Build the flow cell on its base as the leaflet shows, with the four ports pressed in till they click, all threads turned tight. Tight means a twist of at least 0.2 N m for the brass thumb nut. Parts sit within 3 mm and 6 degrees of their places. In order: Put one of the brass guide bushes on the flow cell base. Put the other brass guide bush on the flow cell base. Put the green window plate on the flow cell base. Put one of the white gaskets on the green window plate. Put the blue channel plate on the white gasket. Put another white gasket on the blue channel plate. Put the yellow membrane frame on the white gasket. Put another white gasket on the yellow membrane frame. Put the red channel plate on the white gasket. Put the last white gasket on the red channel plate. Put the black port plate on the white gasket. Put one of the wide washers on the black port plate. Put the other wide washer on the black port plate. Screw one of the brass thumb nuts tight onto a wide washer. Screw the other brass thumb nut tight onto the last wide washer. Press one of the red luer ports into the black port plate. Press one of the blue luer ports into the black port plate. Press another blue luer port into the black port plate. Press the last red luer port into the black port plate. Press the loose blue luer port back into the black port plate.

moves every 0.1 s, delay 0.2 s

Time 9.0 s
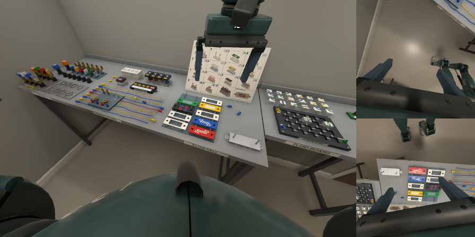C547 R528540324500600499400500507110e592495288 L357553319500600500600500493110e426485295 E504547

hold
B500501500
B502503500
B503506501
B505510501
B506513501
B508516501
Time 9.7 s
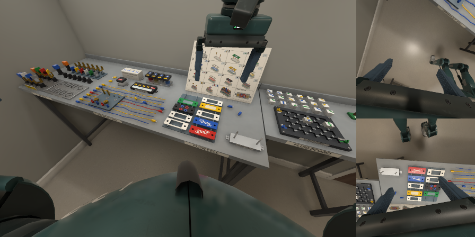C547 R528540324500600500400500507110e592495288 L357553319500600500600500493110e426485295 E504547

B509519502
B511522502
B512525502
B513528503
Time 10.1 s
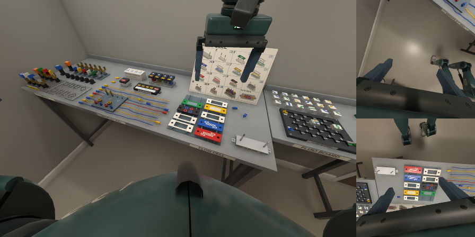C547 R528540324500600500400500507110e592495288 L357553319500600500600500493110e426485295 E504547

B514530503
B516532503
B517534503
B517536503
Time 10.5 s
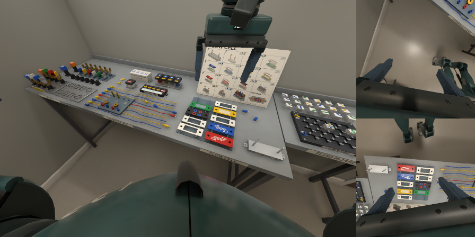C547 R528540324500600500400500507110e592495288 L357553319500600500600500493110e426485295 E504547

B518537503
B519538504
B519539504
B519540504
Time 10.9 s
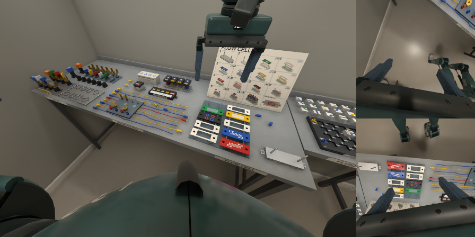C547 R528540324500600500400500507110e592495288 L357553319500600500600500493110e426485295 E504547

B520541504
B520541504
B520541503
B520541503
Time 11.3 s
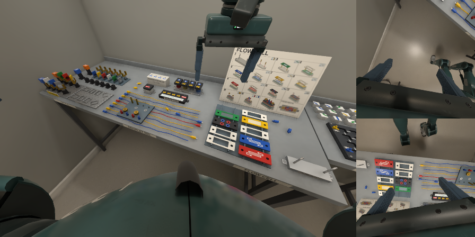C547 R528540324500600500400500507110e592495288 L357553319500600500600500493110e427485295 E504547

B519540504
B519539504
B518538504
B518537503
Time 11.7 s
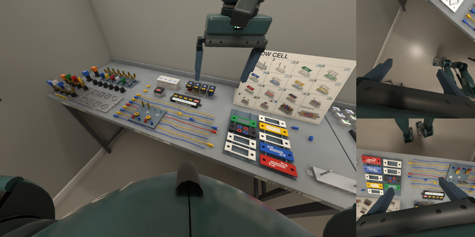C547 R528540324500600499400500507110e592495288 L357553319500600500600500493110e426485295 E504547

B517535503
B516533503
B515531503
B514529503
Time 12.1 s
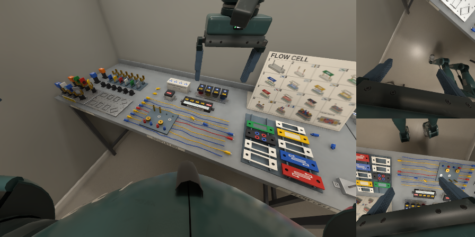C547 R528540324500600499400500507110e592495288 L357553319500600500600500493110e427485295 E504547

B513527502
B512524502
B511521502
B509518502
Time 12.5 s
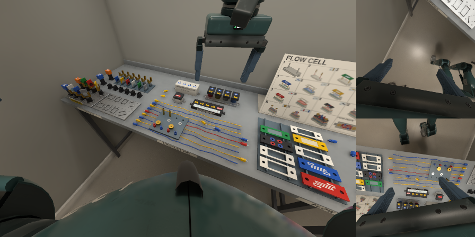C547 R528540324500600499400500507110e592495288 L357553319500600500600500493110e427485295 E504547

B507516502
B506513501
B504509501
B503505500
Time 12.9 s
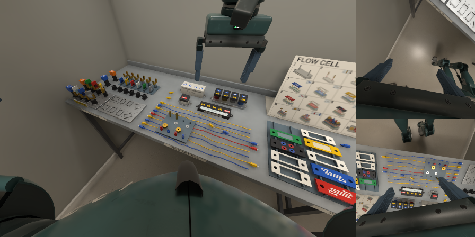C547 R528540324500600499400500507110e592495288 L357553319500600500600500493110e427485295 E504547

hold
hold
hold
hold
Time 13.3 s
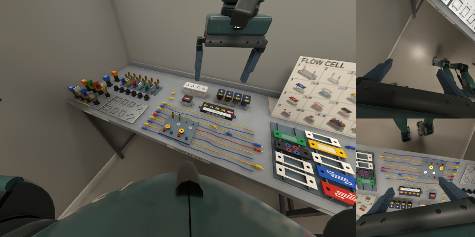C547 R528540324500600499400500507110e592495288 L357553319500600500600500493110e427485295 E504547

hold
E493500
E472500
E439500
E405500
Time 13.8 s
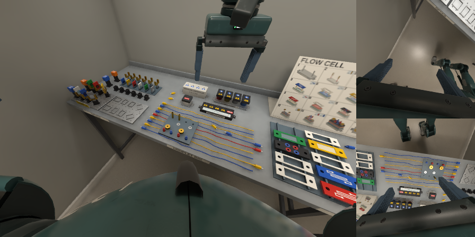C547 R527540324500600499400500506110e592495288 L356553318500600500600500494110e426485295 E503547

E380500
E372499
E381499
E407499
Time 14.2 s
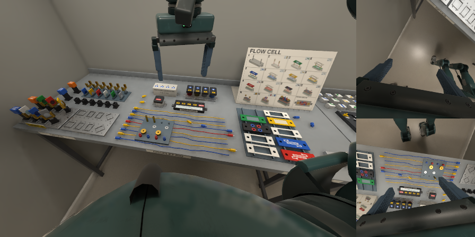C547 R496540328501600500403500474110e569495314 L336553268500600500597500526110e410485268 E485547

E443500
hold
hold
hold
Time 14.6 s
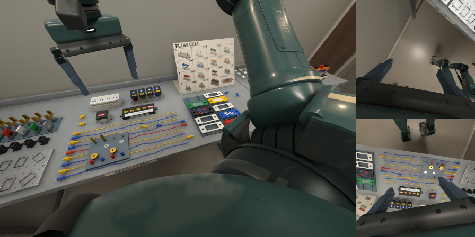C547 R456540318501600500423500436110e527495336 L336553196500600500577500564110e402485227 E460547

hold
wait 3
R497502501500501500500
R491508503500504500500e491507502
R483516505501508500500e484515505
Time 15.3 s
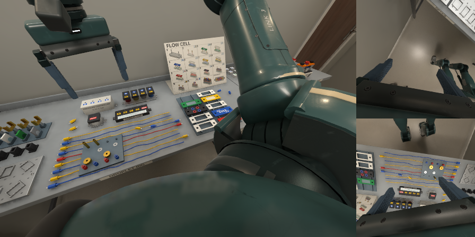C547 R453540317501600500425500433110e523495337 L337553190500600500574500567110e403485224 E458547

R476525507501511500500e477522506
R470533508501515501500e472528506
R466539507501517501500e469536506
R465545505500519501500e467542504
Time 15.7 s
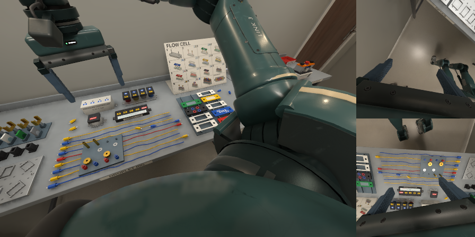C547 R446546319501600501419501441110e517501339 L337553190500600500574500567110e403485224 E458547

R466549503500520501500e469545501
R469550500500520501500e472546498
R474547497499519501500e476544496
R479542496499517501500e482538495
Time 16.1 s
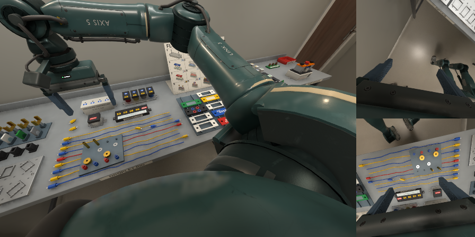C547 R432565321500600501406501465110e504517340 L337553190500600500574500567110e403485224 E458547

R485535496499514501500e486533495
R490524497500509500500e490523495
R495513498500505500500
hold
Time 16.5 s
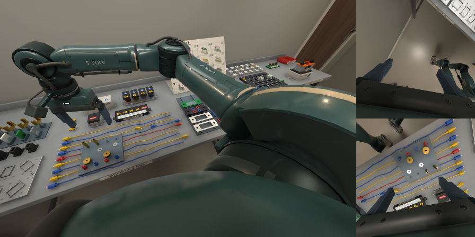C547 R423582320500600500401500489110e495534338 L337553190500600500574500567110e403485224 E458547

hold
hold
hold
R498498500500513500460
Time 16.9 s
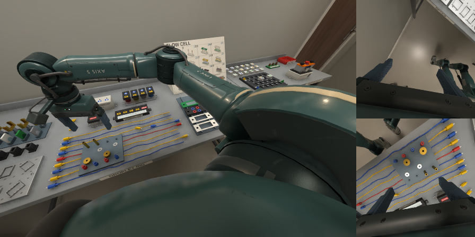C547 R422586319500600500400500494110e494536337 L337553190500600500574500567110e403485224 E458547

R496496500500528500460
R495498500499541500460
R494502500499548500460
R494505500500551500460
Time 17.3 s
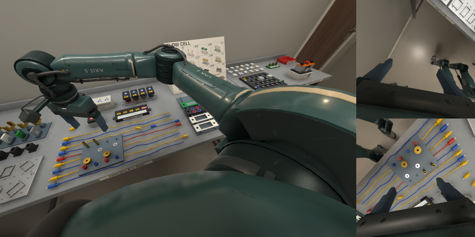C547 R421585319500600500402500519095e493536337 L337553190500600500574500567110e403485224 E458547

R494506501500551500460
R494506500499551500460
R494505500499551500460
R493505501500551500468
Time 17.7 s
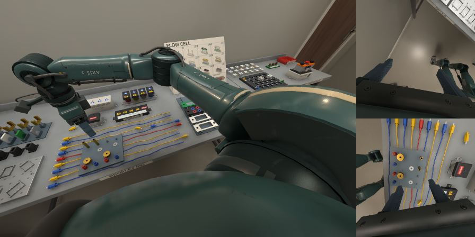C547 R418587319500600500440500580059e491537335 L337553190500600500574500567110e403485224 E458547

R493505501500551500500
R494505500500552500500
R494505500500552500500
R494505501500551500500
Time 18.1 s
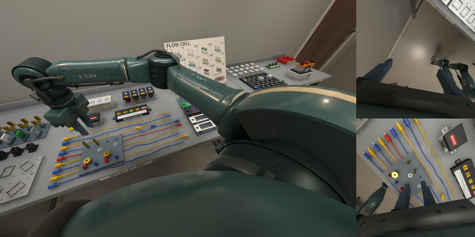C547 R416589319500600500509500600023e489538333 L337553190500600500574500567110e403485224 E458547

R494505501499551500500
R494506500499552500500
R495508500500548500500
R496514500500531500500
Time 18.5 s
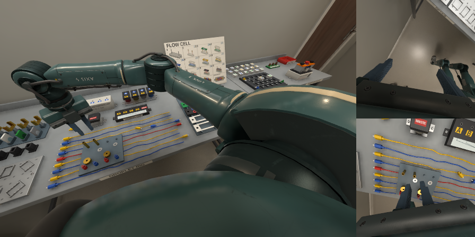C547 R413591320500600500574500567022e487539332 L337553190500600500574500567110e403485224 E458547

R498521500
R499524500500502500500
R500523500
R500514500
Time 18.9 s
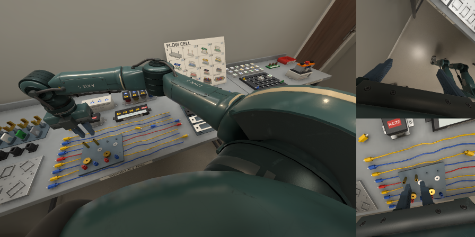C547 R412598320500600500593500536022e486542330 L337553190500600500574500567110e403485224 E458547

hold
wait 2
R501501501
R501503501
R501507501
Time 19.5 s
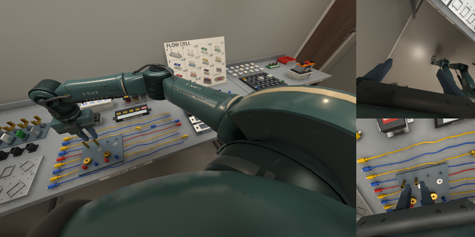C547 R412603320500600500593500536022e486545330 L337553190500600500574500567110e403485224 E458547

R501510500
R501513500
R500512500
R499508500
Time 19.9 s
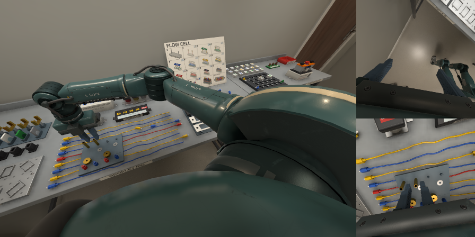C547 R412605320500600500593500536022e486546330 L337553190500600500574500567110e403485224 E458547

hold
hold
R501499500500500500484
hold
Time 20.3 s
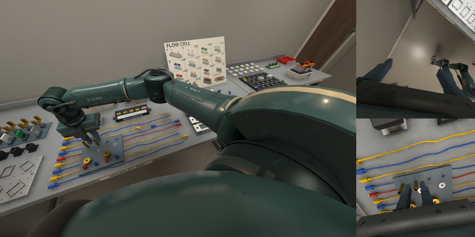C547 R412609320500600500593500536022e486548330 L337553190500600500574500567110e403485224 E458547

R500500500
hold
hold
hold
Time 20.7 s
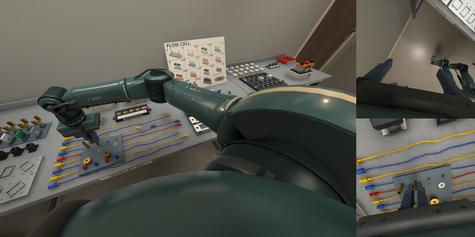C547 R412608320500600500593500536009e486548330 L337553190500600500574500567110e403485224 E458547

R500489500
R502477500
R510471503
R521475506
R535483511
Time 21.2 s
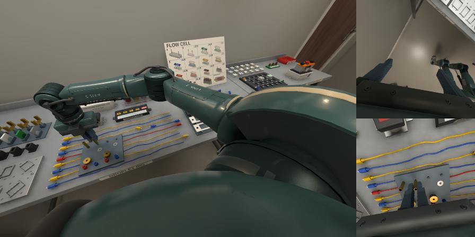C547 R412604320500600500593500536009e486546330 L337553190500600500574500567110e403485224 E458547

R547492514
R552496516
R553497516
R553498516
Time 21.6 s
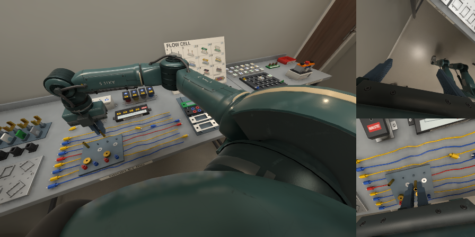C547 R426596324500600500593500536009e499543340 L337553190500600500574500567110e403485224 E458547

R554498516
R553497516
R553497516
R553498516
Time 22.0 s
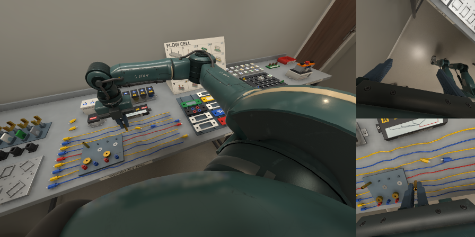C547 R448595330500600500593500536009e521542349 L337553190500600500574500567110e403485224 E458547

R552498515
R552498516
R552497516
R552497516
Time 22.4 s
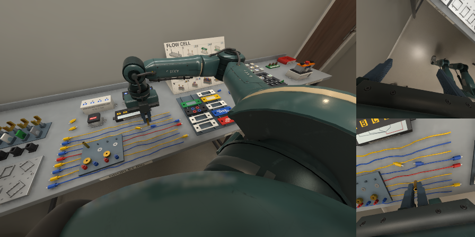C547 R470594337500600500593500536009e544542351 L337553190500600500574500567110e403485224 E458547

R553497516
R553497516
R552497516
R552497516
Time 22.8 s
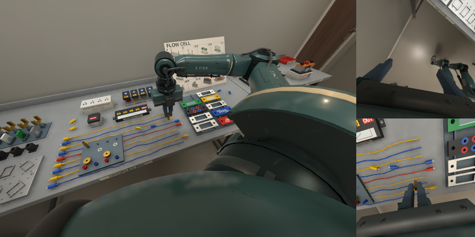C547 R492593343500600500593500536009e567541345 L337553190500600500574500567110e403485224 E458547

R552497515
R553497516
R552497516501500500500
R553497516
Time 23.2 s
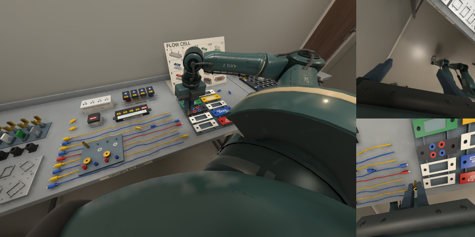C547 R514591350500600499593500536009e587538333 L337553190500600500574500567110e403485224 E458547

R553497516
R553497516e523497468
R552497516
R552497516
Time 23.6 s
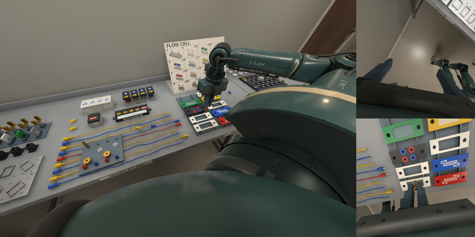C547 R537590356500600500593500536009e601535318 L337553190500600500574500567110e403485224 E458547

R552497516
R552497516
R552497516e507500484
R553498516e506501486
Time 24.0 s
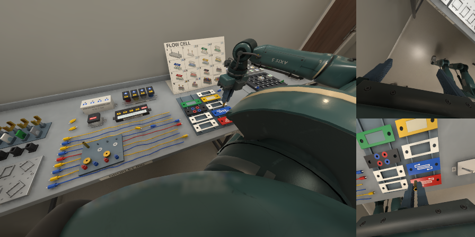C547 R558589363499600500593501536009e608533307 L337553190500600500574500567110e403485224 E458547

R552498515e504501490
R552497515e502500495
R550498515
R542503513501500499500
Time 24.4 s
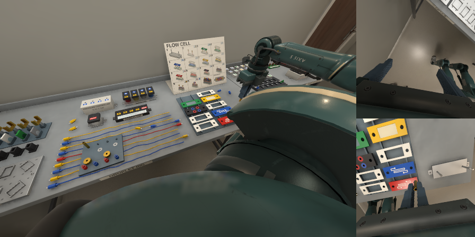C547 R581588369499600500593501536009e611533301 L337553190500600500574500567110e403485224 E458547

R531509510
R516515505
R505517502
R500513500
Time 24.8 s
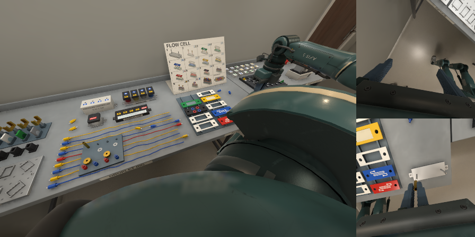C547 R598589374499600500593501536009e611533300 L337553190500600500574500567110e403485224 E458547

R500505500
hold
hold
R496498497
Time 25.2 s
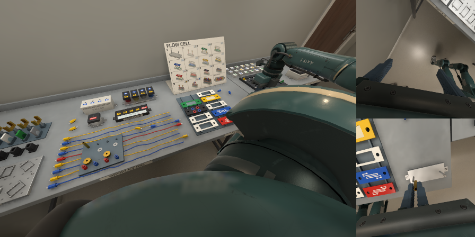C547 R600594374500600500593500536009e611533301 L337553190500600500574500567110e403485224 E458547

R493497494
R495498495
R499501498
R500502500
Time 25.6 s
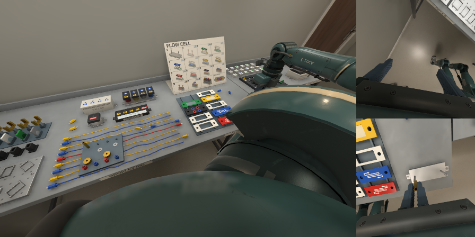C547 R598593373500600500593500536009e611533300 L337553190500600500574500567110e403485224 E458547

hold
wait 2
R500501499
R500504499
R500508500e500504501
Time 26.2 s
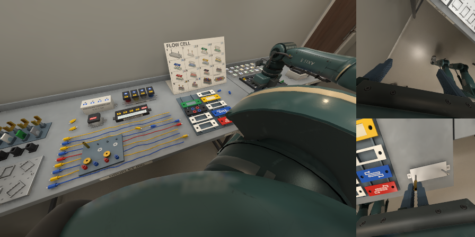C547 R598593373500600500593500536009e611533299 L337553190500600500574500567110e403485224 E458547

R500513500e500505501
R500515500
R500510500
hold
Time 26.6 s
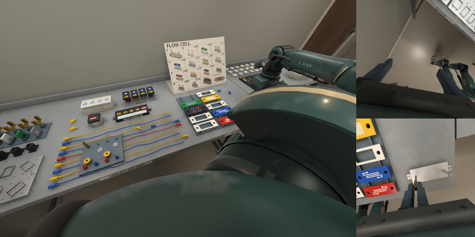C547 R598597373500600500593500536009e611534300 L337553190500600500574500567110e403485224 E458547

R500506500499500500500
hold
R500505500
R500504499
R500502498
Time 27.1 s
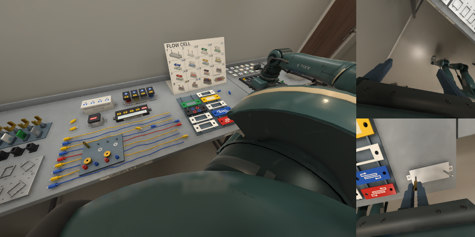C547 R598598373500600501593500536009e611534300 L337554190500600500574500567110e403485224 E458547

R499501499
R499501500
R499501501
hold
hold
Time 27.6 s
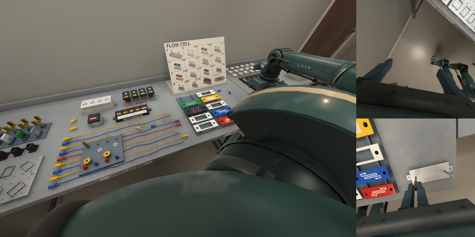C547 R598598373500600500593500536009e611534300 L337553190500600500574500567110e403485224 E458547

R500501500
R501501499
R501501498
R501501499
R501501500
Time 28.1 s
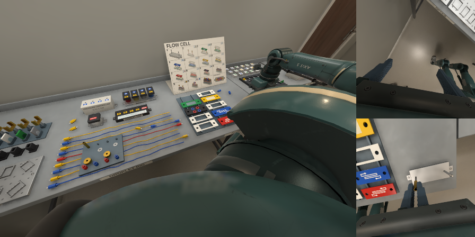C547 R598598373500600500593500536009e611534300 L337553190500600500574500567110e403485224 E458547

R501501501
R500502502
R500503501
R500503499
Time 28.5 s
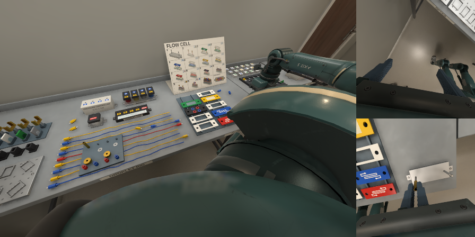C547 R598598373500600500593500536009e611534300 L337553190500600500574500567110e403485224 E458547

R500503499
hold
hold
hold
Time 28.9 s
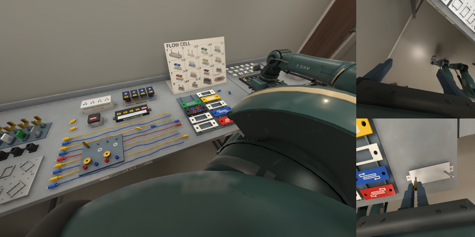C547 R598599373500600500593500536008e611534300 L337553190500600500574500567110e403485224 E458547

R500508500
R500516500
R500520500
R500518500
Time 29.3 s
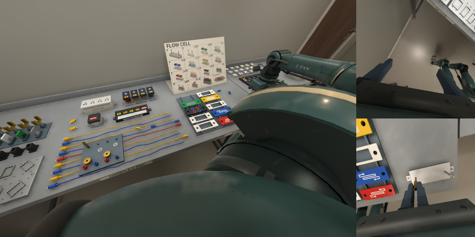C547 R598601373500600500593500536008e611534300 L337553190500600500574500567110e403485224 E458547

R500511500
R500504500
hold
hold
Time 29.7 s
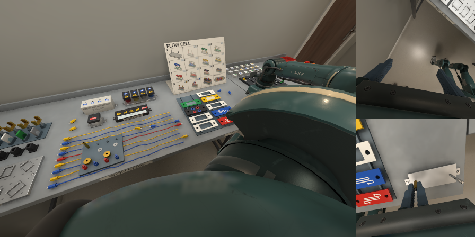C547 R598608373500600500593500536008e610534302 L337553190500600500574500567110e403485224 E458547

R500501499500500500512
hold
hold
hold
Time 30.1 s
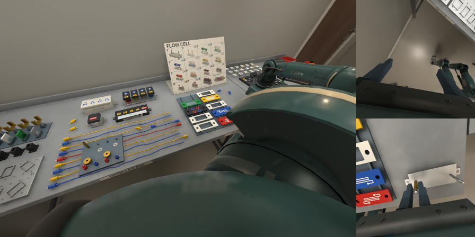C547 R598608373500600500593500536018e610534301 L337553190500600500574500567110e403485224 E458547

R500493501
R500480501e502502495
R492472497
R478471493
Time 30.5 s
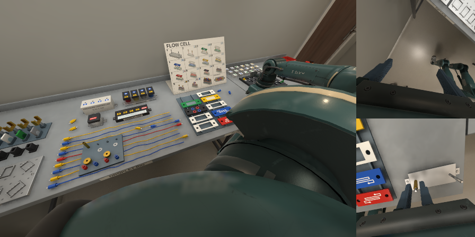C547 R598606373500600500593500536020e611534301 L337553190500600500574500567110e403485224 E458547

R465479489
R454489487
R448498485e498500505
R446500484e496502510
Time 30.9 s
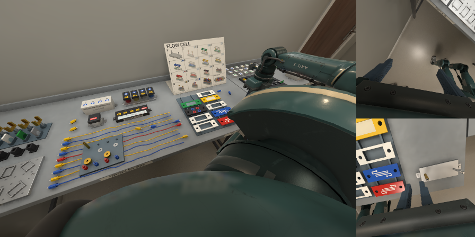C547 R588596370500600500593500536020e611534299 L337554190500600500574500567110e403485224 E458547

R446500484e496504512
R447499485
R447500484
R447500484499500501500
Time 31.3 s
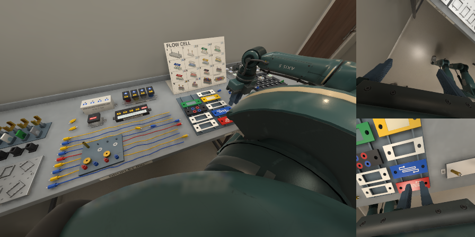C547 R565595363501600501593499536020e610534303 L337553190500600500574500567110e403485224 E458547

R446500484
R446500484
R447500484
R447500484
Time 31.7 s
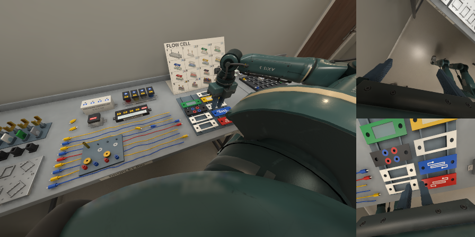C547 R543595357500600500593500536020e605535313 L337553190500600500574500567110e403485224 E458547

R447500484
R446500484
R447500484
R447499485e456506533
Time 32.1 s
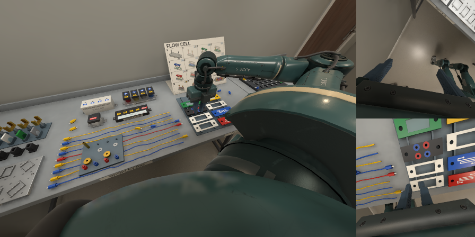C547 R520595350500600500593500536020e594537327 L337553190500600500574500567110e403485224 E458547

R447500485e452502531
R447500484e448502527
R447499484
R447499484
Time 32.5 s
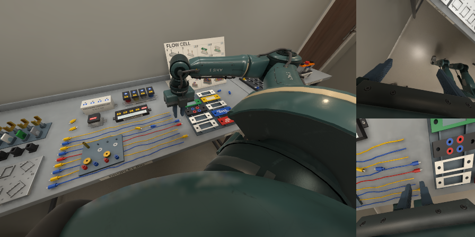C547 R498595344500600501593500536020e575539341 L337553190500600500574500567110e403484224 E458547

R447500484499500500500
R447500484
R446500484
R447500484
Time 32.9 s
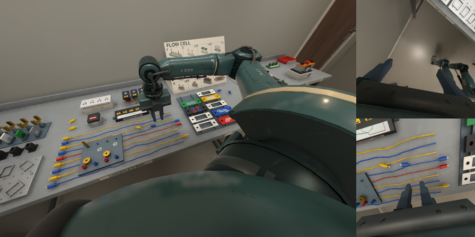C547 R476594337501600500593499536020e552540350 L337552190500600500574500567110e403485224 E458547

R447499484
R447499484
R447499485
R447500485
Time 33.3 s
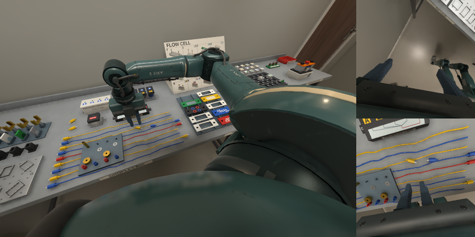C547 R453594331501600500593499536020e528541350 L337552190500600500574500567110e403485224 E458547

R446500485
R447500484
R447500484
R447500484
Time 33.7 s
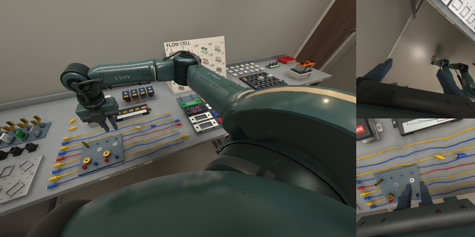C547 R431594324501600500593499536020e506542344 L337552190500600500574500567110e403485224 E458547

R450502486
R456506488
R469512492
R484519497
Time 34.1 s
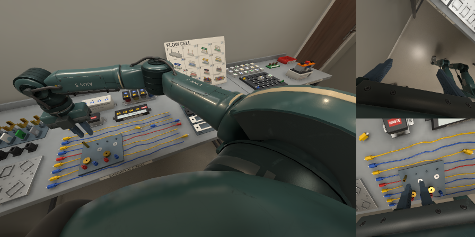C547 R410595318501600500593499536020e485541330 L337552190500600500574500567110e403485224 E458547

R495519501
hold
R500502500
hold
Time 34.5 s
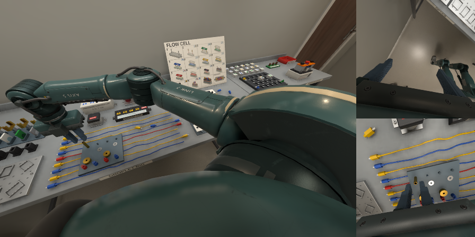C547 R403601316501600500593499536020e478543321 L337552190500600500574500567110e403485224 E458547

hold
R500502500
R500505500
R500509500
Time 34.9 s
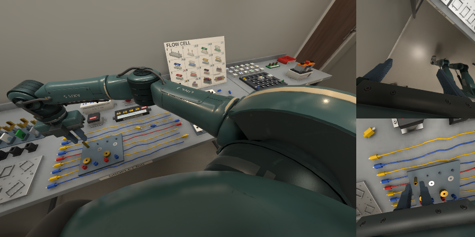C547 R403601316500600500593500536020e478544322 L337552190500600500574500567110e403485224 E458547

R500511500
R500513500
R500512500
R500508500
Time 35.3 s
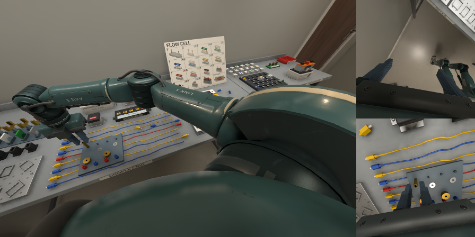C547 R403605316500600500593500536020e478545321 L337552190500600500574500567110e403485224 E458547

hold
hold
R500500500500500500486
hold
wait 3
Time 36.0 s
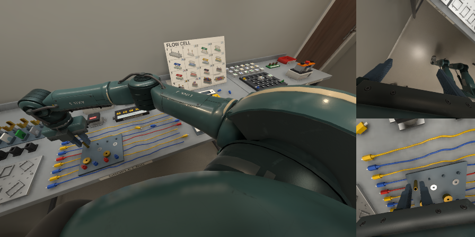C547 R403608316500600500593500536020e478547321 L337552190500600500574500567110e403485224 E458547

hold
hold
hold
hold
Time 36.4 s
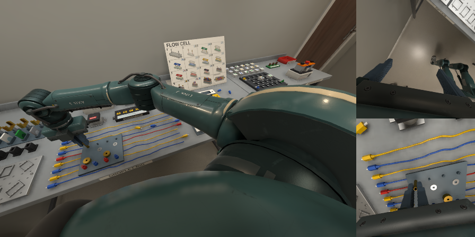C547 R403608316500600500593500536009e478547321 L337552190500600500574500567110e403485224 E458547

hold
R500488500
R502476501
R512471504
R524475507
R538484512
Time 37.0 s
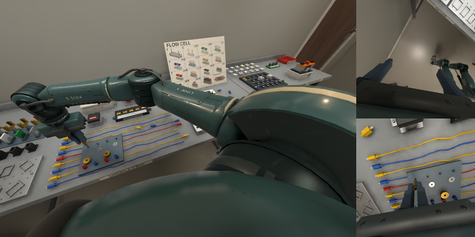C547 R404602317500600500593500536009e478545322 L337552190500600500574500567110e403485224 E458547

R548492515
R554497517
R555498517
R554499516
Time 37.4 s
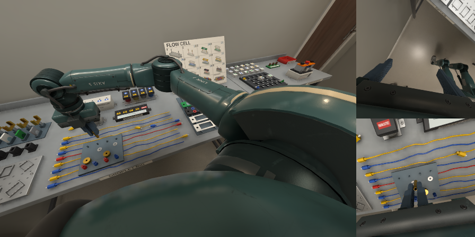C547 R421596322500600500593500536009e491542335 L337552190500600500574500567110e403485224 E458547

R555499516
R555498516
R555498517
R554498517
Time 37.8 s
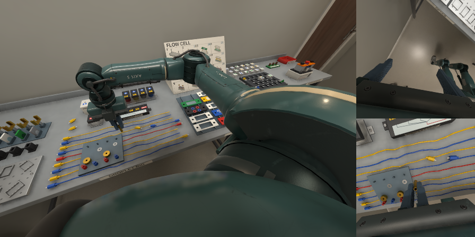C547 R443595328500600500593500536009e513542347 L337552190500600500574500567110e403485224 E458547

R554498517e556496505
R555498517e559493501
R554499516
R554498516
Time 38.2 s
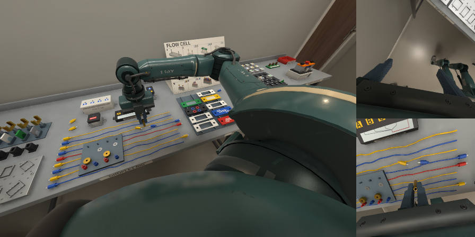C547 R466594335500600500593500536009e536542351 L337553190500600500574500567110e403485224 E458547

R553497516
R554497517
R554498517
R554498517
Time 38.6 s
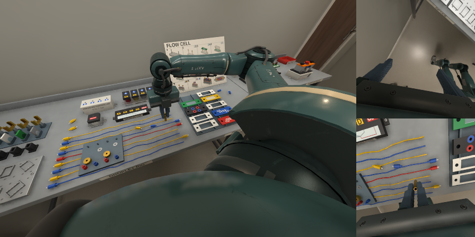C547 R489593342500600500593500536009e561540347 L337553190500600500574500567110e403485224 E458547

R554498517
R554497517
R554497517501500500500
R554498516
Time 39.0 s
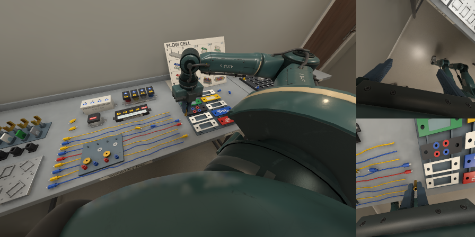C547 R512592349500600500593500536009e583538337 L337553190500600500574500567110e403485224 E458547

R554498516
R554498517
R554497518e522498469
R553497517e518500471
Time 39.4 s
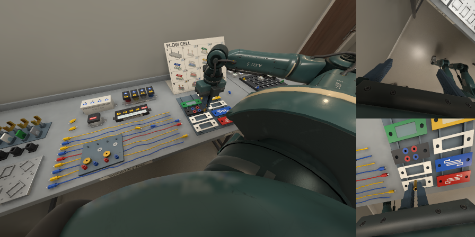C547 R535591355500600500593500536009e599536321 L337553190500600500574500567110e403485224 E458547

R554497517e515499473
R554498516e512498476
R554498516e509498480
R554498516e507499484
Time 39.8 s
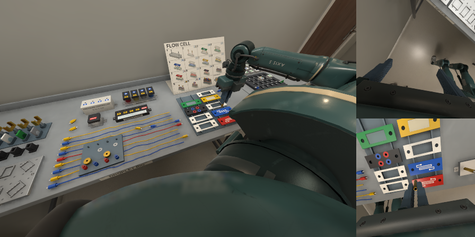C547 R557590362499600500593501536009e607535309 L337553190500600500574500567110e403485224 E458547

R554497517e505500488
R554497517e503499492
R555498517e501499497
R554498517
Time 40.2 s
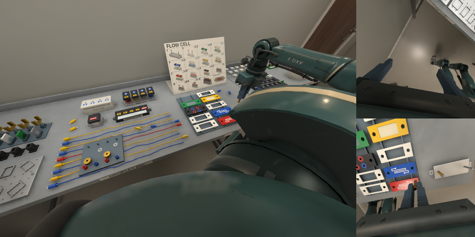C547 R580589369499600500593501536009e610535301 L337553190500600500574500567110e403485224 E458547

R554497517501500499500
R553497517
R552498516e496503512
R544503514500500499500
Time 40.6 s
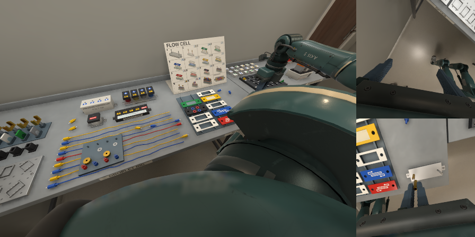C547 R603587376499600500593501536009e611534301 L337553190500600500574500567110e403485224 E458547

R533509511
R518516507
R506518503
R500513501
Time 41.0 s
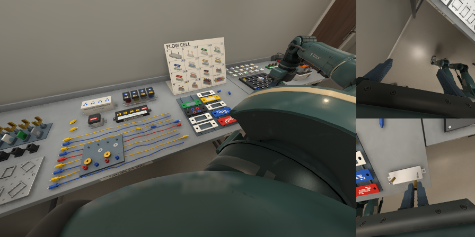C547 R620591380499600500594501535009e608536306 L337554190500600500574500567110e402485224 E458547

R500505500
hold
hold
R499500500
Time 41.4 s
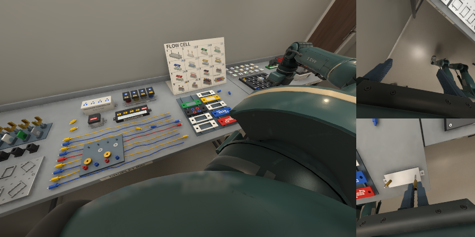C547 R620595381500600500593500536009e608536307 L337554190500600500574500567110e402485224 E458547

R499501500
R500504500
R500508500
R500512500
R500513500
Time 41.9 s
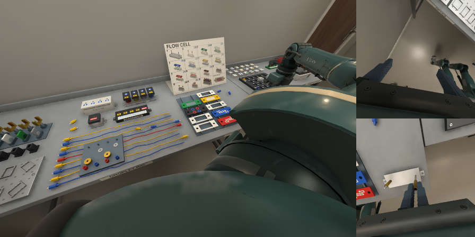C547 R620596381500600500593500536009e608536307 L337554190500600500574500567110e402485224 E458547

R500509500
hold
hold
hold
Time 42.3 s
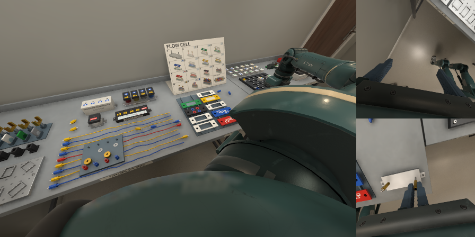C547 R620601381500600500593500536009e608536308 L337554190500600500574500567110e402485224 E458547

R500508500
R500516500
R500520500e499505502
R500518500e500505502
R500511500e499503501
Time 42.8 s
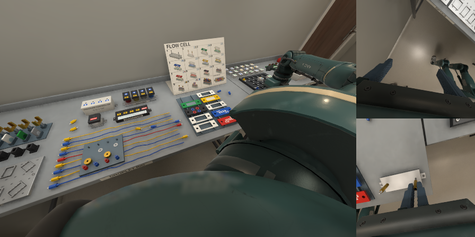C547 R620604381500600500593500536009e607537308 L337554190500600500574500567110e402485224 E458547

R500504500e500500500
Re500501500
hold
R500502500500500500511
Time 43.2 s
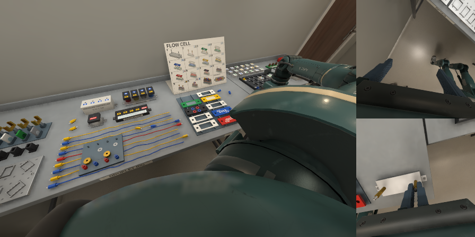C547 R620607381500600500594500535009e607537309 L337553190500600500574500567110e403485224 E458547

hold
hold
hold
R500498500
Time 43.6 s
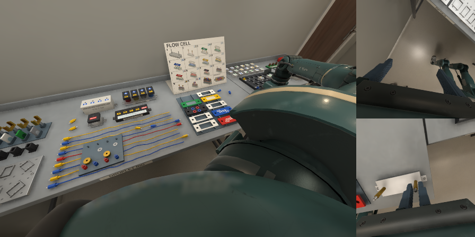C547 R620608381500600500594500535019e607537309 L337553190500600500574500567110e403485224 E458547

R500487500
R499476500500499500530
R490471500500496500500
R480474501500491500500
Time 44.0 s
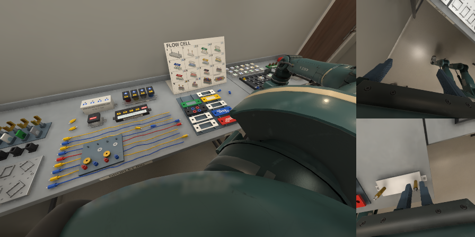C547 R620606381500600500593500536020e607537308 L337553190500600500574500567110e403485224 E458547

R469485503500486500500
R461496503500483500500
R457502503500481500500
R456502503500481500500e497503508
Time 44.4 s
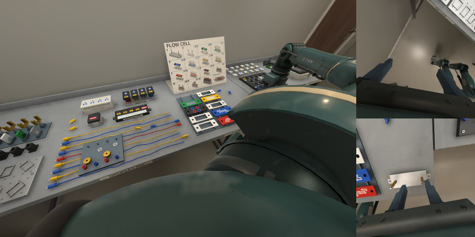C547 R612596382500600501589500546048e608535307 L337553190500600500574500567110e403485224 E458547

R456501503500481500500e495503511
R457501504500481500500e495504511
R457502503500480500500e493502513
R457502503500480500500
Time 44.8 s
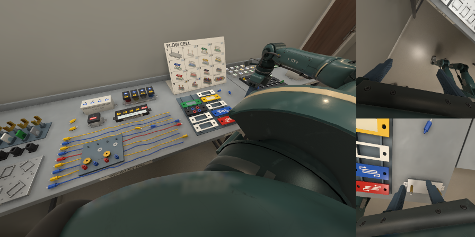C547 R594596383500600500573500569050e607536309 L337553190500600500574500567110e403485224 E458547

R457502503500481500500
R457501504500481500500
R456501503500481500500
R457501503500481500500
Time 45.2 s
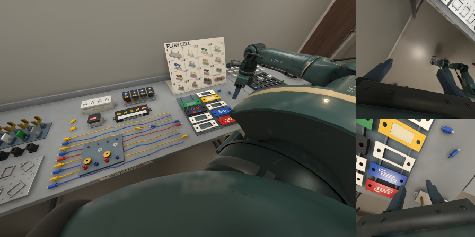C547 R576598384501600500550499586050e604536315 L337553190500600500574500567110e403485224 E458547

R457502503500481501500
R457502503500481501500
R457501503500481500500
R456501503500480500500
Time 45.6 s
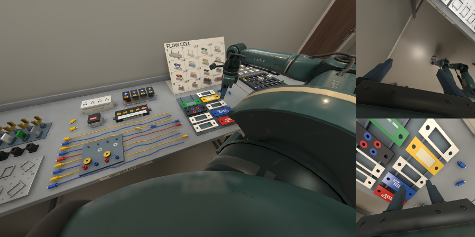C547 R558598386500600500524500597050e598537323 L337553190500600500574500567110e403485224 E458547

R457501503500481500500
R457502503500481500500
R457502504500481500500
R459503503500481500500
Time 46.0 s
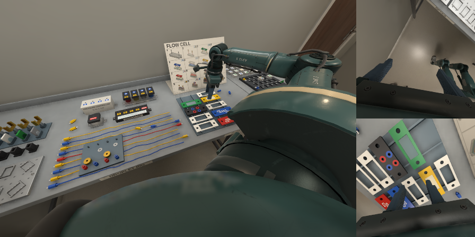C547 R540599387500600500496500600050e590538332 L337553190500600500574500567110e403485224 E458547

R467508503500485500500
R476514502500490500500
R487520501500495500500
R496521500
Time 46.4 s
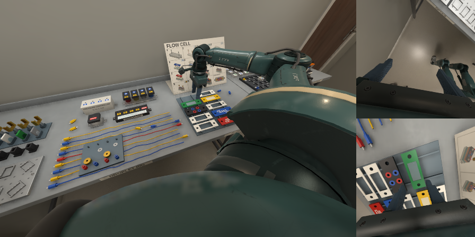C547 R524601389500600500471500596050e579540339 L337553190500600500574500567110e403485224 E458547

R500514500
R501506500
hold
hold
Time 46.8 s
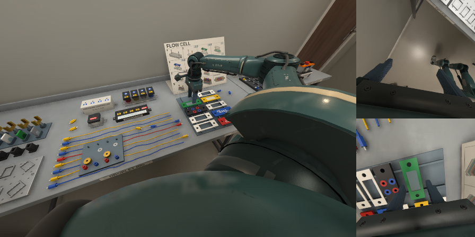C547 R520608389501600500466501594050e576541341 L337553190500600500574500567110e403485224 E458547

R499505497
R499510494
R499514495
R500513499
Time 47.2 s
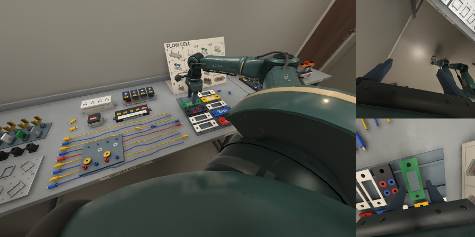C547 R520609389500600500466500594050e576542341 L337553190500600500574500567110e403485224 E458547

R500508500
hold
hold
R500499500500499501490
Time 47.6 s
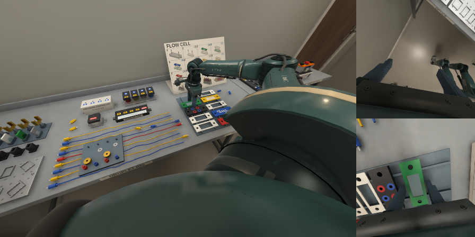C547 R520614387501600500466500594050e576543341 L337553190500600500574500567110e403485224 E458547

hold
R500500500500500500500
hold
hold
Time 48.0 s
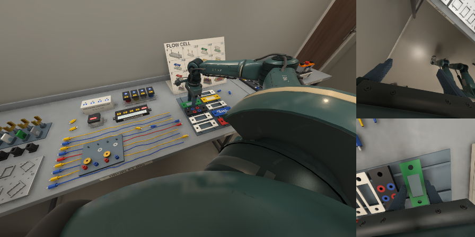C547 R520614387500600500466500594044e576543341 L337553190500600500574500567110e403485224 E458547

hold
R505488500
R512477499
R529476497
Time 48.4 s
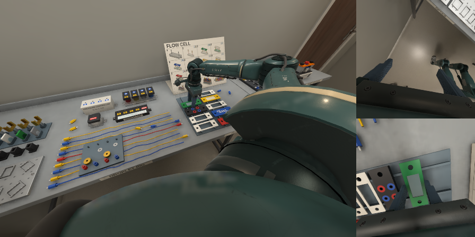C547 R520614387500600500466500594043e576543341 L337553190500600500574500567110e403485224 E458547

R545484495
R554489494500500500500
R556491494
R556491494
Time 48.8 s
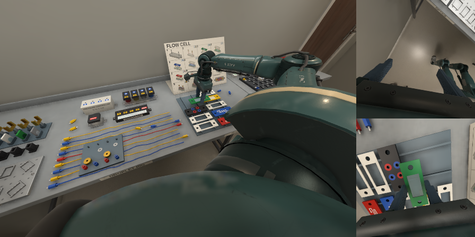C547 R534605386500600500466500594043e585540335 L337553190500600500574500567110e403485224 E458547

R555491494500499500500e527495472
R554492494e524498472
R555492494e522498472
R556492494e519499473
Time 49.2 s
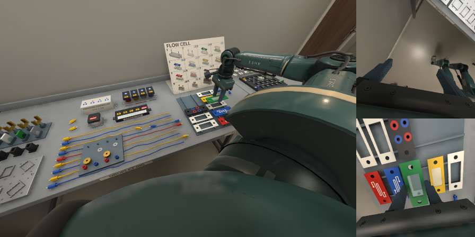C547 R557601383499600500465500594043e598536323 L337553190500600500574500567110e403484224 E458547

R556492494500500499500e515498475
R555492493
R555491494
R555491494
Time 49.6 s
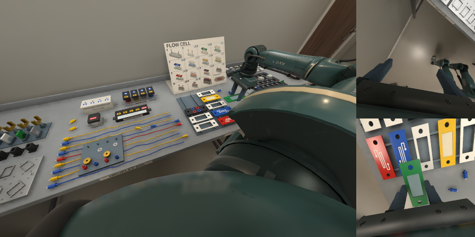C547 R580597380500600500465500594043e606536312 L337553190500600500574500567110e403485224 E458547

R553493494
R545499495
R532505497e503504494
R518513498500499499500
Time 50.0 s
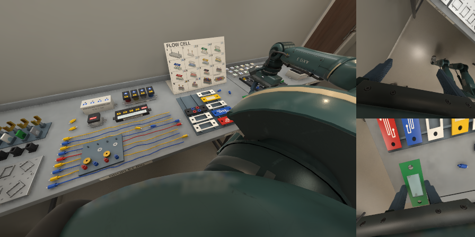C547 R603594377500600500465500594043e609534304 L337553190500600500574500567110e403485224 E458547

R506518500
R501513500
hold
R500500500
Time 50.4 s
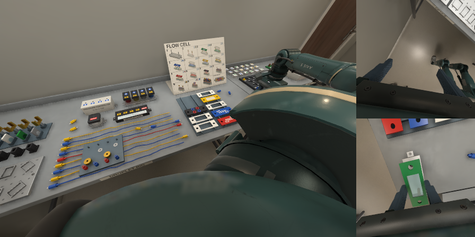C547 R609601377500600500464500593043e610536303 L337554190500600500574500567110e402485224 E458547

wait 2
R499500500
R499501499
R499504499
R500508500
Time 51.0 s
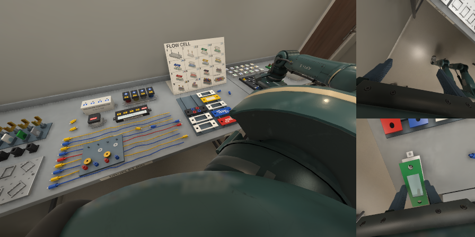C547 R609601377500600500464500593043e610536303 L337554190500600500574500567110e402485224 E458547

R499510500
R500511500
R500514500
R500519500
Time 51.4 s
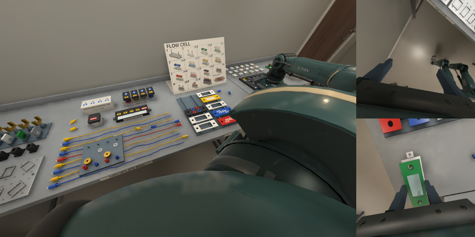C547 R609604377500600500464500593043e610536303 L337554190500600500574500567110e402485224 E458547

R500521500
R500520500
R500512500
R500504501
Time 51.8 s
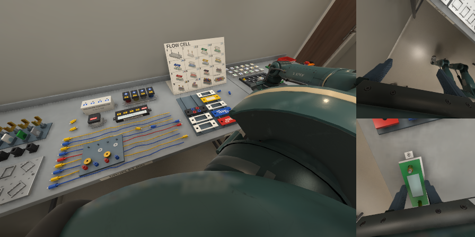C547 R609612377500600500464500593043e609537304 L337554190500600500574500567110e402485224 E458547

hold
hold
R500502500500500500510
R500502500500500500507
hold
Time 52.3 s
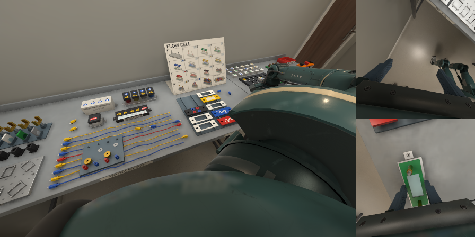C547 R609614377500600500464500593043e609537306 L337554190500600500574500567110e403485224 E458547

hold
R500499500
R500489500e502503494
R499477500e502502493
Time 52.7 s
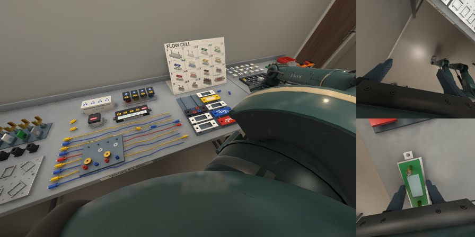C547 R609614377500600500464500593050e609537306 L337554190500600500574500567110e402485224 E458547

R493468501
R483468503
R468480505500501500500
R455493507
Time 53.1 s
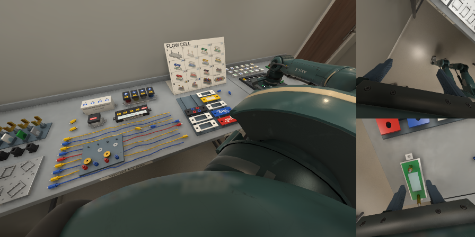C547 R607604377500600500464500593050e610537304 L337553190500600500574500567110e403485224 E458547

R450500509
R449501509
R449500508
R449500508500501501500
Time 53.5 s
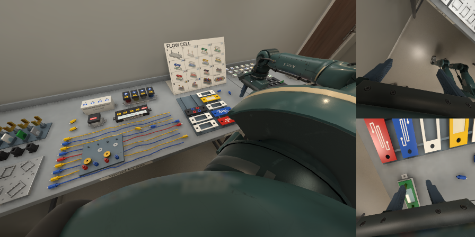C547 R589601380501600500465500594050e608536308 L337553190500600500574500567110e403485224 E458547

R449501508
R451502508
R460506507
R471511505
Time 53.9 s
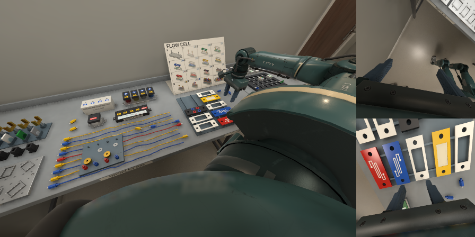C547 R568601384500600500466500594050e602536317 L337553190500600500574500567110e403485224 E458547

R485516503
R495518501
R499512500
R500505500
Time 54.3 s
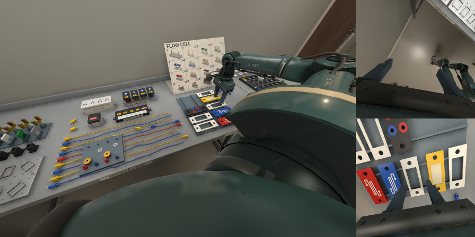C547 R557606386500600500466500594050e597537324 L337554190500600500574500567110e403485224 E458547

hold
hold
R499506497
R498512494
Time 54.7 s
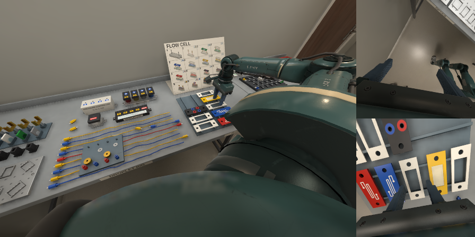C547 R557608386500600500466500594050e597537324 L337554190500600500574500567110e403485224 E458547

R499514495
R500512498500501500500
R500507500
hold
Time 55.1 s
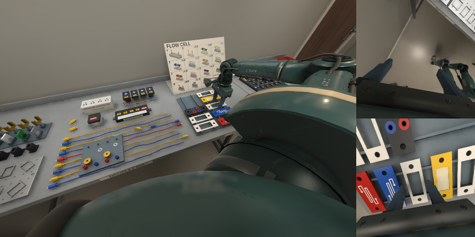C547 R557613384500600500466500594050e597537324 L337553190500600500574500567110e403485224 E458547

hold
R500500500500500500490
hold
hold
hold
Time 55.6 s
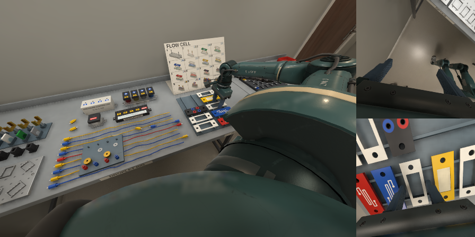C547 R557614384500600500466500594049e596537325 L337553190500600500574500567110e403485224 E458547

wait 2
R504488500
R511476499e509500491
R528473496500499500500e516499481
R543479494e518498477
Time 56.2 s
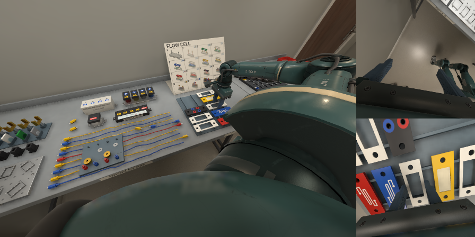C547 R557613384500600500466500594043e597537324 L337553190500600500574500567110e403485224 E458547

R552484493e518497474
R553486493e516498475
R553486493
R553486493500499500500
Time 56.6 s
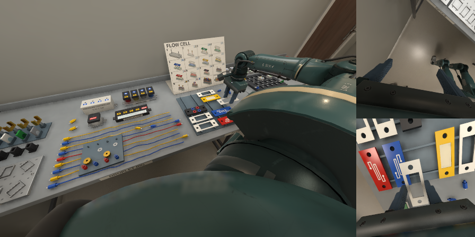C547 R573603382500600500466500594043e604536315 L337553190500600500574500567110e403485224 E458547

R554487493
R552488493500499499500
R543494494
R532502496e503503493
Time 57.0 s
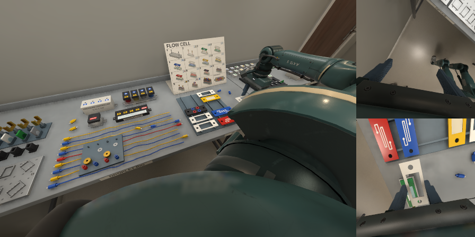C547 R595597379499600500465500594043e609535306 L337553190500600500574500567110e403485224 E458547

R517512499
R506517500
R500513500
hold
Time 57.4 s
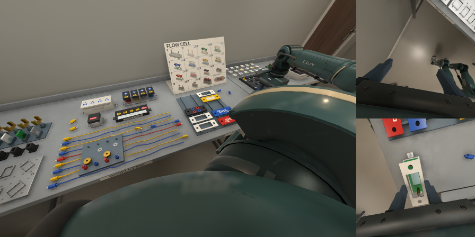C547 R609597377500600500464500593043e610535302 L337553190500600500574500567110e403485224 E458547

hold
hold
R500500501
R500502501
R500505501
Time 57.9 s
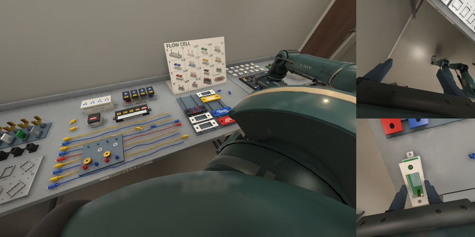C547 R609601377500600500464500593043e610535303 L337553190500600500574500567110e403485224 E458547

R500507500
R500508500
R500509500
R500513500
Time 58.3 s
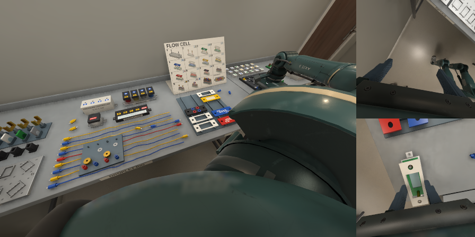C547 R609602377500600500464500593043e610536303 L337553190500600500574500567110e403485224 E458547

R500517500
R500519500
R500518500
R500512500
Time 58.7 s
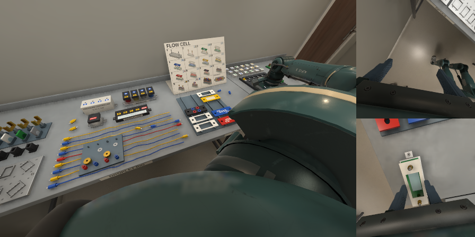C547 R609608377500600500464500593043e609536304 L337553190500600500574500567110e403485224 E458547

hold
hold
hold
R500502500500500500507
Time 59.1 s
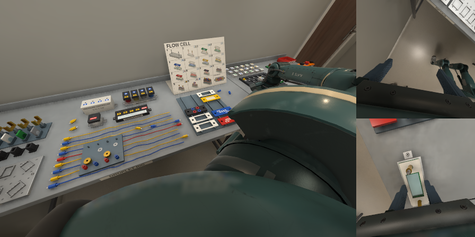C547 R609612377500600500464500593043e609536306 L337553190500600500574500567110e403485224 E458547

hold
hold
hold
R499493499
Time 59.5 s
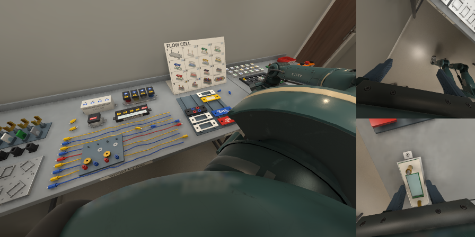C547 R609613377500600500464500593050e609536306 L337553190500600500574500567110e403485224 E458547

R498482499e503501494
R490476498
R475478496
R461484493500501500500
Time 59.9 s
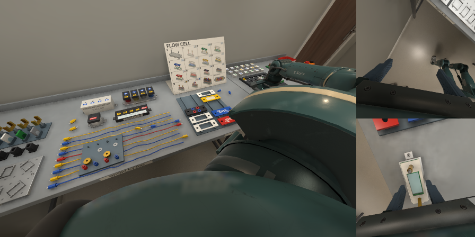C547 R608608377500600500464500593050e609536304 L337553190500600500574500567110e403485224 E458547

R453491492
R450495491e499501503
R449497492e497502507
R449497492e496503510
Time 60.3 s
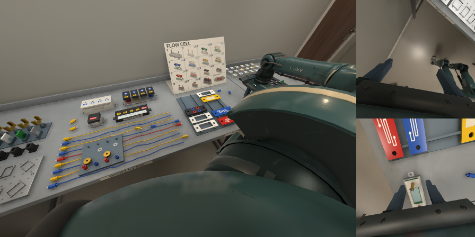C547 R592603374501600500465500594050e610535302 L337553190500600500574500567110e403485224 E458547

R450497491499501501500
R455500492
R462505493
R474511496
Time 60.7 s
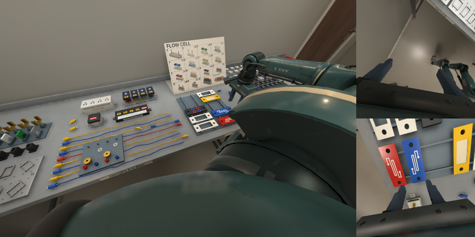C547 R571601371500600500466500594050e609536306 L337553190500600500574500567110e403485224 E458547

R488518498500500500500
R497517500
R501509500
hold
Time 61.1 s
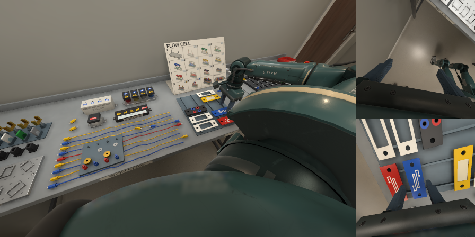C547 R562607369500600500466500594050e606536311 L337553190500600500574500567110e403485224 E458547

hold
hold
R499505501
R499510501
R499513501
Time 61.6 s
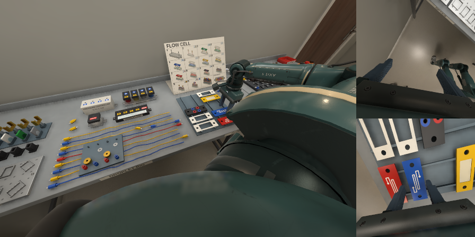C547 R562608369500600500466500594050e606536311 L337553190500600500574500567110e403485224 E458547

R500513500
R500509499
hold
hold
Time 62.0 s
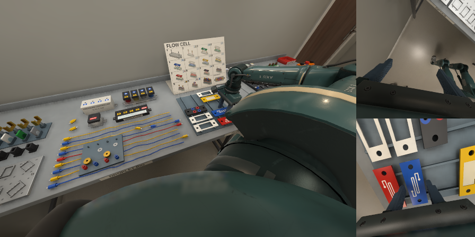C547 R562613369500600500466500594050e605536313 L337553190500600500574500567110e403485224 E458547

R500500500500500500490
hold
hold
hold
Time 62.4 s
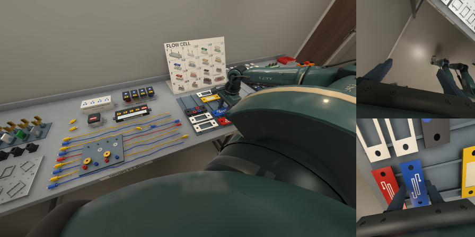C547 R562614369500600500466500594044e605535313 L337553190500600500574500567110e403485224 E458547

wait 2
R501487500
R504475501
R518470503e507503488
R533474506500499500500
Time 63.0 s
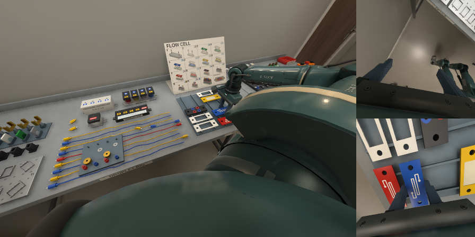C547 R562610369500600500466500594043e605535312 L337553190500600500574500567110e403485224 E458547

R545481508
R551486508
R553488508
R552489509
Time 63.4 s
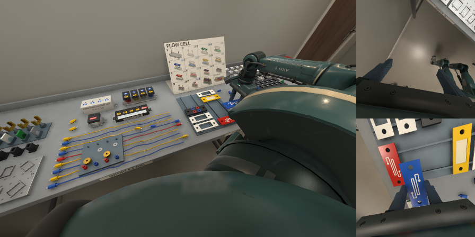C547 R577600372500600500465500594043e609535306 L337553190500600500574500567110e403485224 E458547

R551489509500499499500e502500495
R550490508e501502498
R541496506e500502501
R530504505e499501503
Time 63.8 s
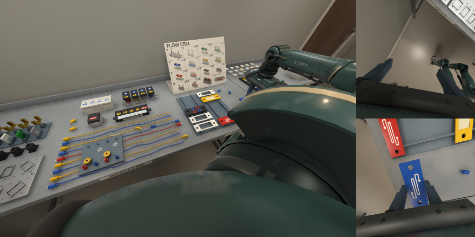C547 R598595375500600500465500593043e610534302 L337553190500600500574500567110e403485224 E458547

R515513503e499501503
R505517501e500504502
R500512501e499501501
hold
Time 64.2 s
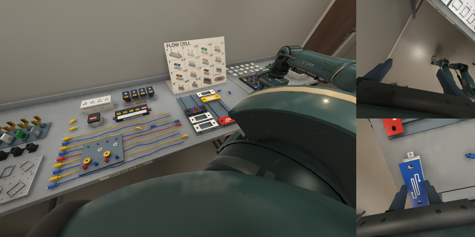C547 R609598377500600500464500593043e610535302 L337553190500600500574500567110e403485224 E458547

hold
hold
R500501500
R499502500500499500500
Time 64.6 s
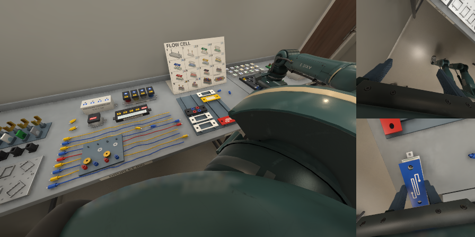C547 R609600377500600500464500593043e610536303 L337553190500600500574500567110e403485224 E458547

R499504500
R499506500
R500508500
R500509500
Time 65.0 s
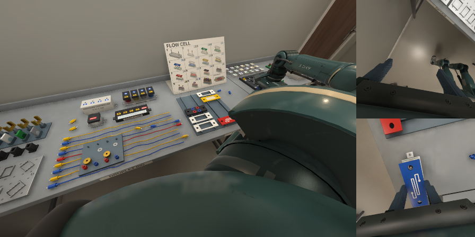C547 R609602377500600500464500593043e610536303 L337553190500600500574500567110e403485224 E458547

R500512500
R500516500
R500519500
R500518500
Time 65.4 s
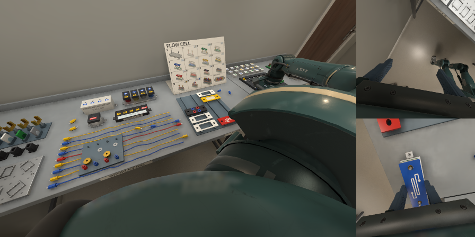C547 R609606377500600500464500593043e610536304 L337553190500600500574500567110e403485224 E458547

R500511500
hold
hold
hold
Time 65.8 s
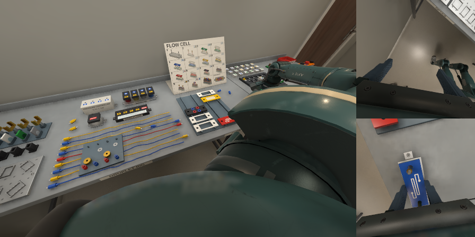C547 R609612377500600500464500593043e609536305 L337553190500600500574500567110e403485224 E458547

R500501500500500500507
hold
hold
hold
R500493500e502503497
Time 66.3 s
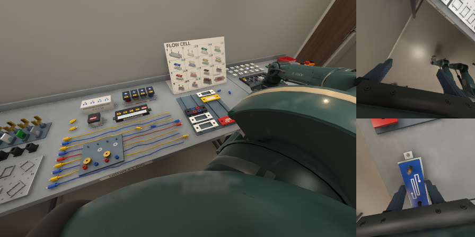C547 R609612377500600500464500593050e609536305 L337553190500600500574500567110e403485224 E458547

R500481500
R494473504
R482472510
R469479518500500500500
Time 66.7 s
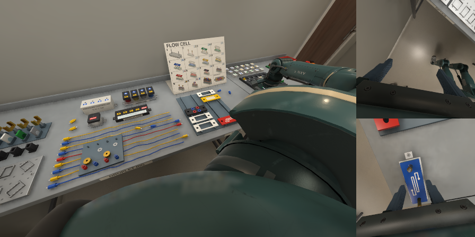C547 R609607377500600500464500593050e609537304 L337553190500600500574500567110e403485224 E458547

R459490525500501500500
R454498528
R453501528
R452501528
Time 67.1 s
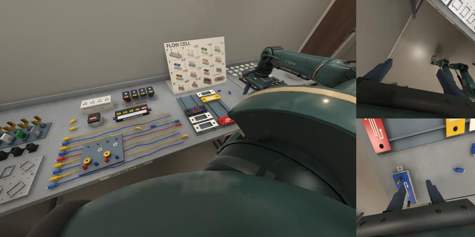C547 R595600385500600500464500593050e606536310 L337553190500600500574500567110e403485224 E458547

R452501528
R453501529500501500500
R453500529
R453500528
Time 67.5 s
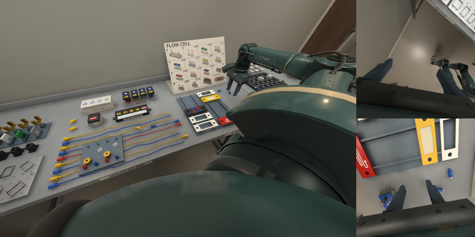C547 R575600397500600500465501594050e597537324 L337553190500600500574500567110e403485224 E458547

R452500528e462502530
R456503526e460500527
R462506523
R474513516
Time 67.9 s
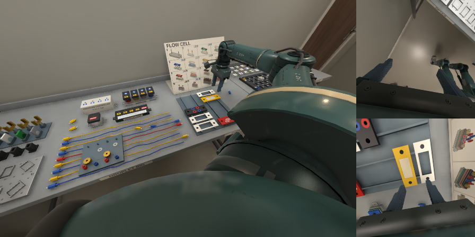C547 R555601409500600500465501594050e582539338 L337553190500600500574500567110e403485224 E458547

R488519508
R497518502501501501500
R501510500
hold
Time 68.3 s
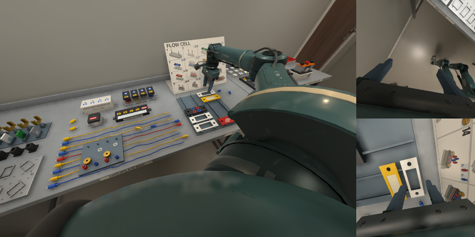C547 R546607415501600500466501594050e569541344 L337553190500600500574500567110e403485224 E458547

hold
hold
R499506498
R498512496
R499514496
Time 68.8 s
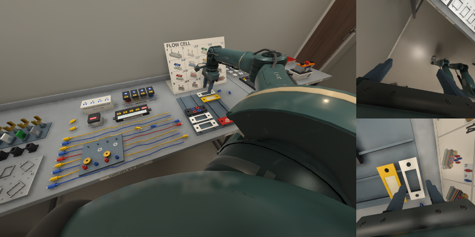C547 R546608415500600500466500594050e569541344 L337553190500600500574500567110e403485224 E458547

R500512498
hold
R499503500
hold
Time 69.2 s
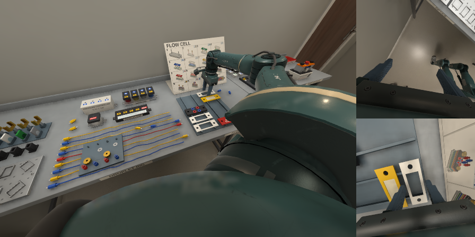C547 R546613414500600500466500594050e570543344 L337553190500600500574500567110e403485224 E458547

R500500500500500500490
hold
hold
hold
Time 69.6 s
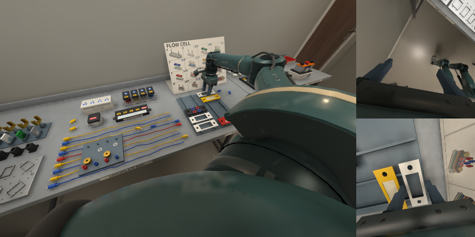C547 R546614414500600500466500594046e570543344 L337553190500600500574500567110e403485224 E458547

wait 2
R503488498
R509477495
R523476487500499500500
R537483479
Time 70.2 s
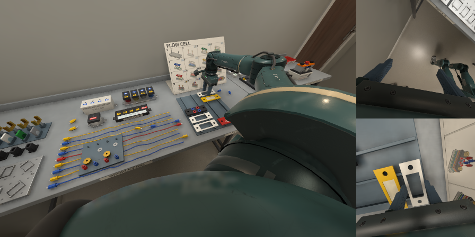C547 R546612413500600500466500594043e570542344 L337553190500600500574500567110e403485224 E458547

R545488475
R545489474
R545490473
R545491473
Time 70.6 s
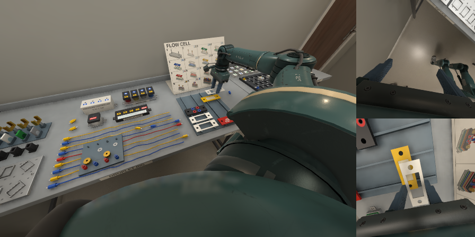C547 R560604406500600500465500594043e584539336 L337553190500600500574500567110e403485224 E458547

R546491474
R546491474
R546490474e523498469
R546490474500499500500e521500469
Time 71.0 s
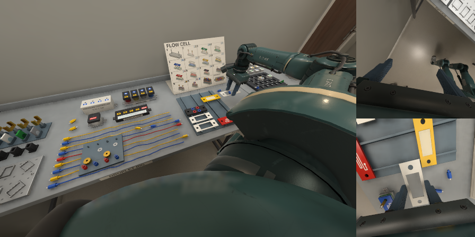C547 R578600395500600500465499594043e598537323 L337553190500600500574500567110e403485224 E458547

R546491474e518500469
R543493475e515499472
R535499479
R525505485
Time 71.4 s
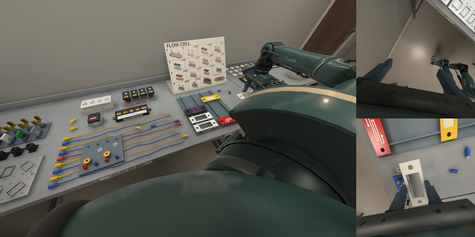C547 R598596383499600501464499593043e607536309 L337553190500600500574500567110e403485224 E458547

R513513493
R504517498
R501513500499500499500
hold
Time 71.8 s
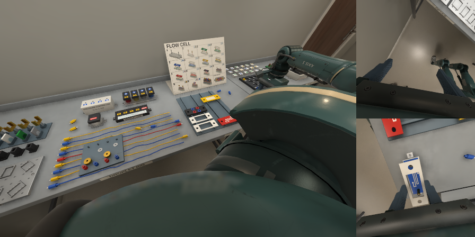C547 R609598377499600500464499593043e610536302 L337554190500600500574500567110e402485224 E458547

hold
hold
hold
R499501501
R499503501
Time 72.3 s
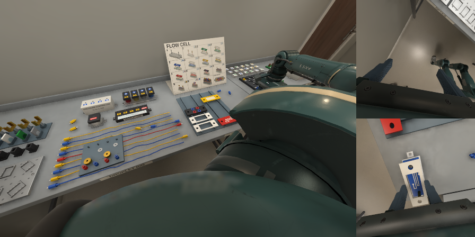C547 R609601377500600500464500593043e610536303 L337554190500600500574500567110e402485224 E458547

R500506500
R501507500
R500508500
R500510500
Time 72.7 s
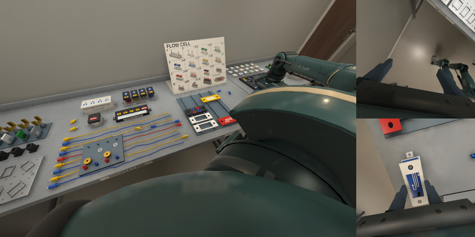C547 R609603377500600500464500593043e610536303 L337554190500600500574500567110e403485224 E458547

R500513500
R500515500
R500516500
R500510500
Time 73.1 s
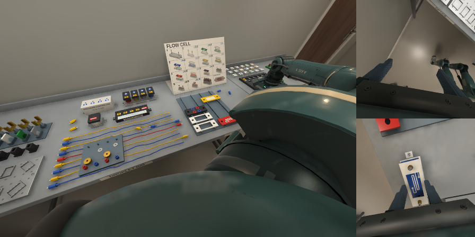C547 R609608377500600500464500593043e609536304 L337554190500600500574500567110e402485224 E458547

hold
hold
R500501500500500500510
R500501500500500500507
hold
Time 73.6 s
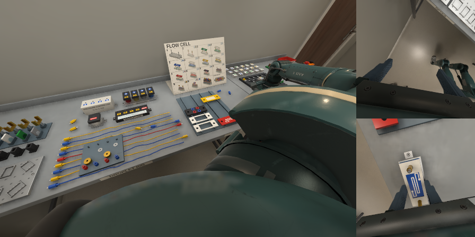C547 R609611377500600500464500593043e609537305 L337554190500600500574500567110e403485224 E458547

hold
R500493500e501503497
R499481500
R491474503
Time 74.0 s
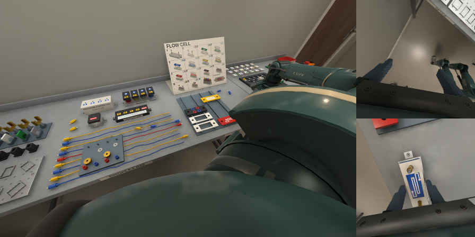C547 R609611377500600500464500593050e609537305 L337554190500600500574500567110e402485224 E458547

R476475509
R462484515
R453493518
R450499519500501500500
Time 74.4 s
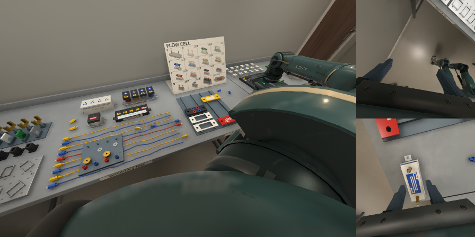C547 R605602379500600500465500593050e609536305 L337553190500600500574500567110e403485224 E458547

R449500520
R449500520
R449501520500500501500
R450501519
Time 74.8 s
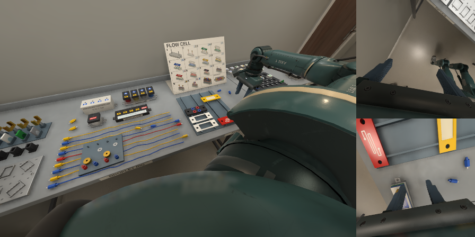C547 R585600387501600500465500594050e604536315 L337553190500600500574500567110e403485224 E458547

R450500519
R452502518500501500500
R460506516
R473513511
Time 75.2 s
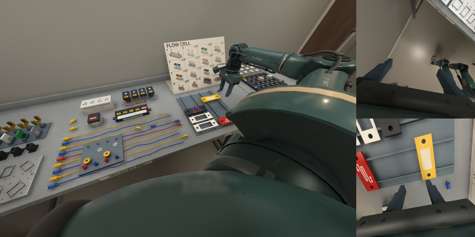C547 R563600395500600500465500594050e594537327 L337553190500600500574500567110e403485224 E458547

R487519505
R497518501
R500509500
hold
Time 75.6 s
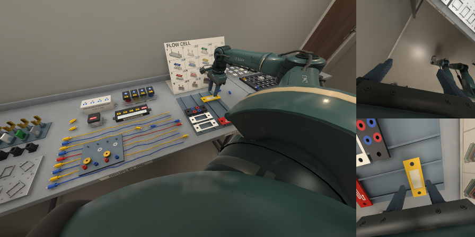C547 R551605400500600499466501594050e586539335 L337553190500600500574500567110e403485224 E458547

R500500500
hold
R500503500
R499509501e498499503
R499513501e498498502
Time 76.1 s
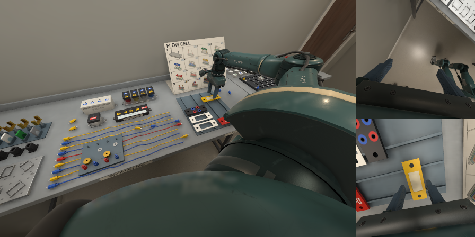C547 R551607400500600500466500594050e586540335 L337553190500600500574500567110e403485224 E458547

R499513501
R500510500
hold
hold
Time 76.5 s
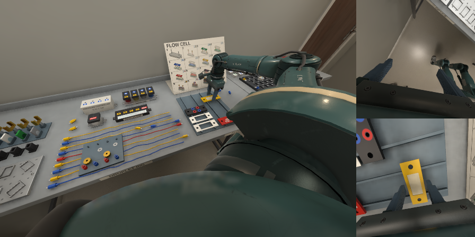C547 R551612400500600500466500594050e584540336 L337553190500600500574500567110e403485224 E458547

hold
R500500500500500500490
hold
hold
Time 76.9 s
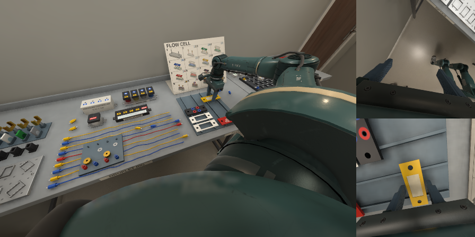C547 R551613400500600500466500594050e584540336 L337553190500600500574500567110e403485224 E458547

hold
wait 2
R504488498
R510477496
R525475490
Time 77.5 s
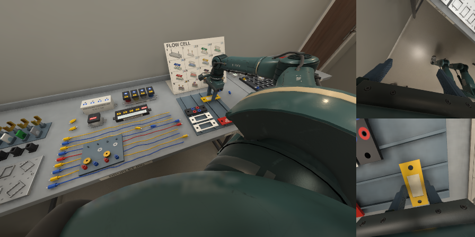C547 R551613400500600500466500594043e584540336 L337553190500600500574500567110e403485224 E458547

R540481485500499500500
R548486482
R550488481
R550489480
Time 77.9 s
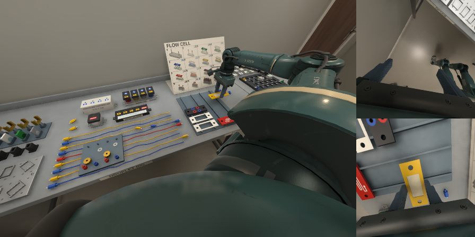C547 R563604395500600500466500594043e592538329 L337553190500600500574500567110e403485224 E458547

R549489480
R549488481500499500500e520499472
R550488481e517501472
R549489481
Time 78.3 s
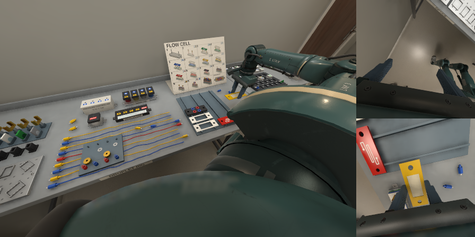C547 R584599387500600500465500594043e602536317 L337553190500600500574500567110e403485224 E458547

R547491482
R539497485
R528505489500500499500
R515513494
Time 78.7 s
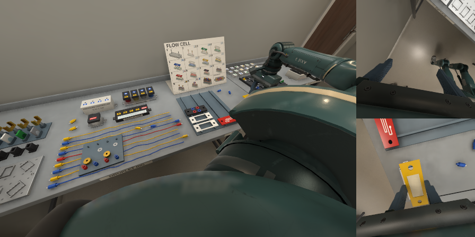C547 R604595379499600500465500594043e609536306 L337553190500600500574500567110e403485224 E458547

R505517498
R500512500
hold
hold
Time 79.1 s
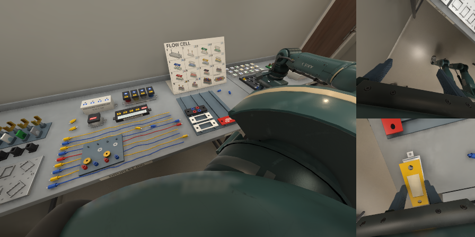C547 R609600377500600500464500593043e610535302 L337553190500600500574500567110e403485224 E458547

R500500500
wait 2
R499501500
R499503500
R499506500
R500507500
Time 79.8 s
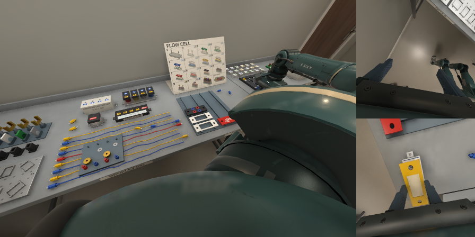C547 R609600377500600500465500594043e610535303 L337553190500600500574500567110e403485224 E458547

R500507500e501506501
R500509500e500506501
R500512501e499502502
R500515500e499500503
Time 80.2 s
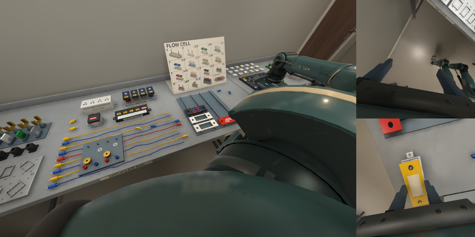C547 R609603377500600500464500593043e610536303 L337553190500600500574500567110e403485224 E458547

R500515500
R500509500
R500503500
hold
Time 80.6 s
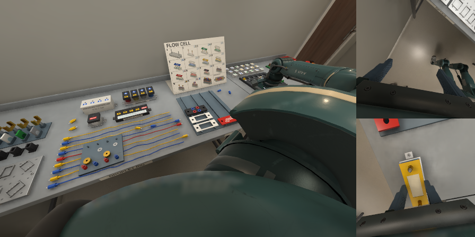C547 R609609377500600500465500593043e610537304 L337553190500600500574500567110e403485224 E458547

hold
R500501500500500500507
hold
hold
R500500500
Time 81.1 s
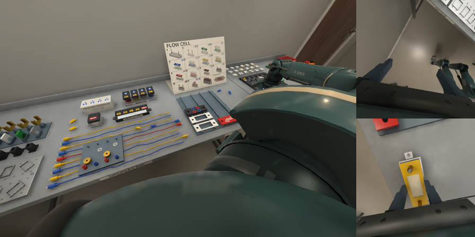C547 R609609377500600500465500593047e609537304 L337553190500600500574500567110e403485224 E458547

R500493500
R499482499
R490477495
R475479489
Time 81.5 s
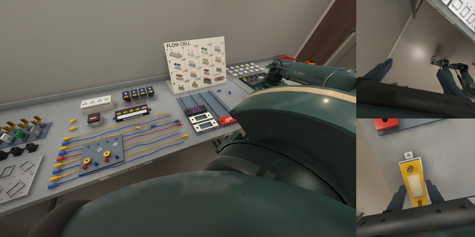C547 R609609377500600500465500593050e609537304 L337553190500600500574500567110e403485224 E458547

R461486484e505499487
R454493480e504501489
R452498480e502499494
R452500479e501499497
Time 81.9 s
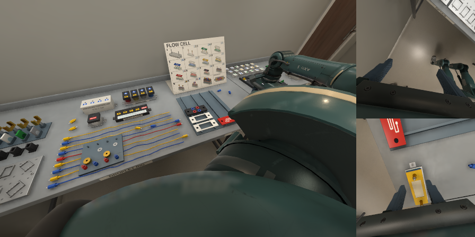C547 R599600373500600500465500593050e611535300 L337553190500600500574500567110e403485224 E458547

R452500479
R452499480499501501500
R452499480
R451500480e496502512
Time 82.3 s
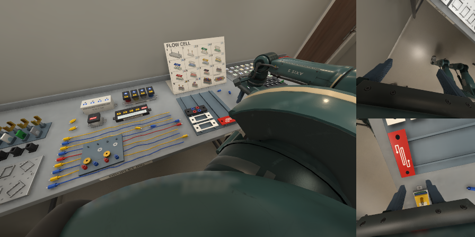C547 R579600364501600500465500594050e612535298 L337553190500600500574500567110e403485224 E458547

R452500479e495504514
R452499479e493504518
R452499479
R452500480
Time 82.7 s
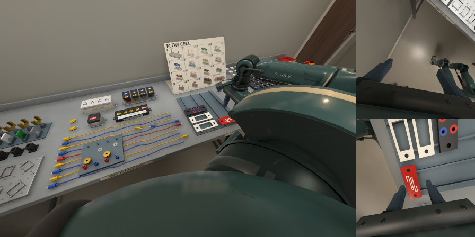C547 R559600356501600500465500594050e610536302 L337553190500600500574500567110e403485224 E458547

R459504483
R470510487500501501500
R482517492
R492521497
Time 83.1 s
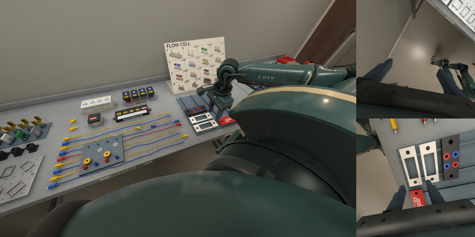C547 R540600348501600500465500594050e605536313 L337553190500600500574500567110e403485224 E458547

R498518499
R501509500
hold
hold
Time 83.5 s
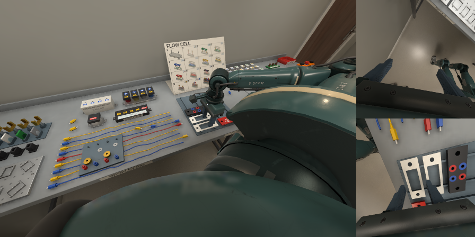C547 R535608346500600500466500594050e602536317 L337553190500600500574500567110e403485224 E458547

R500500500
R500502500500500500474
R499505498
R499508498
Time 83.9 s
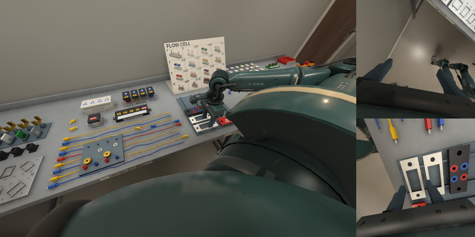C547 R535608346500600500466500594050e602536317 L337553190500600500574500567110e403485224 E458547

R499509498
R499509499
R499508499
R500506499
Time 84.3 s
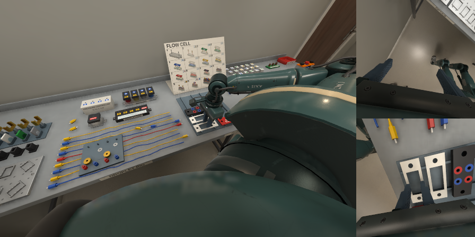C547 R535611345500600500466500594024e602536318 L337553190500600500574500567110e403485224 E458547

R501503498
R502501497
R502502496
R502500497
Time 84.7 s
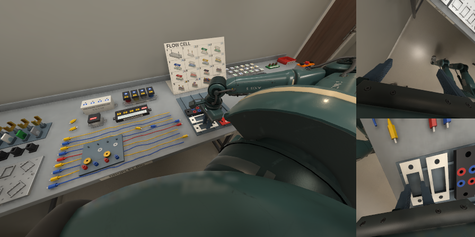C547 R535613345500600500466500594024e601536318 L337553190500600500574500567110e403485224 E458547

R501497498
R500491499500500500526
R500484500
R500485500
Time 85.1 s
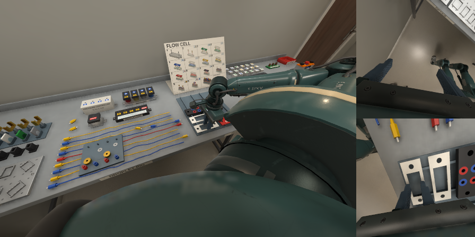C547 R535612344500600500466500594024e602536317 L337553190500600500574500567110e403485224 E458547

R500492501
hold
R500500500
hold
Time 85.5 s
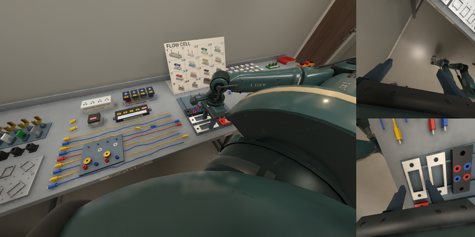C547 R535608344500600500466500594050e603536316 L337553190500600500574500567110e403485224 E458547

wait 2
R500507500
R500514501
R499516501
R500512500
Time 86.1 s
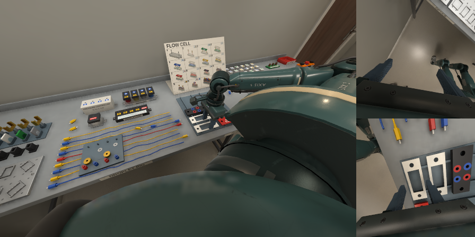C547 R535609344500600500466500594050e603536316 L337553190500600500574500567110e403485224 E458547

R500507499
hold
hold
R500499500500499500490
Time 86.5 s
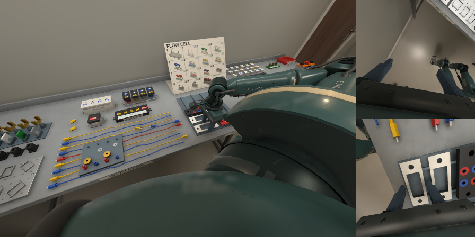C547 R535614344500600500466500594050e602536318 L337553190500600500574500567110e403485224 E458547

hold
R500500500500500500500
hold
hold
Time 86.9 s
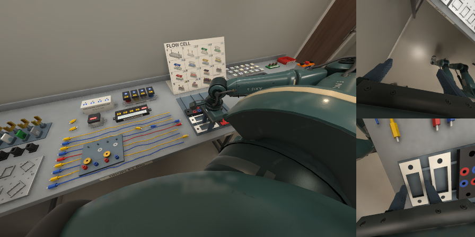C547 R535614344500600500465500594043e602536318 L337553190500600500574500567110e403485224 E458547

hold
R503489502e504502495
R509479505e508502488
R523477511e515500477
R537483516
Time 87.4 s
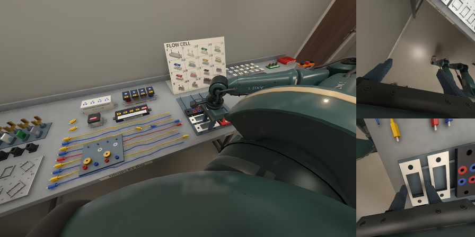C547 R536611344500600500466500594043e602536317 L337553190500600500574500567110e403485224 E458547

R545488520
R546490521
R547491521
R547492521500499499500e508500481
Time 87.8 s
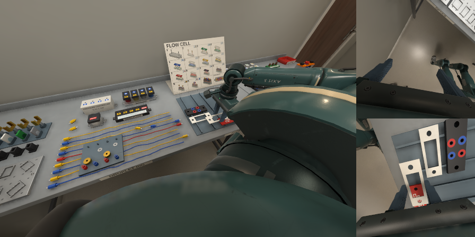C547 R551604351500600500466500594043e608535307 L337553190500600500574500567110e403485224 E458547

R547492522e506502485
R546492522e503501491
R547491522e502499494
R547491521e501500497
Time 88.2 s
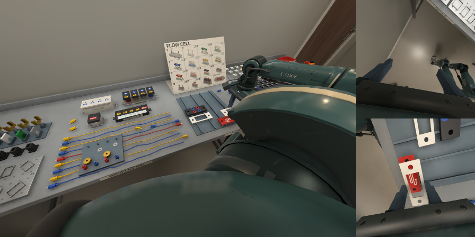C547 R571600360500600500465500594043e611535299 L337553190500600500574500567110e403485224 E458547

R547491521
R547492521
R546492521
R543493520501499499500e497503509
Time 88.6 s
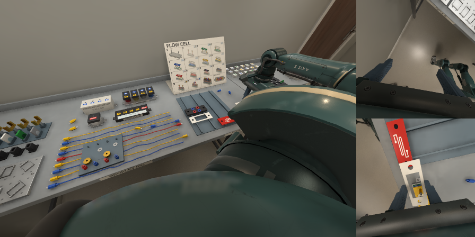C547 R591596369500600500465500594043e612534297 L337553190500600500574500567110e403485224 E458547

R534499516
R524507511
R513514506
R504517502500500500500
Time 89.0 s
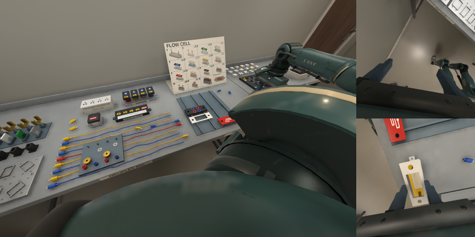C547 R607595376500600500464500593043e611535301 L337553190500600500574500567110e403485224 E458547

R500512500
hold
hold
hold
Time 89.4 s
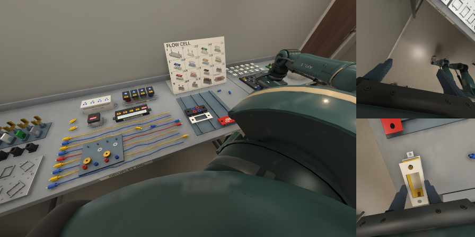C547 R609600377500600500464500593043e610535303 L337553190500600500574500567110e403485224 E458547

R500500501
R500501501
R500504501
R500508500
R500510500
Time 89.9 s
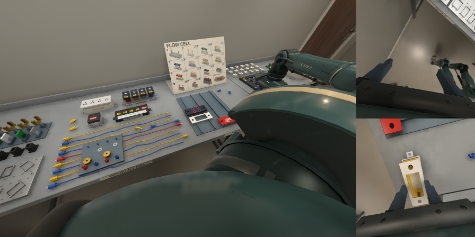C547 R609601377500600500464500593043e610535303 L337553190500600500574500567110e403485224 E458547

R500510500
R500514500
R499517500
R500512500
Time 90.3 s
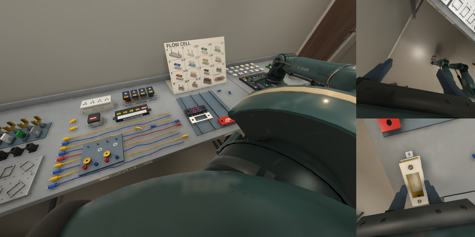C547 R609605377500600500464500593043e610536303 L337553190500600500574500567110e403485224 E458547

R500504500
hold
hold
R500501500500500500510
R500501500500500500507
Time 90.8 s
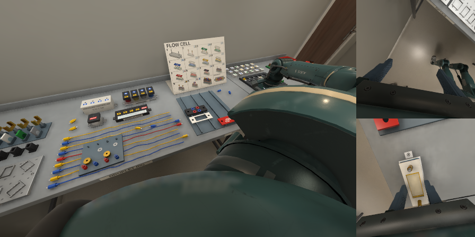C547 R609609377500600500464500593043e609536304 L337553190500600500574500567110e403485224 E458547

hold
hold
R500493500
R499482499e502500496
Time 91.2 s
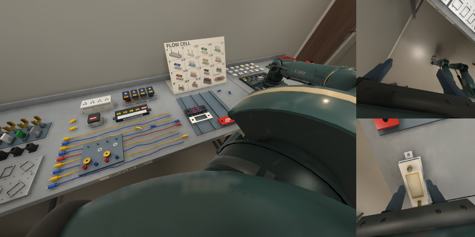C547 R609609377500600500464500593053e609536304 L337553190500600500574500567110e403485224 E458547

R491477494e504500491
R477480487500501500500e506500485
R465487481
R458495478
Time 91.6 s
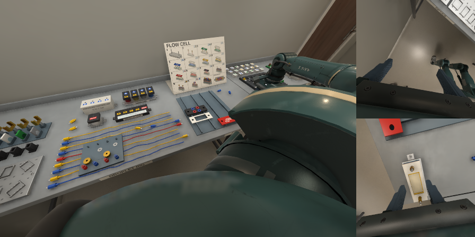C547 R606602375500600500464500593050e610536302 L337553190500600500574500567110e403485224 E458547

R455500476
R454502475
R455501475e502501494
R455501476
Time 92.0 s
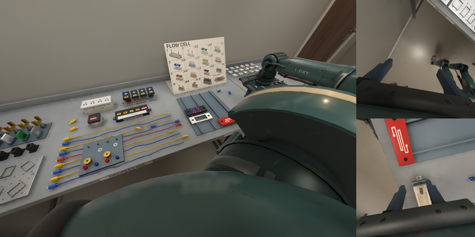C547 R589600366501600500465500594050e612535296 L337554190500600500574500567110e403485224 E458547

R460504478499501501500
R468509482
R478514488
R489519495
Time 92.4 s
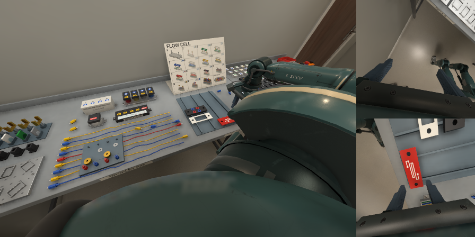C547 R571602357500600500466500594050e613534295 L337554190500600500574500567110e403485224 E458547

R497517499e500503502
hold
hold
hold
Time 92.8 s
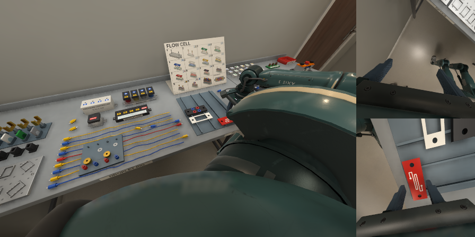C547 R567608354500600500466500594050e612534298 L337553190500600500574500567110e403484224 E458547

hold
R499505501
R499510501
R499513501
R500513500
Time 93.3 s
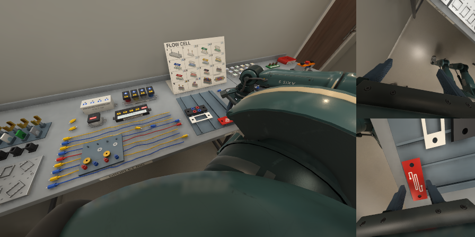C547 R567608355500600500466500594050e612534298 L337553190500600500574500567110e403485224 E458547

R500508500
hold
R500500500
R500500500500500500490
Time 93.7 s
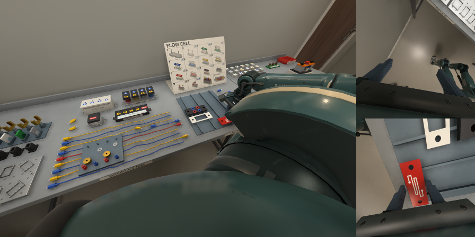C547 R567613355500600500466500594050e611534300 L337553190500600500574500567110e403485224 E458547

hold
hold
hold
hold
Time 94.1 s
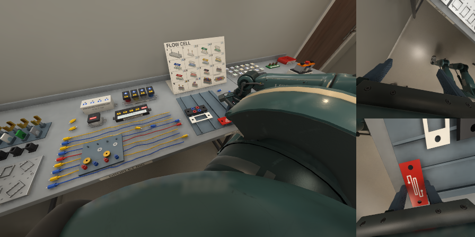C547 R567613355500600500466500594043e611534300 L337553190500600500574500567110e403485224 E458547

hold
R501488500
R504475502
R516470509e504500489
R529474516e503503491
R540481521500500500500
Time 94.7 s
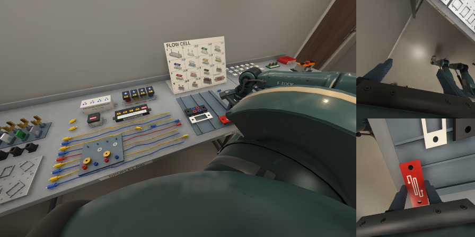C547 R568608355500600500466500594043e612533298 L337553190500600500574500567110e403485224 E458547

R545486524
R547488524500499499500
R546489525e498502507
R546489525e497505510
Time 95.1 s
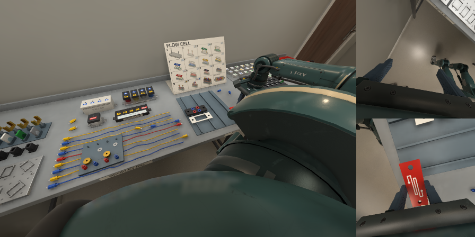C547 R583599363500600500466500594043e612534295 L337553190500600500574500567110e403485224 E458547

R544490524501499500500
R537496519
R527505514
R514513508
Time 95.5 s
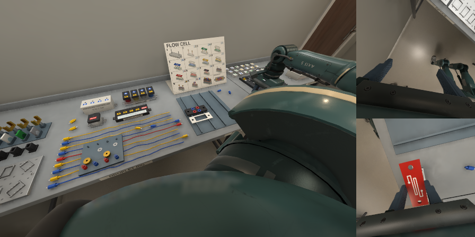C547 R602595373499600500464500593043e611535299 L337553190500600500574500567110e403485224 E458547

R505517503
R500512500
hold
hold
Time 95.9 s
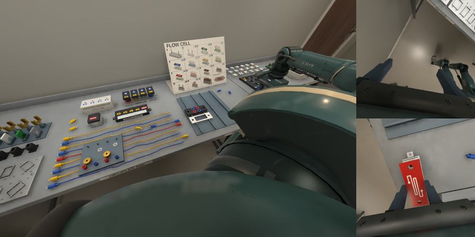C547 R609599377499600500464500593043e610535303 L337553190500600500574500567110e403485224 E458547

R500500500
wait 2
R500499500
R499502500
R500506500
R500509500
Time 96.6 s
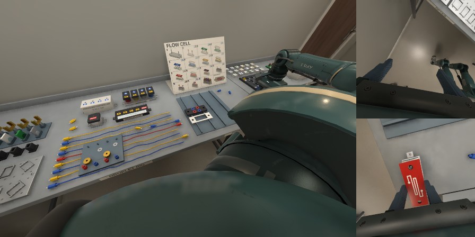C547 R609600377500600500464500593043e610535303 L337553190500600500574500567110e403485224 E458547

R500509500
R499513500
R500515500
R500511500
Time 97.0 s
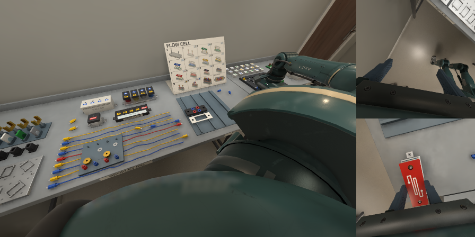C547 R609603377500600500464500593043e610535303 L337553190500600500574500567110e403485224 E458547

R500504500
hold
hold
R500500500500500500510
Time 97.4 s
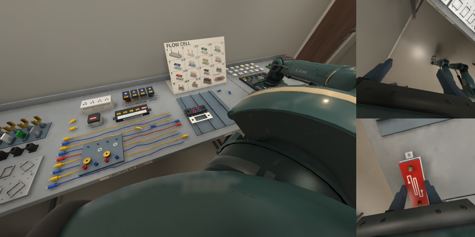C547 R609607377500600500464500593043e609536304 L337553190500600500574500567110e403485224 E458547

R500500500500500500507
hold
hold
R500493500
R498482500e502502496
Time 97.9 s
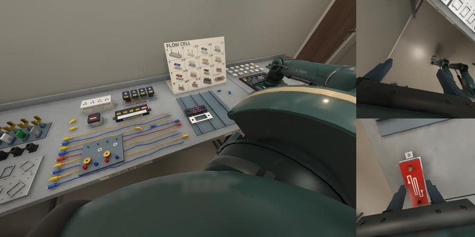C547 R609607377500600500464500593050e609536304 L337553190500600500574500567110e403485224 E458547

R489477497
R472480493
R458487489
R451494488
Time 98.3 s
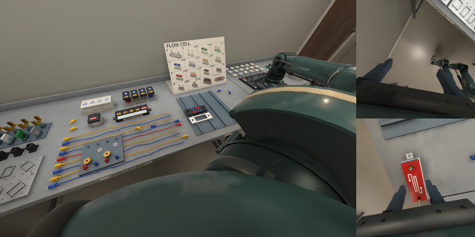C547 R607602376500600500464499593050e610536302 L337553190500600500574500567110e403485224 E458547

R449499487499501500500
R449501488e498503506
R448501488
R449500488
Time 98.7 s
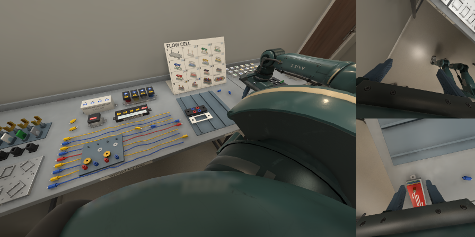C547 R588598372501600500465500594050e611534301 L337553190500600500574500567110e403485224 E458547

R449500487
R448500487
R448501487
R448501487500501501500
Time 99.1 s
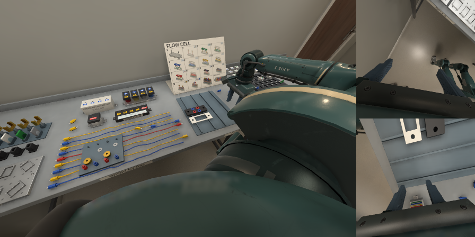C547 R567599367501600500465500594050e609535306 L337553190500600500574500567110e403485224 E458547

R449500488
R450500488
R456505489
R467512492
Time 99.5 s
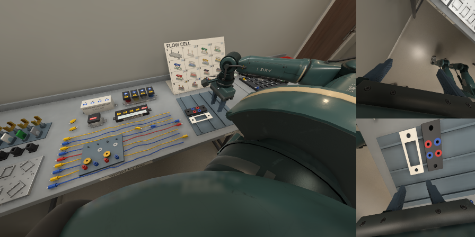C547 R545599362500600500466500594050e603535316 L337553190500600500574500567110e403485224 E458547

R481518495
R492521498
R498518499
hold
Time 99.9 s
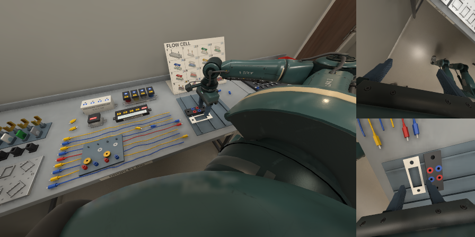C547 R531603358500600500466500594050e596537325 L337553190500600500574500567110e403485224 E458547

hold
hold
R501504501500500500474
R501509501
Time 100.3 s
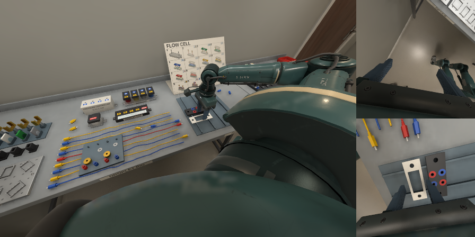C547 R530608358500600500466500594050e596537325 L337553190500600500574500567110e403485224 E458547

R500511500
R500510500
R500510501
R501510500
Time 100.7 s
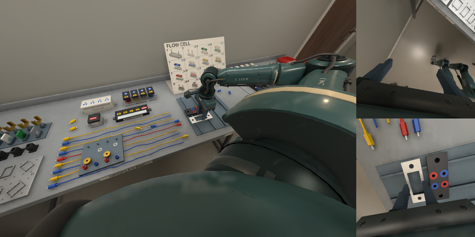C547 R530611358500600500466500594028e595537326 L337553190500600500574500567110e403485224 E458547

R501506498
R502504496
R502501496
R502498497499500500526
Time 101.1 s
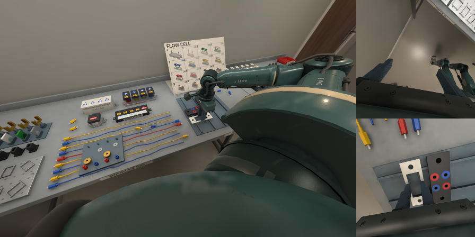C547 R530613358500600501466499594024e595538327 L337553190500600500574500567110e403485224 E458547

R501490499
R500483500
R499487500
hold
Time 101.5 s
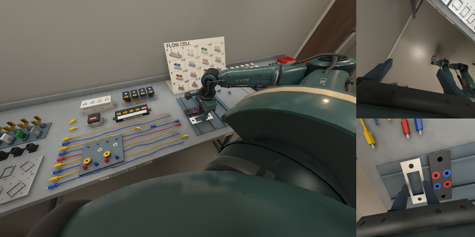C547 R531611357500600500466500594041e596537325 L337553190500600500574500567110e403485224 E458547

hold
R500500500
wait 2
R500505500
R500511500
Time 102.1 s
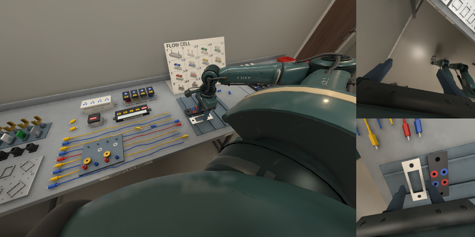C547 R531608357500600500466500594050e596537325 L337553190500600500574500567110e403485224 E458547

R500514500
R500512500
R500507500
hold
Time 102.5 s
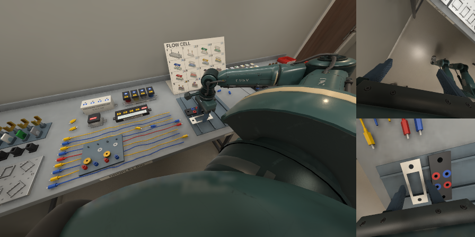C547 R531613357500600500466500594050e595537326 L337553190500600500574500567110e403485224 E458547

hold
R500500500500500500490
hold
hold
hold
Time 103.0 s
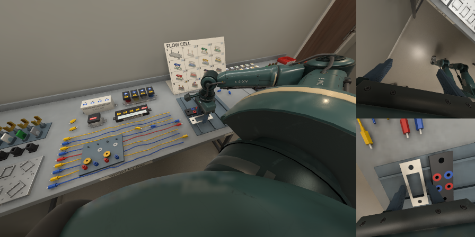C547 R531614357500600500466500594049e595538326 L337553190500600500574500567110e403485224 E458547

hold
hold
R504489501
R510478503
R524477507e516498481 Le500500499
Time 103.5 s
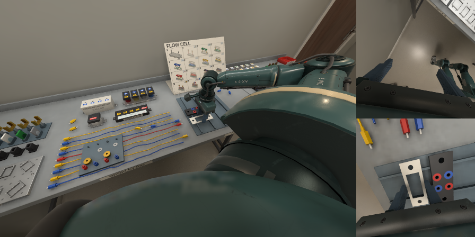C547 R531614357500600500466500594043e595538326 L337553190500600500574500567110e403485224 E458547

R538483510
R547488512500500500500
R550490513
R551491513
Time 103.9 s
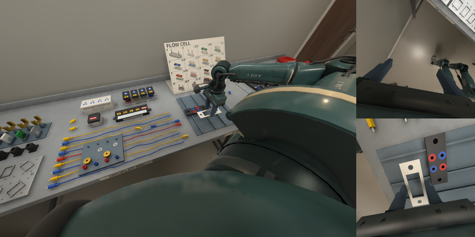C547 R542605360500600500466500594043e601536319 L337553190500600500574500567110e403485224 E458547

R550492512e513498476
R549492513e510500480
R549492513e508501483
R550491513500499499500
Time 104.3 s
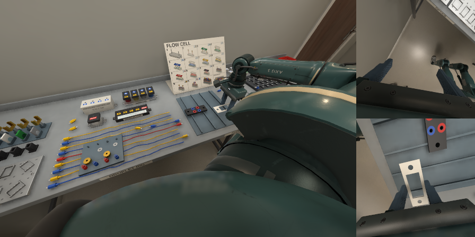C547 R563601365500600500466500594043e608534308 L337553190500600500574500567110e403485224 E458547

R550491513
R550491513
R549492513
R549492512e501502497
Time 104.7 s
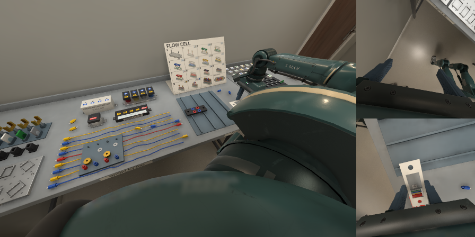C547 R584597371500600499465500594043e610534302 L337553190500600500574500567110e403485224 E458547

R546493512
R537500509
R525507507501499499500
R513514504
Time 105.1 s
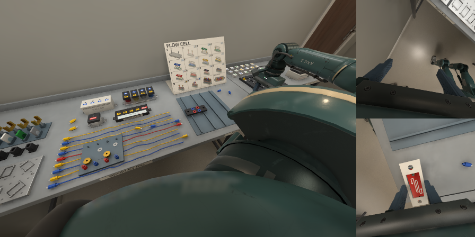C547 R604594376499600499465500594043e610534301 L337553190500600500574500567110e403485224 E458547

R505517502
R500512500
hold
hold
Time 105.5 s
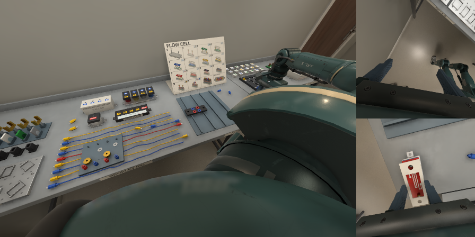C547 R609600377500600500464500593043e610534303 L337553190500600500574500567110e403485224 E458547

R500500500
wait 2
R500501500500501500500
R500504500
R500506500
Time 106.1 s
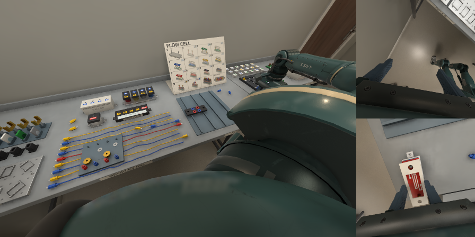C547 R609600377500600500464500593043e610534303 L337553190500600500574500567110e403485224 E458547

R500507500
R500508500
R500510500
R500512500
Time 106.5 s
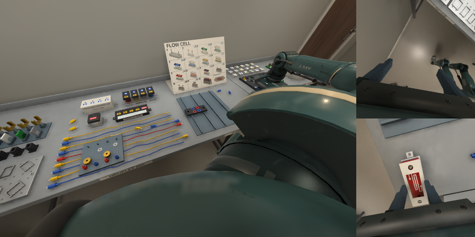C547 R609603377500600500465500594043e610535303 L337553190500600500574500567110e403485224 E458547

R500508500
hold
hold
R500501500500500500510
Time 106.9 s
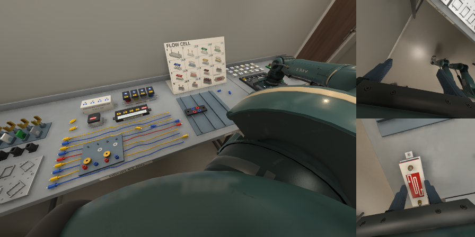C547 R609606377500600500465500594043e610535304 L337553190500600500574500567110e403485224 E458547

R500501500500500500507
hold
hold
R500493500e501503499
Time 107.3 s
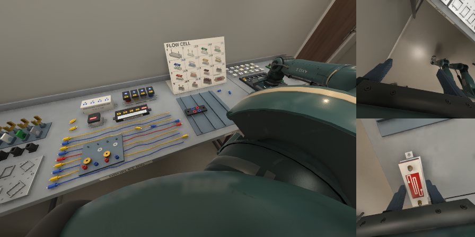C547 R609607377500600500465500594050e609535304 L337553190500600500574500567110e403485224 E458547

R500481500
R490474499
R475477498
R459485497
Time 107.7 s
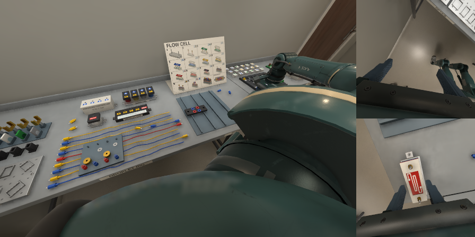C547 R609602377500600500465500594050e610535303 L337553190500600500574500567110e403485224 E458547

R451495497
R447501496e497503508
R446503497
R445503497
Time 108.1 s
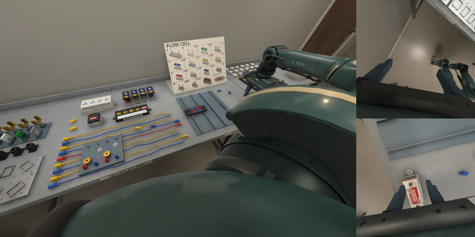C547 R592597376501600500465500594050e610534303 L337553190500600500574500567110e403485224 E458547

R446503496499501501500
R446502496
R446502496
R446503496
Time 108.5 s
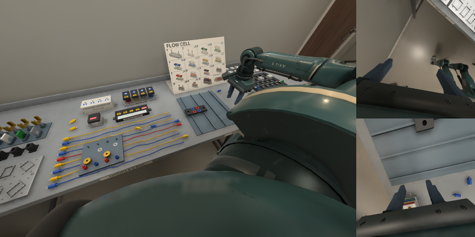C547 R569598374500600500466500594050e607535309 L337553190500600500574500567110e403485224 E458547

R446503496
R446503496
R446503496
R451505497
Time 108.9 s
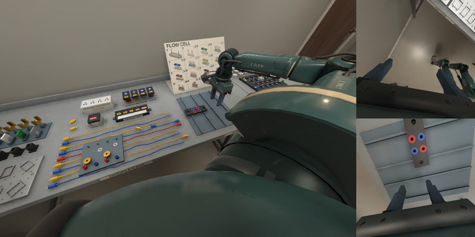C547 R546599373500600500466500594050e600536320 L337553190500600500574500567110e403485224 E458547

R459508498
R471513498
R486519499
R497518500
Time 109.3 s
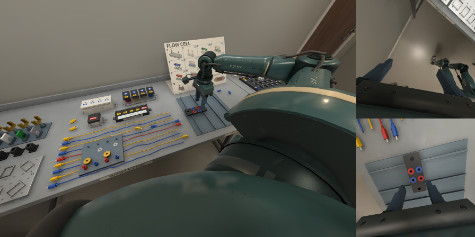C547 R527602372501600500466500594050e590538331 L337553190500600500574500567110e403485224 E458547

R501510500
hold
hold
hold
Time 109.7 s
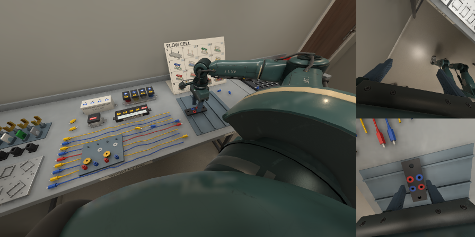C547 R525608371500600500466500594050e588540333 L337553190500600500574500567110e403485224 E458547

R500503501
R499507501
R499512500
R500514500
R500511500
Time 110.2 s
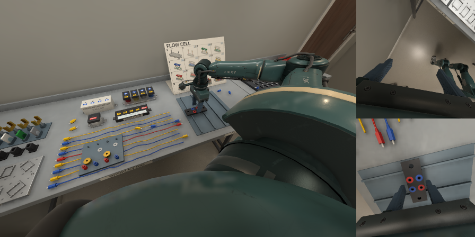C547 R525609372500600500466500594050e587540333 L337553190500600500574500567110e403485224 E458547

hold
hold
R500500500500501500490
hold
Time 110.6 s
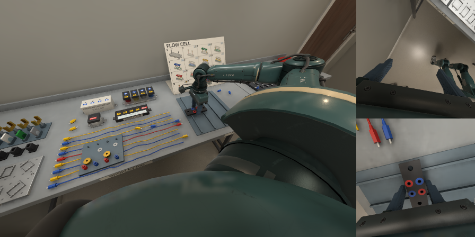C547 R525613372500600500465500594050e587540334 L337553190500600500574500567110e403485224 E458547

hold
hold
hold
hold
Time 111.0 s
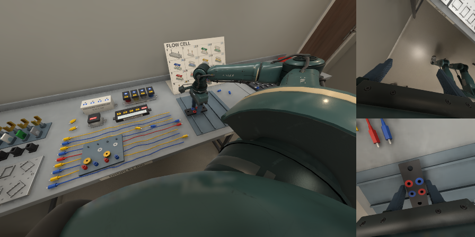C547 R525613372500600500466500594050e587540334 L337553190500600500574500567110e403485224 E458547

hold
hold
R504488500
R511477501
R527476502
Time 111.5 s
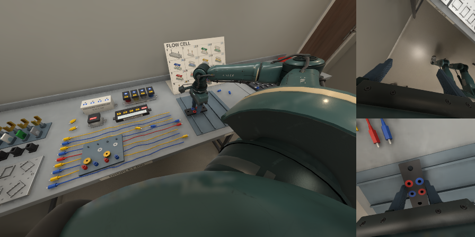C547 R525613372500600500466500594043e587540334 L337553190500600500574500567110e403485224 E458547

R543483502500499500500
R552488503
R553491504e525495472
R552492504e522498473
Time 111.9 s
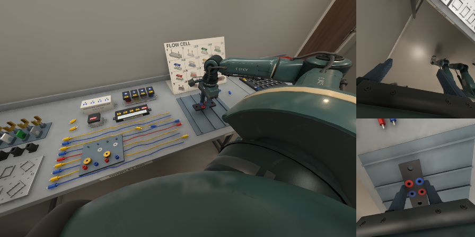C547 R538604372500600500466500594043e594537327 L337553190500600500574500567110e403485224 E458547

R552491504e519499474
R553491503
R553492503
R553492504
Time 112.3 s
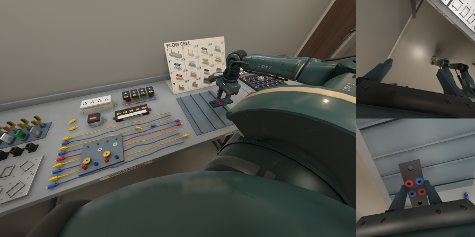C547 R560600374500600500466500594043e603536316 L337553190500600500574500567110e403485224 E458547

R552491504500499499500
R552491504
R553492503e506500487
R553492503e505503488
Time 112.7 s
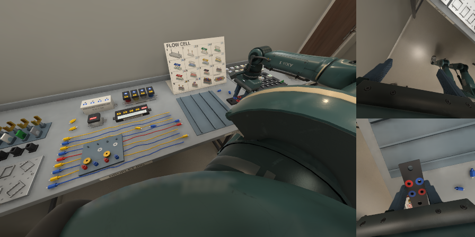C547 R582597375500600500465500594043e608534307 L337553190500600500574500567110e403485224 E458547

R550493503
R540499503
R528506502
R515514502
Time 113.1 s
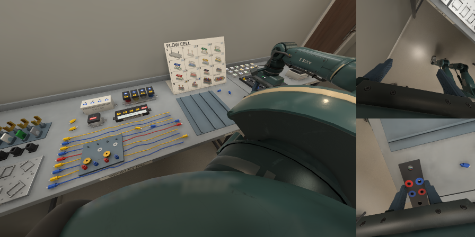C547 R603594376500600500465500594043e610534302 L337553190500600500574500567110e403485224 E458547

R506517501
R501512500
hold
R499500500
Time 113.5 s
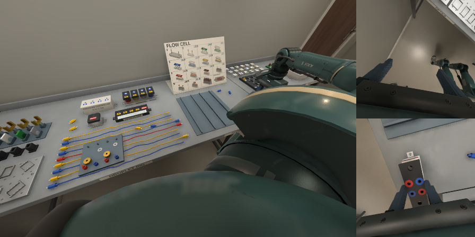C547 R609600377500600499465501594043e610534303 L337553190500600500574500567110e403485224 E458547

hold
hold
R499500501
hold
R499503500
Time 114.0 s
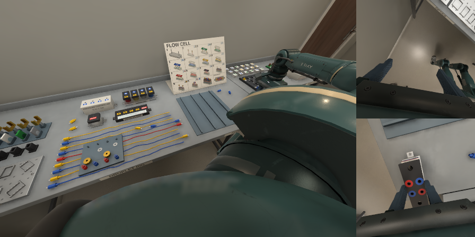C547 R609600377500600500465500594043e610534303 L337553190500600500574500567110e403485224 E458547

R499506500
R500507500
R500507500
R500509500
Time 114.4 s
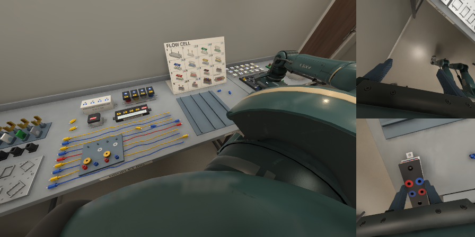C547 R609602377500600500465500594043e610534303 L337553190500600500574500567110e403485224 E458547

R500510500
hold
R500502500501499500500
hold
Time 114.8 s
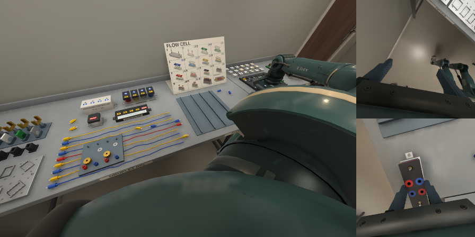C547 R609605377500600500465500594043e609535304 L337553190500600500574500567110e403485224 E458547

R500501500500500500500
hold
hold
R500501500500500500510
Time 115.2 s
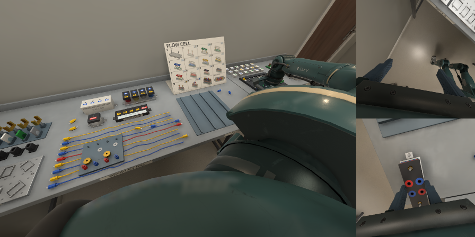C547 R609605377500600500464500593043e610535304 L337553190500600500574500567110e403485224 E458547

R500501500500500500507
hold
hold
R500497500
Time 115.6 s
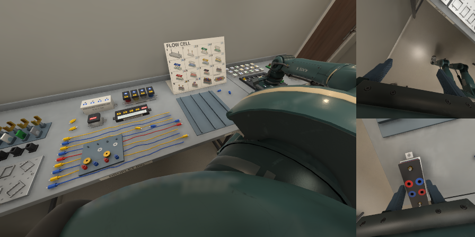C547 R609606377500600500464500593050e609535304 L337553190500600500574500567110e403485224 E458547

R500486500
R496475498500501500475e503501493
R481474493500505500500e503499492
R464481488500509500500e504497489
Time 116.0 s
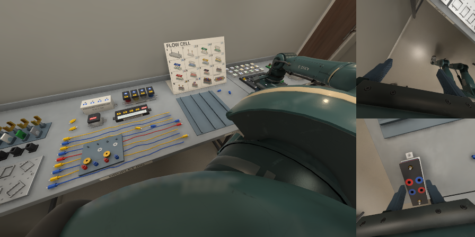C547 R609602377500600500464500593046e610534304 L337553190500600500574500567110e403485224 E458547

R452491484500512500500e503497492
R447497484500513501500e502499495
R447503482499514501500
R445503482499514501500
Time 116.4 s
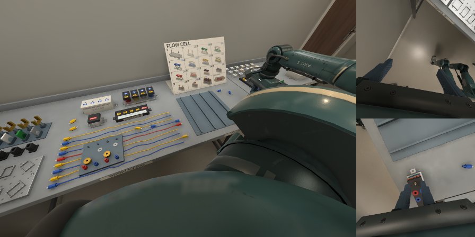C547 R593595372500600501477500597025e611534300 L337553190500600500574500567110e403485224 E458547

R445502482500514500500
R445502482500514500500e495503513
R446502483499514501500
R446502483499514501500
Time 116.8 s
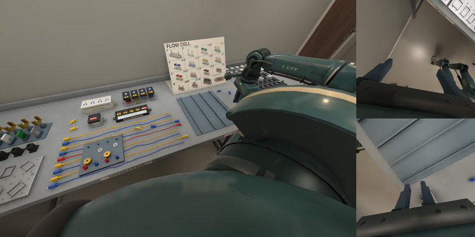C547 R570597364501600500497500600025e610533301 L337554190500600500574500567110e403485224 E458547

R446502482500514501500
R446502481500514501500
R446502482500514501500
R446502483499514500500
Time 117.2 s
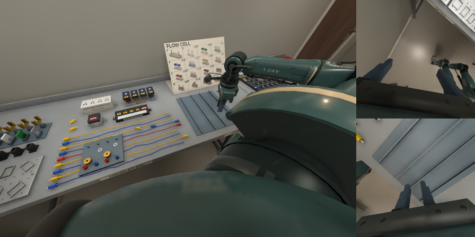C547 R548597357500600500517500599025e607534310 L337553190500600500574500567110e403485224 E458547

R446502482499515500500
R446502482499515501500
R446502482500514501500
R446502482500514500500
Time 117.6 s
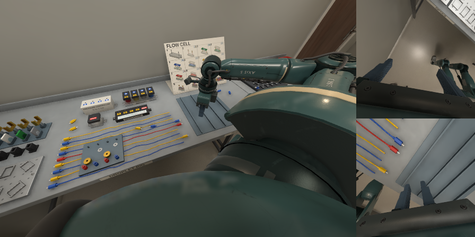C547 R525598350501600500537500593025e597536324 L337553190500600500574500567110e403485224 E458547

R446502482500514500500
R446502483500514501500e449507530
R446502482500514501500e447504526
R446501482499514500500e444502523
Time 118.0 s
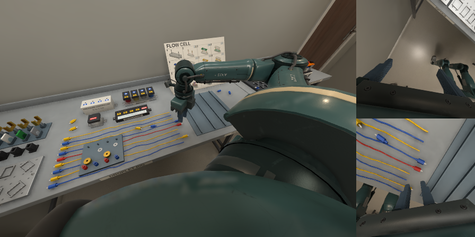C547 R502599342500600500554500584025e579541339 L337553190500600500574500567110e403485224 E458547

R446502482499514500500e443504518
R446502483500514500500e441508512
R446501482500514501500e442505507
R446502482500514501500
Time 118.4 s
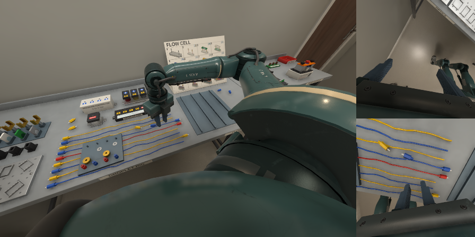C547 R480599335501600500570500572025e556541349 L337552190500600500574500567110e403485224 E458547

R446502482500514500500
R445502482500514500500
R446502482500514501500
R448502482500514501500
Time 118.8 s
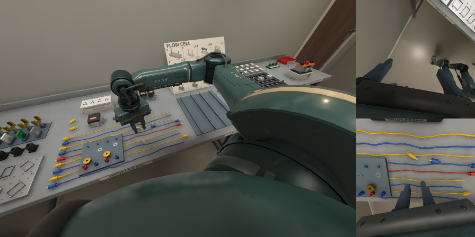C547 R457601328501600500583499556025e531544350 L337553190500600500574500567110e403485224 E458547

R453505484500512501500
R459510487500510501500
R475517493500506501500
R490521498
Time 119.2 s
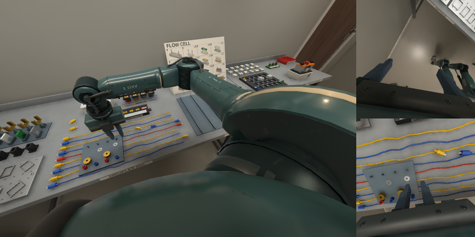C547 R436602321500600500592500539025e509546345 L337553190500600500574500567110e403485224 E458547

R499515501
R501506500500500500500
R500500500
hold
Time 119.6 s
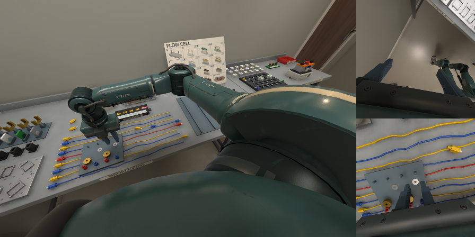C547 R431609320500600500593500536025e503550341 L337553190500600500574500567110e403485224 E458547

R500501500
R500508500
R500516500
R500517500
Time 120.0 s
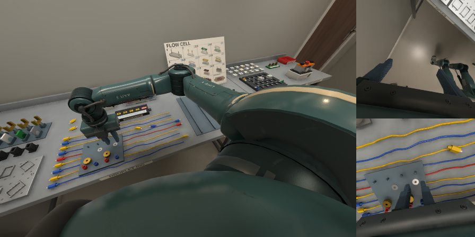C547 R431609320500600500593500536025e502550341 L337553190500600500574500567110e403485224 E458547

R500512500
R500506500
hold
hold
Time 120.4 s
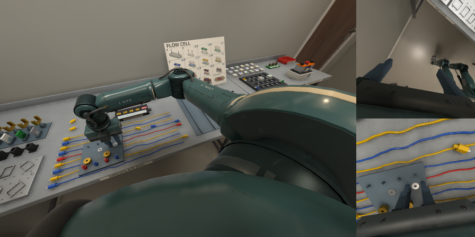C547 R431615320500600500593500536025e502553340 L337553190500600500574500567110e403485224 E458547

R500502500500500500489
hold
hold
hold
hold
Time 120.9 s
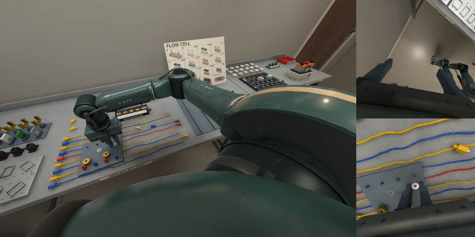C547 R431615320500600500593500536016e502553340 L337553190500600500574500567110e403485224 E458547

hold
R505490501
R513479504
R529478510
R545487515
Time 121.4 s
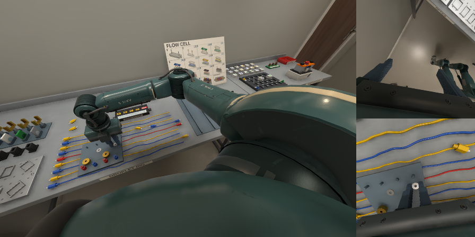C547 R432614320500600500593500536016e503552341 L337553190500600500574500567110e403485224 E458547

R553493517
R554494517
R554495517
R554495518e557490506
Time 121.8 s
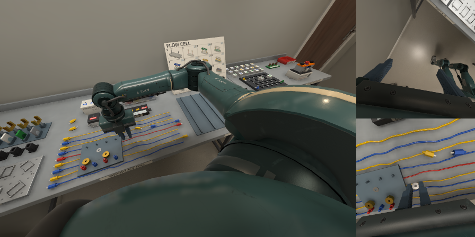C547 R448607325500600500593500536016e519549348 L337553190500600500574500567110e403485224 E458547

R554496518
R554495518
R554496517
R554496517
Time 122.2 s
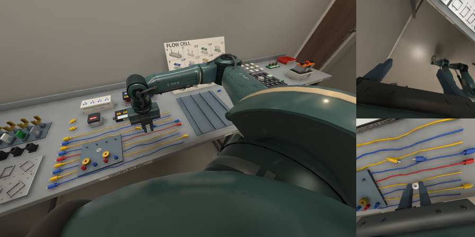C547 R471605332500600500593500536016e543545350 L337553190500600500574500567110e403485224 E458547

R553495517
R553495518
R553495518
R553495518
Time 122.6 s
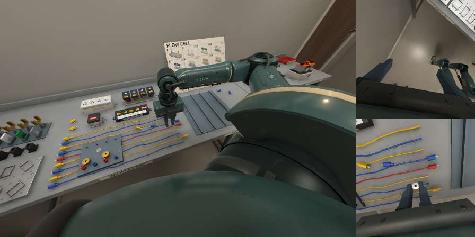C547 R493603339500600500593500536016e568543345 L337553190500600500574500567110e403485224 E458547

R554495518
R554496518
R554496518
R554495517501500500500
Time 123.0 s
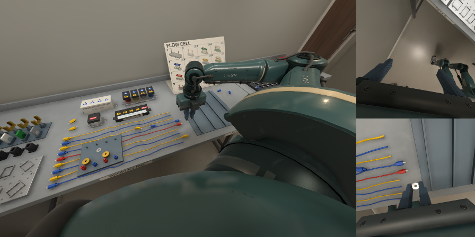C547 R516601347500600500593500536016e589539332 L337553190500600500574500567110e403485224 E458547

R553495517e527493464
R554495518e522495466
R554495518e518497469
R554495518500500499500
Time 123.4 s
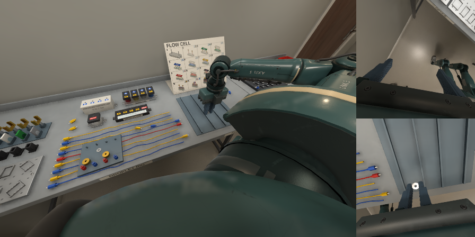C547 R538599354499600500593500536016e603535316 L337553190500600500574500567110e403485224 E458547

R553495517
R554495518
R554496518e506499485
R553496517e505500487
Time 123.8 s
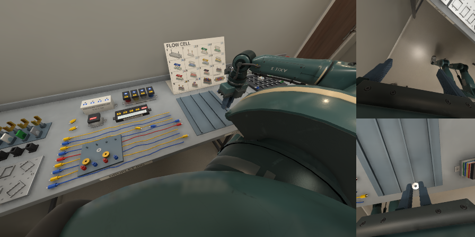C547 R561597361500600500593500536016e609533304 L337553190500600500574500567110e403485224 E458547

R553495517e503501492
R552496517e501500497
R544501515e500501500
R533507511e499500503
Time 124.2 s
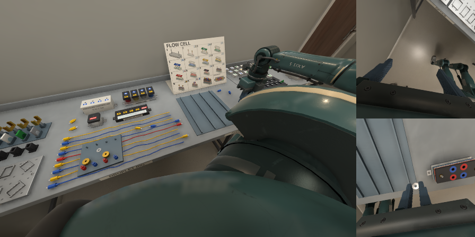C547 R583594368499600500593501536016e611533299 L337553190500600500574500567110e403485224 E458547

R518514506e499502504
R507518502
R500513501
hold
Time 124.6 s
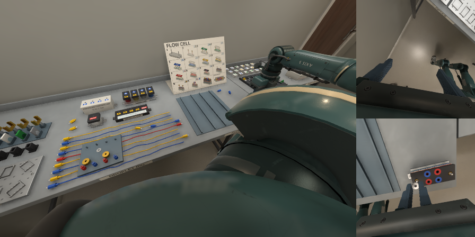C547 R598597372499600499593501536016e611533300 L337553190500600500574500567110e403485224 E458547

hold
R500500500
hold
hold
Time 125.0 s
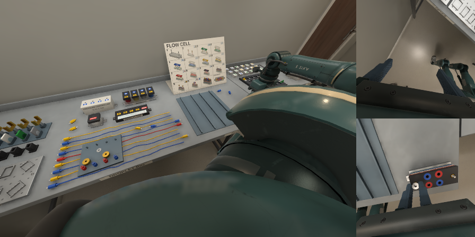C547 R598601373500600500593500536016e611534300 L337553190500600500574500567110e403485224 E458547

R500501500
R500503500
R500505500
R500507500
R500508500
hold
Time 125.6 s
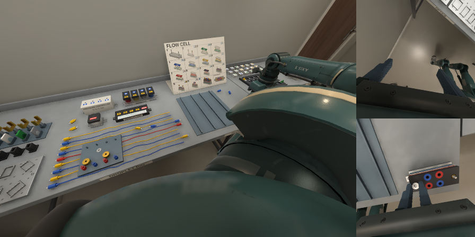C547 R598602373500600500593500536016e611534300 L337553190500600500574500567110e403485224 E458547

hold
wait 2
R500500501500500500508
hold
hold
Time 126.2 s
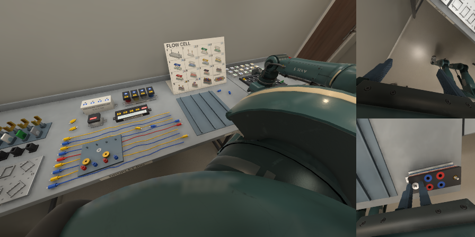C547 R598604373500600500593500536016e611534301 L337553190500600500574500567110e403485224 E458547

R500500500
R499498500
R498488499
R495477498
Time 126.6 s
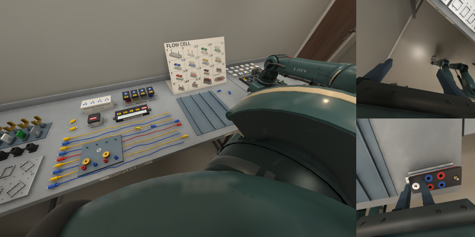C547 R598604373500600500593500536024e611534301 L337553190500600500574500567110e403485224 E458547

R480478492
R463485487e501500497
R452494484e500501500
R449499483e499501503
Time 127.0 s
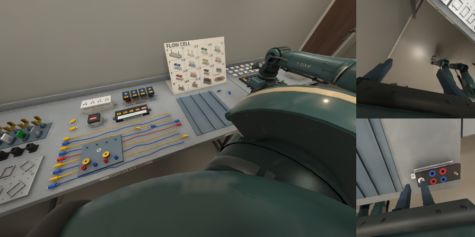C547 R592596371500600500593500536024e611532299 L337553190500600500574500567110e403485224 E458547

R448502483e497500508
R448503483e497502510
R448503483e495503514
R448502483
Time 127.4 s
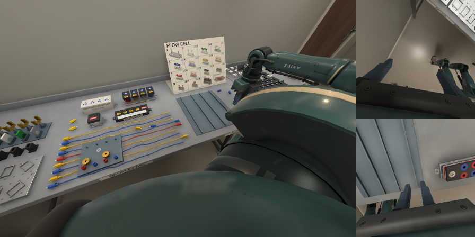C547 R571595364501600500593499536024e611532300 L337553190500600500574500567110e403485224 E458547

R448502483
R449502483
R449502482
R449502482
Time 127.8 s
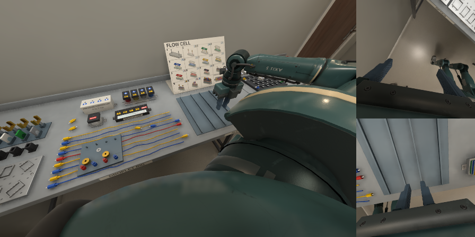C547 R549596357501600500593499536024e607533308 L337553190500600500574500567110e403485224 E458547

R448502483
R448502483
R448502482
R449502482e462508536
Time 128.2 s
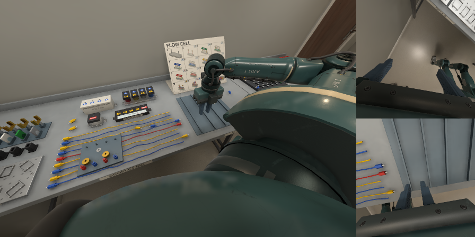C547 R527597350501600500593499536024e599536322 L337553190500600500574500567110e403485224 E458547

R448502482e457505535
R448502483
R449502483
R449502483499500501500
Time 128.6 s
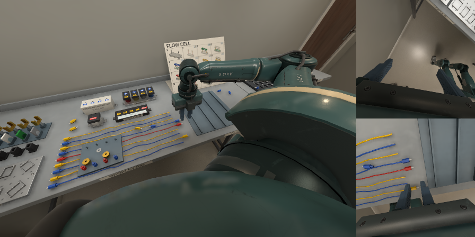C547 R506598342501600501593499536024e583539337 L337553190500600500574500567110e403485224 E458547

R449502483
R448502483
R448502482
R448502482
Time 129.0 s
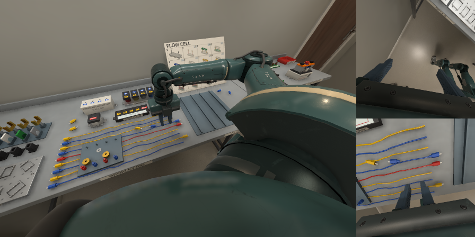C547 R484599335500600500593500536024e561543347 L337553190500600500574500567110e403485224 E458547

R449502483
R449502483e445501498
R449502483e445498494
R448501483e447501490
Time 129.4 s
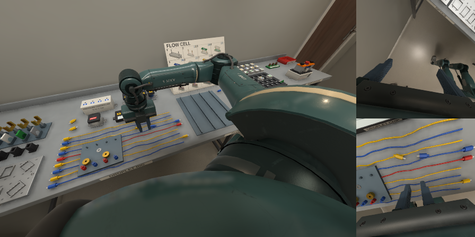C547 R462600328500600500593500536024e537545350 L337553190500600500574500567110e403485224 E458547

R448502482e448503486
R449502482
R449502483
R450502484
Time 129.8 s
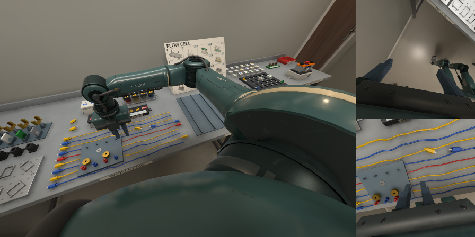C547 R441601321500600500593500536024e514546346 L337553190500600500574500567110e403485224 E458547

R455506485
R463510488
R478517494
R492520498
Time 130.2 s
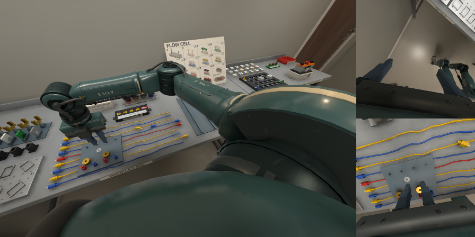C547 R421603314500600500593500536024e494546337 L337553190500600500574500567110e403485224 E458547

R499515500
hold
hold
hold
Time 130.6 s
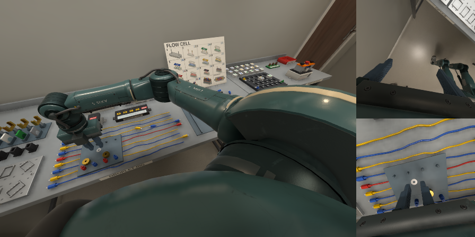C547 R417609313500600500593500536024e489549332 L337553190500600500574500567110e403485224 E458547

R498508500
R496516500
R497517500
R499512500
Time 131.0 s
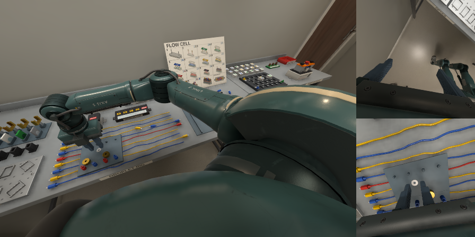C547 R416611313500600500593500536024e489550332 L337553190500600500574500567110e403485224 E458547

R500506500
R500502500
hold
R500502500500500500490
hold
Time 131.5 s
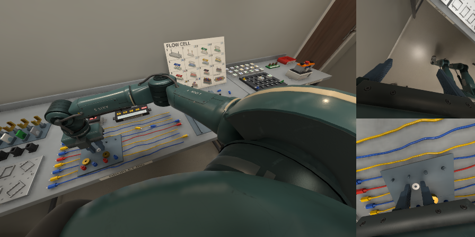C547 R416615313500600500593500536024e488552331 L337553190500600500574500567110e403485224 E458547

hold
hold
hold
hold
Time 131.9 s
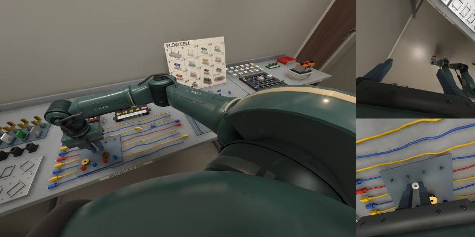C547 R416615313500600500593500536016e488552331 L337553190500600500574500567110e403485224 E458547

R505490502
R513480504
R528479510
R542487515
R550493518
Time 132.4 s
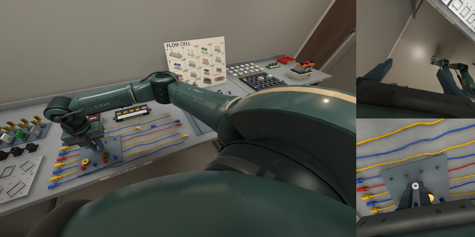C547 R418611314500600500593500536016e491550333 L337553190500600500574500567110e403485224 E458547

R552495518
R553496517
R553497517
R553497518
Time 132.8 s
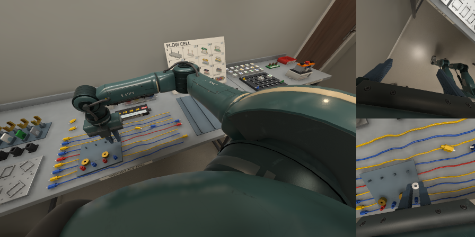C547 R437607320499600500593501536016e508548344 L337553190500600500574500567110e403485224 E458547

R553497518
R552497517
R552496517
R552496518
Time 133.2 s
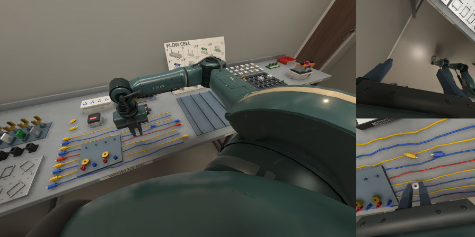C547 R459605328499600500593501536016e531547350 L337553190500600500574500567110e403485224 E458547

R551496518e556489493
R551497518
R551496518
R552496518
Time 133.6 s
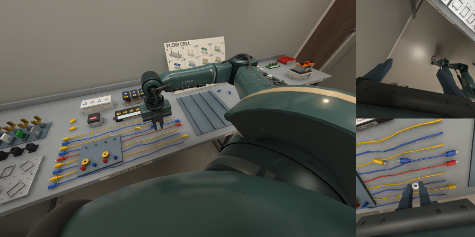C547 R481603335499600500593501536016e555544349 L337553190500600500574500567110e403485224 E458547

R552497518
R552497518
R551496518
R552496518
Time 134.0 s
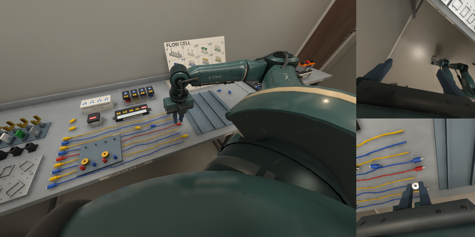C547 R503601342499600500593501536016e578541340 L337552190500600500574500567110e403484224 E458547

R552496518
R552496517
R551496517501500499500
R552497518
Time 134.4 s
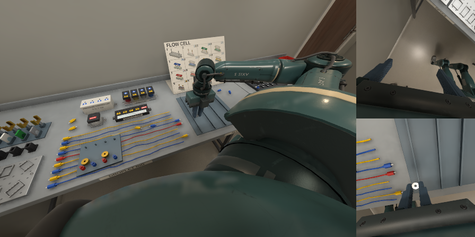C547 R525600349499600499593501536016e595537326 L337552190500600500574500567110e403484224 E458547

R551497518
R552496518e516495472
R552496518e513498475
R551496518e510499479
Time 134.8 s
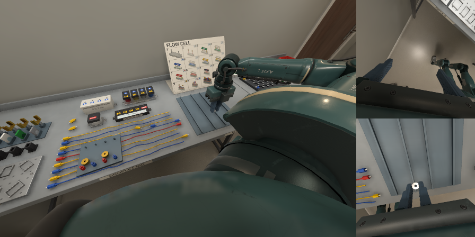C547 R546598357500600500593500536016e605533312 L337552190500600500574500567110e403484224 E458547

R552497518e508498482
R552496518e505497487
R552496518e504499490
R551496517e502502495
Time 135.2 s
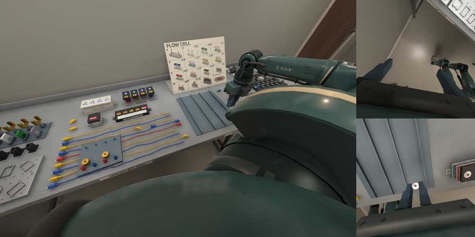C547 R568597364500600500593500536016e610533303 L337553190500600500574500567110e403485224 E458547

R552496518
R552497518
R551496518
R551496517
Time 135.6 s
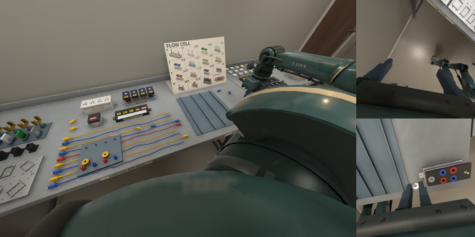C547 R590595371499600500593501536016e611533300 L337553190500600500574500567110e403485224 E458547

R550498517e495505512
R542503514
R530509511
R516515507
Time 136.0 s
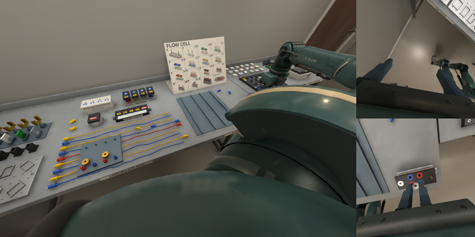C547 R612594378499600499593501536016e609534304 L337553190500600500574500567110e403485224 E458547

R506517503
R501512501
hold
hold
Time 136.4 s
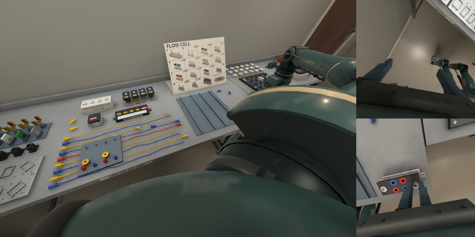C547 R620600381499600499593501536016e607535308 L337553190500600500574500567110e403485224 E458547

hold
R500501499
hold
R499503499
R499505500
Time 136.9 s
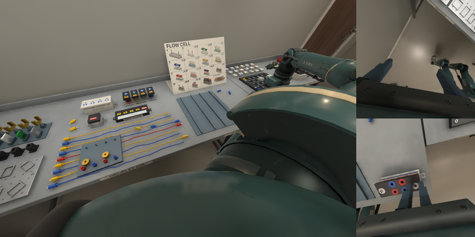C547 R620601381500600500593500536016e607535308 L337553190500600500574500567110e403485224 E458547

R500508500
R500509500
hold
hold
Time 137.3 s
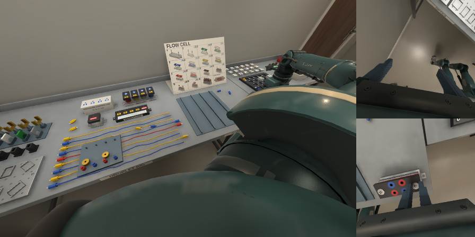C547 R620603381500600500593500536016e607535308 L337553190500600500574500567110e403485224 E458547

R500502500500500500500
hold
hold
R500501500
R500500500500500500508
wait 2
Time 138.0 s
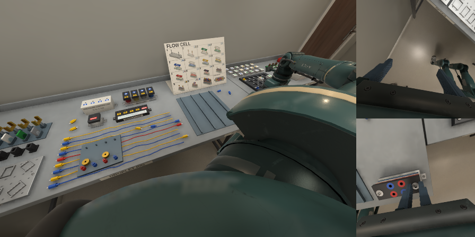C547 R620604381500600500593500536016e607535308 L337554190500600500574500567110e403485224 E458547

hold
R500498500
R498487500
R494476498500499500510
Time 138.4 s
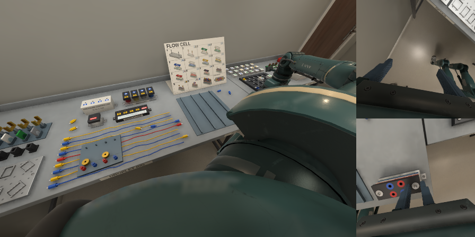C547 R620604381500600500593500536024e607535308 L337553190500600500574500567110e403485224 E458547

R481477492500493500500
R465485486500486500500e508499482
R455494482500482500500
R450499481500481500500
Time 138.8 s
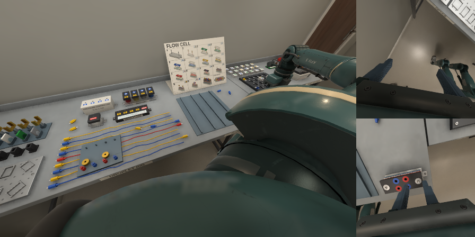C547 R616596380500600500592500539034e609534305 L337553190500600500574500567110e403485224 E458547

R448502480500480500500
R447503479499479501500e502499494
R447503479499480501500e501501497
R447502480500480501500e500501500
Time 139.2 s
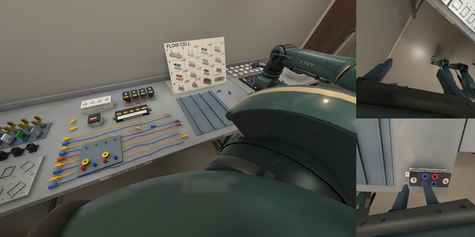C547 R596595372501600501578499563034e611533299 L337553190500600500574500567110e403485224 E458547

R447502480500480500500e498502506
R448502480500480500500
R448502480499480501500
R448502480499480501500
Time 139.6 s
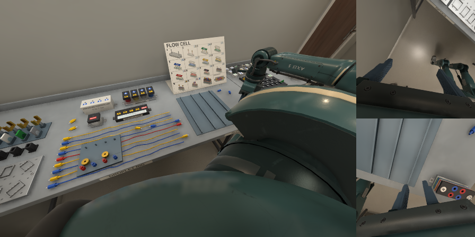C547 R575596363501600500557499582034e611533299 L337553190500600500574500567110e403485224 E458547

R448502480500480500500
R448502479500481500500
R448502479500480501500
R448502480500480501500
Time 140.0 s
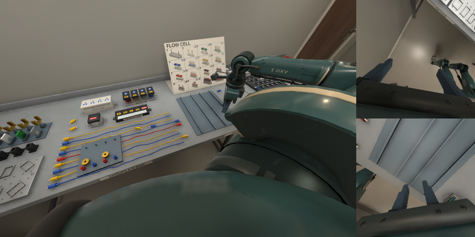C547 R553597355501600500530500595034e608533306 L337553190500600500574500567110e403485224 E458547

R448502480500480500500
R448501479499481500500
R448502479499480500500
R448502480500480500500
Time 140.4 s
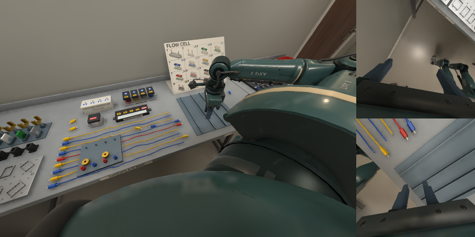C547 R531597347500600501502499600034e600535320 L337553190500600500574500567110e403485224 E458547

R449502480500480500500e456508538
R449501479500480501500
R448501480500481501500
R448502480500481500500
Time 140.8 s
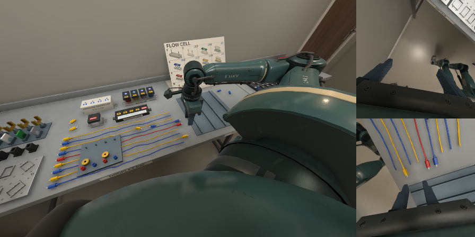C547 R509598338501600500473500596034e583540336 L337553190500600500574500567110e403485224 E458547

R448502480500480500500
R448502479500480501500
R449502479500480501500
R449501480500480500500
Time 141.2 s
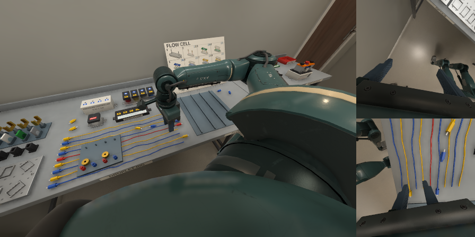C547 R487599330501600500447500585034e560543348 L337553190500600500574500567110e403485224 E458547

R448501480500480500500e439500501
R448502479500480501500
R449502479500480501500
R449501480500480501500
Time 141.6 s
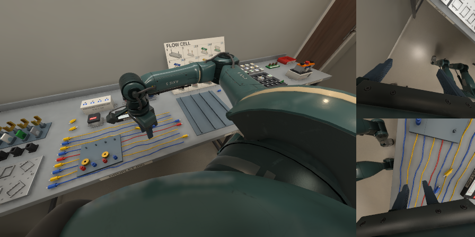C547 R466600322501600500425501566034e534544350 L337553190500600500574500567110e403485224 E458547

R449501480500481500500
R449502480500481500500
R454505482500482501500
R463510486500485501500
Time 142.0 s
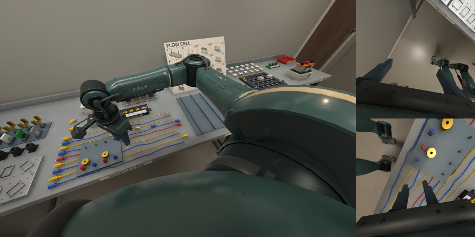C547 R444600313501600500409501542034e511545346 L337553190500600500574500567110e403485224 E458547

R479517492500492501500
R491521497
R498515500500500501500
hold
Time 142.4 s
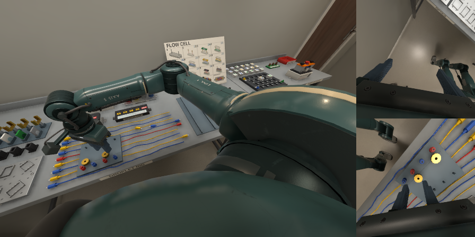C547 R429604307501600500402501522034e496546338 L337553190500600500574500567110e403485224 E458547

hold
hold
R497502500
R495505499
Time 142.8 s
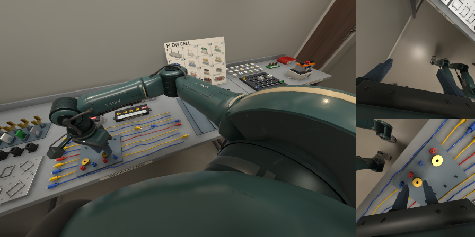C547 R428608307500600500402500522034e496548338 L337553190500600500574500567110e403485224 E458547

R496512499
R499516500
R500512500
hold
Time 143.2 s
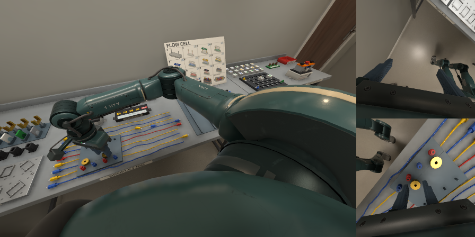C547 R427611307500600500402500522034e495550337 L337553190500600500574500567110e403485224 E458547

hold
R500500500500500500485
hold
hold
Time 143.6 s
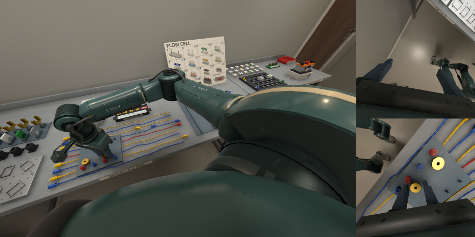C547 R427613307500600500402500522034e495551336 L337553190500600500574500567110e403485224 E458547

hold
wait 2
R505488502
R513478505
R528478511
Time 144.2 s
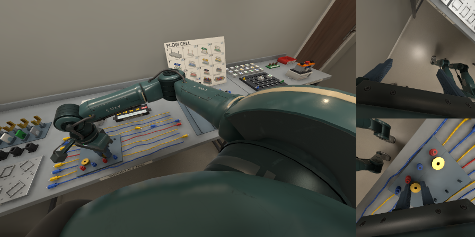C547 R427613307500600500402500522024e495551336 L337553190500600500574500567110e403485224 E458547

R543487516
R550493520
R552495521
R552495520
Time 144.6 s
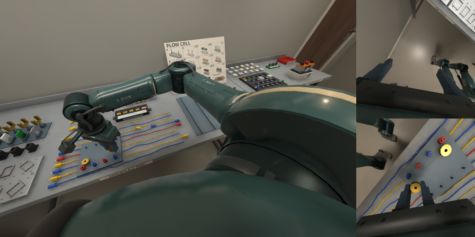C547 R438606311499600500402499522024e505547343 L337553190500600500574500567110e403485224 E458547

R552495520
R552496521
R552496521
R552496520
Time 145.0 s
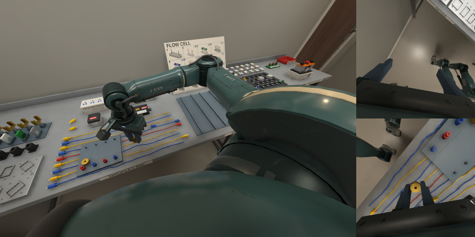C547 R459604319499600500402499522024e528546350 L337553190500600500574500567110e403485224 E458547

R551496520
R551496521e560489489
R552496521
R552495520
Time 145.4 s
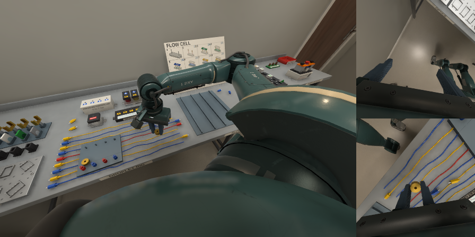C547 R481602327499600500402500522024e553544349 L337553190500600500574500567110e403485224 E458547

R552495520501500499500
R552496521
R551496521
R551496521
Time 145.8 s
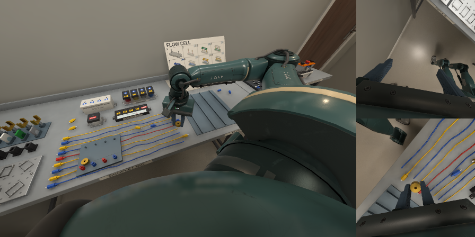C547 R503599336500600500402500522024e577539340 L337552190500600500574500567110e403484223 E458547

R552495521
R552495520
R552496521
R552496521
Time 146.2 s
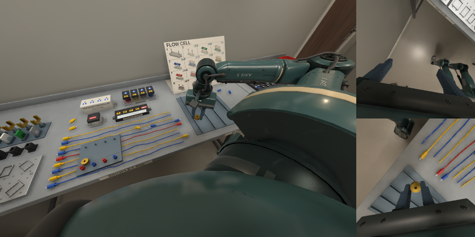C547 R524598344500600500402500522024e596537325 L337552190500600500574500567110e403484223 E458547

R552496521
R552495520
R552495520e513499474
R551495520
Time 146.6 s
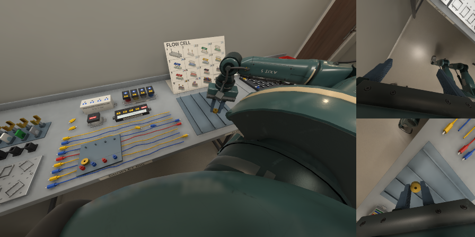C547 R546596353500600500402500522024e607534309 L337552190500600500574500567110e403484224 E458547

R551496521
R552497521
R552496521e503501492
R552495520e502503495
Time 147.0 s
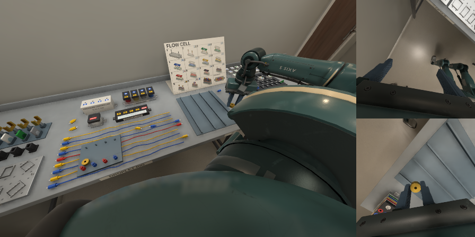C547 R568595361500600499402500522024e611534300 L337553190500600500574500567110e403485224 E458547

R550496519
R542501517501500499500
R530508513
R516515507
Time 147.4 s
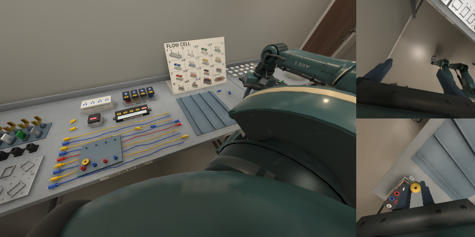C547 R590593369499600499402500522024e612535298 L337553190500600500574500567110e403485224 E458547

R506518503
R501513500
hold
hold
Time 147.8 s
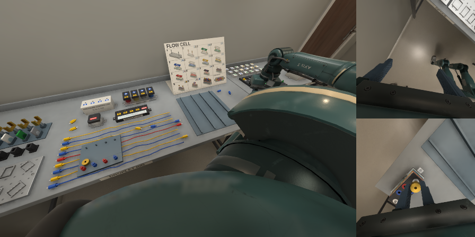C547 R598599373500600500402500522024e611535300 L337553190500600500574500567110e403485224 E458547

hold
R499499500
hold
R499501500
R500504500
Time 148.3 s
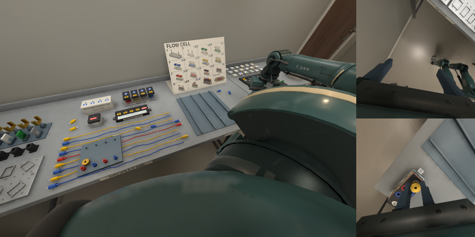C547 R598600372500600500402500522024e611535300 L337553190500600500574500567110e403485224 E458547

R500505500
R500505500
hold
hold
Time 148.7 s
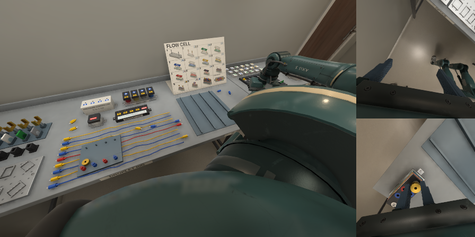C547 R598601372500600500402500522024e611535300 L337553190500600500574500567110e403485224 E458547

hold
R499502500500522501500e500502500
R499502500500544501500
R499502500499555501500e500501500
R499502499499556501500
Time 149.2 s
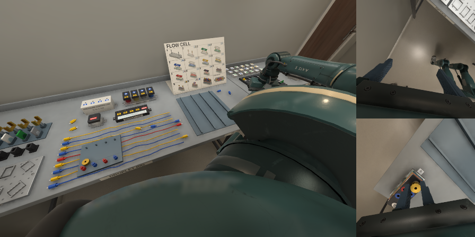C547 R598601373500600500405500532024e611534300 L337553190500600500574500567110e403485224 E458547

R500502499500557501500e500501501
R500502499500557501500
R500502499500556501500e500500501
R500502499499556501500
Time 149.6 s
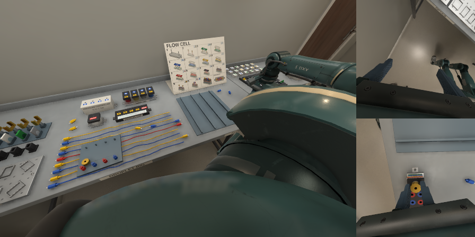C547 R598601373500600500456500590024e611534300 L337553190500600500574500567110e403485224 E458547

R500502499499557501500e500502501
R500502499499557501500
R500502499499556501500
R500502498499556501500e500498500
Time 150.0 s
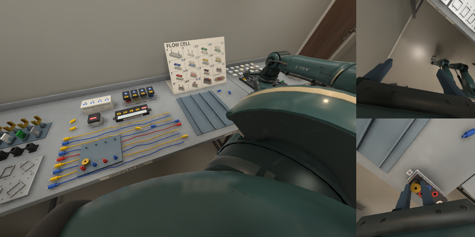C547 R598601373500600500535500594024e611534300 L337553190500600500574500567110e403485224 E458547

R500502498499557501500
R499502498499557501500e500500500
R499501498499556501500
R499501498499556501500e500502501
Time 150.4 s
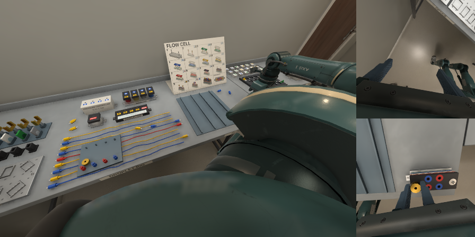C547 R598601373500600501592500540024e611533300 L337553190500600500574500567110e403485224 E458547

R499501498499557501500
R499501498499557501500
R499500498499556502500e500501501
R499500498499556502500
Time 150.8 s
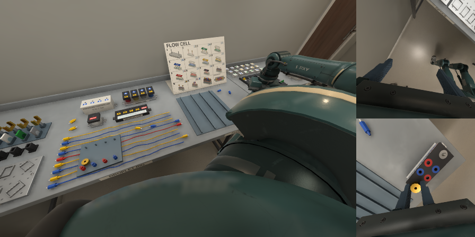C547 R598601373501600501592500462024e611533300 L337553190500600500574500567110e403485224 E458547

R499500498499557502500
R498500498500557501500e500500501
R498499499499556501500
R498499499499556501500
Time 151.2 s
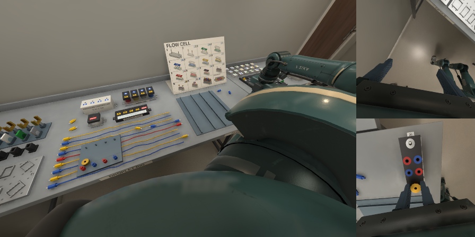C547 R598601373500600500537500407024e611533300 L337553190500600500574500567110e403485224 E458547

R498499499500557501500e500498500
R498499499500556501500
R499498499500556501500
R499498499499553501500e500500500
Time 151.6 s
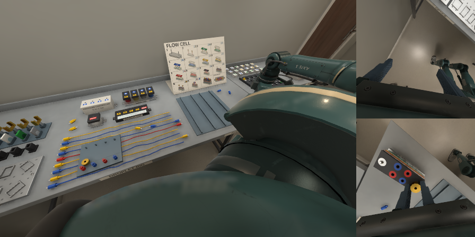C547 R598601373501600500458501409024e611532300 L337553190500600500574500567110e403485224 E458547

R499498499499534501500
R499498499500513501500
hold
hold
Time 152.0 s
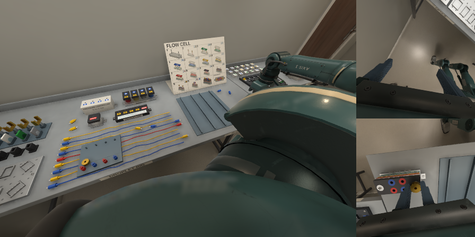C547 R598601372501600500410500456024e611532300 L337553190500600500574500567110e403485223 E458547

R499498499500500500510
R499498499500500500507
hold
R500500500
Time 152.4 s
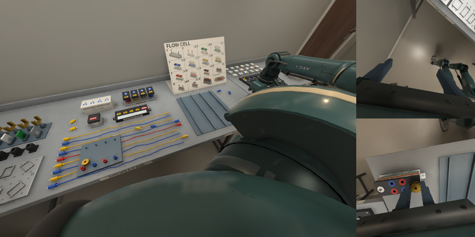C547 R598601372500600500409500458026e611532300 L337553190500600500574500567110e402485224 E458547

R500501501500496500500
R500500500500477500500
R500500500500457500500
R500500500500446500500e500504501
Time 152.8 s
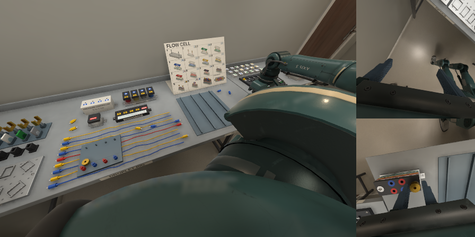C547 R598601372500600500410500456031e611532300 L337553190500600500574500567110e403485224 E458547

R500500500500443500500
R500500500501443499500
R500500500501443499500e500500500
R500500500500443499500
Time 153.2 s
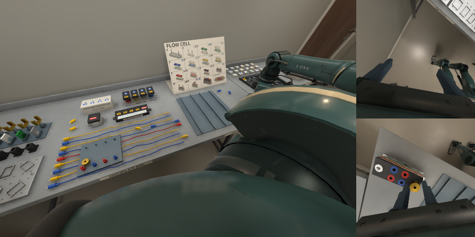C547 R598600372500600500460500408031e611532300 L337553190500600500574500567110e403485224 E458547

R500500500500443500500e500502501
R500500500500443500500
R500501500501443499500e501504498
R500501500501442499500
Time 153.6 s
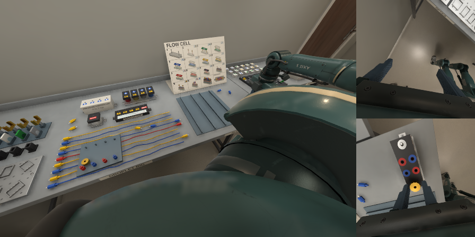C547 R598600372500600500540500408031e611532300 L337553190500600500574500567110e403485224 E458547

R500500500500443500500
R501500501500443500500e500501500
R501500500501443499500
R500500500501443499500
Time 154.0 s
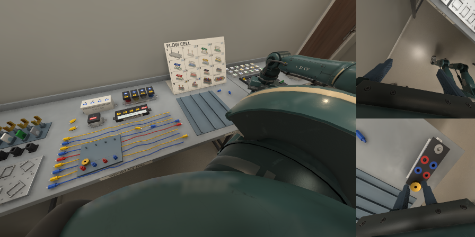C547 R598601372500600500594500467031e611533300 L337553190500600500574500567110e403485224 E458547

R500500500500443499500e500501500
R500500500500443500500
R500500500500443500500e500503501
R500500500500443500500
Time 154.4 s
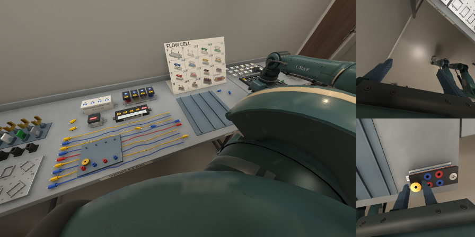C547 R598601372500600500589500546031e611533300 L337553190500600500574500567110e403485224 E458547

R500500500501443499500e500502501
R500500500501443499500
R500500500500443500500e500503501
R500500500500443500500
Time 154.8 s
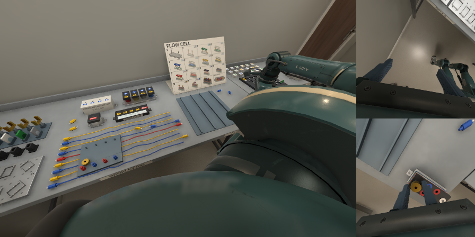C547 R598601372500600500526500596031e611534300 L337553190500600500574500567110e403485224 E458547

R500501500500443499500
R500501500500443499500e500502500
R500500500500443500500
R500500500501443500500
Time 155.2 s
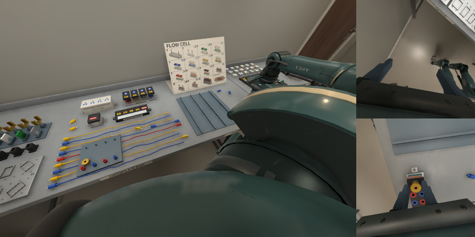C547 R598601372500600500447500585031e611534300 L337553190500600500574500567110e403485224 E458547

R501500500501447499500e501501498
R500500500500466499500
R500500500500486500500
hold
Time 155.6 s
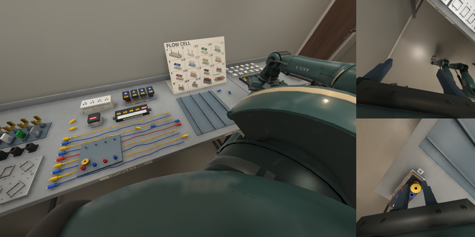C547 R598601372500600500402500521031e611535300 L337553190500600500574500567110e403485224 E458547

R500500500500500500487
hold
hold
hold
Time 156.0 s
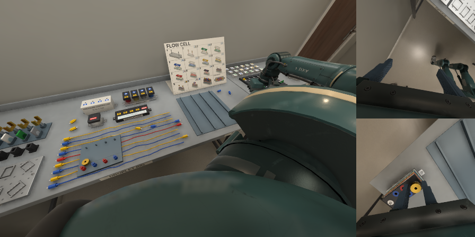C547 R598601372500600500400500508027e611535300 L337553190500600500574500567110e403485224 E458547

R500500500500504500500
R500500500500523500500
R500500500500544501500
R500500500500555501500e500501501
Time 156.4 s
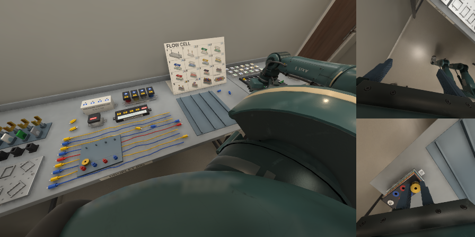C547 R598601372500600500401500510022e611535300 L337553190500600500574500567110e403485224 E458547

R500500500499557501500
R501500500500557501500
R501500500500558501500e500500501
R501500500500558501500
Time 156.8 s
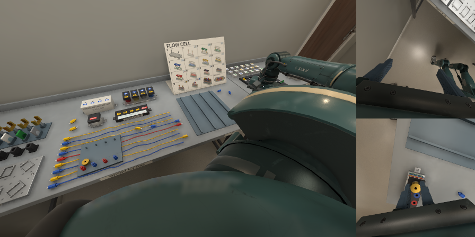C547 R598601373500600500431500572022e611535300 L337553190500600500574500567110e403485224 E458547

R501500500500557501500
R501500500500557501500e500501501
R501500500500558501500
R501500499500557501500
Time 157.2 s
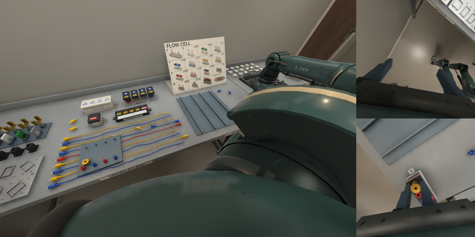C547 R598601373500600500506500600022e611534300 L337553190500600500574500567110e403485224 E458547

R501500499499557501500e500498500
R501500499499557501500
R501500499499558501500e500502501
R500500499499558501500
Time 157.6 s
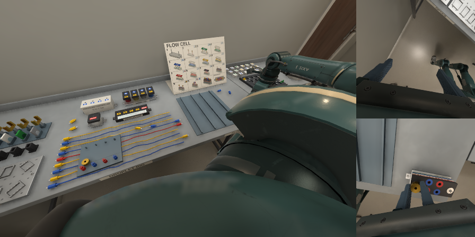C547 R598601373500600501577500563022e611534300 L337553190500600500574500567110e403485224 E458547

R500500499499557501500
R500500499499557501500e500500500
R500500499499557501500
R500500499499557501500
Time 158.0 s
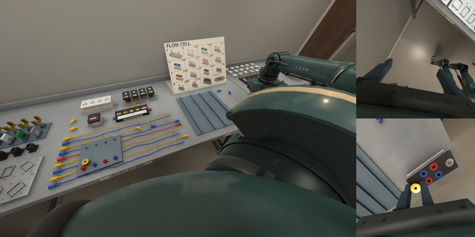C547 R598601373500600501599500486022e611533300 L337553190500600500574500567110e403485224 E458547

R500500499499557501500e500498499
R500500499500558501500
R499500499500558501500e500500500
R499500499500557501500
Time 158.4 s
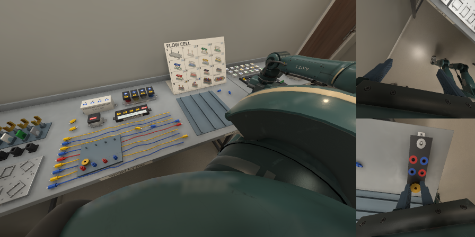C547 R598601373501600500557500418022e611533300 L337553190500600500574500567110e403485224 E458547

R499500499500557502500e500500501
R499500499500557502500
R499500500500557501500e500499500
R499500500499557501500
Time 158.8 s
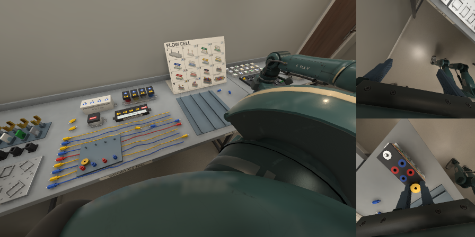C547 R598601373501600500478500402022e611532300 L337553190500600500574500567110e403485224 E458547

R499500500499554501500e500501500
R500500500500534501500
R500500500500513501500
hold
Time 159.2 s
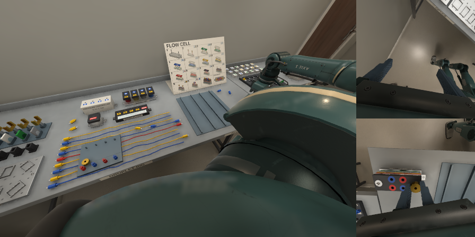C547 R598601373501600500415501448022e611532300 L337553190500600500574500567110e403485224 E458547

hold
R500500500500500500510
R500500500500500500508
hold
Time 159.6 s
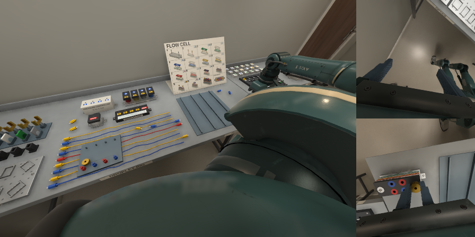C547 R598601373500600500409500458022e611532300 L337553190500600500574500567110e403485224 E458547

hold
R500500500500496500500
R500500500500478500500
R500500500500459500500
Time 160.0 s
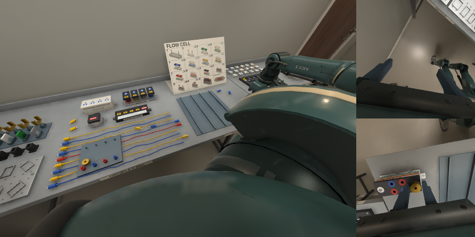C547 R598601373500600500409500458030e611532300 L337553190500600500574500567110e403485224 E458547

R500500500500448500500e500501500
R499500500500446500500
R499500500500445499500e500504501
R500500500501445499500
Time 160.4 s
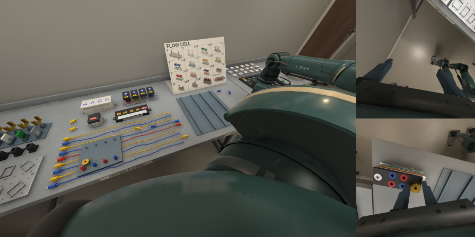C547 R598601372500600500439500420030e611532300 L337553190500600500574500567110e403485224 E458547

R500500500501446500500
R501500500500446500500e500501500
R500500500500446499500
R500500500501445499500e500502501
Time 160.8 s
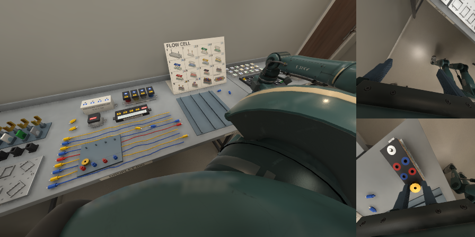C547 R598601372500600500514500401030e611532300 L337553190500600500574500567110e403485224 E458547

R500500500501445499500
R500500500500445500500e500502500
R500500500500446500500
R500500500500446500500e501503498
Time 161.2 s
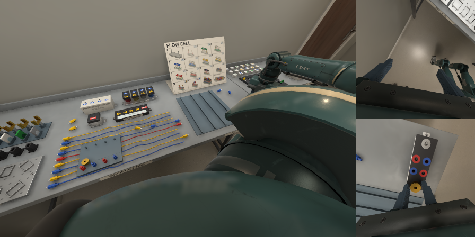C547 R598601373500600500580500440030e611533300 L337553190500600500574500567110e403485224 E458547

R500500500501446499500
R500500500501446499500
R500501500500445499500e500503500
R500500500500445500500
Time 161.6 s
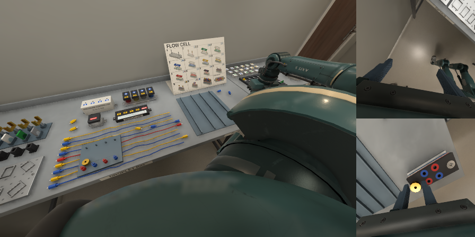C547 R598602373500600500599500513030e611534300 L337554190500600500574500567110e403485224 E458547

R500500500500445500500
R500499500501446500500e501501498
R500500500501445499500
R500500500500446499500
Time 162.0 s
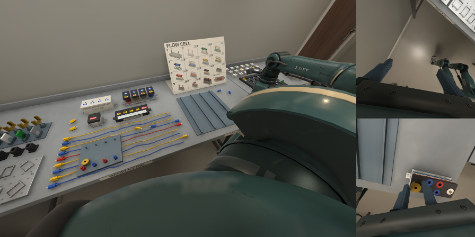C547 R598601372500600500560500580030e611534300 L337553190500600500574500567110e403485224 E458547

R500500500500446499500e500503500
R500500501500445500500
R500500500500445500500
R500500500500445499500
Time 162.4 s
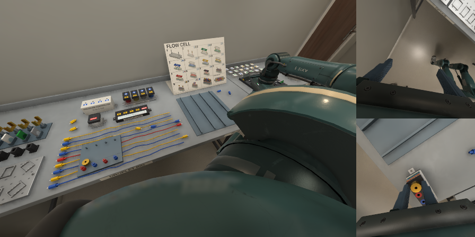C547 R598602373500600500487500599030e611535300 L337554190500600500574500567110e403485224 E458547

R500500500501446499500e501502498
R500500500500449500500
R500500500500467500500
R500500500
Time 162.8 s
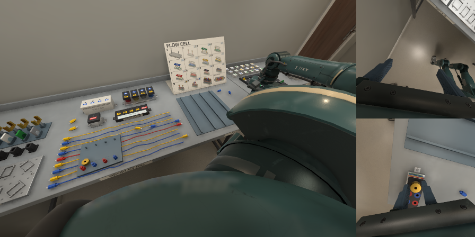C547 R598601373500600500420500560030e611535300 L337553190500600500574500567110e403485224 E458547

hold
R500500500500500500488
hold
hold
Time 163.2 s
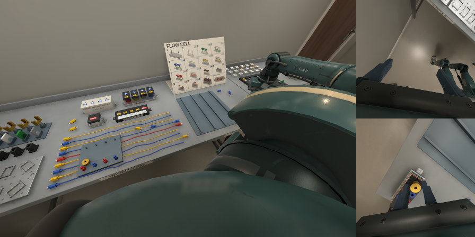C547 R598601373500600500406500535030e611535300 L337553190500600500574500567110e403485224 E458547

R500500500
R500500500500504500500
R500500500500522500500
R500500500500542500500e500500500
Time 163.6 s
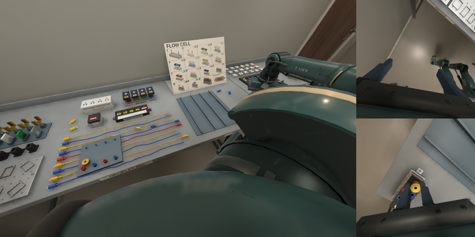C547 R598601373500600500406500535022e611535300 L337553190500600500574500567110e403485224 E458547

R500500500499552501500
R500500500499554501500e500502500
R500500500500555501500
R500500500500555500500
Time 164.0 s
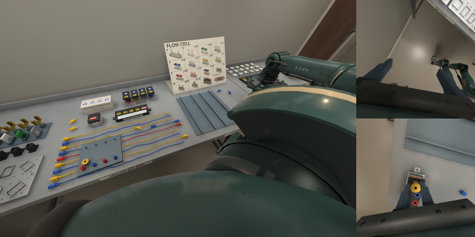C547 R598601373500600500434500575022e611534300 L337553190500600500574500567110e403485224 E458547

R500500500500555501500e500500501
R500500500500554501500
R500500500500554501500
R500500499500555501500e500499501
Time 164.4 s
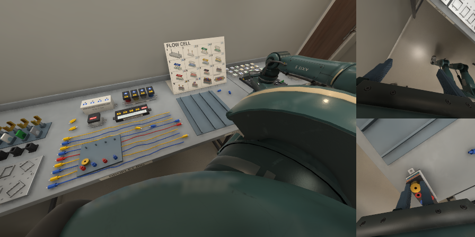C547 R598601373500600500507500600022e611534300 L337553190500600500574500567110e403485224 E458547

R500500499500555501500
R500500499499554501500e500503501
R500500499499555501500
R500500499499555501500
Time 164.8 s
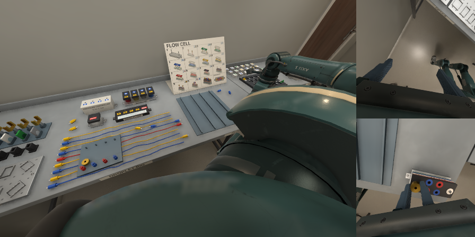C547 R598601373500600500575500566022e611534300 L337553190500600500574500567110e403485224 E458547

R500500499499555501500e500499500
R500500499499555501500
R500500499500554501500
R500500499500554501500e500501501
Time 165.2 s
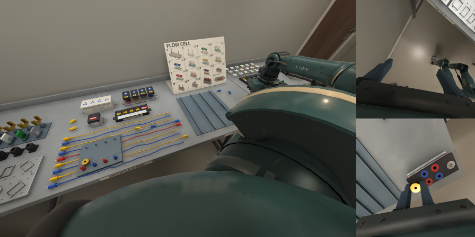C547 R598601373500600500600500493022e611534300 L337553190500600500574500567110e403485224 E458547

R500500499499555501500
R500500499499555501500
R500500499500554501500e500500501
R500500499500555501500
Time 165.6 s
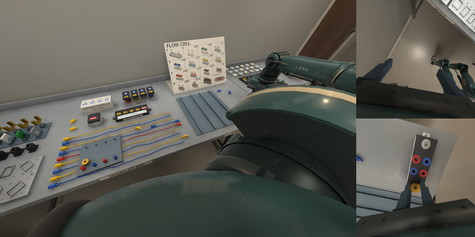C547 R598601373500600500566500425022e611533300 L337553190500600500574500567110e403485224 E458547

R500501499500555501500
R500501499500554501500e500499500
R500501499499554501500
R500501500499555501500
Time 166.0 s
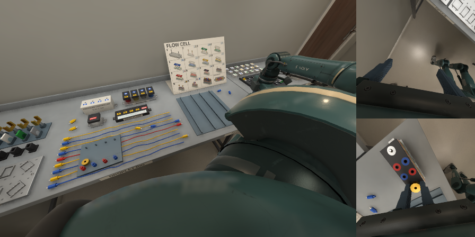C547 R598601373500600500493500400022e611532300 L337553190500600500574500567110e403485224 E458547

R500501500499555501500e500501500
R500501500500551501500
R500500500500532501500
R500500500500513501500
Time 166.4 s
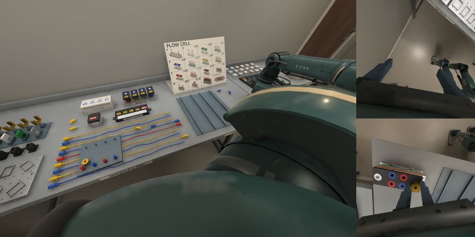C547 R598601373500600500425500434022e611532301 L337553190500600500574500567110e403485224 E458547

hold
hold
R500500500500500500510
R500500500500500500508
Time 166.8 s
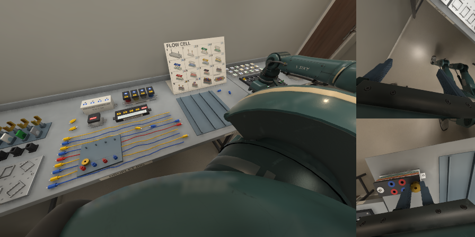C547 R598601373500600500409500459022e611532300 L337553190500600500574500567110e403485224 E458547

hold
hold
R500500500500496500500
R500500500500478500500
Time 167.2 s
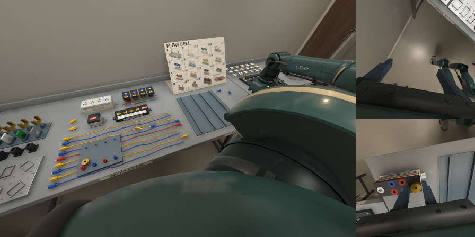C547 R598601373500600500409500459030e611532300 L337553190500600500574500567110e403485224 E458547

R500500500500458500500
R500500500500448500500e500503501
R500500500500446499500
R500500500501445499500
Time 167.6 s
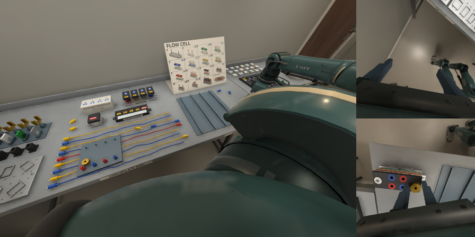C547 R598601373500600500432500427030e611532300 L337553190500600500574500567110e403485224 E458547

R500500500500445499500e500501500
R500500500500446500500
R500500500500446500500e501504498
R500500500501445499500
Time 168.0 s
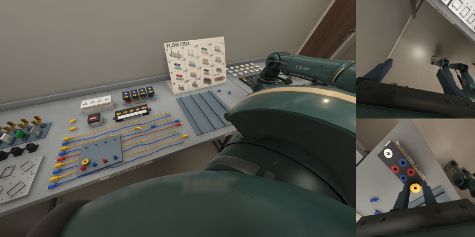C547 R598601373500600500503500400030e611532300 L337553190500600500574500567110e403485224 E458547

R500500500501445499500
R500501500500446499500e500503500
R500500500500446500500
R500500500500446500500
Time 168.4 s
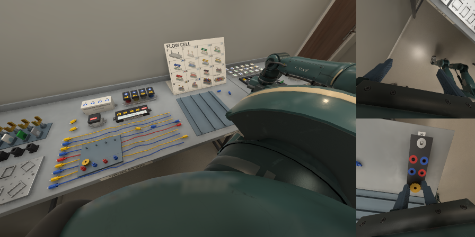C547 R598602373500600500573500432030e611533300 L337554190500600500574500567110e403485224 E458547

R500500500501445500500
R499500500501445499500e501502498
R500500500500446499500
R500500500500446499500
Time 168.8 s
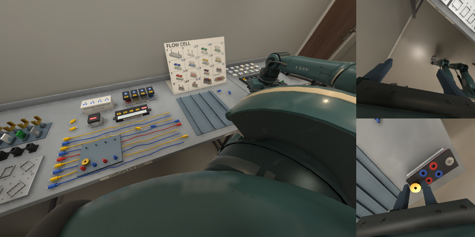C547 R598602373500600500600500504030e611533300 L337553190500600500574500567110e403485224 E458547

R500500500500445500500e500502500
R500499500500445500500
R500500500500446500500
R500500500501446500500e501502498
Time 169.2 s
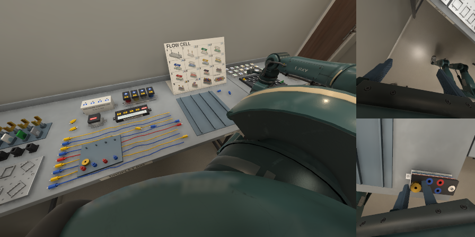C547 R598602373500600500568500573030e611534300 L337553190500600500574500567110e403484224 E458547

R500500500501445500500
R500500500500445499500
R500500500500445499500e500502500
R500500500500446500500
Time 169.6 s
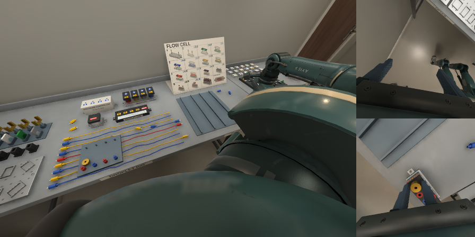C547 R598602372500600500496500600030e611535300 L337553190500600500574500567110e403485224 E458547

R501500500501446500500
R500500500501445499500e500501501
R500500500500449499500
R500500500500467499500
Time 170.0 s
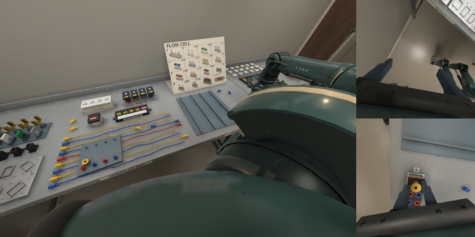C547 R598601373500600500427500568030e611535300 L337553190500600500574500567110e403485224 E458547

hold
R500500500500498500500
R500500500500500500488
hold
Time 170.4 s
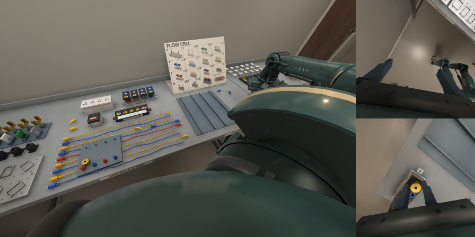C547 R598601373500600500406500535030e611535300 L337553190500600500574500567110e403485224 E458547

hold
hold
R500500500500504500500
R500500500500522501495
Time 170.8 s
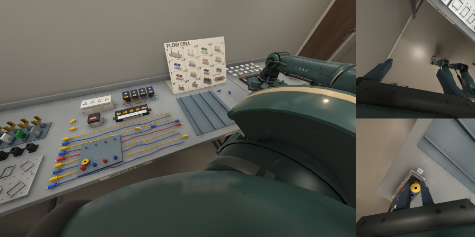C547 R598601373500600500406500535023e611535300 L337553190500600500574500567110e403485224 E458547

R500500500500542501500e500501501
R500500500500552501500
R500500500500554501500e500501501
R500500500500554501500
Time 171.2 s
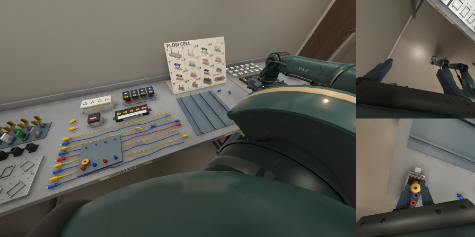C547 R598601373500600500427500569022e611534300 L337553190500600500574500567110e403485224 E458547

R500500500500554501500
R500500500500555501500e500502501
R500500500500555501500
R500500500500555501500
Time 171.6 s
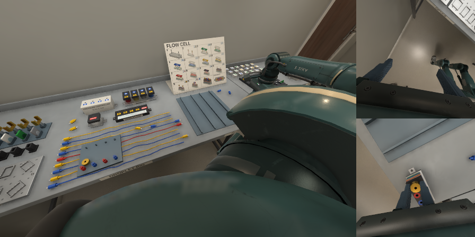C547 R598602373501600500496500600022e611534300 L337553190500600500574500567110e403485224 E458547

R500500499500554501500e500498500
R500500499500554501500
R500500499500554501500e501501498
R500500499500554501500
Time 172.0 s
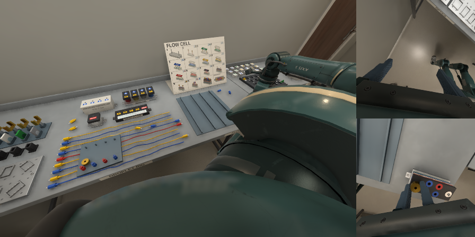C547 R598601373501600500568500573022e611534300 L337553190500600500574500567110e403484224 E458547

R500500499499555501500
R500500499499555501500e500501500
R500500499499555501500
R500500499500554501500
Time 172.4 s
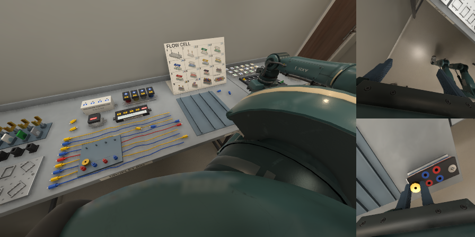C547 R598602373501600500600499503022e611534300 L337554190500600500574500567110e403485224 E458547

R500501499500554501500e500499500
R500500499500555501500
R500500499499555502500
R500500499500554502500e500500501
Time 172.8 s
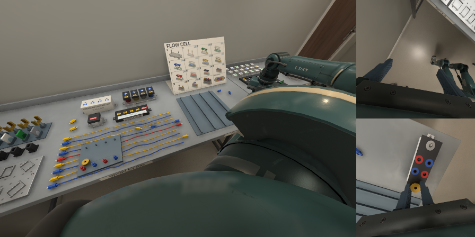C547 R598602373501600500573500432022e611533300 L337553190500600500574500567110e403485224 E458547

R500501499500554501500
R500501499500554501500
R500501499499555501500e500500500
R500501499499555501500
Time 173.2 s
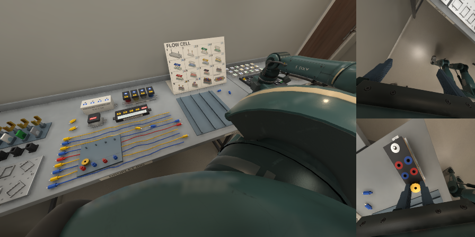C547 R598601373500600500504500400022e611533300 L337553190500600500574500567110e403485224 E458547

R500501500499555501500
R500501499499555501500e500500500
R500501500499551501500
R500501500499533501500
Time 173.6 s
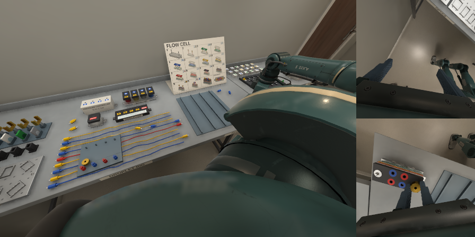C547 R598602373500600500432500427022e611532300 L337553190500600500574500567110e403485224 E458547

hold
R500500500500502500500
hold
hold
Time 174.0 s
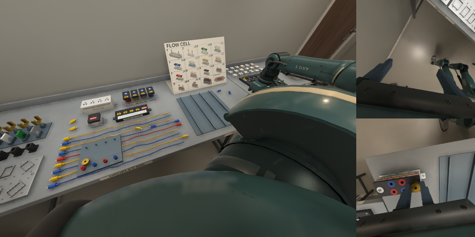C547 R598602373500600500409500458022e611532301 L337553190500600500574500567110e403485224 E458547

R500500500500500500510
R500500500500500500508
hold
hold
R500500500500496500500
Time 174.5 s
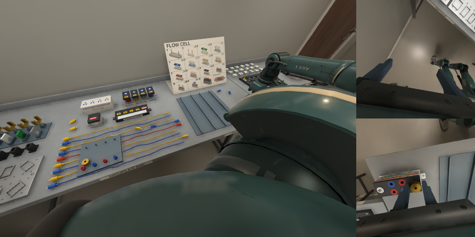C547 R598602373500600500409500459030e611532301 L337553190500600500574500567110e403485224 E458547

R500500500500478500500
R500500500500458500500e500502500
R500500500500448500500
R500500500501446499500e501503498
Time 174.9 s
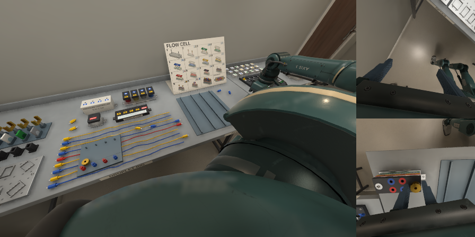C547 R598602373500600500419500441030e611532301 L337553190500600500574500567110e403485224 E458547

R500500500501445499500
R500500500500445499500
R500500500500446499500e500503501
R500500500500446500500
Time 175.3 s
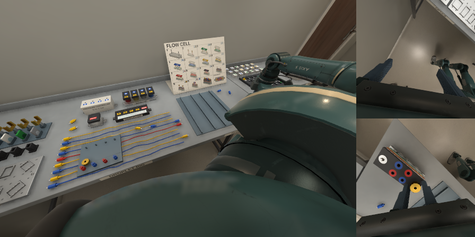C547 R598602373500600500485500401030e611533300 L337553190500600500574500567110e403485224 E458547

R500500500500445500500
R500500500501445500500e501502498
R500500500501445499500
R500500500501445499500
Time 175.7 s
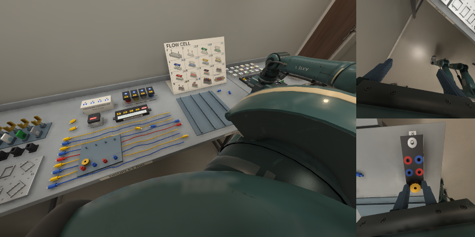C547 R598602373500600500559500419030e611533301 L337553190500600500574500567110e403485224 E458547

R500501500500446499500e500503500
R500500500500446500500
R500500500500445500500
R500500500500445499500
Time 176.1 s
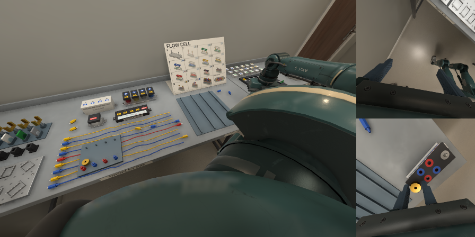C547 R598602373500600500599500484030e611534300 L337553190500600500574500567110e403484224 E458547

R500500500501445499500e500501501
R500500500501446500500
R500500500500446500500e501504498
R500500500500446499500
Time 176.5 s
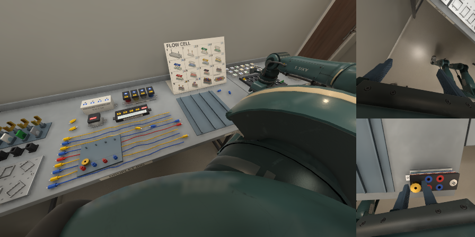C547 R598602373500600500581500559030e611533300 L337553190500600500574500567110e403485224 E458547

R500500500500445499500
R500500500500445499500e500502500
R500499500500446500500
R500500500500445500500
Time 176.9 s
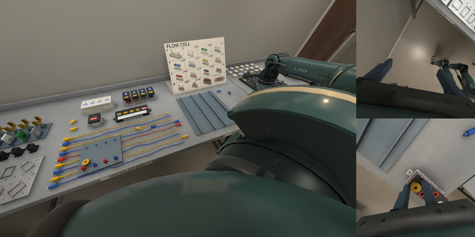C547 R598602372500600500516500599030e611535300 L337554190500600500574500567110e403485224 E458547

R500500500500446500500e500500500
R500500500501446500500
R500500500501445499500e501502498
R500500500500449499500
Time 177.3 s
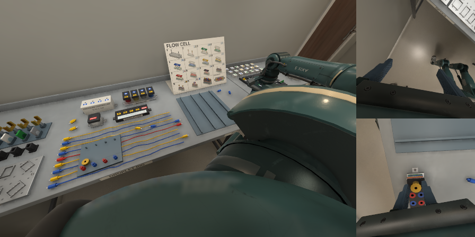C547 R598602373500600500441500581030e611535300 L337553190500600500574500567110e403485224 E458547

R500500500500467500500
R500500500500487500500
hold
R500500500500500500483
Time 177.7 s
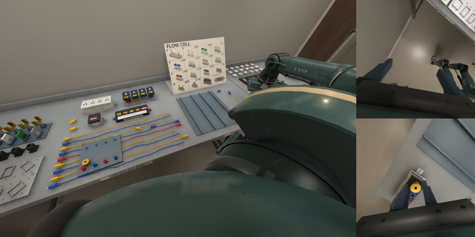C547 R598602372500600500406500535030e611535300 L337554190500600500574500567110e403485224 E458547

hold
hold
hold
R500500500500504500500
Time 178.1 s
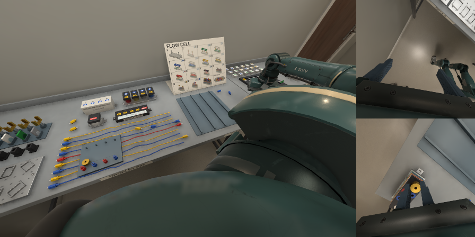C547 R598602373500600500406500534023e611535300 L337554190500600500574500567110e403485224 E458547

R500500500500522500500
R500500500500542500500e500503501
R500500500499553500500
R500500500499554501500
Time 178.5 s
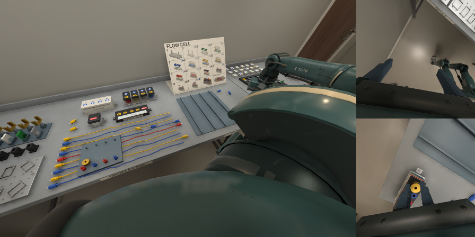C547 R598602373500600500415500553022e611535300 L337554190500600500574500567110e403485224 E458547

R501500500500554501500e500500501
R501500500500554501500
R501500500500555501500
R501500500500555501500e500500501
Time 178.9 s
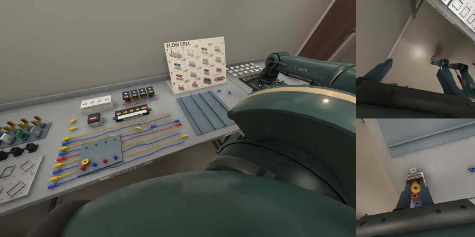C547 R598602373500600500477500597022e611535300 L337553190500600500574500567110e403485224 E458547

R501500500500555501500
R501500499500555501500
R501500499500555501500e500499501
R501500499499555501500
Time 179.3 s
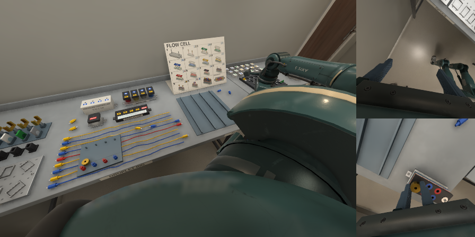C547 R598602373500600500553500585022e611534300 L337553190500600500574500567110e403485224 E458547

R500500499499554501500e500500500
R500500499499554501500
R500500499499555501500e500500500
R500500499499555501500
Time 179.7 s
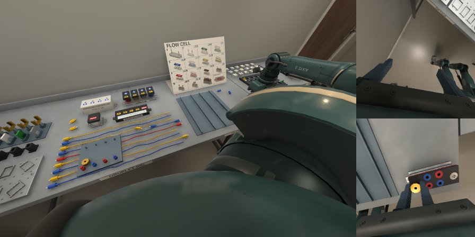C547 R598602373500600501597500523022e611534300 L337553190500600500574500567110e403485224 E458547

R500500499499555501500e500501500
R500500499499554501500
R500500499499554502500
R500500499500551502500e500499501
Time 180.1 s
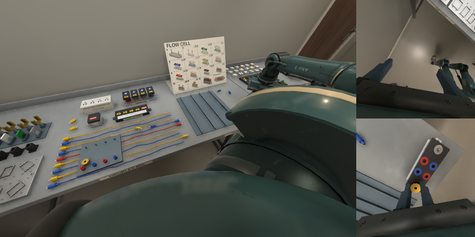C547 R598602373501600500585499447022e611533300 L337553190500600500574500567110e403485224 E458547

R500500499500533501500
R500500499500513500500
hold
hold
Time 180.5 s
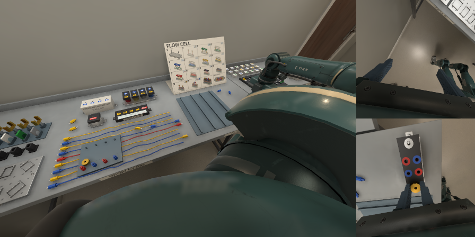C547 R598602373500600500542500409022e611533300 L337553190500600500574500567110e403485224 E458547

R500500499500523501500
R500500499500542501500e500499500
R499500499500534501500
hold
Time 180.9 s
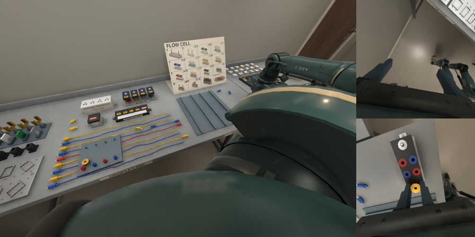C547 R598602373500600500521500402022e611533300 L337553190500600500574500567110e403485224 E458547

hold
hold
R500500499500517501500
R500500499500531501500e500500501
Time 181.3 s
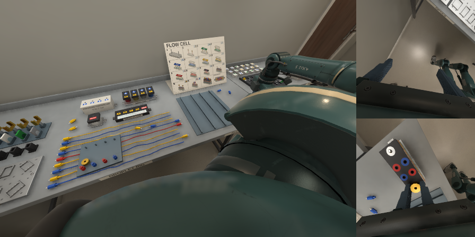C547 R598601373500600500502500400022e611532300 L337553190500600500574500567110e403485223 E458547

R499500500500525500500
R499500500500511500500
hold
hold
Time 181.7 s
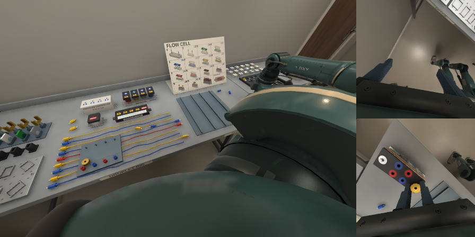C547 R598602373500600500473500404022e611532300 L337553190500600500574500567110e403485224 E458547

R500500500500515501500
R500500500500529501500e500502501
R500500500500536501500
R500500500500534501500
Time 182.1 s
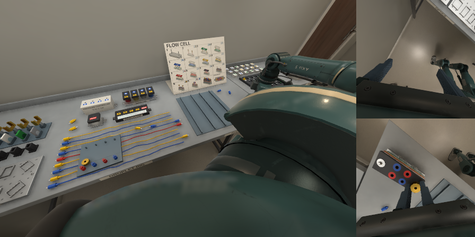C547 R598602373500600500460500408022e611532300 L337553190500600500574500567110e403485224 E458547

R500500500500522500500
hold
R500500500499503500500
hold
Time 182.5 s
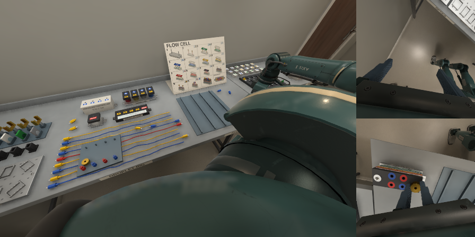C547 R598602373500600500430500429022e611532300 L337553190500600500574500567110e403485224 E458547

hold
R500501500500521501500
R500501500500537501500e500500500
R500501500500530501500
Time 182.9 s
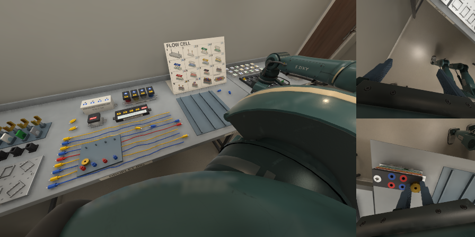C547 R598602373500600500427500431022e611532301 L337553190500600500574500567110e403485224 E458547

R500501500500513500500
hold
hold
R500500500500502500510
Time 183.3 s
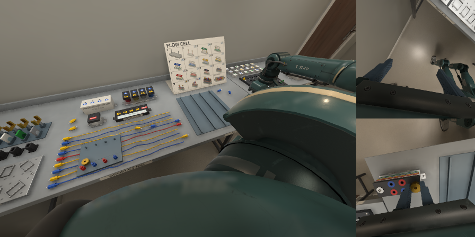C547 R598601373500600500409500458022e611531300 L337553190500600500574500567110e403485224 E458547

hold
hold
R500500500500500500500
R500498500
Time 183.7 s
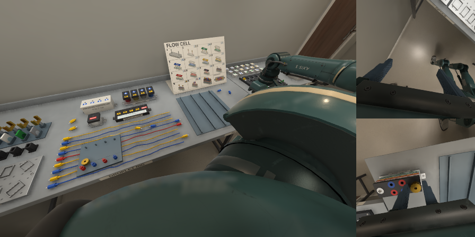C547 R598601373500600500408500460032e611531300 L337553190500600500574500567110e403485224 E458547

R499488500
R497477499500498500500
R485475493500486500503e502500495
R471480488500471500500e502501495
R458490484500460500500e501499497
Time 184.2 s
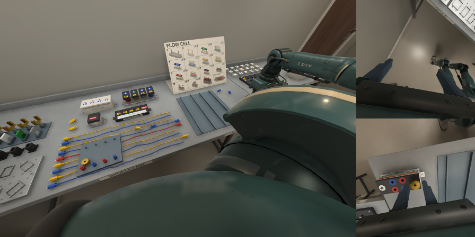C547 R597597372500600500409500459032e611531300 L337553190500600500574500567110e403485224 E458547

R452498481500454500500e500501500
R449503479500451500500e499502503
R449503480500451500500e498503507
R449503480500452500500
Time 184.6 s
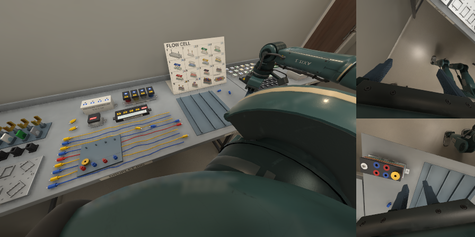C547 R582592366500600500442500419035e612531298 L337553190500600500574500567110e403485224 E458547

R449502480500452500500
R450503480500452500500
R449503480500451500500
R449503480500451500500e486507528
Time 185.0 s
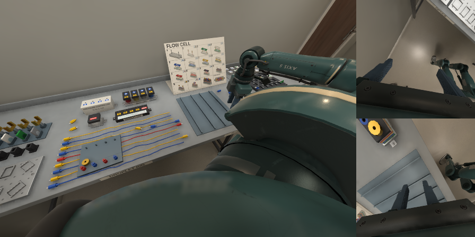C547 R561593358500600500509500400035e610532302 L337553190500600500574500567110e403485224 E458547

R450502480500452500500e483510531
R449502480500452500500
R450503479500452500500
R450503479500451500500
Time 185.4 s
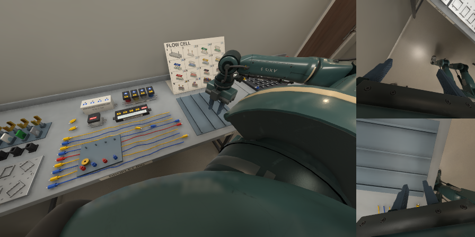C547 R539594350500600500572500430035e604534314 L337553190500600500574500567110e403485224 E458547

R450502480500451501500
R449502480500452501500
R449503480500452500500
R449503480500452500500
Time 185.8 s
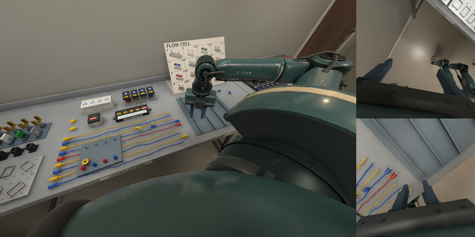C547 R518595341500600500600500494035e592538329 L337553190500600500574500567110e403485224 E458547

R450503480500452500500e446508529
R450502479500451501500e445505524
R449502480500451501500e441506519
R449503480500451501500e440506514
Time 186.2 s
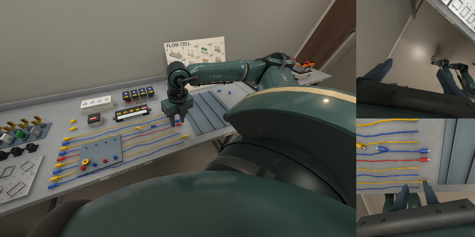C547 R497597333501600500580500560035e570542344 L337553190500600500574500567110e403485224 E458547

R450503480501452500500e442504510
R450502480501452501500
R450502480500451501500
R449502480500451500500
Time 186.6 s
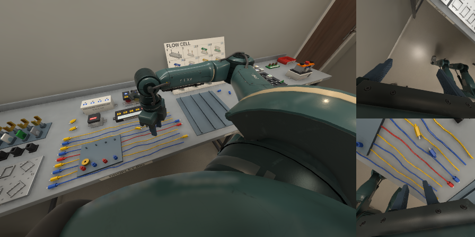C547 R475598325500600500521500598035e545544350 L337553190500600500574500567110e403485224 E458547

R450502480500452500500
R449502479500451501500
R450503480500451501500
R450503480501451501500
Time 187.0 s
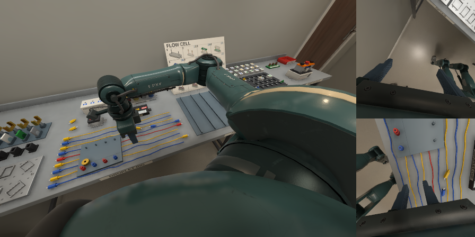C547 R454599317501600500453501588035e521545349 L337553190500600500574500567110e403485224 E458547

R450503480501451501500
R449502480500451501500
R450503481500452501500
R456506483500457501500
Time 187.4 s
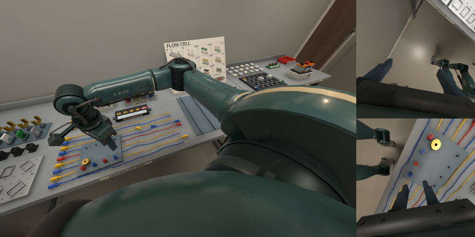C547 R433600308501600500407501536035e500545340 L337553190500600500574500567110e403485224 E458547

R464511486500464501500
R478517492500478501500
R491520497
R499514501
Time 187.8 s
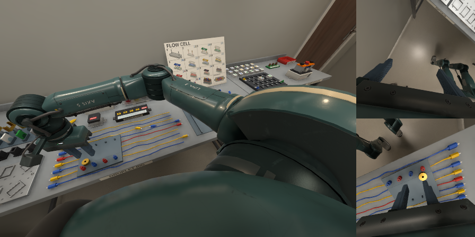C547 R415603301501600500403501475035e484545328 L337553190500600500574500567110e403485224 E458547

hold
hold
R500500500
R500501500500499500500
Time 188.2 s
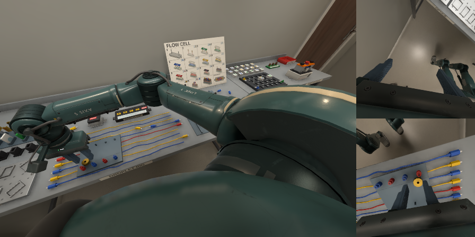C547 R412608300500600500405500468035e482548326 L337553190500600500574500567110e403485224 E458547

R497503499500495500500
R495506497500492500500
R496511497500493500500
R498515499
R500512500
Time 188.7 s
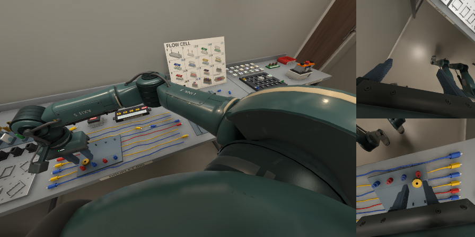C547 R411609300500600500407500462035e481548325 L337553190500600500574500567110e403485224 E458547

hold
hold
R500499500500500500484
hold
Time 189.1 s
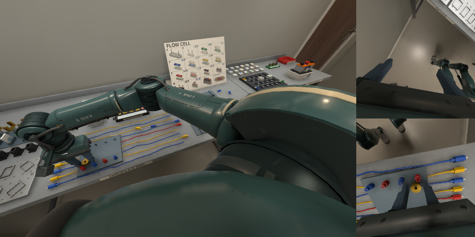C547 R411614299500600500409500460035e481550324 L337553190500600500574500567110e403485224 E458547

hold
hold
hold
hold
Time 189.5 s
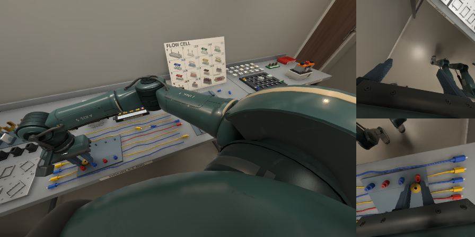C547 R411614299500600500409500459024e481550324 L337553190500600500574500567110e403485224 E458547

R505488503500501500500
R513478506500502500500
R529479512500504500500
R544488517500506500500
R552493521500507499500
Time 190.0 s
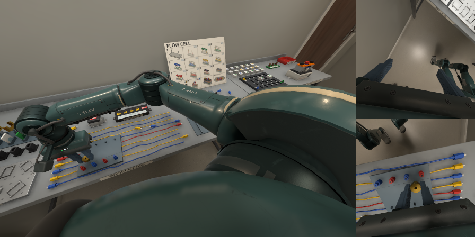C547 R414608301500600500408500461024e483548327 L337553190500600500574500567110e403485224 E458547

R553496521500507499500
R554497521500507499500
R554497521500507499500
R554496521499507499500
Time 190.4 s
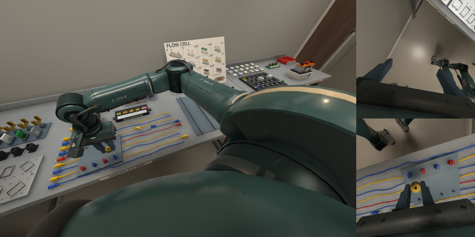C547 R436605309499600501404500470024e500546340 L337553190500600500574500567110e403485224 E458547

R553496521499507500500
R553497521500507500500
R554497521500507499500
R554497521500507499500
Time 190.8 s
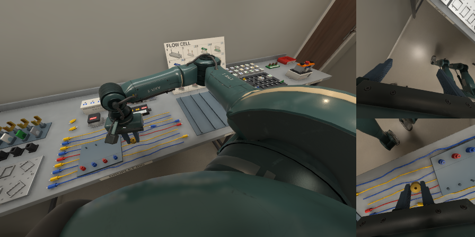C547 R458603318499600500402499480024e523545349 L337553190500600500574500567110e403485224 E458547

R554497521500507499500
R553497521500507499500
R552497521500507499500
R553496521500507500500
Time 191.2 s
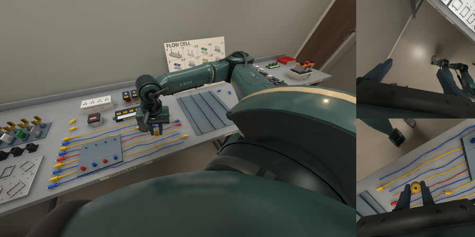C547 R480602326500600500400500490024e548544350 L337553190500600500574500567110e403485224 E458547

R553496521500507500500
R553496522500507500500
R553497522500507499500
R553497521500507499500
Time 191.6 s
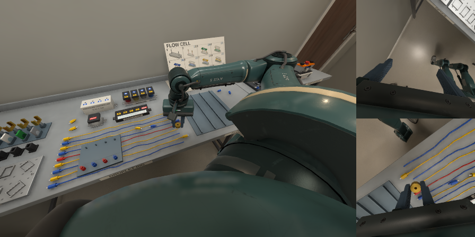C547 R502600335499600500400499500024e574541342 L337553190500600500574500567110e403485224 E458547

R553496521500507499500
R553496522500507500500
R553496521500507500500e532495461
R552496521500507499500e526497463
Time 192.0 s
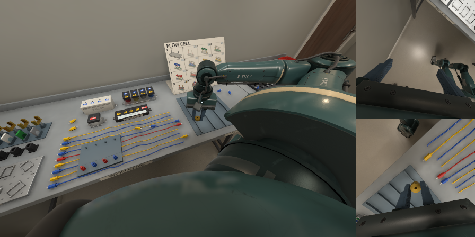C547 R525599344500600500401500511024e595537326 L337553190500600500574500567110e403485224 E458547

R552496521500507499500e521498466
R553497521500507499500e517497469
R553496521501507500500e513498472
R553496522501507500500e510500477
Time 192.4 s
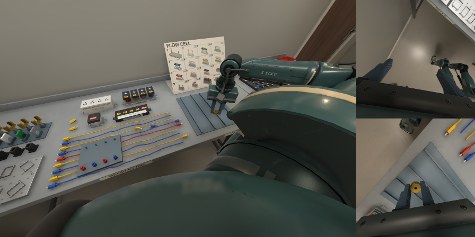C547 R547597352500600499402500521024e606535310 L337553190500600500574500567110e403485224 E458547

R553496522500507500500
R553496521500507499500
R553496521500507499500
R553496521501507499500e502500494
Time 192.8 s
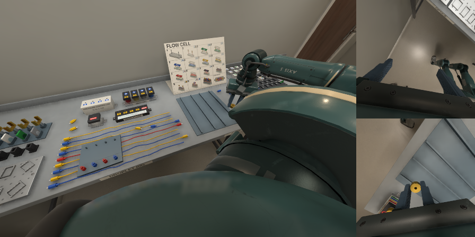C547 R569596361499600499405499531024e611535300 L337553190500600500574500567110e403485224 E458547

R552497521501507500500e500502500
R552496521500507500500e499502503
R553496521500507499500e497500509
R553496521500507499500e496502511
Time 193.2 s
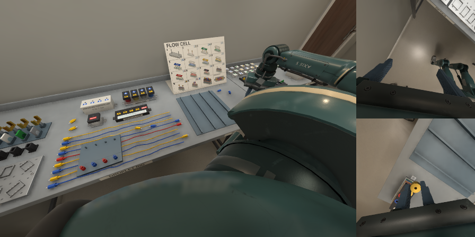C547 R591594370499600500408499540024e612534298 L337553190500600500574500567110e403485224 E458547

R551498520501507499500
R543502518501506499500
R533508514500505499500
R518515509
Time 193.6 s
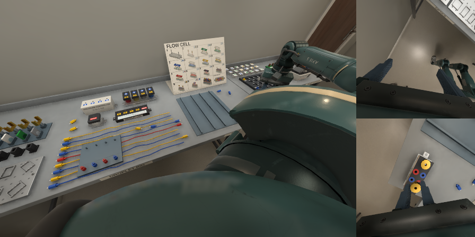C547 R613593378499600500413499549024e610536302 L337554190500600500574500567110e403485224 E458547

R506519504
R501513501
hold
hold
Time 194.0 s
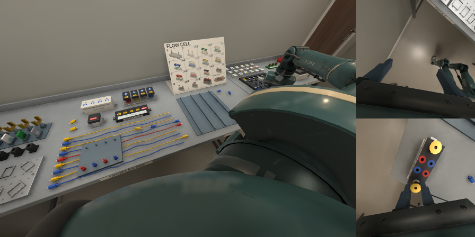C547 R620599381500600500415500552024e608536307 L337554190500600500574500567110e402485224 E458547

hold
R499500500
hold
R499502500
R500504500
R500505500
R500504500
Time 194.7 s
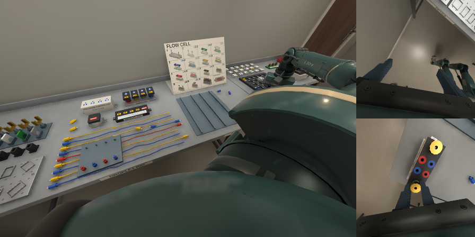C547 R620600381500600500415500552024e608536307 L337554190500600500574500567110e403485224 E458547

R500502500
hold
hold
R500502500500522500500e501504500
R500503500500545500500
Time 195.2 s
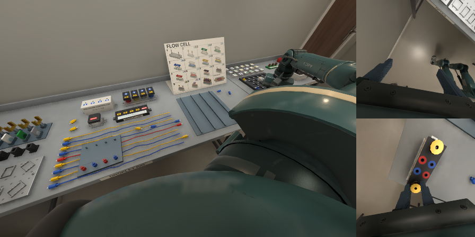C547 R620601381500600500415500552024e608536308 L337554190500600500574500567110e403485224 E458547

R500502500500555501500
R500502500499556501500
R500502500499557501500e500501501
R500502500500557501500
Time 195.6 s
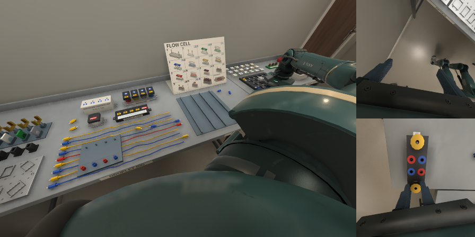C547 R620601381500600500450500586024e608536308 L337553190500600500574500567110e403485224 E458547

R500502499500557501500
R501502499499557501500
R501502499499557501500e500500500
R500502498499556500500
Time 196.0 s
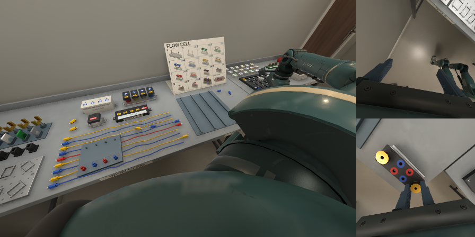C547 R620601381500600500528500596024e608536308 L337553190500600500574500567110e403485224 E458547

R500502498499556500500
R500502498499557501500
R500502498499557501500e500500499
R500502498499557501500
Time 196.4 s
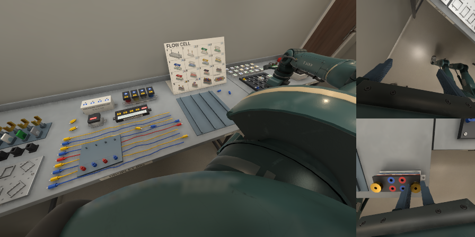C547 R620601381500600501589500546024e608535308 L337553190500600500574500567110e403485224 E458547

R499501498499557501500
R499501499499556501500e500500500
R499501499499556501500
R499500499499556501500
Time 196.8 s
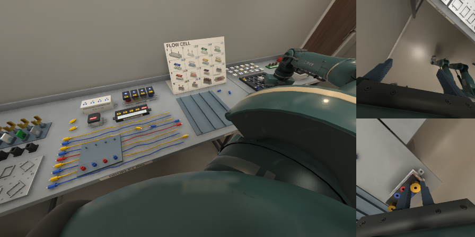C547 R620601381500600500595500467023e608534308 L337553190500600500574500567110e403485224 E458547

R500500499499556501500
R500500499500556501500e501501500
R500500499500556501500
R500500499500556501500
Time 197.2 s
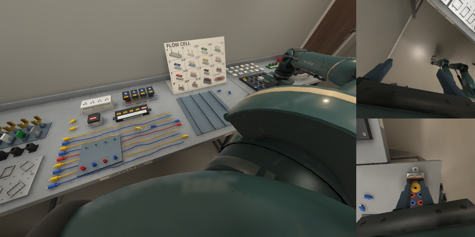C547 R620601381500600500542500409023e607533308 L337553190500600500574500567110e403485224 E458547

R500499499499557501500
R500499499499557501500e499499500
R500499499500556501500
R500499499500556501500
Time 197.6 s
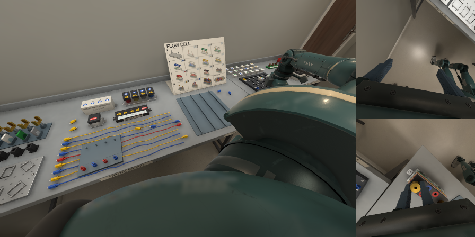C547 R620601381500600500463500407023e607533308 L337554190500600500574500567110e403485224 E458547

R500498498500556501500e501498499
R499498498499552501500
R499498498499534501500
hold
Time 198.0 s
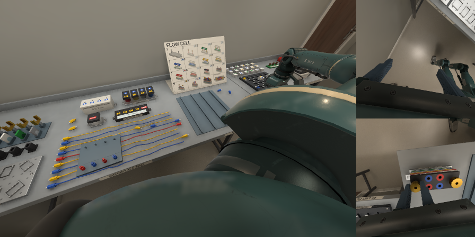C547 R620600381501600501407501462023e607532308 L337552190500600500574500567110e403484223 E458547

hold
hold
R499498498500500501510
R499498498500500501508
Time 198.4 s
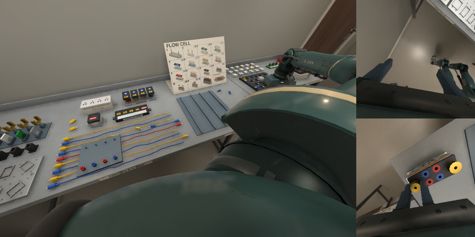C547 R620601381501600500400501491023e607532308 L337553190500600500574500567110e403485223 E458547

hold
hold
R500501501500488500500
R500500501500467499500
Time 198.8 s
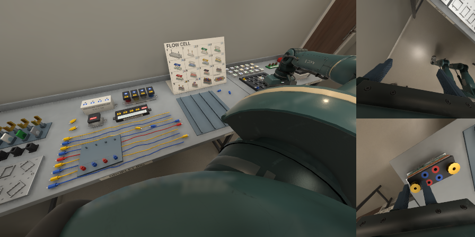C547 R620600381500600500400500492031e607532308 L337553190500600500574500567110e403485224 E458547

R500500500500451499500e500503501
R500500500500446499500
R500500500500445500500
R500500500500446500500e500502500
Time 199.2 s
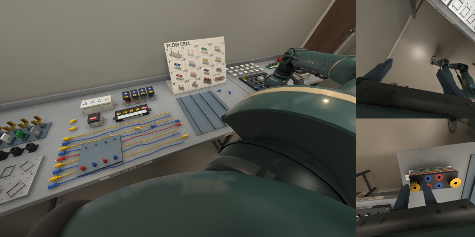C547 R620600381500600500417500445031e607532308 L337553190500600500574500567110e403484224 E458547

R500500500500446499500
R501500500501445499500
R501500500501445499500e501502500
R500500500500445500500
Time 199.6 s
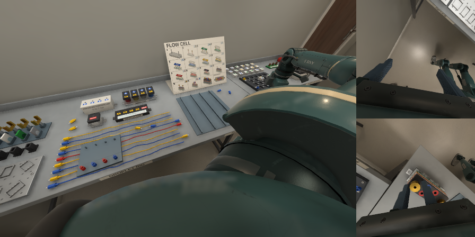C547 R620600381500600500479500402031e607533308 L337553190500600500574500567110e403485224 E458547

R499500500500446500500
R500500501500445499500e500502501
R500500501501445499500
R500501500501446500500
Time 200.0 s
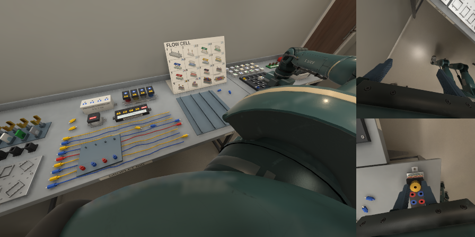C547 R620600381500600500555500416031e607533308 L337552190500600500574500567110e403485224 E458547

R501501499500446500500e501504499
R501500500500445499500
R499500501500445499500
R500500500500446499500
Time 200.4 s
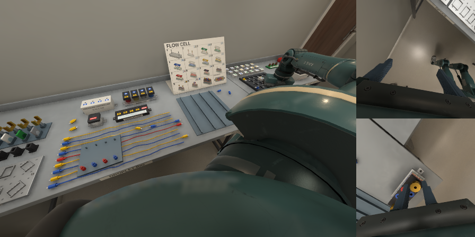C547 R620601381500600500598500480031e608535308 L337553190500600500574500567110e403485224 E458547

R500500500501446500500e501503499
R500500500501446500500
R500500500500445499500
R500500500500445499500
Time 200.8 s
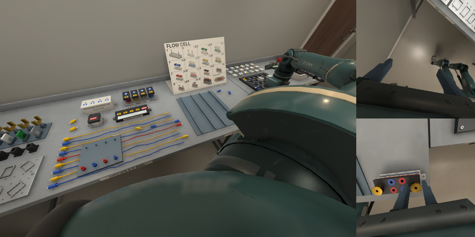C547 R620601381500600500584500555031e608535308 L337553190500600500574500567110e403485224 E458547

R500500500500445500500e500502501
R500500500500445500500
R500500501500445499500
R500500501500446499500e500503500
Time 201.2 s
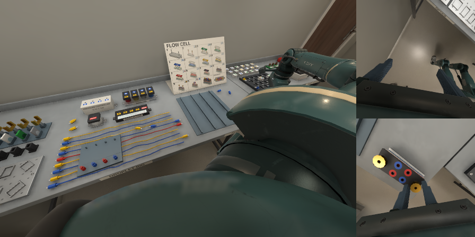C547 R620601381500600500520500598031e608535308 L337553190500600500574500567110e403485224 E458547

R500500500500446500500
R500500500500446500500
R501500500500457499500
R500500500501478500500
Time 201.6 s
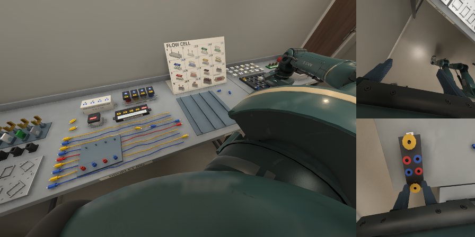C547 R620601381500600500445500584031e607536308 L337553190500600500574500567110e403485224 E458547

hold
R500500500500500500500
R500500500500500500488
hold
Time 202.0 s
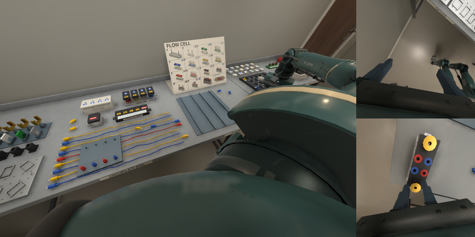C547 R620601381500600500423499564031e608536308 L337553190500600500574500567110e403485224 E458547

R500500500500500500500
hold
R499500501500512500500
R499500500500533500496e501502500
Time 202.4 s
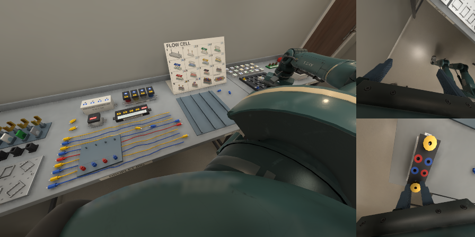C547 R620601381500600500423500564022e608536308 L337553190500600500574500567110e403485224 E458547

R499500500500548501500
R499500500500554501500
R499500501500554501500
R499500501500555501500e500501501
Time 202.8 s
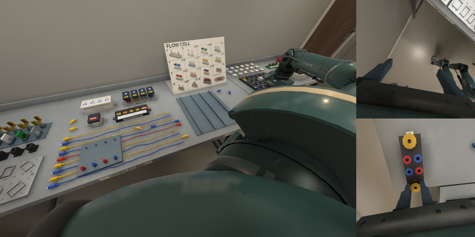C547 R620601381500600500463500593022e608536308 L337553190500600500574500567110e403485224 E458547

R499500501500555501500
R499501501500554501500
R499501501500554501500e500501501
R499501501500554501500
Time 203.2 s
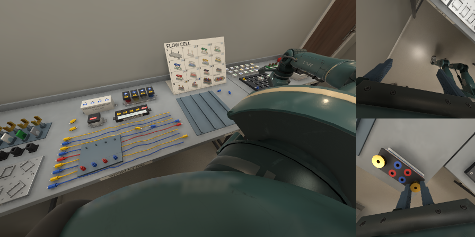C547 R620601381501600500540500592022e607535308 L337553190500600500574500567110e403485224 E458547

R499501501500554501500
R499501501500555501500
R499501501500555501500e500501499
R499501501500555501500
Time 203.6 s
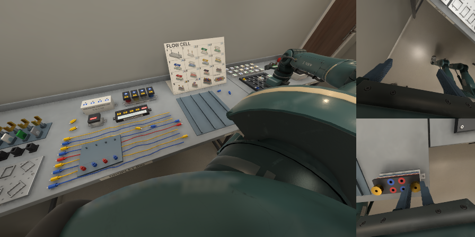C547 R620601381501600500593499537022e607535308 L337553190500600500574500567110e403485224 E458547

R499501501501554501500
R500501501501555501500
R500501501500555501500e499499500
R500501501500554501500
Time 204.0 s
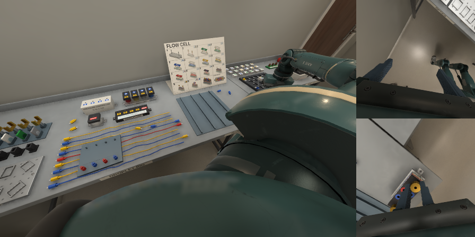C547 R620601381501600500592499461022e607535308 L337553190500600500574500567110e403485224 E458547

R500501501500554501500
R500501501500555501500e500500500
R500501501501555501500
R500501501501554501500
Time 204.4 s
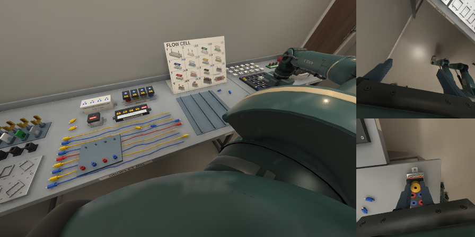C547 R620600381501600499537499407022e607533309 L337552190500600500574500567110e403485224 E458547

R500501501500555501500e500501499
R500501501500555501500
R500501501500554501500
R500501500500555501500
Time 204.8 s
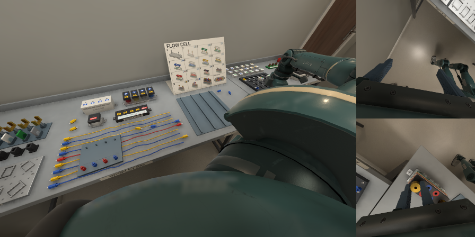C547 R620601381500600500461500408022e607534309 L337554190500600500574500567110e403485224 E458547

R500501500500555501500
R500501500500555501500e500499499
R500501500500543501500
R500501500500522501500
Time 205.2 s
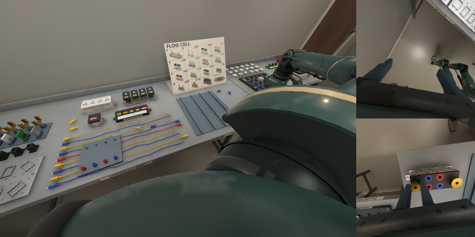C547 R620601381500600500407500463022e607533309 L337554190500600500574500567110e403485224 E458547

hold
hold
R499501500500500501510
R499501500500500500508
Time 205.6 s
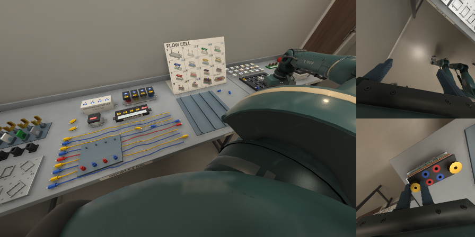C547 R620601381500600500400500491022e607532309 L337553190500600500574500567110e403485224 E458547

hold
hold
R501499500500496501500
R501500500500478500500
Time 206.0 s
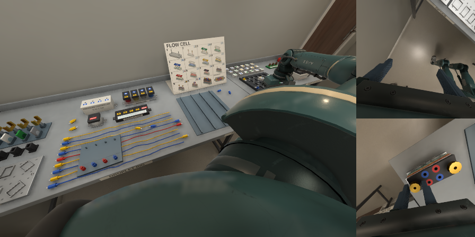C547 R620601381501600500400501492030e607532309 L337553190500600500574500567110e403485224 E458547

R500500500500458500500e500502501
R500500500500448499500
R500500500500446499500e501505499
R500500500500445499500
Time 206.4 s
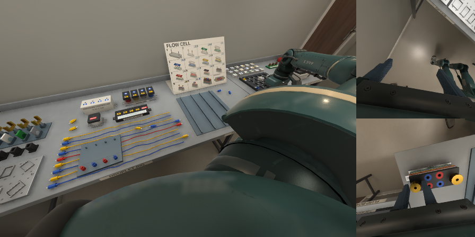C547 R620601381500600500411500453030e607532309 L337553190500600500574500567110e403485224 E458547

R500500500500445500500
R500500500500446500500
R500500500501446500500
R500500500501445499500e501502500
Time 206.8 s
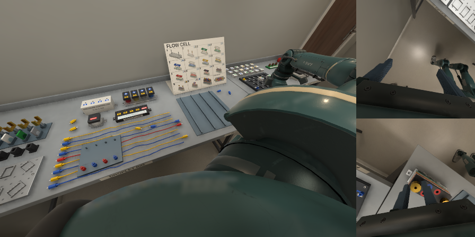C547 R620602381500600500470500405030e607534309 L337554190500600500574500567110e403485224 E458547

R500500500500445499500
R500500500500445499500
R500500500500446500500e500502499
R500500500501446500500
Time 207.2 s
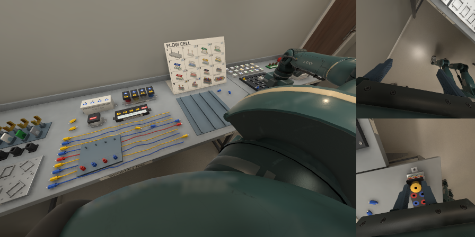C547 R620601381500600500547500412030e607533309 L337553190500600500574500567110e403485224 E458547

R500500501501446500500
R500500500500445499500e501504499
R500500500500445499500
R500500500500446500500
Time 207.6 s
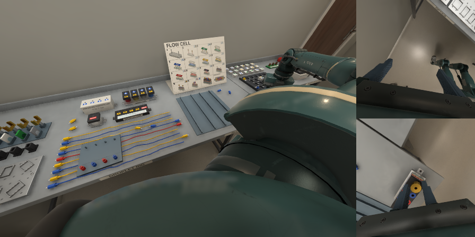C547 R620601381500600500595500470030e607534308 L337553190500600500574500567110e403485224 E458547

R500500500500446499500
R500500500501445499500
R500500500501445500500e501503499
R500500500500446500500
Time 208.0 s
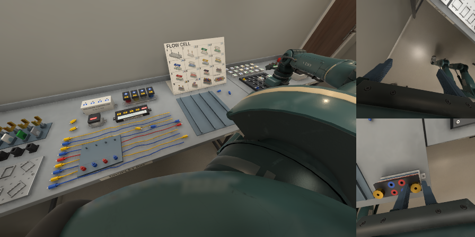C547 R620602381500600500588500547030e607535309 L337554190500600500574500567110e403485224 E458547

R500500500500446499500
R500500500500446499500
R500500500500446500500e500502500
R500500500500445500500
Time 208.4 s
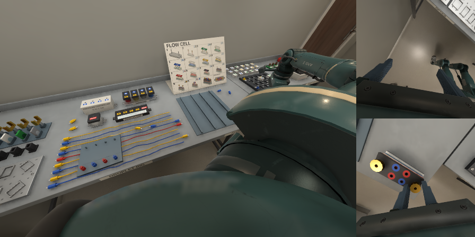C547 R620601381500600500530500595030e607535308 L337553190500600500574500567110e403485224 E458547

R500500500500445499500
R500500500500445499500e501504499
R500499500500449500500
R500500500500468500500
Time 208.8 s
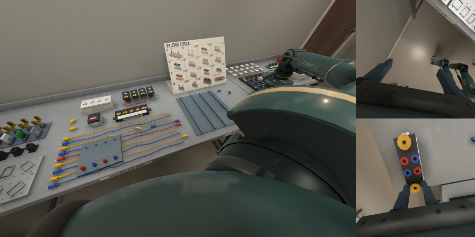C547 R620601381500600500453500588030e607535308 L337553190500600500574500567110e403485224 E458547

R500500500500487500500
hold
R501500500500500500488
hold
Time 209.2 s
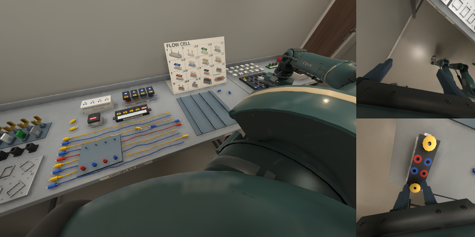C547 R620601381500600500423500564030e608536308 L337553190500600500574500567110e403485224 E458547

hold
hold
R499500500500504500500
R499500500500522500496
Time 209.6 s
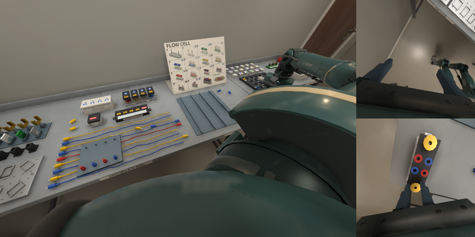C547 R620601381500600500423500564023e607536308 L337553190500600500574500567110e403485224 E458547

R499500500500542500500
R499500500500553501500
R499500500500554501500e501502500
R499500501500554501500
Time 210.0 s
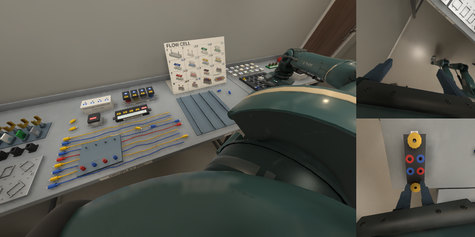C547 R620601381500600500454500589022e607536308 L337553190500600500574500567110e403485224 E458547

R499500501500555501500
R499500501500555501500
R499500501500555501500
R499500501500555501500e500500500
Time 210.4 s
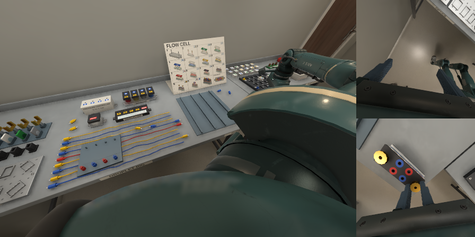C547 R620601381500600500530500595022e607536308 L337553190500600500574500567110e403485224 E458547

R499500501500554501500
R499500501500554501500
R499500501500554501500e500501500
R499500501500555501500
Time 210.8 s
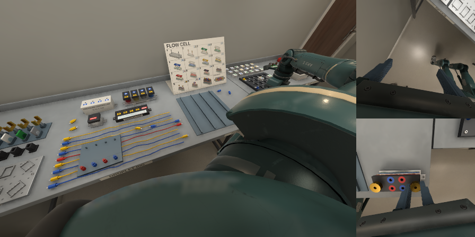C547 R620601381500600500589500546022e607535308 L337553190500600500574500567110e403485224 E458547

R499500501500555501500
R499500502500555501500
R500500502500555501500e500502500
R500501501501555501500
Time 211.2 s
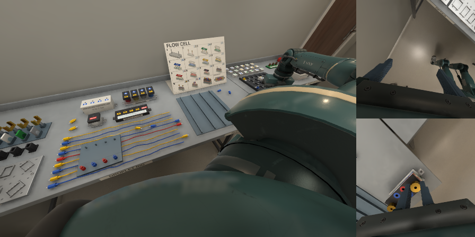C547 R620601381501600499595499470022e607534308 L337553190500600500574500567110e403485224 E458547

R500501501501554501500
R500501501500554501500
R500501501500554501500
R500501501500555501500e500502501
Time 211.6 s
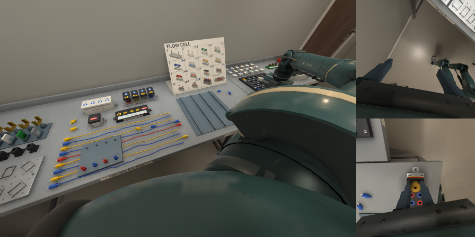C547 R620602381500600500546500411022e607535308 L337554190500600500574500567110e403485224 E458547

R500501501500555501500
R500501501500555501500
R500501501500555501500
R500501500500555501500
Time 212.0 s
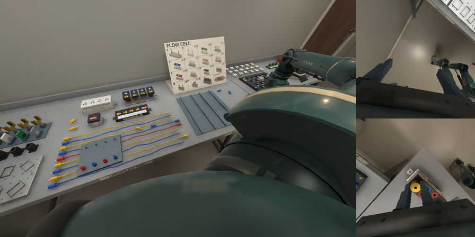C547 R620601381500600500470500405022e607534309 L337553190500600500574500567110e403485224 E458547

R500501500500554501500e501502500
R500501500500555501500
R500501500500551501500
R500501500499533501500
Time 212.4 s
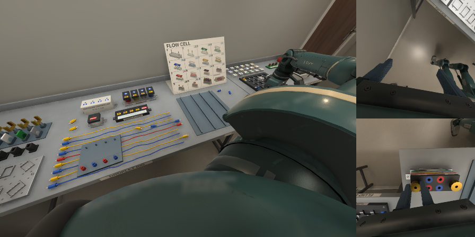C547 R620602381500600500411501454022e607533309 L337553190500600500574500567110e403485224 E458547

hold
hold
hold
R499501500500500500510
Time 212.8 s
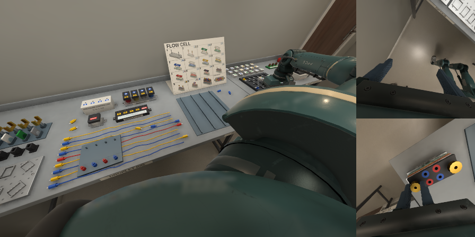C547 R620602381500600500400500492022e607533309 L337554190500600500574500567110e403485224 E458547

R499501500500500500508
hold
hold
R501499500500488500500
R501499500500467500500
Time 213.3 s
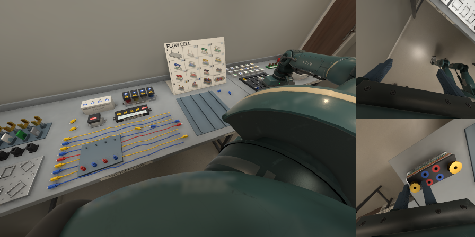C547 R620602381501600500400501492030e607533309 L337553190500600500574500567110e403485224 E458547

R500500500500452500500e500502500
R500500500500446500500
R500500500500445500500
R500500500501445499500e502504499
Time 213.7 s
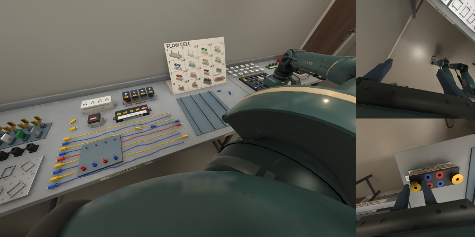C547 R620601381500600500411500454030e607533309 L337553190500600500574500567110e403485224 E458547

R500500500501446499500
R500500500500445500500
R500501500500446499500
R500500500501446499500e501502500
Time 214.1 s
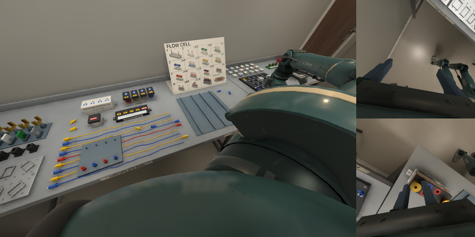C547 R620602381500600500470500405030e607534308 L337554190500600500574500567110e402485224 E458547

R500500500501446499500
R500499500500445500500
R500499500500445500500e500501499
R500500500500446499500
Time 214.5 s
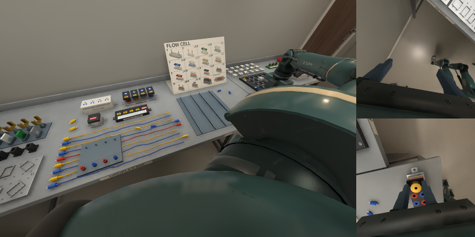C547 R620601381500600500546500411030e607534308 L337553190500600500574500567110e403485224 E458547

R500501500500446499500
R500501500500446499500e500502501
R500500500501445500500
R500499500501445500500
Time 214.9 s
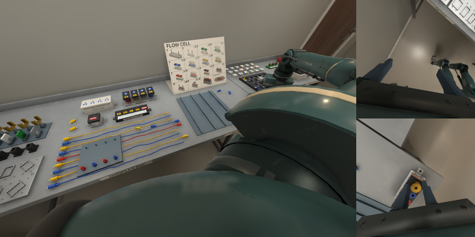C547 R620601381500600500595500470030e607534309 L337553190500600500574500567110e403485224 E458547

R501499500500445499500e501504499
R500500500500446499500
R500501500500446500500
R500501499500446500500
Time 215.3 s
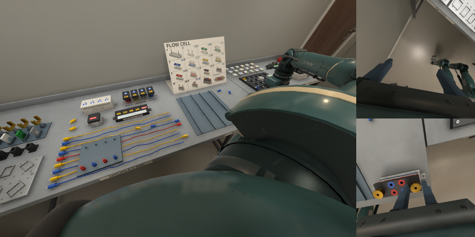C547 R620601381500600500589500546030e607535308 L337553190500600500574500567110e403485224 E458547

R500500500500446499500
R500500500500445499500e501504500
R500500500500445500500
R500500500500445500500
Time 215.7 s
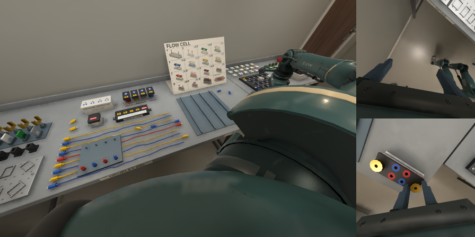C547 R620602381500600500531500595030e607535308 L337553190500600500574500567110e403485224 E458547

R500500500501446499500
R500499501501446499500
R500499500500457500500e501504500
R500500500499478500500
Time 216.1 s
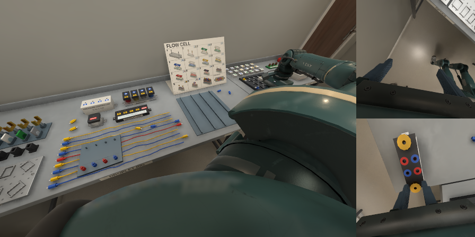C547 R620602381500600500454500589030e608536308 L337553190500600500574500567110e403485224 E458547

R500501500500494500500
hold
R500500500500500500488
hold
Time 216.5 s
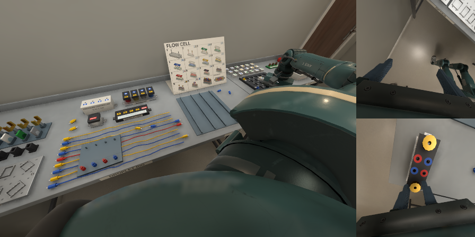C547 R620601381500600500424500564030e608537308 L337553190500600500574500567110e403485224 E458547

hold
hold
R499500500500512500500
R499500500500533500496
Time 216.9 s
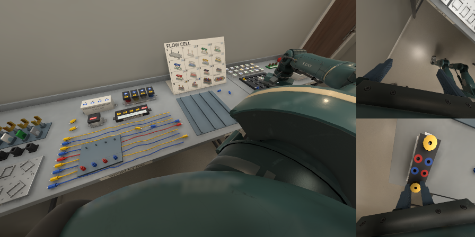C547 R620602381500600500423500564023e608537308 L337553190500600500574500567110e403485224 E458547

R499500500500548501500
R499500500500554501500
R499500501500555501500e500501500
R499500501500555501500
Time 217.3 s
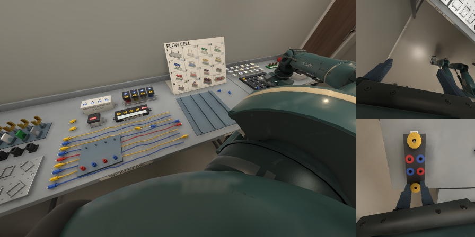C547 R620602381500600500454500589022e607536308 L337553190500600500574500567110e403485224 E458547

R499500501500554501500
R499500501500554501500
R499500501500554501500e500500500
R499500501500555501500
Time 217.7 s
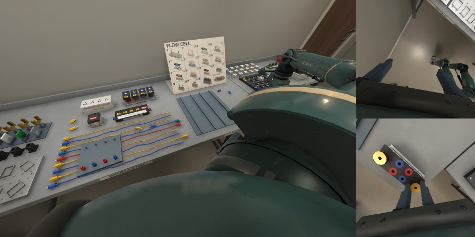C547 R620601381501600500531500595022e607535308 L337553190500600500574500567110e403485224 E458547

R499500501500555501500
R499500501500555501500e500500500
R499500501500554501500
R499500501500555501500
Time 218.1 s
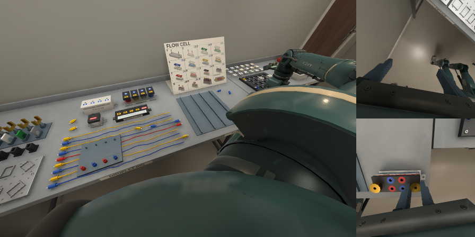C547 R620602381501600500589500545022e607535309 L337553190500600500574500567110e403485224 E458547

R499500501501554501500e501501500
R500500501501555501500
R500500501500555501500
R500500501500554501500
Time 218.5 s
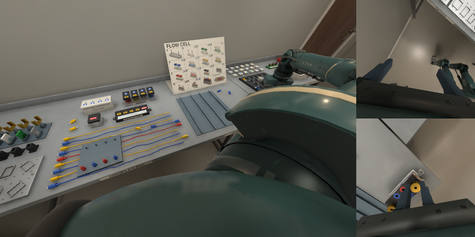C547 R620602381501600500595499469022e607535308 L337553190500600500574500567110e403485224 E458547

R500500501500554501500e500501499
R500500501500555501500
R500500501500555501500
R500500501500555501500
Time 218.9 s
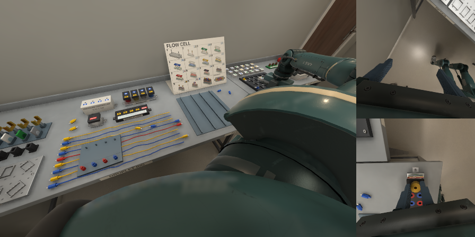C547 R620602381500600500546499411022e607534309 L337553190500600500574500567110e403485224 E458547

R500500501500554501500
R500500501500554501500e500500499
R500500501500555500500
R500500500500555501500
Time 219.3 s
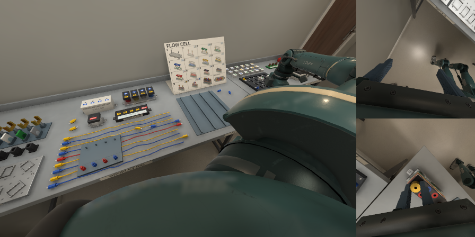C547 R620601381500600500469500405022e607533309 L337553190500600500574500567110e403485224 E458547

R500500500500555501500e500499501
R500500500500555501500
R500500500500543501500
R500500500500522501500
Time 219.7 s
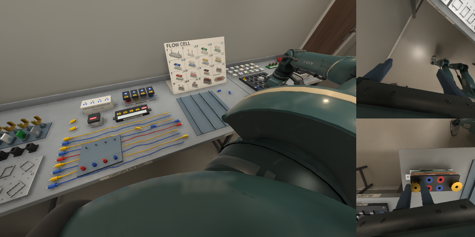C547 R620601381500600500411500454022e607532309 L337553190500600500574500567110e403485224 E458547

hold
hold
R499500500500500500510
R499500500500500500508
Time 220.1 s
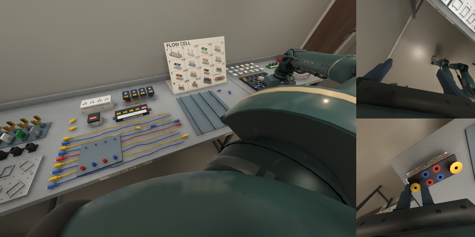C547 R620601381500600500400500492022e607531309 L337553190500600500574500567110e403485224 E458547

hold
hold
R501500500500496500500
R501500500500478500500e501505500
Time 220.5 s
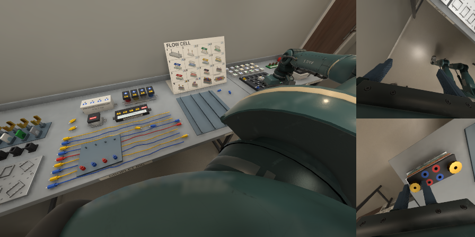C547 R620601381500600500400500492030e607531309 L337553190500600500574500567110e403485224 E458547

R500500500500459500500
R500500500500448500500
R500501500500445499500
R500500500500445499500
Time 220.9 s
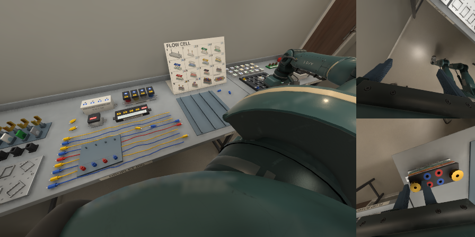C547 R620601381500600500407500463030e607533309 L337553190500600500574500567110e403485224 E458547

R500500500500446499500e501505498
R500500500500446500500
R500500500500445500500
R500500500501445499500
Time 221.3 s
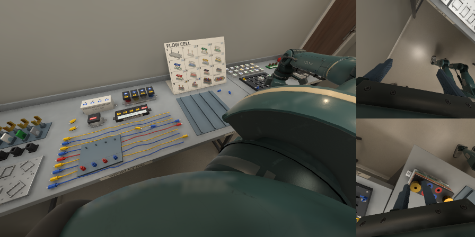C547 R620602381500600500460500408030e607533309 L337553190500600500574500567110e403485224 E458547

R500500500501445499500
R500500500500446500500e500503500
R500500500500446500500
R500500500500445499500
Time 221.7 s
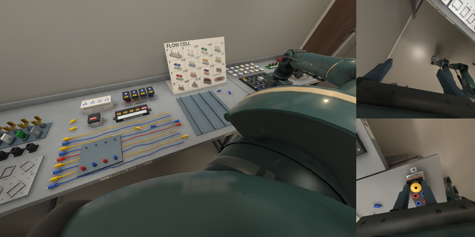C547 R620602381500600500537500407030e607534308 L337553190500600500574500567110e403485224 E458547

R500500500501445499500
R500500500501446500500e501503499
R500500500500446500500
R500500500500446499500
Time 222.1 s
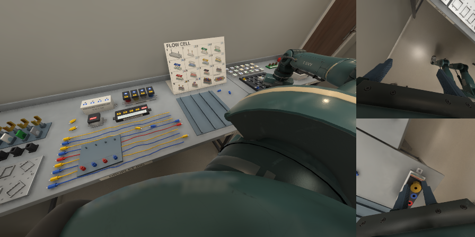C547 R620602381500600500592500461030e607534309 L337553190500600500574500567110e403485224 E458547

R500500501500445499500e500503500
R500500500500445499500
R500500500500445500500
R500500500500446500500
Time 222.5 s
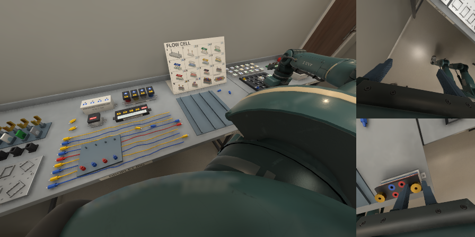C547 R620602381500600500593500537030e607535308 L337553190500600500574500567110e403485224 E458547

R500499500501446500500
R500500500501445499500e502504499
R501500500500445499500
R500500500500445500500
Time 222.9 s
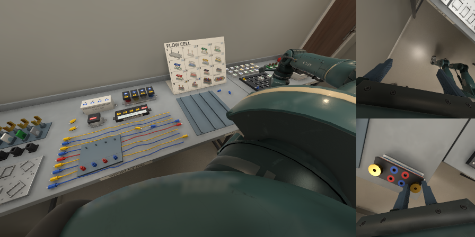C547 R620602381500600500540500592030e607535308 L337553190500600500574500567110e403485224 E458547

R500500500500446500500
R500500500500446499500e500501500
R500500500500449499500
R500500500500467500500
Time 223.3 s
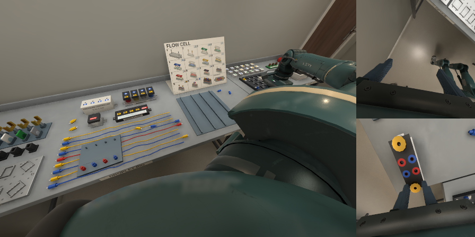C547 R620602381500600500463500593030e607536308 L337553190500600500574500567110e403485224 E458547

hold
hold
R499500500500500500483
hold
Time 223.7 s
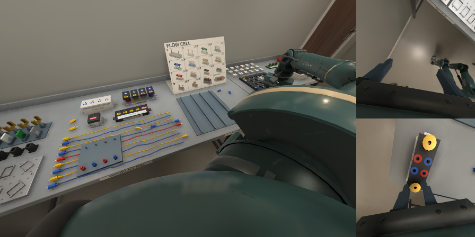C547 R620601381500600500424500565030e607536308 L337553190500600500574500567110e403485224 E458547

R500500500
hold
R499500500500504500500
R499500500500521500500
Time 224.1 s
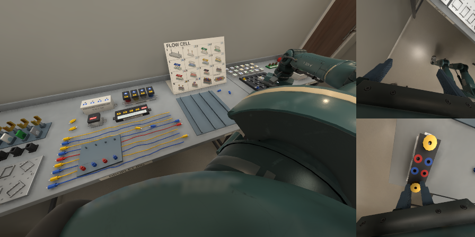C547 R620601381500600500424500565022e607536308 L337553190500600500574500567110e403485224 E458547

R499500500500539500500e501502500
R499500501500549501500
R499500501500551501500
R499500501500552501500
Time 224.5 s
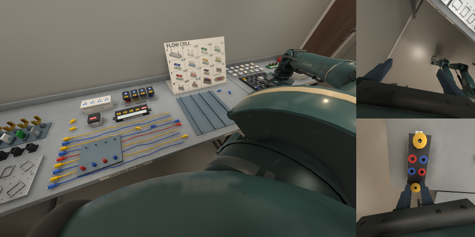C547 R620601381500600500445500583022e607536308 L337553190500600500574500567110e403485224 E458547

R499500501500552501500e500500500
R499500501500552501500
R499500501500551501500
R499500501500551501500e500501500
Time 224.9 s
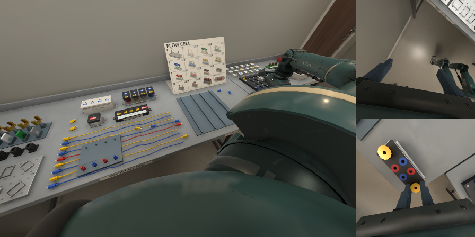C547 R620602381501600500515500599022e607535308 L337553190500600500574500567110e403485224 E458547

R499500501500551501500
R499500501500552501500
R499500501501552501500
R499500501501552501500e501501500
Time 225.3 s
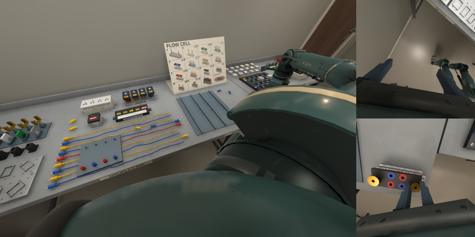C547 R620601381501600499578500563022e607535308 L337553190500600500574500567110e403485224 E458547

R499500501500551501500
R499500501500551501500
R500500501501552501500
R500500501501552501500e501501500
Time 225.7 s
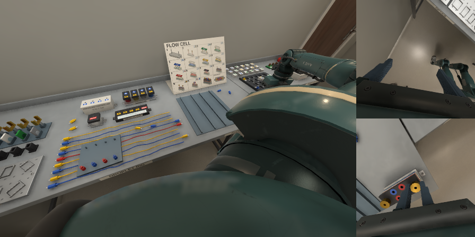C547 R620601381501600500600499494022e607535308 L337553190500600500574500567110e403485224 E458547

R500500501501548501500
R500500501501531501500
hold
hold
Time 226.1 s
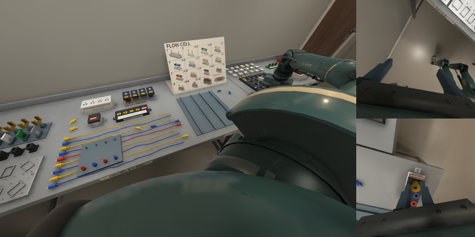C547 R620602381501600500571499429022e607535308 L337553190500600500574500567110e403485224 E458547

hold
R500500501500523501500
R500500501500543501500
R500500501501534501500
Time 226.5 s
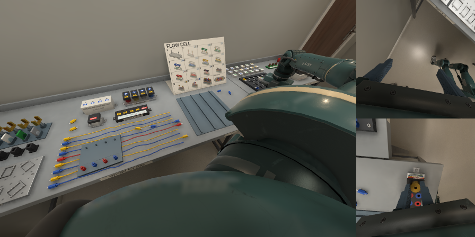C547 R620602381501600500563499422022e607535309 L337553190500600500574500567110e403485224 E458547

R500500501501514501500
hold
hold
R500500501500520500500e500502499
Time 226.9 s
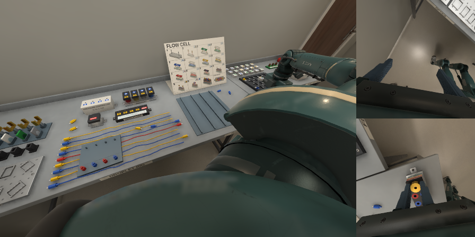C547 R620602381500600500527500404022e607534309 L337553190500600500574500567110e403485224 E458547

R500501501500537500500
R500501501500530500500
R500501501500513500500
hold
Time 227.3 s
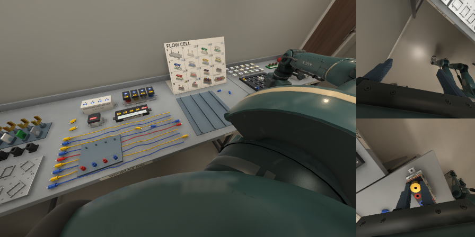C547 R620602381500600500501500400022e607534309 L337553190500600500574500567110e403485224 E458547

hold
R500501501500516500500
R500501501500531501500
R500501501500538501500e500501499
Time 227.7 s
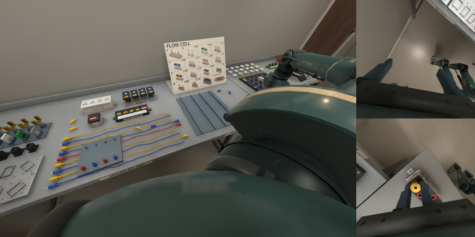C547 R620602381500600500490500400022e607534309 L337553190500600500574500567110e403485224 E458547

R500501501500537501500
R500501501500525500500
hold
hold
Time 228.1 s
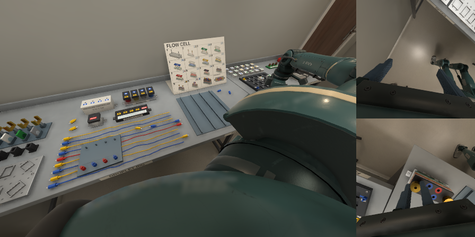C547 R620602381500600500446500416022e607533309 L337553190500600500574500567110e403485224 E458547

hold
R500501501500516500500
R500501501500532501500
R500501500500540501500
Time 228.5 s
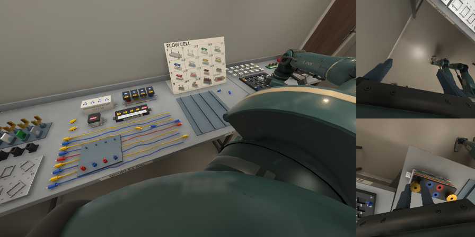C547 R620602381500600500440500420022e607533309 L337553190500600500574500567110e403485224 E458547

R500501500500538501500e501502498
R500501500500524501500
R500501500500511501500
hold
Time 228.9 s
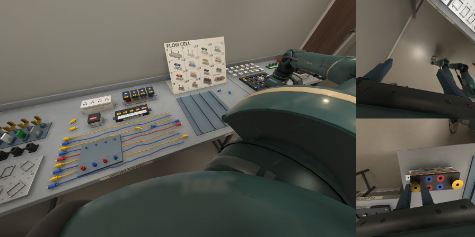C547 R620602381500600500410500457022e607533309 L337553190500600500574500567110e403485224 E458547

hold
R500501500500501500510
hold
R500500500
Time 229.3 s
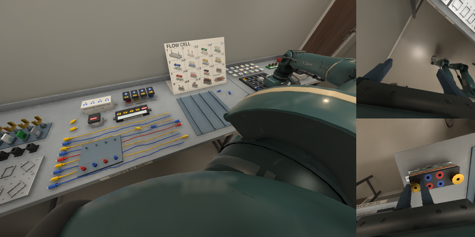C547 R620602381500600500407500464022e607534309 L337554190500600500574500567110e403485224 E458547

hold
R500497500
R500487500
R498475499500499500486
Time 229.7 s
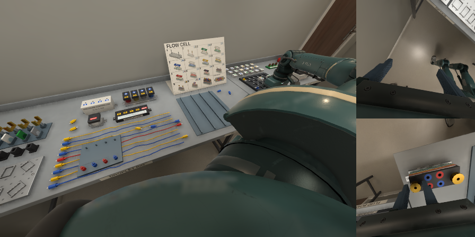C547 R620602381500600500406500465032e607534309 L337554190500600500574500567110e403485224 E458547

R485471493500493500500
R470476487500486500500
R458487482500480500500
R451497479500477500500e507497481
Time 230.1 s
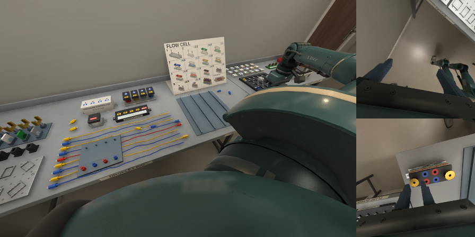C547 R617594380500600500408500462021e608532306 L337554190500600500574500567110e403485224 E458547

R448502478500475500500e505499486
R447503478499475501500e503499491
R447503478499475501500e502499494
R447504477500475501500e501500497
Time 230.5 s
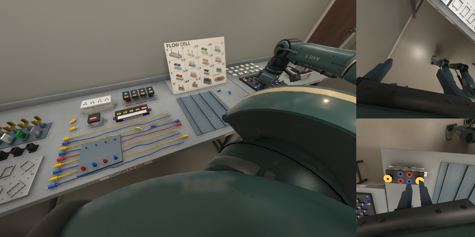C547 R598590372501600501424501435018e611529299 L337553190500600500574500567110e403485224 E458547

R447503477500475500500e500502501
R447503478500475500500
R447503478500475501500
R447503478499476501500
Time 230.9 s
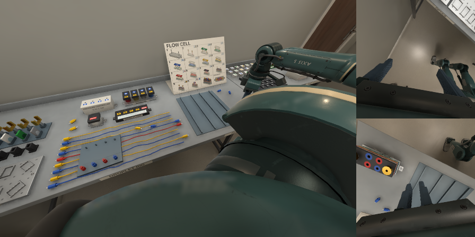C547 R576592363501600500452501412018e612529297 L337553190500600500574500567110e403485224 E458547

R448503477499476500500
R448503477500475500500e489507525
R448503478500475501500e486511529
R447502478500475501500
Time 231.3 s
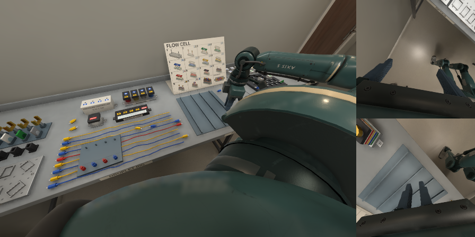C547 R554593354501600500486500401018e609530304 L337553190500600500574500567110e403485224 E458547

R448502477500475500500
R448503477500475500500
R447503477499475500500
R448503478499476500500
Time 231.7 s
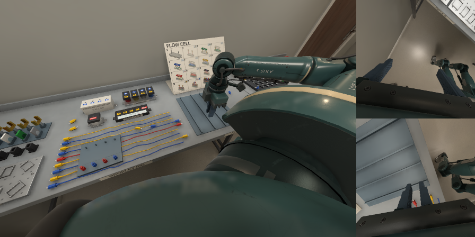C547 R533594344500600501522501403018e602534317 L337553190500600500574500567110e403485224 E458547

R448503478500476500500
R448502478500476501500
R448502477500475501500e445511533
R448503477500475500500e441510529
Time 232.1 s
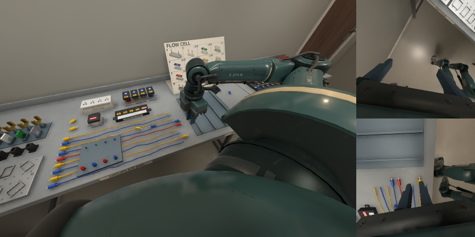C547 R511595335501600500555500417018e585540335 L337553190500600500574500567110e403485224 E458547

R448502478500475500500
R448502478500476500500
R448503478500476501500
R448503477500475501500
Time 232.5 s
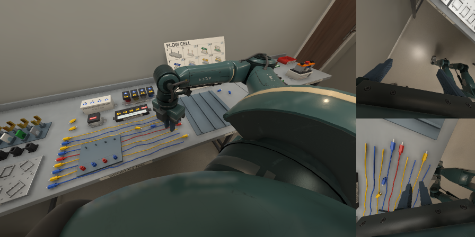C547 R489596326501600500581500442018e560545347 L337553190500600500574500567110e403485224 E458547

R448502477500475501500
R448502477500475500500
R448503477500475500500
R448503477500476501500e445497487
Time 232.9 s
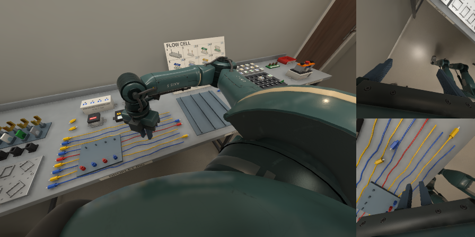C547 R467597317500600500597500474018e533548350 L337553190500600500574500567110e403485224 E458547

R448502478500476501500e448497483
R449503479500476501500e450499479
R454506480500478501500e457502478
R461510483500481501500e466502480
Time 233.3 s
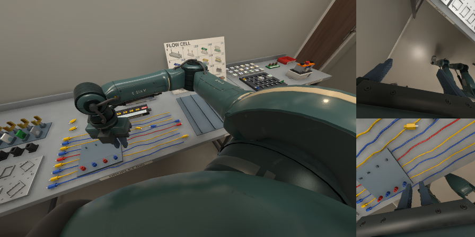C547 R445599307501600500600499510018e509548344 L337553190500600500574500567110e403485224 E458547

R476517490500488501500
R490521497
R498515500
R500506501
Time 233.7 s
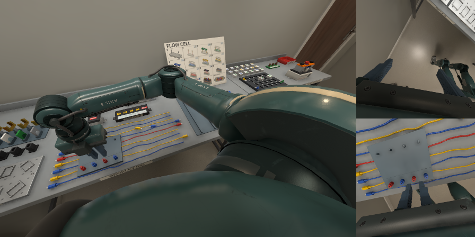C547 R429603301501600500593499536018e494549336 L337553190500600500574500567110e403485224 E458547

hold
hold
R500502500
R500505500
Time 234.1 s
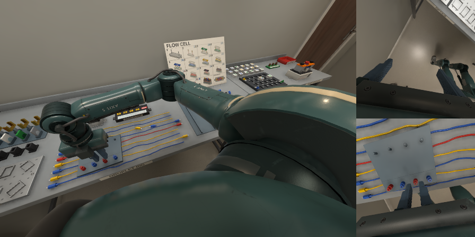C547 R428607301500600500593500536018e494551336 L337553190500600500574500567110e403485224 E458547

R500511500
R500514500
R500510500
hold
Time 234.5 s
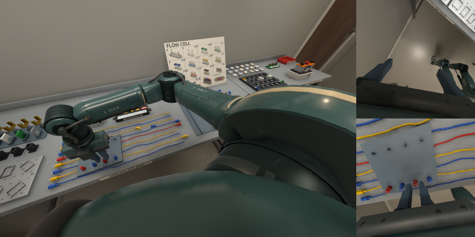C547 R429610301500600500593500536018e494552336 L337553190500600500574500567110e403485224 E458547

hold
R500500500500500500489
hold
hold
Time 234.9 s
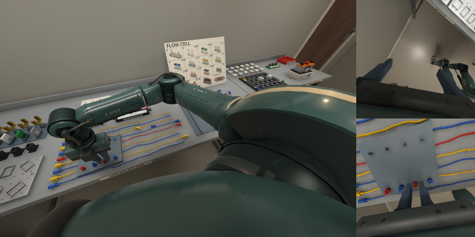C547 R428612301500600500593500536018e495554335 L337553190500600500574500567110e403485224 E458547

hold
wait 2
R501488500
R504477501
R515473506
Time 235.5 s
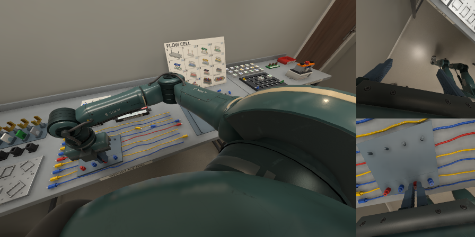C547 R428612301500600500593500536007e495554335 L337553190500600500574500567110e403485224 E458547

R528478512
R540487518
R548493521
R552496522
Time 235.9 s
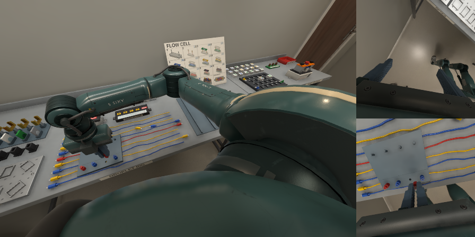C547 R435602303500600500593500536007e500549340 L337553190500600500574500567110e403485224 E458547

R552497521
R552498521
R553497522
R552497522
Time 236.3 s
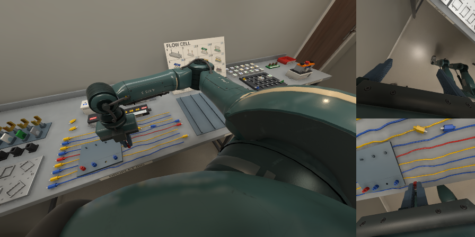C547 R455600312499600500593501536007e521548348 L337553190500600500574500567110e403485224 E458547

R552497521
R552497521
R552497522
R552497522
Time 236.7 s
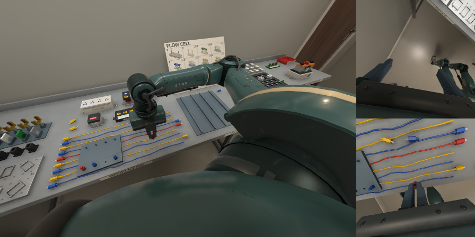C547 R477598320499600500593501536007e546547350 L337553190500600500574500567110e403485224 E458547

R552497521501500499500
R552497522
R552497522
R552497522
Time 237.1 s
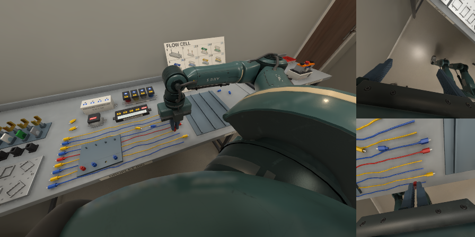C547 R499597329500600500593500536007e573543342 L337553190500600500574500567110e403485224 E458547

R552496522
R552496522
R552497522e533490458
R553497522e527494459
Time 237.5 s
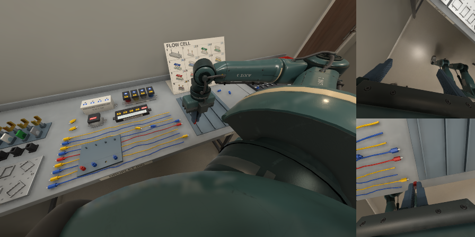C547 R521595338500600500593500536007e595536326 L337553190500600500574500567110e403485224 E458547

R552497522
R552496522
R552496522
R552497521e510497475
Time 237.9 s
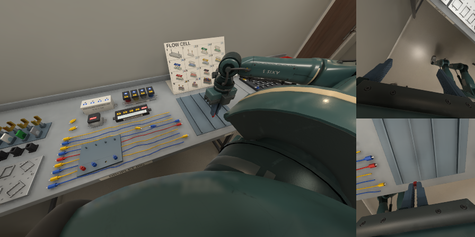C547 R543594347500600500593500536007e607533309 L337553190500600500574500567110e403485224 E458547

R552497521e508500479
R552497522e505499485
R552497522e504498488
R552496522e502501494
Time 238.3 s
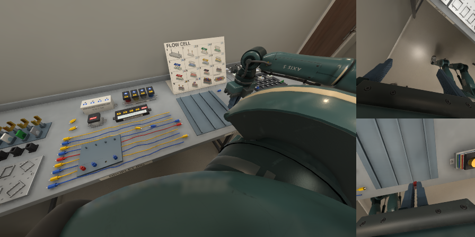C547 R565592356500600499593501536008e612531298 L337553190500600500574500567110e403485224 E458547

R553496522501500499500
R552497521
R551498521
R542502518
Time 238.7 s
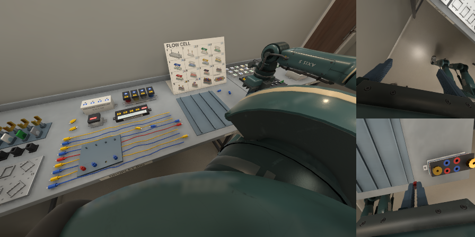C547 R587591365500600499593501536008e612531295 L337553190500600500574500567110e403485224 E458547

R531508514
R517515508e498505507
R506519503e499505504
R500513500e500504502
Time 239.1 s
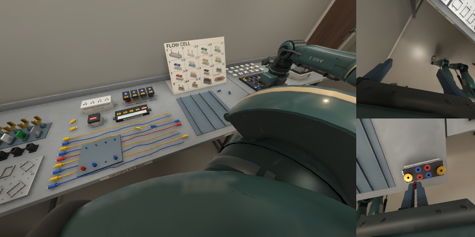C547 R605592372500600500593500536008e611531298 L337553190500600500574500567110e403485224 E458547

hold
hold
hold
R500500501
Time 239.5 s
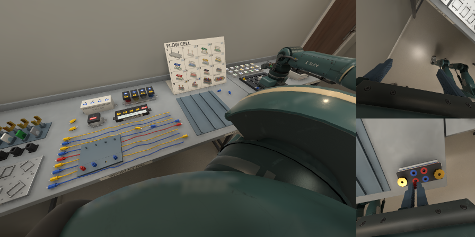C547 R607597373500600500593500536008e611532299 L337553190500600500574500567110e403485224 E458547

R500501501
R500505501
R500507501
R500506500
R500502500
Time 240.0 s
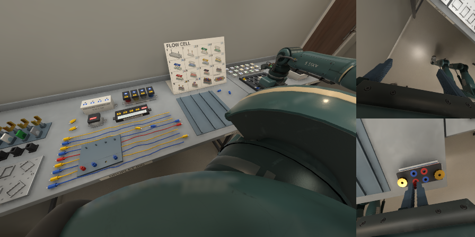C547 R607598373500600500593500536008e611532299 L337553190500600500574500567110e403485224 E458547

hold
hold
R500504500
R500508500
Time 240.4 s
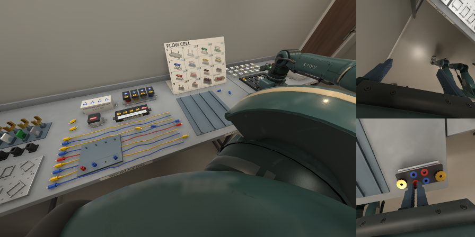C547 R607599373500600500593500536008e611532299 L337553190500600500574500567110e403485224 E458547

R500510500
R500513500
R500517500
R500520500
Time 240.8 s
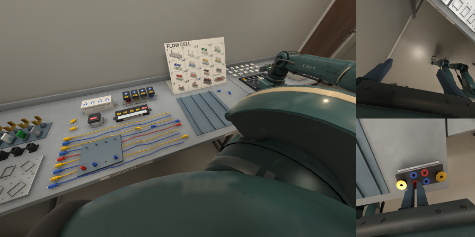C547 R607600374500600501593499536008e611533300 L337554190501600500574499567110e403485224 E458547

hold
hold
R500514500
R500509500
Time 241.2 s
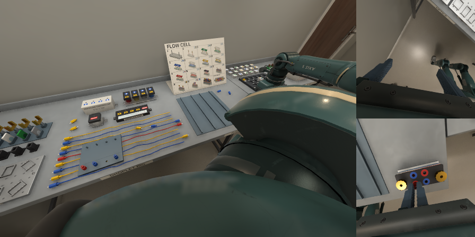C547 R607601374501600502593499535008e612533301 L337554190501600500574499567110e403485225 E458547

R500504500
R500499500
R500498500
hold
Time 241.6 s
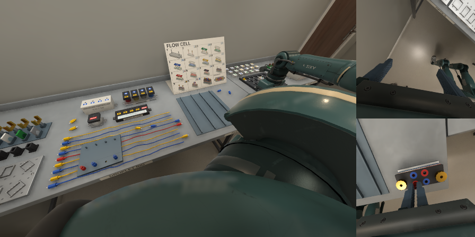C547 R607600373500600500593500536008e611532300 L337553190500600500574500567110e403485224 E458547

hold
R500498500500500500508
hold
hold
hold
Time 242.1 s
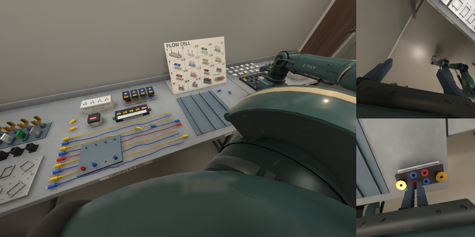C547 R607600373500600500593500536011e611532300 L337553190500600500574500567110e403485224 E458547

R500498500
R499487500
R496476498e502501494
R482475492500500500503
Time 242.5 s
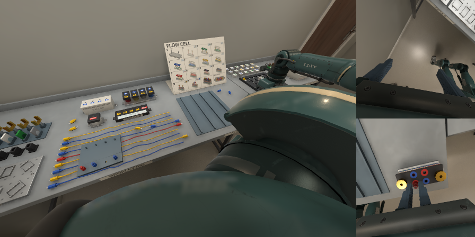C547 R606599373500600500593500536016e611532300 L337553190500600500574500567110e403485224 E458547

R466482486
R455492481
R450499479
R448503479e501501497
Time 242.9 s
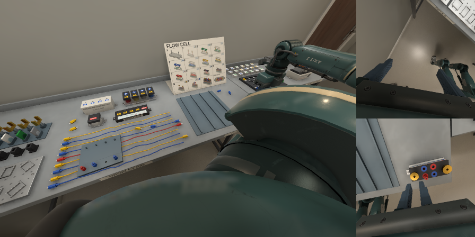C547 R597590369500600500593499536019e612531297 L337553190500600500574500567110e403485224 E458547

R448504479e500502501
R448504479e498503507
R448503478
R448503478
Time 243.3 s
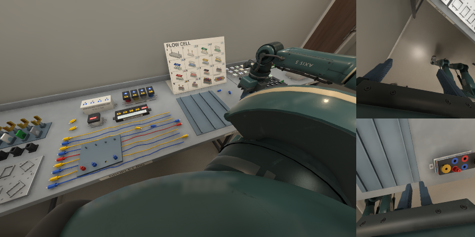C547 R575591360501600500593499536019e612530295 L337553190500600500574500567110e403485224 E458547

R448504479
R448504479499500501500
R448503479e488508529
R448503478
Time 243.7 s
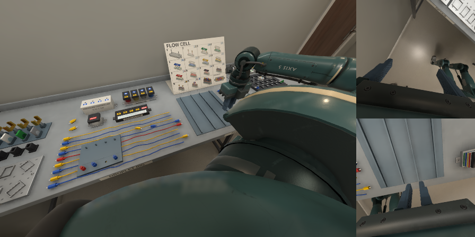C547 R554592352501600501593499536019e610531301 L337553190500600500574500567110e403485224 E458547

R448503478
R449503478
R449503479
R448504478
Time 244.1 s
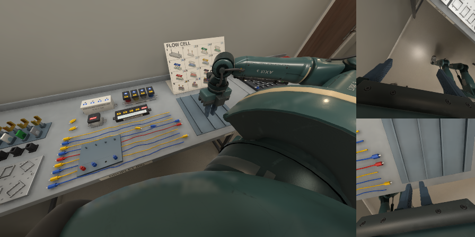C547 R532593343501600500593499536019e603534315 L337553190500600500574500567110e403485224 E458547

R448504479
R448503479
R449503479e446511535
R449503478e443508531
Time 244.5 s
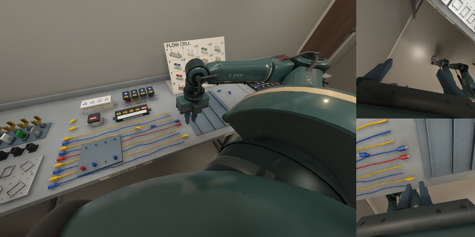C547 R510595334501600500593499536019e587539333 L337553190500600500574500567110e403485224 E458547

R448503478
R448503478
R448502478
R449503479
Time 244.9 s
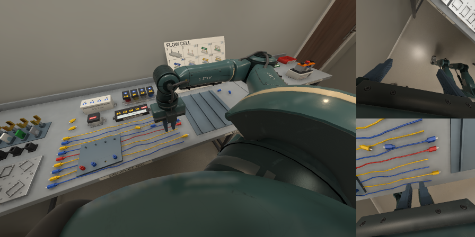C547 R489596325501600500593499536019e563543347 L337552190500600500574500567110e403485224 E458547

R448503479
R449503478
R449503478
R448503479
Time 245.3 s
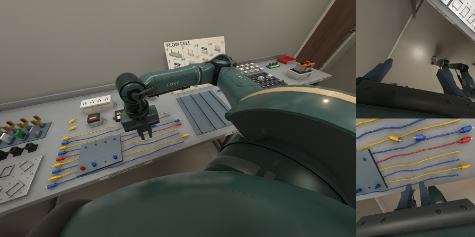C547 R467597316501600500593499536019e536546350 L337552190500600500574500567110e403484224 E458547

R449504479
R455507481
R463510485499500501500
R477517491
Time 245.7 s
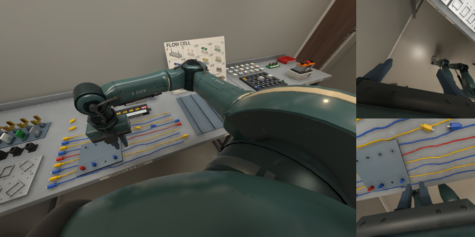C547 R446599307501600501593499536019e512548345 L337552190500600500574500567110e403484224 E458547

R491520497
R499515500
hold
hold
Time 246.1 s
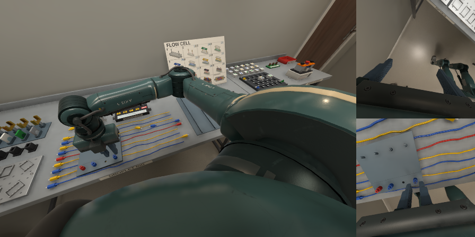C547 R437605304500600500593500536019e502551341 L337552190500600500574500567110e403484224 E458547

hold
R500502500
R500505500
R499511500
R499514500
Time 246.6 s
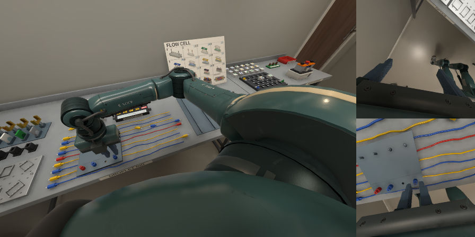C547 R437606304500600500593500536019e503552341 L337552190500600500574500567110e403484224 E458547

R500510500
hold
R500500500
R500500500500500500489
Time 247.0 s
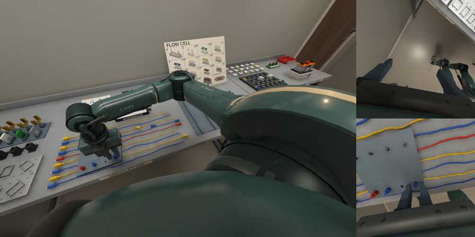C547 R437611304500600500593500536019e503554340 L337552190500600500574500567110e403484224 E458547

hold
hold
hold
hold
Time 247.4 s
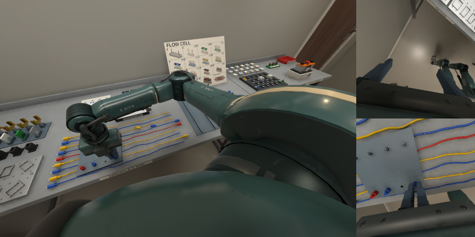C547 R437611304500600500593500536008e503554340 L337552190500600500574500567110e403484224 E458547

hold
R501488500
R503477501
R514474506
R528479511e526487514
R540486517e539490517
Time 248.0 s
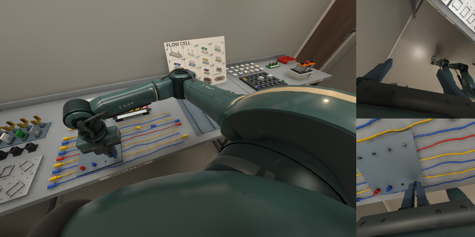C547 R438606304500600500593500536007e503552341 L337552190500600500574500567110e403484224 E458547

R548493520e549494517
R551497521e555496515
R552497521
R551497521
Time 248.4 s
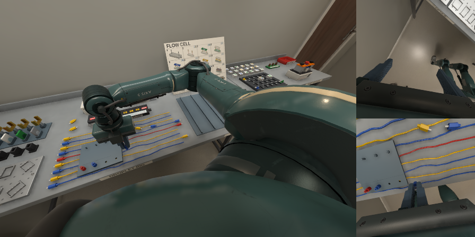C547 R453601311499600500593501536007e518549347 L337553190500600500574500567110e403485224 E458547

R552497521
R552497522
R551497522
R551496521
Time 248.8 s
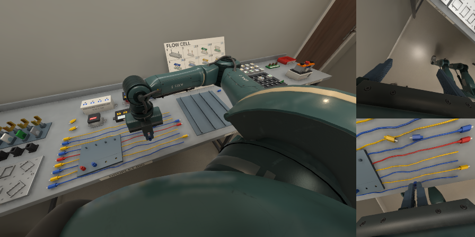C547 R475599319499600500593501536007e543547350 L337553190500600500574500567110e403485224 E458547

R551496521
R552497521501500499500
R552497522
R552497522
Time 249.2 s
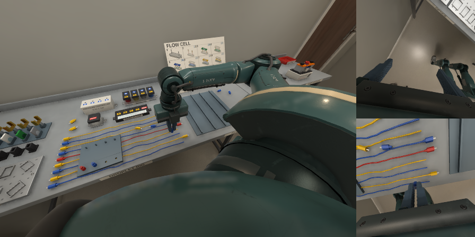C547 R496597328500600499593501536007e570543344 L337553190500600500574500567110e403485224 E458547

R552497522500500500500
R552497522
R551496522e537489458
R551496521
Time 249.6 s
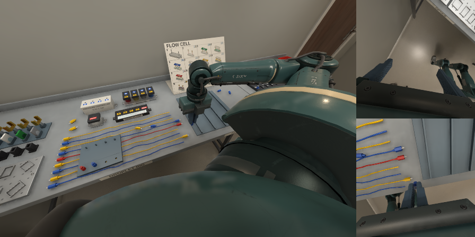C547 R518596337500600500593500536007e592537329 L337553190500600500574500567110e403485224 E458547

R551497521
R552497522
R552496522
R552496522e512496472
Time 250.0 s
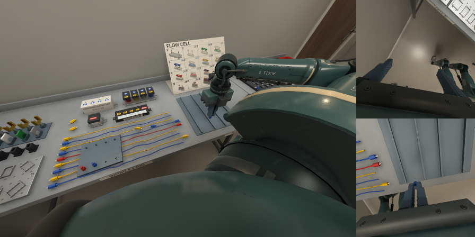C547 R540595345499600500593501536007e606533311 L337553190500600500574500567110e403485224 E458547

R551497521e509499477
R552497521501500499500e506499482
R551497521e504499487
R552496522
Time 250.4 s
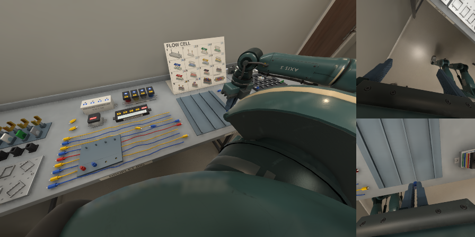C547 R561593354499600499593501536007e611531299 L337553190500600500574500567110e403485224 E458547

R551497522
R552497521
R552497521e499502504
R551496521e498504508
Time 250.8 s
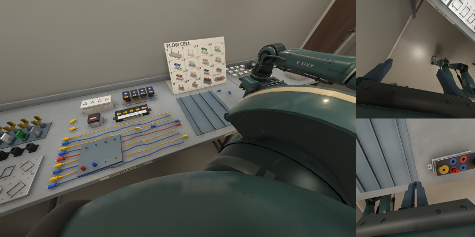C547 R583592363500600500593500536007e612530295 L337553190500600500574500567110e403485224 E458547

R549497521e497505510
R541502518
R531509513
R516516508
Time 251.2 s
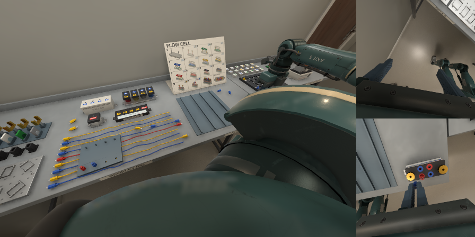C547 R605590372499600500593501536007e612531298 L337553190500600500574500567110e403485224 E458547

R506518503
R500513501
hold
hold
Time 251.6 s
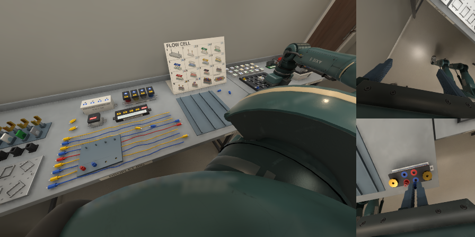C547 R613595375500600500593501536007e610532301 L337553190500600500574500567110e403485224 E458547

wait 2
R500501501
R500504501
R499507500
R500506500
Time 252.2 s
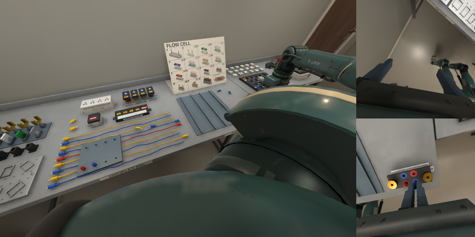C547 R613597375500600500593500536007e610532301 L337553190500600500574500567110e403485224 E458547

hold
hold
R500503500
hold
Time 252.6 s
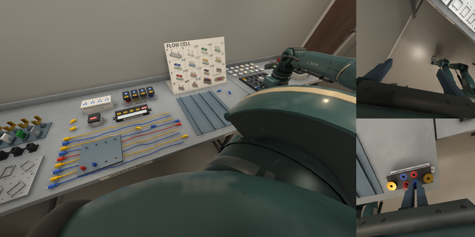C547 R613598376500600500593500536007e610532302 L337553190500600500574500567110e403485224 E458547

R500499500
R500496500
R500495500
hold
hold
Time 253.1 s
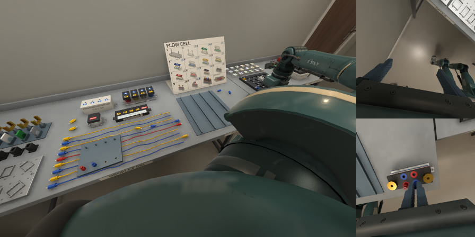C547 R613597376500600500593500536007e610532302 L337553190500600500574500567110e403485224 E458547

hold
R501501499
R501502499
R500505499
R500507500
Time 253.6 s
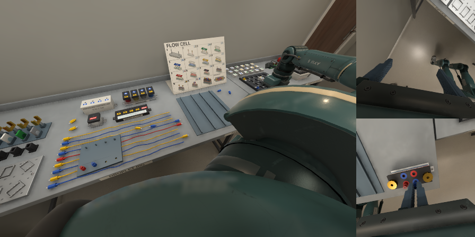C547 R613597375500600500593500536007e610532301 L337553190500600500574500567110e403485224 E458547

R500505500
R500502500
hold
hold
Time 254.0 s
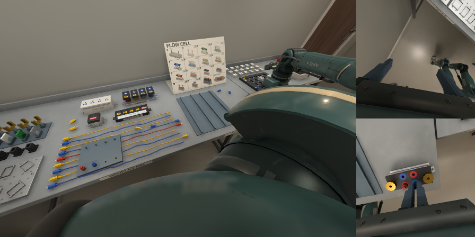C547 R613599375500600500593500536007e610532302 L337553190500600500574500567110e403485224 E458547

R500504500
R500508500
R500510500
R500513500
R500517500
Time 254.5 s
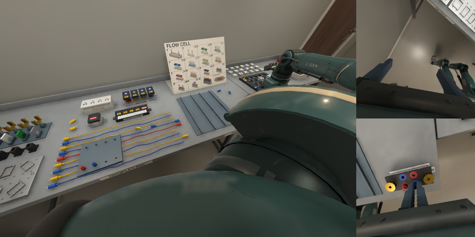C547 R613600376500600501593500536007e610532302 L337553190500600500574500567110e403485224 E458547

R500520500
R500520500
hold
R500515500
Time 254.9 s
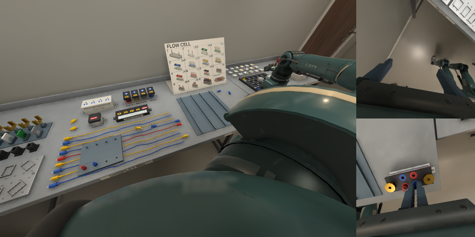C547 R614600376500600502594499535007e611532303 L337554190501600500574499567110e403485225 E458547

R500509500e500504500
R500504500
R500500500
R500499500
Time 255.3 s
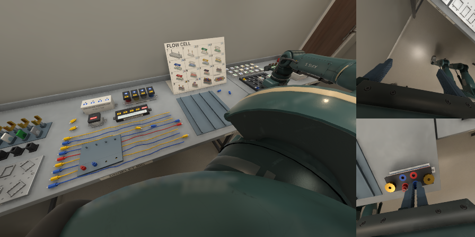C547 R613600376500600501593500536007e610532302 L337553190501600500574500567110e403485224 E458547

hold
hold
R500498500
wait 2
R500498500500500500509
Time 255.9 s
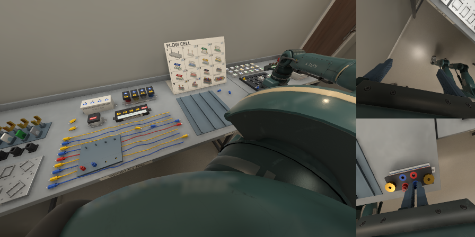C547 R613600375500600500593500536007e610533302 L337553190500600500574500567110e403485223 E458547

hold
hold
hold
R500493499
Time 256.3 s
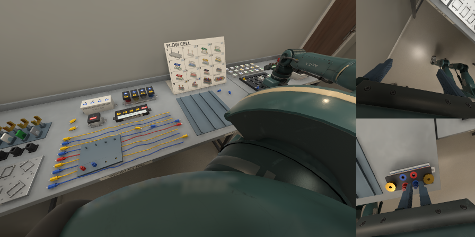C547 R613599376500600500593500536016e610533302 L337553190500600500574500567110e403485224 E458547

R499480499
R490474495
R473478489
R459487483e505499485
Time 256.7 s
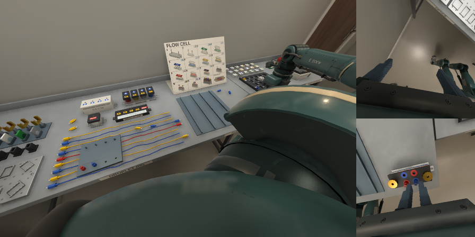C547 R613594375500600500593500536016e610532301 L337553190500600500574500567110e403485224 E458547

R451496480
R448501479
R447503478
R448503478e500501500
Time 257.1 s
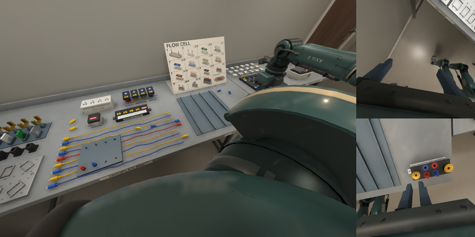C547 R595590368500600500593500536016e612531296 L337553190500600500574500567110e403485224 E458547

R447503479e499502504
R447504479e498502508
R448504478e497502511
R447503478e494504518
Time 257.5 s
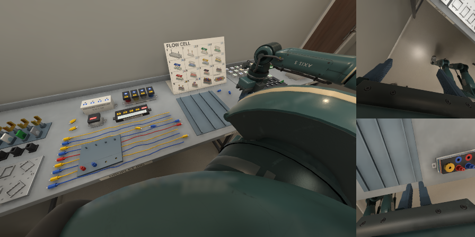C547 R573591359501600500593499536016e612530295 L337553190500600500574500567110e403484224 E458547

R448503479
R447502479
R447503478
R448503478
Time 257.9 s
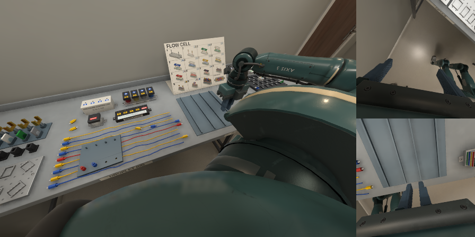C547 R551593350501600500593499536016e610532302 L337553190500600500574500567110e403485224 E458547

R448503479
R448503479499500501500
R448503478
R448503478
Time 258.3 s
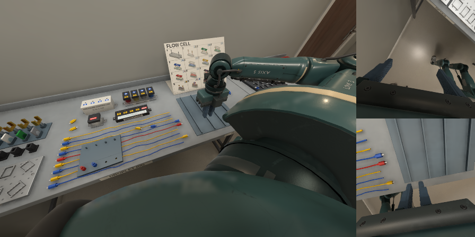C547 R529594342501600501593499536016e602534317 L337553190500600500574500567110e403485224 E458547

R448503478
R447503478
R448503479e442511534
R447502478
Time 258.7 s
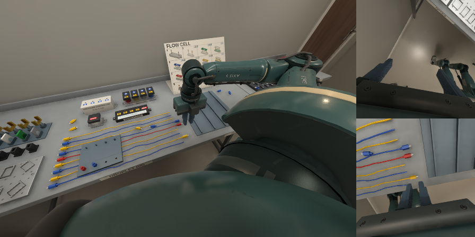C547 R508595332500600500593500536016e585540335 L337553190500600500574500567110e403485224 E458547

R448502478
R448503478
R448503478
R447503478
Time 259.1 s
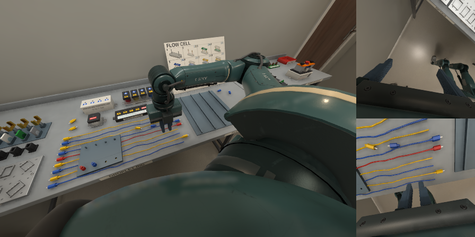C547 R486596324500600500593500536016e559544348 L337553190500600500574500567110e403485224 E458547

R448503478
R448503478
R448502479
R448502479
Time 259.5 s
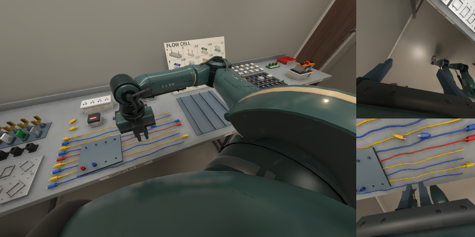C547 R464597315500600500593500536016e532548350 L337553190500600500574500567110e403485224 E458547

R448502479
R448502478
R447503478
R450505480
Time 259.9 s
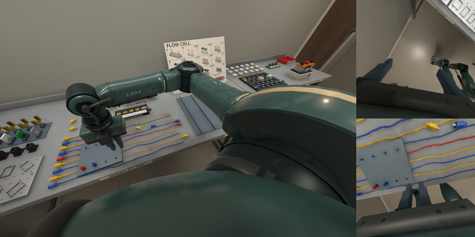C547 R442598306500600500593500536016e509549344 L337553190500600500574500567110e403485224 E458547

R456508483
R469513488
R484520494
R495519499
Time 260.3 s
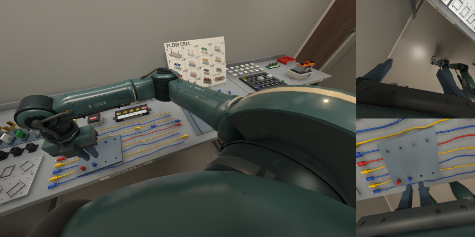C547 R422601298500600500593499536016e490549333 L337553190500600500574500567110e403485224 E458547

R499510501
R500502501
hold
hold
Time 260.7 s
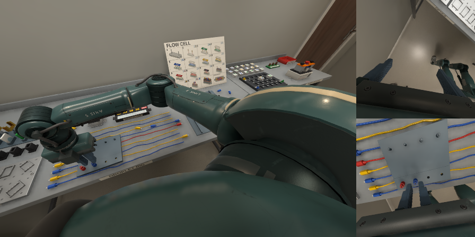C547 R420607297500600500593500536016e487552329 L337553190500600500574500567110e403485224 E458547

R500502501
R499505501
R499511500
R500514499
R501510500
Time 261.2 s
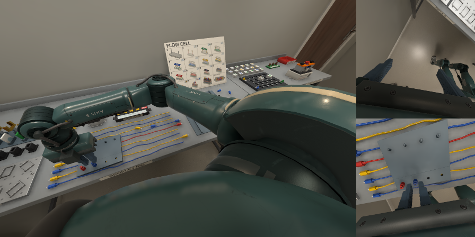C547 R420607297500600501593500536016e487552330 L337553190500600500574500567110e403485224 E458547

hold
R500500500
R500500499499500500491
hold
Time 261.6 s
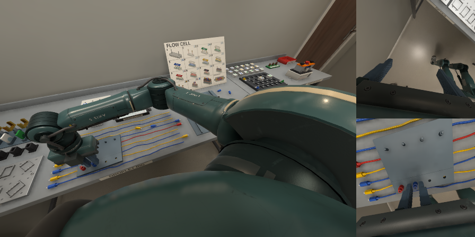C547 R420611297500600500593500536016e487554329 L337553190500600500574500567110e403485224 E458547

R500500501500500500500
hold
R500500500
hold
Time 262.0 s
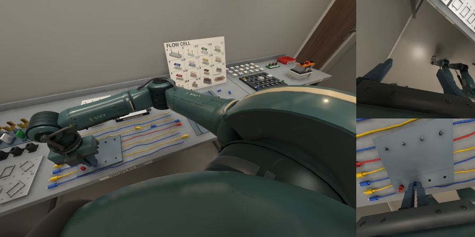C547 R420611297500600500593500536007e487554329 L337553190500600500574500567110e403485224 E458547

hold
R500488500
R503477501
R514473506
R527479513
R540486519
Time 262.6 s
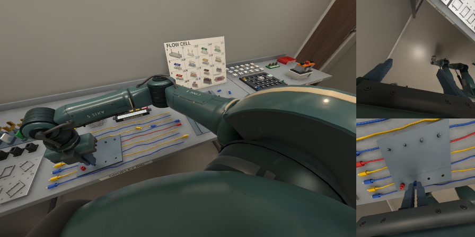C547 R420607297500600500593500536007e487552330 L337553190500600500574500567110e403485224 E458547

R548493521
R551497523
R551498523e550496523
R551497523
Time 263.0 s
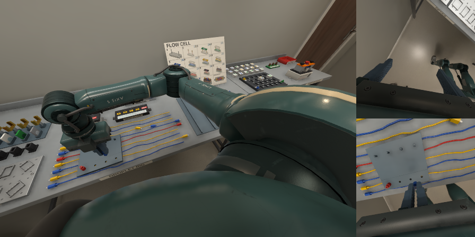C547 R435600304499600500593501536007e501550340 L337553190500600500574500567110e403485224 E458547

R551497523
R551497523
R552498523
R551498522
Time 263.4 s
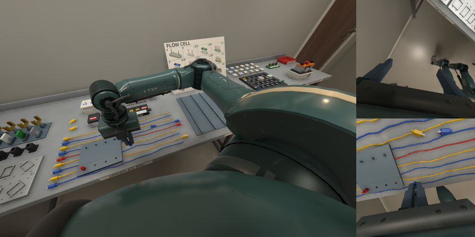C547 R456599313499600500593501536007e523548349 L337553190500600500574500567110e403485224 E458547

R551497523
R551497523
R551497523
R551497523
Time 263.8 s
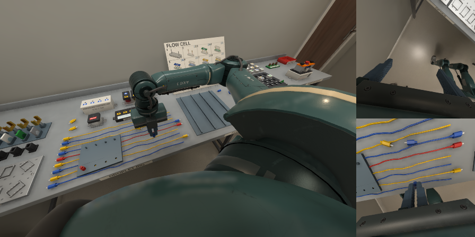C547 R478598323499600500593501536007e548547350 L337553190500600500574500567110e403485224 E458547

R551497523
R551497523
R550497523
R551497524
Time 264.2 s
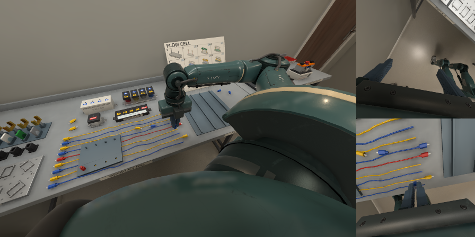C547 R500596332500600500593501536007e574543342 L337553190500600500574500567110e403485224 E458547

R551497524501500499500
R551496523
R551497523e532490462
R551497523
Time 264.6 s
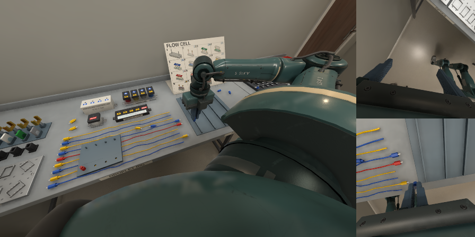C547 R521595342500600500593500536007e594537327 L337553190500600500574500567110e403485224 E458547

R551497523
R551497523
R551497523
R551497523e511498477
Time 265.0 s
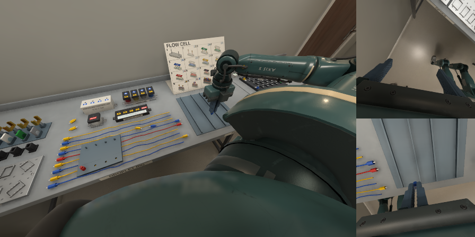C547 R542593351500600500593500536007e605533312 L337553190500600500574500567110e403485224 E458547

R551497523e508500482
R551496523e506500486
R551496523e503498492
R551497523e502500495
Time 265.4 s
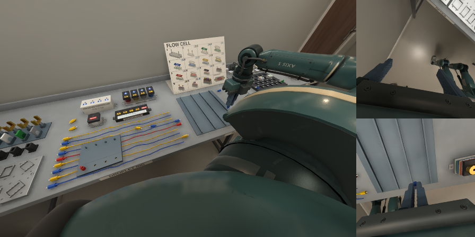C547 R564592361500600500593500536007e610531302 L337553190500600500574500567110e403485224 E458547

R551497523
R551497523
R550498522
R541503519
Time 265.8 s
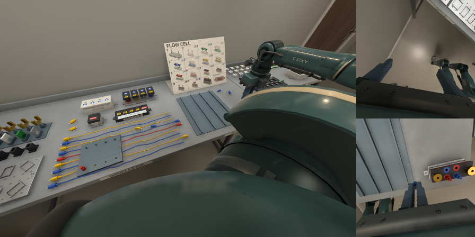C547 R585591370499600499593501536007e611531300 L337553190500600500574500567110e403485224 E458547

R530509514501500499500
R517515508e498504506
R506518504e499505503
R500513501
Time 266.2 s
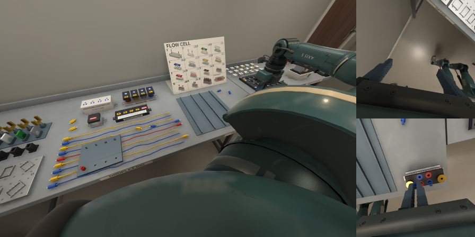C547 R603592377500600499593501536007e609531303 L337553190500600500574500567110e403485224 E458547

hold
hold
hold
hold
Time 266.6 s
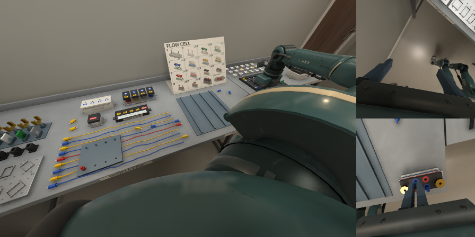C547 R604597378500600500593500536007e609532304 L337553190500600500574500567110e403485224 E458547

R500501501
R500504501
R500507500
R500506500
hold
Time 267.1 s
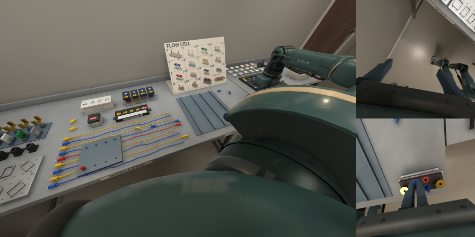C547 R604598379500600500593500536007e609532305 L337553190500600500574500567110e403485224 E458547

hold
hold
R500504500
R500508500
R500510500
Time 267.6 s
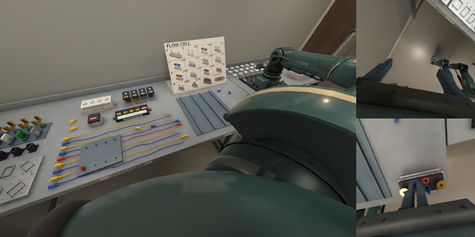C547 R604599379500600500593500536007e609532305 L337553190500600500574500567110e403485224 E458547

R500513500
R500517500
R500520500
R501520500
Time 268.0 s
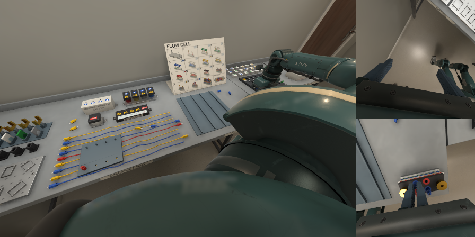C547 R605600379500600501593499536007e609532306 L337554190501600500574499567110e403485224 E458547

hold
R500514500
R500509500
R500503500
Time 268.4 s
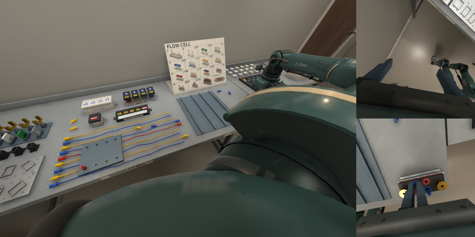C547 R605601380500600502593499535007e609532306 L337554190501600500574499567110e403485225 E458547

R500499500
R500498500
hold
hold
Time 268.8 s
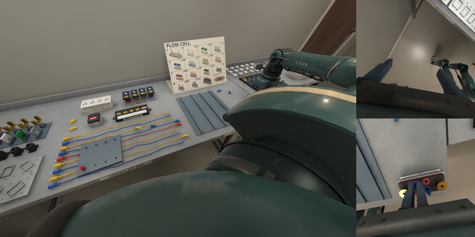C547 R604600378500600500593500536007e609532305 L337553190500600500574500567110e403485224 E458547

R500498500500500500509
hold
hold
hold
R500498500
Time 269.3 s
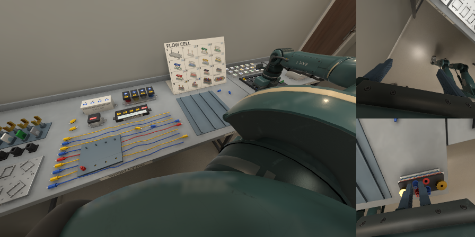C547 R604600379500600500593500536016e609532305 L337553190500600500574500567110e403485224 E458547

R499487499
R496475498e502501496
R482475491
R466482484
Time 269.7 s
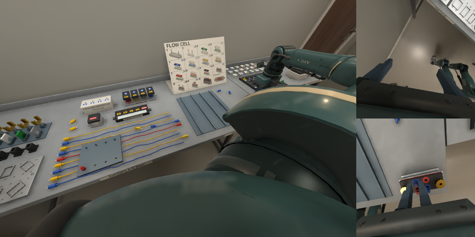C547 R604596378500600500593500536016e609532305 L337553190500600500574500567110e403485224 E458547

R454492479
R449499477
R447503477e501502498
R447503477
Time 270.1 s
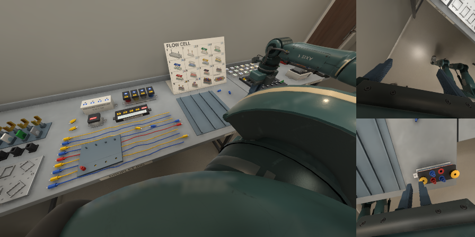C547 R589590372501600500593499536016e611530301 L337553190500600500574500567110e403485224 E458547

R447503477
R448503476499500501500
R447503477
R448504477e492506519
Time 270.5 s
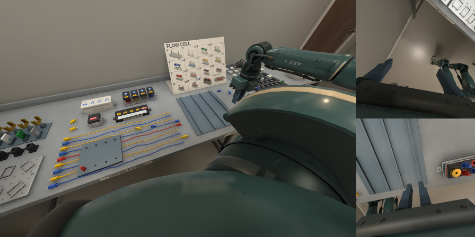C547 R567591362501600500593499536016e610531301 L337553190500600500574500567110e403485224 E458547

R447503477e490508523
R448503477
R448503476
R448503476
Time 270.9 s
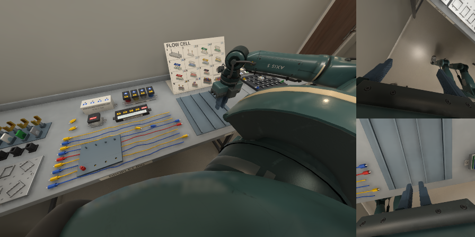C547 R545592353500600500593500536016e607532308 L337553190500600500574500567110e403485224 E458547

R447502477
R447503477
R448503476
R448503476
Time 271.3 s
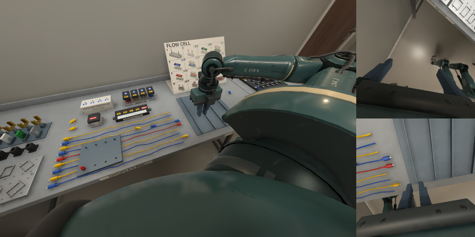C547 R523593343501600500593499536016e598535323 L337553190500600500574500567110e403485224 E458547

R448503477e449511536
R448503477e445509532
R448502477e440510527
R448503476e439509522
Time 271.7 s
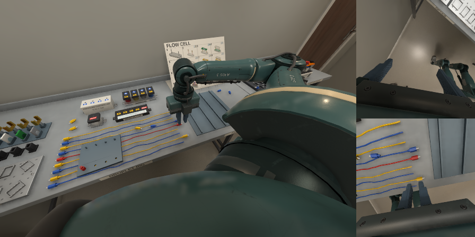C547 R501595333500600501593499536016e578541339 L337553190500600500574500567110e403485224 E458547

R448503476499500501500
R448503477
R448502477
R448503476
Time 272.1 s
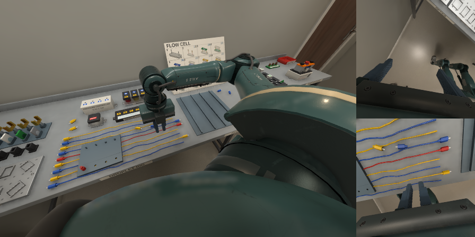C547 R480596324500600500593500536016e553545349 L337553190500600500574500567110e403485224 E458547

R448503476
R448503476
R448502477
R448502477
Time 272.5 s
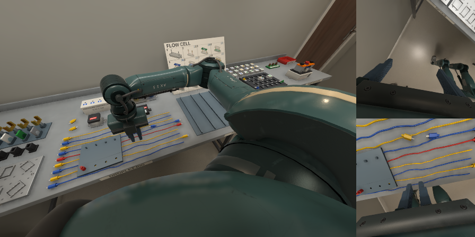C547 R458597314500600500593500536016e526548349 L337553190500600500574500567110e403485224 E458547

R448502477
R447503477
R448503477
R448503477
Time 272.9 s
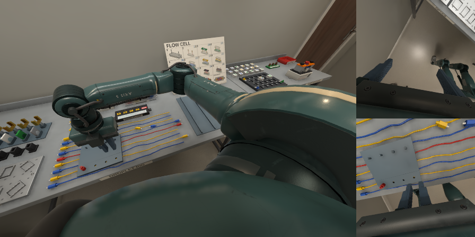C547 R436598304500600500593500536016e503549342 L337553190500600500574500567110e403485224 E458547

R453506479
R461510483
R476517491
R490521497
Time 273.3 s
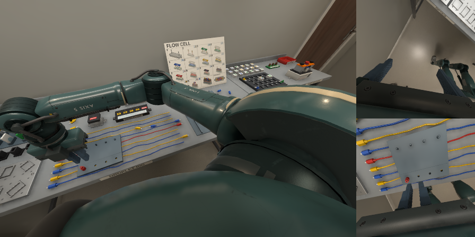C547 R415600295500600500593500536016e484548328 L337553190500600500574500567110e403485224 E458547

R498515501
R500505501
R500501501500500500500
hold
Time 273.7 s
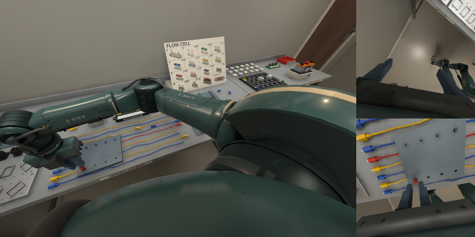C547 R411607293500600500593500536016e480551322 L337553190500600500574500567110e403485224 E458547

hold
R500502500
R500505500
R500510500
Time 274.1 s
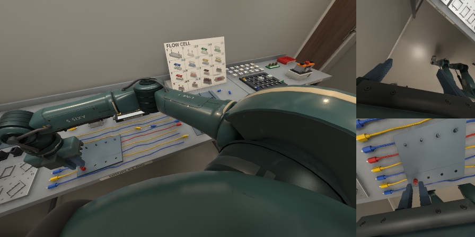C547 R411607293500600500593500536016e480551322 L337553190500600500574500567110e403485224 E458547

R500514500
R500510500
R500504500
hold
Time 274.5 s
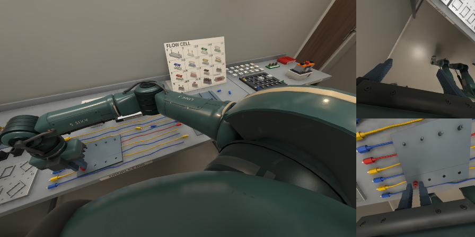C547 R411611293500600500593500536016e480553322 L337553190500600500574500567110e403485224 E458547

R500500500500500500491
hold
hold
hold
hold
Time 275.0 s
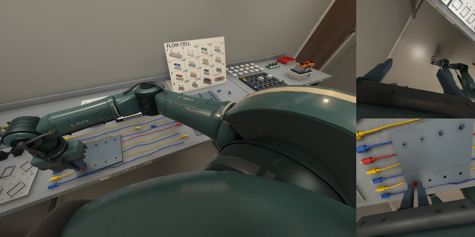C547 R411612293500600500593500536008e480554322 L337553190500600500574500567110e403485224 E458547

hold
R500488500
R503477502
R515473507
R529479513
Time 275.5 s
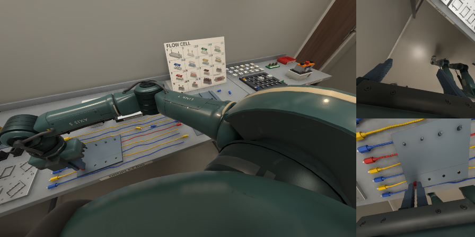C547 R411608293500600500593500536007e480553322 L337553190500600500574500567110e403485224 E458547

R542487519
R549493522
R552497523
R553498523
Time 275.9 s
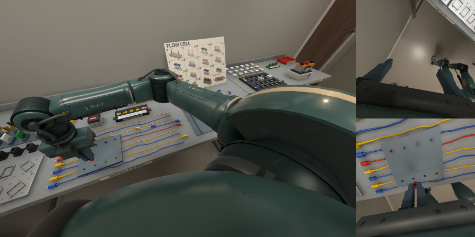C547 R424601299500600500593500536007e488549331 L337553190500600500574500567110e403485224 E458547

R553498524
R553497524
R552497523
R553498523
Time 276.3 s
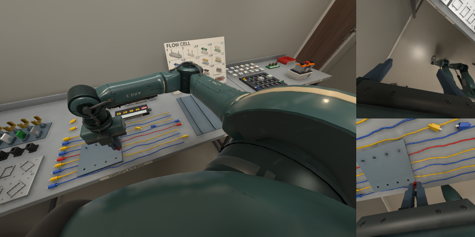C547 R446599309499600500593500536007e509549344 L337553190500600500574500567110e403485224 E458547

R553498523
R552498523
R551497523
R552497524e562490494
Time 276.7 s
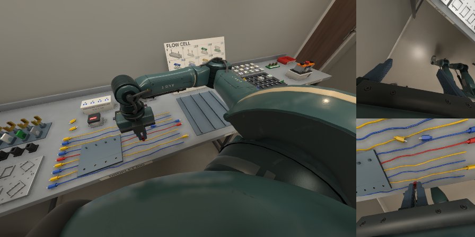C547 R468598318499600500593500536007e533549350 L337553190500600500574500567110e403485224 E458547

R552497524e565487489
R552497523
R552497523
R552497523
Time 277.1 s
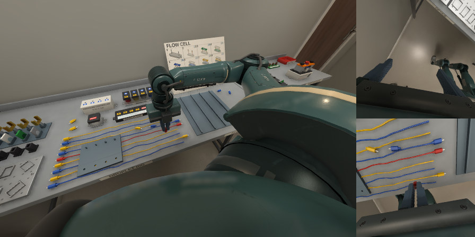C547 R490597328500600500593500536007e559545348 L337553190500600500574500567110e403485224 E458547

R552497524
R552498524
R552498524
R552497523501500500500
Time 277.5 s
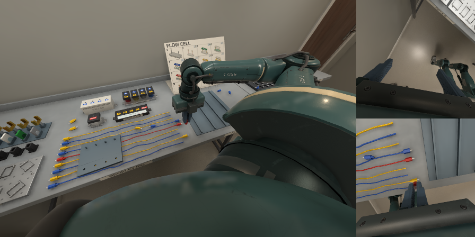C547 R512595338500600500593500536007e584540336 L337553190500600500574500567110e403485224 E458547

R552497523
R553497524
R552497524e520493467
R552497523e517496469
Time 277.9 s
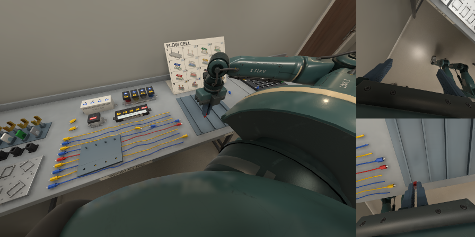C547 R534594347500600500593500536007e601534319 L337553190500600500574500567110e403485224 E458547

R552497523e512497475
R552497523e510496478
R552497524e507496483
R552497523e505498487
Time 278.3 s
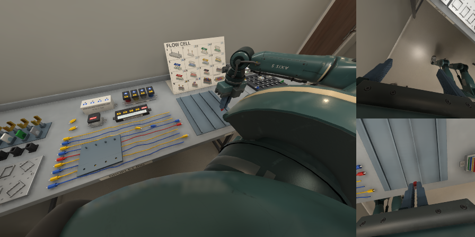C547 R556593357499600500593501536007e608532306 L337553190500600500574500567110e403485224 E458547

R552497523e503500492
R552497523
R552497523501500499500
R552497523
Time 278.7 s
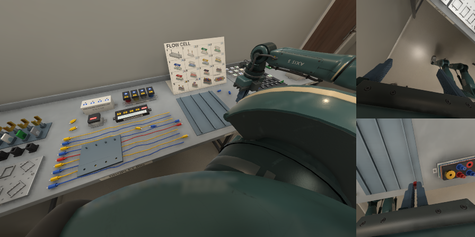C547 R578592366499600499593501536007e611531300 L337553190500600500574500567110e403485224 E458547

R552497524
R551498523e495504514
R542503520e495507513
R532508515
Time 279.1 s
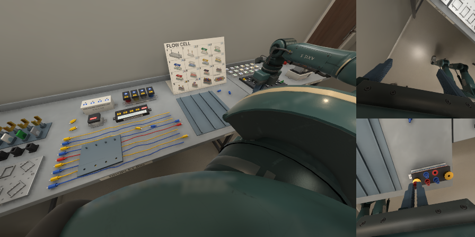C547 R600590376499600500593501536007e610530301 L337553190500600500574500567110e403485224 E458547

R518515509
R507519503
R500513501
hold
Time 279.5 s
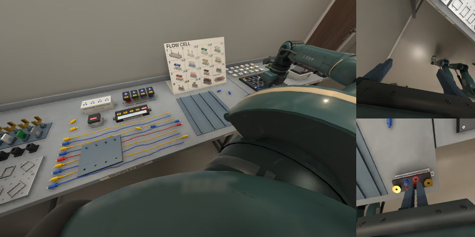C547 R611595381499600500593501536007e608533306 L337554190500600500574500567110e403485224 E458547

hold
hold
R499500501
R499501501
R499504501
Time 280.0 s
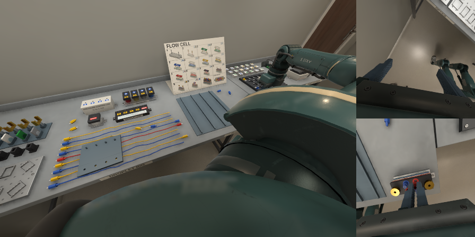C547 R611597381500600500593500536007e608533307 L337554190500600500574500567110e403485224 E458547

R500507500
R500506500
hold
hold
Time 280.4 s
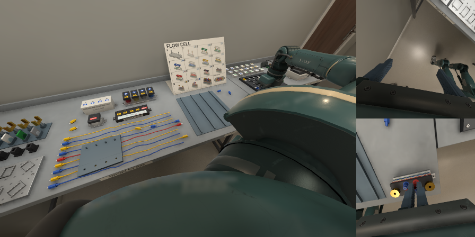C547 R611599381500600500593500536007e608533307 L337554190500600500574500567110e403485224 E458547

hold
R500504500
R500508500
R500510501
R500513500
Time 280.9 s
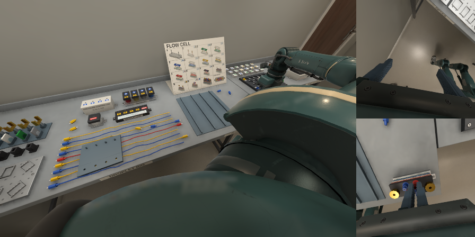C547 R611600381500600500593500536007e608533307 L337553190500600500574500567110e403485224 E458547

R500516500
R500520500
hold
hold
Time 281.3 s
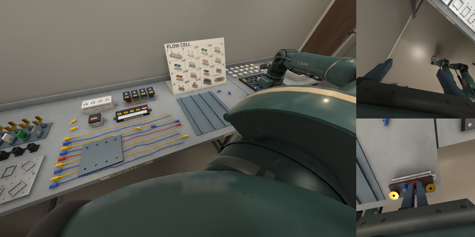C547 R611601382500600502593500536007e608533308 L337554190501600500574499567110e403485225 E458547

R500514500
R500509500
R500503500
R499499500
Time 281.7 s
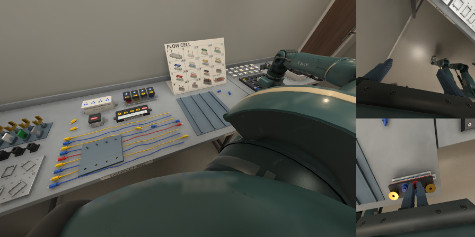C547 R611601382500600502593499536007e608533308 L337554190501600500574499567110e403485225 E458547

R499498500
hold
hold
R499498500500500500509
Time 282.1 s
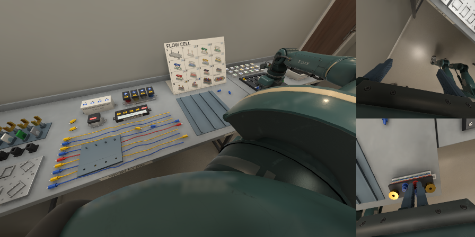C547 R611600381500600500593500536007e608533307 L337553190500600500574500567110e402485224 E458547

hold
R500499500
hold
R501499500500500500540
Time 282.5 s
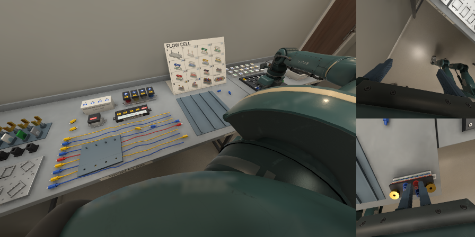C547 R611600381500600500593500536016e608533307 L337553190500600500574500567110e403485224 E458547

R500488500500500500540
R500475499500500500540e502501496
R501456497501500500540
R501452491500500501540
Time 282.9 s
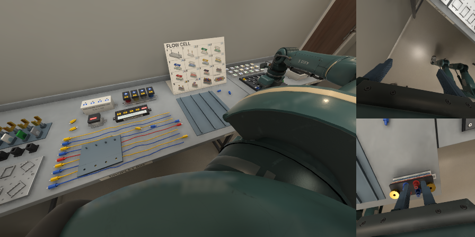C547 R610600381500600499593500536029e607532307 L337553190500600500574500567110e402485223 E458547

R503456481499500500540
R505462472499500500540
R505471470500500500539
R503479475e507498478
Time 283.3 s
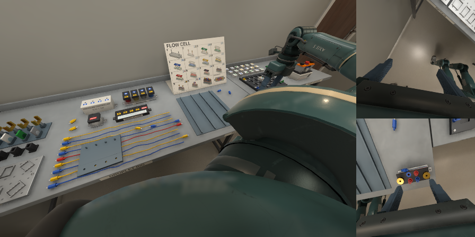C547 R611581377500600500593500536071e610530303 L337553190500600500574500567110e403485223 E458547

R501490486
R501497495
hold
hold
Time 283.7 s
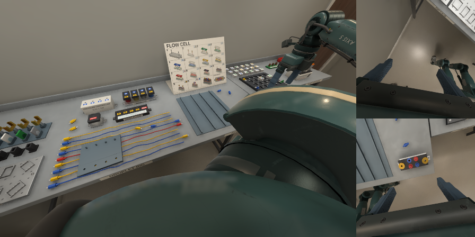C547 R613571367500600501593500536107e613529294 L337553190500600500574500567110e403485224 E458547

hold
hold
hold
hold
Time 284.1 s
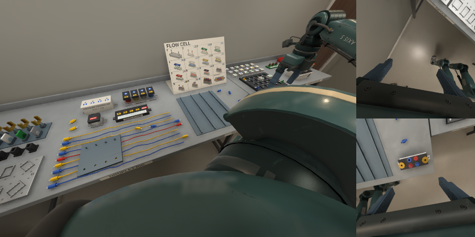C547 R613571367500600500593500536110e613528293 L337553190500600500574500567110e403485224 E458547

hold
hold
R495505508500500500460
R490511518500500500460
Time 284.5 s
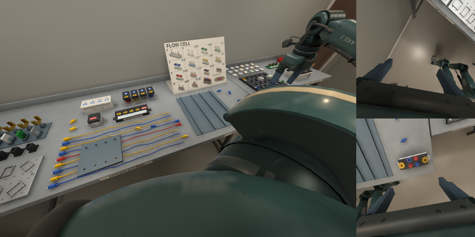C547 R613571367500600500593500536110e613528293 L337553190500600500574500567110e403485224 E458547

R484517529500500500460
R481521535500500500460
R478524537
R479526535
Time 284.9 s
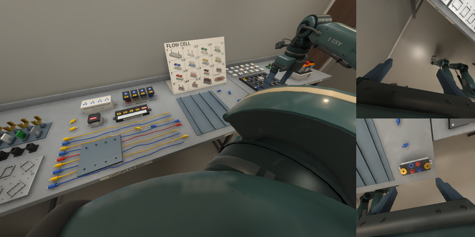C547 R609575374500600500593500536091e611529300 L337553190500600500574500567110e403485224 E458547

R481529530
R484531524
R488529517
R491524512
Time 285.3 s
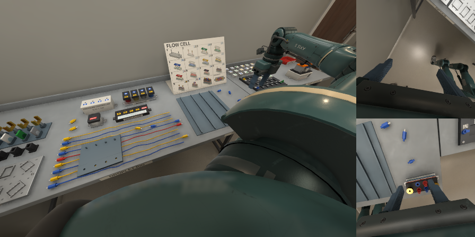C547 R601586388500600500593500536060e604532314 L337553190500600500574500567110e403485224 E458547

R495513507
R498505502
R500500500
hold
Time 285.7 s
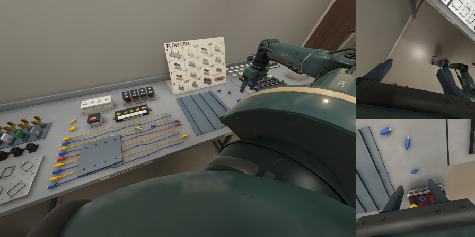C547 R597596394500600500593500536060e600534320 L337553190500600500574500567110e403485224 E458547

hold
R499500500 B500499500
R498500499 B499498500
R497500499 B499497500
R496500498 B498496500
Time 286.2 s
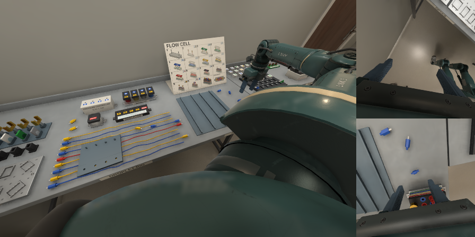C547 R596596394500600500593500536060e600534320 L337553190500600500574500567110e403485224 E458547

R495500498 B498495500
R494500497 B497494500
R493500497 B497492500
R491500497 B497491500
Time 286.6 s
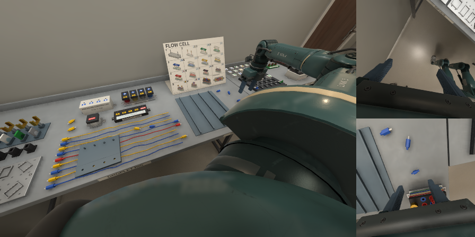C547 R595596393500600500593500536060e601534319 L337553190500600500574500567110e403485224 E458547

R490500497 B497490500
R489500496 B496490500
R488500495 B495489500
R488500495e502503498 B495488500
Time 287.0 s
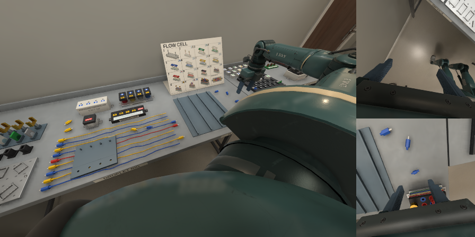C547 R591596392500600500593500536060e601533318 L337553190500600500574500567110e403485224 E458547

R487500495 B495487500
R486500495 B495486500
R486500494 B494485500
R485500494 B494485500
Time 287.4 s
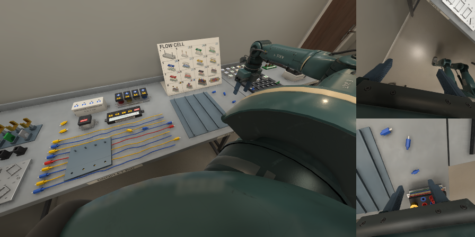C547 R586596390500600500593500536060e602534317 L337553190500600500574500567110e403485224 E458547

R485501494 B494485500
R484500494 B494485500
R483500494 B494484500
R483500494 B494483500
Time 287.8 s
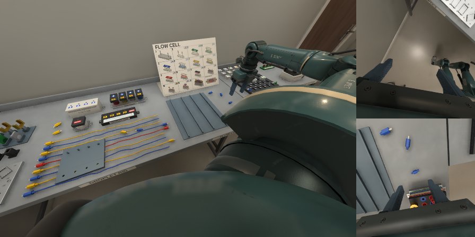C547 R580596388500600500593500536060e602533317 L337553190500600500574500567110e403485224 E458547

R484500494 B494483500
R483500493 B493484500
R484500493 B493484500
R483499493 B494484500
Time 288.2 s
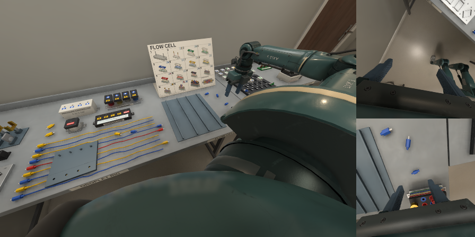C547 R573596385500600500593500536060e602533317 L337553190500600500574500567110e403485224 E458547

R484500494 B494484500
R484501495 B494484500
R485500494 B494485500
R486499494 B494485500
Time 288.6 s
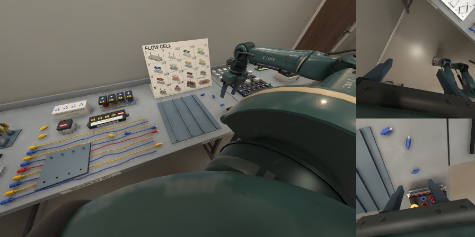C547 R566596382500600500593500536060e602533317 L337553190500600500574500567110e403485224 E458547

R486500495 B494486500
R486500495 B495487500
R487500495 B495488500
R488500495 B496488500
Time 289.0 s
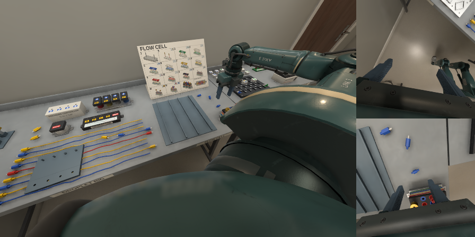C547 R560596380500600500593499536060e601533318 L337553190500600500574500567110e403485224 E458547

R489500496 B496489500
R490500496 B496490500
R491500496 B496491500
R492500496 B497492500
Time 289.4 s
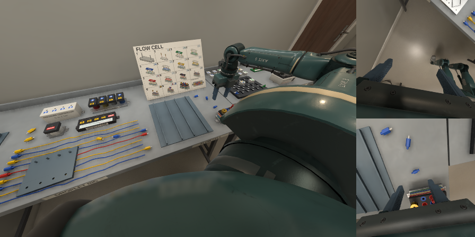C547 R555596378500600501593499536060e600534319 L337553190500600500574500567110e403485224 E458547

R493500497 B498493500
R494500498 B498494500
R496500499 B498496500
R497500499 B498497500
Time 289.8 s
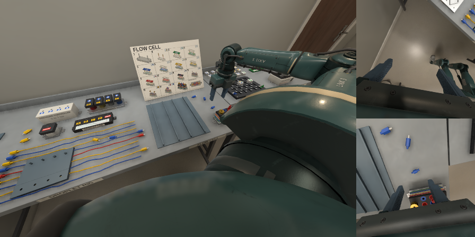C547 R551596377500600500593500536060e600534320 L337553190500600500574500567110e403485224 E458547

R498500499
hold
hold
hold
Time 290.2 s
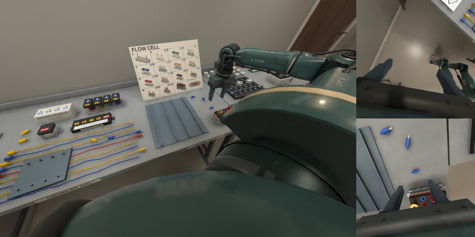C547 R550596376500600500593500536060e599534321 L337553190500600500574500567110e403485224 E458547

hold
R500501500496507501466
R500503500492514503500
R500504500490517503500
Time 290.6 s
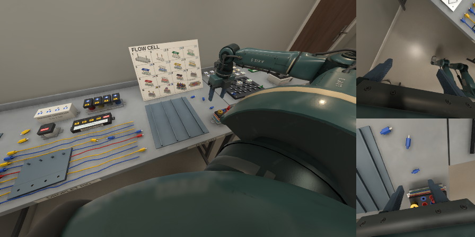C547 R550596376500600500594500535060e599534321 L337553190500600500574500567110e403485224 E458547

R500504501491517503500
R500503501491517503500
R500502500490517503500
R499503500490517503500
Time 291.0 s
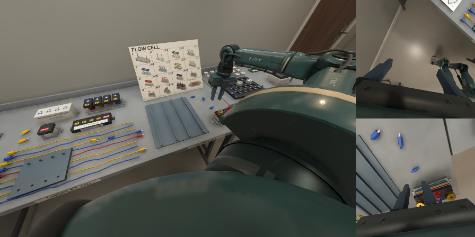C547 R550597376494599487599507511026e597535323 L337553190500600500574500567110e403485224 E458547

R499503501491517503500
R500503501491517503500
R500503501491516503500
R499503501490516503500
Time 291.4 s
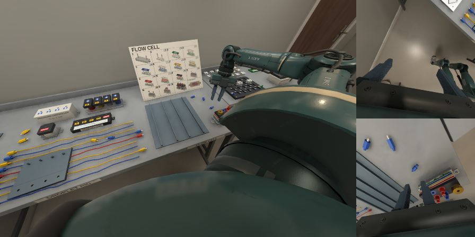C547 R550599377485596476598511485026e596536325 L337553190500600500574500567110e403485224 E458547

R499502501490517503500
R499502501491517503500
R500503502491517503500
R499503502491517504500
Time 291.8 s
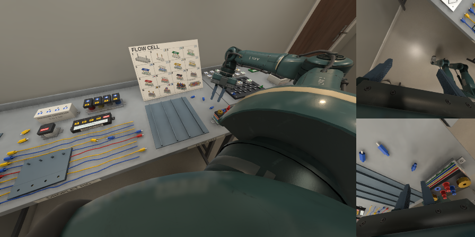C547 R549600377474591468591512460026e594537327 L337553190500600500574500567110e403485224 E458547

R499502502490517504500
R499502502490517503500
R499502502491517503500
R499503502491517503500
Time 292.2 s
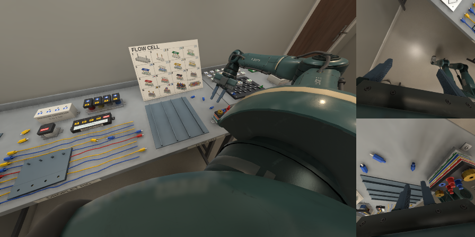C547 R549601378461585464577509437026e593538328 L337553190500600500574500567110e403485224 E458547

R499504502491516503500
R499508502493513502500
R500514502495509502500
R500520501497504501500
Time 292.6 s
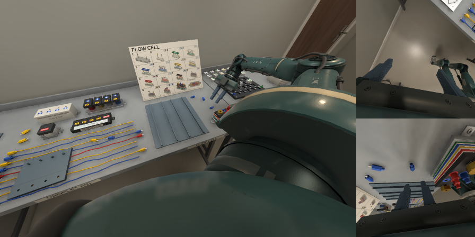C547 R548602379449578464560502420026e593538328 L337553190500600500574500567110e403485224 E458547

R500522501499501500500
R500515501
hold
hold
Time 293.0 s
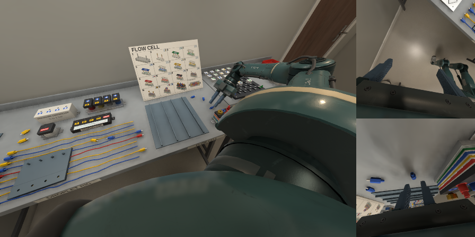C547 R548610379446577464555500417026e591540330 L337553190500600500574500567110e403485224 E458547

R500500499
hold
R500500500
R500501500
R500505501
R499509501
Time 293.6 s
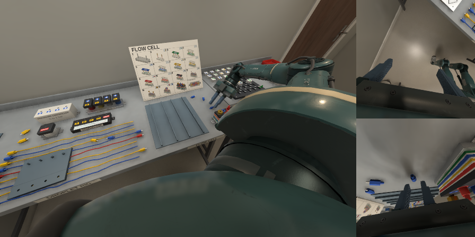C547 R549610379446577465555500417026e591541330 L337553190500600500574500567110e403485224 E458547

R499511501
R500511500
hold
hold
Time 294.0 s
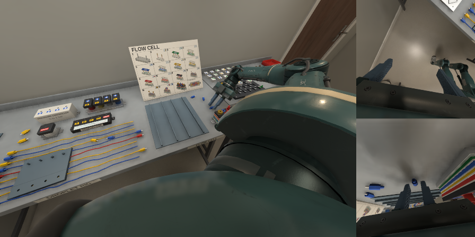C547 R548614379446577465555500417026e590542331 L337553190500600500574500567110e403485224 E458547

R500500500
R500500500500500500482
hold
hold
hold
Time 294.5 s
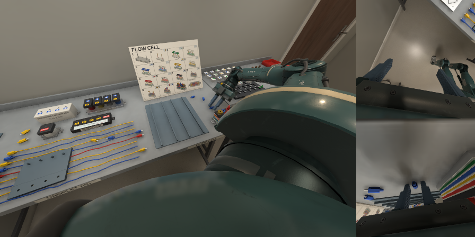C547 R548615379446577465555500417025e589542331 L337553190500600500574500567110e403485224 E458547

hold
hold
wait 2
R500491500
R500482500
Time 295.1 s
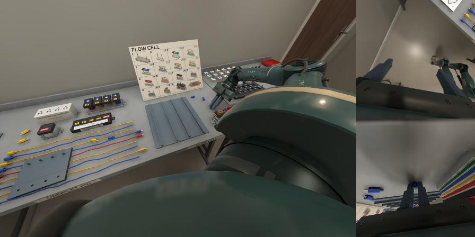C547 R548615379446577465555500417012e589542331 L337553190500600500574500567110e403485224 E458547

R500481500503500496500
R499486500506499492500
R498492500508497489500
R497497501509497487500
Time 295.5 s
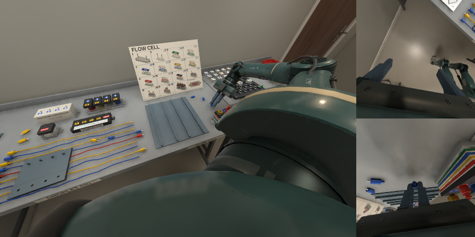C547 R548609379449580467555500417012e591540330 L337553190500600500574500567110e403485224 E458547

R497500502510497485500
R497500502511497485500
R497500501511497486500
R497500501511497486500
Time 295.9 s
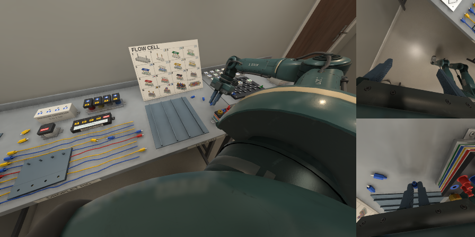C547 R547608380468592476559500419012e594537327 L337553190500600500574500567110e403485224 E458547

R497500501511497486500
R497500502511498486500
R497500502511498486500
R498500501511497486500
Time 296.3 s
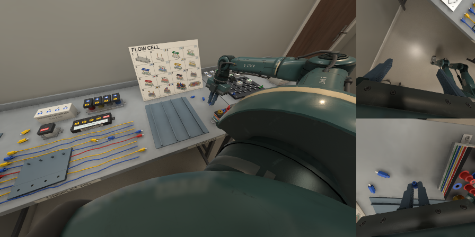C547 R546608380488599491563500422012e595536326 L337553190500600500574500567110e403485224 E458547

R498500501511497486500
R498500501511497488500
R498500501507498492500
hold
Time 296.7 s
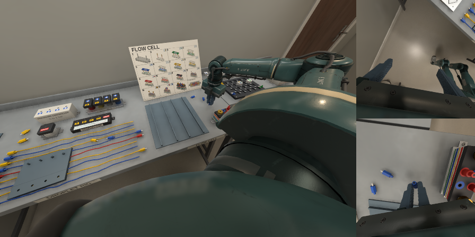C547 R545608381509599507566500425012e594537327 L337553190500600500574500567110e403485224 E458547

hold
hold
R499500501505499495500
R498500502511497489500
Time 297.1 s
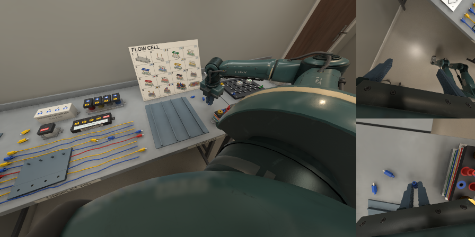C547 R545608381513598511567500425012e593538328 L337553190500600500574500567110e403485224 E458547

R497500502513497486500
R497500502513497486500
R497500502513497486500
R497499502514497486500
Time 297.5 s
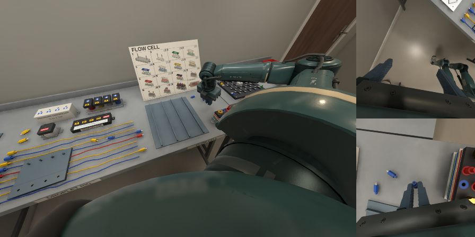C547 R544608382527593526569500428012e592539330 L337553190500600500574500567110e403485224 E458547

R498499502514497487500
R498499502514497487500e488506510
R498500502514497487500
R497498503513497488500
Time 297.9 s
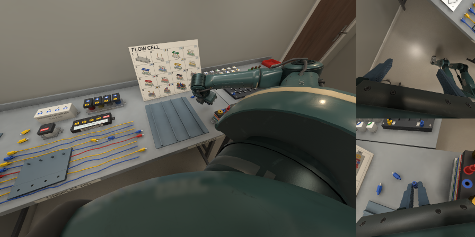C547 R543607383542579545572500431012e587543333 L337553190500600500574500567110e403485224 E458547

R498500501508498492500
hold
hold
hold
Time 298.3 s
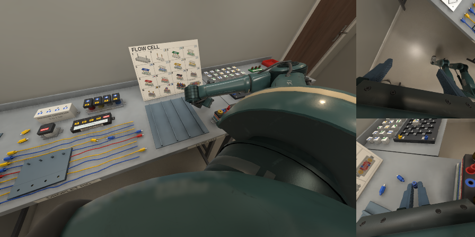C547 R542607383551564557575500434012e583546336 L337553190500600500574500567110e403485224 E458547

R501509500
R501516500
R500514500
hold
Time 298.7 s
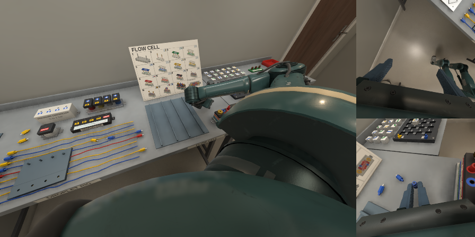C547 R542609383551564557575500434012e582546337 L337553190500600500574500567110e403485224 E458547

hold
hold
R500503500
R500506500
R500507500
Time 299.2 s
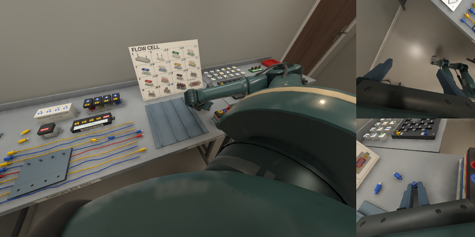C547 R542612384551564557575500434012e581547337 L337553190500600500574500567110e403485224 E458547

R499506500
R499504500
hold
hold
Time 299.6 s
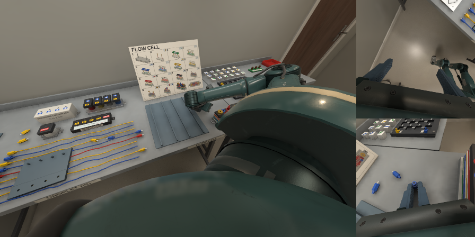C547 R542614384551564557575500434012e581548337 L337553190500600500574500567110e403485224 E458547

R500502500500500500514
hold
R500502500
hold
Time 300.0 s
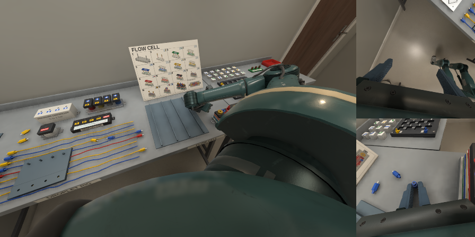C547 R542614384551564557575500434018e580548338 L337553190500600500574500567110e403485224 E458547

R499495499
R498487498
R498482497499500501500
R498482497497500503500
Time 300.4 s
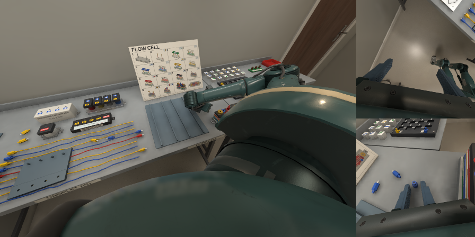C547 R542613383551564557575500434026e580548337 L337553190500600500574500567110e403485224 E458547

R499486499493500506500
R500490500489500509500
R501493501487500511500
R501494502486500513500
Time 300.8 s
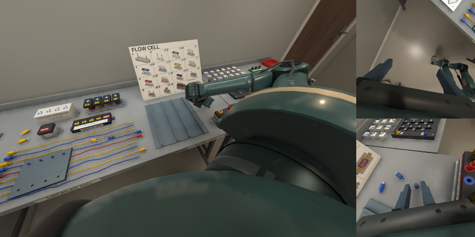C547 R541607382547571553575500434026e583545336 L337553190500600500574500567110e403485224 E458547

R501493502486500513500
R501493501486500513500
R501493501486500512500
R501492501486500512500
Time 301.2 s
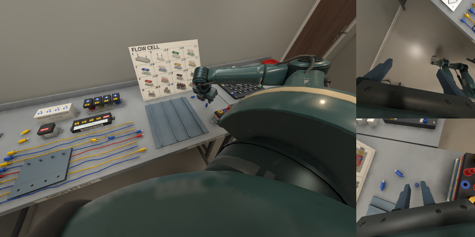C547 R542604383533587536575500433026e589541332 L337553190500600500574500567110e403485224 E458547

R501492501486500513500
R501492501486500513500
R501492501486499512500
R501492501486499512500
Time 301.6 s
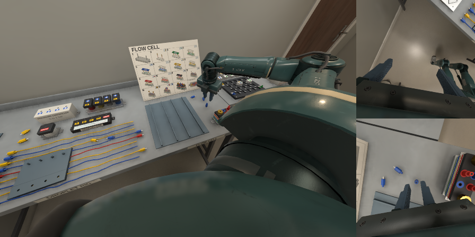C547 R542601383516597518574500433026e592538329 L337553190500600500574500567110e403485224 E458547

R501493501489500510500
hold
hold
hold
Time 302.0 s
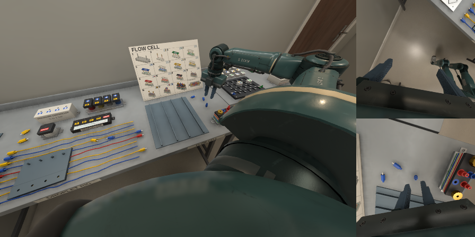C547 R542598384500600500575500434026e593537329 L337553190500600500574500567110e403485224 E458547

R500498499500480500492
R500497499500459500500
R500496499501449500500
R500497499501448499500
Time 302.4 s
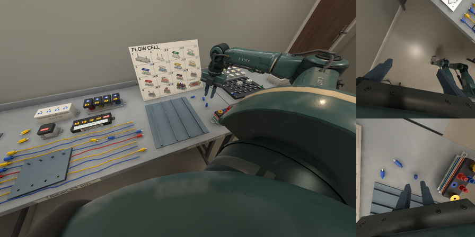C547 R542597383500600500586500449019e593537329 L337553190500600500574500567110e403485224 E458547

R500498499501449499500
R500501499500454500500
R500511500500471500500
R500520500
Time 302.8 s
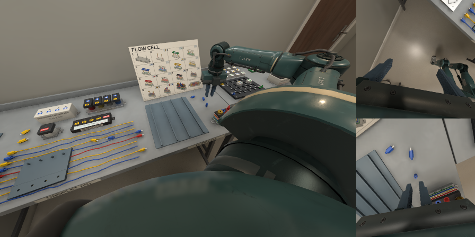C547 R542596383500600500598500519018e593537328 L337553190500600500574500567110e403485224 E458547

R500525500
R500523500500500500500
R500514500
R500505500
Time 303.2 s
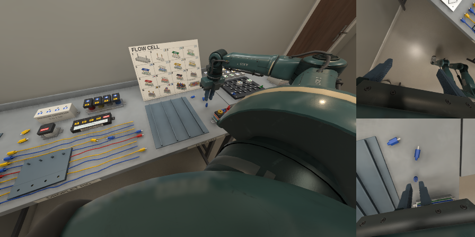C547 R542604383500600500593500536018e592538329 L337553190500600500574500567110e403485224 E458547

hold
hold
R500502501
R500505502
R500511501
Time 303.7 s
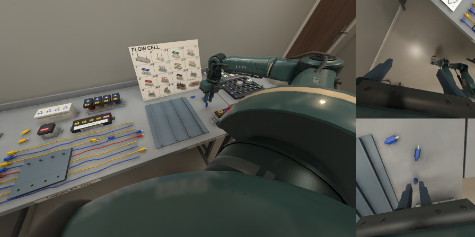C547 R542607383500600500593500536018e592538329 L337553190500600500574500567110e403485224 E458547

R500514500
R500510500
hold
hold
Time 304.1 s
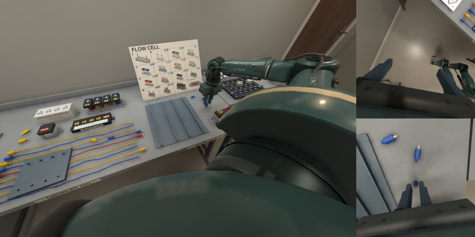C547 R542611383500600500593500536018e591539330 L337553190500600500574500567110e403485224 E458547

R500500500500500500490
hold
hold
hold
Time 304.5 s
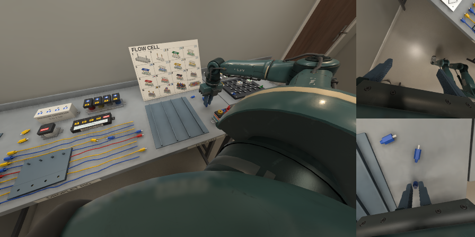C547 R542611383500600500593500536011e591539330 L337553190500600500574500567110e403485224 E458547

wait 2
R500490500
R501480499
R505473494
R510473487
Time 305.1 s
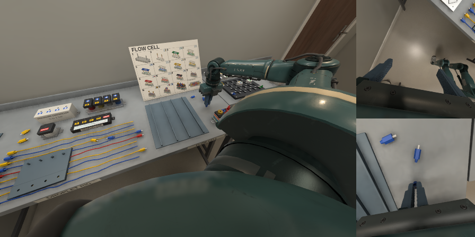C547 R542610383500600500593500536007e591539330 L337553190500600500574500567110e403485224 E458547

R517476477e521488478
R523479469e525487470
R526481464e526486464
R525483465e523486464
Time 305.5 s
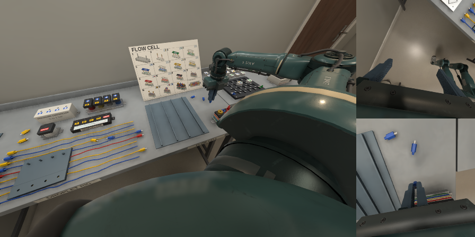C547 R546599378500600500593500536007e597535324 L337553190500600500574500567110e403485224 E458547

R521490471e517490470
R515499479e512494477
R508509489
R503514496
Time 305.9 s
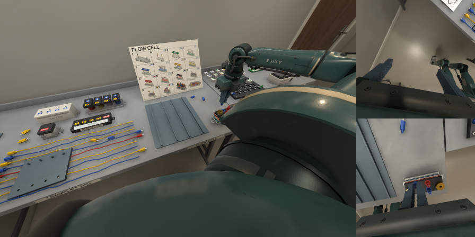C547 R556593364500600500593500536007e606530310 L337553190500600500574500567110e403485224 E458547

R501511500
hold
hold
hold
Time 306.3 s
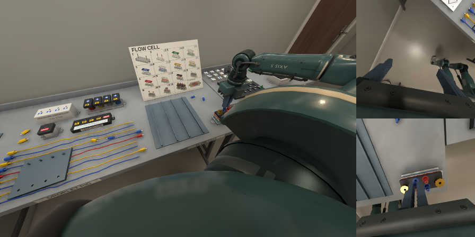C547 R558597361500600500593500536007e608529307 L337553190500600500574500567110e403485224 E458547

R499500501
R499501501
R500504501
R501507501
R500506500
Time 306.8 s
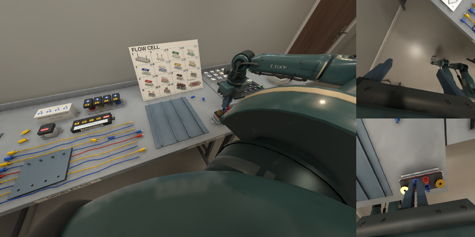C547 R558597361500600500593500536007e608529307 L337553190500600500574500567110e403485224 E458547

hold
hold
hold
R500504500
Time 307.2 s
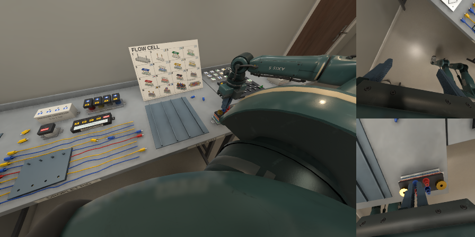C547 R558599362500600500593500536007e607529308 L337553190500600500574500567110e403485224 E458547

R500508500
R500510500
R501513500
R501517500
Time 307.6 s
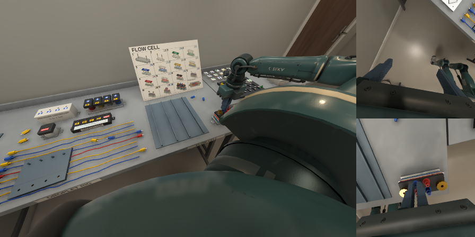C547 R558600362500600500593500536008e607529308 L337553190500600500574500567110e403485224 E458547

R501520500
R501521500
R501519500
R501514500
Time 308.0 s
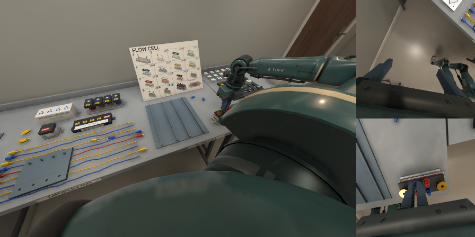C547 R558601363500600501593500536008e608529309 L337554190501600500574499567110e403485225 E458547

R501509500
R500504500
R500499500
R500498500
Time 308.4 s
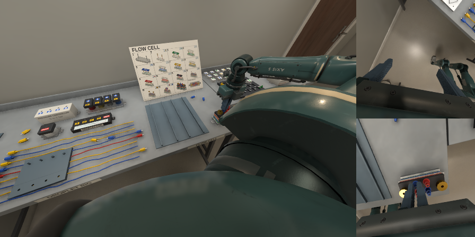C547 R558600362500600500593500536008e607529308 L337553190501600500574500567110e403485224 E458547

hold
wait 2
R500498501
hold
hold
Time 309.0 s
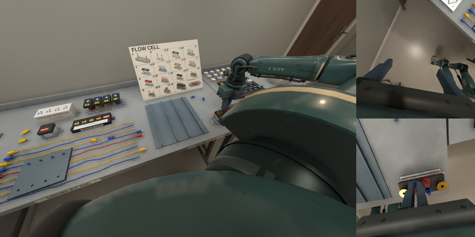C547 R558600361500600500593500536007e607529308 L337553190500600500574500567110e403485224 E458547

R500498500501500500509
hold
hold
hold
R500493500
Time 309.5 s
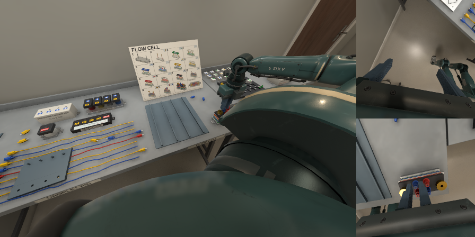C547 R558600362500600500593500536016e607529308 L337553190500600500574500567110e403485224 E458547

R500481500
R501469499e503501494
R503461497e504502492
R507458490499500500540e506500487
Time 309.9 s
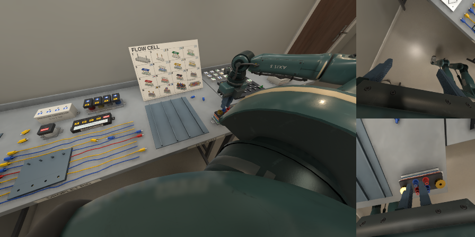C547 R558596362500600500593500536016e608528307 L337553190500600500574500567110e403485224 E458547

R514459480499500500540e509498478
R519465475500500500540e510495471
R518474476500500500540e508496473
R513484483500500500540
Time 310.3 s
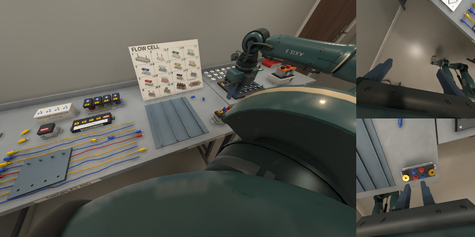C547 R561579357500600500593500536030e610528301 L337553190500600500574500567110e403485223 E458547

R506493493499500500540
R502499499499500500540
R499501500500500500540
R499501500500500500535
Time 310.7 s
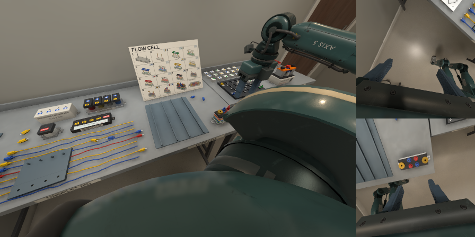C547 R567571350500600500593500536066e613527292 L337553190500600500574500567110e403485224 E458547

R500500500
hold
hold
hold
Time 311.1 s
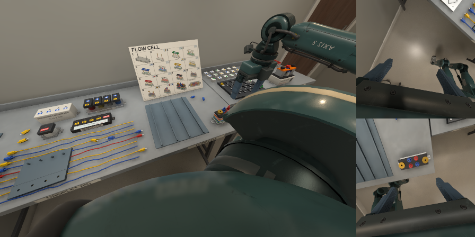C547 R566571350500600500593500536102e613527292 L337553190500600500574500567110e403485224 E458547

hold
hold
hold
hold
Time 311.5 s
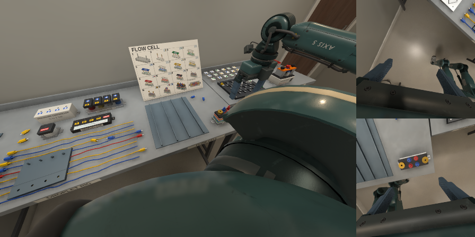C547 R566571350500600500593500536110e613527292 L337553190500600500574500567110e403485224 E458547

hold
hold
hold
hold
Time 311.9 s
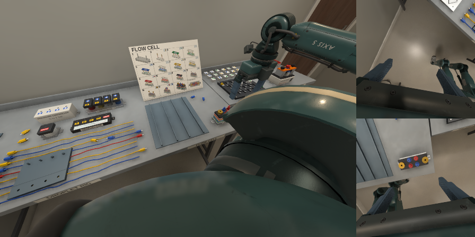C547 R566571350500600500593500536110e613527292 L337553190500600500574500567110e403485224 E458547

done
